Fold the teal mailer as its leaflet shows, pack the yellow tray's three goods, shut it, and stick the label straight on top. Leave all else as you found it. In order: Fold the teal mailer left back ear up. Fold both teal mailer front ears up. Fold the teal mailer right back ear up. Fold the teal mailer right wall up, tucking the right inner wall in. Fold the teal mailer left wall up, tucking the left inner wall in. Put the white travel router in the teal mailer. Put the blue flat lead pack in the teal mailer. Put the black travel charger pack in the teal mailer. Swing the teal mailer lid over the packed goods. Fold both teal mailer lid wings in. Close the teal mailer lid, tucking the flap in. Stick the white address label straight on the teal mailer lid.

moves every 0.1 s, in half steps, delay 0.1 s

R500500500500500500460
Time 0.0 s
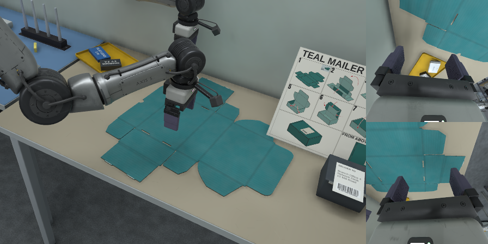C540 R511647426500600500459500409094e437612393 L514648520500600500459500409094e446605564

R509504500500484496460 L503522477
R523510503498460490460 L510556442
R531514501498446487460 L510574413
R535514502498442486460 L505570401500498500500
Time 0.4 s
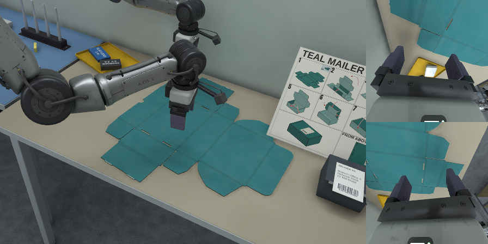C540 R514648427505600500478501403075e438611392 L516656512500600500459500409094e447608560

R532516503499442484460 L489540400500492500500
R531516505499442484460 L469504396500488500500
R533516506498442486460 L456480391498486499500
R533514506498442486460 L453472392500484500500
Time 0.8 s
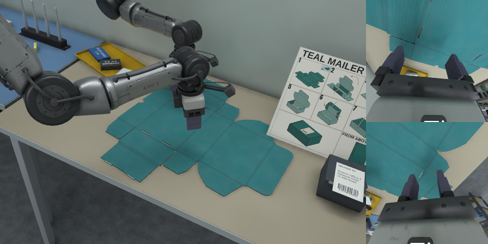C540 R522652428516599504527499404034e443607387 L510662486500600500466500406094e448618540

R534514504499442484466 L452470394500484500500
R532516503498442483500 L453470392500484500500
R523510503498456487500 L463478420500488500500
R510504503500480496500 L485490465
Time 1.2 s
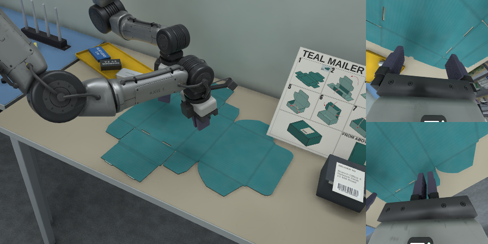C540 R528655429524596510562493422000e446604384 L501656465500600500477500403094e446623524

hold
hold
L500500500
hold
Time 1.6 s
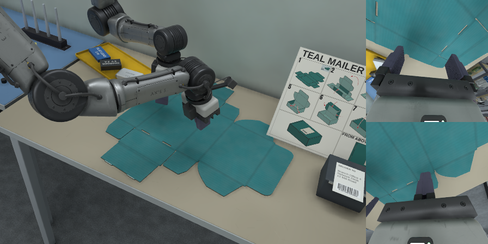C540 R529655429524596512563493423000e447604384 L500655464500600500478500403094e446624523

B501500501
B508500510
B521500524
B535499540
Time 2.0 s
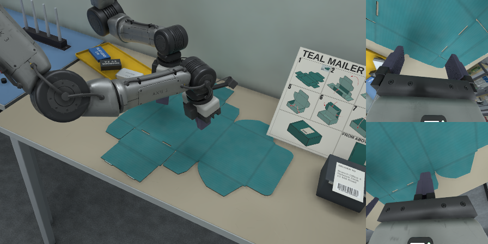C540 R532656432523596512566494425000e452604384 L503656466500600500481500402094e447624523

B546497553
B554495563
B558493568
B559490569
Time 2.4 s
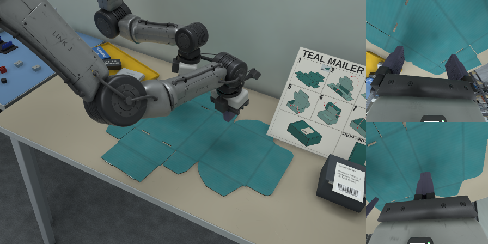C540 R552655443522596516576493436000e475604384 L518655472500600500496500400094e452624521

B555487565
B548486559
B537487547
B525490533
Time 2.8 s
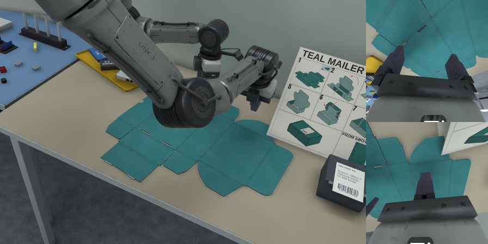C540 R574655459518596520588493453000e515604386 L534655481500600500516500401094e461624514

B513495517
hold
hold
hold
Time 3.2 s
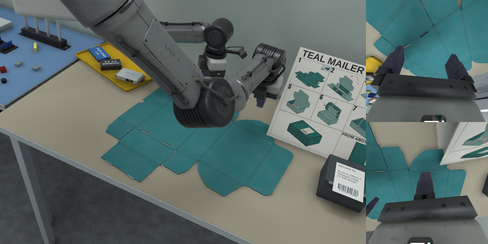C540 R576655462517596520589493456000e520604387 L536655482500600500519500402094e462624513

hold
hold
hold
R500506500 L500506500
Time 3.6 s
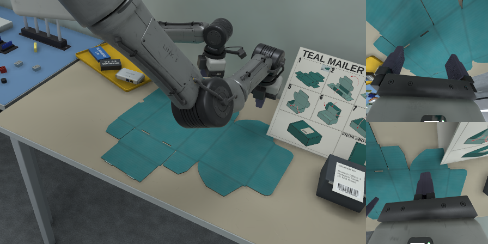C540 R576655461517596520589493455000e519604387 L536655482500600500519500402094e461624513

R500532500 L500536500
R497560500 L500568500
R494574499 L499584498
R496570498 L500580500
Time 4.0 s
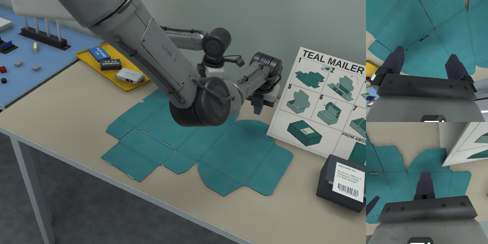C540 R575666461517596520589493456000e517605390 L536668482500600500519500402094e460624512

R499542498 L501548502
R500514500
L502500499
hold
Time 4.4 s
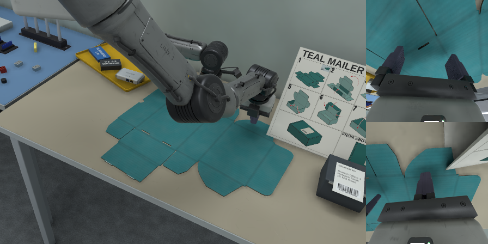C540 R575672461517596520589493455000e516605392 L536674482500600500519500402094e460624512

R500502500 L500504500
R504516499 L499524498
R506528498 L496546498
R504530499 L497542500
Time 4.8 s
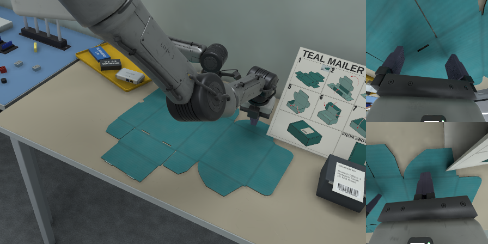C540 R576675461517596520589493455000e516604394 L536679482500600500519500402094e460624511

R502526499 L500526500
R503518500 L502514499
R503512498 L500510500
L497510502
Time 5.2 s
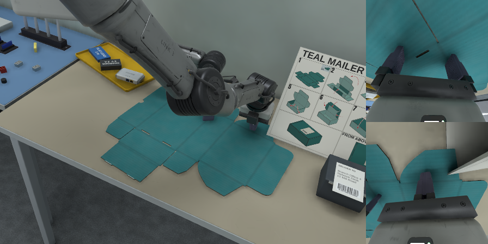C540 R576679461517596520589493455000e516604397 L535682482500600500519500402093e460624510

L491510505
L482508509
L474508513
L468510515
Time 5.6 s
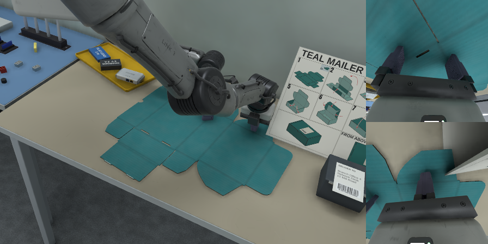C540 R577679461517596520589493455000e516604397 L534682483501600500519500402094e457624511

R496502501 L470510513
L474510513
L479510509
hold
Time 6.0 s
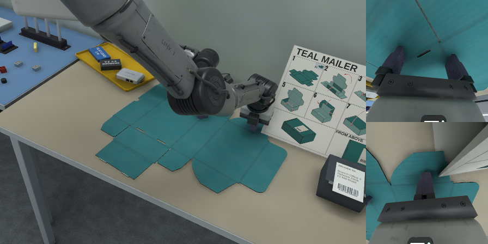C540 R577680461517596520589493455000e516604397 L530682485501600500519500402093e454623513

hold
hold
hold
hold
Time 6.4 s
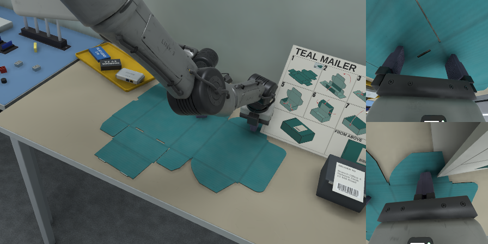C540 R577680461517596520589493455000e516604397 L530682485501600500519500402093e454623513

R496500501
hold
hold
R497502500
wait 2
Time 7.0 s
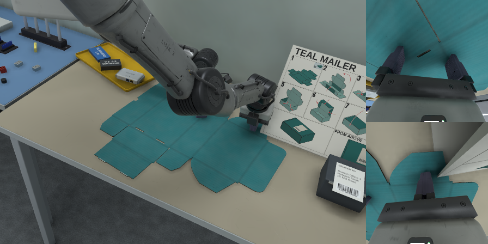C540 R576680461517596520589493455000e516604397 L530682485501600500519500402093e454623513

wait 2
L487510505
L483510508
L481512508
L481512508
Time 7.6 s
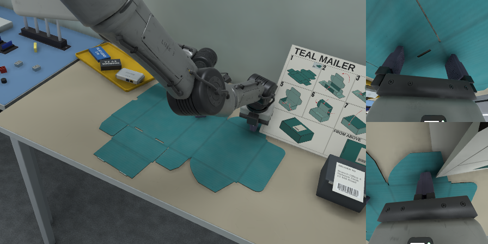C540 R576680461517596520589493455000e516604397 L529682485501600500519500402094e453623514

L482514506
L485516504
R499500498 L488520504
R502502499 L488522504
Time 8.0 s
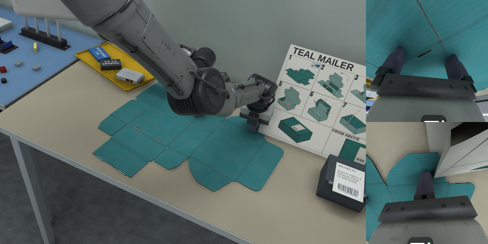C540 R577679461517596520589493455000e516604397 L528682486501600500519500402093e452623514

R505502496 L488524504
R506500495
R506500495
R508500494
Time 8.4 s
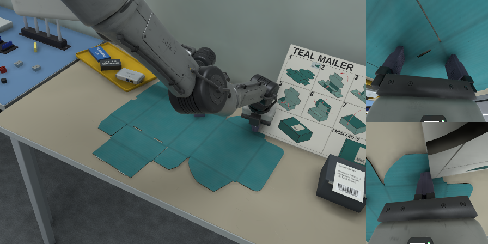C540 R578680460517596520589494455000e517603397 L528682486501600500519500402093e452623514

R512500493
R515500490
R519500488
R523500487
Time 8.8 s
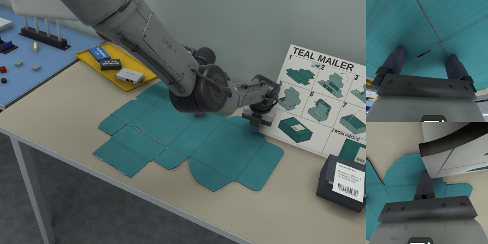C540 R578680460516596521590495456000e517603397 L528682486501600500519500402093e452623514

R526500485
R529500482
R532500480 L485524504
R533500477
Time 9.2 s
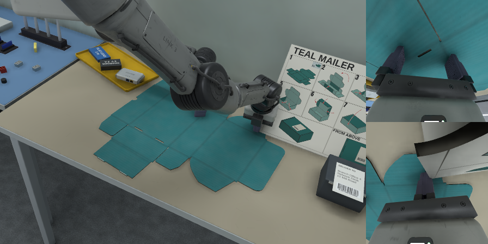C540 R579680460515596522590496457000e518601399 L529682486501600500519500402091e453623514

R531500475
R527500476
R527500476
hold
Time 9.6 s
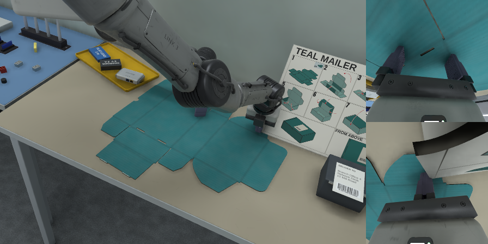C540 R581680459515596522590496457000e519601399 L528682486501600500520500402094e453623514

hold
hold
hold
hold
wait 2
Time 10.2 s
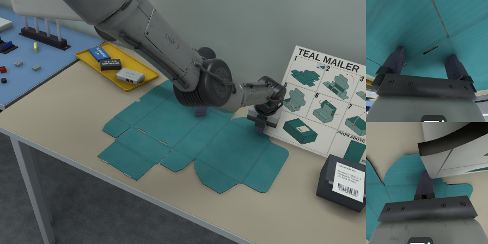C540 R582680459516596522590495456000e519600399 L528682486501600500519500402092e452623514

hold
hold
hold
hold
hold
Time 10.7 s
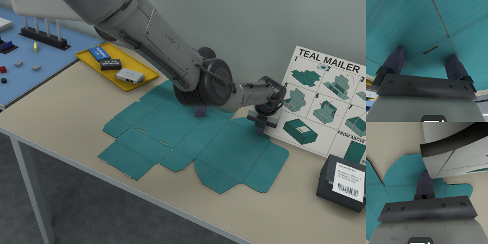C540 R582680459516596522590495456000e520600399 L528682486501600500519500402092e452623514

hold
hold
hold
R499500498500500500500 L502500496500500500500
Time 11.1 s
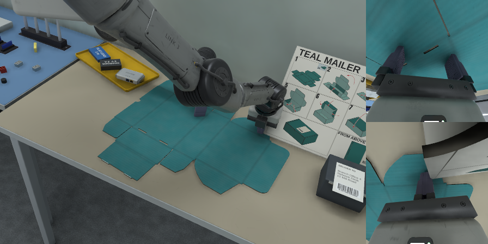C540 R582680459516596522590495456000e520600400 L528682486501600500519500402092e452623514

hold
hold
R500500500
hold
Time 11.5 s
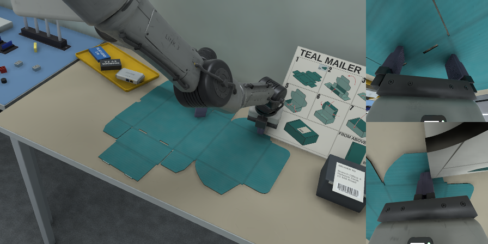C540 R582680458515596522590496456000e520600399 L529682485500600500519500402094e453623514

hold
hold
hold
hold
hold
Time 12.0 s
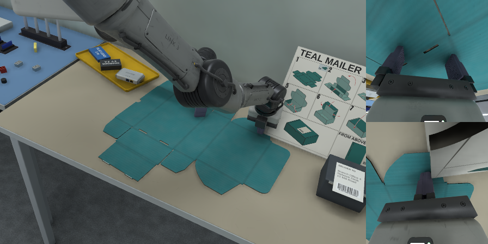C540 R582680458516596522590495456000e519600399 L528682486501600500519500402094e453623514

hold
hold
hold
hold
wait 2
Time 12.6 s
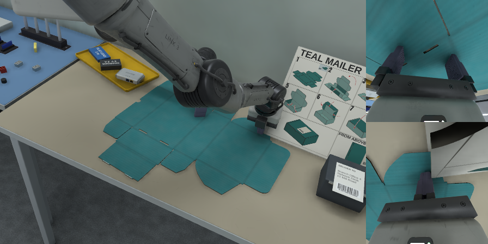C540 R582680458516596522590495456000e519600399 L528682486501600500519500402094e453623514

hold
hold
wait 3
L500502500
L498504501
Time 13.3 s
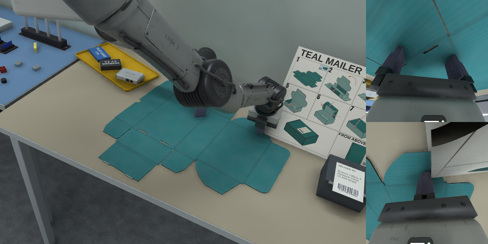C540 R582680458516596522590495456000e519600399 L528682486501600500519500402094e453623514

L496504501
L496506501
L494506502
hold
L494506502
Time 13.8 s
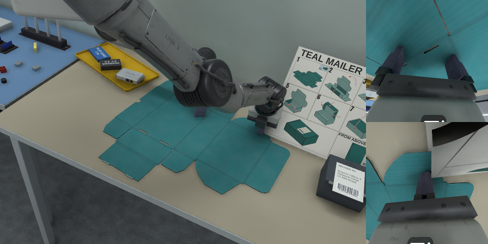C540 R582680458516596522590495456000e519600399 L528682486501600500519500402094e452623514

L493506501
L491506502
hold
hold
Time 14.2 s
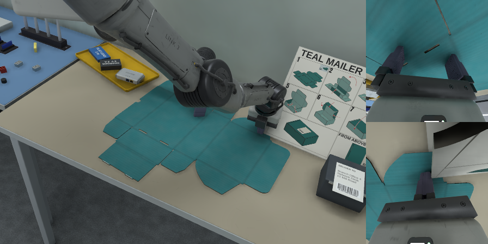C540 R582680458516596522590495456000e519600399 L528682486501600500519500402093e452623515

hold
hold
hold
hold
hold
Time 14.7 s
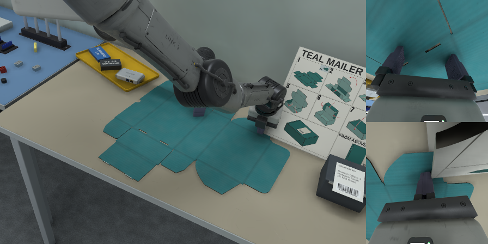C540 R582680458516596522590495456000e519600399 L527682486501600500519500402094e452623515

hold
hold
L496506501
hold
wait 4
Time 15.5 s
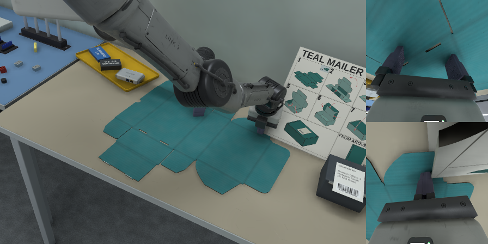C540 R582680458516596522590495456000e519600399 L527682486501600500519500402094e451623515

hold
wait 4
L497506500
hold
hold
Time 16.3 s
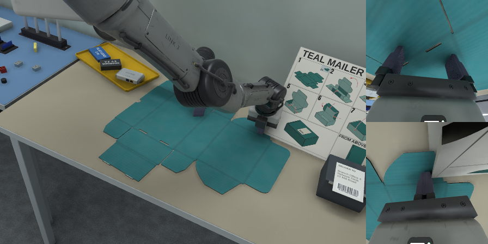C540 R582680458516596522590495456000e519600399 L527682486500600500519500402094e451623515

hold
L497506500
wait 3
L497506500
hold
hold
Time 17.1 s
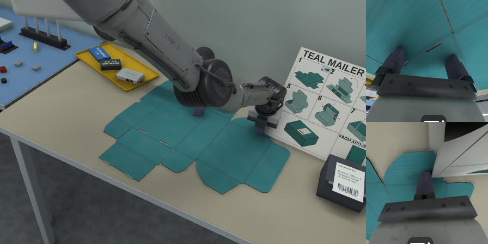C540 R582680458516596522590495456000e519600399 L527682487500600500519500402094e451623515

hold
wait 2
R502500499
hold
hold
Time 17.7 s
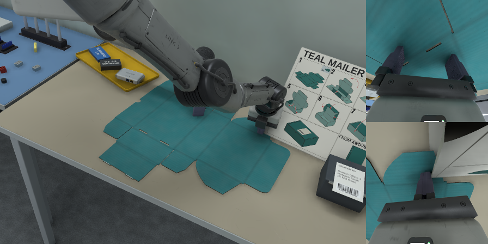C540 R582680458516596522590495456000e519600399 L527682487500600500519500402094e451623515

L496506501
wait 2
R500502497 L496506501
L493506501
hold
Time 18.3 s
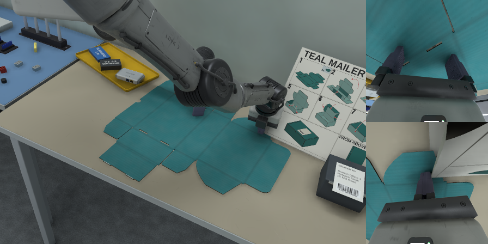C540 R583680458516596522590495456000e520600400 L527682487500600500519500402094e451623515

hold
L494506502
hold
hold
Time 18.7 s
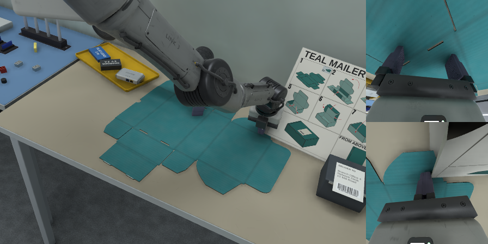C540 R583680458516596522590495456000e520600400 L526682487501600500519500402094e451623515

R500500500
L496506501
L497506500
hold
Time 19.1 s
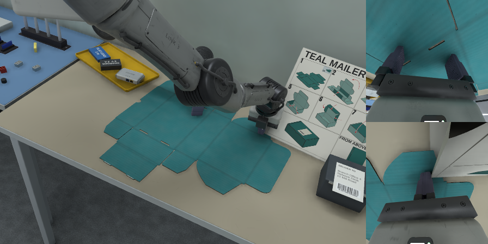C540 R583680458516596522590495456000e520600400 L526682487500600500519500402094e450623515

L497506500
hold
hold
L497506500
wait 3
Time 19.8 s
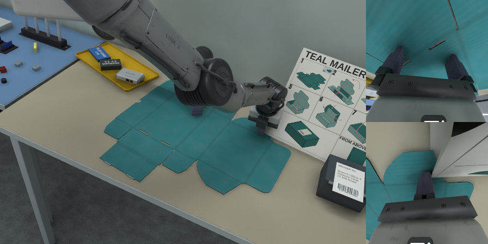C540 R583680458516596522590495456000e520600400 L526682487500600500519500402094e450623516

L496506501
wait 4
L494506499
hold
hold
hold
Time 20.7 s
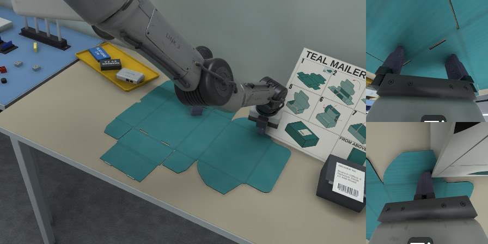C540 R583680458516596522590495456000e520600400 L525682487501600500519500402094e450622516

hold
hold
L494506499
hold
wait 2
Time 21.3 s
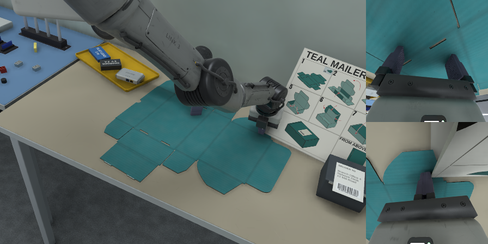C540 R583680458516596522590495456000e520600400 L525682487500600500519500402093e449622516

L497506500
hold
hold
L497506500
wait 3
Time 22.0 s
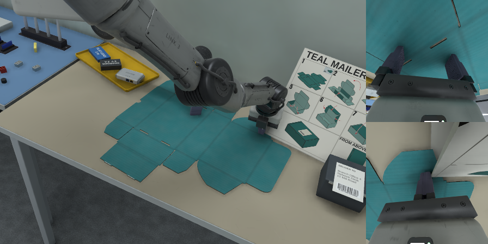C540 R583680458516596522590495456000e520600400 L525682488500600500519500402093e449622516

L496506501
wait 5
L494506499
hold
hold
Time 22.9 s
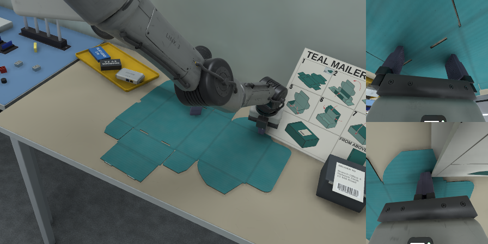C540 R583680458516596522590495456000e520600400 L525682488501600500519500402093e449622516

hold
hold
L493506501
hold
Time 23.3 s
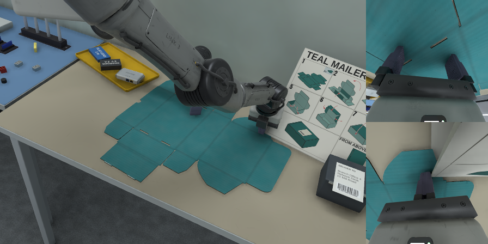C540 R583680458516596522590495456000e520600400 L525682488501600500519500402093e449622516

hold
hold
hold
hold
hold
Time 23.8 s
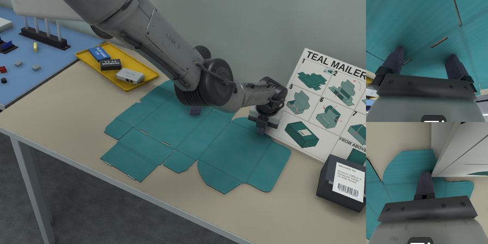C540 R583680458516596522590495456000e520600400 L524682488501600500519500402094e448622516

hold
L496506501
L494506502
hold
L493506501
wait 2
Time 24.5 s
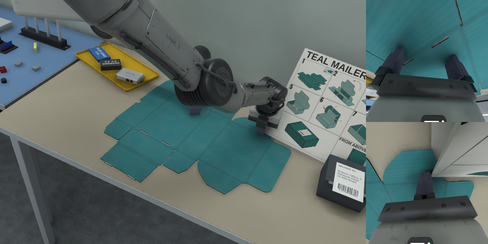C540 R583680458516596522590495456000e520600400 L524682488501600500519500402094e448622516

hold
L497506500
L496506501
hold
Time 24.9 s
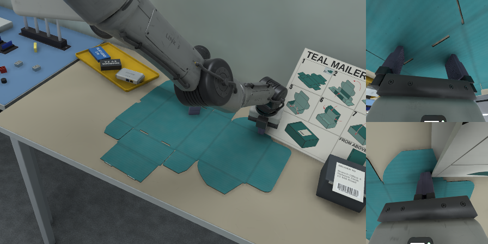C540 R583680458516596522590495456000e520600400 L523682488500600500519500402094e448622517

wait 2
L497506500
hold
L496506501
hold
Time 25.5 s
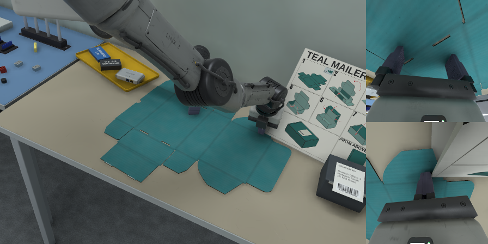C540 R583680458516596522590495456000e520600400 L523682488500600500519500402094e448622517

hold
hold
L496506501
hold
L493506501
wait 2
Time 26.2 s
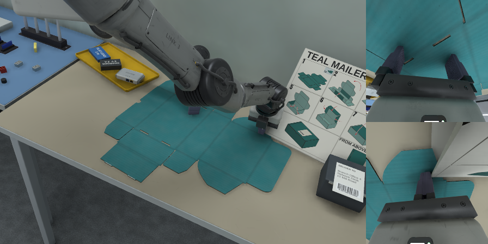C540 R583680458516596522590495456000e520600400 L523682488501600500519500402094e447622517

hold
L494506502
hold
hold
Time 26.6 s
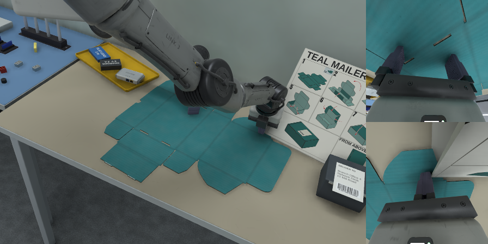C540 R583679458516596522590495456000e520600399 L523682489501600500519500402093e447622517

hold
L494506499
L493506501
hold
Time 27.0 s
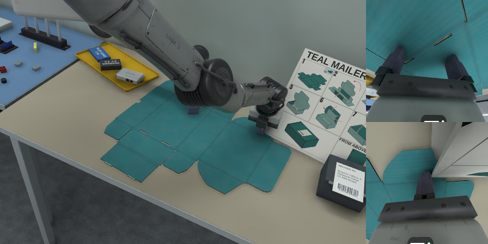C540 R583680458516596522590495456000e520600400 L523682489501600500519500402093e447622517

hold
hold
hold
L496506501
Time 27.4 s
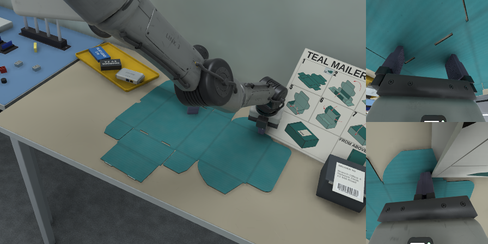C540 R583680458516596522590495456000e520600400 L522682489501600500519500402093e447622517

hold
L493506501
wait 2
L496506501
hold
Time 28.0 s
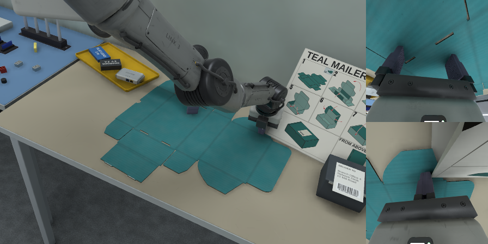C540 R583680458516596522590495456000e520600400 L522682489500600500519500402094e446622517

L496506501
hold
hold
hold
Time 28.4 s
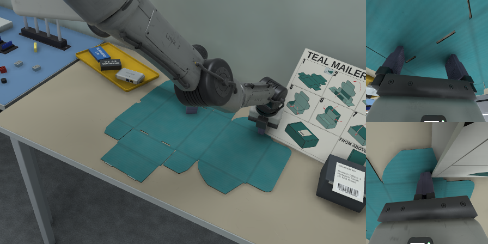C540 R583680458516596522590495456000e520600400 L521682489500600500519500402093e446621518

L497506500
hold
hold
hold
L496506501
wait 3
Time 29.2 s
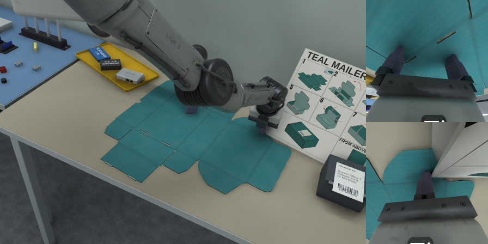C540 R583680458516596522590495456000e520600400 L521682489500600500519500402093e446621518

L494506502
hold
hold
hold
hold
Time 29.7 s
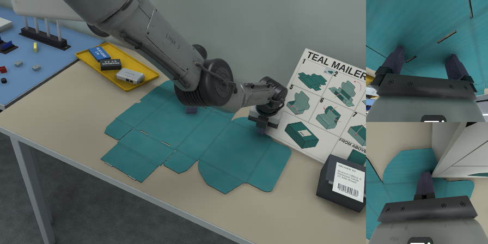C540 R583680458516596522590495456000e520600400 L521682489500600500519500402094e445621518

L494506499
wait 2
R493500501 L499506498
R490502503 L505506496
R488502504 L508502494
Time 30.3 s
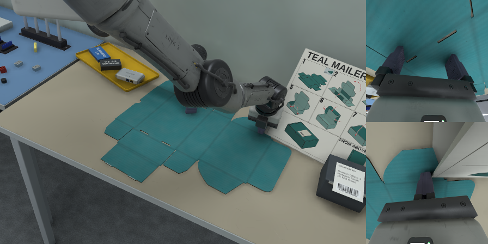C540 R582680458516596522590495456000e520600399 L521682489500600500519500402093e445621518

R488500504 L511496491
R484498505 L511490494
R479498509 L506486498
R483500511 L501490502
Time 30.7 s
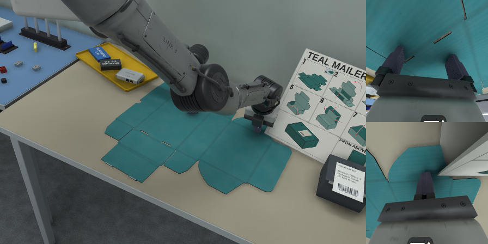C540 R578679460516596521590495456000e517603397 L522681488500600500519500402094e447622517

R494500505
hold
hold
hold
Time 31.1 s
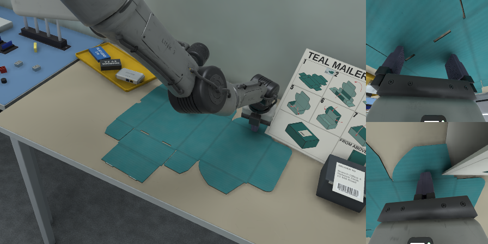C540 R577679460516596522590495456000e517603397 L522680488501600500519500402094e447622517

hold
hold
R501500502
hold
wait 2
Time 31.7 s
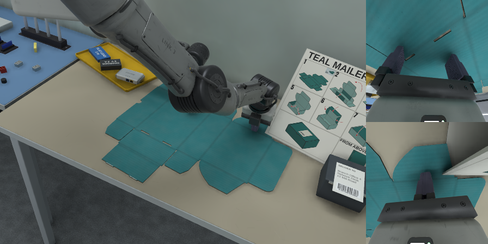C540 R578679461516596522590495456000e517603398 L522680488501600500519500402094e447622517

R504500499500506500500 L530486497500478500500
R509502498499510498500 L561476493501458502500
R514500499499512498500 L579482491502446503500
R513500497499514498500 L580494495505442503500
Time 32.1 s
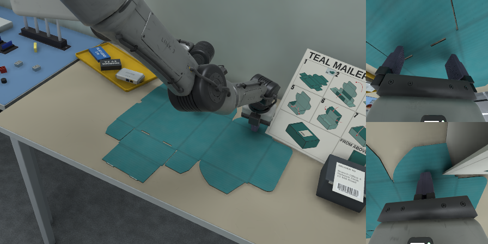C540 R579680461517596520588495452000e517602399 L531677488500600501538501408094e455624509

R510502500499514498500 L579500497505440503500
R510502500499512498500 L576502496504440502500
R512500499499512498500 L573514496502444503500
R512500499500512500500 L563526496502452503500
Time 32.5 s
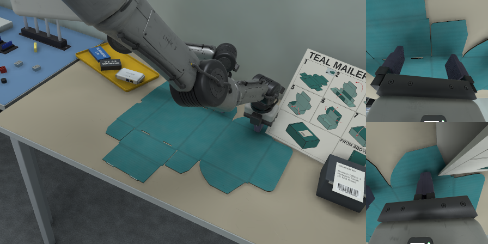C540 R581680460520596518582493444000e518601402 L548678487496600503575504434094e471625496

R509502495500508500500 L536528497503472500500
R508502497 L510522500502490499500
R503502495 L494514502
R503500498 L492508503
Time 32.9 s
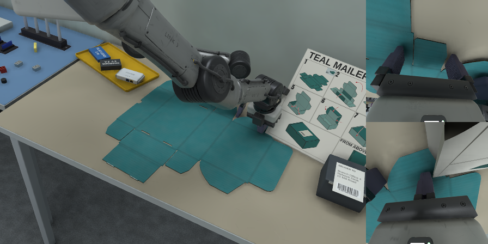C540 R583680459521596517579493439000e519600403 L555682486495600503586506449093e477624493

R503500498
R500500500 L492506503
hold
hold
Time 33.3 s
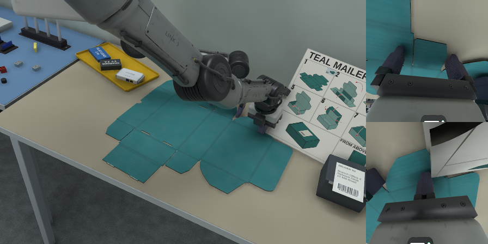C540 R584680459521596517579493440000e519599403 L555683486496600502586504449094e476624493

L488506507
R500502500 L485506510
L481506512
L481506512
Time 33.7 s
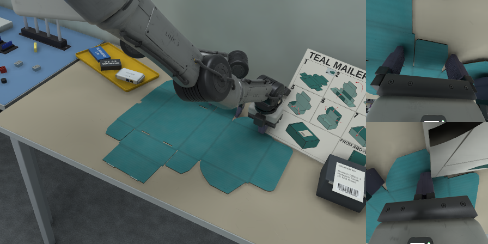C540 R584680459521596517579493440000e519599403 L554683487497600502586504449094e474625493

R500500497 L481506512
L481506512
L481506512
L481506512
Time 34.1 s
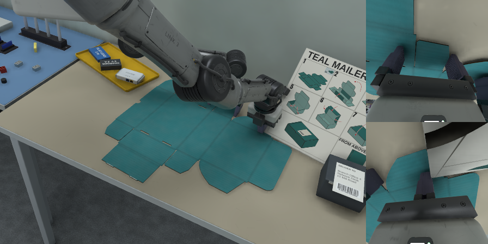C540 R583680460520596517580494440000e519599403 L553683487497600502586503449094e474625494

hold
hold
hold
L486506511
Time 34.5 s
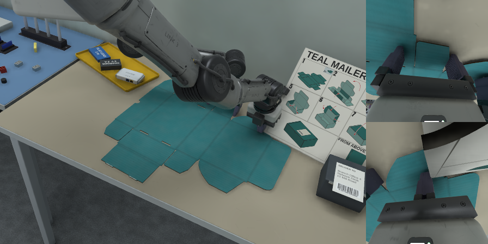C540 R583680460520596518580495440000e519599403 L552683488497600502586503449094e473625494

hold
L484506512
R510502490 L480506513
L478506514
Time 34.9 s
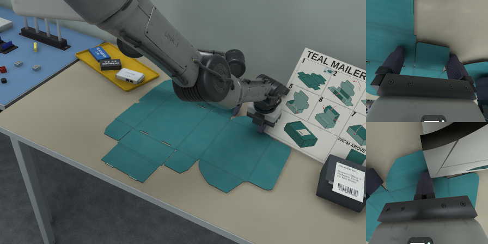C540 R583680460520596518580495440000e519599403 L552683488497600502586503449094e473625494

R511502489 L478506514
L480506516
L480506516
R514502486
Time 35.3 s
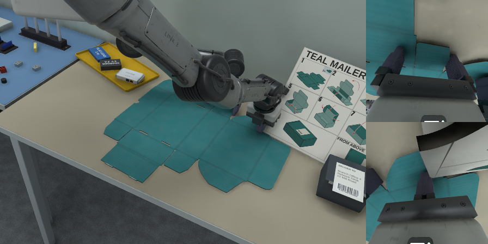C540 R583680460519596518580495440000e519599403 L552683488498600501586503450094e472625494

L478506514
hold
hold
hold
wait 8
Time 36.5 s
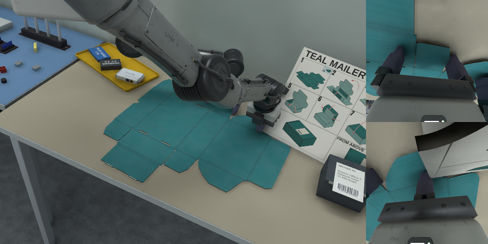C540 R582680461519596518580495441000e519599403 L551683489498600501587503450094e472625494

hold
hold
hold
hold
hold
hold
L478506514
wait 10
R515502483 L483506511
L486506508
R513502485 L489506506
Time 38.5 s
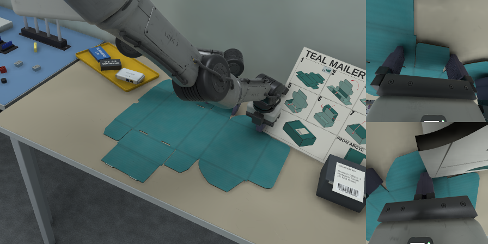C540 R582680461519596518580495441000e519599403 L551683489498600502587503450094e472625494

L491506505
L492506503
hold
hold
R512502486 L488506504
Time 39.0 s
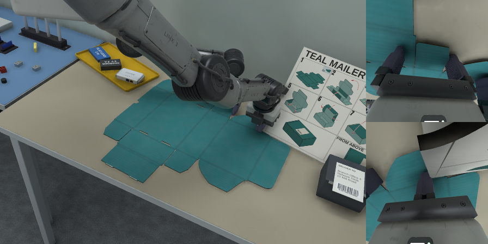C540 R582680461520596518580495440000e519599403 L551683489497600502586503450094e472625494

L487506505
L485506507
L483506508
hold
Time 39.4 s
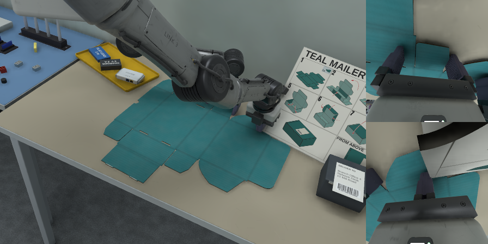C540 R582680461520596518580495440000e518600403 L552683489497600502586503450094e472625494

hold
L480506513
L477506516
L474506518
L472506519
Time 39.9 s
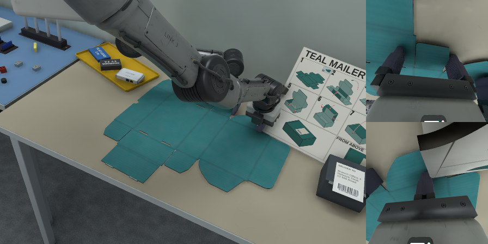C540 R582680461519596518580495440000e518600403 L551683489498600502587503450094e471625494

R518502481
R521502478
hold
hold
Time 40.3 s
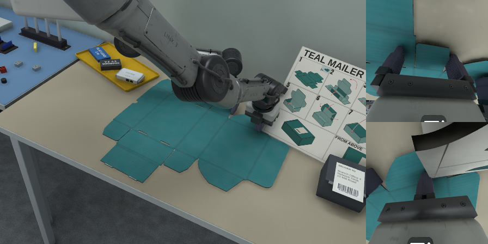C540 R581680461519596519581496441000e518600403 L550683490498600501587502450094e470625494

hold
hold
hold
hold
hold
hold
hold
R523502477
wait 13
R523502477
hold
hold
hold
hold
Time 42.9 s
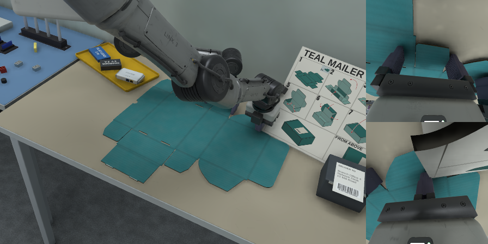C540 R582680461519596519581496441000e518600403 L550683490498600501587502450094e470625494

hold
hold
hold
hold
R524502476
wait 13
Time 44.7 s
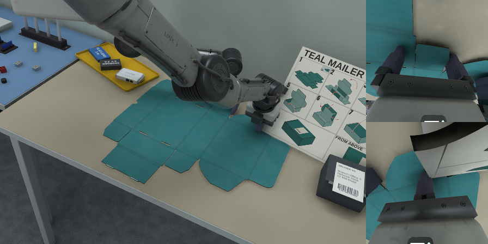C540 R582680461519596519581496441000e518600403 L551683490499600501587502450094e471625494

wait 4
R521502478 L479506512
R518500481 L482506509
R515500483 L483506508
R512500486 L486506508
hold
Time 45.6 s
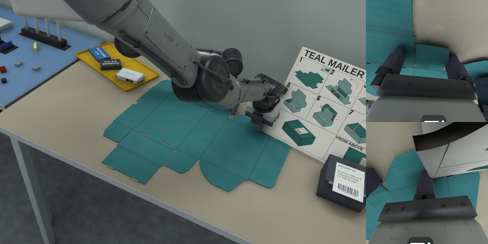C540 R582680461519596518580495441000e518600403 L551683489498600501587503450094e471625494

hold
hold
L481506512
L478506514
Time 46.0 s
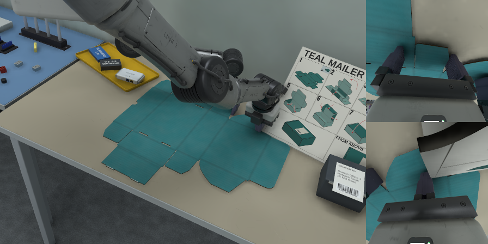C540 R582680461519596518580495440000e518600403 L551683489497600502586503450094e471625494

R516500488 L477506516
R519502485 L477506516
R521502481 L478506514
R524500479 L478506514
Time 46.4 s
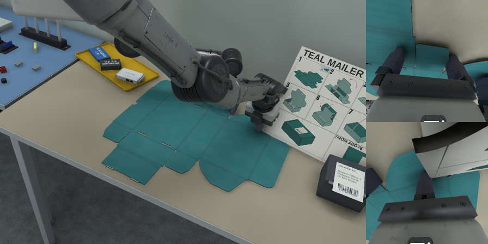C540 R581680461519596518580495441000e518600403 L550683490498600502587503450094e471625494

hold
R524502479
hold
hold
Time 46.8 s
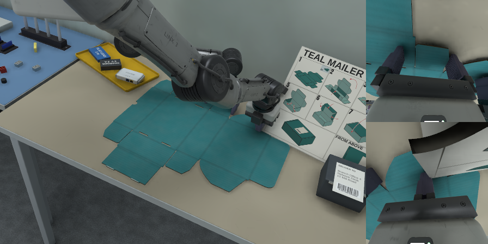C540 R582680461519596519581496441000e518600403 L551683489498600501587502450094e471625494

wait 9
R524500479
hold
hold
hold
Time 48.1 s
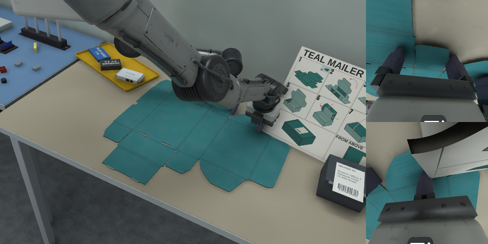C540 R582680461519596519581496441000e518600403 L551683489499600501587502450094e471625494

hold
hold
hold
hold
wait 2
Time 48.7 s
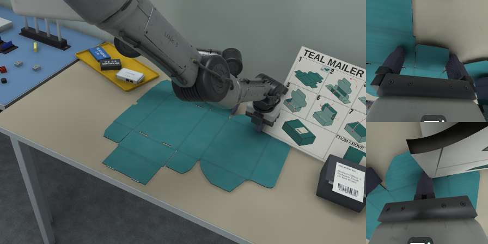C540 R582680461519596519581496441000e518600403 L551683489499600501587502451094e471625494

hold
hold
hold
hold
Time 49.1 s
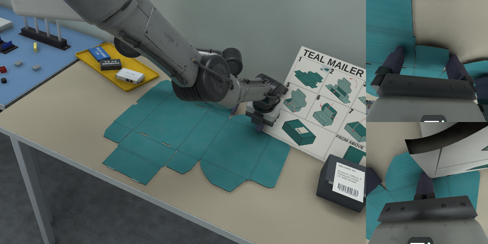C540 R582680461519596519581496441000e518600403 L551683489499600501587502451094e471625494

hold
hold
hold
R524500479
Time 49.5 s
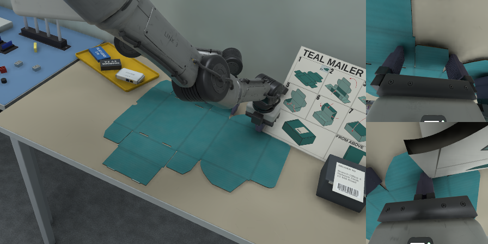C540 R582680461519596519581496441000e518600403 L551682489499600501587502451094e471625494

hold
hold
hold
hold
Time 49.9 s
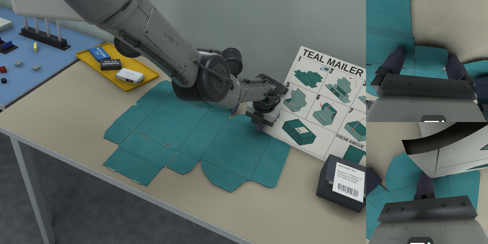C540 R582680461519596519581496441000e518600403 L551683489499600501587502451094e471625494

hold
hold
hold
hold
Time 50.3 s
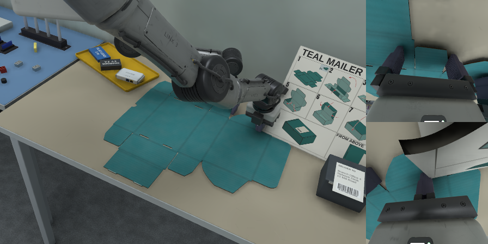C540 R582680461519596519581496441000e518600403 L551683489499600501587502451094e471625494

hold
hold
hold
hold
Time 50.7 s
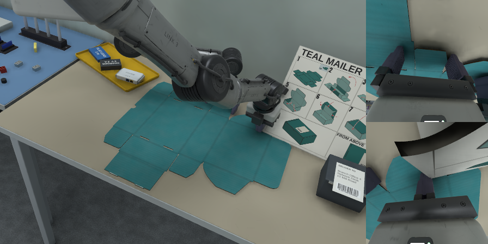C540 R582680461519596519581496441000e519599403 L551682489499600501587501451094e470625494

hold
hold
R521500481
hold
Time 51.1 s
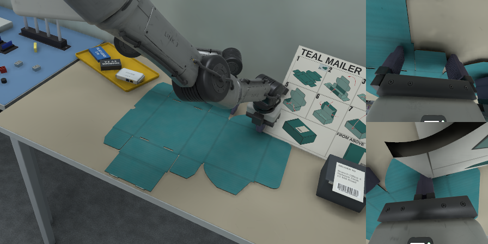C540 R582680460519596518581495441000e519600403 L551683490499600501587502451094e470625494

hold
hold
hold
R518500484 L479508512
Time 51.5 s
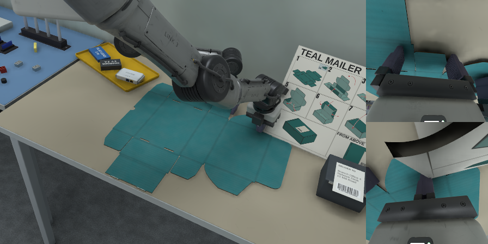C540 R582680460519596518581495441000e519600403 L551683490499600501587502451094e470625494

R516500488 L482508509
R513498490 L483508508
R509498493 L484506505
L484506505
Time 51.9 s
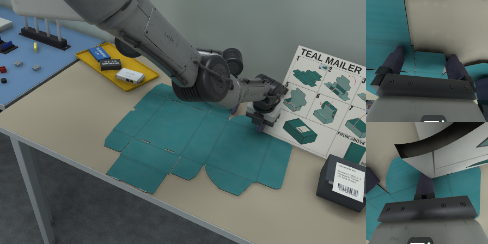C540 R582680460520596517580494441000e518600403 L551683490498600502587503451094e471625494

hold
L485506507
hold
L485506507
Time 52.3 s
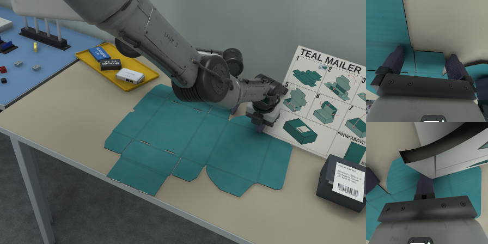C540 R582680460520596517580494441000e518600403 L551683489497600502587503450094e471625494

L480506510
L477506513
R511500491 L474506515
R514500489 L474506515
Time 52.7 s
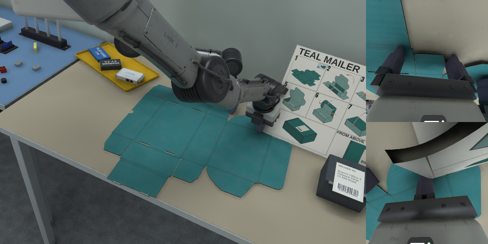C540 R582680461520596518580494441000e518600403 L550683490498600502587503450094e470625495

R519500485
R522500483
hold
R519500482
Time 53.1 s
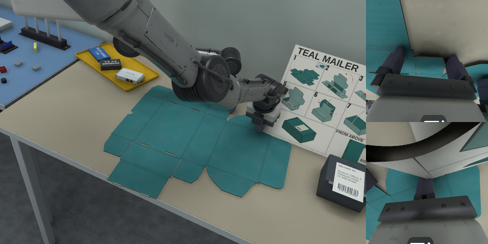C540 R582680460520596518581494441000e518600403 L550683490498600502587502451094e470625495

hold
hold
hold
hold
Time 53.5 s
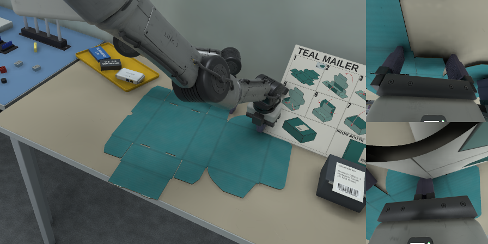C540 R583680460520596518581494441000e518600403 L550683490498600502587502451094e470625495

hold
hold
hold
hold
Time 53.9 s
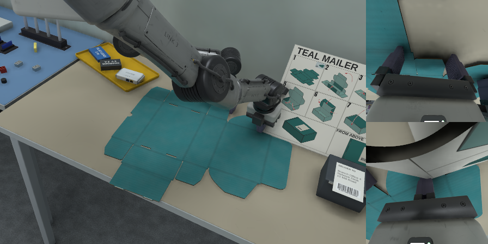C540 R583680460520596518581494441000e519600403 L550683491498600502587502451094e470625495

hold
hold
hold
hold
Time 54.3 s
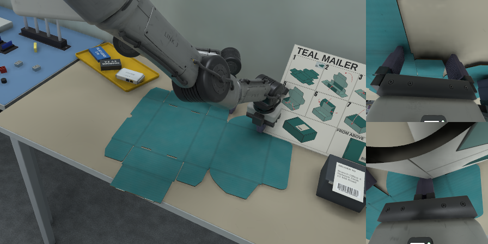C540 R583680460520596518581494441000e519600403 L549683491498600502587503451094e470625495

R517500486
R517500486
hold
hold
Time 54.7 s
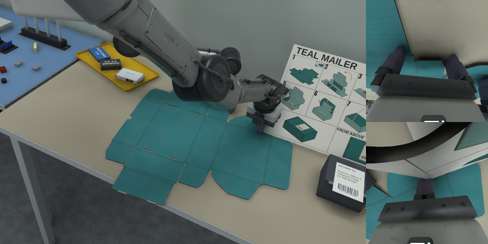C540 R583680460520596518581494441000e519599403 L549683491498600502587503451094e470625495

hold
hold
hold
hold
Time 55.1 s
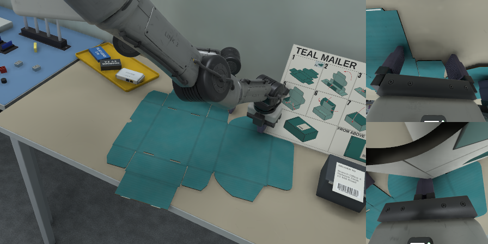C540 R583680459520596518580494441000e519599403 L549683491498600502587503450094e469625495

hold
hold
hold
hold
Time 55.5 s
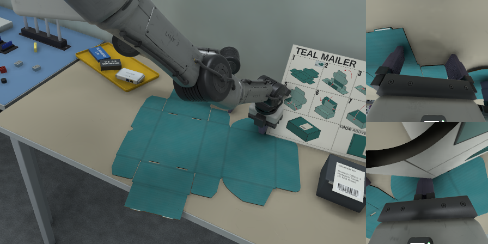C540 R584680458521596517580493440000e519599403 L548683492497600502587503450094e469625496

hold
hold
hold
hold
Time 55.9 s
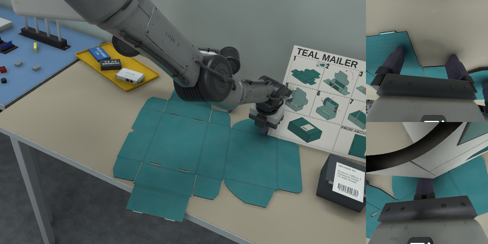C540 R585680458521596517579493440000e519599403 L548683492497600502587504450094e469625496

R501500502
hold
hold
hold
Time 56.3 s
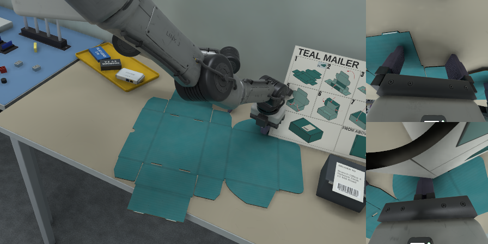C540 R586679458521596517579493439000e520599403 L548683492497600502586504450094e469625496

hold
hold
hold
hold
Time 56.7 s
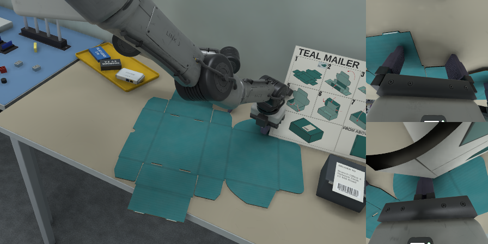C540 R586679458521596517579493439000e520599403 L548683492497600502586504450094e469625496

hold
hold
hold
hold
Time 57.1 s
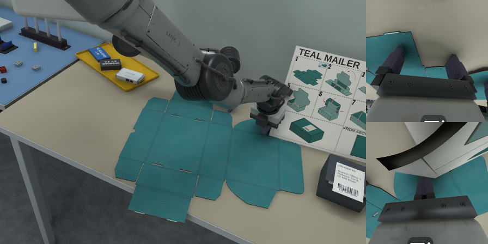C540 R585680458521596517579493440000e520599403 L548683492497600502586504450094e469625496

hold
hold
hold
hold
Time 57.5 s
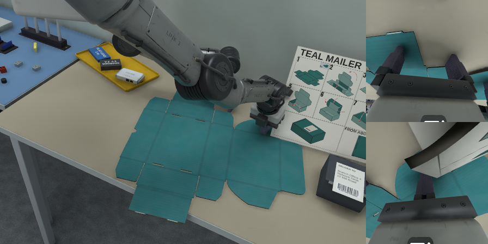C540 R585680458521596517579493440000e520599403 L548683492497600502586504450094e469625496

hold
hold
hold
hold
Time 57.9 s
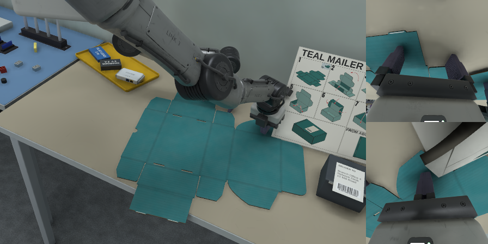C540 R585680458521596517579493440000e520599403 L548683492497600502586504450094e469625496

R496502501 L492508496
R492502503 L493508495
R491500505 L497508492
R491500502 L498508491
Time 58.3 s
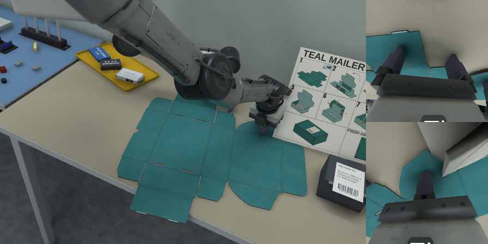C540 R584680459521596517579493440000e519599403 L548683492497600502586504450093e469625495

hold
hold
R500500497
hold
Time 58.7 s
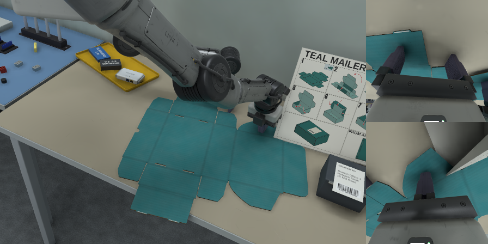C540 R584680460521596517579493440000e519599403 L548683492496600502586504450092e469625495

hold
hold
R499500496
R499500493
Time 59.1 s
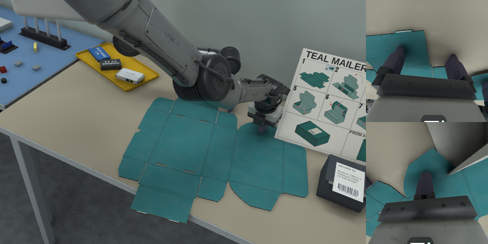C540 R584680460521596517579493440000e519599403 L548683492496600502586504450092e469625495

hold
L498508491
hold
hold
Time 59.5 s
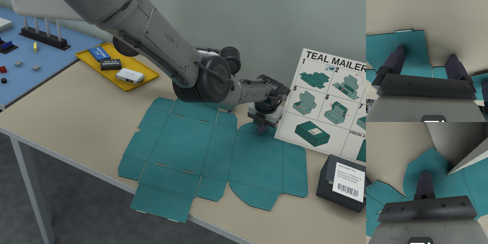C540 R584680459521596517579493440000e519600402 L548683492496600502586504450092e469625495

hold
hold
hold
hold
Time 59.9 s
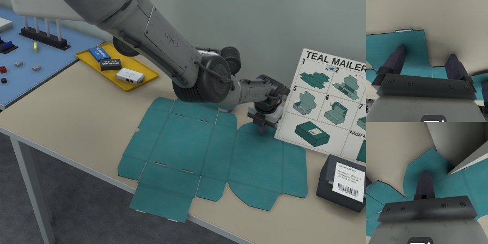C540 R584680459521596517579493440000e519600402 L548683492496600502586504450092e469625495

hold
hold
hold
hold
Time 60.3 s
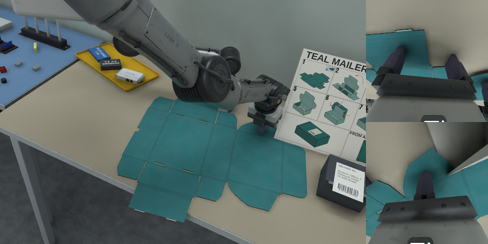C540 R584680459521596517579493440000e519600402 L548683492496600502586504450092e469625495

hold
hold
hold
hold
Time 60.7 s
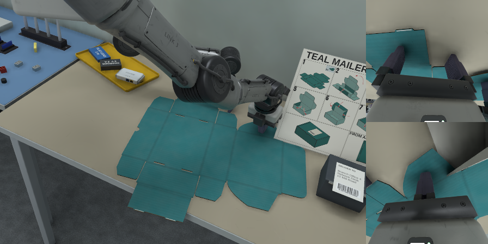C540 R584680459521596517579493440000e519600402 L548683492496600502586504450092e469625495

hold
hold
hold
hold
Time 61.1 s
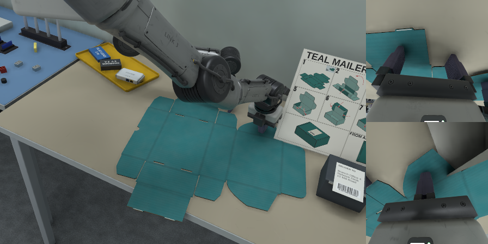C540 R584680459521596517579493440000e519600402 L548683492496600502586504450092e469625495

hold
hold
hold
hold
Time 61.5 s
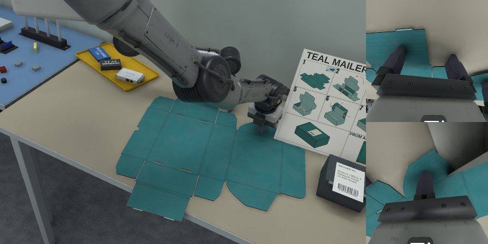C540 R584680459521596517579493440000e519600402 L548683492496600502586504450092e469625495

hold
hold
hold
hold
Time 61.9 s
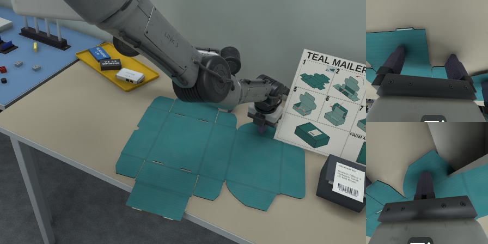C540 R584680459521596517579493440000e519600402 L548683492496600502586504450092e469625495

hold
hold
hold
hold
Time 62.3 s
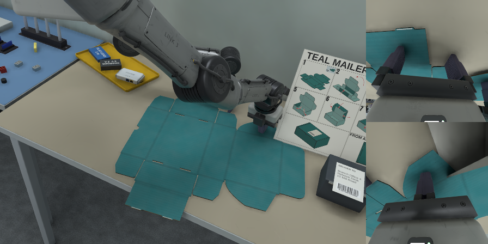C540 R584680459521596517579493440000e519600402 L548683492496600502586504449092e469625495

hold
hold
hold
hold
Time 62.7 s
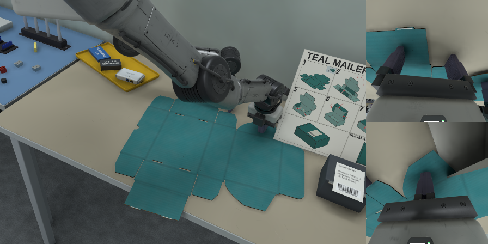C540 R584680459521596517579493440000e519600402 L548683492496600502586504449092e469625495

hold
hold
hold
hold
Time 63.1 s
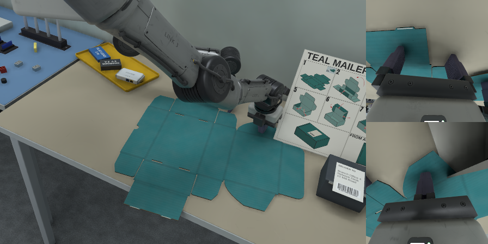C540 R584680459521596517579493440000e519600402 L548683492496600502586504449092e469625495

hold
hold
hold
hold
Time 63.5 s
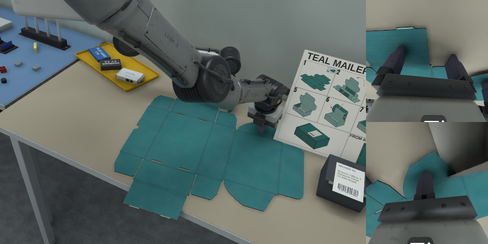C540 R584680459521596517579493440000e519600402 L548683492496600502586504449092e469625495

hold
hold
hold
hold
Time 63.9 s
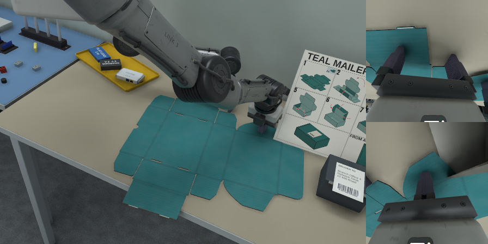C540 R584680459521596517579493440000e519600402 L548683492496600502586504449092e469625495

hold
hold
hold
hold
hold
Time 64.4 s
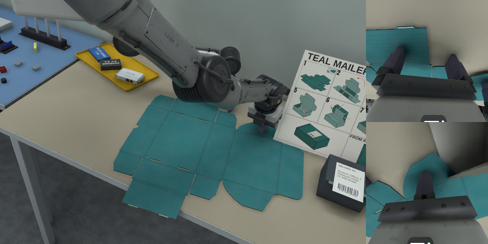C540 R584680459521596517579493440000e519600402 L548683492496600502586504449092e469625495

hold
hold
hold
hold
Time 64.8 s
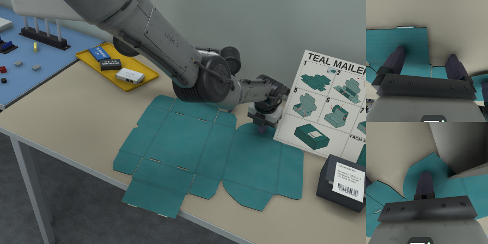C540 R584680459521596517579493440000e519600402 L548683492496600502586504449092e469625495

hold
hold
hold
hold
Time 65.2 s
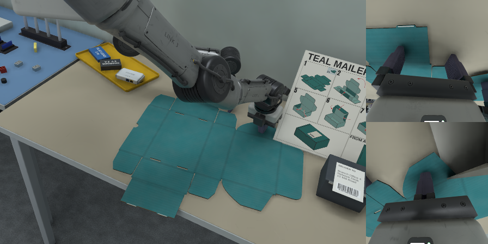C540 R584680459521596517579493440000e519600402 L548683492496600502586504449092e469625495

hold
hold
hold
R496500498 L482486471500518503500e485502507
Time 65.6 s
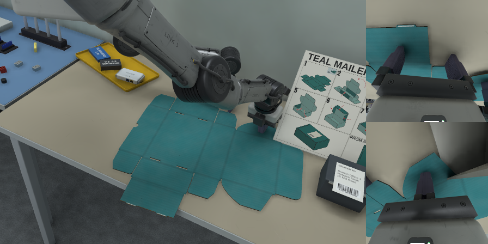C540 R584680459521596517579493440000e519600402 L548683492496600502586504449092e469625495

R491500502 L466468448498536501500e467502510
R487502506 L454474435498550497500
R487500510 L448492431496556495500
R489500511 L448510431498554497500
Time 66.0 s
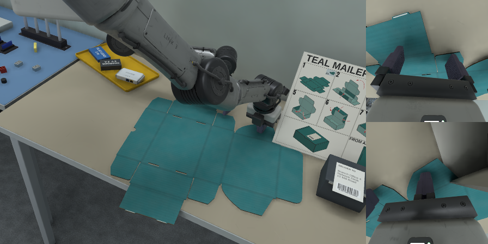C540 R582680460521596517579493440000e518601402 L541678481498600502569502427094e461626497

R489502506 L456522438496548498500
L475522461496530498500
L491518489
R501498502 L501514502
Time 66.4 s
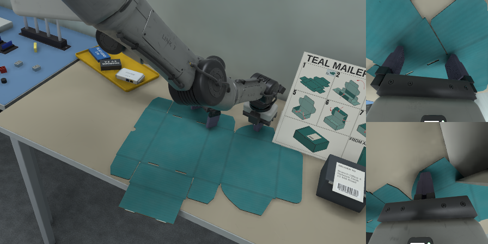C540 R580680461521596517579493440000e517601402 L534682470500600500546500411094e457626498

L503510500
L500510500
hold
hold
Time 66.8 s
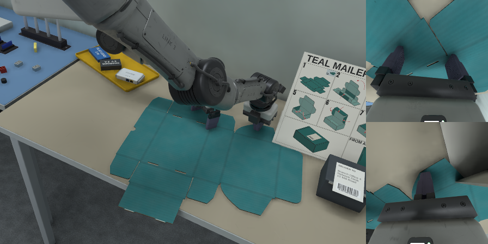C540 R580680461521596517579493440000e517601402 L534682470500600500546500411094e458626498

hold
hold
hold
R498502501
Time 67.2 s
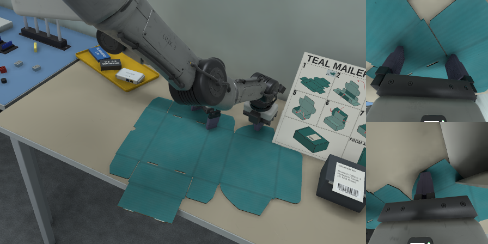C540 R580680461521596517579493440000e517601402 L534682470500600500546500411094e458626498

hold
R498500501
hold
R497500500
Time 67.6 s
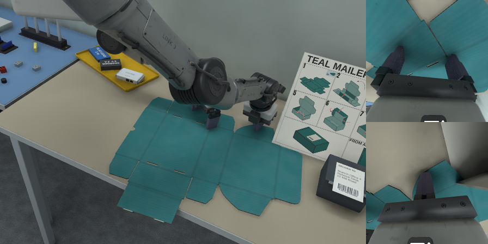C540 R580680462521596517579493440000e517601402 L534682470500600500546500411094e458626498

hold
L496510498
hold
R498500497500496500500 L494510502
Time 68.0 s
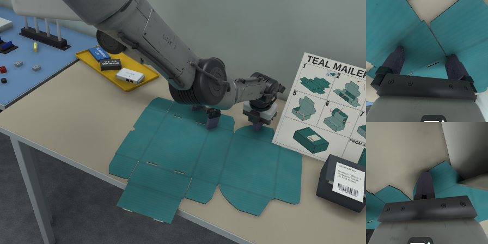C540 R580680462521596517579493440000e517601402 L534682470500600500546500411094e458626498

R497500492500488500500 L491510507
R496500488500482500500 L484510518
R494502489500480500500 L479510529
R494502492500478500500 L477510536
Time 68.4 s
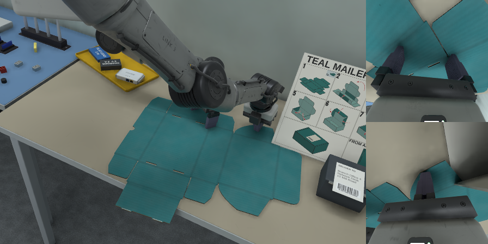C540 R580680460520596518584493446000e517602400 L533682472500600500546500411094e456625499

R494500492500478500500 L474512538
R495500491500484500500 L474512538
L476512534
L478512530
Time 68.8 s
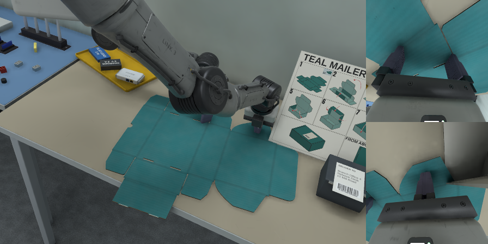C540 R579679458517596521591493460000e517603396 L529682479500600500546500411092e451625504

hold
hold
hold
hold
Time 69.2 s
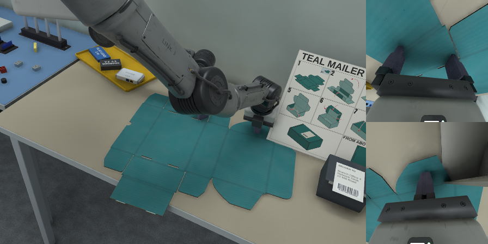C540 R579680458517596521591493459000e517603396 L527682482500600500546500411094e450624506

L500500497
L499500498
L499500498500500500500
hold
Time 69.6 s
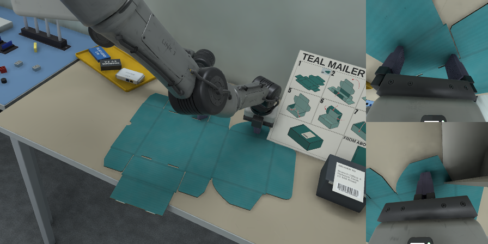C540 R579680458517596521591493459000e517603396 L527682482500600500546500411094e450624506

hold
hold
hold
hold
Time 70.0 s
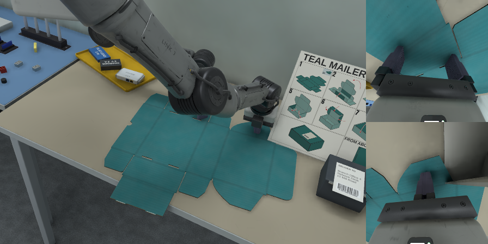C540 R579680458517596521591493459000e517603396 L527682482500600500546500411094e450624506

hold
hold
hold
hold
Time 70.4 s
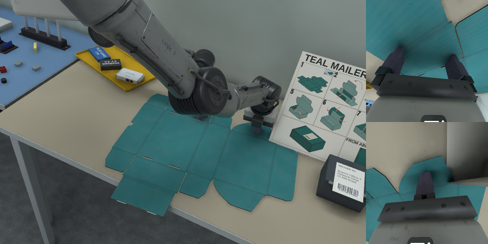C540 R579680458517596521591493459000e517603396 L527682482500600500546500411094e450624506

hold
hold
hold
hold
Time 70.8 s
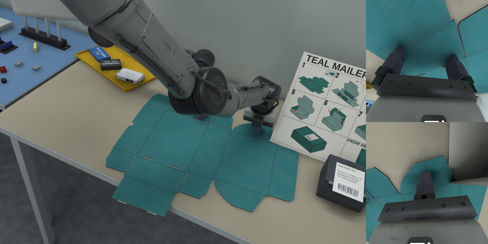C540 R579680458517596521591493459000e517603396 L527682482500600500546500411094e450624506

hold
hold
hold
hold
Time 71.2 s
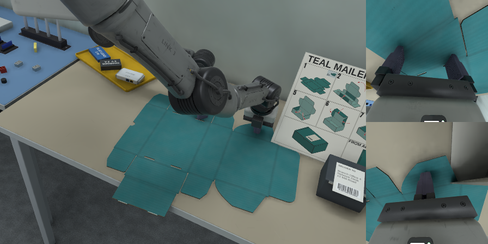C540 R579680458517596521591493459000e517603396 L527682482500600500546500411094e450624506

hold
hold
hold
hold
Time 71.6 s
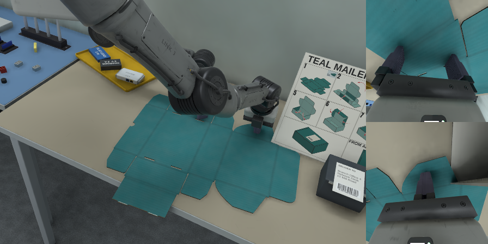C540 R579680458517596521591493459000e517603396 L527682482500600500546500411094e450624506

hold
hold
hold
R512500480500502500500 L500506500
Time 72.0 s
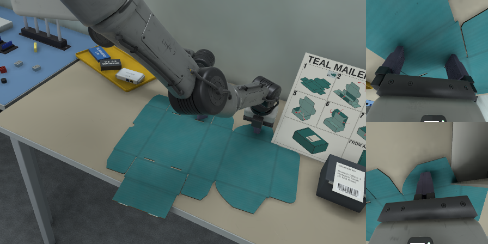C540 R579680458517596521591493459000e517603396 L527682482500600500546500411094e450624506

R526500459500504500500 L500512500
R533502448500504500500 L502514499
R531502455500504500500 L499516498
R521500471 L496516498
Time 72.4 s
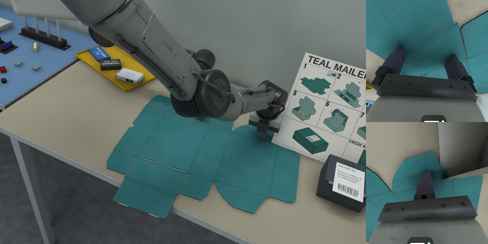C540 R584680450518596521590493457000e519602392 L528682482500600500546500411093e450624506

R510500487
R503500495
R502500496
R505500496
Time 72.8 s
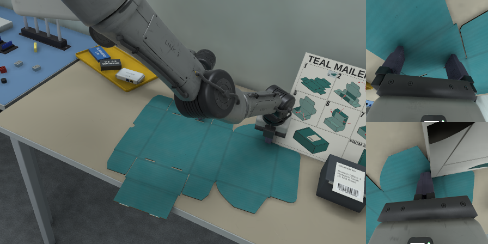C540 R587680448518596521590493456000e520602392 L528682482500600500546500411093e450624506

R499500498 L499500498
L499500498
hold
hold
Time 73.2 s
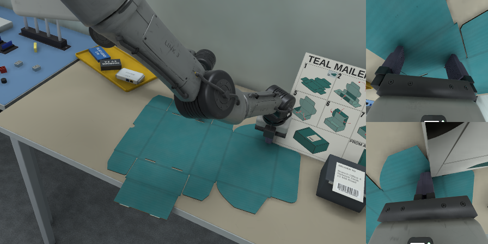C540 R587680447518596520590493456000e520602392 L528682482500600500546500411094e450625506

hold
hold
hold
hold
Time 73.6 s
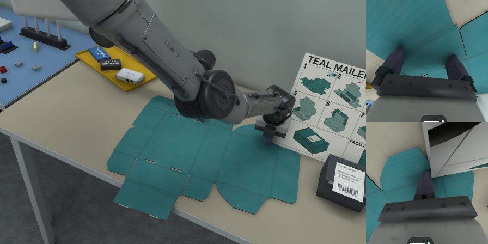C540 R587680447518596520590493456000e520602392 L528682482500600500546500411094e450624506

hold
hold
hold
hold
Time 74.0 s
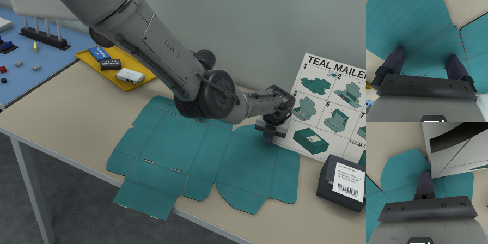C540 R587680448518596520590493456000e520602392 L528682482500600500546500411094e450624506

hold
hold
hold
hold
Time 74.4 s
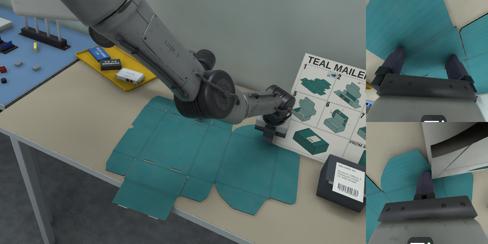C540 R587680447518596520590493456000e520602392 L528682482500600500546500411094e450624506

hold
hold
hold
hold
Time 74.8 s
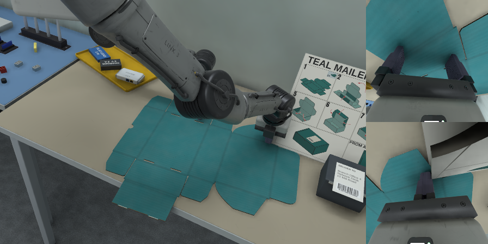C540 R587680447518596520590493456000e520602392 L528682482500600500546500411094e450624506

hold
hold
hold
hold
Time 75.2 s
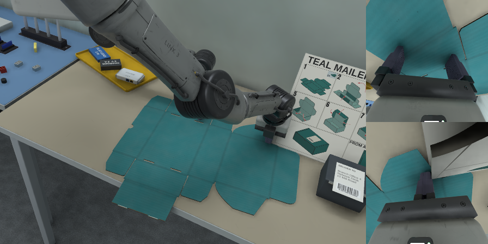C540 R587680447518596520590493456000e520602392 L528682482500600500546500411094e450624506

hold
hold
hold
R500502503
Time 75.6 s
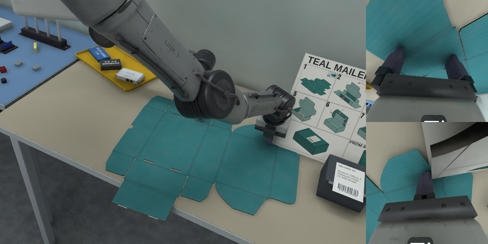C540 R587680447518596520590493456000e520602392 L528682482500600500546500411094e450624506

R496500514 L500504500
R491500525 L500508503
R488502533500498500500 L497510510
R488500530 L494510518
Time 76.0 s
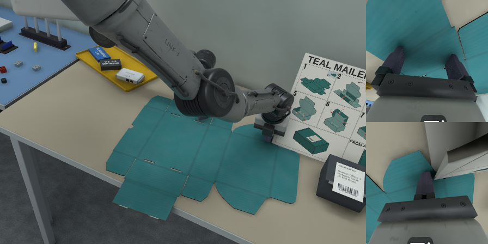C540 R586680451518596521590493456000e520601395 L528682482500600500546500411094e450624506

R488500530 L490510526
R489500529500498503500 L486510534
R493500521 L486510537500500500500
R498500507500500500500 L486510537
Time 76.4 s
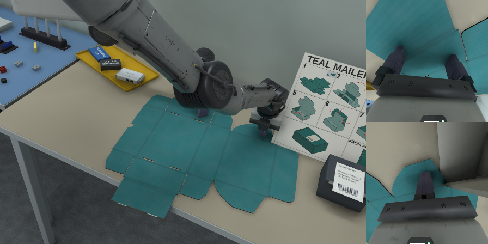C540 R584680456517596521590493458000e520600399 L527682486500600500546500411094e449624508

L486510531
R497500500 L487510525
L489510519
L493510511
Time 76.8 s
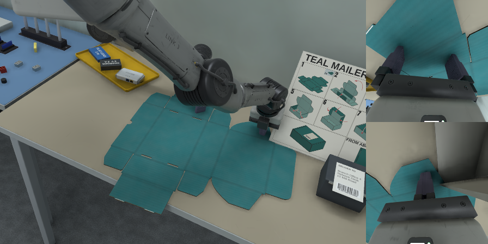C540 R584680457517596520590493457000e520600400 L525682492500600500546500411094e447623512

L492510506
L492510503
L491510502
L491510502
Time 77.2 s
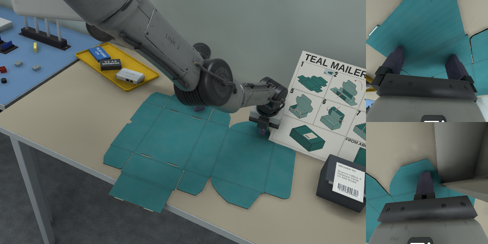C540 R584680457517596521590493458000e519600400 L525682493500600500546500411094e446623512

L491510502
L490510500
L490510500
L500502500
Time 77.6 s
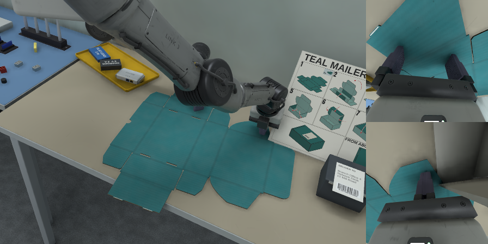C540 R584680457517596521590493458000e520600400 L524682493500600499546500411094e445623513

L502500499500500500500
hold
hold
hold
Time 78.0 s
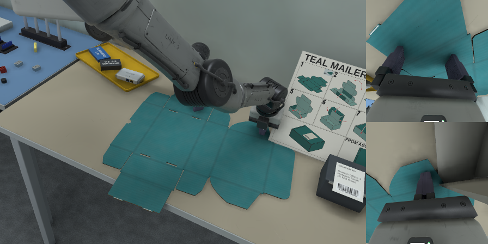C540 R583680457517596521590493458000e520600400 L524682493500600500546500411094e446623513

L500500500
hold
hold
hold
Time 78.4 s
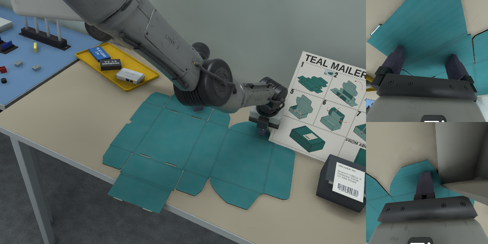C540 R583680457517596521590493458000e520600400 L524682493500600500546500411094e446623513

hold
hold
hold
hold
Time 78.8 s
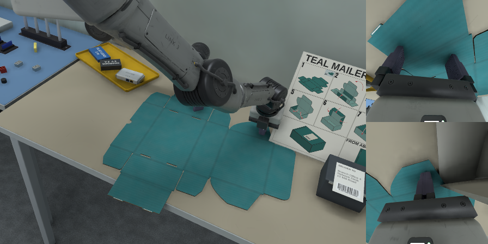C540 R583680457517596521590493458000e520600400 L524682493500600500546500411094e446623513

hold
hold
hold
hold
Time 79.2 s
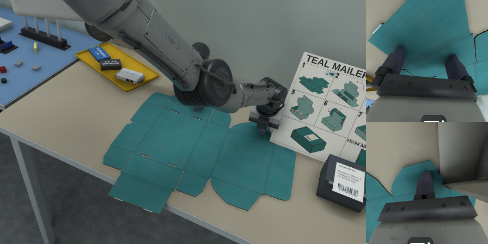C540 R583680457517596521590493458000e520600400 L524682493500600500546500411094e446623513

hold
hold
hold
hold
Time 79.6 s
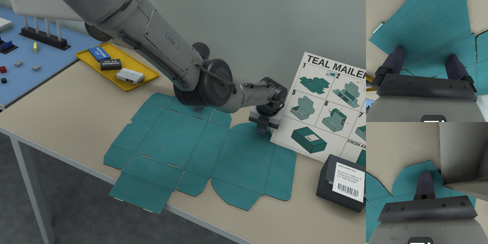C540 R583680457517596521590493458000e520600400 L524682493500600500546500411094e446623513

hold
hold
hold
hold
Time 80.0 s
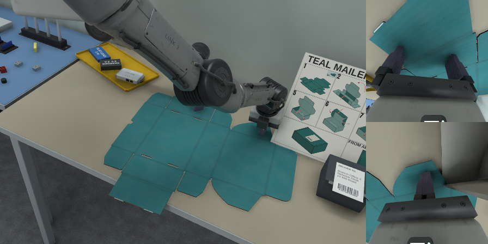C540 R583680457517596521590493458000e520600400 L524682493500600500546500411094e446623513

hold
hold
hold
hold
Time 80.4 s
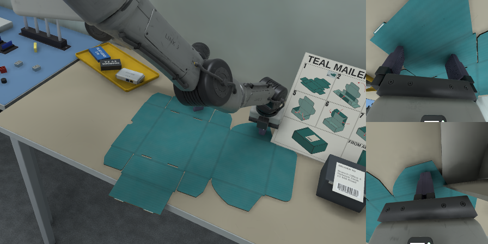C540 R583680457517596521590493458000e519600400 L524682493500600500546500411094e446623513

hold
hold
hold
hold
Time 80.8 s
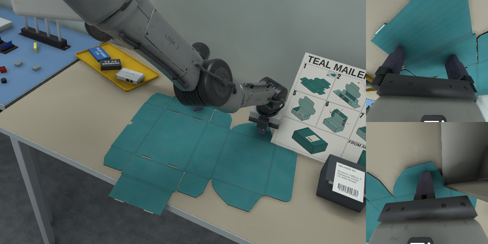C540 R583680457517596521590493458000e519600400 L524682493500600500546500411094e446623513

R492496503 L517484469
R485490507 L533470438500502500500
R484488505 L546476413
R482490504 L550492405500502500500
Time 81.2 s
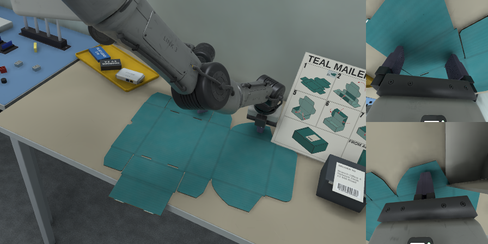C540 R581678458517596520590493457000e518602397 L530678482500600500545500411094e452625506

R481490508 L551500404500504500500
R483490508 L550502405
R489494506 L546512410500502500500
L541520419500502500500
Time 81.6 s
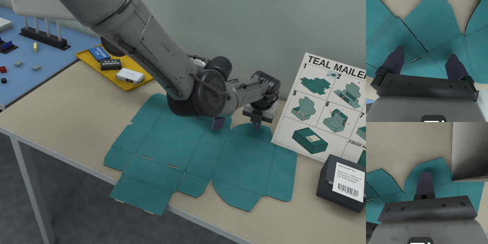C540 R577676460517596521590493458000e516604395 L540679461500600500544500410094e465626491

L524522453
L509520488
L496514524
L489510544
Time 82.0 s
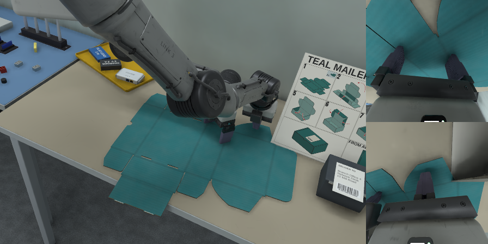C540 R578676460517596521590493458000e516604395 L544682455500600500543500410094e470625487

L487510561
L484510571
L502504493
L501500494
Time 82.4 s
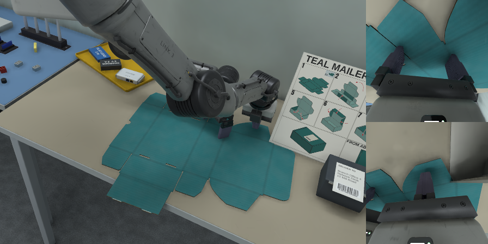C540 R578676460517596521590493458000e516604395 L544682460500600500543500410094e468625490

L499500498500500500500
hold
hold
hold
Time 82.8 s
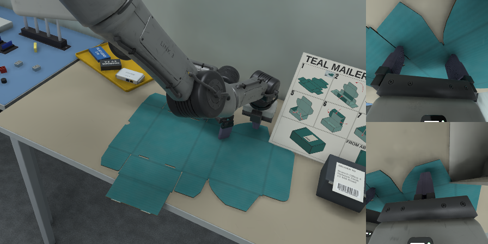C540 R578676460517596521590493458000e516604395 L544682460500600500543500410094e468625490

hold
hold
hold
hold
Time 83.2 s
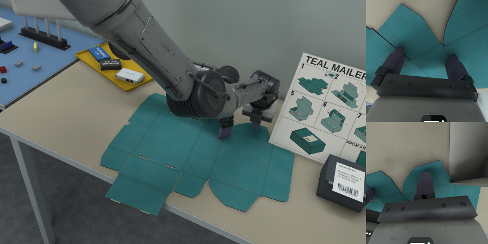C540 R578676460517596521590493458000e516604395 L544682460500600500543500410094e468625490

hold
hold
hold
hold
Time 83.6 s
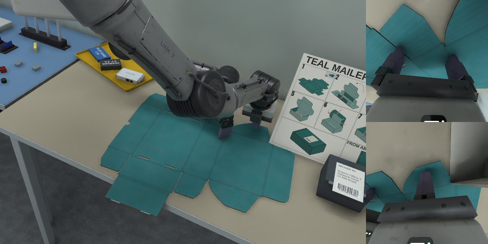C540 R578676460517596521590493458000e516604395 L544682460500600500543500410094e468625490

hold
hold
hold
hold
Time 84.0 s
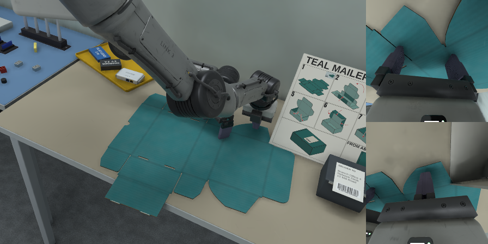C540 R578676460517596521590493458000e516604395 L544682460500600500543500410094e468625490

hold
hold
hold
hold
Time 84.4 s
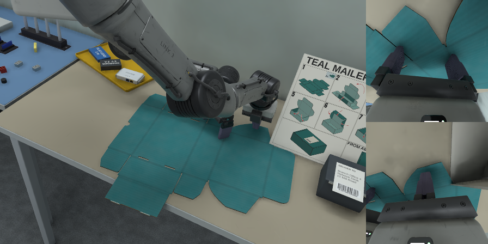C540 R578676460517596521590493458000e516604395 L544682460500600500543500410094e468625490

hold
hold
hold
hold
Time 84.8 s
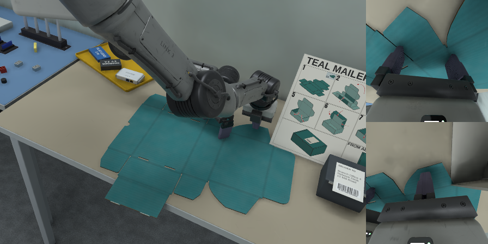C540 R578676460517596521590493458000e516604395 L544682460500600500543500410094e468625490

hold
hold
hold
hold
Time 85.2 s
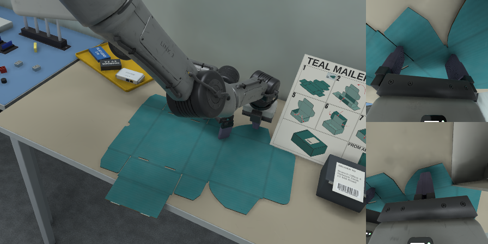C540 R578676460517596521590493458000e516604395 L544682460500600500543500410094e468625490

hold
hold
hold
hold
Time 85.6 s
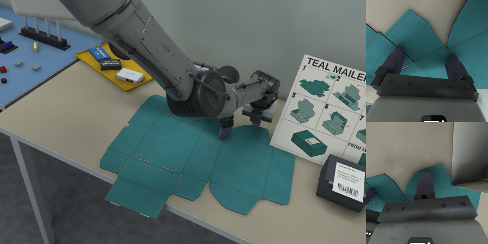C540 R578676460517596521590493458000e516604395 L544682460500600500543500410094e468625490

hold
hold
hold
hold
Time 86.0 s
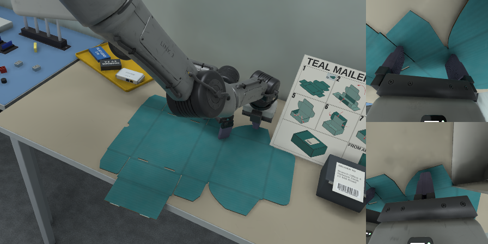C540 R578676460517596521590493458000e516604395 L544682460500600500543500410094e468625490

hold
R496504465512522496500 L468480466
R492506428527544492500 L435464434
R492510402528548491500 L410474405
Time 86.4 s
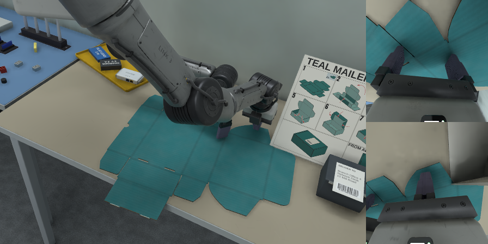C540 R577676453523594526582495443000e511610385 L537678453500600500543500410094e463625487

R512508412524542491500 L413490408500502500500
R550508430516526495500 L449496448
R575510446 L485498484
R566504484
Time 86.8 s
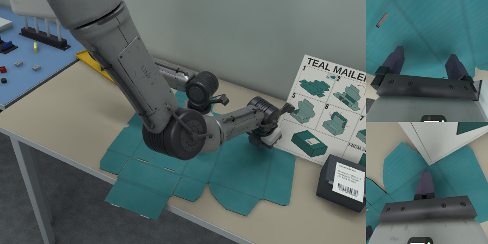C540 R583679438533589531569500428000e506613375 L525677441500600500542500409094e454625481

R534500521
R509502534
R502502529
R505502526
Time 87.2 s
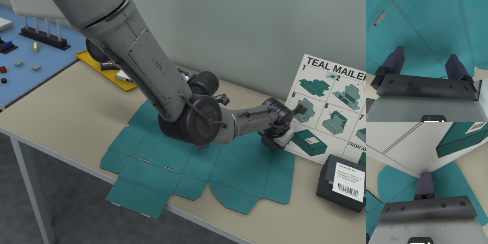C540 R590679441533589532569500428000e513609380 L525677441500600500542500409094e454625480

R507502528
R505502529
R503502526 L498500501
R504502525
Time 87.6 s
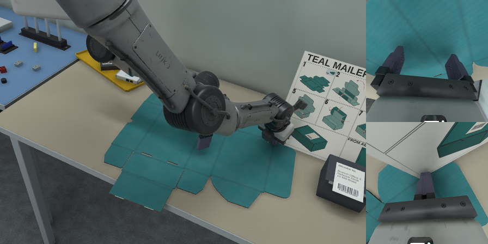C540 R592679446533589532569500428000e515607386 L525677441500600500542500409094e454625480

R503502523
R497502510
R491502495
R491502489
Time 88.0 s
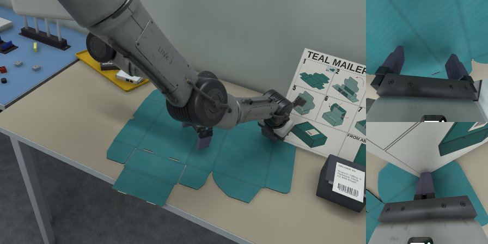C540 R592679449533589531569500428000e516605390 L525677441500600500542500409094e454625481

hold
hold
hold
hold
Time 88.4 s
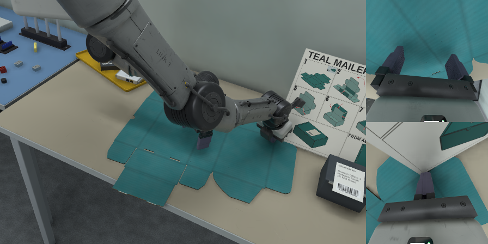C540 R591679448533589531569500428000e515606389 L525677441500600500542500409094e454625481

hold
R501500502
R503500500
hold
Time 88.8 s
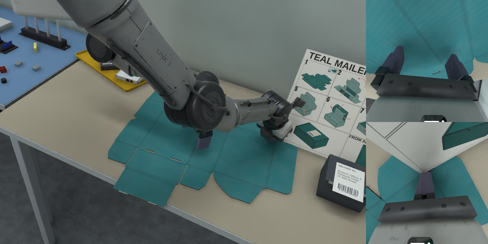C540 R591679449533589531569500428000e515606389 L525677441500600500542500409094e454625481

hold
hold
hold
hold
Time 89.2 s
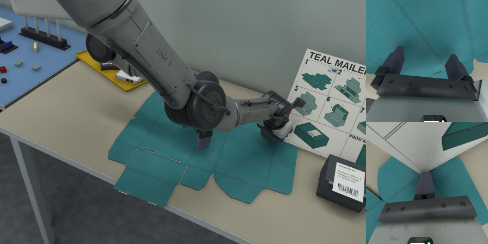C540 R591679448533589531569500428000e516606389 L525677441500600500542500409094e454625481

hold
hold
hold
hold
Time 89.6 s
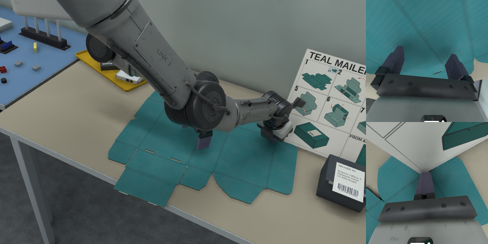C540 R591679448533589531569500428000e516606389 L525677441500600500542500409094e454625481

hold
hold
hold
hold
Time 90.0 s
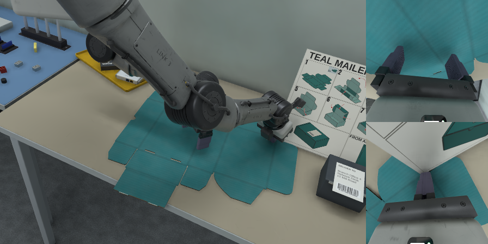C540 R591679448533589531569500428000e516606389 L525677441500600500542500409094e454625481

hold
hold
hold
hold
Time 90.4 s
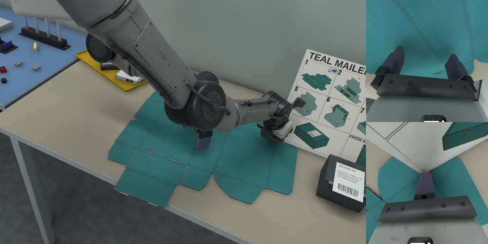C540 R591679448533589531569500428000e516606389 L525677441500600500542500409094e454625481

hold
hold
hold
hold
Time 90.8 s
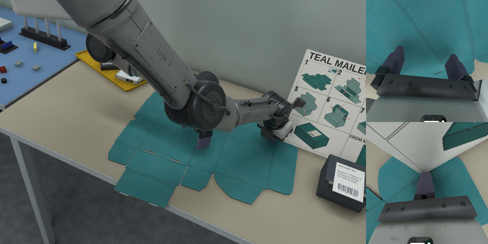C540 R591679448533589531569500428000e516606389 L525677441500600500542500409094e454625481

hold
hold
hold
hold
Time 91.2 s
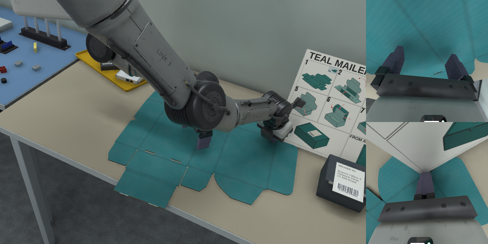C540 R591679448533589531569500428000e516606389 L525677441500600500542500409094e454625481

hold
hold
hold
hold
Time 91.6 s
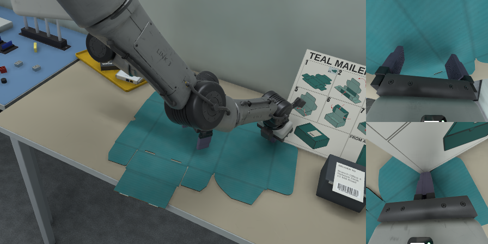C540 R591679448533589531569500428000e516606389 L525677441500600500542500409094e454625481

hold
hold
hold
hold
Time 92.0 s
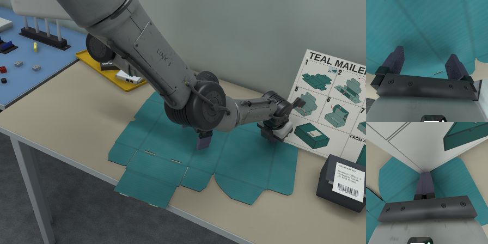C540 R591679448533589531569500428000e516606389 L525677441500600500542500409094e454625481

hold
hold
hold
hold
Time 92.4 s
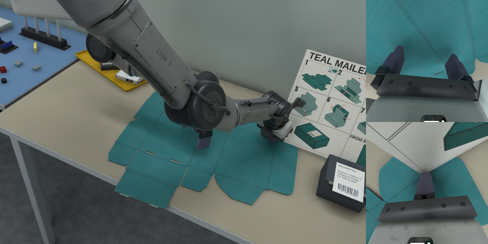C540 R591679448533589531569500428000e516606389 L525677441500600500542500409094e454625481

hold
hold
hold
hold
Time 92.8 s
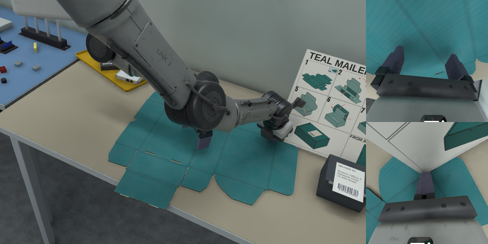C540 R591679448533589531569500428000e516606389 L525677441500600500542500409094e454625481

hold
hold
hold
hold
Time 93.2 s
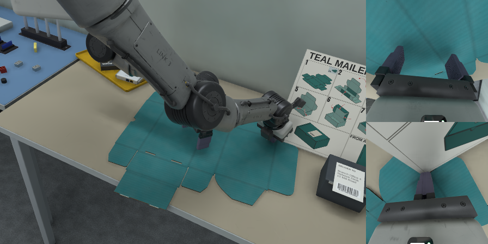C540 R591679448533589531569500428000e516606389 L525677441500600500542500409094e454625481

hold
hold
hold
hold
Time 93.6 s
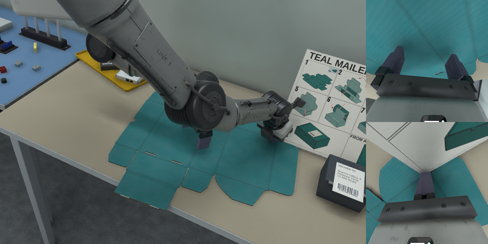C540 R591679448533589531569500428000e516606389 L525677441500600500542500409094e454625481

hold
hold
hold
hold
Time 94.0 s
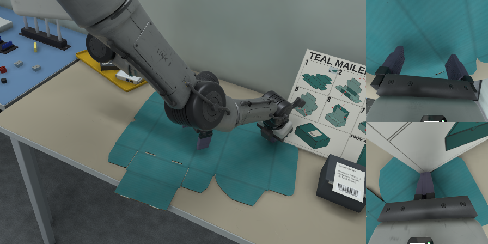C540 R591679448533589531569500428000e516606389 L525677441500600500542500409094e454625481

hold
hold
hold
hold
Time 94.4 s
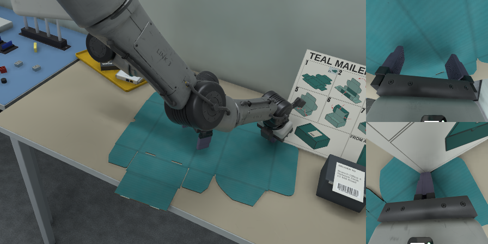C540 R591679448533589531569500428000e516606389 L525677441500600500542500409094e454625481

R474496505496492501500 L511502547
R450494511491482502500 L523502594500498500500
R465498520484472505500 L527502619
R497504522478464507500 L528504613500498500500e510502571
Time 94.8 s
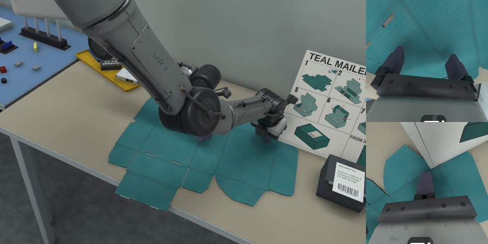C540 R584679450527592529578497437000e514608387 L529677457500600500543500410094e454626490

R525504519478462507500 L530516603
R530506512479466506500 L524526588
R518504504488480504500 L510528551
R509502498 L502522516
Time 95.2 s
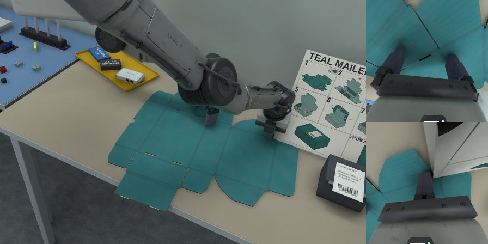C540 R589679453518596521590493457000e521599399 L534681474500600500544500410094e456625500

R502502493498500501500 L499516496
R502500496 L498514497
L493514501
L485514504
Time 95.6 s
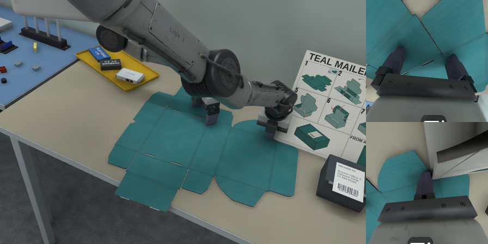C540 R589680453517596521590493458000e523595402 L534682475500600500544500410094e457625500

R499500498500500500500 L499500498
hold
hold
hold
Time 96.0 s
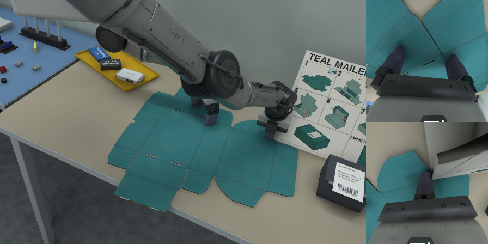C540 R589680453517596521591493458000e523596402 L534682475500600500544500410094e457625501

hold
hold
hold
hold
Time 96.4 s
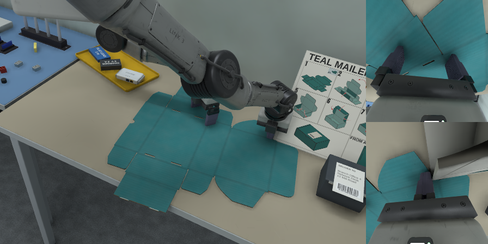C540 R589680453517596521590493458000e523596402 L534682475500600500544500410094e457625501

hold
hold
hold
hold
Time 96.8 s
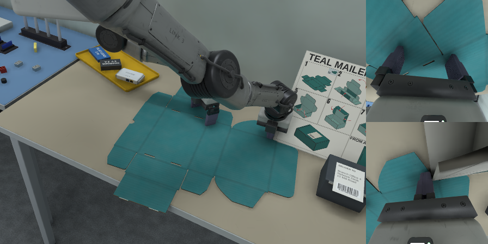C540 R589680453517596521590493458000e523596402 L534682475500600500544500410094e457625501

hold
hold
hold
hold
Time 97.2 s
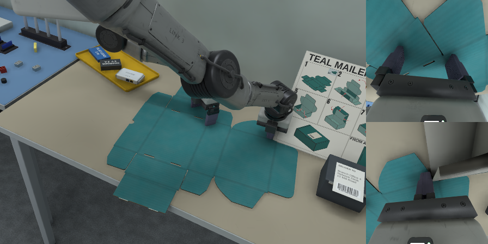C540 R589680453517596521590493458000e523596402 L534682475500600500544500410094e457625501

hold
hold
hold
hold
hold
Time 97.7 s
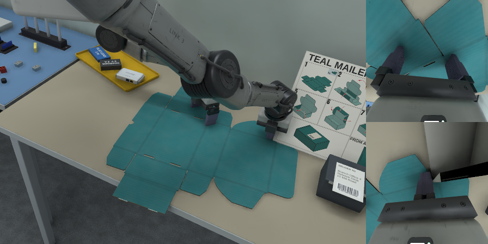C540 R589680453517596521590493458000e523596402 L534682475500600500544500410094e457625501

hold
hold
hold
hold
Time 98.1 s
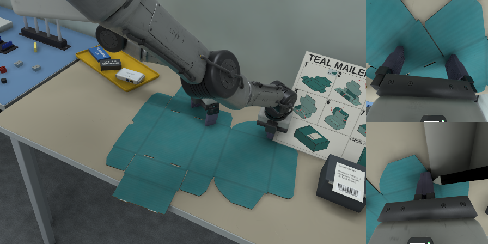C540 R589680453517596521590493458000e523596402 L534682475500600500544500410094e457625501

hold
hold
hold
hold
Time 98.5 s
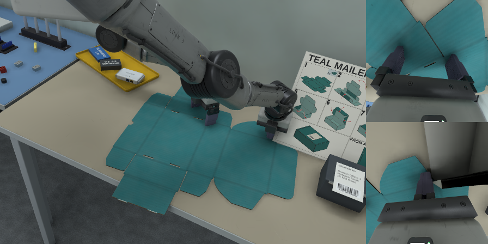C540 R589680453517596521590493458000e523596402 L534682475500600500544500410094e457625501

hold
hold
hold
hold
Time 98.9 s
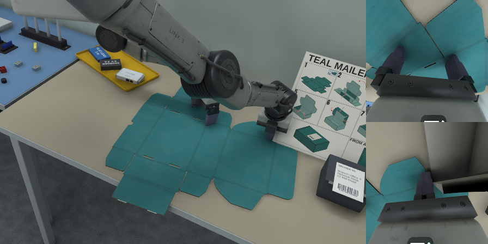C540 R589680453517596521590493458000e523596402 L534682475500600500544500410094e457625501

hold
R495500487 L520486497502472503500
R490500475 L541472494506444508500
R493502475 L553476486507432509500
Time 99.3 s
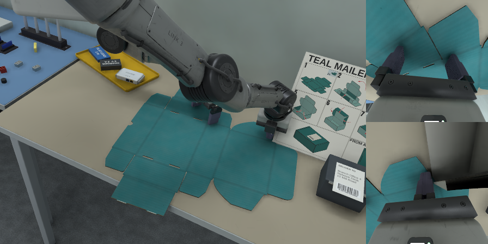C540 R588680451517596521590493458000e522599397 L538679474497600502561503421094e460626495

R501498492 L551490490507428509500
L549502497509426508500
L542510495508434507500
L526516495504460505500
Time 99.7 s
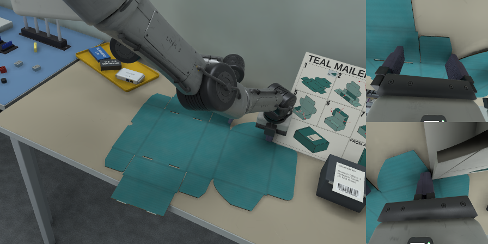C540 R588680450517596521591493458000e521600396 L548679473489599504592511463094e472624481

L509518498
L498514501
L496508501
R502500499499502498500 L488508504
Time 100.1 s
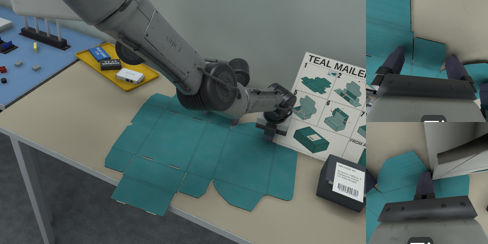C540 R588680450517596521591493458000e521600396 L549682473489599503594511469094e474624480

L483506508501500502500
L477506510
L476506511
L476506511
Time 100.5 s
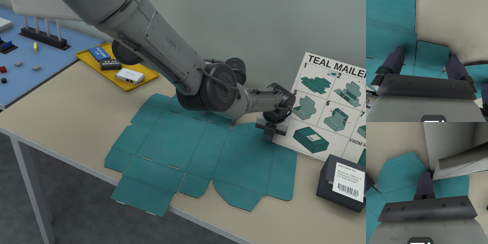C540 R587680450517596520590493458000e521600396 L547682474491600503595510469094e471624481

L473506511
L473506511
L476506511
hold
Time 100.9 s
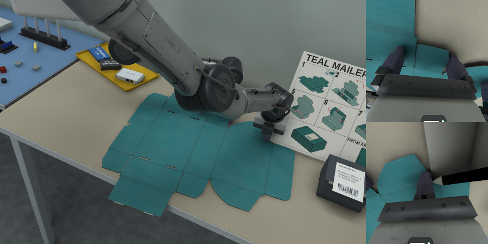C540 R586680451517596520591493458000e520600396 L545682474491600503595509470094e469624481

L479506509
L479506509
hold
hold
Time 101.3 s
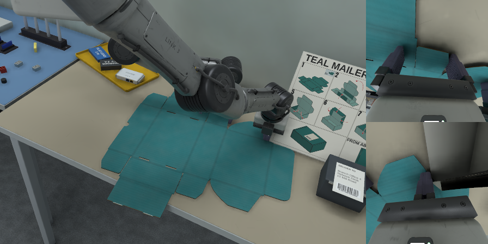C540 R586680451517596521591493458000e520601396 L545682475491600503595509470094e468624481

L479506509
hold
L479508509
hold
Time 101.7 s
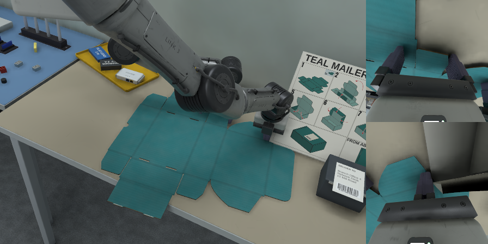C540 R586680451517596521591493458000e520601396 L545682475491600503595509470094e468624481

L480506510
hold
hold
hold
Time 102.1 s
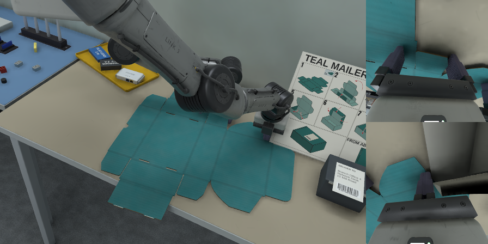C540 R586680451517596521591493458000e520601396 L545682475491600503595509470094e468625481

hold
L487506505
L494506502
L502506499
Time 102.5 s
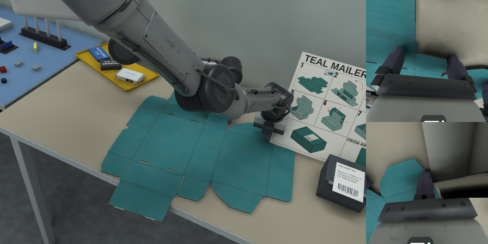C540 R586680451517596521590493458000e520600395 L545682475490599503595510470094e469624481

L505506496
hold
L500506497
hold
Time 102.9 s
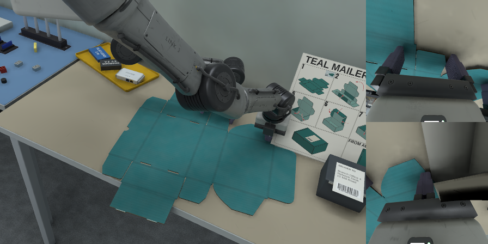C540 R587680450517596520590493458000e521600396 L546682474490599503595511470094e470624481

hold
hold
hold
hold
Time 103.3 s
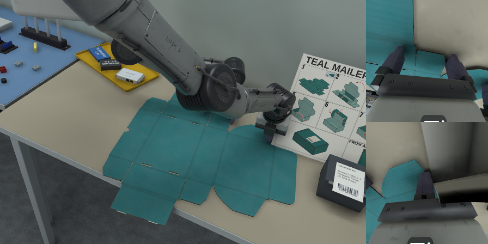C540 R588680450517596520590493457000e521600396 L547682474490599503595511470094e471624481

hold
hold
hold
hold
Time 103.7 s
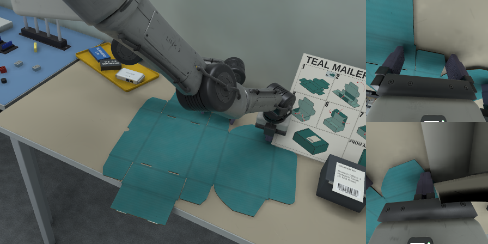C540 R588680450517596520590493457000e521600396 L547682474490599503595511470094e471624481

hold
hold
hold
hold
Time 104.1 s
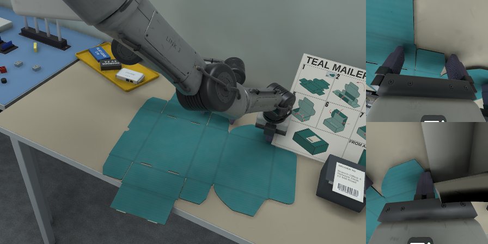C540 R587680450517596520590493457000e521600396 L547682474490599503595511470094e471624481

hold
hold
hold
hold
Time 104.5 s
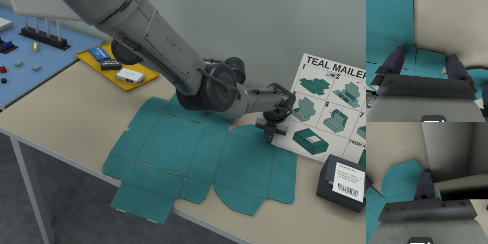C540 R588680450517596520590493457000e521600396 L547682474490599503595511469094e471624480

hold
hold
hold
hold
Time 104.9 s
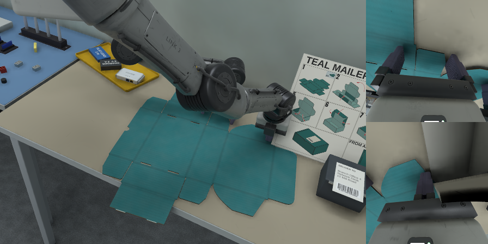C540 R588680450517596520590493457000e521600396 L547682474490599503595510470094e471624481

hold
hold
hold
hold
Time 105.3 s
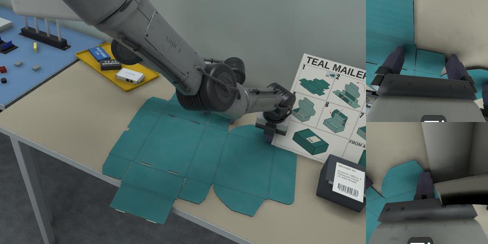C540 R587680450517596520590493457000e521600396 L547682474490599503595510469094e471624480

hold
hold
hold
R483498485510514497500 L491474502e495500509
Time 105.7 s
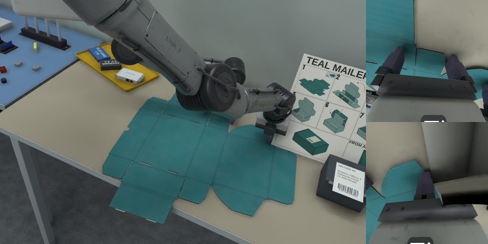C540 R588680450517596520590493457000e521600396 L547682474490599503595511469094e471624480

R465492474521528494500 L490440503e491502507
R456494461523534494500 L487420503
R469494458526536495500 L484408505
R499496453523532494500 L483416511
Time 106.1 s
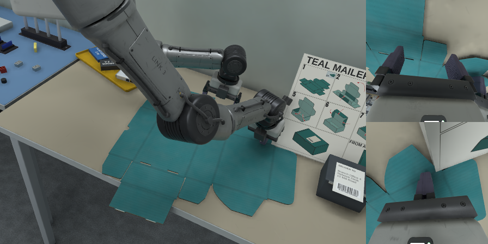C540 R581678444526592529580496440000e512609381 L544669475489599504594512469094e469625481

R536504446 L488454504
R559508459
R550502496
R522500528
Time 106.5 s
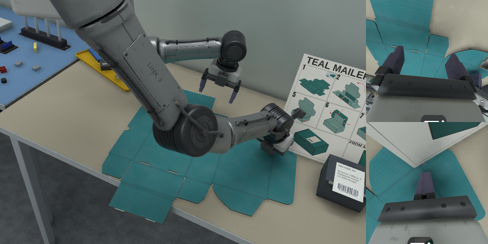C540 R590679434531589533573500431000e511610374 L542660475489599504594512469094e467625481

R506502536 L497500502
R508502529
R511498527
R509498528
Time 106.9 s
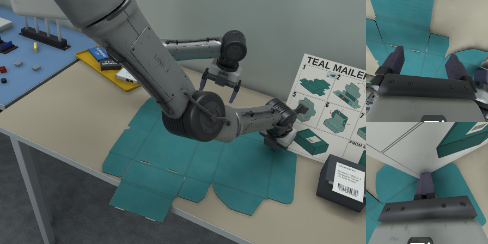C540 R592679441531589533573500431000e515607382 L542660476488599504594512469094e467625481

R506500531
R506502531
R508504529
R507502525
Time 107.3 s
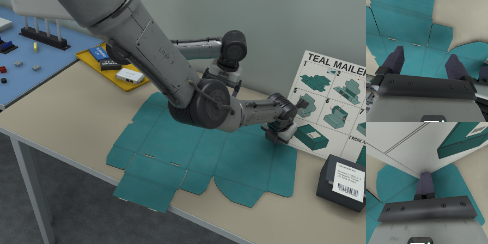C540 R594678448531589533573500431000e518603391 L542660475488599504594512469094e467625481

R501502514
R498504504500502500500
hold
hold
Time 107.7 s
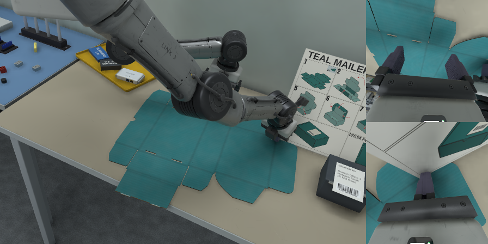C540 R594679450532589533572500431000e519603393 L542660476488599504594512469094e467625481

hold
hold
hold
hold
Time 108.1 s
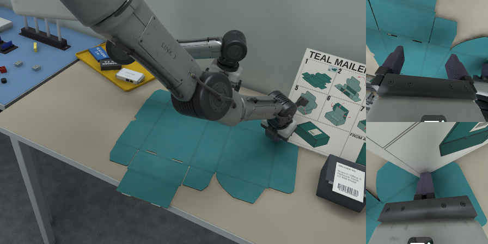C540 R594679450532589533572500431000e519603393 L542660476488599504594512469094e467625481

hold
hold
hold
hold
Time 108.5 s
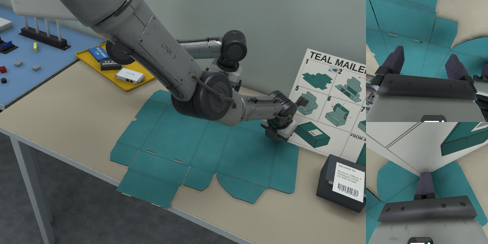C540 R594679450532589533572500431000e519603393 L542660476488599504594512469094e467625481

hold
hold
hold
hold
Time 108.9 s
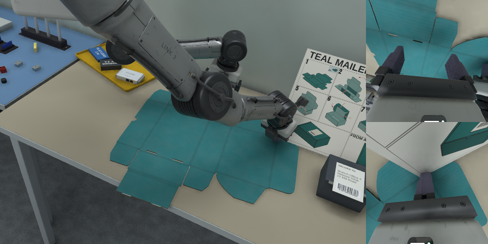C540 R594679450532589533572500431000e519603393 L542660476488599504594512469094e467625481

hold
hold
hold
hold
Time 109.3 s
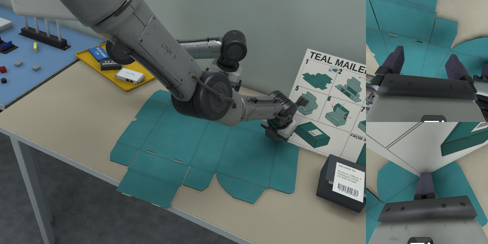C540 R594679450532589533572500431000e519603393 L542660476488599504594512469094e467625481

hold
hold
hold
hold
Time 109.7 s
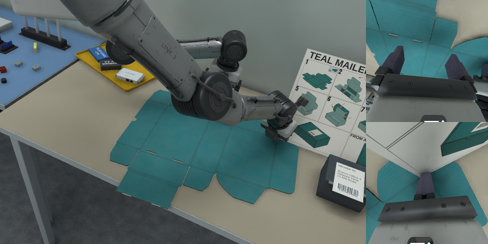C540 R594679450532589533572500431000e519603393 L542660476488599504594512469094e467625481

hold
hold
hold
hold
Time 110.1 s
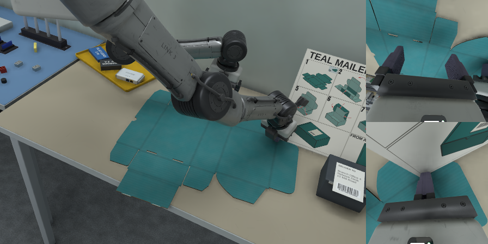C540 R594679450532589533572500431000e519603393 L542660476488599504594512469094e467625481

hold
hold
L530494502497522480460
L561486506495544458460
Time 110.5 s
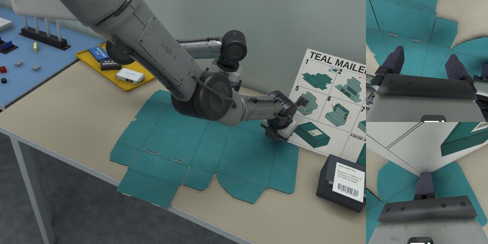C540 R594679450532589533572500431000e519603393 L543660476490599504594510467094e467625481

L570482508493552449460
L569482507493552449500
R500500500 L569482504493552449460
L569480504493552449460
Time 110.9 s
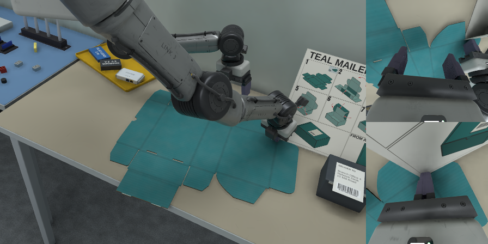C540 R594679450532589533572500431000e519603393 L560656477531595494568473431072e466625495

L569480504493552449464
L568480502493552449500
L567478501490552449500
L564478501490552449500
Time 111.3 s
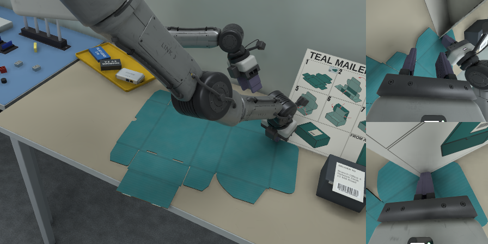C540 R594679450532589533572500431000e519603393 L574652477557577471523452415036e469624509

L564476501493552449500
L563480496493550449500
L572494482494544457500
L575508472494534467500
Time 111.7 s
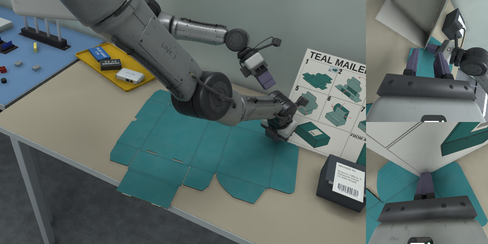C540 R594679450532589533572500431000e519603393 L589649475565553445474448418036e481617525

L550508479497518480500
L516504495499506493500
L498502501
hold
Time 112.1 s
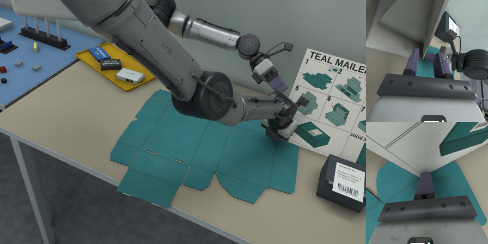C540 R594679450532589533572500431000e519602393 L595650473564547439463450422036e488615525

hold
hold
hold
hold
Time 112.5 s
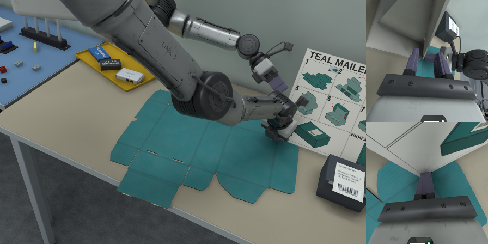C540 R594679450532589533572500431000e519602393 L595649473564547439463450422036e488615525

hold
hold
hold
hold
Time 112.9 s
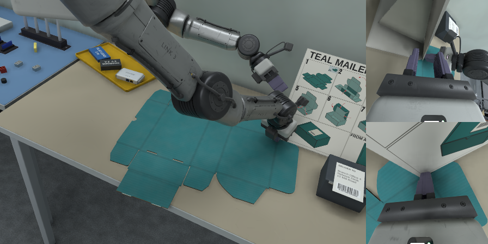C540 R594679450532589533572500431000e519602393 L595650473564547439463450422036e488615525

hold
hold
hold
hold
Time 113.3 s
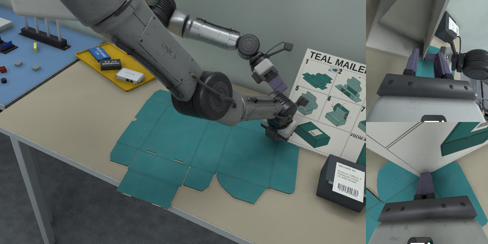C540 R594679450532589533572500431000e519602393 L595650473564547439463450422036e488615525

hold
hold
hold
hold
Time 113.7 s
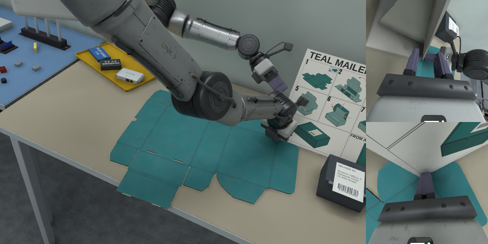C540 R594679450532589533572500431000e519602393 L595650473564547439463450422036e488615525

hold
hold
hold
hold
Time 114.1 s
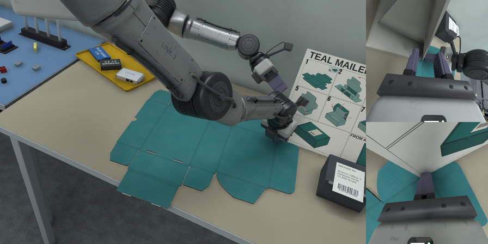C540 R594679450532589533572500431000e519602393 L595650473564547439463450422036e488615525

hold
hold
hold
hold
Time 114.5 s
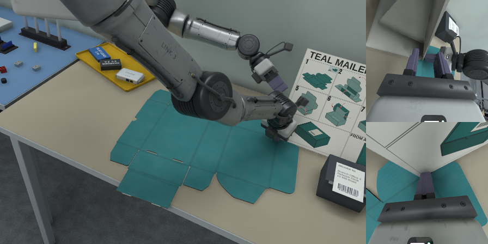C540 R594679450532589533572500431000e519602393 L595650473564547439463450422036e488615525

hold
hold
L516510488
L529520475
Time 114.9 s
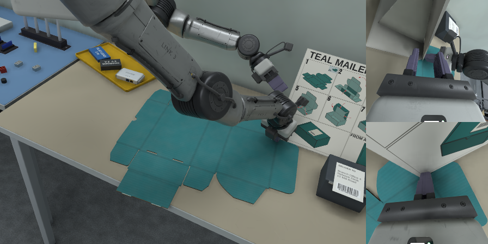C540 R594679450532589533572500431000e519602393 L596650472564547439463450422036e490615524

L537524466
L534524468
L526520475
L518514484
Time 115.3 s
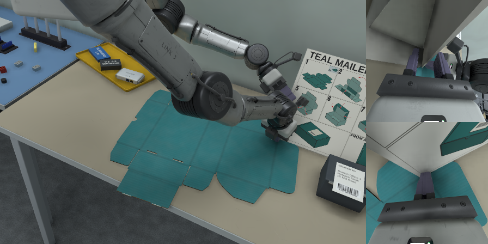C540 R594679450532589533572500431000e519602393 L603655465564547439463450422036e497614516

L509508493
hold
hold
hold
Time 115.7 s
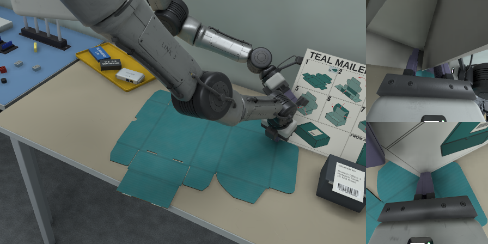C540 R594679450532589533572500431000e519602393 L604656464564547439463450422036e499614515

L498500501500500500464
hold
L500500500
hold
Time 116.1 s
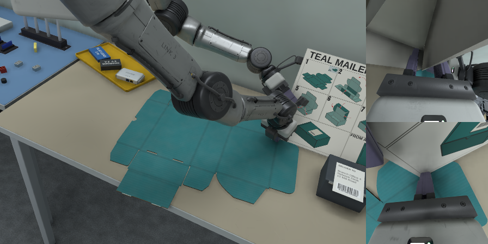C540 R594679450532589533572500431000e519602393 L604656464564547439463450422027e499614515

hold
hold
hold
hold
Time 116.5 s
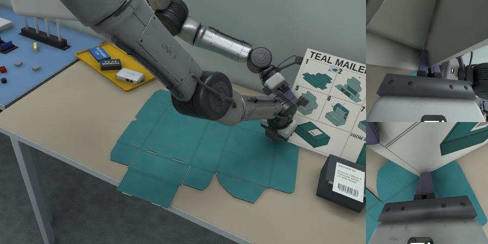C540 R594679450532589533572500431000e519602393 L604656464564547440463450422003e499614515

hold
hold
R475494487498494501500
R444490478495488504500 L497500500
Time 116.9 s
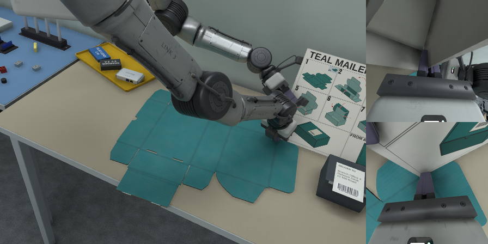C540 R594679450531589533573500431000e519602393 L604656464564547439463450422003e499614515

R420496489492484506500 L492500499
R414500517491480505500 L484500505
R412502531491478505500 L476500514
R411502529491478507500e470518485 L467500516
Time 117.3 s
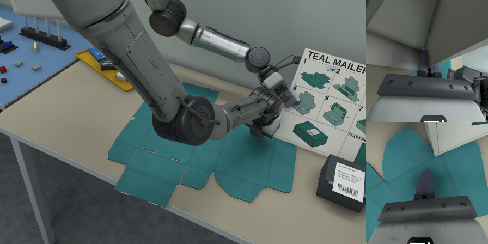C540 R577677450524592531581498441000e510611382 L602656465564547440463450422003e497615516

R410502528491478507500e474514490 L461500512
R411502526489478506500e474514493 L461500515
R411502529491478507500 L466500514
R412502531491480507500 L473500511
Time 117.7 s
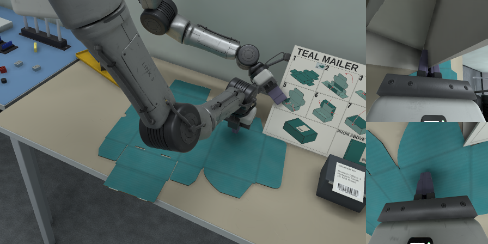C540 R558678455515595527590498456000e504614380 L594656468564547440463450422003e490616520

R415508528492482506500
R423514525494484505500 L496500501
R453512514495490504500
hold
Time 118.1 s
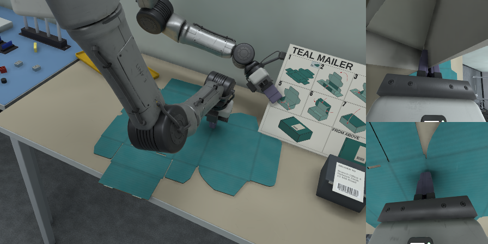C540 R540680461508597523595500468000e498617381 L592656469564547440463450422003e486617523

hold
hold
hold
R500500503 L502494499501500502500
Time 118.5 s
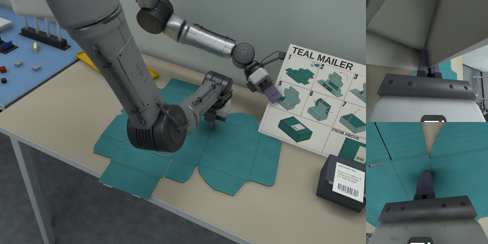C540 R540680461507597523595500468000e497618382 L592656469564547439463450422003e486617523

R501500504 L504488499501500504500
L506480498502500506500
R503500500 L508476497504500505500
R502502499 L510472497502498506500
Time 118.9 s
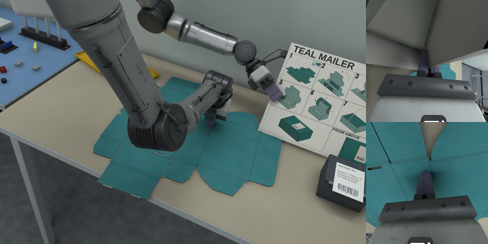C540 R540679462508597523595500468000e497617382 L592653469562550439463450421003e488616523

R503506498 L513470497502498506500
R503506498 L513468497502496506500
R501510494 L513466497500496510500
R501512494 L514468499500496510500
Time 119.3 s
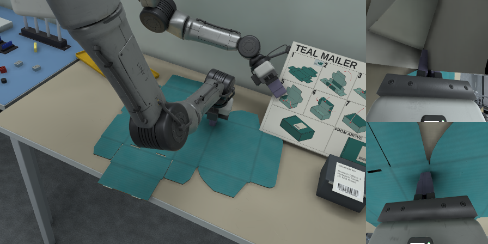C540 R542678462508597523595500468000e498617382 L593649468561553441465452420004e489615523

R499516493 L514468499500498510500
R499516496 L513470500500498510500
R499516496 L512472499499498511500
R498516494 L512474499500498510500
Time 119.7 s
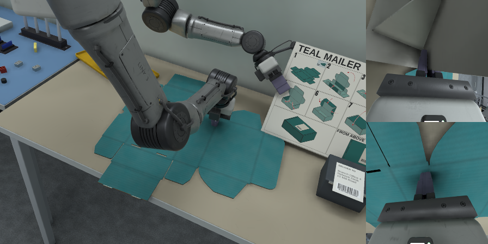C540 R543678462509597523595499468000e499617382 L595646467559556442466452419005e491615523

R498516494 L512474499500496510500
hold
hold
hold
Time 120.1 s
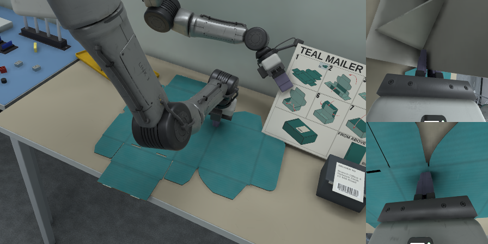C540 R544678461508597523595499468000e500616382 L595643467558558443468451419007e492614523

hold
hold
R493512498
hold
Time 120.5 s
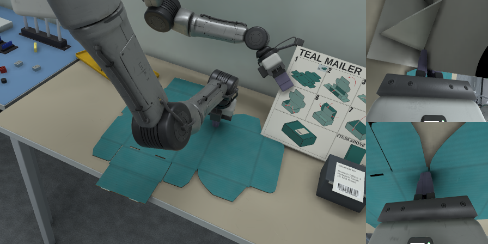C540 R544679461508597523595499468000e499616382 L596643467558558443468452419005e492614523

hold
hold
hold
hold
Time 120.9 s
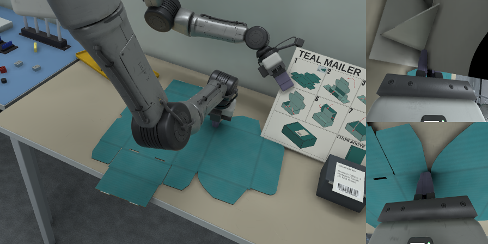C540 R544679461508597523595499468000e499616382 L596642467558557442468451419005e493614523

hold
hold
hold
L501500502501498504500
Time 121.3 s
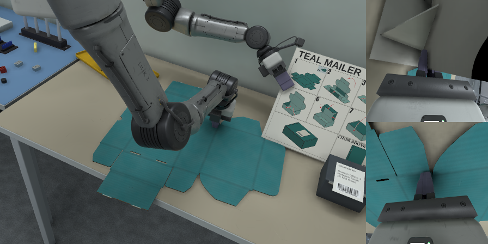C540 R544679461508597523595500468000e499617382 L596642467558558442468451419005e493614523

hold
hold
hold
hold
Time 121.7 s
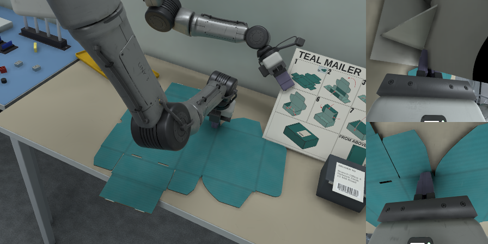C540 R544679461508597523595500468000e499617382 L596642467558557442468451419004e493614523

hold
hold
hold
L501500502
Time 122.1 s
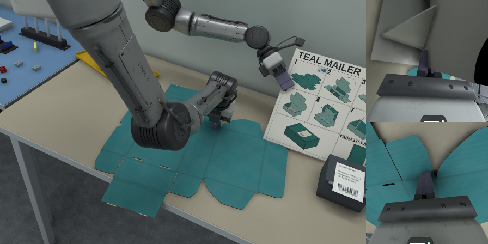C540 R543680461507597523595500468000e499617382 L596642467558557442468450419003e493614523

hold
hold
hold
hold
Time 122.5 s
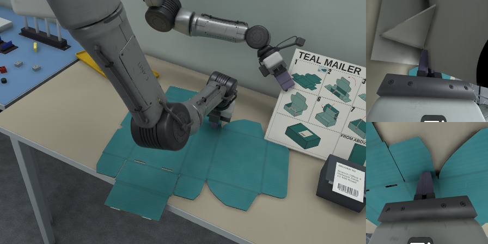C540 R543680461507597523595500468000e499617382 L596642467558557442468450419003e493614523

hold
hold
hold
hold
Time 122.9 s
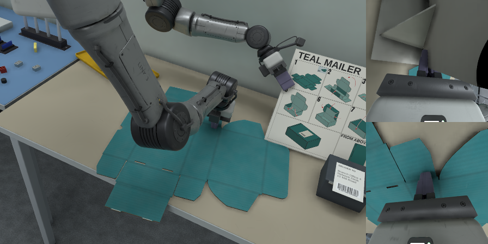C540 R543680461507597523595500468000e499617382 L596642467557558442469450419003e493614523

hold
hold
hold
hold
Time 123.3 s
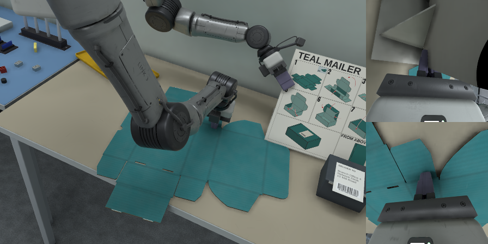C540 R543680461507597523595500468000e499617382 L596642467558558442469450419003e493614523

hold
hold
hold
hold
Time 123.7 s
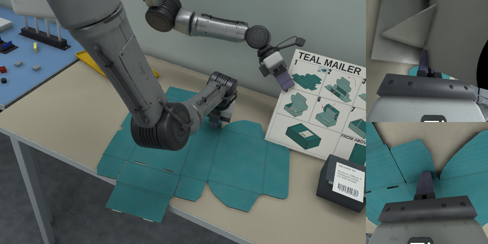C540 R543680461507597523595500468000e499617382 L596642467557558442469450419003e493614523

hold
hold
hold
hold
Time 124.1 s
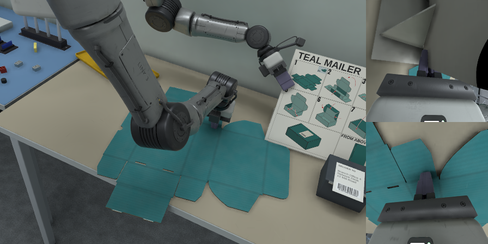C540 R543680461507597523595500468000e499617382 L596642467557558442469450419003e493614523

hold
hold
hold
hold
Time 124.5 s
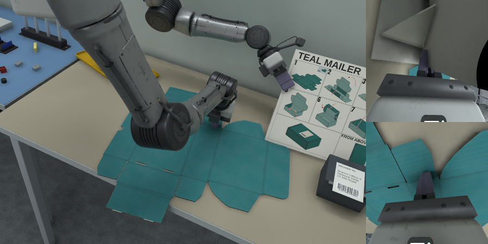C540 R543680461507597523595500468000e499617382 L596642467557558442469450419003e493614523

hold
hold
hold
hold
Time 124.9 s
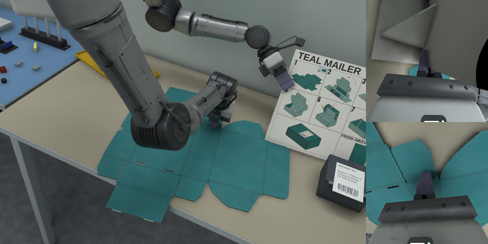C540 R543680461507597523595500468000e499617382 L596642467557558442469450419003e493614523

hold
hold
hold
hold
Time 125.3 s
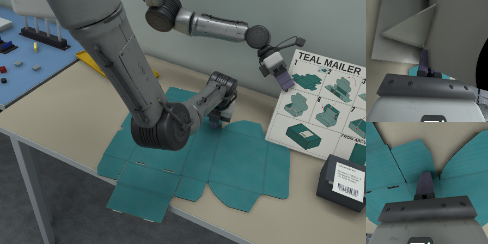C540 R543680461507597523595500468000e499617382 L596642467557558442469450419003e493614523

hold
R506478488502504499500 L499500511500498500500
R513458477503506498500 L499500521500496497500
R534464481505510496500 L497500525499494496500
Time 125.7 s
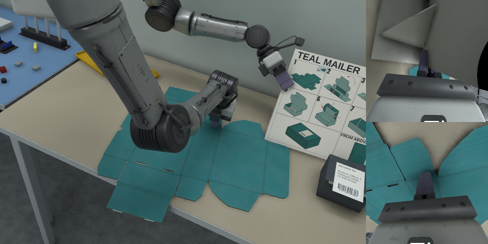C540 R544677459509597524594500466000e499617381 L596642469558558443470450419003e493614523

R556480497508516497500 L499498524498494494500
R569488504509518495500 L498498527498496494500
R569492504511518494500 L500498526497496492500
R568494503511518494500 L500500526497496492500
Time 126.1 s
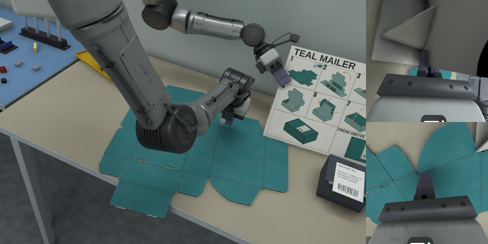C540 R558672458515595529589499454000e503615380 L595642475562555444471450419003e489614527

R566494504509518495500 L499500524497496492500
R568492505508518494500 L497498525498494494500
R568492505509518493500 L497498525496494495500
R568494505511518494500 L499500524495496494500
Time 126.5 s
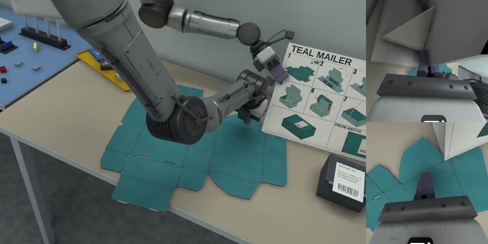C540 R573671459523592532582500442000e508612385 L595642480566551445472449419003e486614529

R565492512509516495500 L500500526498496494500
R552494530505512496500 L499502518499494496500
R539496543503506498500
R520498532
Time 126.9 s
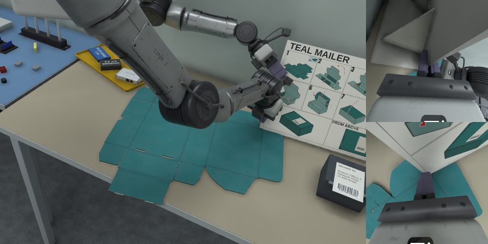C540 R584670465528589535576501435000e514606395 L595642483568548445471449419003e485614531

hold
hold
hold
L500498500498498504513
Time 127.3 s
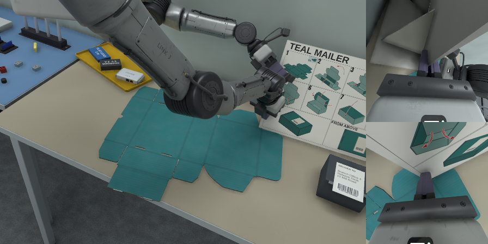C540 R585669466529589535576500435000e515605396 L595642483569548446471450419003e484614531

hold
hold
hold
L500502500
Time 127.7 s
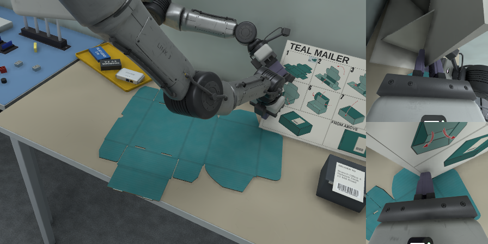C540 R585670466529589535576500435000e515605396 L595642483569548446471449419016e484614531

hold
R500500500
hold
L494496505
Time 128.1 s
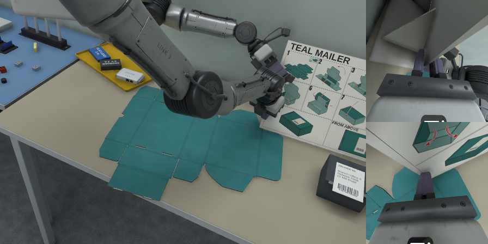C540 R585670466529589535576500436000e515605397 L595642483569548446472449419016e484614531

L464474528
L428456554501500502500
L401464562506502508500
L389486549514504514500
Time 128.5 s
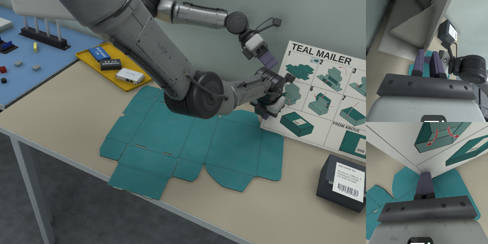C540 R585670466529589535576501436000e515605397 L581635493567551447473450418016e472611542

L382512534520506522500
L376534524525506529500
L375542522526506530500
L375544522528508532500
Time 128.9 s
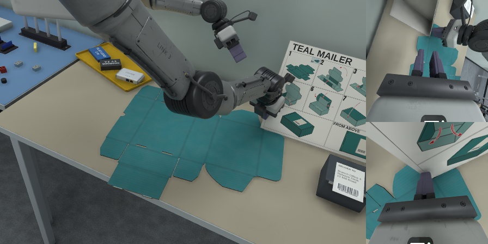C540 R585670466529589535576501436000e515605397 L555640499554571455478460411016e455604552

L373544523528508532500e437468529
L372544522529508531500
L372542522529508531500
L373542523529508533500
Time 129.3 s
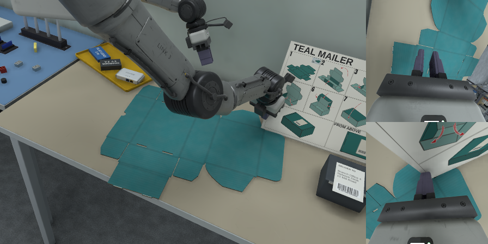C540 R585670466529589535576501436000e515605397 L528649504533589470480475405016e442597558

L372542524529506533500
L370542523528506532500
L370542523528508532500
L379546524528508532500
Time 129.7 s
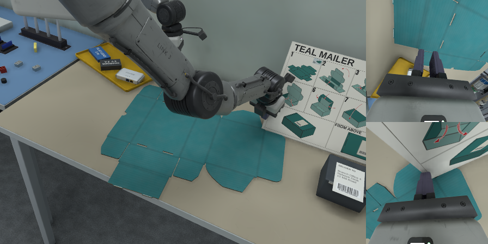C540 R585670466529589535576501436000e515605397 L500658509510599489480491403016e433590562

L409570513520504522500
L443590502513502513500
L472564497506502508500
hold
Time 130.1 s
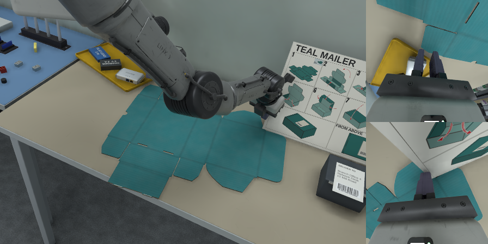C540 R585670466529589535576500436000e515605397 L486673510498600499478499402016e429592558

hold
hold
L499500498
hold
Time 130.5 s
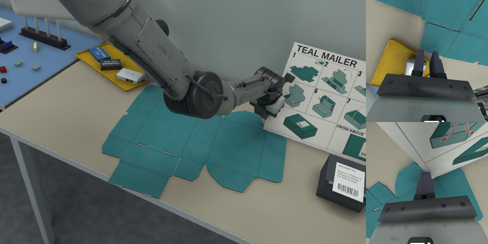C540 R585670466529589535576500436000e515605397 L486673510497600499478499403016e429593557

hold
hold
hold
hold
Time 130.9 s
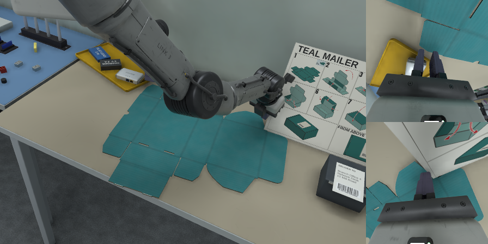C540 R585670466529589535576500436000e515605397 L486673510497600499478499403016e429593557

hold
hold
hold
hold
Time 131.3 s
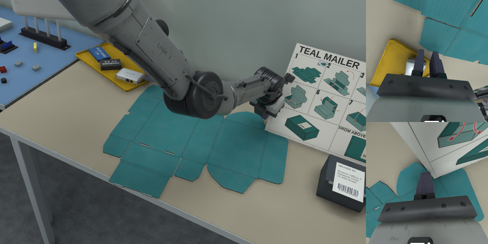C540 R585670466529589535576500436000e515605397 L486673510497600499478499403016e429593557

hold
hold
hold
hold
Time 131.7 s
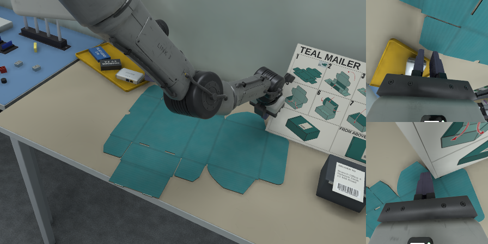C540 R585670466529589535576500436000e515605397 L486673510497600499478499403016e429593557

hold
hold
hold
hold
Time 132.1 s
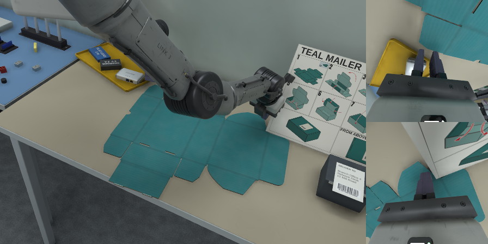C540 R585670466529589535576500436000e515605397 L486673510497600499478499403016e429593557

hold
hold
hold
hold
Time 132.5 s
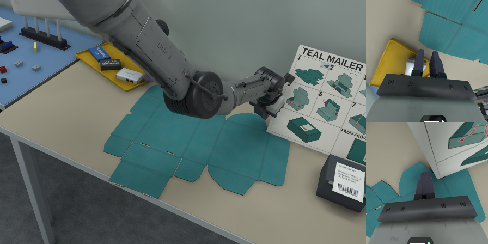C540 R585670466529589535576500436000e515605397 L486673510497600499478499403016e429593557

hold
hold
hold
hold
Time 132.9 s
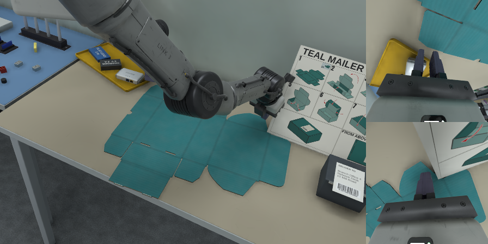C540 R585670466529589535576500436000e515605397 L486673510497600499478499403016e429593557

hold
R518498491500506500500 L548502490500502500484
R535496483500510500500 L596504483500504497500
R547492476500510497500 L622502478
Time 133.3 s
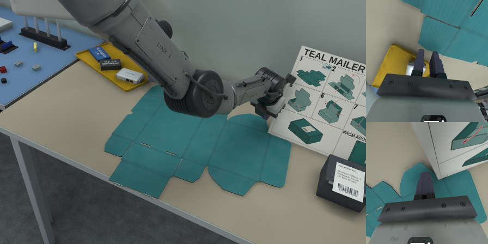C540 R588670464530589534574501433000e516603397 L495674509498600499476499403010e435599554

R544492475500510497500 L618502479500504500500
R540496476500510500500 L612502478500504500500
R550492473499510498500 L618502479500504497500
R550492476 L625500478500504497500
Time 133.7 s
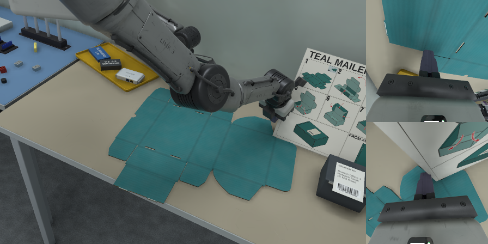C540 R593669462531589533570502429000e520600398 L519675504498600500474499404000e454609546

L627500477500504497500
L631500476
L630502477500504497500
L615520478
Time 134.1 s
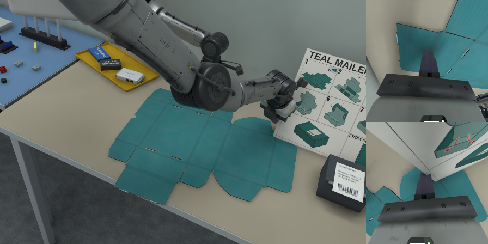C540 R593669461530590533571502429000e520600398 L543676500499600500471500404000e474614536

L593536483500502497500
L558534490
L528520496
L500508497
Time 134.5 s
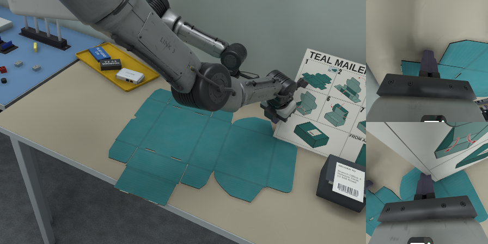C540 R593669461530590533571502429000e520600398 L554683498499600500470500405000e484615529

L482500494
R536490494 L475500494
R521492504 L464504503
R511494507 L454506506501496504500
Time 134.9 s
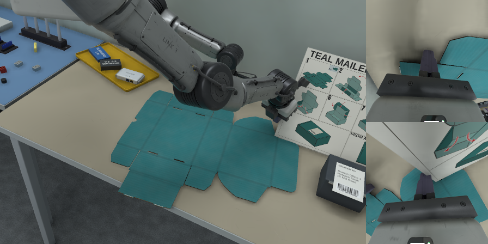C540 R594668462531589533570501429000e520600399 L551682496503600499470500405000e479616530

R500500510 L451508516502494506500
R494502512 L449510525502492506500
R494500512 L447508524502490506500
R496498514 L446508519503492508500
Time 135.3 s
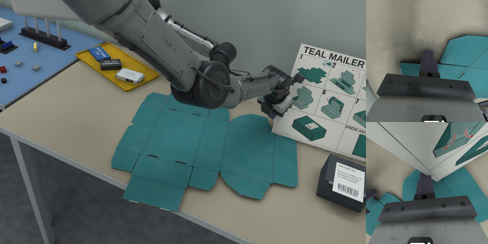C540 R591668466531589532570501429000e518601401 L547682497504600498475499403000e474616532

R500496516 L448510518503492510500
R506498511 L452510510503490510500
L458510498502492509500
L460510491502492509500
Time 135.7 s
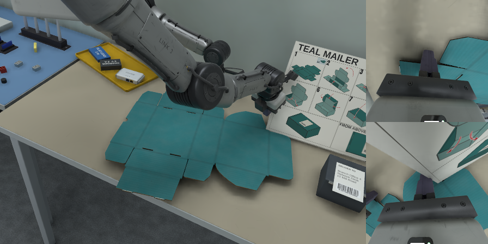C540 R587669469532589531569501428000e515603402 L542682498505600499483500402000e468616534

L461512492502492509500
L461512495503494510500
L459512494501494512500
L459512494500494510500
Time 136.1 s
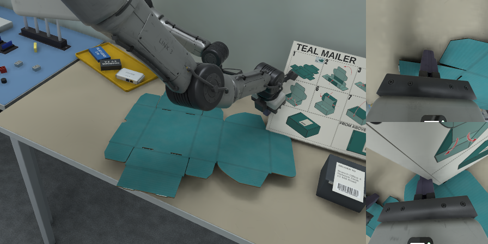C540 R587668469532589531569500428000e515603401 L541682496505600500488500401000e467617532

L459512494500494510500
L458512495
L458514495501496512500
L459514497
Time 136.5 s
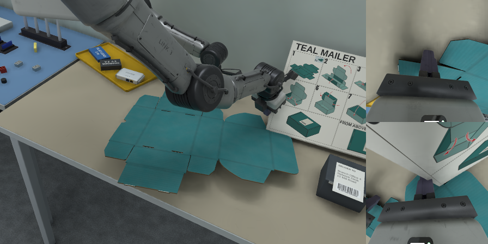C540 R587668469533589532569500428000e515603401 L540681495506600500491500400000e466617531

L462514500500498513500
hold
hold
hold
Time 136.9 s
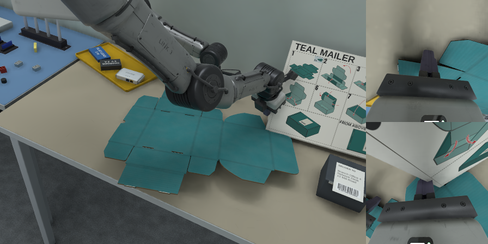C540 R587668469533589532569500428000e515603401 L540682494505600499492500400000e466617531

R513498497 L470512501
R509498495 L476510499
R504498492 L482508496
R501498492 L489504496
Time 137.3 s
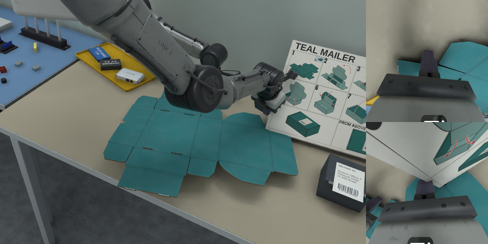C540 R587668469533589532569500428000e515604400 L539682493503600499492500400000e466618530

R497496492 L496498495
R493494495 L502490496
R493496498e501502489 L505472496
L506460498
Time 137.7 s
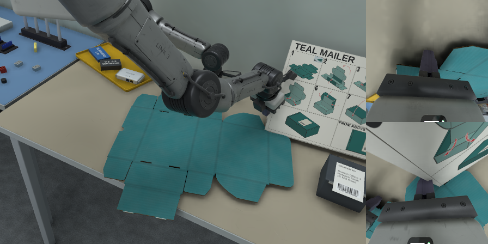C540 R586667468533589532569500427000e514605397 L539679492500600500492500400000e468618530

L503470500
L501490502
hold
hold
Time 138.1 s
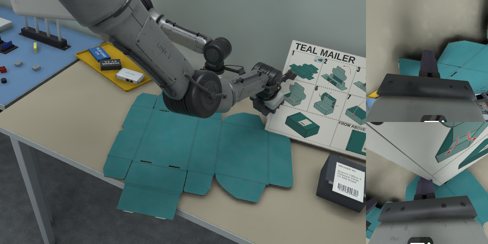C540 R585667468533589531569500427000e514605397 L539676492500600500492500400000e468617531

hold
hold
hold
hold
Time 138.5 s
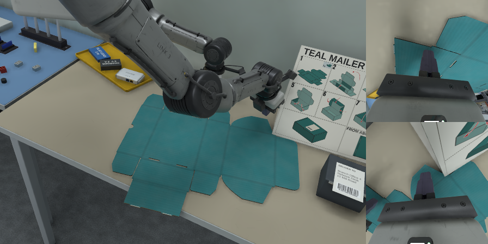C540 R586667467533589531569500427000e514605397 L540676492500600500492500400000e468617531

hold
hold
hold
R500500500
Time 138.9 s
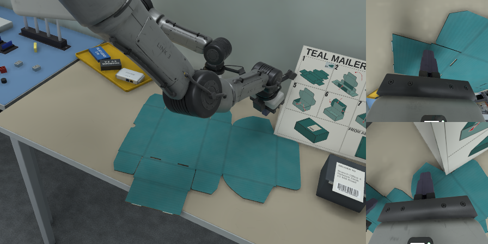C540 R586667467533589531569500427000e514605397 L540676492500600500492500400000e468617531

hold
hold
hold
hold
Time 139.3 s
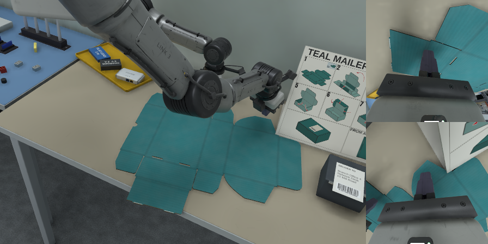C540 R586667467533589531569500427000e514605397 L540676492500600500492500400000e468617531

hold
hold
hold
hold
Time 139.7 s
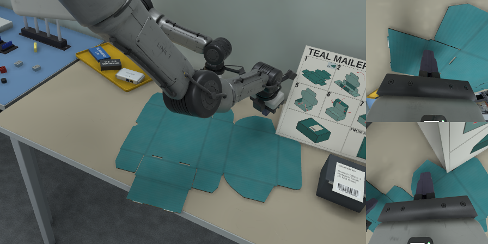C540 R586667467533589531569500427000e514605397 L540676492500600500492500400000e468617531

hold
hold
hold
hold
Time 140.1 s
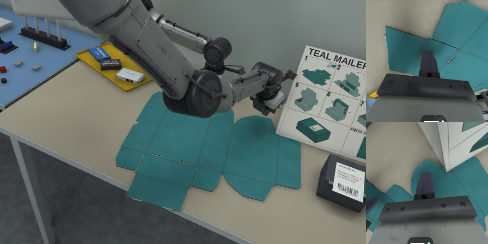C540 R586667467533589531569500427000e514605397 L540676492500600500492500400000e468617531

hold
hold
hold
hold
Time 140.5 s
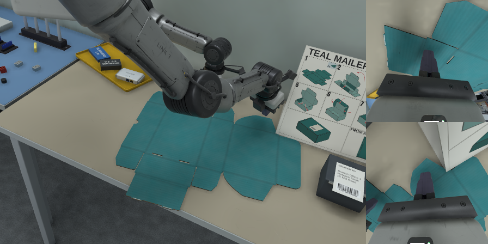C540 R586667467533589531569500427000e514605397 L540676492500600500492500400000e468617531

hold
hold
hold
hold
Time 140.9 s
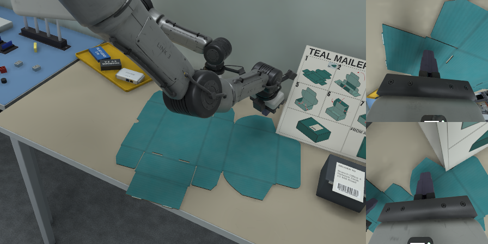C540 R586667467533589531569500427000e514605397 L540676492500600500492500400000e468617531

hold
hold
hold
hold
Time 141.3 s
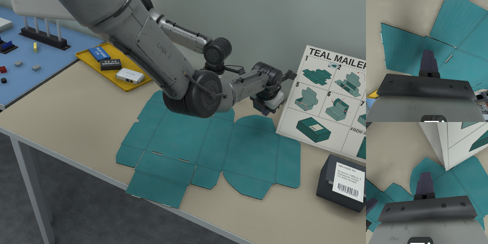C540 R586667467533589531569500427000e514605397 L540676492500600500492500400000e468617531

hold
hold
hold
hold
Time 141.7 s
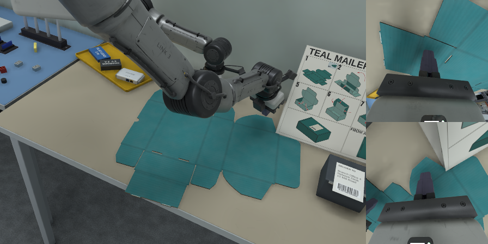C540 R586667467533589531569500427000e514605397 L540676492500600500492500400000e468617531

hold
hold
hold
hold
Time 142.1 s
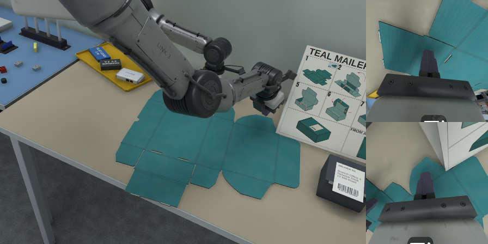C540 R586667467533589531569500427000e514605397 L540676492500600500492500400000e468617531

hold
hold
hold
hold
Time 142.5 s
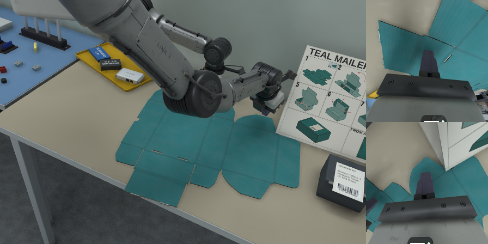C540 R586667467533589531569500427000e514605397 L540676492500600500492500400000e468617531

hold
hold
hold
hold
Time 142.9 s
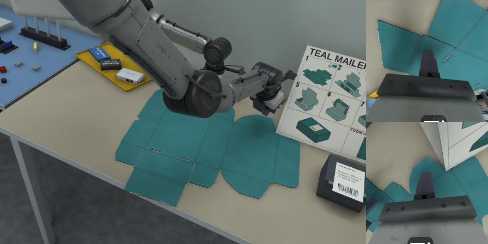C540 R586667467533589531569500427000e514605397 L540676492500600500492500400000e468617531

hold
hold
hold
hold
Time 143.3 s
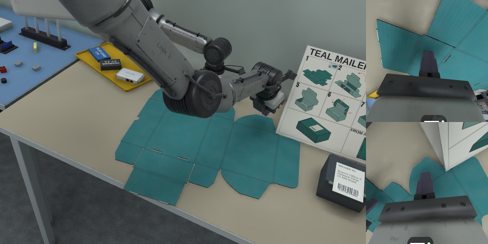C540 R586667467533589531569500427000e514605397 L540676492500600500492500400000e468617531

hold
hold
hold
hold
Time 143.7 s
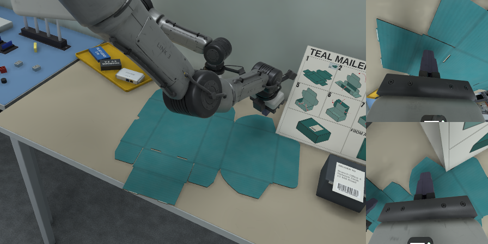C540 R586667467533589531569500427000e514605397 L540676492500600500492500400000e468617531

hold
hold
hold
hold
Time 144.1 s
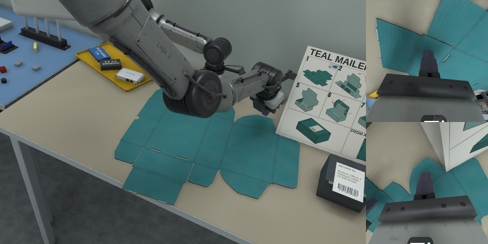C540 R586667467533589531569500427000e514605397 L540676492500600500492500400000e468617531

hold
hold
hold
R500498500 L500498500
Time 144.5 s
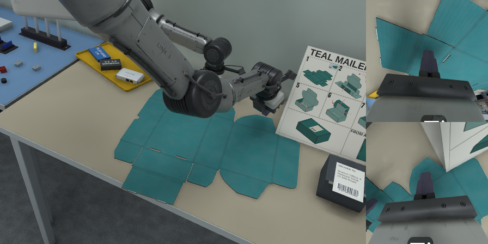C540 R586667467533589531569500427000e514605397 L540676492500600500492500400000e468617531

R500490500e500490500 L500488500e499490498
R500474500e498472501 L500474500e499474498
R500458500e499460498 L500460500e499460498
R500450500e499458496 L500450500e500456500
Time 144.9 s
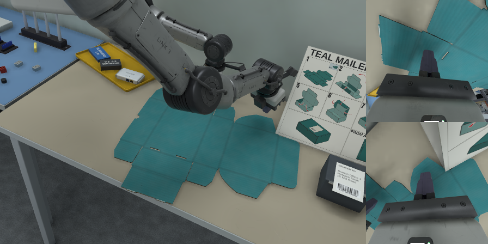C540 R586661468533589531569500427000e514600397 L539670492500600500492500400000e468612530

R500450500e500458497 L500450500e501456502
R500454500e500458500 L500456500e501458502
R501458502e500458500 L500458500e500458500
R500464500e500458503 L500464500e499460498
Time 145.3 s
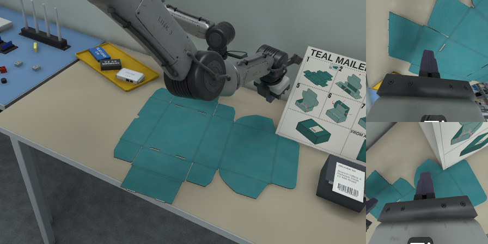C540 R586651467533589531569500427000e514591397 L540660492500600500492500400000e468603531

R500476500e499462506 L500476500e500464497
hold
hold
hold
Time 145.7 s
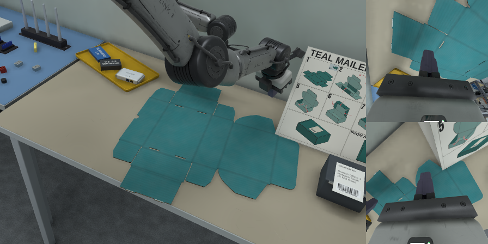C540 R586648468533589531569500427000e514586398 L539657492500600500492500400000e468598530

hold
hold
B501499503
B505497513
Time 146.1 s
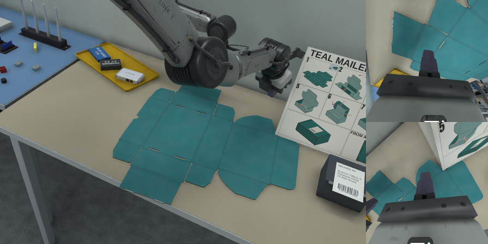C540 R586648468533589531569500428000e514586398 L539657493500600500492500400000e468599530

B511495529
B517492545
B521489557
B524486565
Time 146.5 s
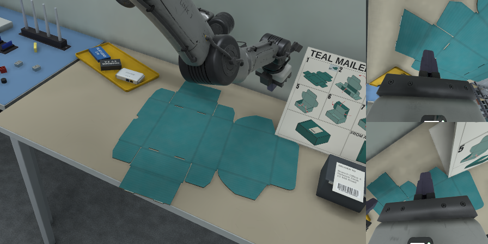C540 R587648481529589535577500436000e525586403 L538657500500600500505500400000e463598529

B525484568
B523484566
B520485559
B515487548
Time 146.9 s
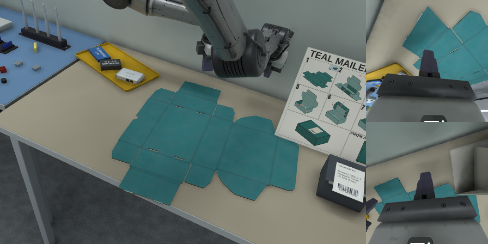C540 R586648501522589540588500453000e540586412 L534657510500600500524500403000e454598523

B510490533
B505495516
hold
hold
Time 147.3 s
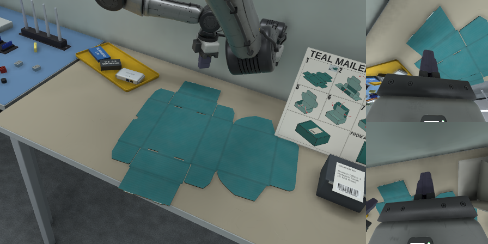C540 R585648506519589541591500459000e545586415 L532657512500600500530500405000e452599520

hold
hold
hold
hold
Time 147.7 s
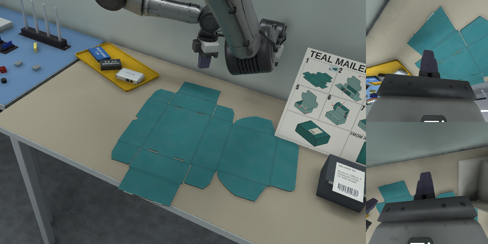C540 R584648506519589541591500458000e544586415 L532657512500600500530500405000e452599520

hold
R475510451497516505500 L513506494500508500500
R451520404495534512500 L525514486500518500500
R439528376494540514500 L529518479500520500500
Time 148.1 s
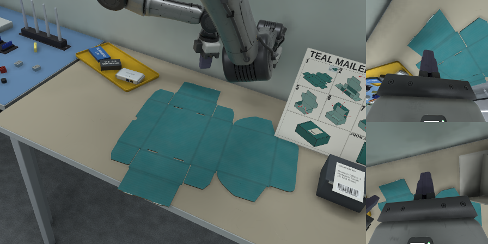C540 R579650496520591537585503448000e540593404 L535658511500600500524500403000e455599520

R441524382495540512500 L530518481500520500500
R442524386495540512500 L532514489500520500500
R441526382494542514500 L531514485500520500500
R441526382494542514500 L530516481500520500500
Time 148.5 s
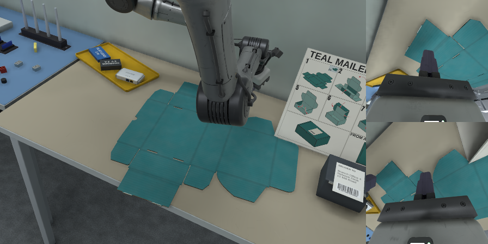C540 R568654474521593529568507427000e530601388 L541661508500600500511500401000e461599519

R441524384494540514500 L531516485500520500500
R440524384494540514500 L532516487500520500500
R441524384493540512500e430504416 L531516485500520500500
R441524382493540512500 L529516483500520500500
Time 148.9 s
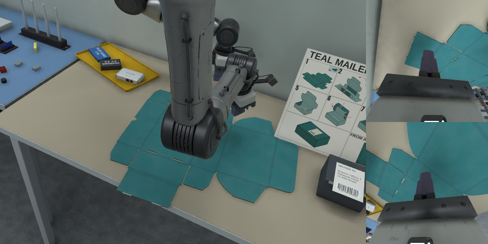C540 R554660446518597517539509408000e510606364 L549666504500600500493500400000e471599517

R441524384494540514500 L530516483500520500500
R440524386494540514500 L531516485500520500500
R440522386493538512500 L529516485499518498500
R440522386493538512500 L527520486499518498500
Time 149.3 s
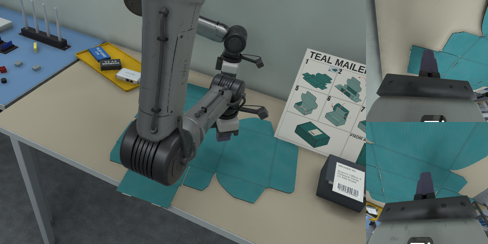C540 R543664423512599510513508401000e498604352 L554669501500600500480500402000e477599515

R440524384493540512500 L525524486500516500500
R441524388493540512500e439464434 L520528490500512500500
R442528392493538512500 L513532494500508500500
R452550412497530511500 L505536496
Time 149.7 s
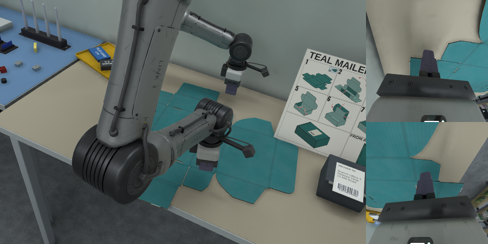C540 R528670396504600501479502402000e480595334 L559676498500600499470499405000e485598511

R465572435498522509500 L502536499500502500500
R484564467497512503500 L501532502
R495540491498504501500 L501528502
R501518502 L501518502
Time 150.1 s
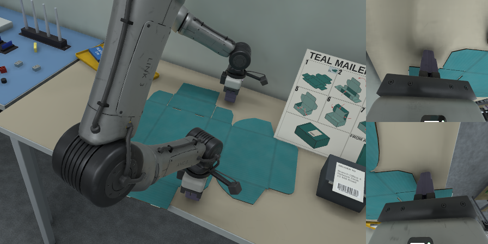C540 R523683387500600500469500405000e477594334 L560683498500600499469499405000e488598508

R501504502
hold
hold
R497502518 L481500464
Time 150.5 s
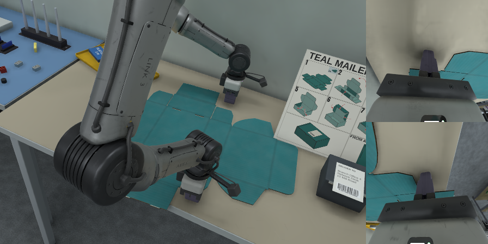C540 R523683387500600500469500405000e478594334 L560683498500600500469500405000e489598508

R495500533 L464500433
R495500533 L467500445500500500500
R498500523 L485500477
R503494512 L498494492
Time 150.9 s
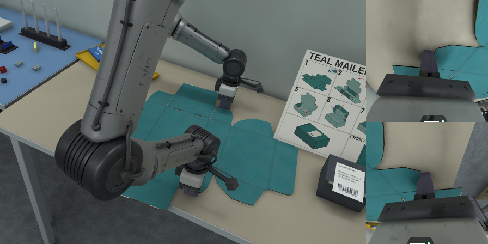C540 R522683392500600499469499405000e477596338 L554683489500600500469500405000e483601505

R504488507 L498488494
R502480508 L498482492
R503476510 L497478490
R503474512 L499476488
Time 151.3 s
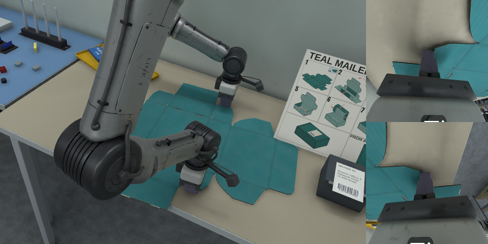C540 R522680392500600499468499405000e476595337 L554680489500600501468501405000e481601506

R506472515 L497474484
R506472515 L497474482
R505478509 L498478494
R495494491 L503494512
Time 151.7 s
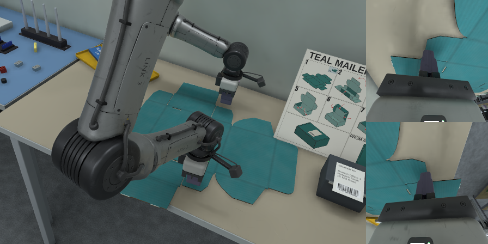C540 R523674395500600500469500405000e476595337 L554674486500600500468500405000e479601507

R490514474 L507514525
R493538477e508498491 L506538521
R498550492 L504550505
R502536506 L501534496
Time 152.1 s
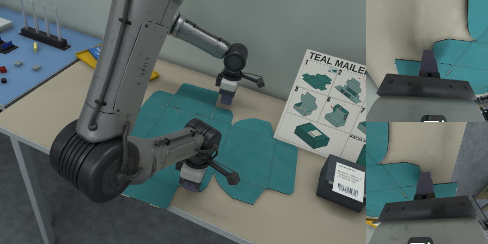C540 R522680391500600500469500405000e476594335 L555680489500600500469500405000e481600507

R503510512 L497510488
R504486513 L495486489
R506468515 L494470485
R509460523 L491464477
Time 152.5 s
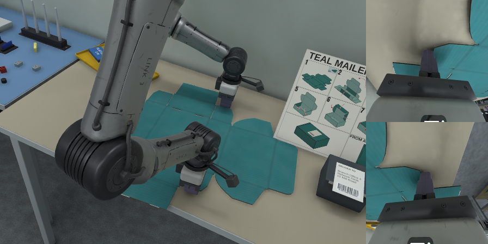C540 R523680392500600499469499405000e477595337 L554679488500600501468501405000e481601506

R509460531 L489464468
R511462532 L489460470
R515462544 L486462458
R519470557 L481470443
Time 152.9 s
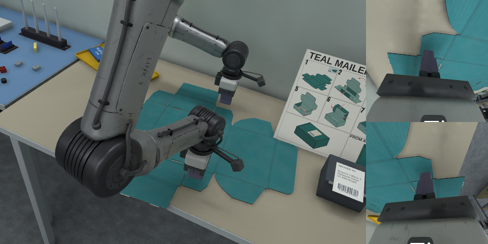C540 R525671400500600500469500405000e477597341 L552671480500600500469500405000e477602505

R522480569 L478480431
R522496571 L476498430
R523510564e528522554 L479512435
R520526555e531518549 L481528443
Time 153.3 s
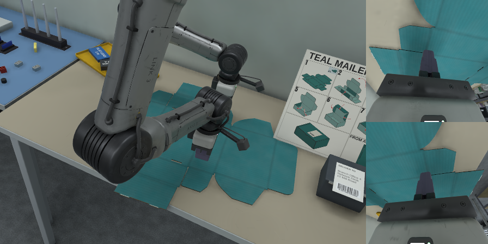C540 R529669413500600500469500405000e480601350 L547669468500600500469500405000e475603500

R515538546 L486538452
R510544535 L488544466
R507544523 L491542477
R503526512 L495526489
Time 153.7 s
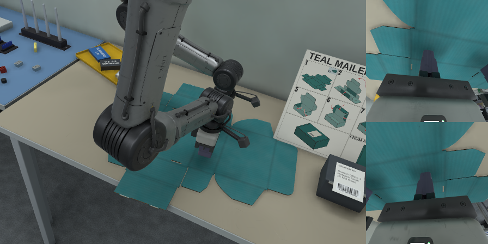C540 R532678422500600500469500405000e485604360 L544678458500600500469500405000e475605493

R501508502
hold
L501500502
hold
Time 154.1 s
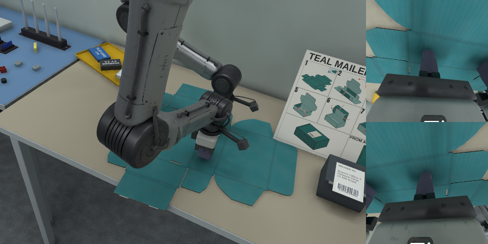C540 R533680423500600500469500405000e487605362 L544680457500600500469500405000e475605491

hold
R494450479 L503466512500500500540
R490404459 L509434524500500500540
R512402455503490497500 L512424534500500500540e494494545
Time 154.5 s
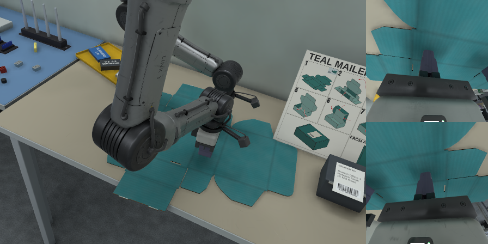C540 R532670419500600500469500405000e483603356 L545673460500600500469500405000e474604494

R547426468507480494500 L514430542499500496540
R588460495512470490500e572504467 L519444543495500483540
R614492521513462488500e603510489 L515462531489500468536
R626506532515458487500 L511484516486500458500
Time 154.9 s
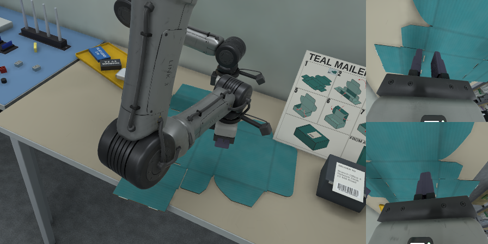C540 R545660416505600507486508401000e490603349 L548661467509600497469500405028e472604502

R626506534515458487500 L508500506486500458500
R626506532515460487500 L504504501492500473500
R626508534515460487500 L502502499497500490500
R625508537515460487500
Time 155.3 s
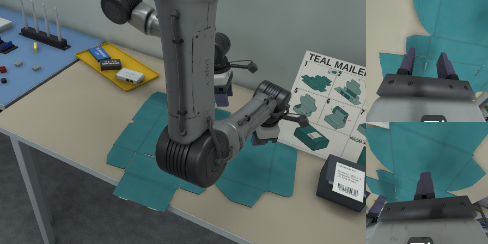C540 R575662424510597522522519404000e519603353 L549661469532594489469500405050e461603507

R619516538515462487500 L500500500
R588548545510472493500 L498500501
R556574550507484496500
R523554535503494497500
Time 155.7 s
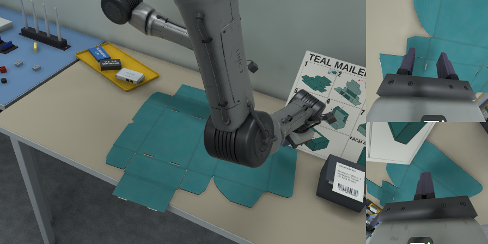C540 R596671434510594532543525413000e536600365 L549660469532594489469500405050e461603507

R503520512
hold
hold
hold
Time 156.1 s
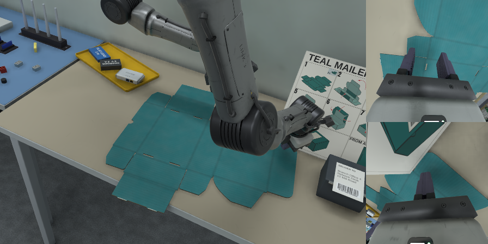C540 R597674435511594532544525413000e537600368 L549661469532594489468500405050e461603507

hold
R496502501
R496502501
hold
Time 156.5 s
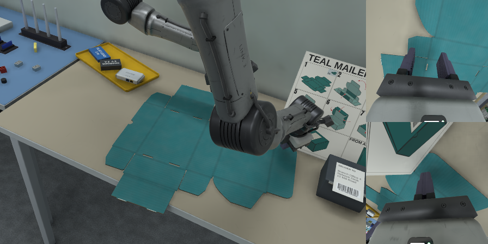C540 R596674436511594532544525413000e537600368 L549661469532594489468500405050e461603507

hold
hold
hold
hold
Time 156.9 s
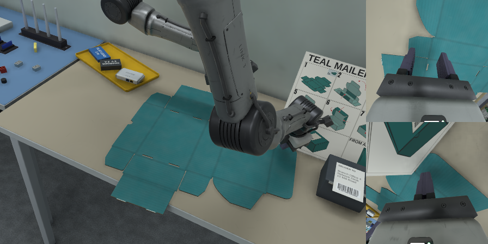C540 R596674436511594532544525413000e537600368 L549661469532594489468500405050e461603507

R505510503 L504504513501500504460
R512518505 L508506529502500508460
R517520508 L511506537503500510460
R517520508 L510508535503500510500
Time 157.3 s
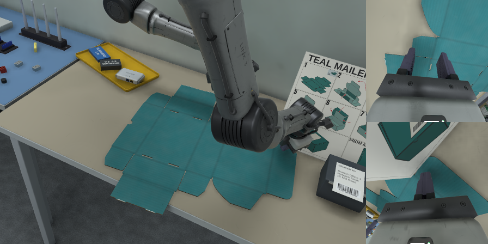C540 R598677437511594532543525413000e539599371 L551662474528596490468500405046e464603509

R512514513 L509508531503500510460
R510504520 L510508535505500509463
R510498522 L510508535505500509500
R510498522 L509508533503500510500
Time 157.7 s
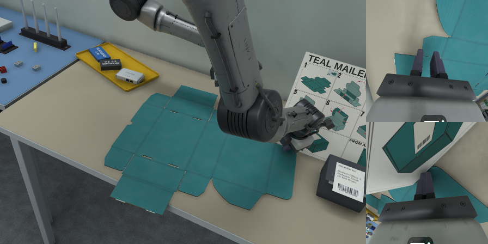C540 R600679440511594532543525413000e541598375 L552663480522597493469500405015e467602511

R510500522 L509508533503500510500
R511502524 L510506535503500510500
R509502524 L508506533503500510500
R509502523 L508506533505500509500
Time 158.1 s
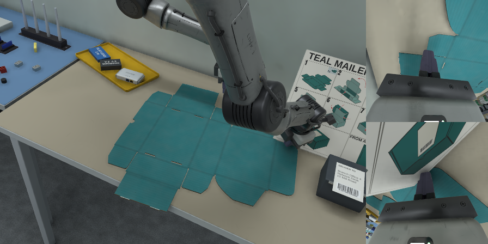C540 R603679444511594533544525413000e543597381 L554665487515599495468500405000e471600514

R509502523 L508508533503500512500
R509502523 L510508535503500512500
R511502524 L512506534503500510500
R511502524 L508506533503500510500
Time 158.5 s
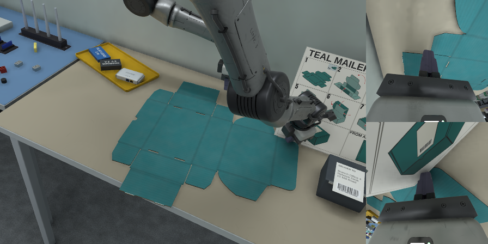C540 R605679450511594533544525413000e547594388 L557667495506600498468500405000e478598516

R509504523 L508506533505500509500
R508504521 L507508531505500509500
R504502513 L506504519
hold
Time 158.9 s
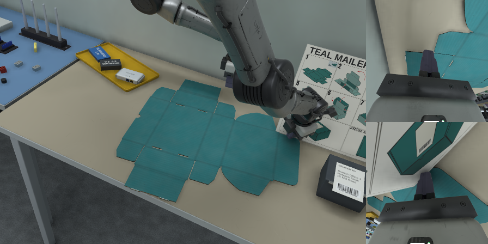C540 R607679454511594533544525413000e549592393 L558668501500600500468500405000e481597517

hold
hold
hold
hold
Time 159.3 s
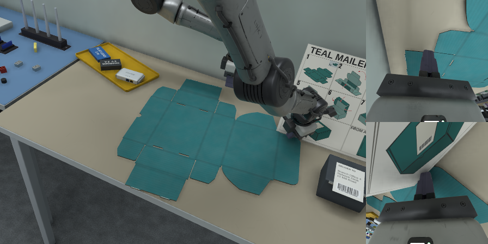C540 R607679454511594532543525413000e549591394 L558668501500600500468500405000e482597517

R502500499
hold
hold
hold
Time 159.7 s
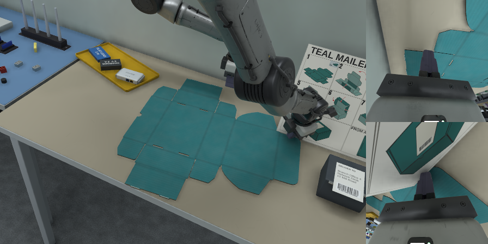C540 R607679454511594532543525413000e550591395 L558668501500600500468500405000e482597517

hold
R471498477497508503500 L502504499
R441496455493516506500 L504508499
R419498436492518507500 L500512494
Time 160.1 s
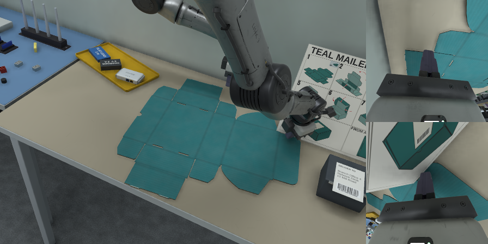C540 R601678449511595529538523411000e544596386 L559669501500600500468500405000e482597516

R412494432493522506500 L501514496500498500500
R404492426492526507500 L506512500
R398494419490526509500 L503514497
R398494419490526509500e414514419 L501514498
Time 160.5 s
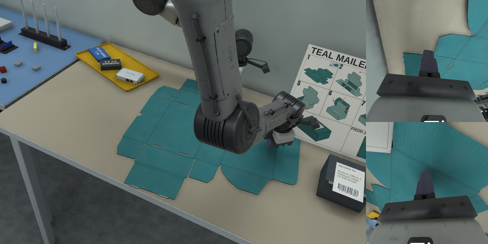C540 R584677436511597523523520405000e530602371 L559671501500600500469500405000e483597515

R398494421490526509500e415506422 L502514499
R396492422490526509500 L502514499
R396492422490526509500 L499516498
R398494421490526507500 L498514499
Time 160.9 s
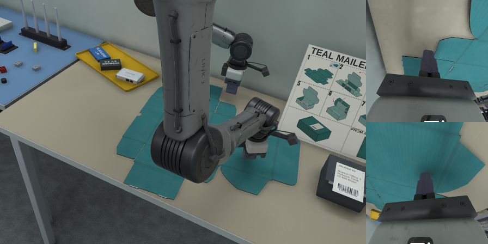C540 R562675419508599514503514401000e511604354 L560674501500600500469500405000e485597514

R398494421490526507500 L500514500
R396492422490526509500 L500514500
R399492423490526509500 L500514500
R404502428490526507500e425468455 L500514500
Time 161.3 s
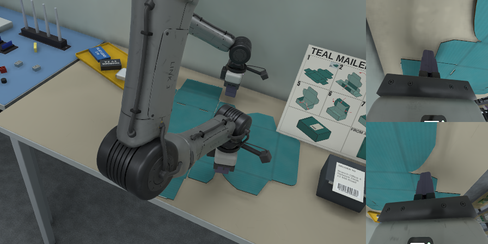C540 R537673400503600505481505402000e486599339 L559678500500600500469500405000e486597512

R423534441492520507500 L500514500
R447558459495512506500 L500516500
R474552482497506503500 L502522501
R493532496 L502524501
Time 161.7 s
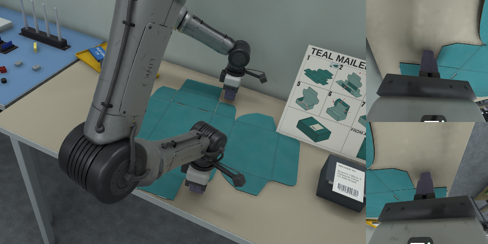C540 R525682390500600500470500405000e478596337 L559682501500600500469500405000e488597510

R502514501 L502514499
hold
R502506499500500500500
hold
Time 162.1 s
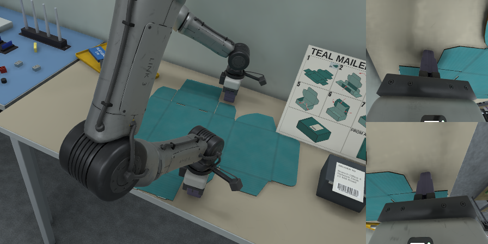C540 R525683391500600500470500405000e478596337 L559683500500600500469500405000e489597509

R501504504 L499504496
R504502515 L494502485
R506502527 L488502474
R507502531 L488500474
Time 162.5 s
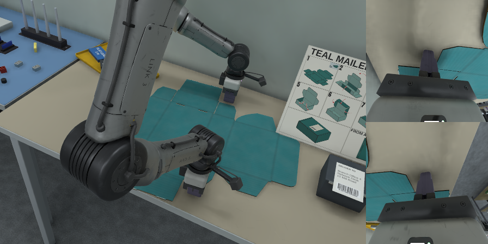C540 R525683393500600500470499405000e479597339 L559683498500600500469500405000e487598509

R508502527 L490500480
R505500517 L494500485
R506502513 L496500487
R505502509 L497500488
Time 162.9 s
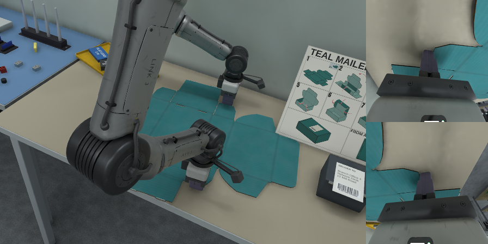C540 R526683397500600499470499405000e480599342 L557683494500600500469500405000e486599507

R505502509 L497500490
L499502490498498501500
R503502512
hold
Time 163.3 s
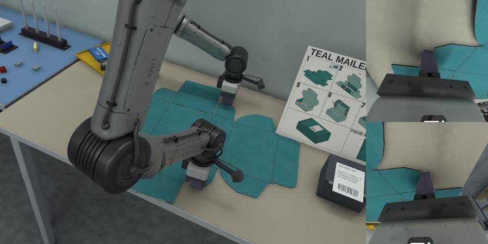C540 R526683397500600498470498405000e480599343 L557683494500600501470501405000e486599507

hold
R503496512 L499496490
R503490510 L499490490
R503480512 L499482488
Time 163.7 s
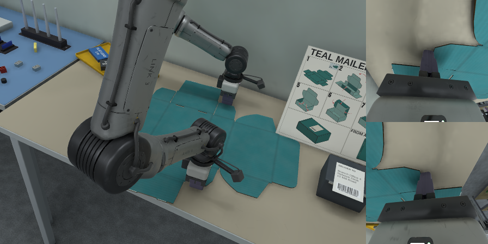C540 R526682397499600498470498405000e479599343 L557682494500600501470501405000e485599508

R505474511 L498478486
R506472513 L498476486
R506472515 L497474482
R507472519 L496474478
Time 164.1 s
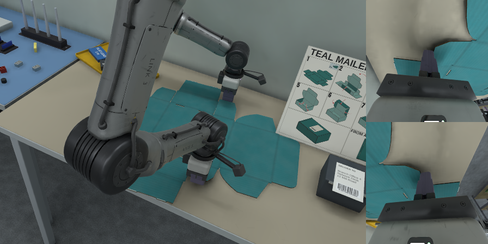C540 R527677399500600499470499405000e479598342 L556677493500600501470501405000e483599510

R506474513 L498478486
R497492490 L504492513
R490514472 L508514529
R491538476 L507538523
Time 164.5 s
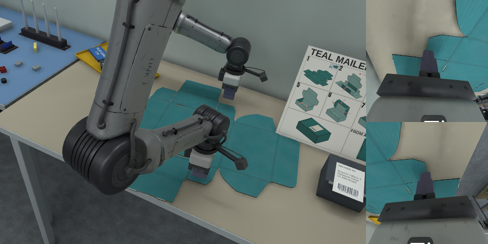C540 R527675398500600500470500405000e478598341 L557675493500600500470500405000e482599510

R497552490 L504550507
R502536506 L499536496
R503510512 L497510488
R504486513e506502500 L494486487
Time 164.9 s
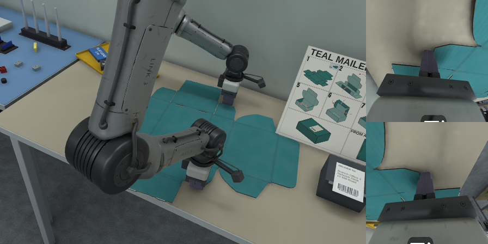C540 R526683397500600500470500405000e479598342 L557682494500600500470500405000e486599508

R504470515 L494470485
R507460523 L493464477
R509458531 L489464468
R515458544 L487464454
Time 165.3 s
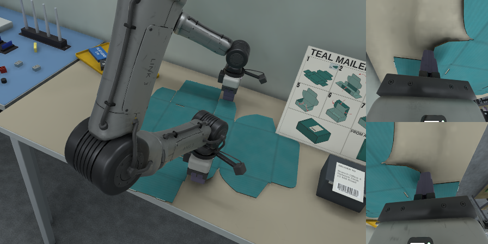C540 R527676398499600498470498405000e479598342 L557676493501600502470502405000e483599509

R518462549 L486464450
R520470561 L484468444
R520480569 L477480434
R520496569 L476498430
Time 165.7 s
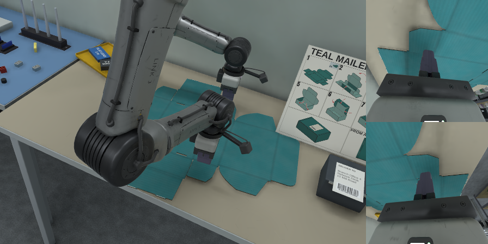C540 R531669411500600500470500405000e481601348 L553669481500600500470500405000e479601507

R521512565 L479512433
R518526555 L484528444
R516538547 L486538452
R512544534 L488544466
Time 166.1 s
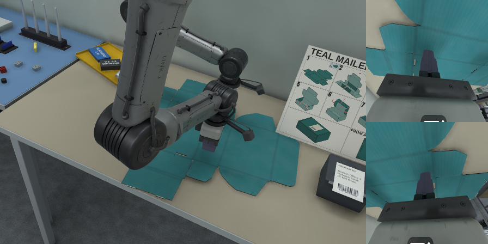C540 R535674425500600500470499405000e487605364 L548674466500600500470500405000e477604498

R507542523 L491542477
R503526510 L497526488
R501508502 L499508496
hold
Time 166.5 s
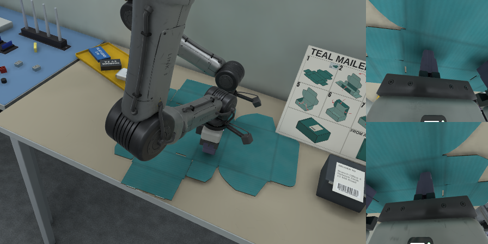C540 R536680428500600500470500405000e489606368 L547680463500600500470500405000e478604494

hold
R494450479500500500540e486494465 L506452521e495496533
R492404459500498500540e476488438 L514408540500498500500
R512404461501482498540 L523406543500480500500
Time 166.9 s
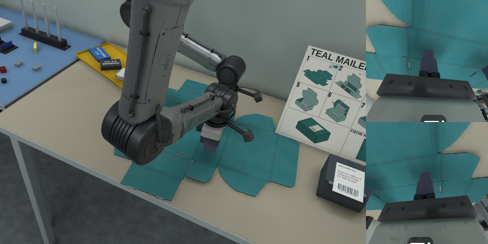C540 R535670424500600500470500404000e487605361 L548670467500600500471500404000e476603500

R543430475503464495540 L526428532500458500500
R582466503502446493540 L528456511500440500500
R608498534502432491540 L525480493500432500500
R620514549503426489540 L522496483501428502500
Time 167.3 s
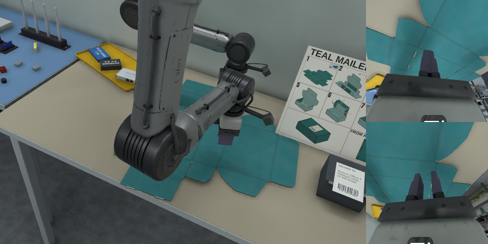C540 R551661425505600503508502400030e503605356 L554660470500600500511500401000e477604497

R621516551504426491540 L521500479500426500500
R620514549504426491540 L520502475500426500500
R620512549505426490540 L519502478500428500500
R618514549505428490537 L519502478500428500500
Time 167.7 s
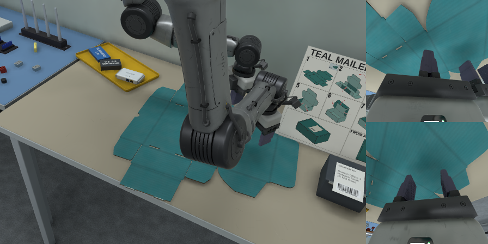C540 R577665435509599510560502420066e529602364 L558660466500600500561500421000e479604483

R609512546504432491500 L519502478500428500500
R569506530502456493500 L518504476500426500500
L519504478500432500500e516494462
R496502499 L508502483500458500500e513496488
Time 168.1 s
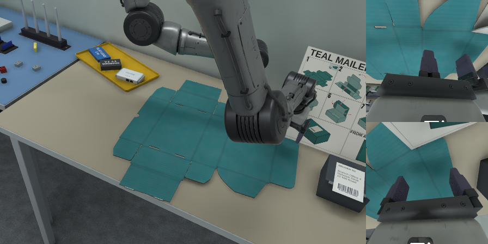C540 R593666442510599514583500444094e543597371 L562661460500600499593500464000e482603472

hold
hold
hold
hold
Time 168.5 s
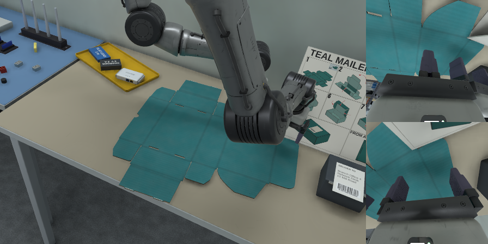C540 R592666442510599514583500444094e543597371 L563661460500600500595500470000e483603472

hold
R498502501
R498502501
hold
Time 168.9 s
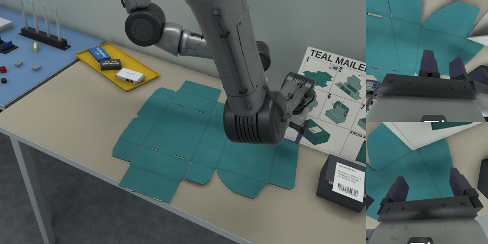C540 R592667442510599514583500444094e543597371 L563661460500600500595500470000e483603472

hold
hold
hold
hold
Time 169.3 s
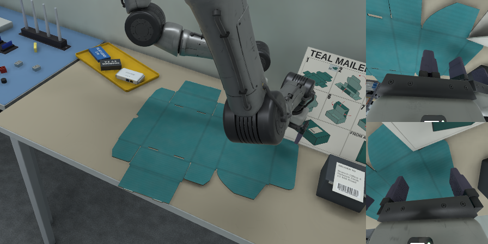C540 R592667442510599514583500444094e543597371 L563661460500600500595500470000e482603472

R468502468501514502460 L501506527500518500500
R435504433499530504460 L502510551500538500500
R415508421497540505460 L497514553500550500500
R412508427497544505500 L494514545500556500500
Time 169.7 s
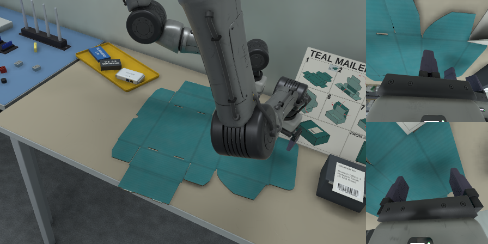C540 R581667431510599512571501429088e532601360 L563662468500600500585500448000e483603480

R410508432498548507460e420510438 L493512542500558500500
R410508432498548507460 L493512540500558500500
R409508430498548507460 L493514540500558500500
R410508432498548507460 L493516540500558500500
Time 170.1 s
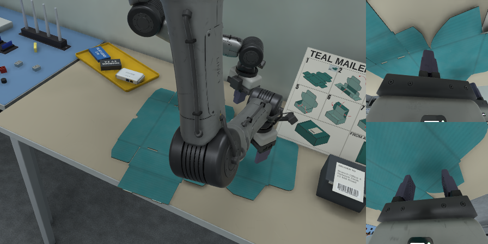C540 R561669416508599507541503409052e514602347 L561665477500600500555500417000e482603492

R410508432496548507460 L492514538500556500500
R410508432496548507460 L492514538500556500500
R410508432498546507466 L492514538500558500500
R408508433498546507500 L493514540500558500500
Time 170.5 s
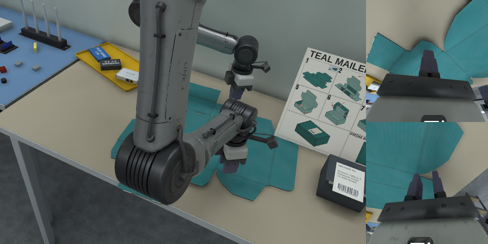C540 R541670401505600503506502400016e493599337 L560669485500600500515500401000e482601502

R410508434498548507500 L491518540500556500500
R413514438498546507500 L492524538500554500500
R431540449497536505500e440478488 L494546531500546500500
R455564465499524502500 L496562522500534500500
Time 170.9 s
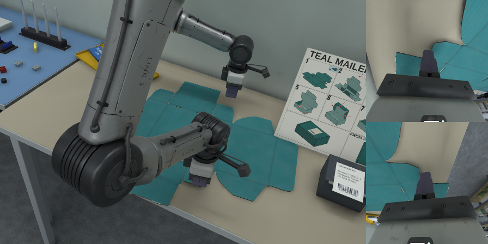C540 R523675388501600500473500404000e475593332 L558675493500600500475500403000e484599509

R479556483498512501500 L499552511499518498500
R492534494 L499532502
R500514500500500500500 L500514500500500500500
L502504499
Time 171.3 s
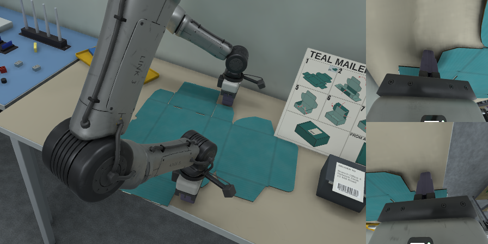C540 R520683386500600500468500405000e474593335 L557683495500600500468500405000e486599508

hold
hold
R506500515
R510500528 L498500499
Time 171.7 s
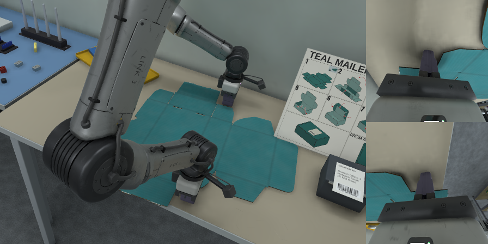C540 R521683386500600500468500405000e474594335 L557683494500600500468500405000e486599507

R510500535 L497500497
R507500531 L497500497
R507500531 L496500495
R509500533 L497500497
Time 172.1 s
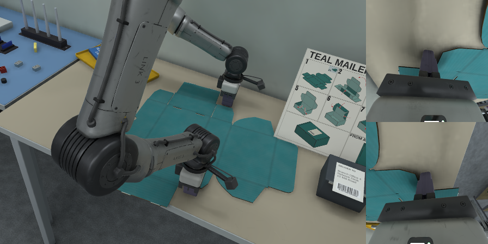C540 R523683394500600500468500405000e475597341 L557683494500600500468500405000e486599507

R507500523 L496500495
R507500517 L498500492
R505500509 L498500492
L498500492
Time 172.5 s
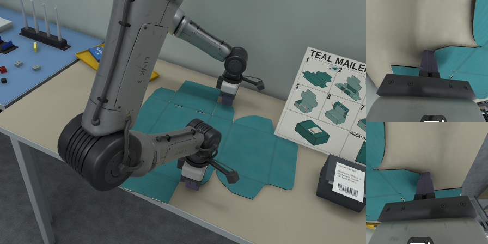C540 R524683397500600499468499405000e476598343 L556683493500600500468500405000e485599507

R502500508
hold
hold
R502496508 L499496490
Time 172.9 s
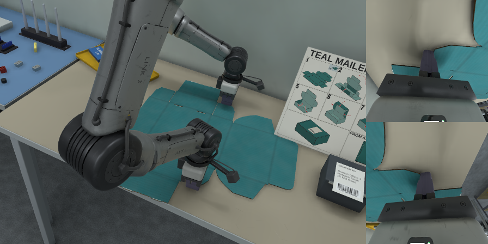C540 R524683397500600499468499405000e476598344 L556683493500600501468501405000e485599507

R502488508 L499488490
R503478512 L498478486
R504468513 L497470484
R506464521 L495466476
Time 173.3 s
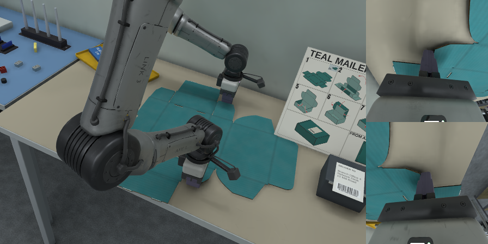C540 R524679398500600499467499405000e475597343 L556679493500600501467501406000e483599509

R508464527 L494464471
R511464538 L490466457
R515464552 L485468442e484506494
R521474565e522520541 L478478425
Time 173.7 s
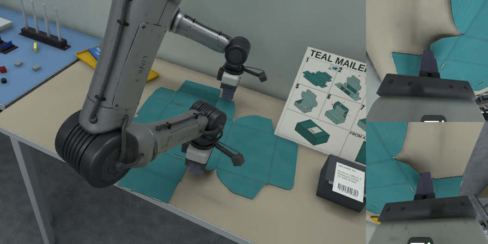C540 R526672403500600499467499405000e474598344 L554672487500600500467501406000e480600510

R524482570e528522548 L479480433
R524496570 L476494432
R521510565 L477512434
R518526555 L480528443
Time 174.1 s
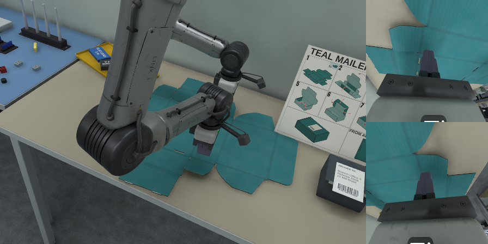C540 R531670419500600499468500405000e481603358 L549670470500600500468500405000e477603503

R516538547 L485538454
R512544534 L488544466
R508542521 L491542477
R503526510 L497526488
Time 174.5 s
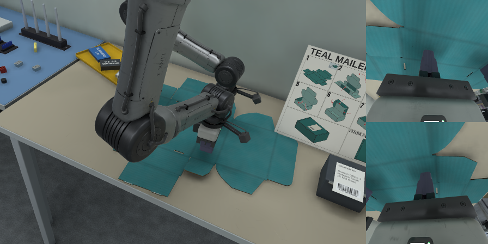C540 R534679427500600499468500405000e486605367 L546679463500600500468500405000e477604496

hold
L500500500
hold
hold
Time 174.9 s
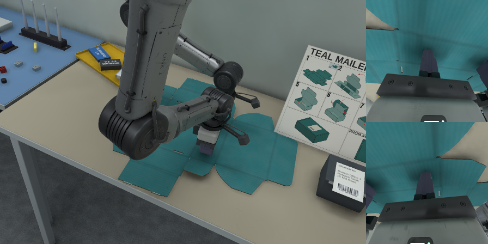C540 R534680428500600500468500405000e486605368 L546680462500600500468500405000e477604495

hold
hold
R502500499
hold
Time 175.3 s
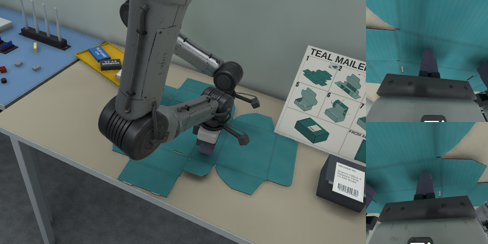C540 R534680428500600500468500405000e486605368 L546680462500600500468500405000e477604495

hold
hold
R491452477500500500540 L508452521
R490406459500498500540 L515408539500496500500
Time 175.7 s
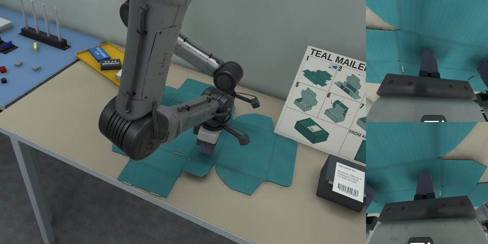C540 R534679427500600500468500405000e486605368 L546679462500600500468500405000e477604495

R511404457501482498540e498490436 L520406542500478500500
R542428471503464495540 L526430532500458500500
R580466498502446493540 L530458510500442500500
R608500527502432491540 L524480491501432502500
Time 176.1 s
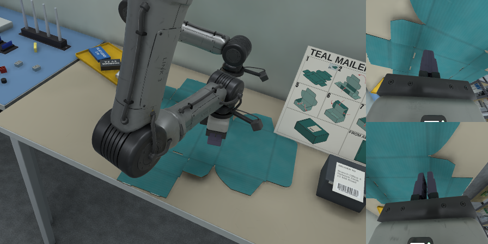C540 R542661420503600502492502400016e491604355 L552660470501600500495500400000e476603499

R620512540503426489540 L520494482501428502500
R620514540504426491540 L521500479500426500500
R616514541504426491540 L518504476500426500500
R619514543503426489540 L518502476500426500500
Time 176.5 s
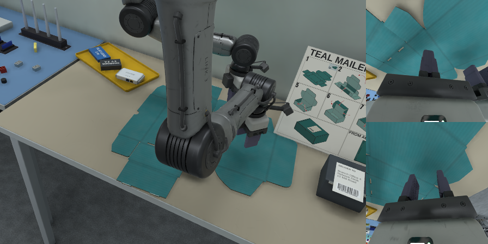C540 R564664428508599506540503408047e513605357 L555660466500600500542500409000e477605490

R616514541503426489540 L519502478500428500500e512498447
R609512539504432491534 L518504476500428500500e512496449
R567506524503458495500 L519502478502428499500
L517502479500432500500e514492456
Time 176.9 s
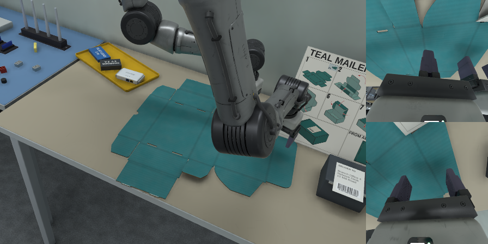C540 R589666437510599513580500440083e537600365 L560660461500600500583500445000e479604477

L508502485500458500500e511494480
R496502501 Le503498497
hold
hold
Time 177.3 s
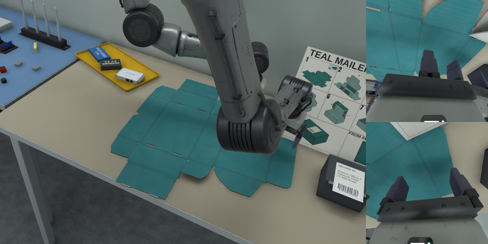C540 R589667437510599514581500442094e539599366 L561661459500600500595500468000e481603471

L499500498
hold
hold
R458492464500508500460 L502504529500520500500
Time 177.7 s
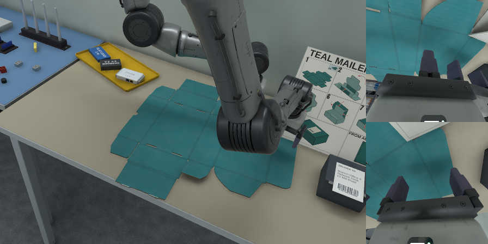C540 R589667437510599514581500442094e539599366 L561660459500600500595500468000e481603471

R414486427501518502460 L505508555500540500500
R392494413499532504460 L498512557500550500500
R393502417498544507500 L495514547500556500500
R393508418498550507460 L495512547500558500500
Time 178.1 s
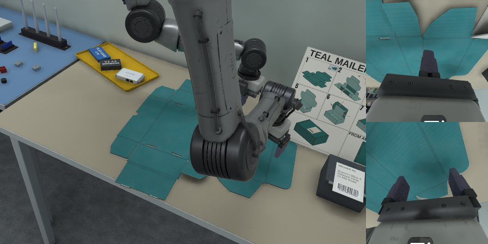C540 R572665423510599512570501428086e527601352 L562662468500600500581500441000e482604480

R393508416498552507460 L494512545500558500500
R391508419496552507460 L493512542500558500500
R393508418496550507460e396478443 L494514543500558500500
R391508419498550507460e397468445 L494512545500558500500
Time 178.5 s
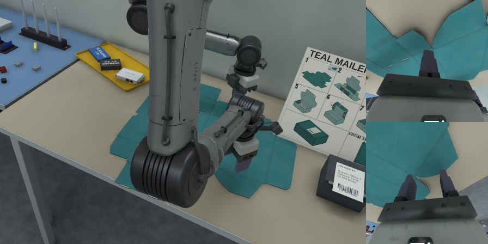C540 R545666403508600506533503406045e499598334 L560666479500600500543500410000e482603495

R393508418498550507460 L494512543500558500500
R391508419498550507464 L493512542500558500500
R392508421498550507500 L494514543500558500500
R392508421498550507500 L494518543500558500500
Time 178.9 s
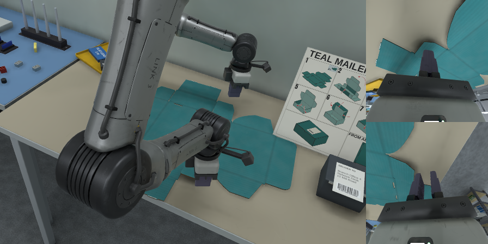C540 R525668387505600503500503400014e481591327 L559668488500600500506500400000e482601503

R399516423498548507500 L494524543500556500500
R420550440497538505500 L495548533500544500500
R450582462497524505500 L498568521500528500500
R480574489499510502500e503520524 L497558505500514500500
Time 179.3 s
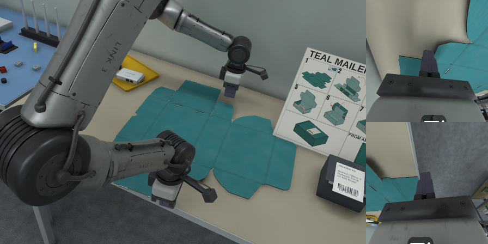C540 R504678372500600500467500406000e461582325 L558679496500600500468500405000e485598510

R500548506500502500500 L494532493
R507522519 L491514482
R507506525 L488504479500500500500
R507500517 L488500479
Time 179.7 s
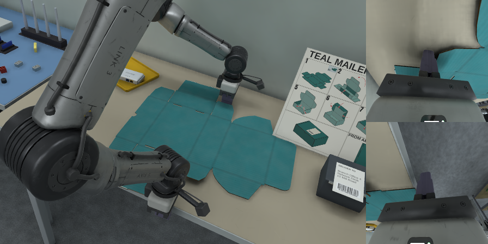C540 R505685375500600500466500406000e463586329 L556683493500600500466500406000e485599508

R502500506 L489500482
L492500486
L495500489
L498500492
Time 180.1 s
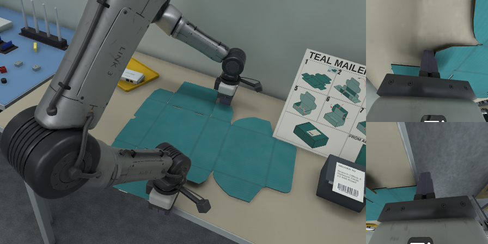C540 R505685376500600500466500406000e463586330 L554683490500600500466500406000e483600507

L498500494
hold
hold
hold
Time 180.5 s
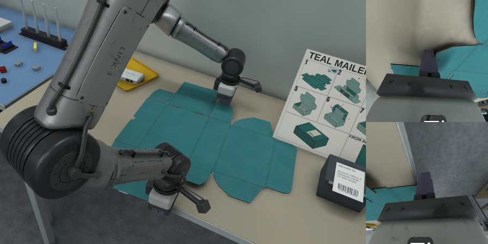C540 R505685376500600500466500406000e463586330 L554683490500600500466500406000e483600507

L500492492494500502500
L499482488487500504500
L498478486479500508500
L497478484476502509500
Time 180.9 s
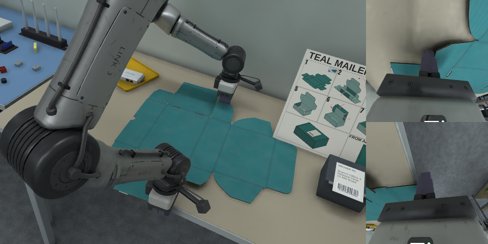C540 R505685375500600499466499406000e463586330 L553680489497600492466491406000e482600508

L496480478472502510500
L494482473468500511500
L493484469468500511500
L491484463468502511500
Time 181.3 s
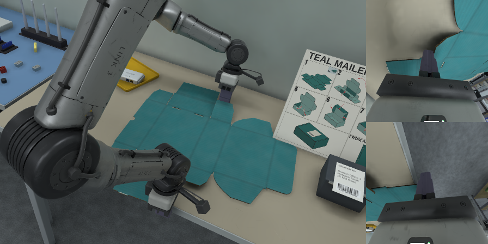C540 R504685375500600499466499406000e463586330 L552675486490595471468470410000e482599510

L489484462472502510500
L489482470477502509500
L490486472494500502500e490502501
L489494470510500497500
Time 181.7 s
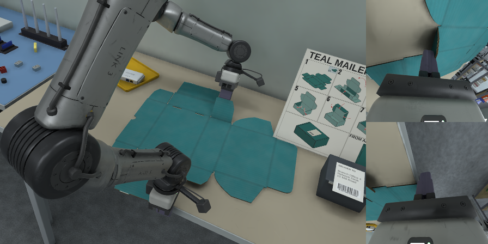C540 R505685376500600500466500406000e463586330 L550672478485590458469456416000e482600509

L487498468521500494500
L486502465528500490500
L481508457532500489500
L482506453534500488500
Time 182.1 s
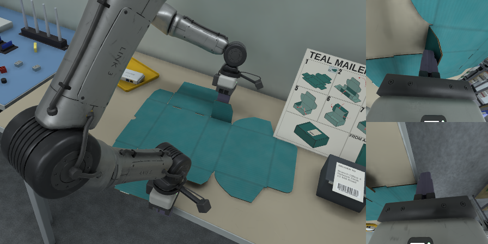C540 R505685376500600500466500406000e463586330 L547672471492597476467475409000e477602506

L484512453532500489500
L484522453530500489500
L486534460523500491500
L487540470512502497500
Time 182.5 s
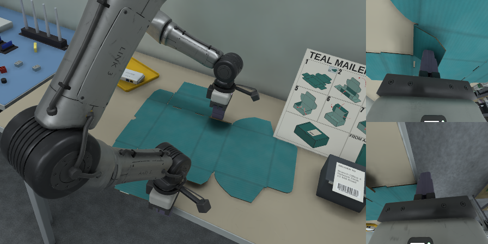C540 R505685376500600500466500406000e463586330 L544676461500600498466498406000e475604498

L494526487506502498500
L499508498
hold
hold
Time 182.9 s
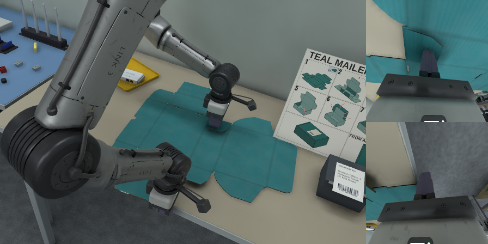C540 R505685376500600500466500406000e463586330 L543680459500600500465500406000e475604495

R502448491500500500540 L505458517
R509402487500498500540 L514416535500496500500
R530402504499488498540 L520410542500486500500
R559430531501476496540e541506476 L525426536500472500500
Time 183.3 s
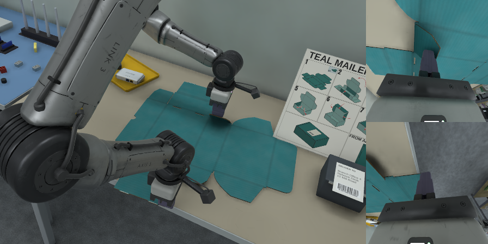C540 R508669375500600500470500405000e461581324 L545666465500600500469500405000e474603501

R581462556503466495540 L528452519500456500500
R593490569503458495540 L525476499498442501500
R599502576500456494540 L521492486498436501500
R597502578500456494540 L520498482500436500500
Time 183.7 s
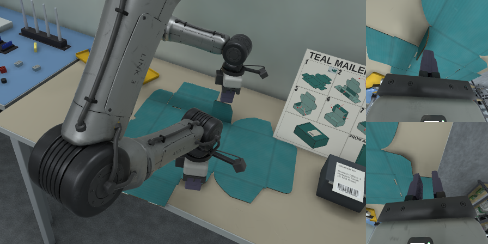C540 R524665387504600502494502400028e473587324 L550659467500600499503499400000e474604498

R597502578503456495540 L519502480502438501500
R597502576503456495540 L519502478501438502500
R597502576502458493540 L519502478500436500500
R597502578502458493535 L517502479500436500500
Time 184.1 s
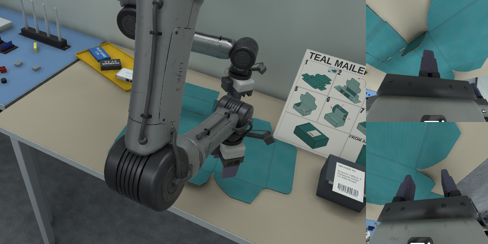C540 R546666404507600505527502404064e495598335 L554660462500600500549500413000e476605486

R597502576503456495500 L517502479500436500500e511498453
R597500576503456495500 L519502478500436500500
R597500576502456493500 L519502478502436499500
R595502577502458493500 L517502479502442499500e514492463
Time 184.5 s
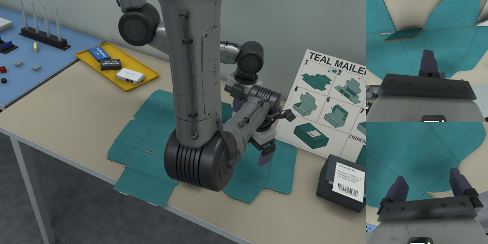C540 R569666423510599509561502420094e522602351 L558660457500600500587500451000e479604472

R595502577503458495500 L511502487500464500500e511494487
R590500574503460495500
R556500544503474495500
R516500512
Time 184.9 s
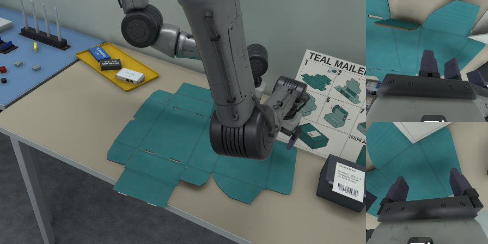C540 R587666437510599514580500440094e538599365 L560660456500600500594500466000e480603470

hold
hold
hold
R500500500
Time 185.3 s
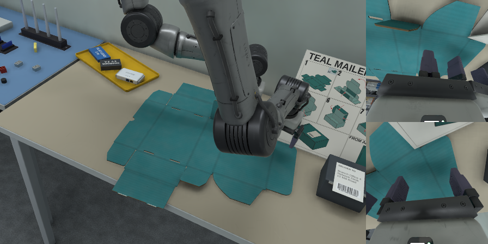C540 R587666437511598514580500440094e538599365 L560661455500600500594500465000e480603470

hold
hold
R506518507 L494528493500498500500
R510534514 L488558487499496498500e500500506
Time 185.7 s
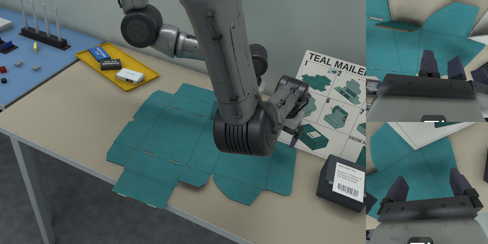C540 R588668437511598514580500440094e538599366 L560663455500600500594500466000e480603470

R511540518500498500500 L488570489e509500518
R511540518 L496566499e518498513
R515540516 L502554499500500500500e521496502
R515536516500498500500 L501542498e518494499
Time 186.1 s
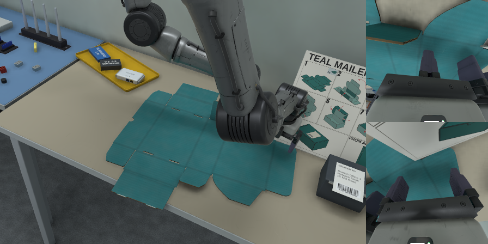C540 R590677441510598514580500441094e540599375 L558677453500600500594500467000e484603472

R518524520 L502528499e516496504
R524510524 L501516504e511498509
R523502522 L504508513
R516500518 L507504525
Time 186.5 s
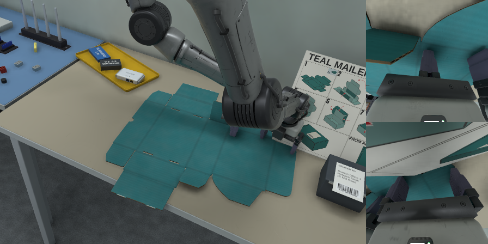C540 R594680445510598514581500441094e543597382 L558681454500600500594500467000e486602473

R508500512 L509500533
R505500509 L511500537
L512500534
L510500528
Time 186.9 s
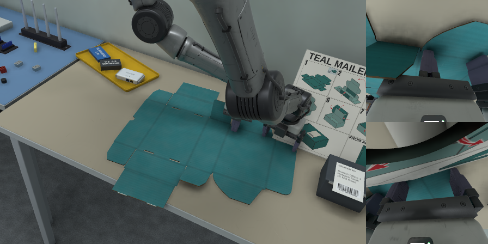C540 R596680448510598514581500441094e545595386 L560682461500600500594500467000e487602476

L501500518
L490500509
L485500504
L487500504
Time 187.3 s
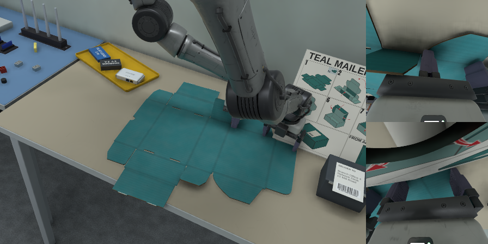C540 R596680448510598514581500441094e545595387 L560682464500600500594500467000e486602479

L487500506
L487500504
L487500504
L487502504
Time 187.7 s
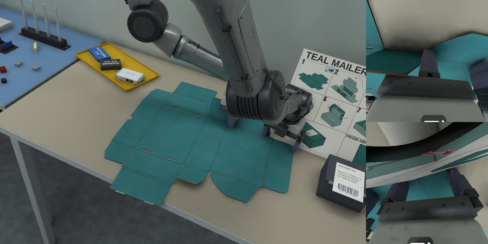C540 R596680447510598514581500441094e545595386 L557681465500600500594500467000e483603480

L487500506
L487500506
L489502505
L488504503
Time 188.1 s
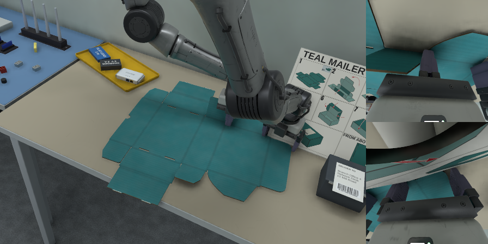C540 R596680448510598514581500441094e545595387 L555681466501600500594499467000e481604480

L487504504
hold
hold
L490504503
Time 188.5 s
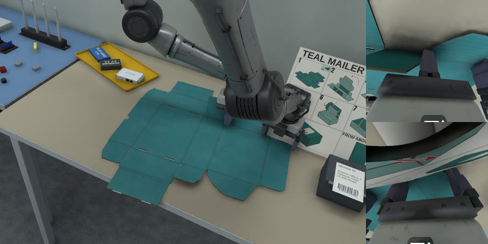C540 R595680448509598515581501442094e545596386 L555681466501600500594499467000e480604480

hold
hold
hold
hold
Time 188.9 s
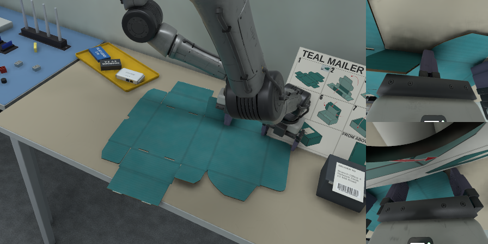C540 R595680448509598515582501442094e545596386 L555681466501600500594499466000e480604481

hold
hold
hold
hold
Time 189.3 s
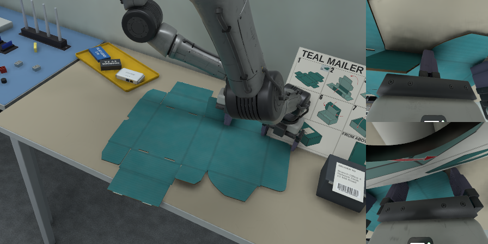C540 R595680448510598514582501442094e545596386 L555681466501600500594499467000e480604481

hold
hold
hold
hold
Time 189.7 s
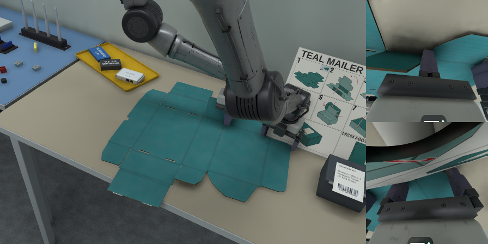C540 R595680448510598515582501442094e545596386 L555681466501600500594499467000e480604481

hold
hold
hold
hold
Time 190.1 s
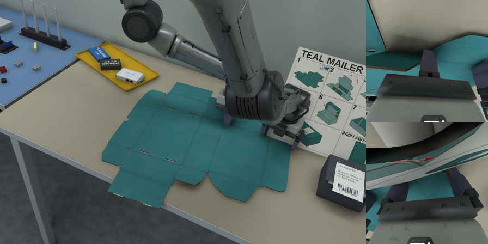C540 R595680448509598514582501442094e545596386 L554681466501600500594499467000e480604481

hold
hold
hold
hold
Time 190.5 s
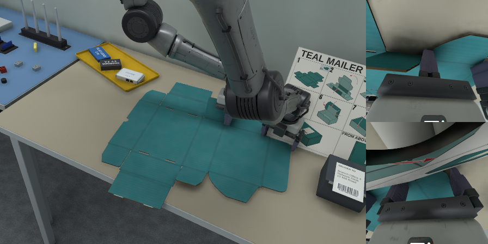C540 R595680448510598515582501442094e545596386 L555681466501600500594499467000e480604481

hold
hold
hold
hold
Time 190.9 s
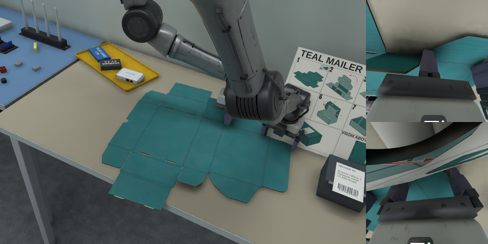C540 R595680448509598515582501442094e545596386 L555681466501600500594499467000e480604481

L488504503
L487504504
L485506504
L481506506
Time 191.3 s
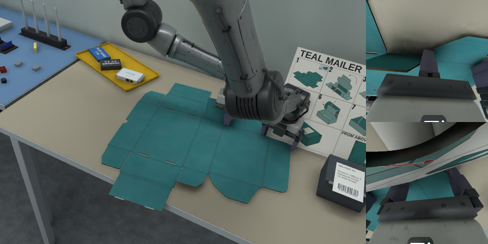C540 R595680448510598514582501442094e544596387 L554681467501600500594499467000e479604481

L479508506
L476508505
L476508505
L479508506
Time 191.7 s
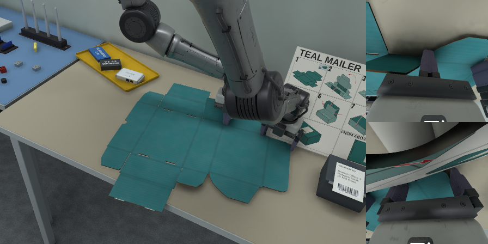C540 R594680448509598515582501443094e544596386 L553681467502600500594498467000e478605481

L477508507
hold
hold
hold
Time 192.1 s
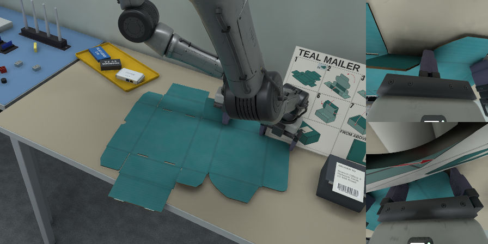C540 R594680449509598515582501443094e544596386 L553680467502600499594498467000e477605481

hold
hold
hold
hold
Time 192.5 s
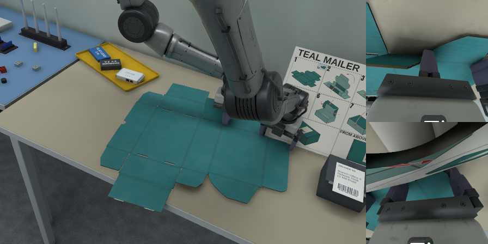C540 R594680449509598515582501443094e544596386 L553680467502600499594498467000e477605481

hold
hold
hold
hold
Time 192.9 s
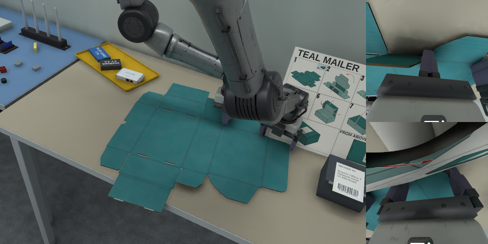C540 R594681449509598515582501443094e544596386 L553680467502600499594498467000e477605481

hold
hold
hold
hold
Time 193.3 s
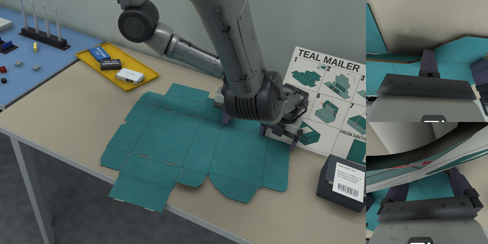C540 R594680448509599514582501443094e544596386 L553680467502600499594498467000e477605481

L477512507
L477510507
hold
hold
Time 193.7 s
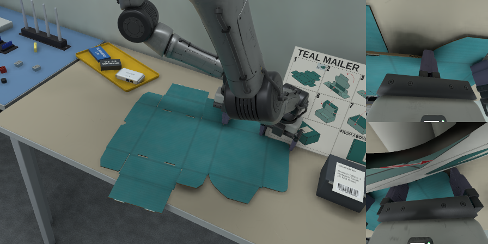C540 R594680449509598515582501443094e544596386 L553680467502600499594498467000e477605481

hold
hold
hold
hold
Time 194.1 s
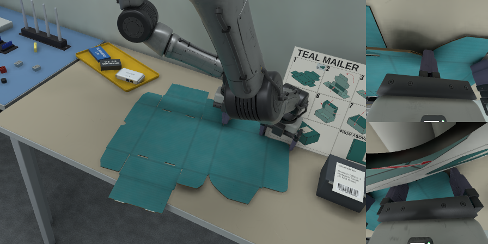C540 R594680449509598515582501443094e544596386 L553680467503600499594497467000e476605481

hold
hold
L479512506
hold
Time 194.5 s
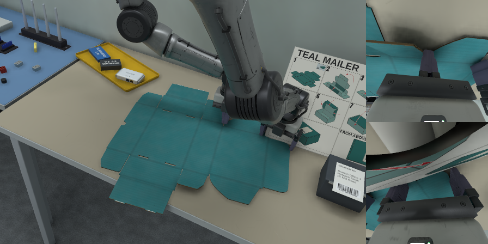C540 R594680449509598515582501443094e544596386 L553680467503600499594497467000e476605481

hold
hold
hold
R518500491
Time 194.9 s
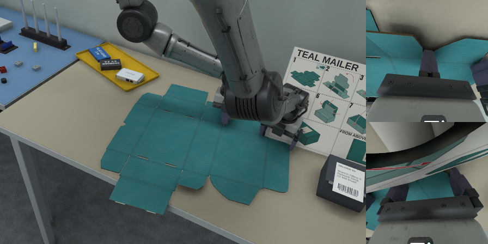C540 R594680449509598515582501443094e544596386 L552680467503600499594497467000e476605481

hold
hold
hold
hold
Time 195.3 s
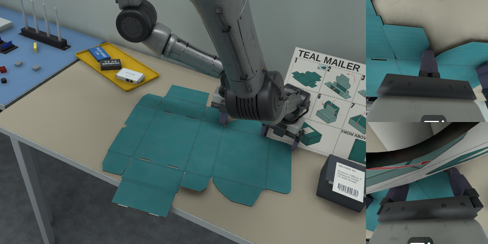C540 R596680448510598514581500442094e545595386 L550682468501600500594499467000e475605482

hold
hold
hold
L495500524499498496500
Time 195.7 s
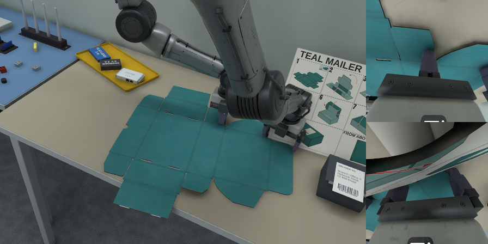C540 R596680448510598514581500441094e545595386 L550682468500600500594500467000e475605482

L492500550497494490500
L488500566497492490500e467504543
L490498565497494490500
L491500563498496492500
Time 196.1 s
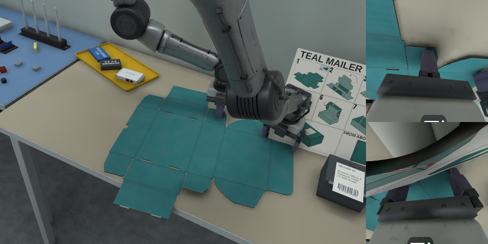C540 R596680448510598514581500441094e545595386 L548681478506600498595494471000e470606487

L491500561498496494500
L491500563499496496500
L492500559
L496500537
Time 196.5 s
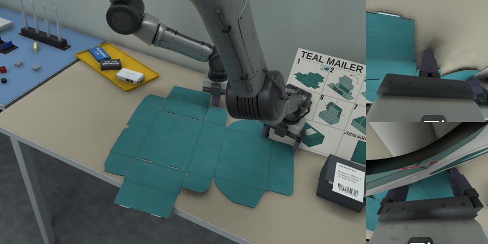C540 R596680448510598514581500441094e545595386 L546681492510599497596490474000e466606495

hold
hold
hold
hold
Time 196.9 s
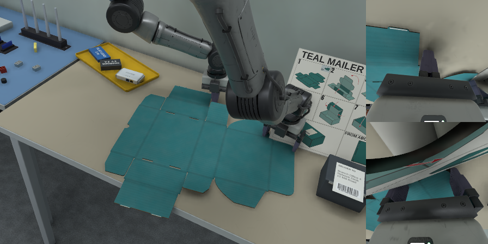C540 R596680447510598514581500441094e545595386 L546681495510599497596490474000e465605497

L500500500
hold
hold
L503460495501512498540
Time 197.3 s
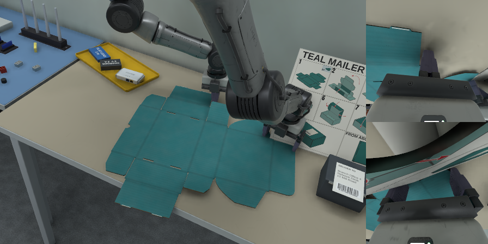C540 R596680448510598514581500441094e545595386 L546681495510599497596490474000e465605497

L507422488503524495540
L506432477508540493540
L504464470512554490540e490494532
L501482466511562488540
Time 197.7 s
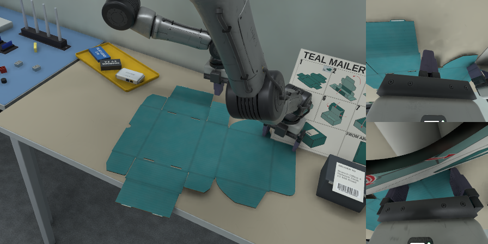C540 R596680448510598514581500441094e545595386 L547669491514599499587487452003e462605500

L502488470511564488540
L503492468512562490540
L503494466511562488540
L501494466511562488540
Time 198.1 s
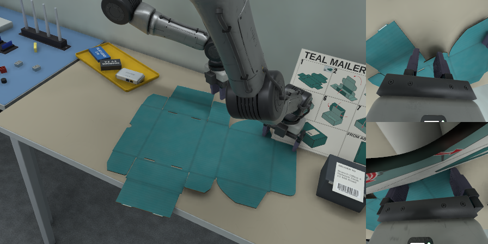C540 R596680448510598514581500441094e545595386 L548667484522598499554487417039e461603507

L501494468511562488540
L503492466511562488540
L503492466511562488533
L503492466511562488500
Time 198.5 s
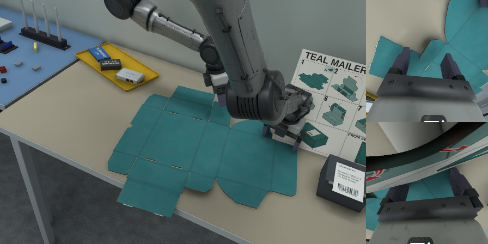C540 R596680448510598514581500441094e545595386 L548665476530595495503494400079e463601514

L503498468512558490500
L510522478507536494500e527494507
L518546489501512498500e530502487
L521552494
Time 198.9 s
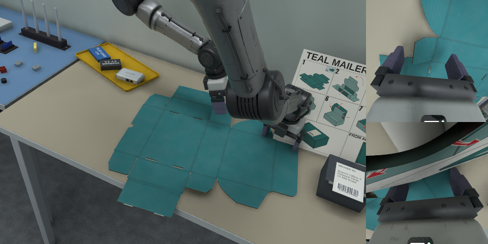C540 R596680448510598514581500441094e545595386 L550669471533594491474500403094e469600515

L517546495
L510526497
hold
hold
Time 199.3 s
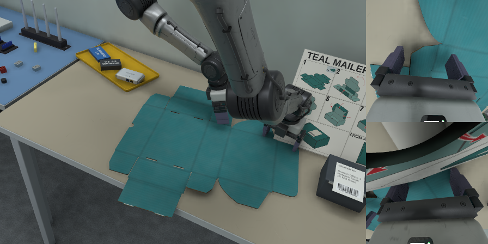C540 R596680448510598514581500441094e545595386 L553676470533594491475500403094e472601512

R500500500500498500500 L498500499500500500460
R502500499500496500500 L499502496500500500460
R503502497500494500500 L498500494500500500460
R503502497500494500500 L498500492
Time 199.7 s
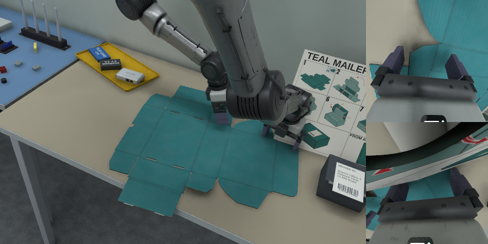C540 R596680447510598514582500443094e545595386 L552676470533594491475500403094e471601511

R504500499500496500500 L498500492
R502500499500496500500 L498500492500500500460
R502500499500494500500 L498500492500500500460
R502502499500494500500 L497500490500500500460
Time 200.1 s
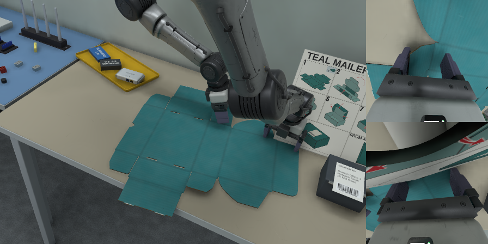C540 R597680447509598515584500446094e546595386 L552676468533594491475500403064e471601511

R502500499 L499500490500500500460
L500500492500500500460
L498500494500500500460
hold
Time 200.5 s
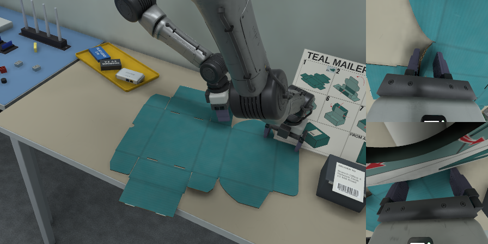C540 R597680447509598515585500448094e546595386 L551676466533594491475500403023e471602509

L499500496
hold
hold
hold
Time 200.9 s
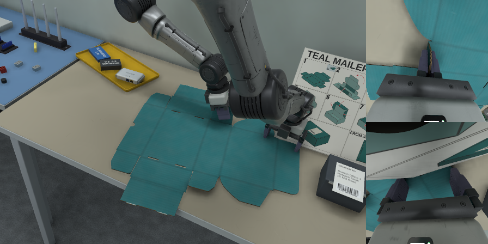C540 R597680447509598515585500448094e546595386 L551676466533594491474500403003e471602509

hold
hold
hold
hold
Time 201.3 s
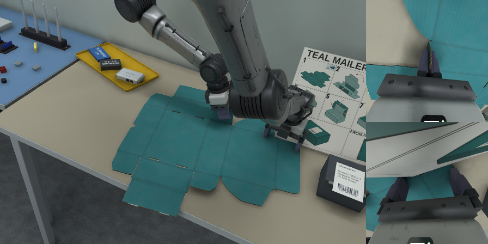C540 R597680447509598515585500448094e546595386 L551676466533594491474500403003e471602509

R503502503 L496500501
R509502508 L492500502
R509500510 L490500503
R509500510 L488498503
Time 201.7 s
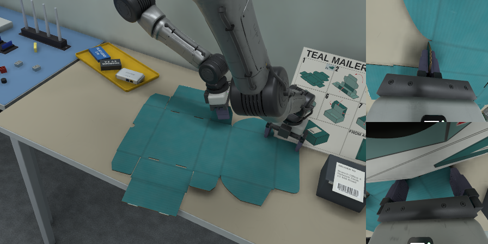C540 R599681448509598515585500448094e547594389 L550676466533594491475500403003e470602509

R504504507 L488498503
R501506504 L490500503
L494500500
hold
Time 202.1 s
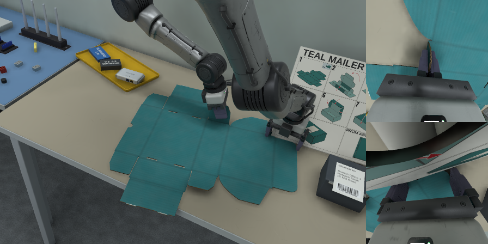C540 R599681449509599515585500448094e548593391 L548676467533594492476500403003e468602510

hold
R502502499
L498498501501502502500
L500488500502502508500
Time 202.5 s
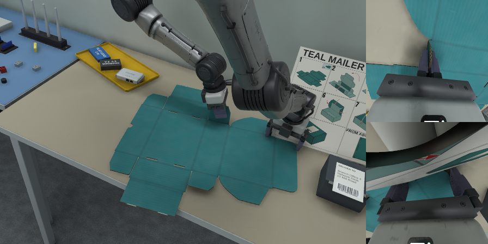C540 R599681449508599515585501448094e548593391 L548676467533594492476500403003e468602510

L500478500504502513500
L501468498504502520500
L501462498504502522500
L503460497504502522500
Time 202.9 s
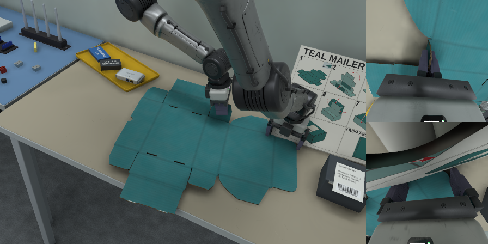C540 R599680449508599515585502448094e548593390 L549671467520598496476501403003e473601510

L505458494504502522500
L508456493504502522500
L512442492504502522500
L516438491502502522500
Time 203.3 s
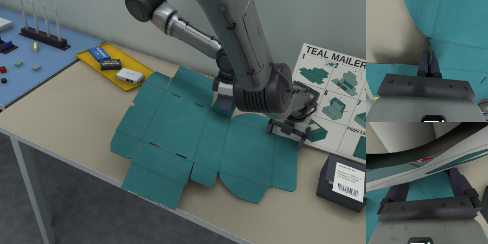C540 R599678449506599516585504448094e548593390 L551664466503600501476502403003e481600508

L520444490502504522500
L520450490502504520500
L519468488499504517500
L514464490496504509500
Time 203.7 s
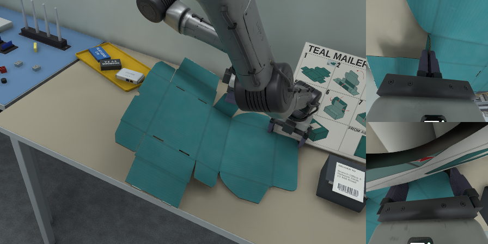C540 R600678450505598517585505447094e549593390 L554659466488599505476502403003e490598505

L510464493
hold
hold
L495486497495504491500
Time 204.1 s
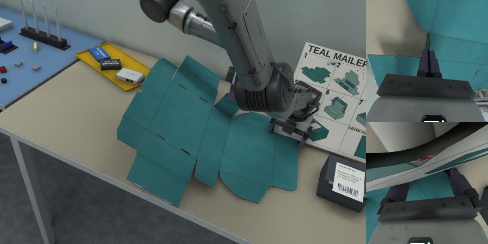C540 R600678450505598517585505447094e549593390 L554657465487599505476501403002e491598505

L485494500493502481500
L478502502491502476500
L476506503491502476500e450506527
L478510502491502476500e451504525
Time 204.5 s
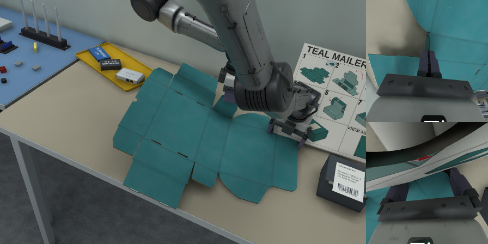C540 R600679449506599516585504448094e549593390 L550659466504600500475501403003e481600510

L478514502491502476500e450504523
L482514503491500476500e455504517
L487514504491500477500e462502511
L492514502494500481500e471502506
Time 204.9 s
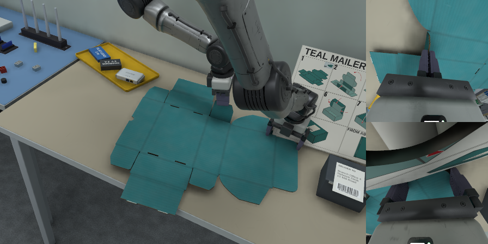C540 R599680449507599515585502448094e548593391 L547663467520598495475500403002e472600513

L496514501495500483500e476502503
L498512501496500485500e482502501
L498508501497500488500e487502499
L500508500498500492500e495502497
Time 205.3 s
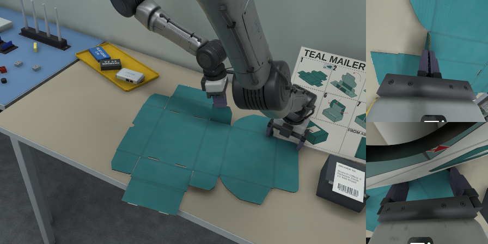C540 R599681449509598515585501448094e548593391 L546665467531595492475500403002e466600515

Le499502496
L498508501
hold
hold
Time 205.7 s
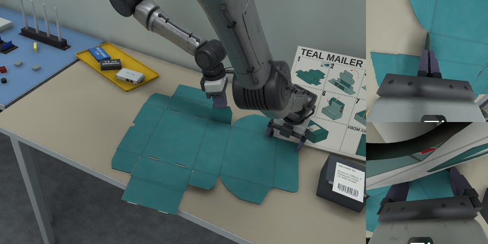C540 R600681449509598515585501448094e548593391 L546665467533594492474501403002e465600515

hold
hold
hold
hold
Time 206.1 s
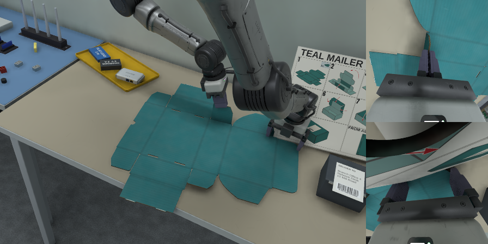C540 R600681449508598516586502448094e548593390 L547665467534594492473501404002e465600515

R496504495 L496504499
R494502487 L496500499
R494500481 L494496500
R493502477 L493494498
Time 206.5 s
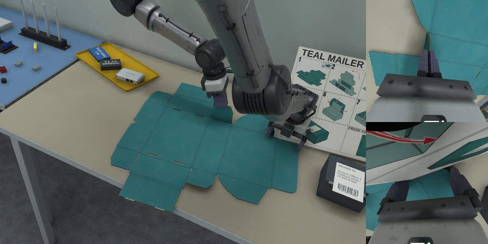C540 R599680448508598517585502448094e548593388 L547664468534594491473501404002e465600515

hold
R499506490
hold
L494504500
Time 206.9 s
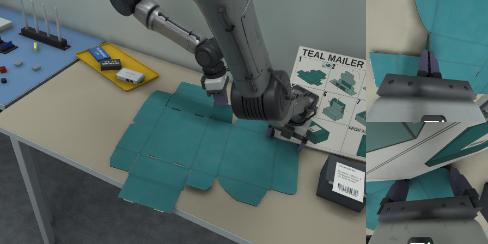C540 R599679446508598517585502448094e547594385 L547663467534594491473500404002e465600516

hold
hold
hold
hold
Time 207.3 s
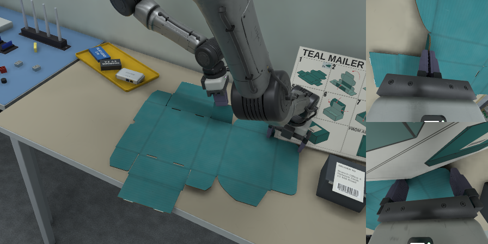C540 R599679445508598517585502448094e547594385 L547663467534594491473501404002e465600516

R497506490 L494506500
R495502483 L494508500
R494502479 L494510500
R494498481 L494512500
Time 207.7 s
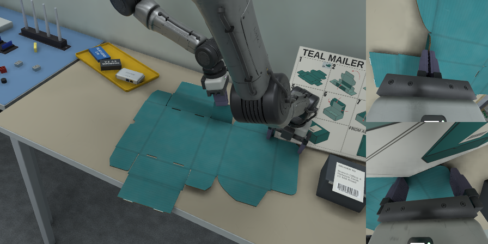C540 R598679443508598516585501448094e546595383 L547663467534593491473500404002e465600516

R495494483
R495496483
R494498481
R495498483
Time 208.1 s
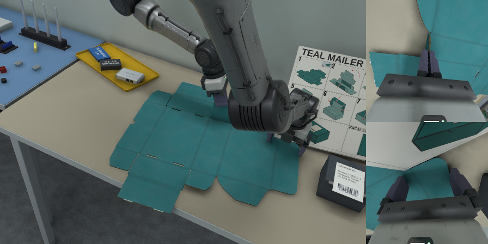C540 R598678440509598515585500448094e545596378 L547664467534593491473500404002e465600516

R497498482
R497500482
R497500488 L494510500
hold
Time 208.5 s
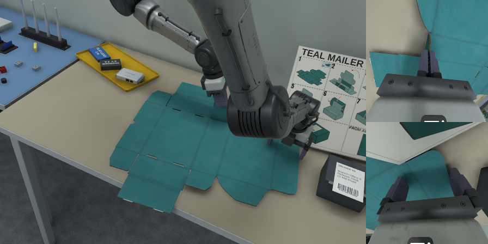C540 R597678436509598515585500448094e544596374 L547664467535593491473500404002e465600516

hold
L496524499499496504540
L496524499499496504540
L496516499501496502540
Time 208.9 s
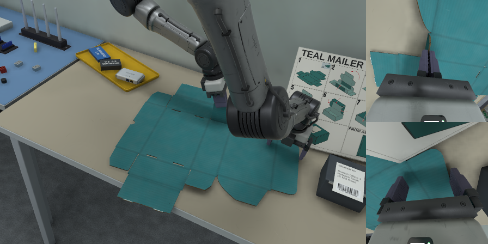C540 R597678436509598515585500448094e544596374 L547665467534594490473500404003e465600515

L496508501501496502540
L501502502501496502540
L501500502500498500540
L500500500500500500540
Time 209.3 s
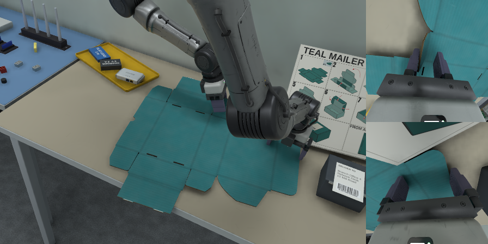C540 R597678436509598515585500448094e544597374 L547667467533594492475500403038e465601514

L498500501500500500540
L500500500500500500540
L500502500500500500533
hold
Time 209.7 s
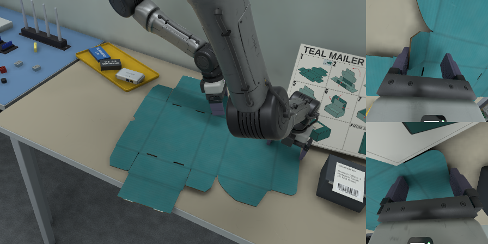C540 R597678436509598515585500448094e544596374 L546667467533594491475500403074e465601514

L500500500
hold
hold
L500500500501500502500
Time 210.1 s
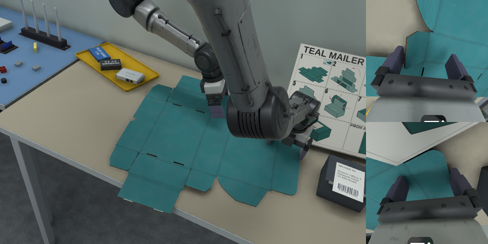C540 R597678436509598515585500448094e544596374 L546667467533594491475500403094e465601514

L498502494502500506500
L498504486503502512500
L497504484504502515500
L497504484504502515500
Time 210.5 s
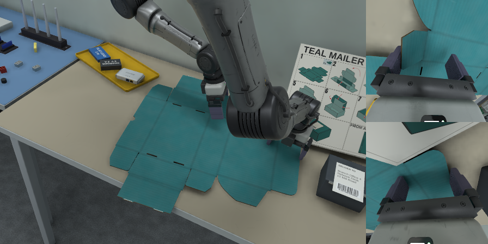C540 R597678436509598515585500448094e544596374 L546667465528596493474500403094e467601513

L497506484504502515500
L497506484502502514500
L498504486504502513500
L496504485504500515500
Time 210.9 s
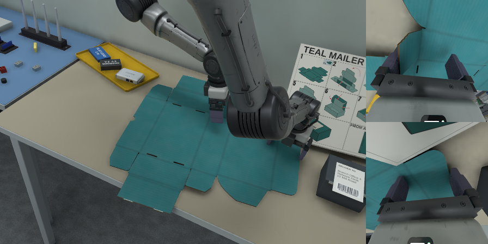C540 R597678436509599515585500448094e544596374 L545668462515599496472500404094e473602508

L497504482504500515500
L497504484504502515500
L498504486504502515500
L498504486504502513500
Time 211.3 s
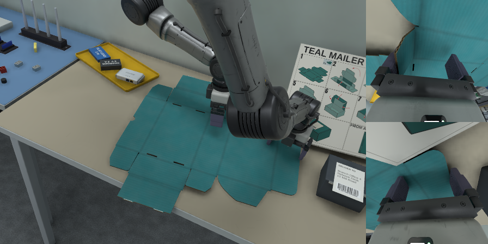C540 R597678436509599515585500448094e544596374 L545669459505600499472500404094e477602505

L497502488502502508500
hold
L498500499
hold
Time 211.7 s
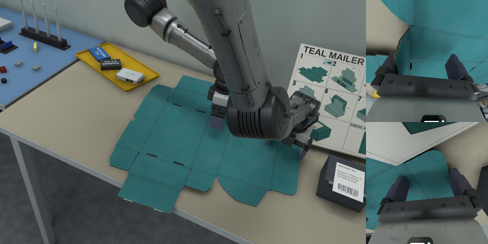C540 R597678436509599515585500448094e544596374 L544670457500600500471500404094e480602502

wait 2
L494498481
L489496463
L487506454
L488518458
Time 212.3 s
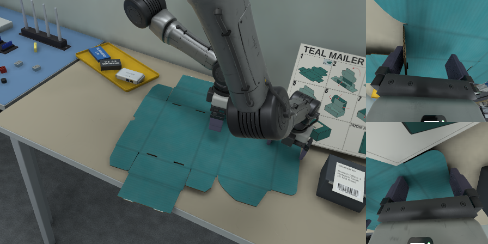C540 R597678436509599515585501448094e544596374 L543669452501600500471500404094e479603498

L487528462
L489534468
L491538476e508502477
L495536483e510502483
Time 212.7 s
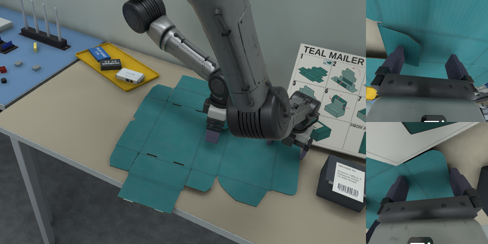C540 R597678436509599515585500448094e544596374 L540676444500600500471500404094e480603492

L497524490
hold
hold
hold
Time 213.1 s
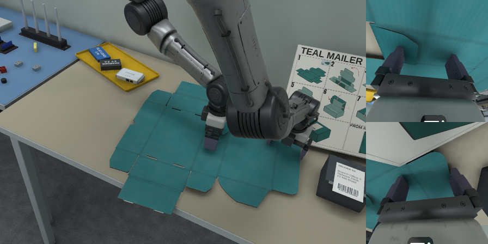C540 R597678436509598515585500448094e544597374 L540679443501600502471502404094e481604491

L502470514494500502460
L508432533494500502460
L515418552498494501460
L516422554498484501500
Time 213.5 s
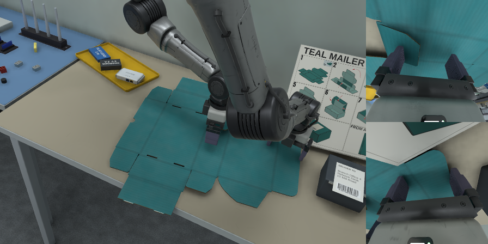C540 R597678436509598515585500448094e544597373 L541670447500600500471500404089e479603498

L513442546498466499460
L510464541498452499460
L506482536498444499460
L504490530496442499460
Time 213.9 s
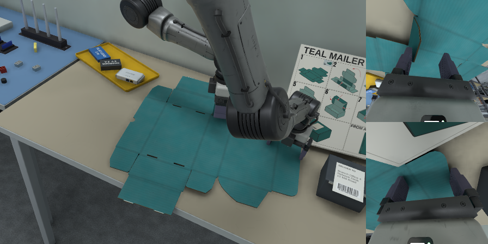C540 R597678436509598515585500448094e544597373 L544660456501600499494499400057e476603502

L503496526496442499460
L505496526497444497461e476504490
L503498524497444497500e476504490
L503500526498444499500
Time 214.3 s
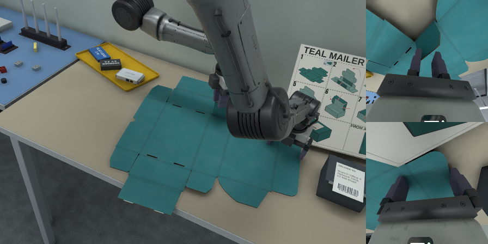C540 R597678436509598515585500448094e544597374 L545658462504600496536495407021e470604499

L502502522496444499500
L505500524497444497500
L506500527497444497500
L506502529497444497500
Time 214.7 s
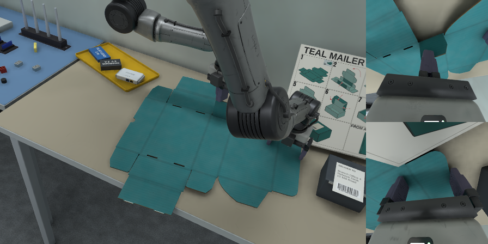C540 R597678436509598515585500448094e544597374 L545658467506600496572492431000e465606495

L507502538497444497500
L510510543498448499500
L513536544498468499500
L511566537
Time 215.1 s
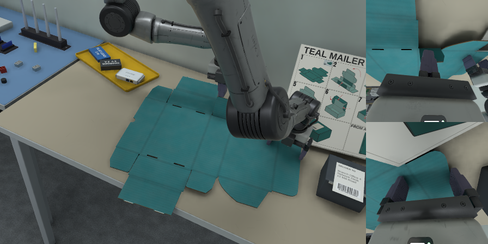C540 R597678436509598515585500448094e544597374 L547658475510599496594490466000e462606490

L507590519500498500500e521498508
L504594501
L502558499
R499502498
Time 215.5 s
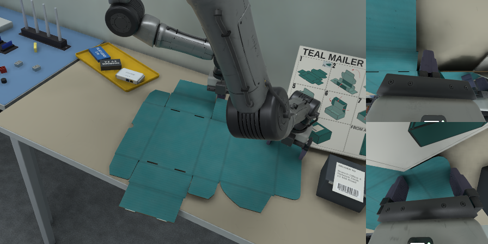C540 R597678436509598515585501448094e544597374 L549677481510599496595490472000e467606491

hold
hold
hold
R502498508498494499500 L497510490502498508500
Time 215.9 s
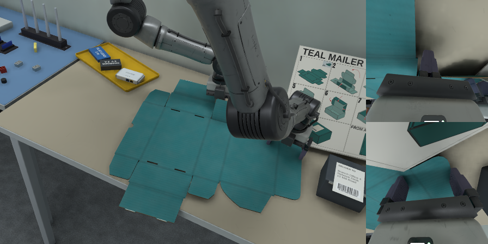C540 R597678436509598515585501448094e544597373 L549678481510599497595489471000e467606491

R504494515498490499500 L494520481504494513500
R507492523498488499500 L495520474503496510500
R505492524498490501500 L492516473501498504500
R503490524498490501500 L488512474
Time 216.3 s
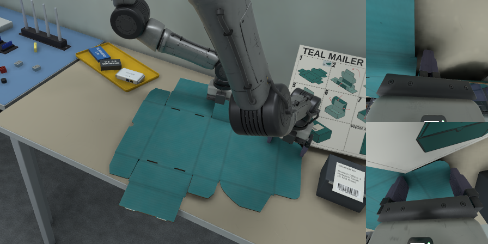C540 R598677439508599514588499453094e546596376 L548681477504600498596496474000e470606488

R504490520498488501500 L490506474
R506490519498488501500 L491502476
R506492519498490501500 L490500480
R502494514 L488500487
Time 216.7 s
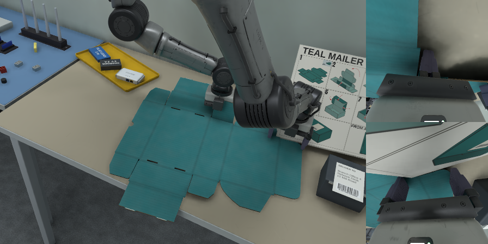C540 R599674444506599513592499461094e549594381 L546682471503600499597496474000e469606484

L486500494
L487500499
L486502502
L485502504
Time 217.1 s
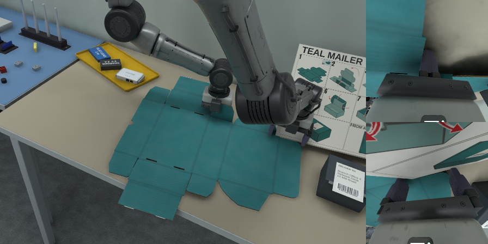C540 R599674445506599513593499462094e549594382 L543682470504600499597496474000e466606483

L483502505
L485500504
L487500504
R504502499499500498500 L487502504
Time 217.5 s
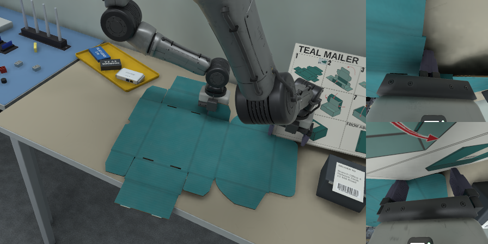C540 R598674445506599513593499463094e549594382 L541682470504600499596496474000e463607484

L487502504
hold
hold
hold
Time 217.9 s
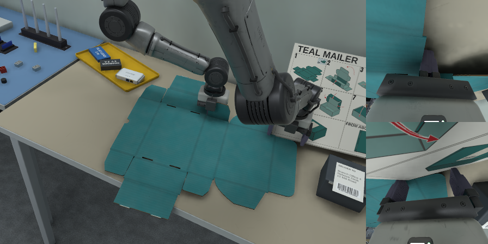C540 R598674445506599513593499463094e548594382 L540682470504600499596496474000e463607484

R508500500
hold
R509500504
hold
R510500505
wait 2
L487502504
L483502505
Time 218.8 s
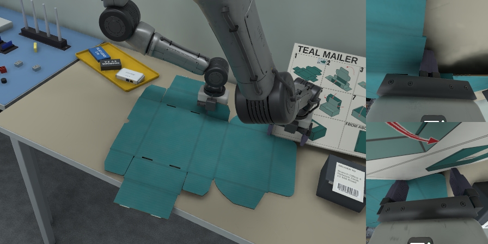C540 R598674445506599512593499463094e549594382 L540682470504600499596496474000e463607484

L481504506
L479504506
R511500503 L477504507
L474504505
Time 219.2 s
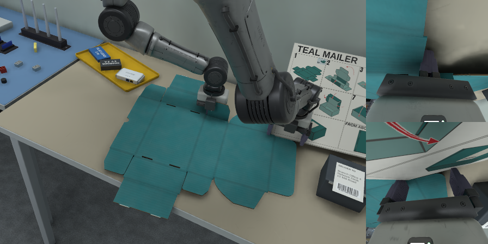C540 R598674446506599512593499463094e548594382 L540682471504600498596495474000e462607484

L474506505
L474506505
L475506507
hold
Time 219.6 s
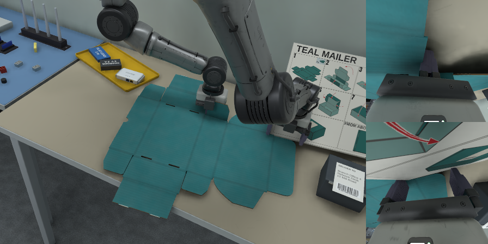C540 R597674446506599512593499463094e548594382 L539682471505600498596495474000e461607484

hold
hold
hold
hold
hold
hold
hold
hold
hold
hold
hold
hold
L474506505
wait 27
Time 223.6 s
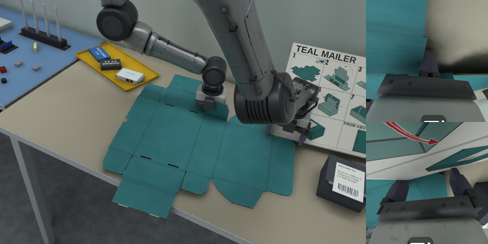C540 R597674446506599512593499463094e548594382 L539682471505600498596495474000e461607485

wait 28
L477504507
hold
hold
hold
hold
hold
L474506505
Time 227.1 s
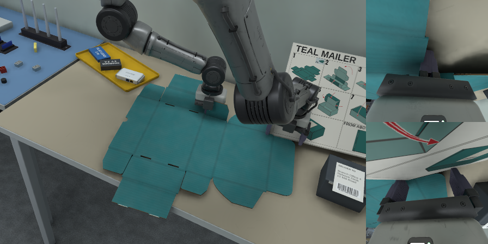C540 R597674446506599512593499463094e548594382 L538682471504600499596495473000e461607485

L471506506
hold
L471506506
hold
L473506508
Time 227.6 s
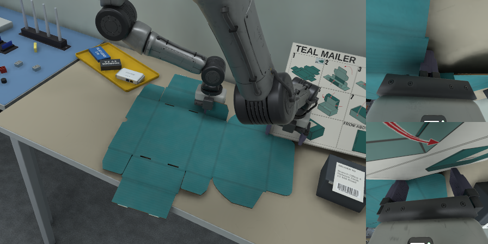C540 R597674446506599512593499463094e548594382 L538682471505600498596495474000e460607485

hold
hold
hold
hold
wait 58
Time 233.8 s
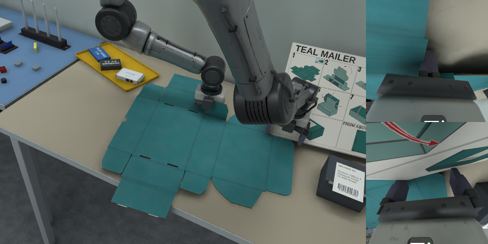C540 R596674446505599512593500464094e548594382 L538682471505600498596495474000e460607485

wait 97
R523500500501502498500
hold
hold
hold
hold
hold
hold
hold
hold
hold
hold
hold
hold
hold
hold
hold
hold
hold
hold
hold
L474506505
hold
hold
hold
hold
hold
hold
hold
hold
hold
hold
hold
hold
hold
hold
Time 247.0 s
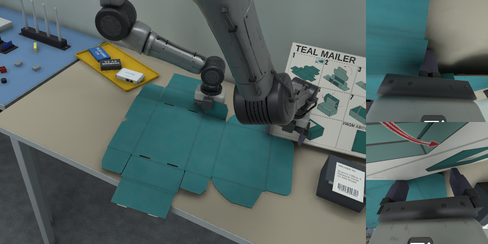C540 R596674446505599513593500464094e548594382 L538682471504600499596495474000e460607485

hold
hold
hold
hold
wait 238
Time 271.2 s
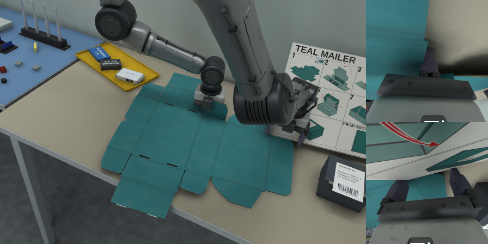C540 R596674446505599513593500464094e548594382 L537682471504600498596495473000e460607485

hold
hold
hold
hold
hold
hold
hold
hold
hold
L477504507
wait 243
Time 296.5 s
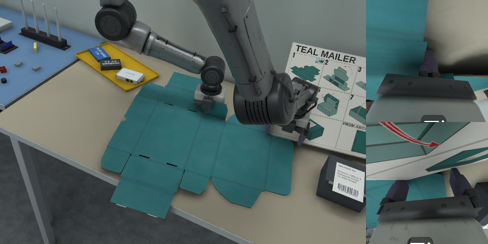C540 R596674446505599513593500464094e548594382 L537682471504600498596495473000e460607485

hold
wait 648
L477506507
L475506507
hold
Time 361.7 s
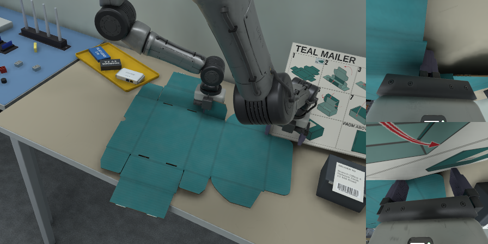C540 R596674446505599513593500464094e548594382 L537682471504600498596495474000e460607485

hold
hold
hold
hold
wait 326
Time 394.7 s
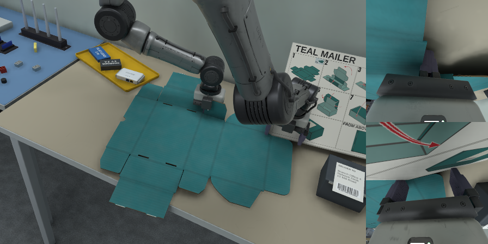C540 R596674446505599513593500464094e548594382 L537682471504600498596495474000e460607485

hold
hold
hold
hold
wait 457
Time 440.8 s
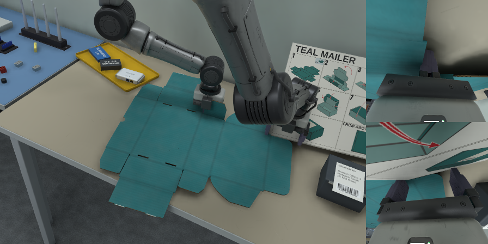C540 R596674446505599512593499464094e548594382 L537682471504600498596496474000e459607485

hold
hold
hold
hold
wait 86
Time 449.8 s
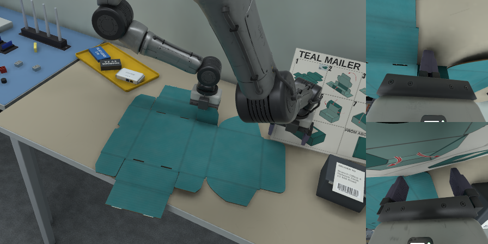C540 R599674446507599513593499463094e549594383 L534683472503600499596497474000e458607485

hold
R496492485
R492484471
R491482463
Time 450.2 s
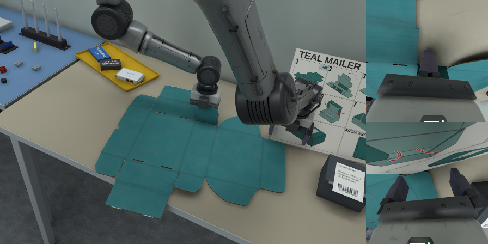C540 R599673444507599513593499463094e549594381 L534683472503600499597496474000e457607485

R491482467
R491480469e499500452
R491482469
R496490478
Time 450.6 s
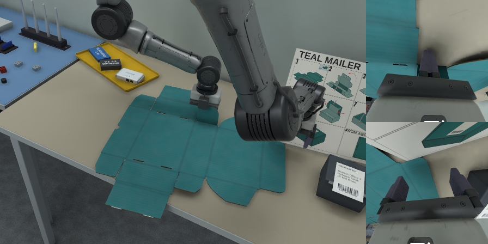C540 R597668437507599513593499463094e548595371 L534683472503600499597496474000e457607485

hold
hold
hold
R495490497500500500460 L507488519
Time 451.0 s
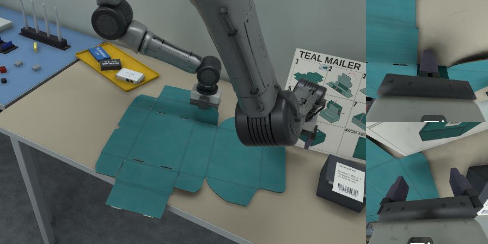C540 R596668435506599513593499463094e547595367 L534683472503600499597496474000e457607485

R489478497500500500460 L513476538
R487474498500500500460 L510464543e497498532
R487474498500500500460 L501456531
R488476495500500500460 L492450521
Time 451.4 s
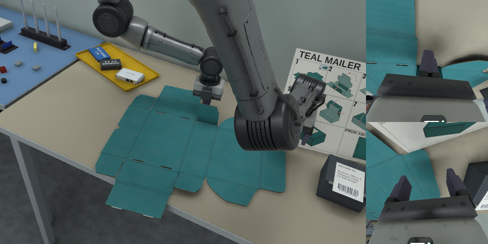C540 R594662434507599513593499463071e546595363 L536675480504600499597496474000e456606491

R489476497500500500460 L487448514
R489474497500500500460 L487448512
R489476497500500500460 L488450510
R493486498500500500460 L491470505
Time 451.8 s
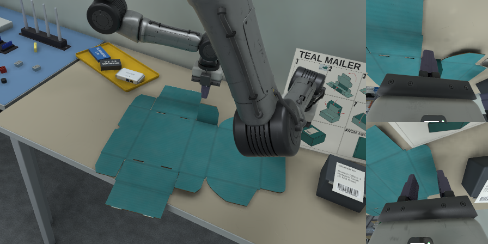C540 R591657434507599513593499463035e546595360 L533664483504600499597496474000e451606493

R496496499500500500465
L500500500
hold
B499501499
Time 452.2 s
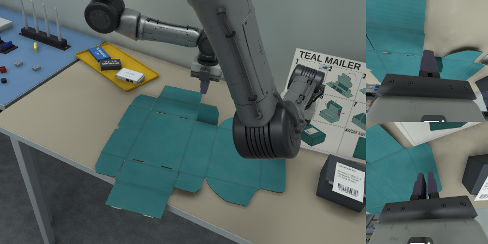C540 R591656434507599513593498463000e545595359 L533663483503600499597496474000e451606493

B495506491
B486515477
B476525461
B467533448
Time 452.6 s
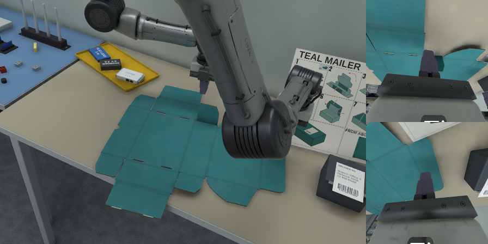C540 R585656429508599513590498457000e534595358 L530663482503600498595496468000e448606498

B460538438
B455539433
B453537433
B455532437
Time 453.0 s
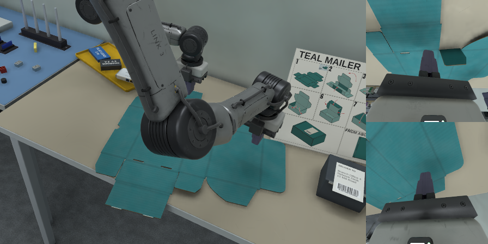C540 R559656416510599511580499440000e496595356 L515663479503600498587497450000e439606510

B459526445
B468518458
B480510473
B492504489
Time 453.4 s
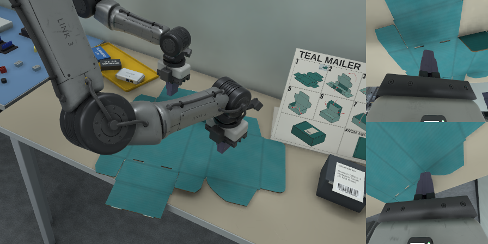C540 R540657409511599510572499431000e473595357 L505663476502600498580497440000e434606516

L507498499
R506498501
hold
hold
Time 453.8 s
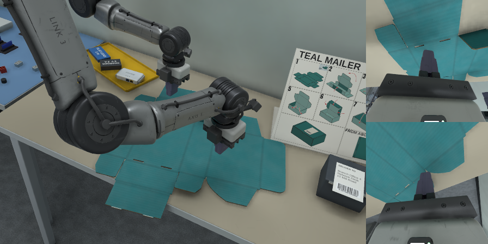C540 R540656408511599509571498430000e470595357 L505663475503600497579496439000e433606517

hold
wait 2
E492500
E470500
E437500
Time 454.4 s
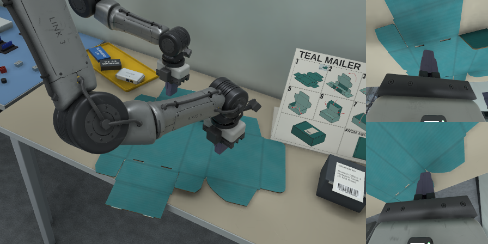C540 R540656408511599510571499430000e469595357 L505663476503600497579496439000e433606517

E404500
E379500
E368500
E372500
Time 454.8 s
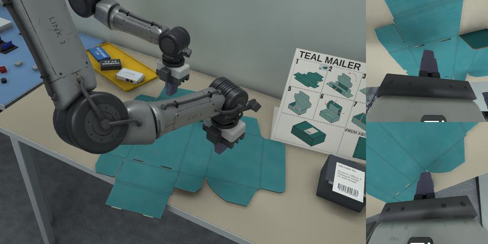C540 R540656408511599510571499430000e469595357 L505663476503600497579496439000e433606517

E392500
E425500
hold
hold
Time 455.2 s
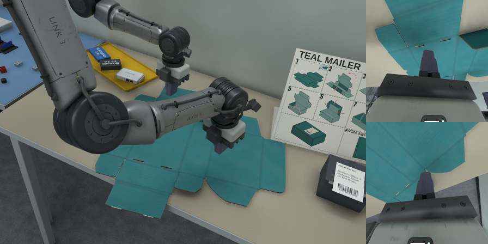C540 R540656408511599510571499430000e469595357 L505663476503600497579496439000e433606517

hold
hold
hold
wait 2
R446512491500520504500 L486508518500522500500
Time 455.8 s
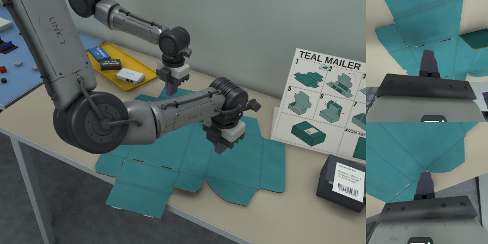C540 R540656408511599510571499430000e469595357 L505663476503600497579496439000e433606517

R392524483498540506500 L474514534502546500500
R362532481498548508500 L460518544502554502500
R368528481498550506500 L464518542502554502500
R376526477498548506500 L472516540502554500500
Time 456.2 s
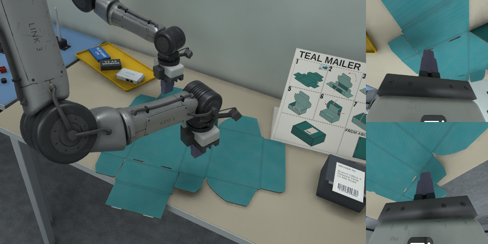C540 R518661405509599506549501413000e447599352 L499666483501600498556498417000e432603530

R374528479500548508500 L470518540502554500500
R370530481500548508500 L466518542502554500500
R370528481498548508500 L468518542502554500500
R372528479498548508500 L468518542502554502500
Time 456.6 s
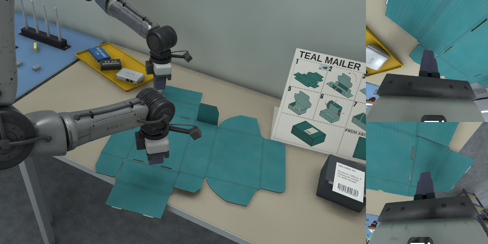C540 R493666401506600503519502402000e429599350 L493669491501600499523499403000e432599540

R378532479498546506500 L470524540502552502500
R396552483498538506500 L476544532500544500500
R418568489498530506500 L482560524500532500500
R458556494500516502500 L492552512500516500500
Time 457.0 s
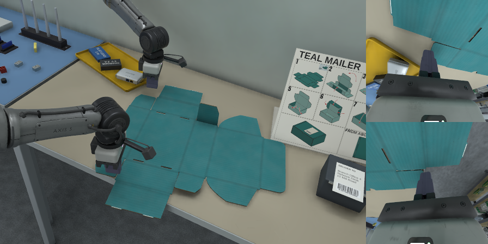C540 R465677396501600500482500402000e404595354 L486677500500600500482500402000e433595550

R488532498 L500532502500506500500
R502512498500500500500 L502514498
L502504500
hold
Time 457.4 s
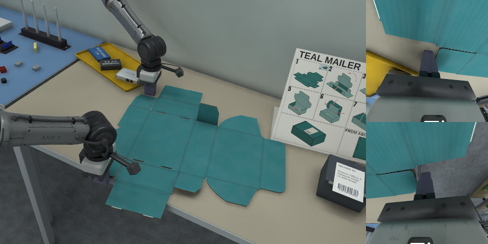C540 R462683396500600500478500403000e404596355 L486683500500600500477500403000e434596548

hold
hold
R500500500
hold
R502500500
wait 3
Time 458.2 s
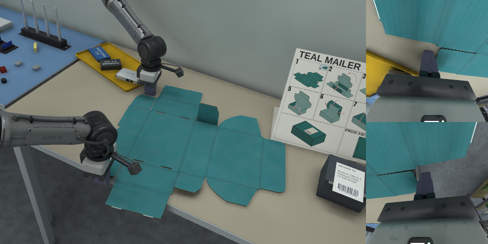C540 R462683396500600500478500402000e404596355 L486683501500600500477500403000e434596548

R502502510 L498500494
R504502518 L496500486
R506500518 L496500484e504504494
R500500514500502500500 L500500486500502500500
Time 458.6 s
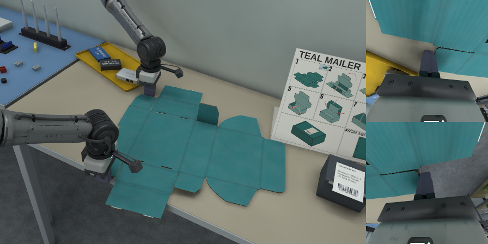C540 R463683398500600500478500402000e405597357 L485683499500600500477500403000e434596547

R472500524500514500500 L516500496500512500500
R446498537500524500500 L528498502500522500500
R458492534502518500500 L522494502498518500500
R486488518 L506488498
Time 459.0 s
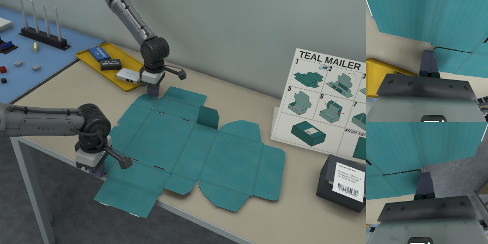C540 R455683404500600500466500406000e397596363 L489683500500600501466501406000e439596548

R500482506 L500482490
R502478508 L498478490
R502476512e498496494 L496476490
R504474514e500498496 L496474488
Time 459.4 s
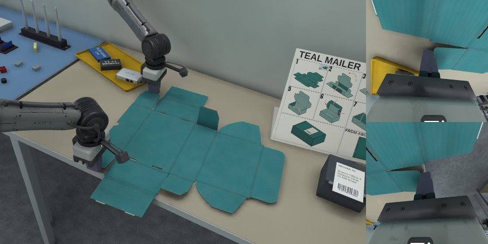C540 R455678404500600499466499406000e396595362 L489678499500600501465501406000e438595550

R504474514e498500500 L496474484
R504476514502500500500e496500502 L496478486
R498494496e496496494 L502492504
R492514478e498494484 L508512520
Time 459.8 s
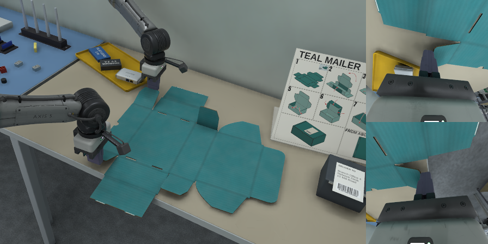C540 R456674406500600500465500406000e396595362 L489674497500600500465500406000e437594551

R492538480e506500492 L508536520
R496550492e514508506 L502550508
R502536506 L498536496
R504510510 L496510488
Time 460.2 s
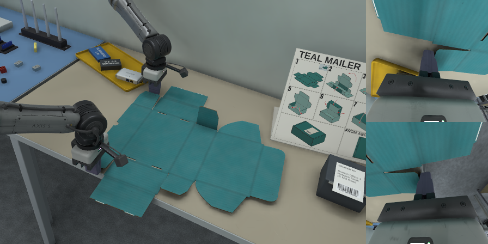C540 R455683403500600500466500406000e398595362 L490683500500600500466500406000e439595549

R504486512 L496484488
R504470512 L496470488
R506462520 L494464482
R508460524 L492462476
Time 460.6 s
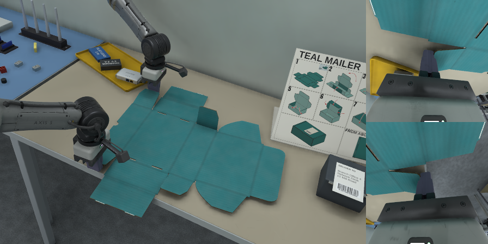C540 R456678405500600500466500406000e397595362 L489678498500600500466500406000e438595549

R512460536 L488460464
R517462548 L483462452
R523470562 L477472436
R525484572 L471484426
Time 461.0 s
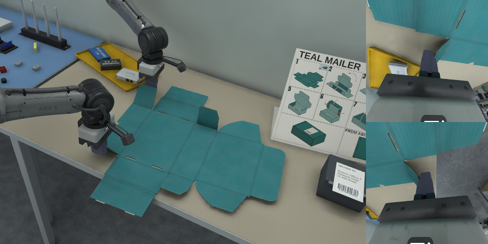C540 R458670413500600500466500406000e396596366 L487670490500600500465500406000e437595549

R525496570 L473496428
R523510566 L475510436
R521526556 L479526446
R517538548e534514538 L482538454
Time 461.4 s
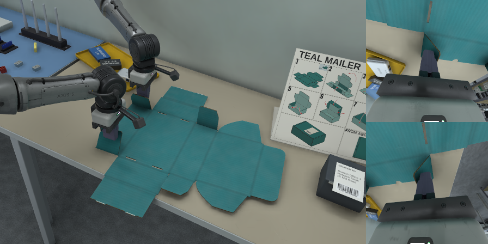C540 R464672429500600500466500406000e403601380 L481672474500600500466500406000e434601537

R512544534 L488546466
R508542522 L492544478
R504526510 L496526488
hold
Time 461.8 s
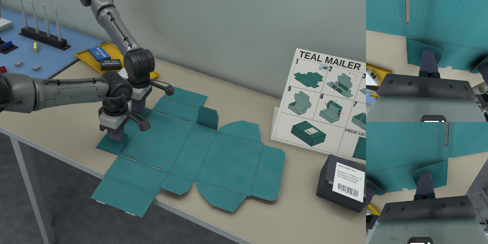C540 R466680434500600500466500406000e408603385 L478680469500600500466500406000e434603531

R500500500
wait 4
L502500500
hold
hold
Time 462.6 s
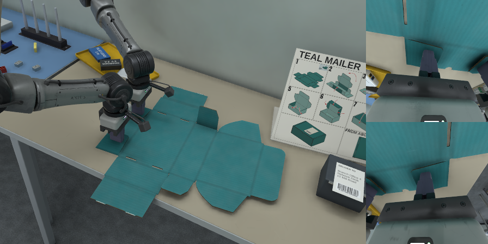C540 R466680434500600500466500406000e408603385 L479680469500600500466500406000e434603530

hold
R494454480 L508454520e504490532
R488410458 L518410540e507480560
R493406436504500498500 L535404554
R511428420508500496500 L553422555
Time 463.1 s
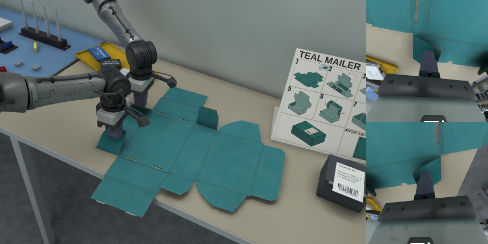C540 R465668429500600501466501406000e402600377 L481668474500600500466500406000e436600540

R543466412516500494500 L584452543
R573502413524500492500 L608482529
R587518411528500490500 L620498521
R587520411528500490500 L622502519
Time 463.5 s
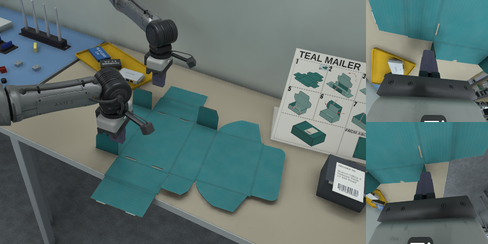C540 R475662410505599515466516407000e406598360 L501659483500600500466500406000e449598541

R583520415526500490500 L616508511
R585518415528500490500 L618516501
R585518413528500490500 L614530485
R581524417526500490500 L606542475
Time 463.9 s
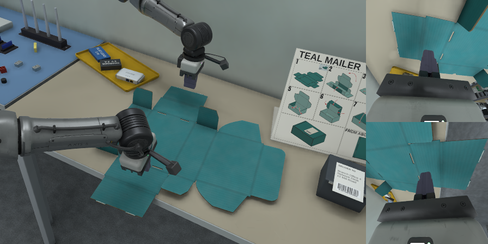C540 R491666394511594533468535412000e414596349 L523661484500600500466500406000e462597535

R563552445524500492500 L580566475
R544576474520502494500 L552580481
R518556496512502496500 L522558492
R502520502
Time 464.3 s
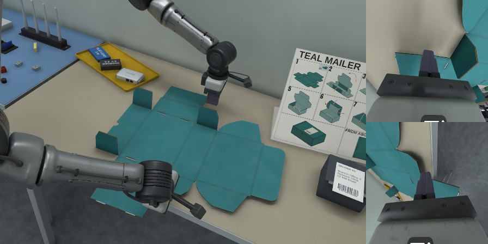C540 R506677381517586549470552420000e428597346 L542675479499600500466500406000e477596518

hold
hold
R500500500
hold
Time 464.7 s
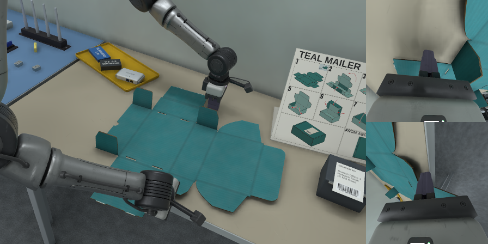C540 R506679381518585550471553420000e429597347 L542677479500600500466500406000e479595516

hold
hold
L498500500
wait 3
L476504500
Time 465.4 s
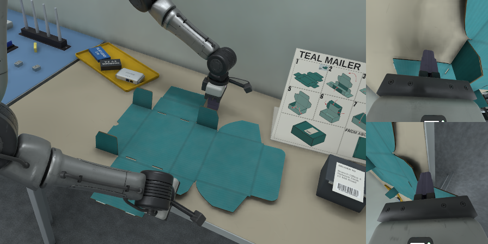C540 R506679381518585550471553420000e429597347 L542677479500600500466500406000e478596516

L452508503
L440512505
R498502502 L446512503
R504508508500498500500 L458520500
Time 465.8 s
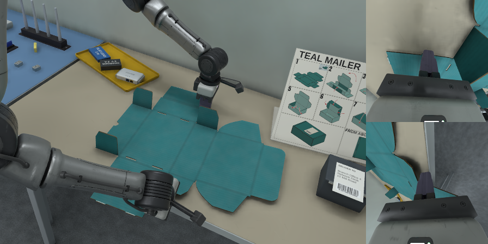C540 R506680381518585550471553420000e429598347 L532679480500600500466500406000e469599521

R506516516 L468528498
R510512528 L482520498
R514502532 L494508498
R510492524
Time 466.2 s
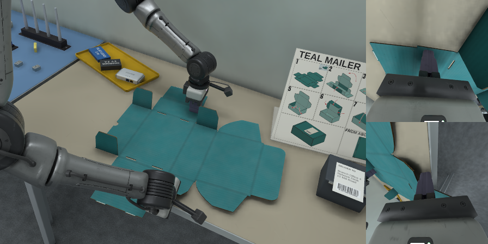C540 R508682385518585550471553420000e432599350 L527682479500600500466500406000e467600521

R502484516
R502482516
R504482514
R504480514
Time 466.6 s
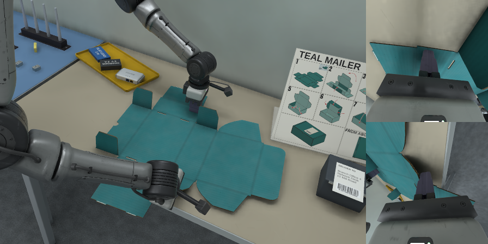C540 R509679389518585550471553420000e431599351 L527682480500600500466500406000e467600521

R504478518
R506478522498500500500
R508480526496500502500
R510484530488500504500
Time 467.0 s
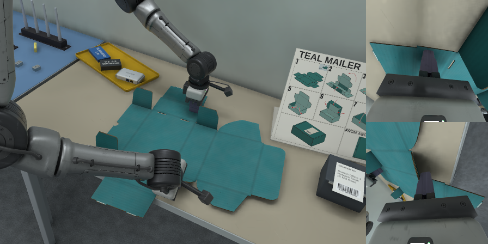C540 R510674392518585549471552420000e431599351 L527682480500600500466500406000e467600521

R510490530482500506500
R508494526480500506500
R508500524480500506500
R508504524480500506500
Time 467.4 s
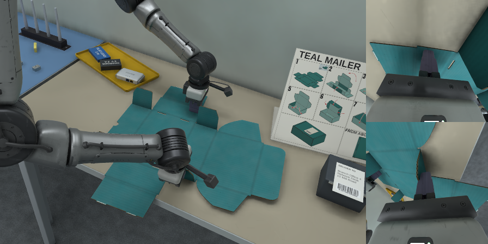C540 R513671398514592537469540414000e434601356 L527682480500600500466500406000e467600521

R508506526480500508500
R510510534474500510500
R514506542468500510500
R516512546468500510500
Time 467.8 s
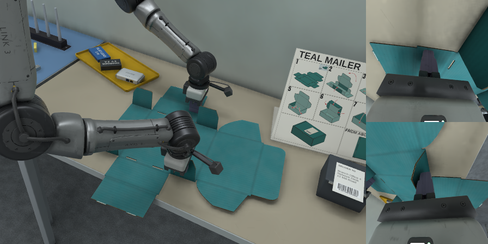C540 R515672405507598520467522408000e442604365 L527682480500600500466500406000e467600521

R516520546470500510500
R512532538478500508500
R508538530488500504500
R502526514494500502500
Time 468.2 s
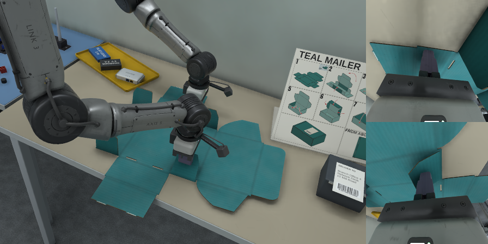C540 R518678414500600502466502406000e451605377 L527682480500600500466500406000e467600521

R500508504
hold
hold
hold
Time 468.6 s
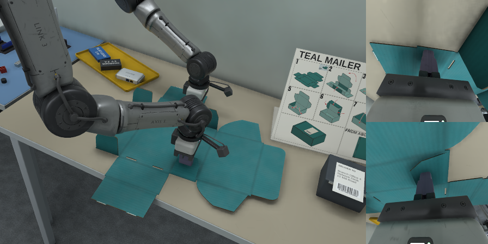C540 R519680415500600500466500406000e452605378 L527682480500600500466500406000e467600521

hold
R498502496
hold
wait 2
R494464484500500500540 L484458504500498500540e486498536
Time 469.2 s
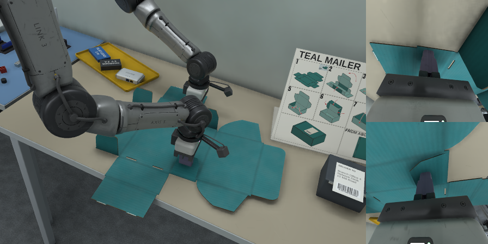C540 R519680415500600500466500406000e452605378 L527682480500600500466500406000e467600521

R488428470500500500540 L468412508500498500540
R486418458502500506540 L444404513500500500540
R488428454504500512540 L420422513500500500540
R496454460510500528540 L404442511496500490540
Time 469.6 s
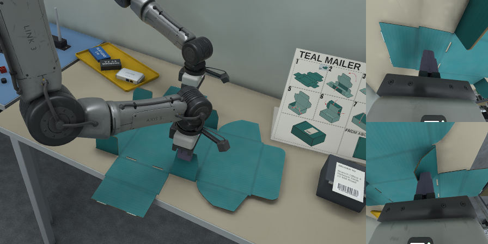C540 R516666408497600501466500406000e447604368 L518666481500600500466500406007e456599535

R502480474514500544540 L398460509492500478538
R512496488519500552536 L406486507486500460500
R516504492519500554500 L414506501479500444500
R514508492519500552500 L414514497477500436500
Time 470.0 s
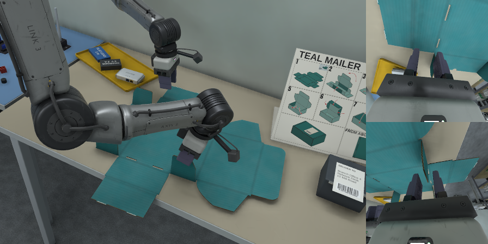C540 R517662403471595511466500406032e456603369 L500660483517598494466500406039e439597546

R514508494519500550500 L418512495477500436500
R516506494516500544500 L428510495479500442500
R516506494512498540500 L440508493481500448500e343476434
R510504494510500532500 L446508497484502458500e345476398
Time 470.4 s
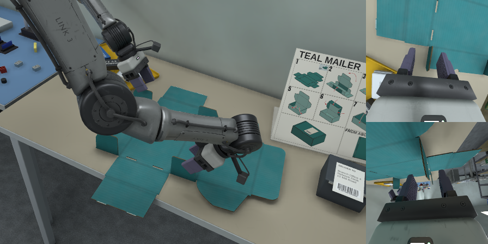C540 R521663402436573523466501406050e480595377 L481662482562575478467500406050e400590544

R504502496506500518500 L460508500492502478500e403480423
Le468492470
hold
R500500500
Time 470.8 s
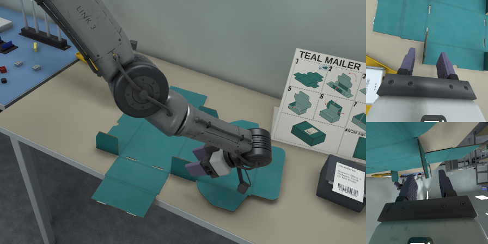C540 R521664401428564526466501406050e487591380 L475663482572564474466500406050e388587534

hold
hold
hold
hold
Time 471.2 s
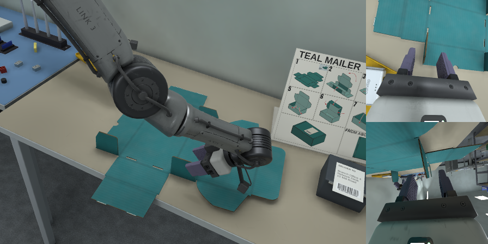C540 R521664401428564526467500406050e486591380 L475663482572565474466500406050e388588534

R500500500
hold
R502500502
hold
hold
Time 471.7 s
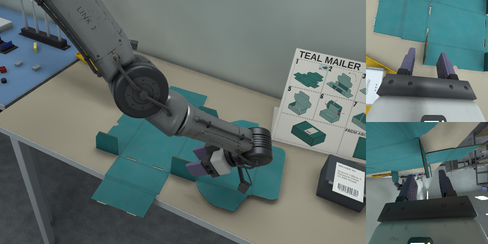C540 R522664401428564526467500406050e486591380 L475663482572565474466500406050e388588534

R468528512498500500460 L532528490500500498460
R440554525498498500460 L562552481500498498460
R438554525500498500460 L560550479500498500460
R460536516 L540536486
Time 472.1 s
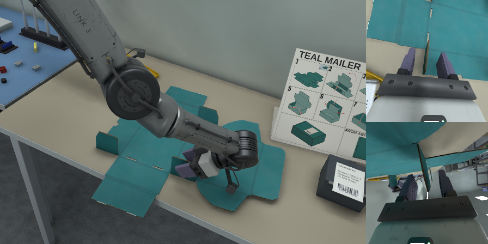C540 R512672405428564525467500405050e481595382 L484671479573564475467500406050e396594527

R478520508 L522520494
R492506500500500500460 L506506498500500500460
R498502500 L498500500500500500467
hold
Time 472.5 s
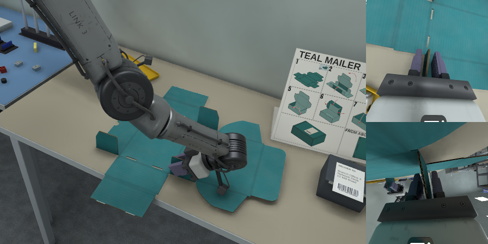C540 R510674406428565525467500405013e479595383 L487674478573564475467500406015e398596525

hold
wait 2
L502500500
hold
hold
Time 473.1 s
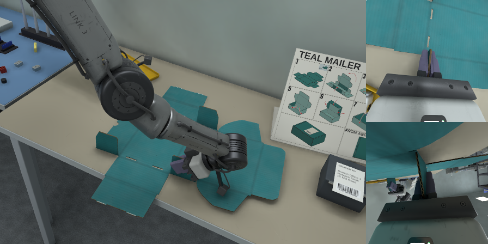C540 R510674406428565525467500406003e479595383 L487674478572564474467500406002e398596526

R494500502496500488500 L508498498504498512500
R490500504490500474500 L512498496510498526500
R484500506488498462500 L516498496512498536500e597508571
R482502504486498456500 L516500496514498544500e601510549
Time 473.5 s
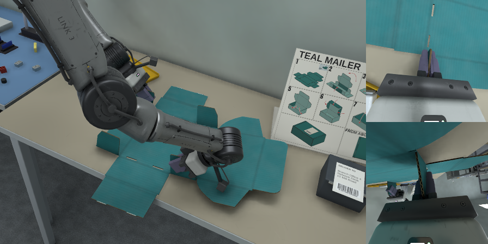C540 R509674406437575522466499406003e472599379 L488674477564574478467501406002e406597534

R480504506483498450500e408522461 L518502496517498550500
R480504506481498448500 L516504494519498552500
R480506506481496450500 L514506494519498552500
R480508506483496452500 L512508494517496550500
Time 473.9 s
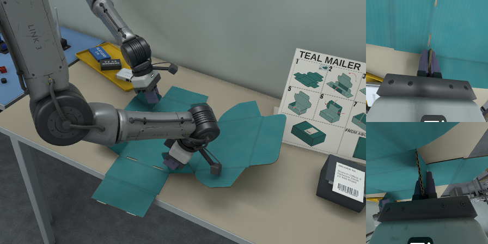C540 R506674408473596509466500406003e448604370 L492674476528596490466500406003e431600539

R482508506486498456500 L512508494516496546500
R484508504486498462500 L510508494514498538500
R490508504492498478500 L506506496508498522500
R494506502
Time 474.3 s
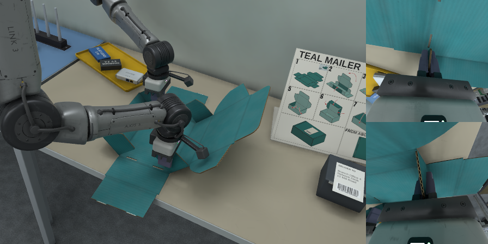C540 R503675408500600500466500406003e436605368 L494675475501600500466500406002e442602533

R496504502
hold
R496504502500498500537 L500504498500498500537
R496506502 L500506498
R494508502 L500508498
R488510504 L506510496
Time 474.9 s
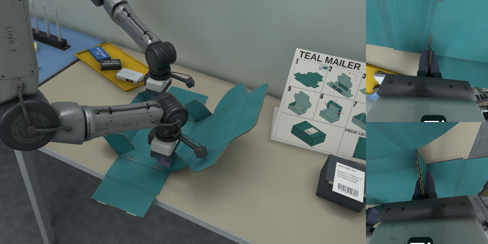C540 R503675408501600500467500406003e436605368 L494675475500600500466500406003e442602533

R480512506 L514510496
R470514510 L522512492
R462516512 L530514490
R458516514 L534516488
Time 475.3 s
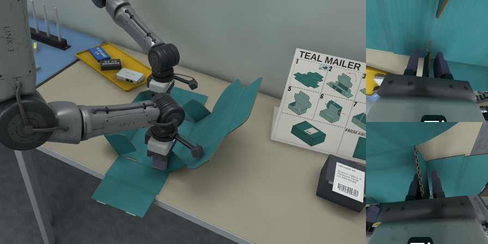C540 R499676410501600500467500406031e432605368 L499676474501600500467500406039e446603529

R458516514 L536516488
R462516512 L532518490
R466518510 L526518492
R476514508 L518514494
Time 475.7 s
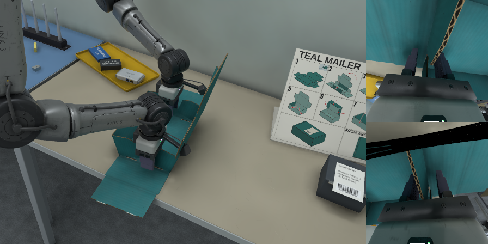C540 R492679413501600500467500406040e427605369 L506679471500600500467500406039e452603524

R484510504 L510512496
R492508502 L506508498
hold
L498504502
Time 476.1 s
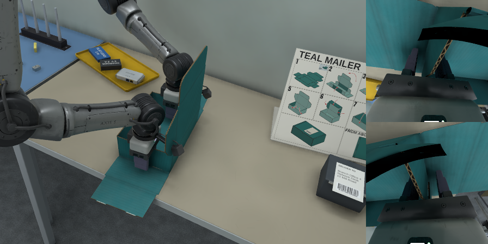C540 R489680413501600500467500405040e426605370 L509680470500600500467500406039e453603522

hold
R498502500500500502516 L498504502502500500460
hold
L498504500500500500500
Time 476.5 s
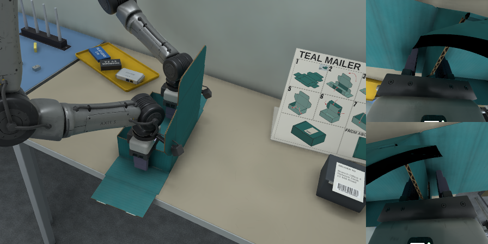C540 R489680414501600500467500405040e426605370 L509680470500600500467500406039e453603522

hold
hold
hold
hold
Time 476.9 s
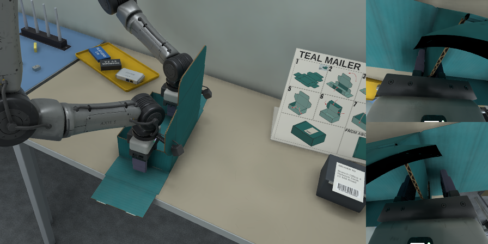C540 R489680414500600500467500405056e426605370 L509680470500600500467500406005e453603522

hold
hold
hold
R496450500500502500500 L498504502500500500500
R492400498500504500500 L498504502500502500500
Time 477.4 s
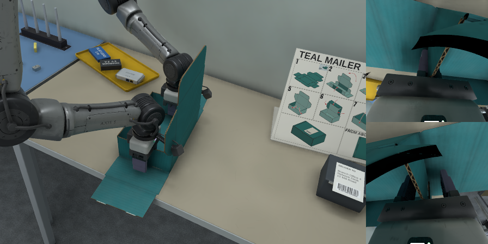C540 R489680414500600500467500405056e426605370 L509680470500600500467500406003e453603522

R488396474506502498500e467484448
R479424446516500496500
R469466412524500492500
R461504392530500490500
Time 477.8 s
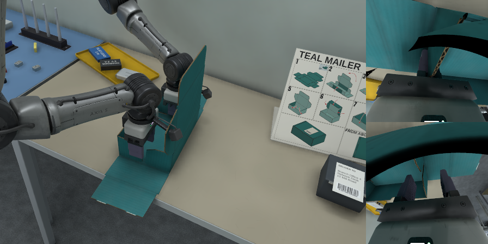C540 R485660406503600508466509406056e415599354 L509680471500600500466500406003e453603523

R455520382534500488500
R457520380534500488500
R457520382534500488500
R461526386534500488500
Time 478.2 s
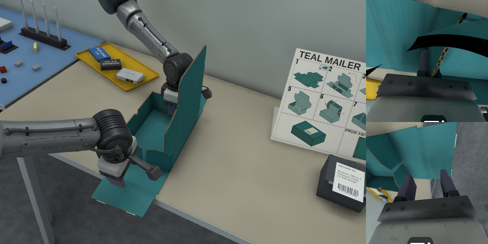C540 R476664381511594532468534411056e405581330 L509680471500600500466500406003e454603523

R471556412524500492500 L498502500492500502500
R483582448514502494500 L498502502484500504500
R494562484 L500502508480500506500
R498522498 L500502506480500506500
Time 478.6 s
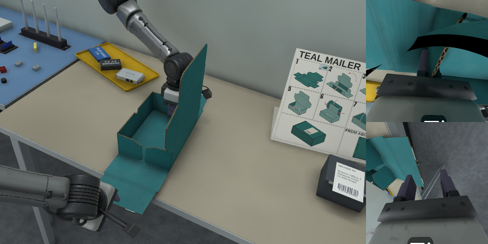C540 R470677365517587546470549418056e409578325 L509680471498600493466492406003e453603525

R500500498
hold
L498502498498500500500
hold
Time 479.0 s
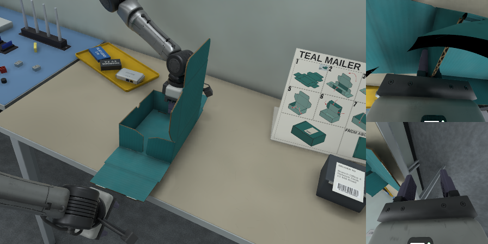C540 R470677364517587546470549418056e409578325 L509680471495599486466486407003e453603526

R500500504
R508502524
R516500546
R517476548 L498504498506500498500
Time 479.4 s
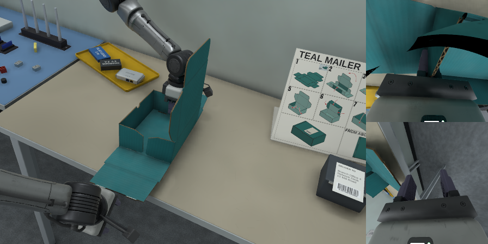C540 R472677370517587546470550418056e409581327 L509680471495599486466485407003e453603526

R512450536 L498504498514500494500
R512438534 L496504492518500494500
R514440540 L496504494516500494500
R516444544 L498504496510500496500
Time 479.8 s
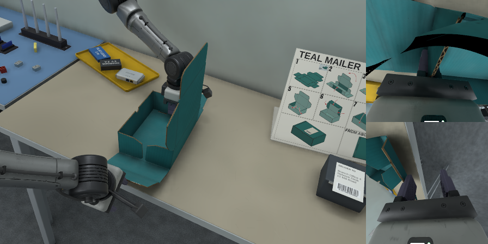C540 R474667377517587546470549418056e407579327 L509680471499600497466497406003e453603524

R519448550
R523456568
R529466582
R533480590
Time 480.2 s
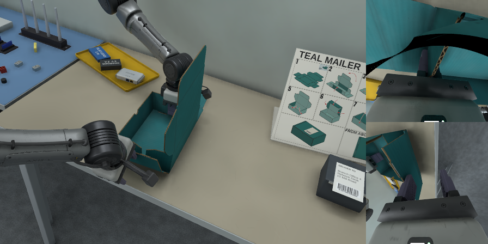C540 R480656392517587546470549418056e407584333 L508680470500600500466500406003e453603523

R533492588
R529504582
R525512572
R521522556
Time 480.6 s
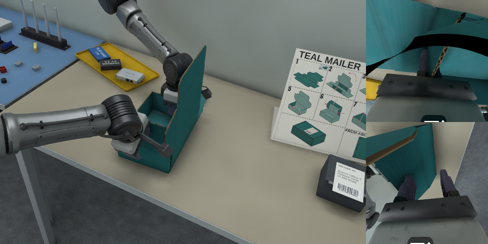C540 R486656410517587546470549418056e412594346 L508680471500600500466500406003e453603522

R514530542
R510532528
R506530520
R506528516486500506500
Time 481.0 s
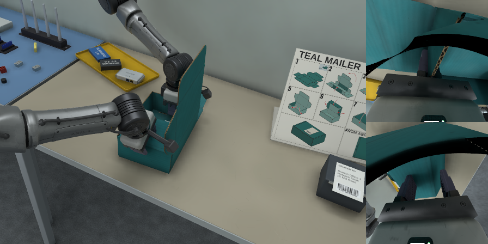C540 R489662416517587546470549418056e414598352 L508680471500600500466500406003e453603523

R504524514472500510500
R504520510470500510500
R500518504472500510500
R500518502474500508500
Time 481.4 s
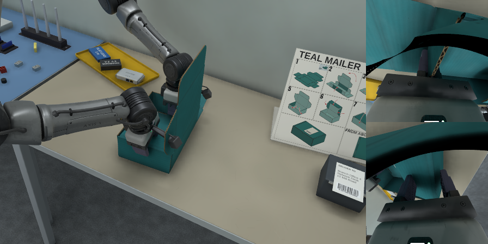C540 R490667419510595528467530410056e419602362 L508680471500600500466500406003e453603523

R500518500476500508500
R500518500476500510500
R500518500476500508500
R500520500474500508500
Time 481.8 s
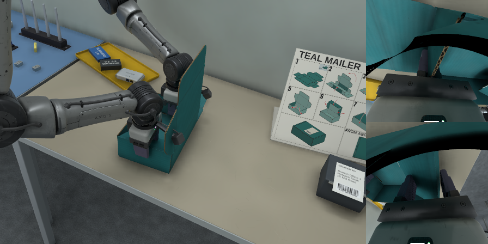C540 R490670419504599511466512407056e423604368 L508680471500600500466500406003e453603522

R500518498476500508500
R500512498486500506500
R498506498494500502500
R498502498
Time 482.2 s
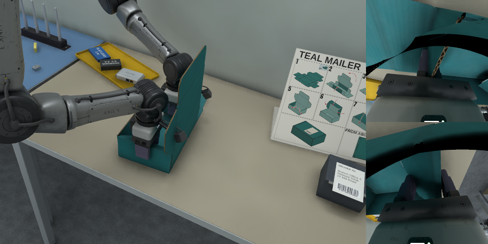C540 R490673419500600500466500406056e426605372 L508680471500600500466500406003e453603522

hold
R498502498500500500460
R498508498496500502460
R498514498492500502460
R496518494494500502500
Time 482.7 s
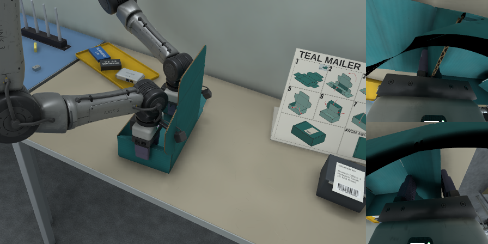C540 R490673419500600499466499406056e427605373 L508680471500600500466500406003e453603523

R494518488496500502500
R494516482502500500460
R496512486510500496490
R496508488518500494466
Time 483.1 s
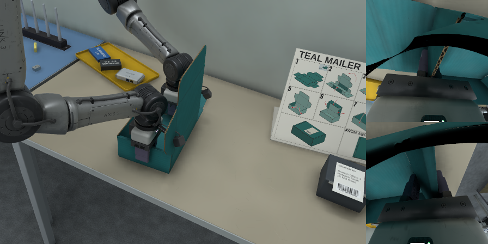C540 R489676417499600497466496406034e427605372 L508680470500600500466500406003e453603523

R496502488522500492500
R496502488522500492500
R496498490514500494500
R496500490496500502500
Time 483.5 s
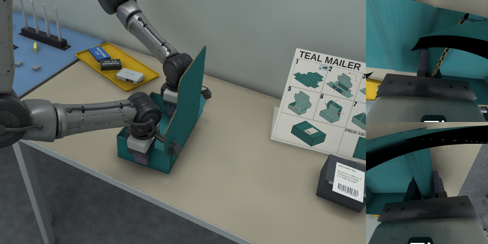C540 R488677415504599512466513407026e423604366 L508680470500600500466500406003e453603522

R500502494480500506500
R500504496476500508500
R500506496482500506500
hold
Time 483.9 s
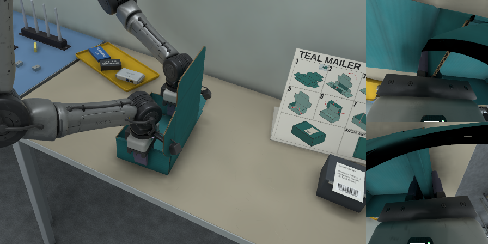C540 R488677414502600504466505406023e424604368 L508680470500600500466500406003e453603522

R500506496494500502500
hold
hold
R498504496516500494500
R498500494532500488500
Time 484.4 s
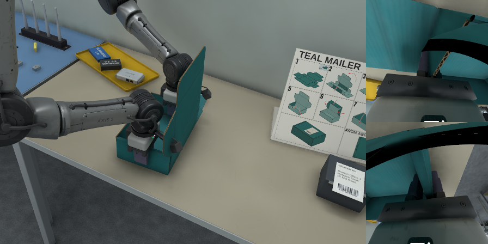C540 R488677414501600503466504406022e424604369 L508680470500600500466500406003e453603522

R498500494510500496500
R500502498476500508500
R502504502466500512500
R500506500468500510500
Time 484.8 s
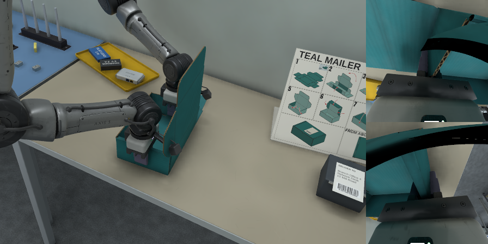C540 R488677414500600500466500406016e424605370 L508680470500600500466500406003e453603522

R500506500488500504500
R498508500504500498500
R498508500506500498500
hold
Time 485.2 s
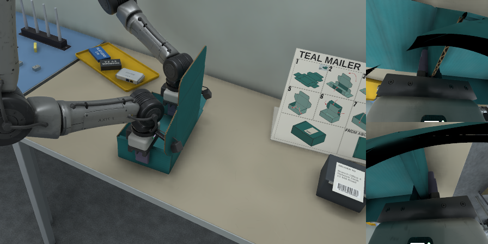C540 R488677414500600500466501406010e424605370 L508680470500600500466500406003e453603522

hold
R498514500500500500497
R498522500500500500500
R498528500
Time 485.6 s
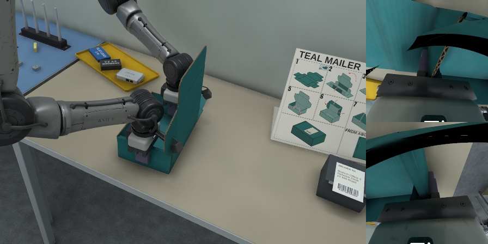C540 R488677414500600500466500406010e424605370 L508680470500600500466500406003e453603522

R498530500500500500508
R498528500
R496528500
hold
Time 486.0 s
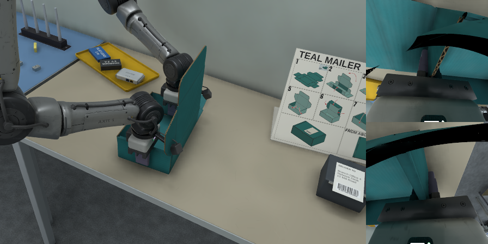C540 R488679414501600500466500406010e425605370 L508680470500600500466500406003e453603522

hold
R496512500500500502490 L498502502
R500498498500498502500 L498500500500498498500
R520496480500490500500 L500498486500490498500
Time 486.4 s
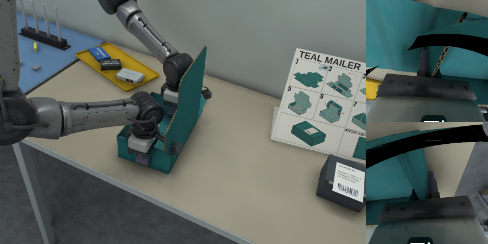C540 R488679413500600500466500406010e425605370 L508680470500600500466500406003e453603522

R544494458500480500500 L504498470500480498500
R557494443500476500500e552490455 L510498456500476500500
R557498445500476500500 L508500456502476500500
R553500451500476500500 L504500460502476500500
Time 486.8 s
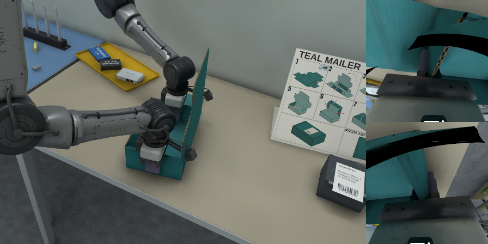C540 R497678404500600500480500402009e432604364 L509680463500600500480500402003e453604517

R548500455500478500500 L502500462500478500500
R532498472500486500500 L502500474500486498500
R512498490
L500502504502500500500
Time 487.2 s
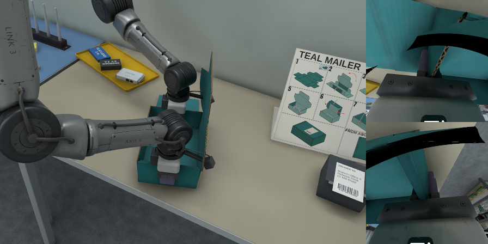C540 R506678396500600500494500400009e440602358 L510680456500600499493499400003e453605509

hold
hold
L500500500
hold
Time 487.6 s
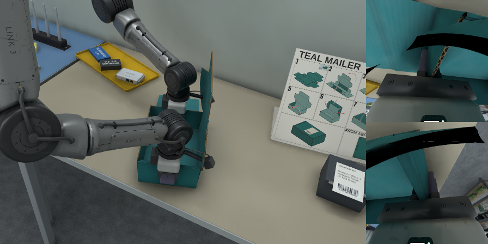C540 R506678397500600500493500400009e440602358 L510680457500600500493500400003e453605509

R500502500 L500502500502500500523
L500502500
R500502500 L500476500
L502432500e496500526
L500400506500504498500
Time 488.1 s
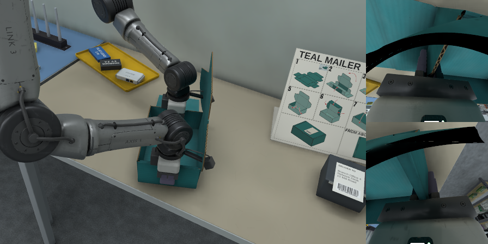C540 R506678397500600500493500400009e440602358 L510676457500600500493500400016e453605511

L494388514500512500500
L490398520500528502500
L498414524500548500500
L504430524500562500500
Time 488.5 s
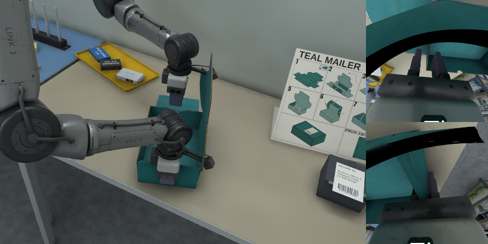C540 R506678397500600500493500400009e440602358 L509653460500600500478500402026e454603521

L506436524502568500500
L510438524502568500500
L516440522500566502500
L530442518500566502500
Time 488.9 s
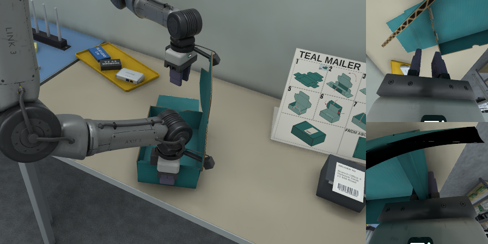C540 R506678397500600500493500400009e440602358 L510639465501600500434501425026e464598532

L548446509500566500500
L560458505500564500500
L564472503500562502500
L548484503500546502500
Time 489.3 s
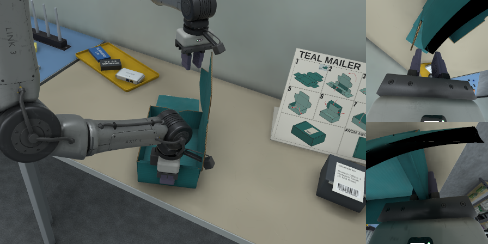C540 R506678397500600500493500400009e440602358 L521629467501600500406501465026e479590536

L524494502500520500500
hold
hold
hold
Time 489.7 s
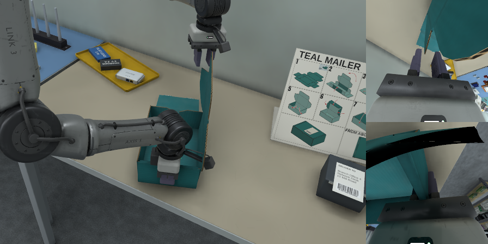C540 R506678397500600500493500400009e440602358 L526627468500600500402500480026e481588536

L504530502500508500474
L506560504500512500500
L504560504500508500500
L500544500
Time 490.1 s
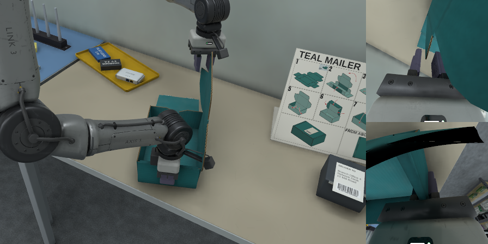C540 R506678397500600500493500400009e440602358 L527636468500600500401500485026e480589536

L500524500
L500508500
hold
hold
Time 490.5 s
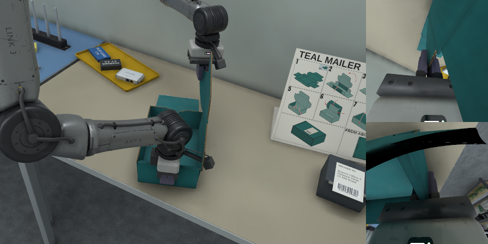C540 R506678397500600500494500400009e440602358 L527640468501600500401501485003e480590535

hold
hold
L510500498500524502500
L522500498500548502500
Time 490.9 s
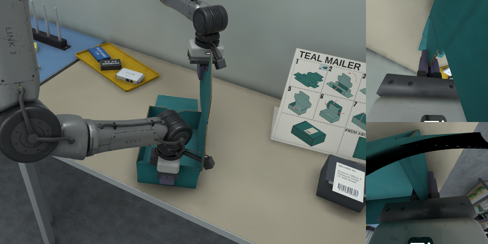C540 R505679397500600500494500400009e440602358 L527640468501600500401501487002e480590535

L528500498500558502500
L526500496500558502500
L524500492500556502500
L522500490500552502500
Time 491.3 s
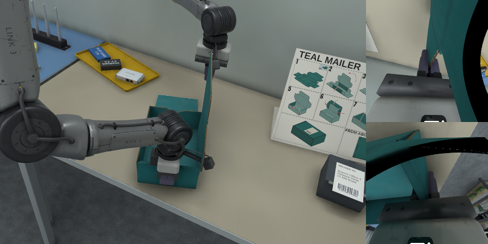C540 R506679397500600500494500400009e440602358 L533640468501600501404501528002e487585535

L514500492498534502500
L504502496498514502500
hold
hold
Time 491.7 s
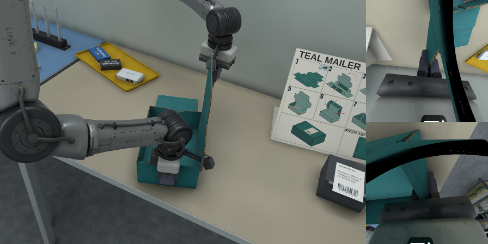C540 R506678397500600500494500400009e440602358 L536640467501600501411501546002e491583534

L486502502500478502527
L474500506498456502500
L468498506498446502500
L474494506500448502500
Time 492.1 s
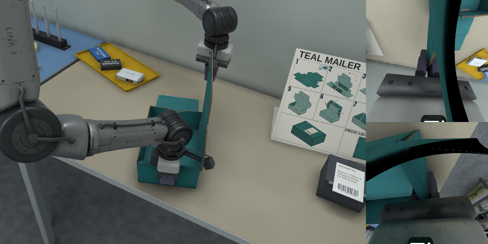C540 R506678397500600500493500400009e440602358 L531639468501600500402501521016e486586535

L486494504500468500500
L496498502500488500500
hold
hold
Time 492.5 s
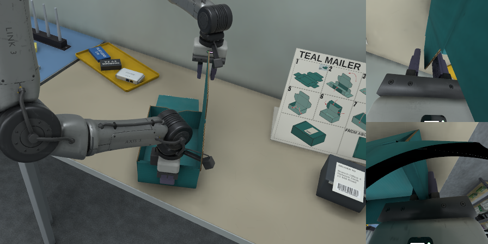C540 R506678397500600500493500400009e440602358 L530639468501600500400501506029e484587536

R502500500 L493508552498490502526
L485516598498474502500
L477524594496452504500
L473532558494432506500
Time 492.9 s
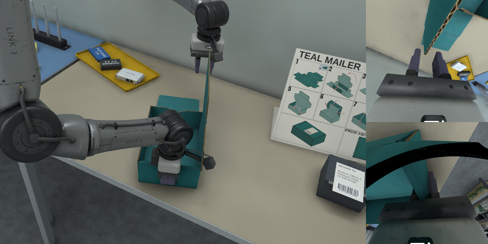C540 R506679398500600500493500400009e441602358 L527642484499600498401499486030e476586547

L470536536494424506500
L470538536494422506500
L470536538494424508500
L470536536492424508500
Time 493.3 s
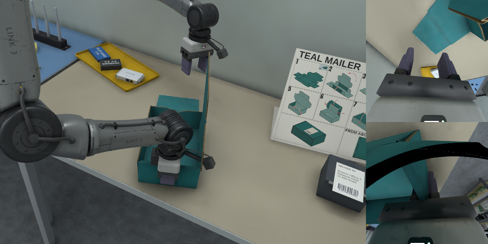C540 R506678397500600500493500400009e441602358 L520650492496600492425492434055e463590550

L472542540486426510500
L475548548476430514500
L481554556464436516500
L485562558454444516500
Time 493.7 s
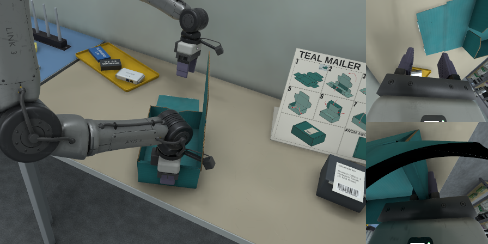C540 R506678397500600500493500400009e441602358 L515660501495596472470472409055e449592553

R500500500508498500500 L489584548460458512500
R500500498518498500500 L492598534472472508500
R500498492522500498500 L496566512486486504500
R502498494520502498500 L500522502
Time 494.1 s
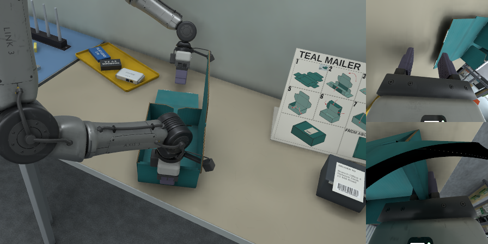C540 R506678396501600510494510401009e439601356 L513677509497587450494450414055e446595548

R500500502512500500500
R500500502504500500500
L500500498500500500500
hold
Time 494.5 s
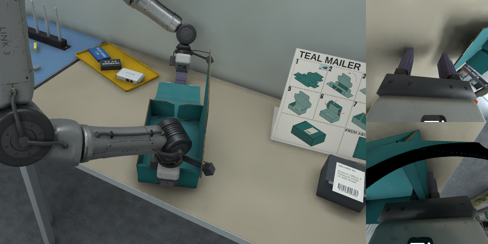C540 R506678396501599515494515401009e439601355 L513677509497587450494450413055e446595548

L500500496
L498502474
R500500500500500500500 L497498452
R500500498492500500500 L497476450
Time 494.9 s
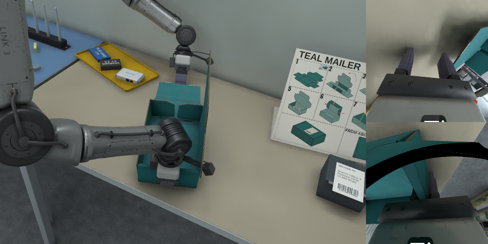C540 R506678396501599514494515401009e439601355 L513677504497587450494450414055e446596546

R502498502484500500500 L498450460
R502498512482500500500 L498440464
R502498510484500500500 L496440458
R502498504490500500500 L495444450
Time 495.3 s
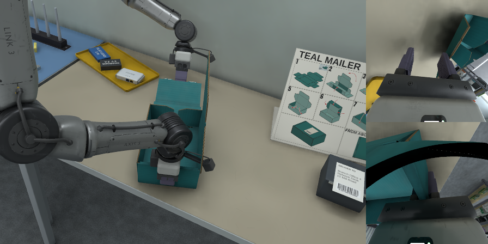C540 R506679397500600503493503400009e440602357 L513667497497587450494450413055e444596548

L495448444
R500500500 L497456428
L495466414
L495480406
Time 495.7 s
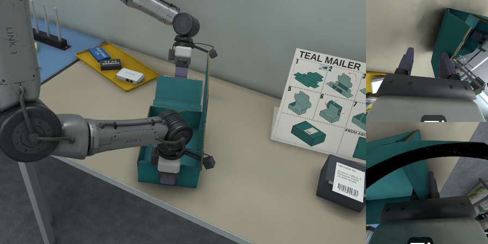C540 R506678397500600500494500400009e440602358 L511656481497587450494450413055e444598544

L493492404
L495502412
L495512426
L495524442
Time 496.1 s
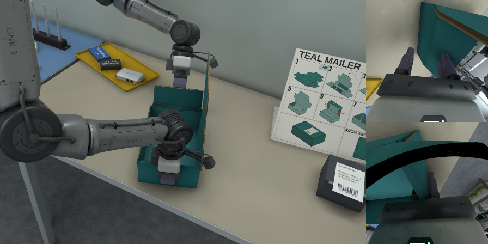C540 R506678397500600500494500400009e441602358 L510656462497587450494450414055e446602532

L496532456
L498534470
L498532478504500500500
L498528484516500500500
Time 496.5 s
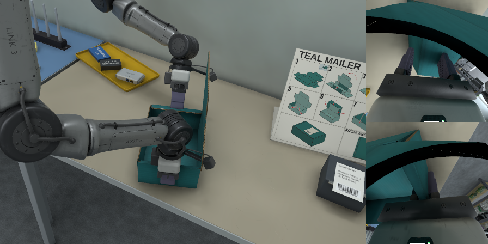C540 R506678397500600500494500400009e441602358 L510662454497587451494451413055e447604525

L498522486528500498500
L500518490532500498500
L500518494530500498500
L502518498526500498500
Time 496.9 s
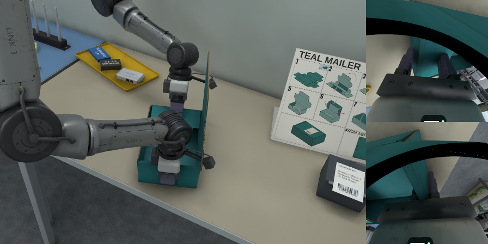C540 R506678397500600500494500400009e441602358 L510667452498595470494470405055e450605519

L500518498526500498500
L500520500526500498500
L500518498526500498500
L500518500526500498500
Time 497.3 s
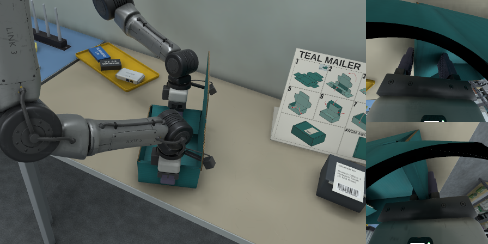C540 R506678397500600500494500400009e441602358 L510670452500599489493489401055e453605513

L500518500524500498500
L500512502516500500500
hold
L500502502
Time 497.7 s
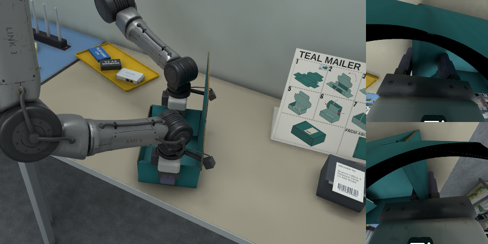C540 R506678397500600500493500400009e441602358 L510673452500600500493500400056e455605509

hold
L500504502502500500460
L500508502504500500460
L500512500506500498460
L500516506508500498500
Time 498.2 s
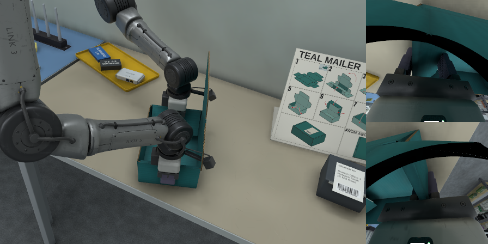C540 R506678397500600500493500400009e441602358 L510673452500600501493501400055e456605508

L500518512
L498518514498500502460
L498514512488500502490
L498508510480500500490
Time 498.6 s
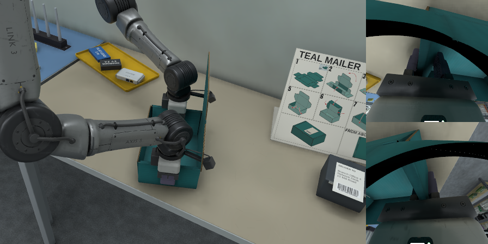C540 R506679397500600500493500400009e440602358 L510676455500600502493502400028e455605510

L498506514478500500490
L498506512478500502490
L498504512484500502490
L498506510504500500490
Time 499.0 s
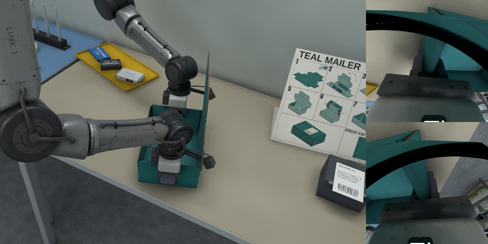C540 R506678397500600500494500400009e441602358 L510676456499599485493485401018e453605515

L498506508522500498491
L500508506526500498491
L500510506520500500491
L500510506512500500500
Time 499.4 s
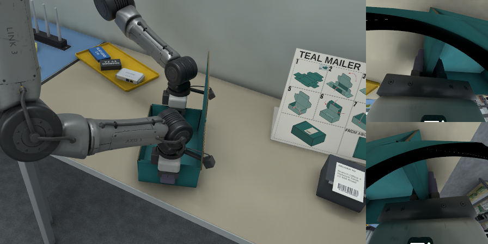C540 R506678398500600500494500400009e441602359 L510676457500600497493497400017e454605512

hold
hold
L498508506482500502500
L498504506464500502500
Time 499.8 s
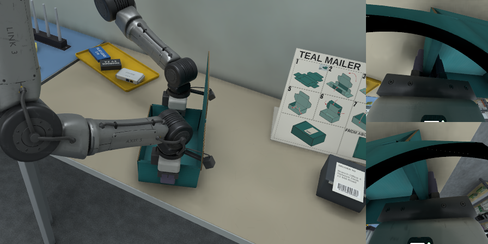C540 R506679397500600500493500400009e441602359 L510676456500600497493497400017e454605513

L498504508490500500493
L498504506526500498492
L500506502538500498492
L500508504534500498493
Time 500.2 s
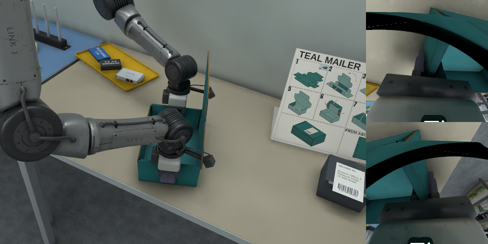C540 R506678398500600500494500400009e441602359 L510676457500600494494494400015e453605513

L500508504512500500500
L498510504494500500500
L498510504494500500493
L498508504500500500495
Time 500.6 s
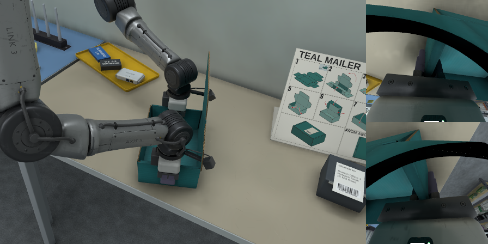C540 R506678397500600500494500400009e441602358 L510677457501600499494499400010e454605511

L498508502502500500495
L498508502502500500495
hold
hold
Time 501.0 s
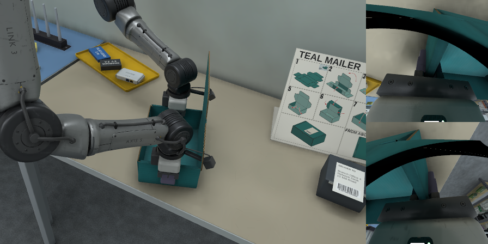C540 R506678397500600500494500400009e441602358 L510677457501600500494500400009e454605511

L498514502502500500508
L498522502
L498528502e510498498
L498530504500500502500e510498496
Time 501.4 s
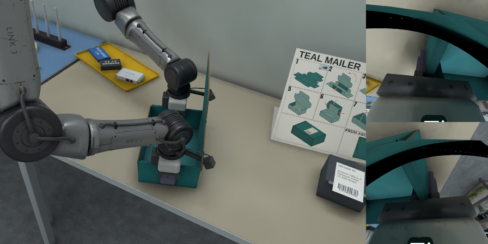C540 R506678397500600500494500400009e441602358 L510678457501600500494500400009e455604511

L496528504
L496528504
hold
hold
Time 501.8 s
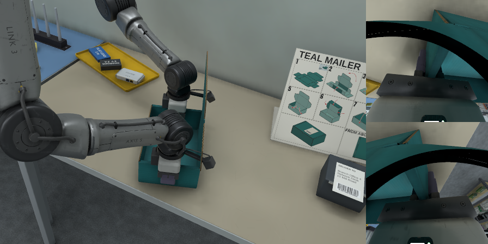C540 R506678397500600500494500400009e441602358 L510679457501600500494500400009e455604511

hold
hold
R502494500 L498506502
R504484498500498500500 L498484500500498502500
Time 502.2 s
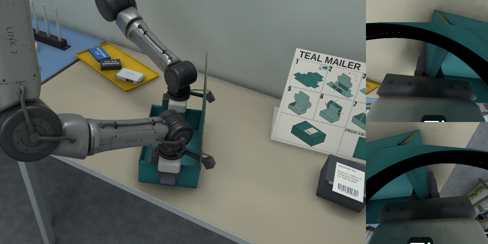C540 R506678397500600500494500400009e441602358 L510679457501600500494500400010e455605511

R504458498 L498454500
R502438498 L500434500
R500456500 L500454500
R500486500 L500484500
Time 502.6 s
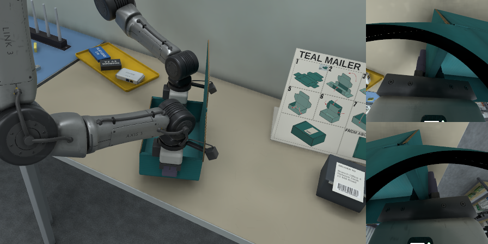C540 R507668397500600500495500400009e440601355 L510669457500600500495500400009e454605514

L500498500
hold
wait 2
B501499502
B504498509
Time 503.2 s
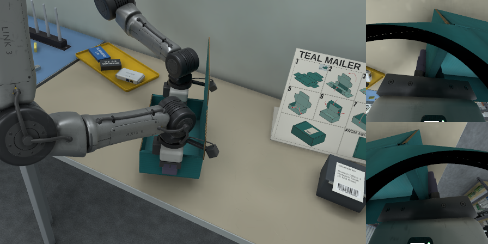C540 R507668397500600500495500400009e440601355 L510668457500600500495500400009e454604513

B508497519
B512495529
B515492538
B518490547
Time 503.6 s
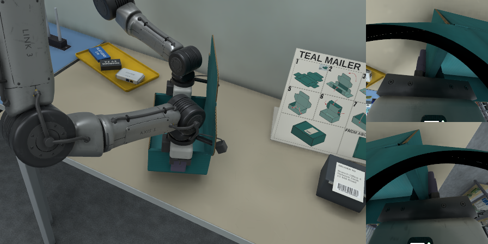C540 R513669401500600500501500400009e447601355 L513668461500600500501500400009e453604514

B522488554
B525485561
B527482568
B528479573
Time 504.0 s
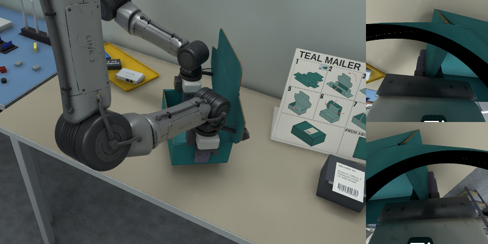C540 R530669411500600500518500402009e471601354 L519668470500600500518500402009e451604512

B528476576
B528474579
L500500500502502501500 B527472581
B526470581
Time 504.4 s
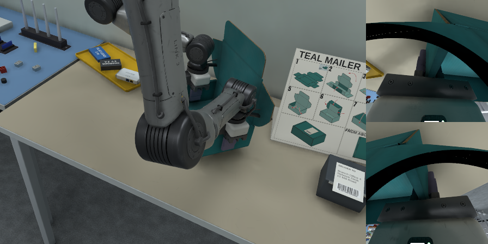C540 R549669426500600500541500409009e504601357 L525668481500600500541500409009e449604507

B523468579
B520468576
B518470573
B515471568
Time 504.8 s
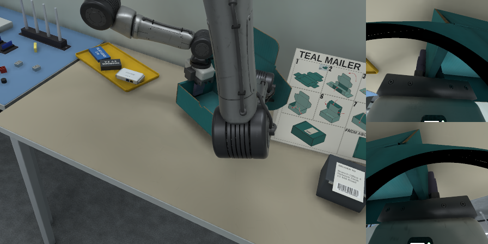C540 R564669443500600500563500423009e543601367 L526668490500600500563500422009e446604494

B511473563
B508476556
B507479548
B505483539
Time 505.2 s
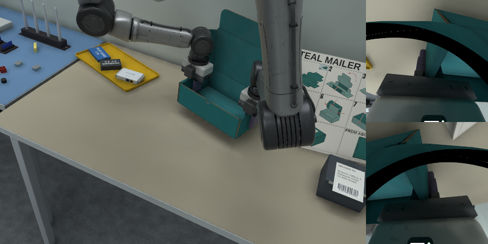C540 R570669454500600500576500435009e562601375 L524668493500600500575500434009e445604483

B503487531
B502491521
B501495511
hold
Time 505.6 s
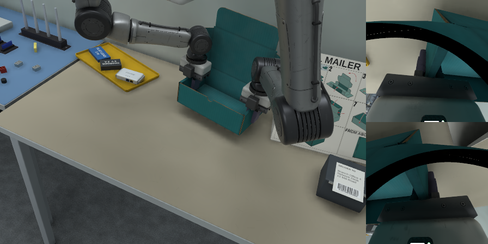C540 R571669458500600500580500440009e569601379 L523668494500600500580500440009e445604479

hold
hold
hold
hold
R459500504500496500508 L453500496500496500500
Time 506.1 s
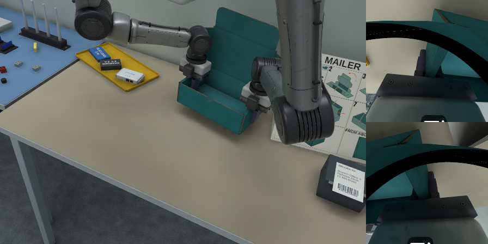C540 R571669458500600500580500440009e569601379 L523668494500600500580500440009e445604479

R416500509500492500500 L407500491500492500500
R390502510500490500500 L380504490500490500500
R399502511500490500500 L385504491500490500500
R407512513500490500500 L394512490500490500500
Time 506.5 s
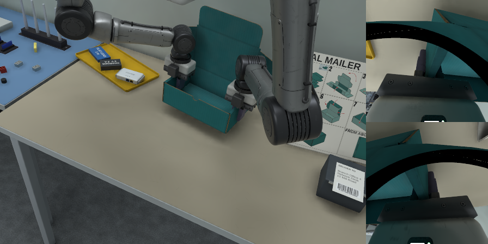C540 R556669459500600500583500444010e562603380 L507669493500600500583500444009e429604476

R410526510500490500500 L399528491501492502500
R440540505 L435540494499496503500
R481544501 L479544497
R508538502 L506540498500500500500
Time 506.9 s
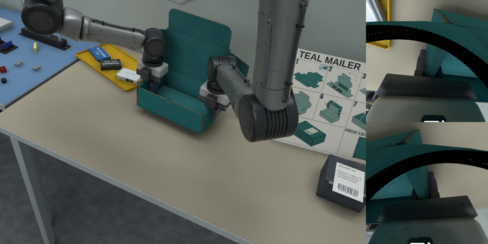C540 R538674461500600500587500450010e552605384 L486674491499600500586501450009e413601473

R507530500 L504532499
R499522498 L496522501
R499526498 L496528501
R499528498
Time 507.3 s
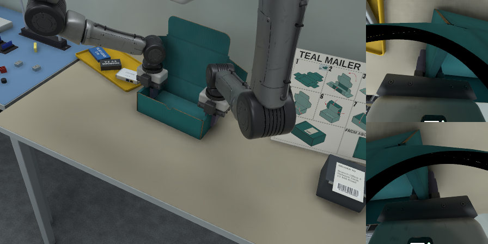C540 R540679461500600501587500450010e552605385 L488679491500600501587500450010e415601472

hold
hold
hold
R499528498498500501540 L494528499498500501540
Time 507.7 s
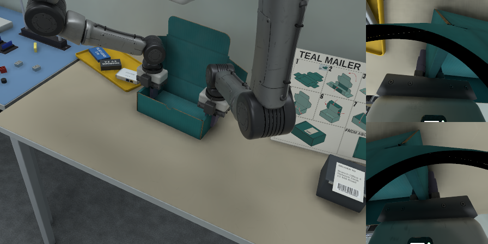C540 R540679461501600501587500450010e552605385 L488679491500600501587500450009e415601472

L494528499498500501540
L494528499498500501540
L494526499498500501540
L494526502498500501540
L494526502499500503538
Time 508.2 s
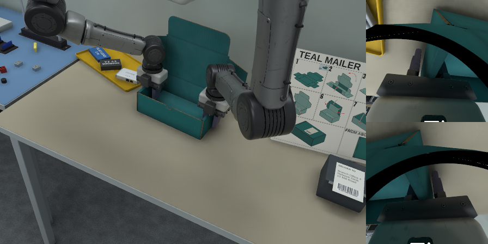C540 R539679461500600501587501450034e552606385 L488679491501600500587499450036e414601472

hold
hold
hold
hold
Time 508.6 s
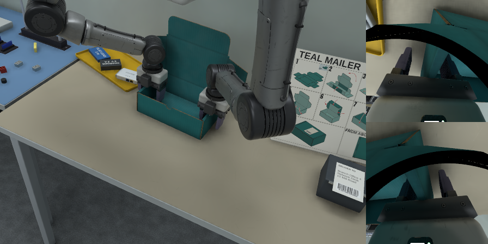C540 R539679461500600501587501450050e552606385 L488679491501600500587499450069e414601472

hold
hold
R499520496 L493518500
R498482494 L489470491e481492504
R498436489 L480416485499504503500e455482509
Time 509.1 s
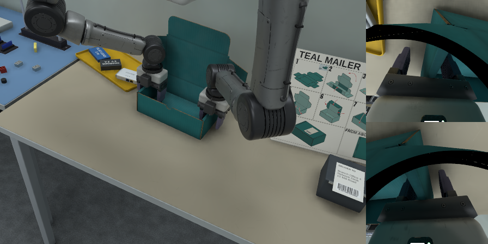C540 R540679461500600501587501450050e552606385 L487678491500600500587500450069e414601472

R501402487499498498500 L466392497500522500500
R516398484500494500500e531488471 L451408517500542500500
R546418478500488500500e555482470 L434448538500560500500
R575440468500482500500 L426482551500574500500
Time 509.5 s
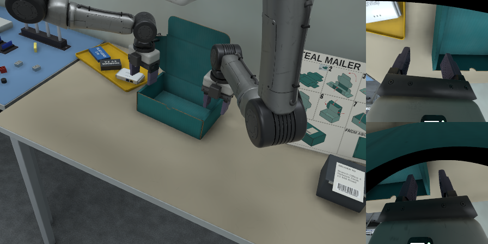C540 R543658458500600501589500454050e559604377 L476658493500600500569500428069e398592482

R592454464497476499500 L425500556500580500500
R596462463497474499500 L434508560500580500500
R597464465500476500500 L458522570500580500500
R590468465500478500500 L486536575500578500500
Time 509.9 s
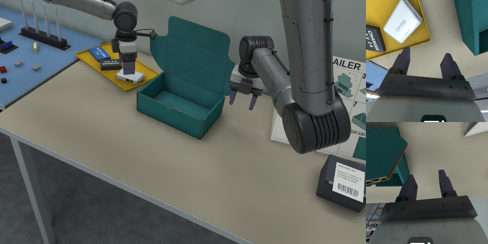C540 R561649451500600500595500469050e572598371 L463659504500600500524500403069e389581494

R557480478500486500500 L508548579500578500500
R520494494500494500500 L514550577501574502500
L509530552501548502500
hold
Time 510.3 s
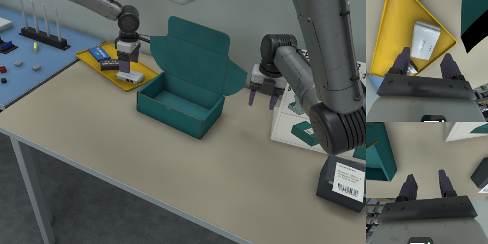C540 R571645447500600500597500478050e582592366 L465669522500600500468500405069e397579507

L499502498
L499502498
L501502502500500500500
L500502500
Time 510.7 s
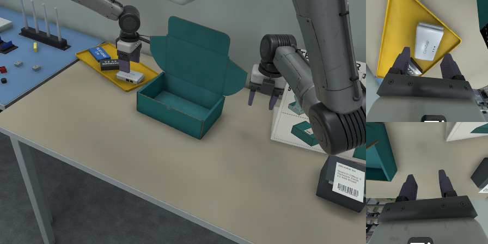C540 R570645447500600500597500477050e582592366 L465669522500600500467500406069e397579508

hold
R499502498
L500500500
hold
R500502500
hold
L500518500
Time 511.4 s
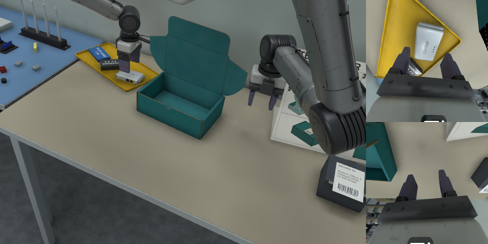C540 R570646447500600500597500477050e582592366 L465669522500600500466500406069e397579508

L501546502500502500500
L503560501
L502554499500502500500
L500534500
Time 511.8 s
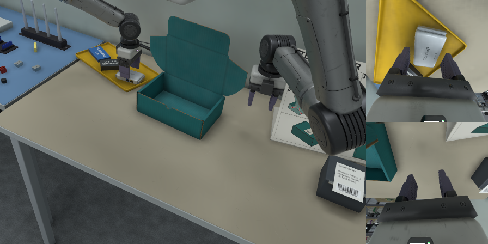C540 R570646447500600500597500477050e582593366 L465678522500600500466500406069e402584505

L500514500
hold
L500500500
hold
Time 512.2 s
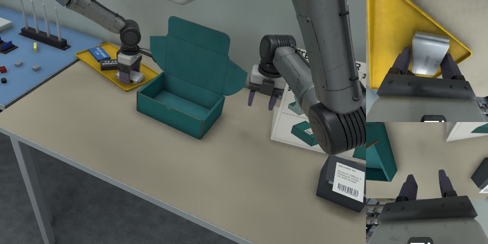C540 R570646447500600500597500477050e582593366 L465681522500600500465500406069e403584505

L498500501500500500486
hold
hold
hold
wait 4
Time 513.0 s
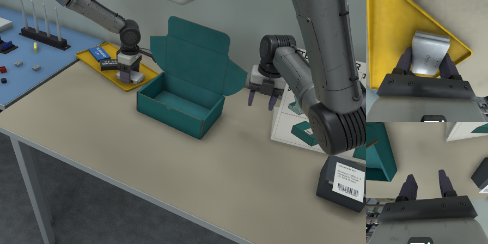C540 R570646447500600500597500477050e582593366 L465681522500600500465500406058e403584505

hold
hold
L502500499500500500497
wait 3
L500446490500492500500
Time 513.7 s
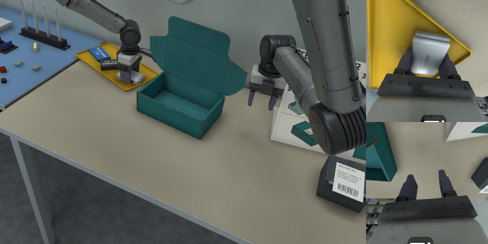C540 R570646447500600500597500477050e582593366 L465681522500600500465500406058e403584505

L500398476500480500500
L500402447500458500500
L508430417500436500500
L527452397500424500500
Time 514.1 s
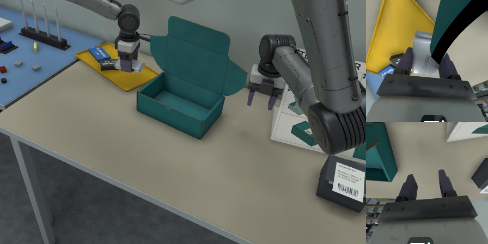C540 R570646447500600500597500477050e582593366 L466662511500600500494500400058e393580502

L549466401500424500500
L579480414499434498500
L603494424499444498500
L616500428500450500500
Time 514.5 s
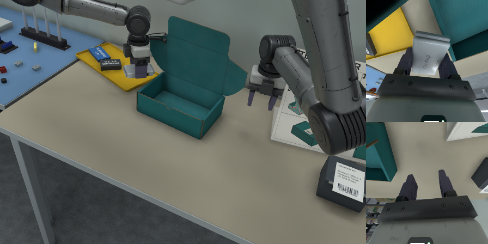C540 R570646447500600500597500477050e582593366 L482658492500600500543500410058e402593486

L617500430500452500500
L615498431500452500500
L615500431500450500500
L615508434500452500500e614528429
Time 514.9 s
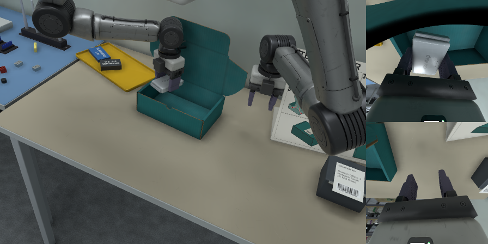C540 R570646447500600500597500477050e582593366 L504658478500600500570500428058e420603474

L607522441500456500500
L579562470500470500500
L545600496499488498500
L519592506
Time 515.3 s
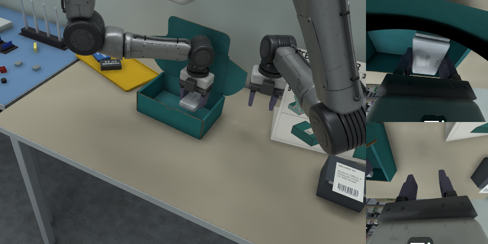C540 R571646447500600500597500477050e582592366 L525671469500600500587500450058e446607460

L508564502500500500500
L509542496
L509528496
L506514498
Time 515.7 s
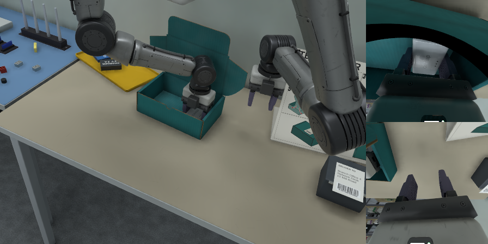C540 R570646447500600500597500477050e582593366 L527681468499600500587501450058e450606460

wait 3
L497502499500500500510
L497502499500500500507
hold
hold
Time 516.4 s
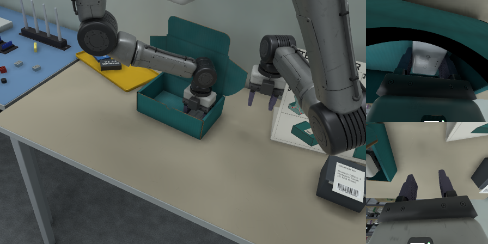C540 R570646447500600500597500477050e582593366 L528682468500600500587500450061e452606460

hold
hold
hold
hold
L496444491
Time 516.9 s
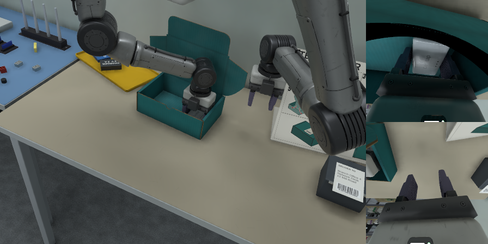C540 R570646447500600500597500477050e582592366 L527682468500600500587500450065e452606460

L487392485e451504492
L462386497499494498500e436502498
L436412520500488500500
L410448545500482500500
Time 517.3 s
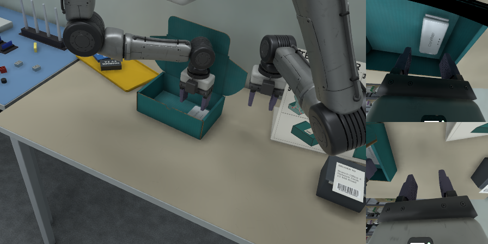C540 R571646447500600500597500477050e582593366 L522662467500600500588499453065e443607459

L390482563500478500500
L382498571501478502500
L383500573501478502500e398476521
L386500571500476500500e402470523
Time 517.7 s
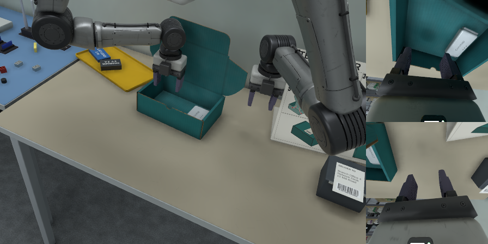C540 R570646447500600500597500477050e582593366 L495658483500600500595500469065e417603462

L386500571500476500500
L383500570500476500500
L384500572501476502500
L393504578501474502500
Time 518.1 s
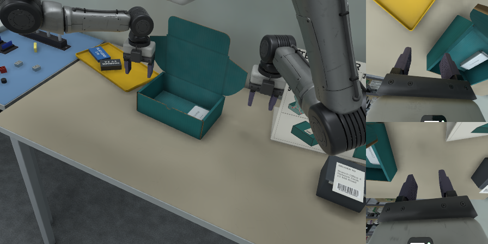C540 R570646447500600500597500477050e582593366 L470658498500600500599500487065e397595466

L402508587500472500500
L415514599500466500500
L428520610500462500500
L435524614500460500500
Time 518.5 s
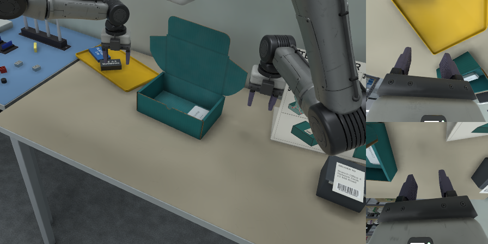C540 R570646447500600500597500477050e582593366 L453660516500600500600500509065e390590469

L435522617501460502500
L435522614501460502500e518500551
L437524613500460500500
L435524614500460500500
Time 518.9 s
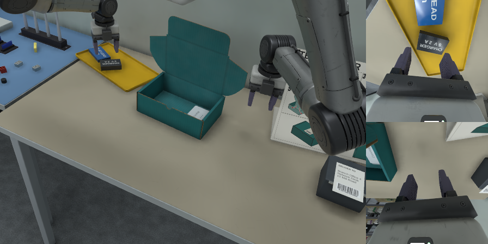C540 R570646447500600500597500477050e582593366 L437666545500600500591500542065e394590482

L440520607501464502500
L462512565501478502500
L487504521
hold
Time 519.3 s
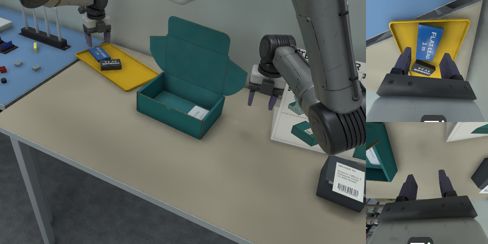C540 R570646447500600500597500477050e582593366 L428669559500600500582500557065e400590490

hold
L503530501
L504558499
L508562497
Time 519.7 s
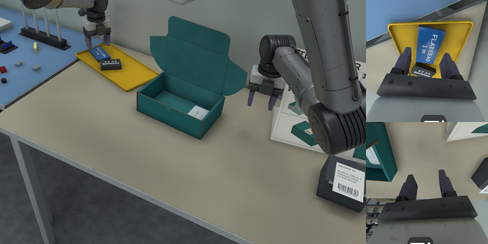C540 R570646447500600500597500477050e582593366 L429675559500600500582500557065e403592491

L503546498
L500524500
hold
hold
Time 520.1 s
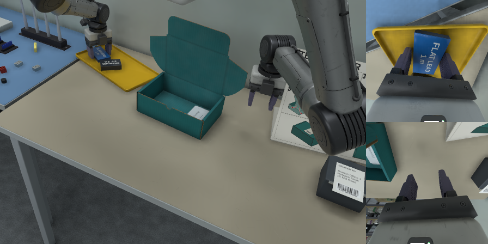C540 R570646447500600500597500477050e582593366 L429681559500600500582500557065e408593493

hold
L499500498500500500488
hold
hold
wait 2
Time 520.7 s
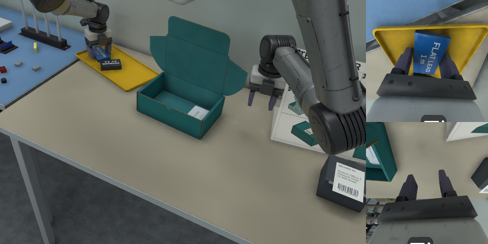C540 R570646447500600500597500477050e582593366 L429681559500600500582500557059e407593492

L500500500500500500497
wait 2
L506448491500504500500
L515404475500510500500
L530416441500524500500
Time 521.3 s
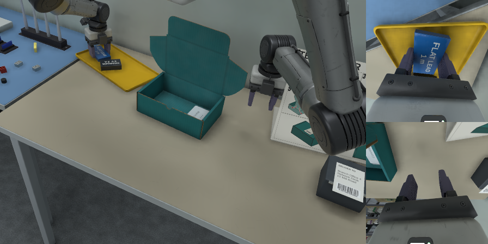C540 R571646447500600500597500477050e582592366 L430674558500600500583500555054e400591488

L553452403500536500500
L565474383500542500500
L567480382499544498500e468492454
L565480386499544498500
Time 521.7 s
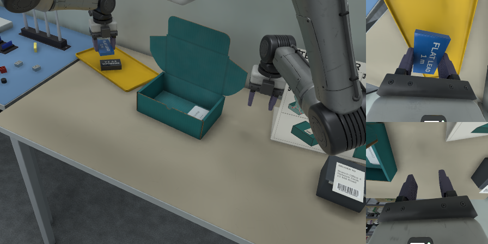C540 R571646447500600500597500477050e582593366 L441664537500600501595500531054e391589477

L565478386498544501500
L565480383498544501500
L569482388499542498500
L582488400499538498500
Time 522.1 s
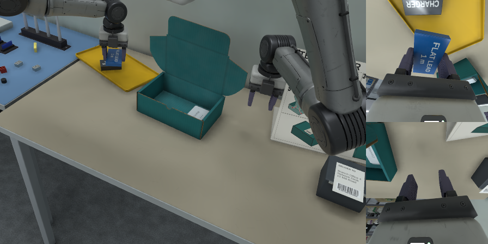C540 R570646447500600500597500477050e582593366 L453660516499600500600501503054e389589471

L597492415500534500500
L609496425500530500500
L612498430497528499500
L613500432497528499500
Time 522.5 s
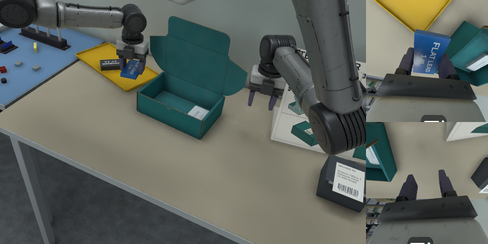C540 R570646447500600500597500477050e582593366 L477658494500600500597500474054e404598466

L612502433500526500500
L610508434500526500500e593530494
L606524442500524500500
L576564472500516500500
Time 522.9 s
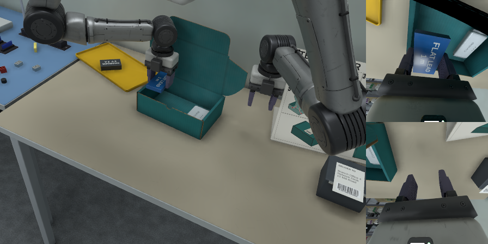C540 R570646447500600500597500477050e582593366 L498659481500600500590500457054e419603464

L544598497499508498500
L518590505
L509564499
L508542494
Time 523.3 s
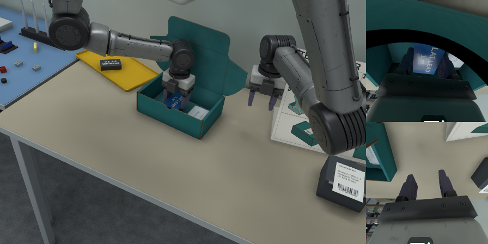C540 R570646447500600500597500477050e582593366 L510677478500600500587500450054e434606464

L508528494
L506514498
hold
hold
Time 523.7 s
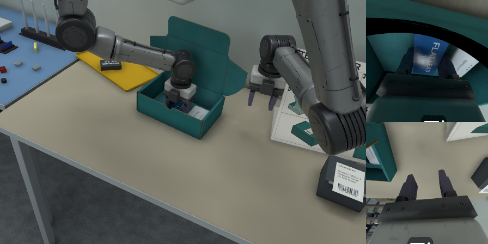C540 R570646447500600500597500477050e582593366 L512682477500600500587500450054e437606463

hold
hold
L498502501500500500508
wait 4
L500500500
hold
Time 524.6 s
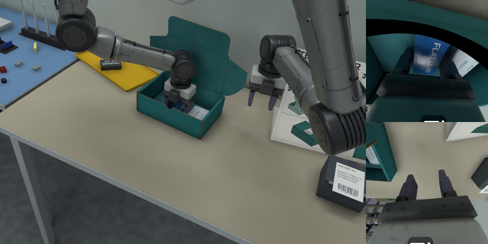C540 R570646447500600500597500477050e582593366 L512682477500600500587500450062e437606463

hold
L495444489
L484390484e452496497
L458386499500506500500
L434412524500512500500
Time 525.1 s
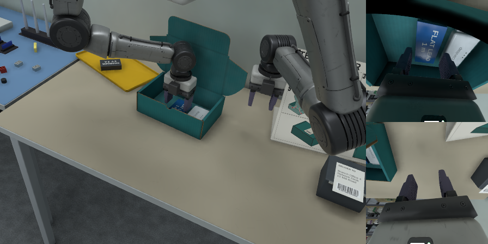C540 R570646447500600500597500477050e582593366 L510670475500600500587500450062e431606463

L409450548501518502500
L391482565501522502500
L383498573498524501500
L382500576498526501500
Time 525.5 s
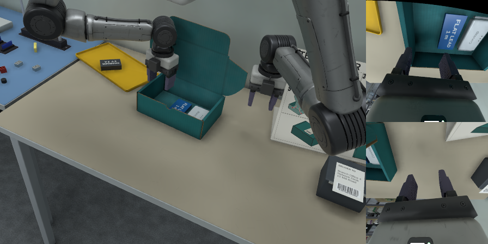C540 R570646447500600500597500477050e582593366 L489658486500600500579500438062e406598474

L384500575500526500500
L387500575500524500500
L399510586500528500500
L415520599500534500500
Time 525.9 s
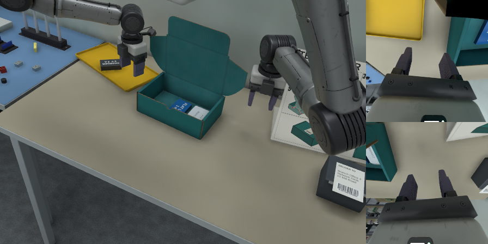C540 R570646447500600500597500477050e582593366 L467658500500600500567500426062e391587483

L430530611500540500500
L442536617500542500500
L446538619500542500500
L450534612502540499500
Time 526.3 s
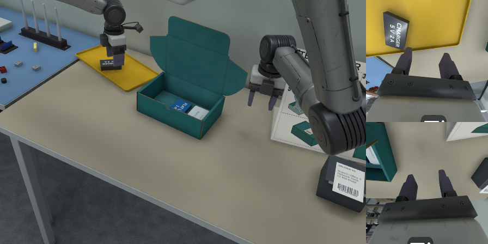C540 R570646447500600500597500477050e582593366 L449665527500600499540499408062e386576500

L467522569503526501500
L489506522
L501502497
hold
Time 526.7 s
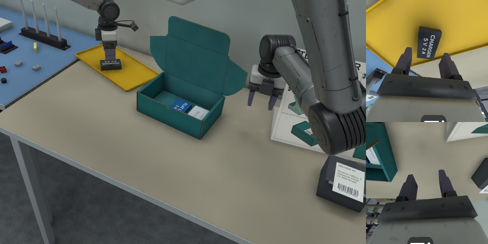C540 R570646447500600500597500477050e582593366 L444669539500600500525500403062e388574503

L500504500
L498530504
L497556507
L499558506
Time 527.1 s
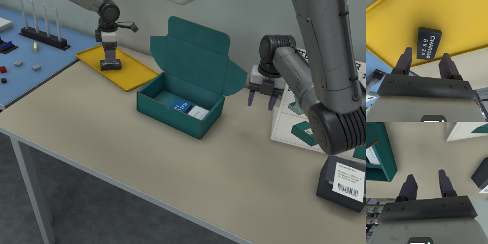C540 R570646447500600500597500477050e582593366 L443672539500600501526500403062e389576503

L499544503
L500524500
hold
hold
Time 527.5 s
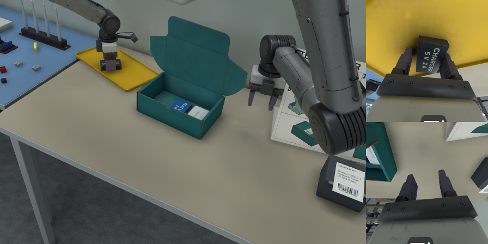C540 R570646447500600500597500477050e582593366 L443681540500600500525500403062e395581501

L498500501
L498500501498498501485
L500500500
L500500500500500500500
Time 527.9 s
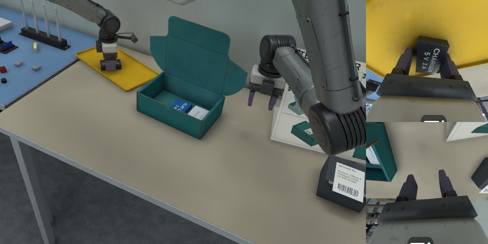C540 R570646447500600500597500477050e582593366 L443681540500600500526500403062e395581502

hold
hold
hold
hold
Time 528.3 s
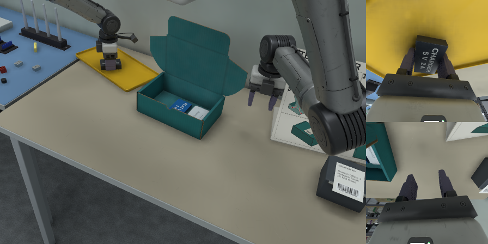C540 R570646447500600500597500477050e582593366 L443681540500600500526500403049e395581502

hold
L505448489500496500497
L512402475501490502500
L525410441505478504500
L545442406506466505500
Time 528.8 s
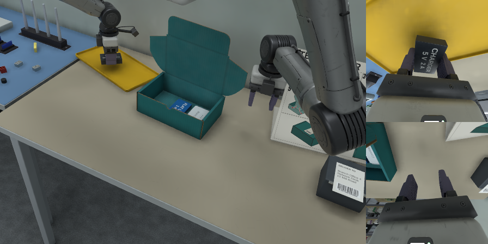C540 R570646447500600500597500477050e582593366 L444671537499600501529501404049e389576502

L556462384506460505500
L556466384508458504500
L564470391508458504500
L578478401506462505500
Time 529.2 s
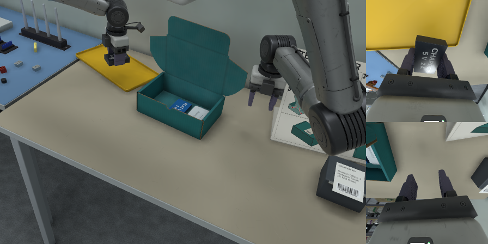C540 R570646447500600500597500477050e582593366 L455660515495600505554507416049e386580492

L595486416505468504500
L608492428505472504500
L613494435505474504500e604564453
L613496435505474504500
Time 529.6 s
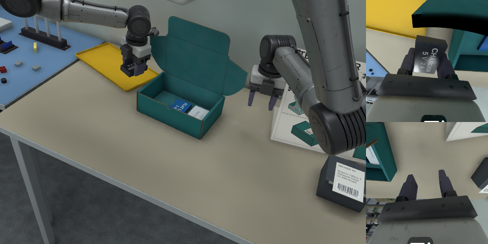C540 R570646447500600500597500477050e582593366 L474657496489599508573513433049e400594478

L606508439505476504500
L593530448505478504500
L548570482503486505500
L502600513503494505500
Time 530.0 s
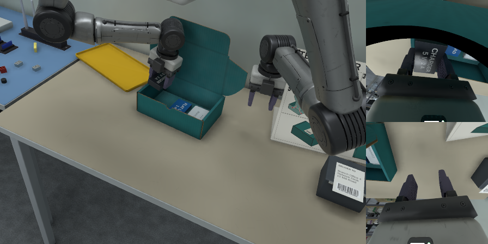C540 R571646447500600500597500477050e582593366 L499661483484598509585518450049e427605467

L482584520
L488554508
L497532502
L499522503
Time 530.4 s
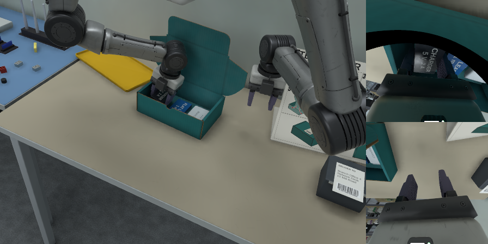C540 R570646447500600500597500477050e582593366 L497677485482598510585521451049e429605467

L506516498493500490500e496498508
L512512492489500481500
L513510491487500477500
L513510491487500477500
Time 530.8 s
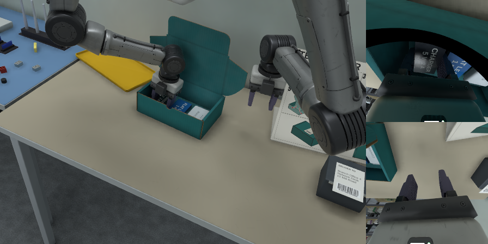C540 R570646447500600500597500477050e582592366 L498681485491599505586510450049e427605468

L509506496491500484500
hold
hold
L502500499500500500507
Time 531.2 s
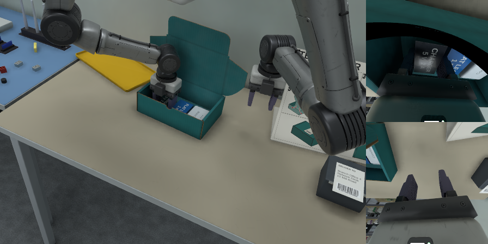C540 R570646447500600500597500477050e582592366 L500682484500600500587500450049e426605468

hold
hold
hold
hold
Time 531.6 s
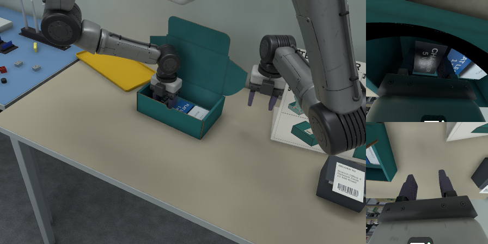C540 R570646447500600500597500477050e582593366 L500682484500600500587500450051e426605468

hold
hold
hold
R495480506492522520500 L498480497
R489460512485542542500 L495460493
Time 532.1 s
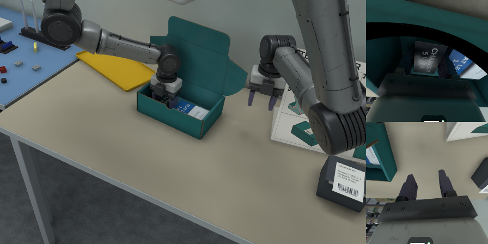C540 R570646447498600499597501476050e582593366 L500681484500600500587500450056e426605468

R486450519482550548500 L495452496
R488450518481550550500 L497452495
R488450518481550550500e507502522 L497450492
R488448518482550548500e537484511 L495452493
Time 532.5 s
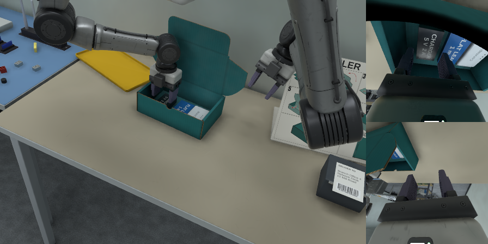C540 R567633451456590494571530436050e579596373 L499669482500600500587500450056e421604467

R491448518482550548500e540480502 L491454494
R489448520482550551500e514492500 L485456496
R487448523482550551500 L471464500
R486448526482550548500 L462476504
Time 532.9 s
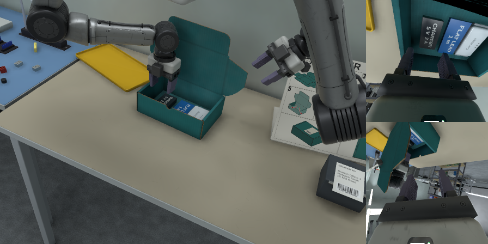C540 R565622456426567506528538412050e583594373 L495660481500600500587500450056e415602467

R481454530482550548500 L454490507
R475460534481550550500 L454502507
R463466542481550550500 L457516508
R452476550482550548500 L466530507
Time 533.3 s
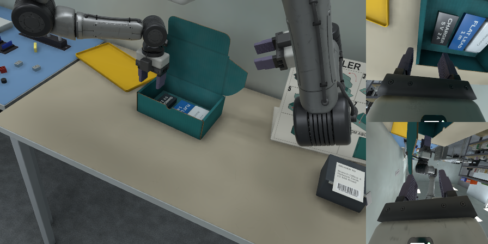C540 R560613463413540529480526406050e572599373 L486660483500600500587500450056e407599468

R436486558486546543500 L479540502
R429496559488536535500 L493542500
R454498539492520520500e440516515 L501528502
R485500513497508507500
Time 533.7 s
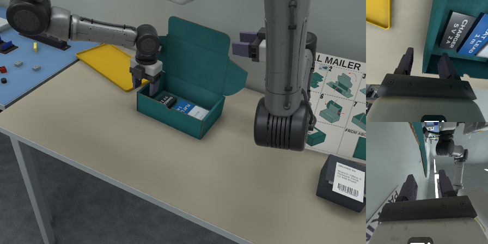C540 R547611474415521549452509413050e558603375 L483667483500600500587500450056e406599467

hold
L501500497
hold
hold
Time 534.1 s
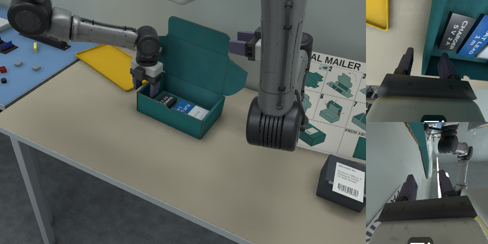C540 R547611475416521550450509414050e555604376 L483668483500600500587500450056e406599467

R478506527495500503460 L501524502500500500460
R456512552492500506460 L501548502500500500460e515506504
R455512548493500505460 L499544503500500500460
R468508524497500499460 L500528500500500500460
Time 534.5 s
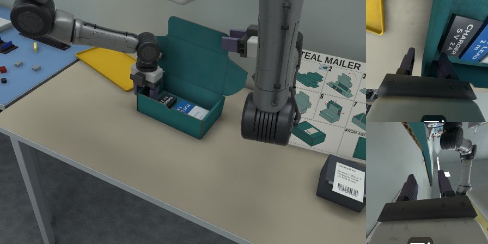C540 R541612482415520549450504413042e553605381 L483674484500600500587500450047e408600467

R485504506499500498462 L502514496500500500464
hold
hold
hold
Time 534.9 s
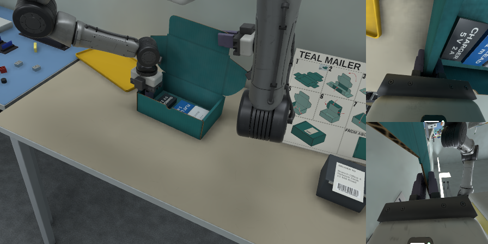C540 R538613483415521549450504413003e551606383 L483677483500600500587500450010e409600467

hold
hold
L500498500500500500496
hold
L500500500
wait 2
R501500497518500490500
R498502494535500481500
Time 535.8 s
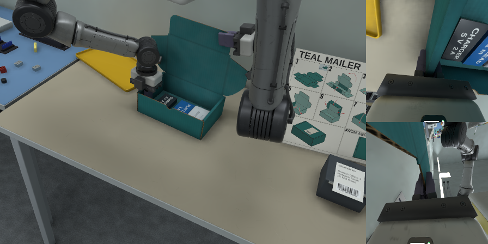C540 R538613483416521549451505413003e550605382 L483677483500600500587500450009e409600467

R495506489553500471500
R495510489563500464500
R496516491569500460500
R497520492572500460500e468500481
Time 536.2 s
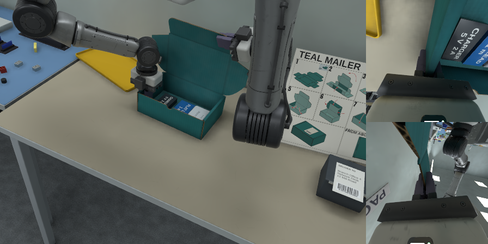C540 R537615481420518557457549424003e546605377 L484677483500600500587500451009e409600467

R499524496571500461500e468500488
R499528498569500460500e472500495
R501530502569500460500
R503532505568500461500
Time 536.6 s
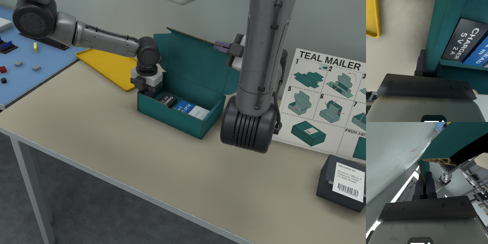C540 R536620480424509564478590462003e540605375 L484677483500600500587500451009e409600467

R507532510566500462500
R508530512560502467500
R507524510547502473500
R506518508532502480500
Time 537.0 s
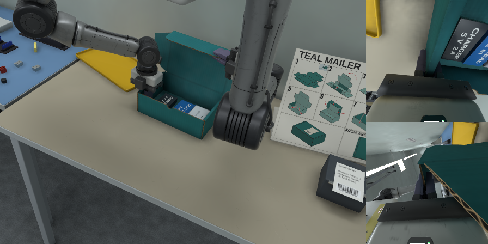C540 R537625481425499566501600503003e539606379 L484677483500600500587500451009e409600467

R503510505518502490500
hold
hold
R493496486495500503540 L499500498500502500540
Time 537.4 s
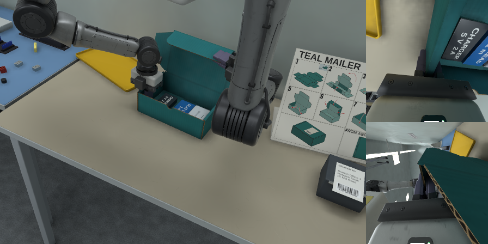C540 R537628483425495566510598518003e539606381 L484677484500600500587500451009e409600467

R486490473487500506540 L499500498500502500540
R486482466471500515540 L498500497500502500540
R492476467456500525540 L499496498499502498540
R504474463450500529540e501490456 L498476501495502489540
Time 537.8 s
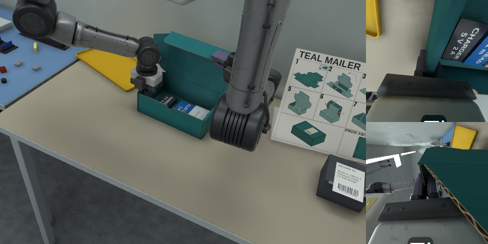C540 R535625477425500566502600503016e537605373 L483677483500600500587500451018e409600467

R520474462448500531540 L497452502489500481540
R536474461453500527540 L488424503484500472540
R551476461461498517540 L484406509483500468540
R555486467476482490540 L473424531489500481540
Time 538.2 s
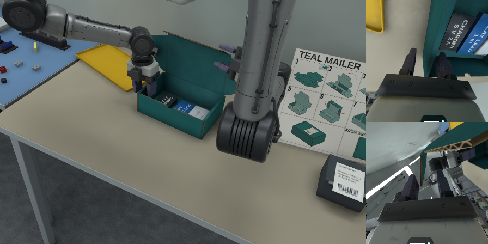C540 R539620470425507565483594470047e541603366 L482667484513599492586484451050e400596469

R555494477492466460538 L467452554498500497535
R558496482499458445500 L467464569
R557500480499456442500 L464466568502500503500
R557506480495460440500 L460468566502500506500
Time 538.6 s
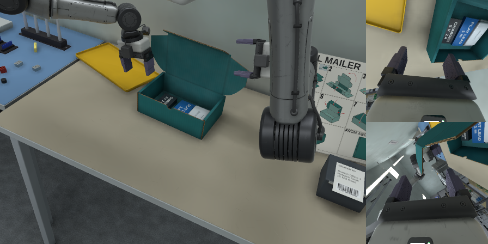C540 R553618463418537544519590460088e567599366 L475653495521597489584476452090e388586479

R564512483491468438500 L463468566502500506500
R566522486488478436500e566476515 L464468568502500503500
R566534491481488433500e549480515 L464466568502500503500
R563542496478500433500 L474466569503500505500
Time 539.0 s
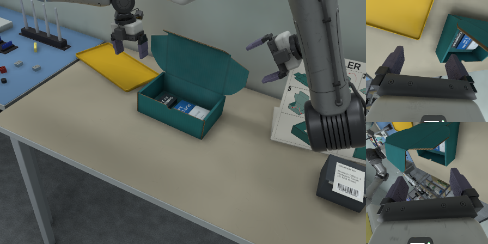C540 R567622460438575523565566462094e582593369 L467646510517598490585480452094e383579489

R562546501478506435500 L494466569
R550560517480506443500 L521470563501500502500
R533566533486506454500 L538474556
R515544526492504474500 L530484533
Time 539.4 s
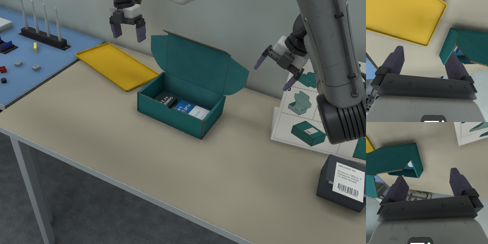C540 R578631461474596512584529453094e586592374 L466639523515598491586482451094e385578495

hold
L502502496
R499500498
R497500502 L503500501
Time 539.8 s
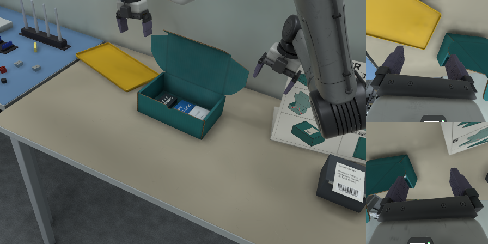C540 R580637464485599509586517451094e585594378 L470637526515598491586482451094e389579498

R483500507 L511500488
R470502509500498500500 L520500472
R469504497 L513502467500498500500
R472506483 L498506462
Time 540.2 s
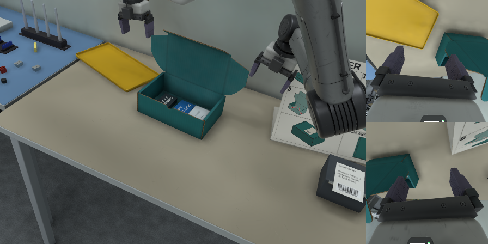C540 R576637465485599509586517452094e584595379 L473637524515598492586482451094e391581497

R462506470 L495508450
R450506466 L497508439
R440506473 L508508434
R436506481 L519506436
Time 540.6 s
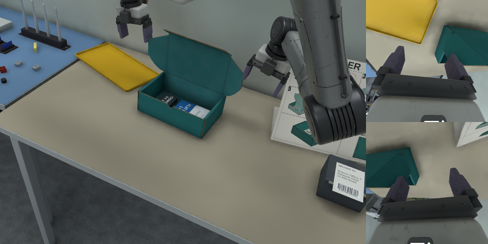C540 R569637460485599509586517452093e581595374 L471638515516598491586482452092e388581492

R433504495 L535504442
R432502510 L544504448
R444502521 L544502462
R466500518 L532500480
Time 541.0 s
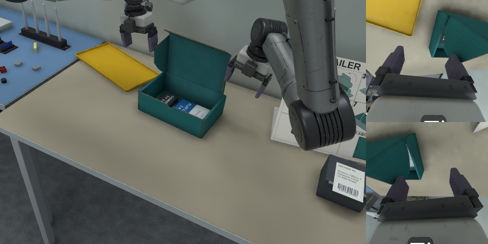C540 R554638459485599509586517452094e572599375 L479638501515598492586482452093e393588486

R524500493 L482500517
R581498474499500498500 L435498557501500502500
R608484499491508487500 L441484594507492514500
R600470540484514477500 L481468607513486525500
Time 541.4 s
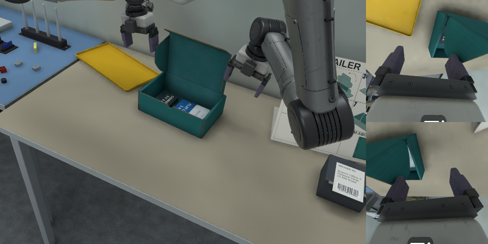C540 R562638457487599507586515451094e579596374 L472638508513599493587485452094e389583491

R535474561489510481500 L535474558511490519500
R458490553 L566490491
R433502529 L561502458
R453500523 L544500472
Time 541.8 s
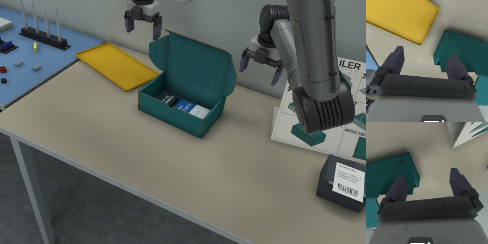C540 R565634468498600501584503445094e576599388 L480634515503600499590497457093e402589494

R470498520 L534498486500500500500
R475500510 L520502484
R474506486 L501508470
R465514463 L486514451
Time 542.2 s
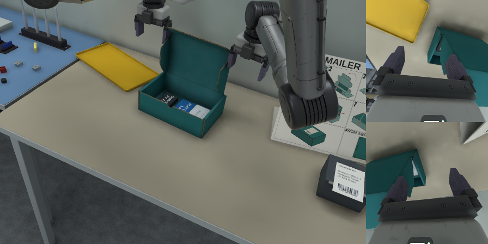C540 R560634471499600502583502445090e573600389 L486634512502600499591498458090e405591493

R455526441 L471526430
R450536430 L467536421
R449548428 L466548419
R452556433 L470556424e472498459
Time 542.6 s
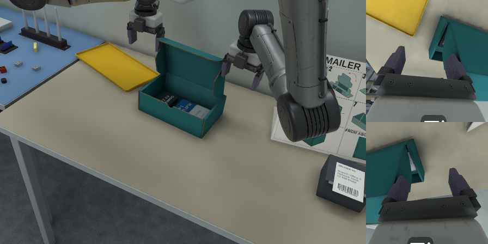C540 R554637460498600503583503445090e571600379 L480637502503600499591497458089e398590487

R458564442 L476564434e481500465
R464568454 L482566445
R472566466 L489566456
R476560475 L493560466
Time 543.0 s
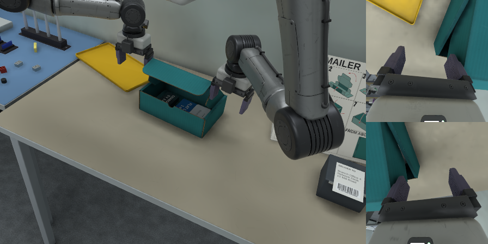C540 R546650447498600502583503445090e567599367 L472650489503600499591497458089e391589479

R481552486 L497550475
R483540492 L502540482
R487522499 L505522489
R489508502 L507508493
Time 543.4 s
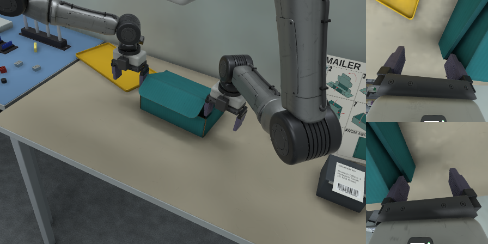C540 R544661443498600502583503445090e564599364 L470661484503600499591497458090e392590474

hold
hold
R510498490498500501472 L487496506
R528486481498496501500 L474494522498502501500
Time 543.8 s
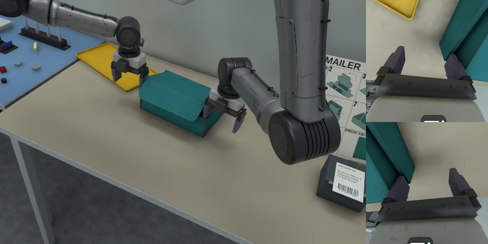C540 R544662443498600502583503445092e565599363 L470662484503600499591497458091e391590475

R532444483499478498500 L490488563491506508500
R524400493499458496500e568474497 L522482599481508515500
R524376503499450496500 L542476622475510517500
R517378503498448497500 L544476618476510514500
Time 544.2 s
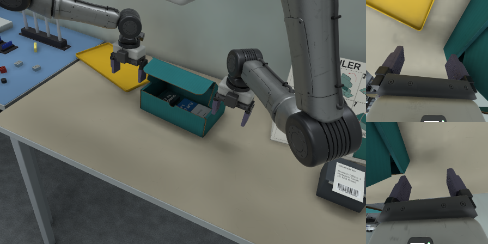C540 R549650440498600502591502459077e573595362 L469660496497600492589499455094e394589484

R494394509498442494500 L555478605482508512500
R474414522502436489500 L574482595488506508500
R449446539506432484500 L595484583
R428478551509430482500 L605490561498500501500
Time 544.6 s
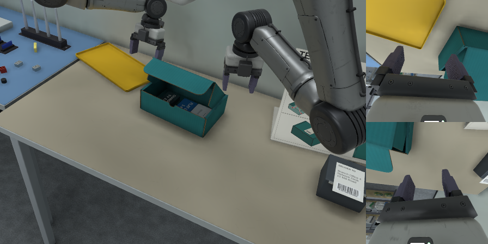C540 R547625443505600503600495507063e584594374 L484655522487597478586499449094e420592503

R417494556509430482500 L611500516
R417494556511432480500 L615510473
R419494555511432480500 L610522444
R416498555511432480500 L599536435
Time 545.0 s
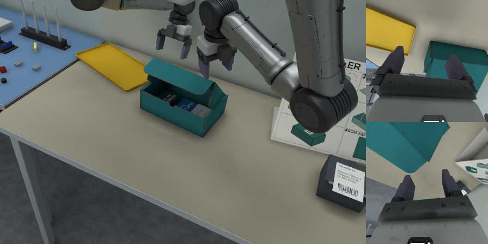C540 R532624454514598514585480549063e580598390 L506655525487596477586500449094e438595504

R424518552509440482500 L571566441
R439536542507452485500 L540590453
R464528522504472492500 L514564471
R488510508502490499500 L503524491
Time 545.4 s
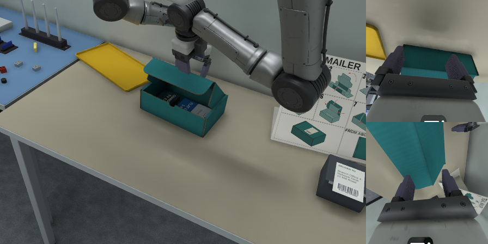C540 R515628466518594529549466580063e573599409 L522670512487596477586500449094e456598496

hold
hold
L487504477
R500506500 L476510461
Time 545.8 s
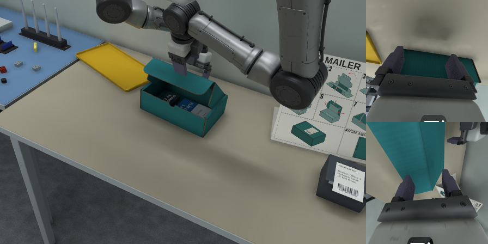C540 R514628466518594530547465581063e574599408 L522671511487597478586500449094e455599495

R500538500 L479510469
R505570507e504498492
R511584517
R513584523
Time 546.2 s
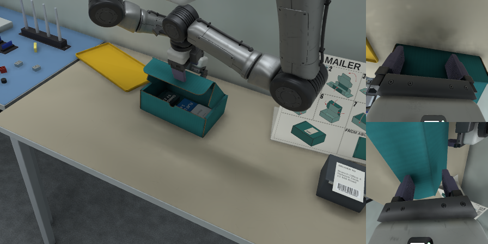C540 R515636467518594529548466581063e574599407 L519673506487597478586500449094e452600493

R509578516
R503566505
R498552494
R495538489498500501500
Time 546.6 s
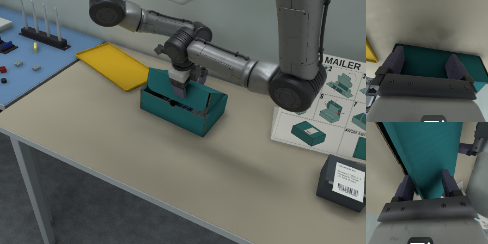C540 R516654469517594529548466581063e572600406 L519672506487597478586500450094e452600493

R490530482488500508500
R486526476476500514500
R488522479468500517500
R493516490466500518500
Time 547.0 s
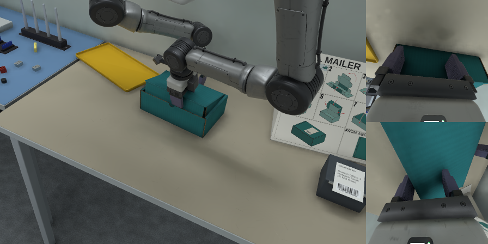C540 R514660465511598518549479584063e571600406 L519673506487597477586500449094e452600493

R499514498468500520500
R500512500469500519500
R500508500481500511500
R500504500493500505500
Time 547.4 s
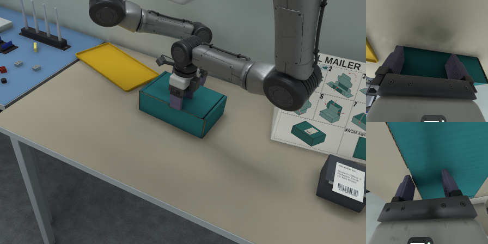C540 R513663465497600496550505586062e570600409 L519673506487597478586500449094e452600493

R500502500498500501500
hold
R501494497500500500464 L499494503
R505452482503500498500e526494489 L502460513e486494519
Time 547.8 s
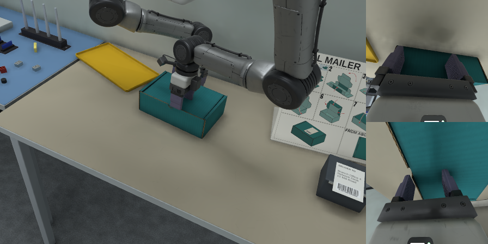C540 R513663465496600494550507586062e570600409 L519673506487597477586500449094e452600493

R517416462508500494500 L498426526502500499500
R552438438519498489500 L471424532506500498500
R581480416530498484500 L437442528508500497500
R593504402534498482500 L414462523508500494500
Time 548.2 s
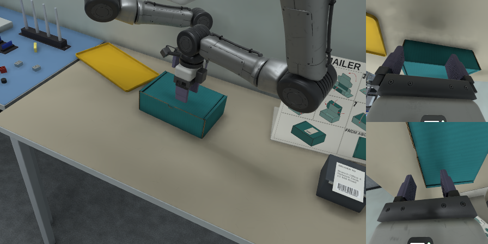C540 R519651457501600502550498587051e579597402 L517660511488597480586500449094e445598497

R597508405535498481500 L408472524512500492500
R598508409535498481500 L404476527513500494500
R597508407536498482500 L403478525513500494500
R598508406536498482500e550420393 L403478525512500492500
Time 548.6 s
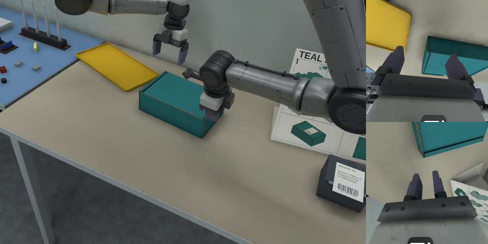C540 R542652434516594531546465582027e598582369 L495652517493599489586500449094e418594499

R598506406535498481500e541418407 L405476524510500493500
R598506409535498481500e528422418 L405476524511500495500
R597506407535498481500e521428428 L411478522511500495500
R597504407535498481500e514438442 L444486514507500495500
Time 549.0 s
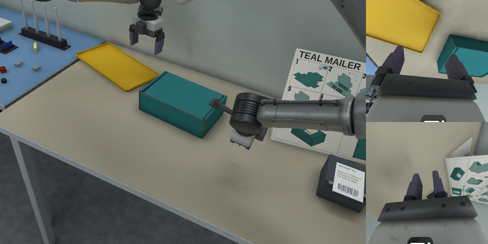C540 R563654414527579554538439570027e605565351 L474647522499600498586500449094e396584499

R595502408535498481500e508450456
R599502408535498481500e503466469
R597504407535498481500e498482479 L502500499501500502500
R594504407536498482500
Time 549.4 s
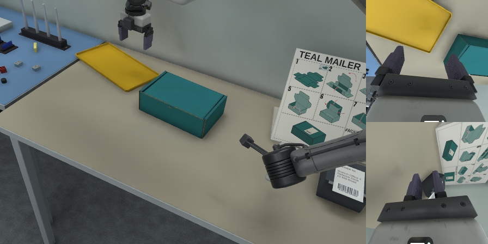C540 R585655393536558573527419552027e606557343 L470646523500600500586499449094e394582499

R592502408536498482500
R593504410535498481500
R589508417535498481500
R572524463531500486500
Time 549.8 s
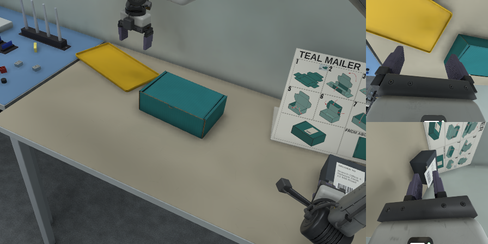C540 R603655375540535585515406532027e603560342 L470646523500600500586500449094e394582499

R553542514525502487500
R543550541524502489500 L499500503
R526534531514502493500
hold
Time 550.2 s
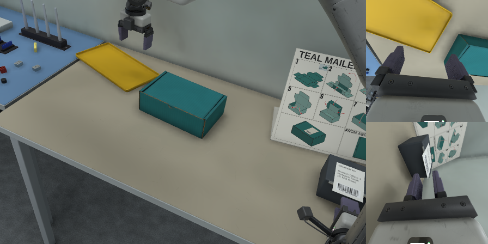C540 R616664374540511591505401510027e589580349 L470646524500600500586500449094e394582499

hold
hold
hold
hold
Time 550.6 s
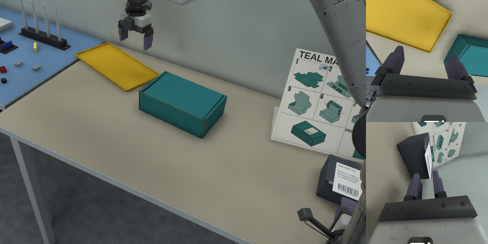C540 R617664374541511590504401510027e589580350 L470646523500600500586500449094e394582499

R499500503 L500500500
L498500501
hold
hold
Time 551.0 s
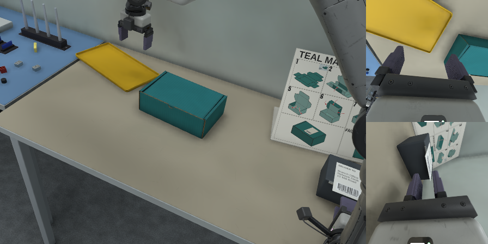C540 R617664375542511590504401510027e589580350 L470646524500600500586500449094e394582499

hold
R512500528
R522500553500502500500
R526500555
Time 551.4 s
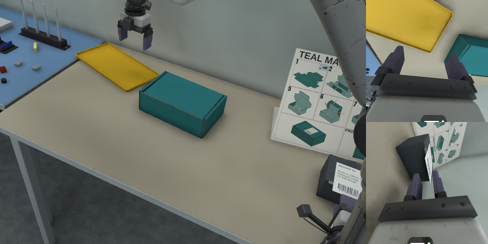C540 R619664380542510590504401510027e592579351 L470646524500600500586500449094e394582499

R519500538
R508500519
hold
hold
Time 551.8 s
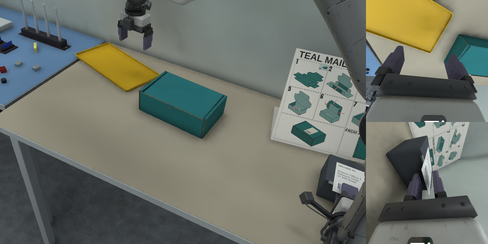C540 R622664386543511590504401510027e594579353 L470646524500600500586500449094e394582499

hold
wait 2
R501500497
hold
hold
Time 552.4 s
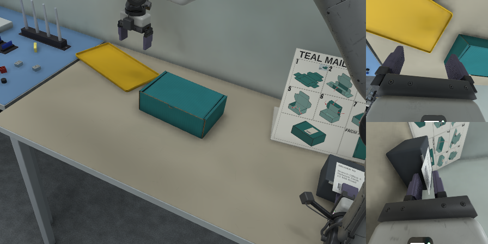C540 R622664385542511590504401510027e594579353 L470646524500600500586500449094e394582499

hold
R500500500500500500474
hold
hold
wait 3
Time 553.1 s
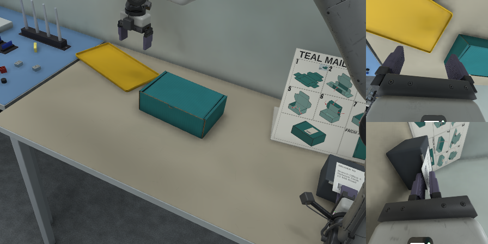C540 R622664385542511590504401510005e594579353 L470646524500600500586500449094e394582499

hold
hold
hold
hold
R498498497498500501500
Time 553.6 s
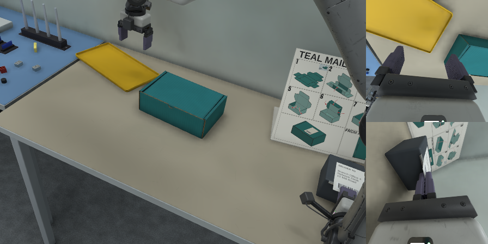C540 R622664385542509590504400509000e594579353 L470646524500600500586500449094e394582499

R495488489
R487466475495500503500
R481442462491500504500
R482414466489500505500e561396458
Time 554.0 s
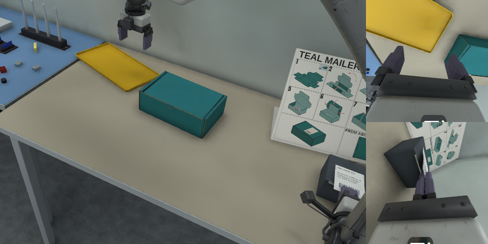C540 R620659382543512590506401511000e597574350 L469646524500600500586500449094e394582499

R476398483489500505500
R451418521491500504500
R419454558492500503500
R399480583497502502500
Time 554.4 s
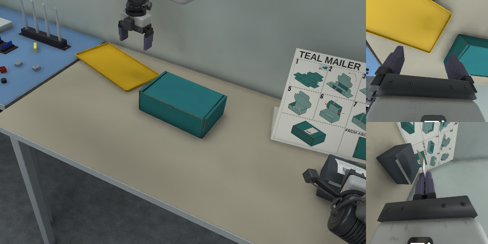C540 R609641384543522588509402520000e609551342 L470646523500600500586500449094e394582499

R400492588498502501500
R402494587497500502500
R403494588497500502500e485544517
R403494588497502502500e479554522
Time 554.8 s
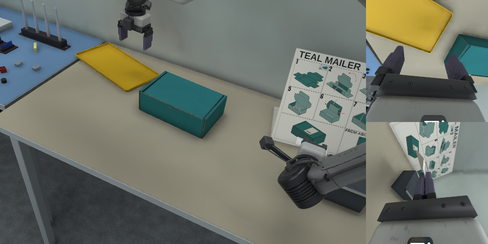C540 R590639401544525586511403522000e607556343 L470646524500600500586500449094e394582499

R402494587e471560525
R402494584498502501500e465566526
R403494585497502502500
R403494588497502502500
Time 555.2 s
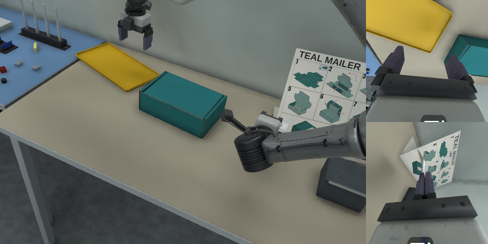C540 R566638422545527585513404524000e598573350 L470646524500600500586500449094e394582499

R402494587497502502500
R402494584497502502500e436572548
R403494585497502502500e432572556
R405496587497502502500e425568561
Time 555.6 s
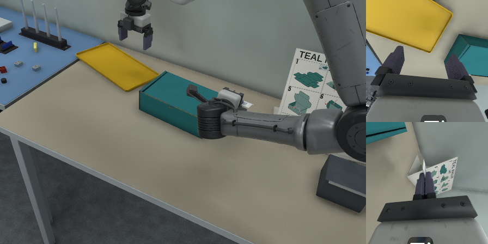C540 R544636441546530583515405526000e584589360 L470646524500600500586500449094e394582499

R402494587497502502500e418564564
R402494584497502502500e413556567
R405498584497502502500e411548568
R424524576e420536567
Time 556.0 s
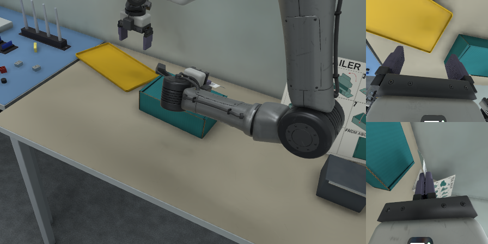C540 R526635457547533582516405528000e570599371 L470646524500600500586500449094e394582499

R448550565498500501500e435524561
R474542540498500501500e464512539
R492518513
hold
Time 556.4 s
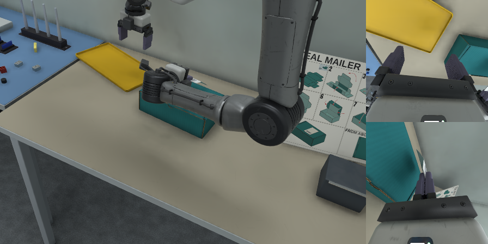C540 R516643469548534581517406529000e556605383 L470646524500600500586500449094e394582499

hold
R497520502
R495542503500502500500
R496544501
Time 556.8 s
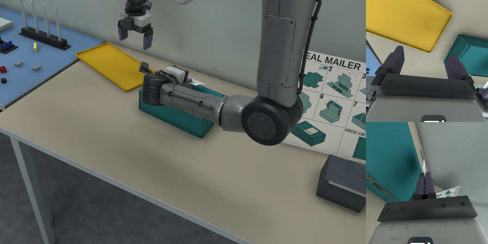C540 R515647469548534581517406529000e554605384 L470646524500600500586500449094e394582499

R497536495
R496534491
R492536488
R492536488
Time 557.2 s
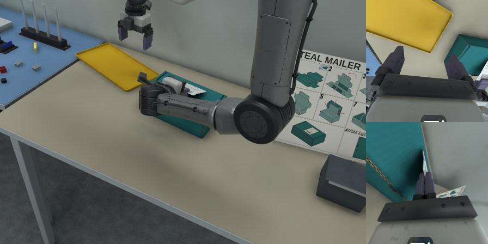C540 R514655468548534581517406529000e551606385 L470646524500600500586500449094e394582499

R494532492
R498518497
R500506500
hold
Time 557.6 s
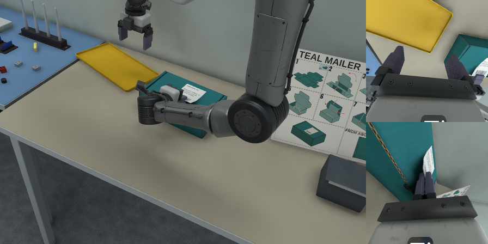C540 R513660467548534581517406529000e549606386 L470646524500600500586500449094e394582499

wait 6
R501500502500500500510
R501500502500500500508
hold
hold
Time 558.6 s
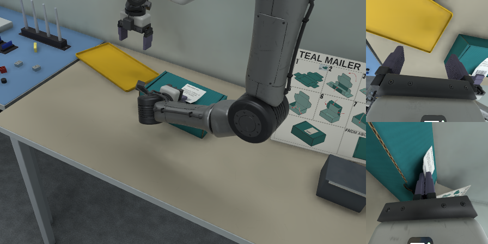C540 R513660467548534581518406529000e549606386 L470646524500600500586500449094e394582499

hold
hold
hold
hold
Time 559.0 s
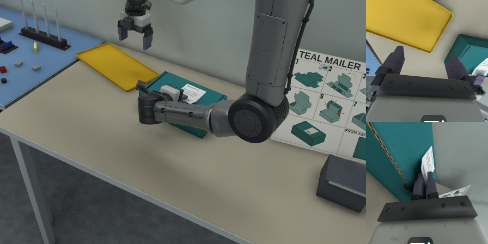C540 R514660467548534581518406529007e549606386 L470646524500600500586500449094e394582499

R487496470
R478490447497498502500
R489490466479498512500e520496472
R512488511461500522500e532496493
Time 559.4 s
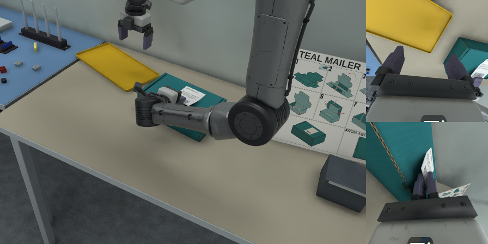C540 R511659460547537580519407532007e550605381 L469646523500600500586500449094e394582499

R526486545455500526500e531496510
R529490553458500527500e527498525
R535502561471500518500e524500542
R540514569487498509500
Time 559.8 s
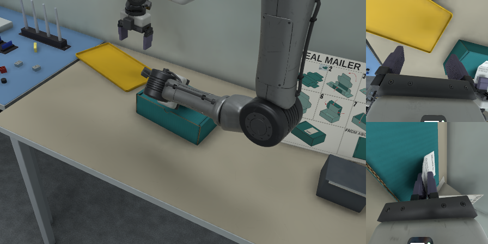C540 R516656469537568564534426558007e556605386 L469646524500600500586500449094e394582499

R527526547
R511534517
R500522500
hold
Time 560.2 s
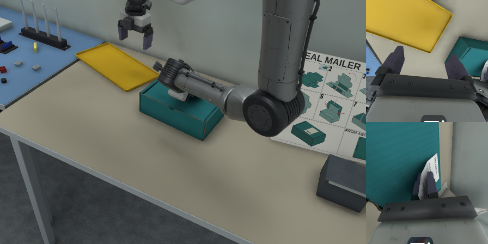C540 R521661477535570562536429561007e557605390 L470646524500600500586500449094e394582499

R501492504
R505482511
R518484534
R528496548
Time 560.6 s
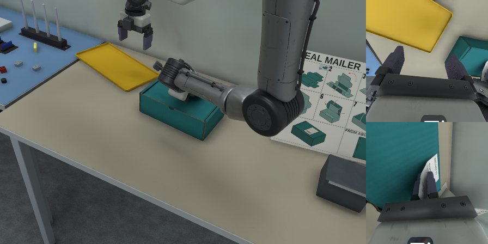C540 R522659479535571562536429561007e558605392 L470646524500600500586500449094e394582499

R522510539
R509522513
R501518497
R499506496
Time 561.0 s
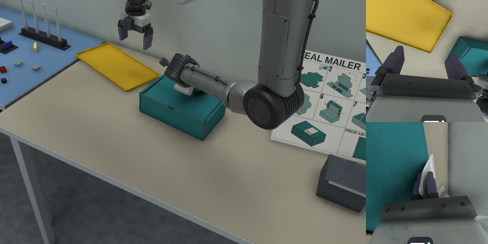C540 R526661485535570562536429561006e558605396 L470646524500600500586500449094e394582499

R494490487
R484478470
R461482432e493502458
R446500406e483502444
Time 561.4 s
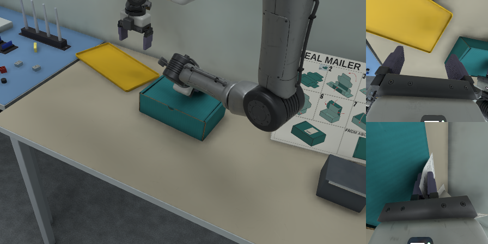C540 R524659483535570562536429561007e558605393 L470646524500600500586500449094e394582499

R459518429
R484528472
R500518500
R501506502
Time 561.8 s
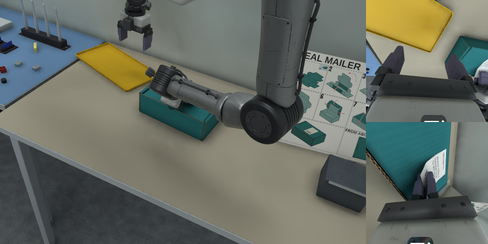C540 R516661469535570562536429561007e555605385 L469646523500600500586500449094e394582499

hold
hold
hold
R504458485496502501540
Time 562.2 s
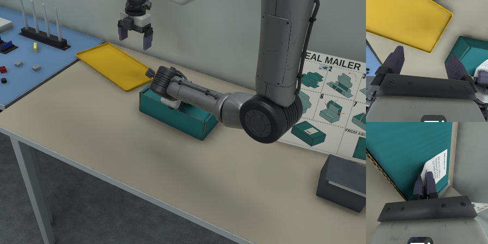C540 R516662469535570562536429560006e555605385 L470646524500600500586500449094e394582499

R513416469494502502540
R543420449493500505540
R574448435490500507540e583468441
R591462428487500506540e595458440
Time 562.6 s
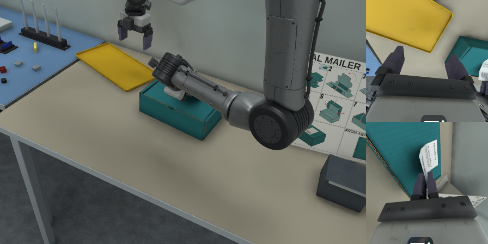C540 R520649463534573559537432563011e561603378 L469646524500600500586500449094e394582499

R593466427487500506540e595448437
R590468426486500507500
R591470428486500507500
R593470427487500506500
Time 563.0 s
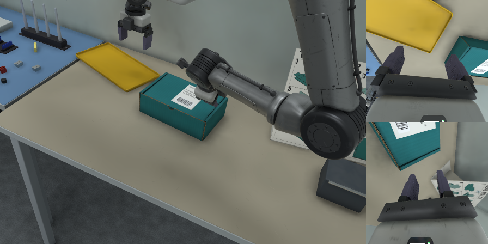C540 R542640445529581550541442570052e586588361 L470646524500600500586500449094e394582499

R586472431488500508500
R553482457492500506500
hold
R497500502
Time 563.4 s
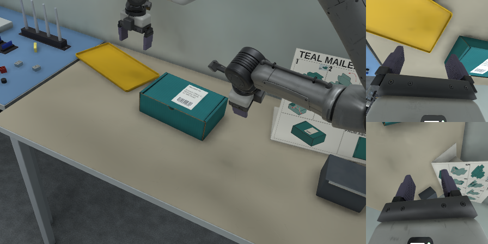C540 R556635433526586545543449574060e597576354 L470646523500600500586500449094e394582499

hold
hold
hold
hold
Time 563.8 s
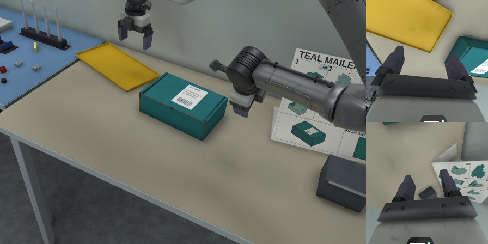C540 R556635433526586544543449574060e597576354 L470646524500600500586500449094e394582499

hold
hold
hold
hold
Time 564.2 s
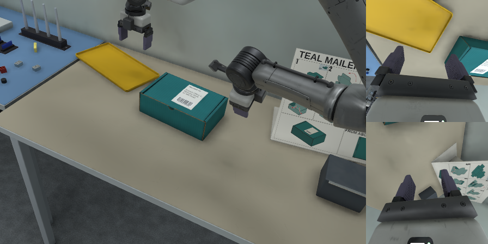C540 R556635433526586545543449574060e597576354 L470646524500600500586500449094e394582499

hold
hold
hold
hold
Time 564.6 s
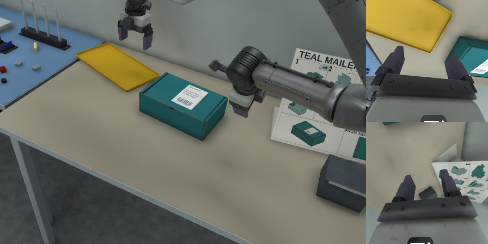C540 R556635433526586545543449574060e597576354 L470646524500600500586500449094e394582499

done
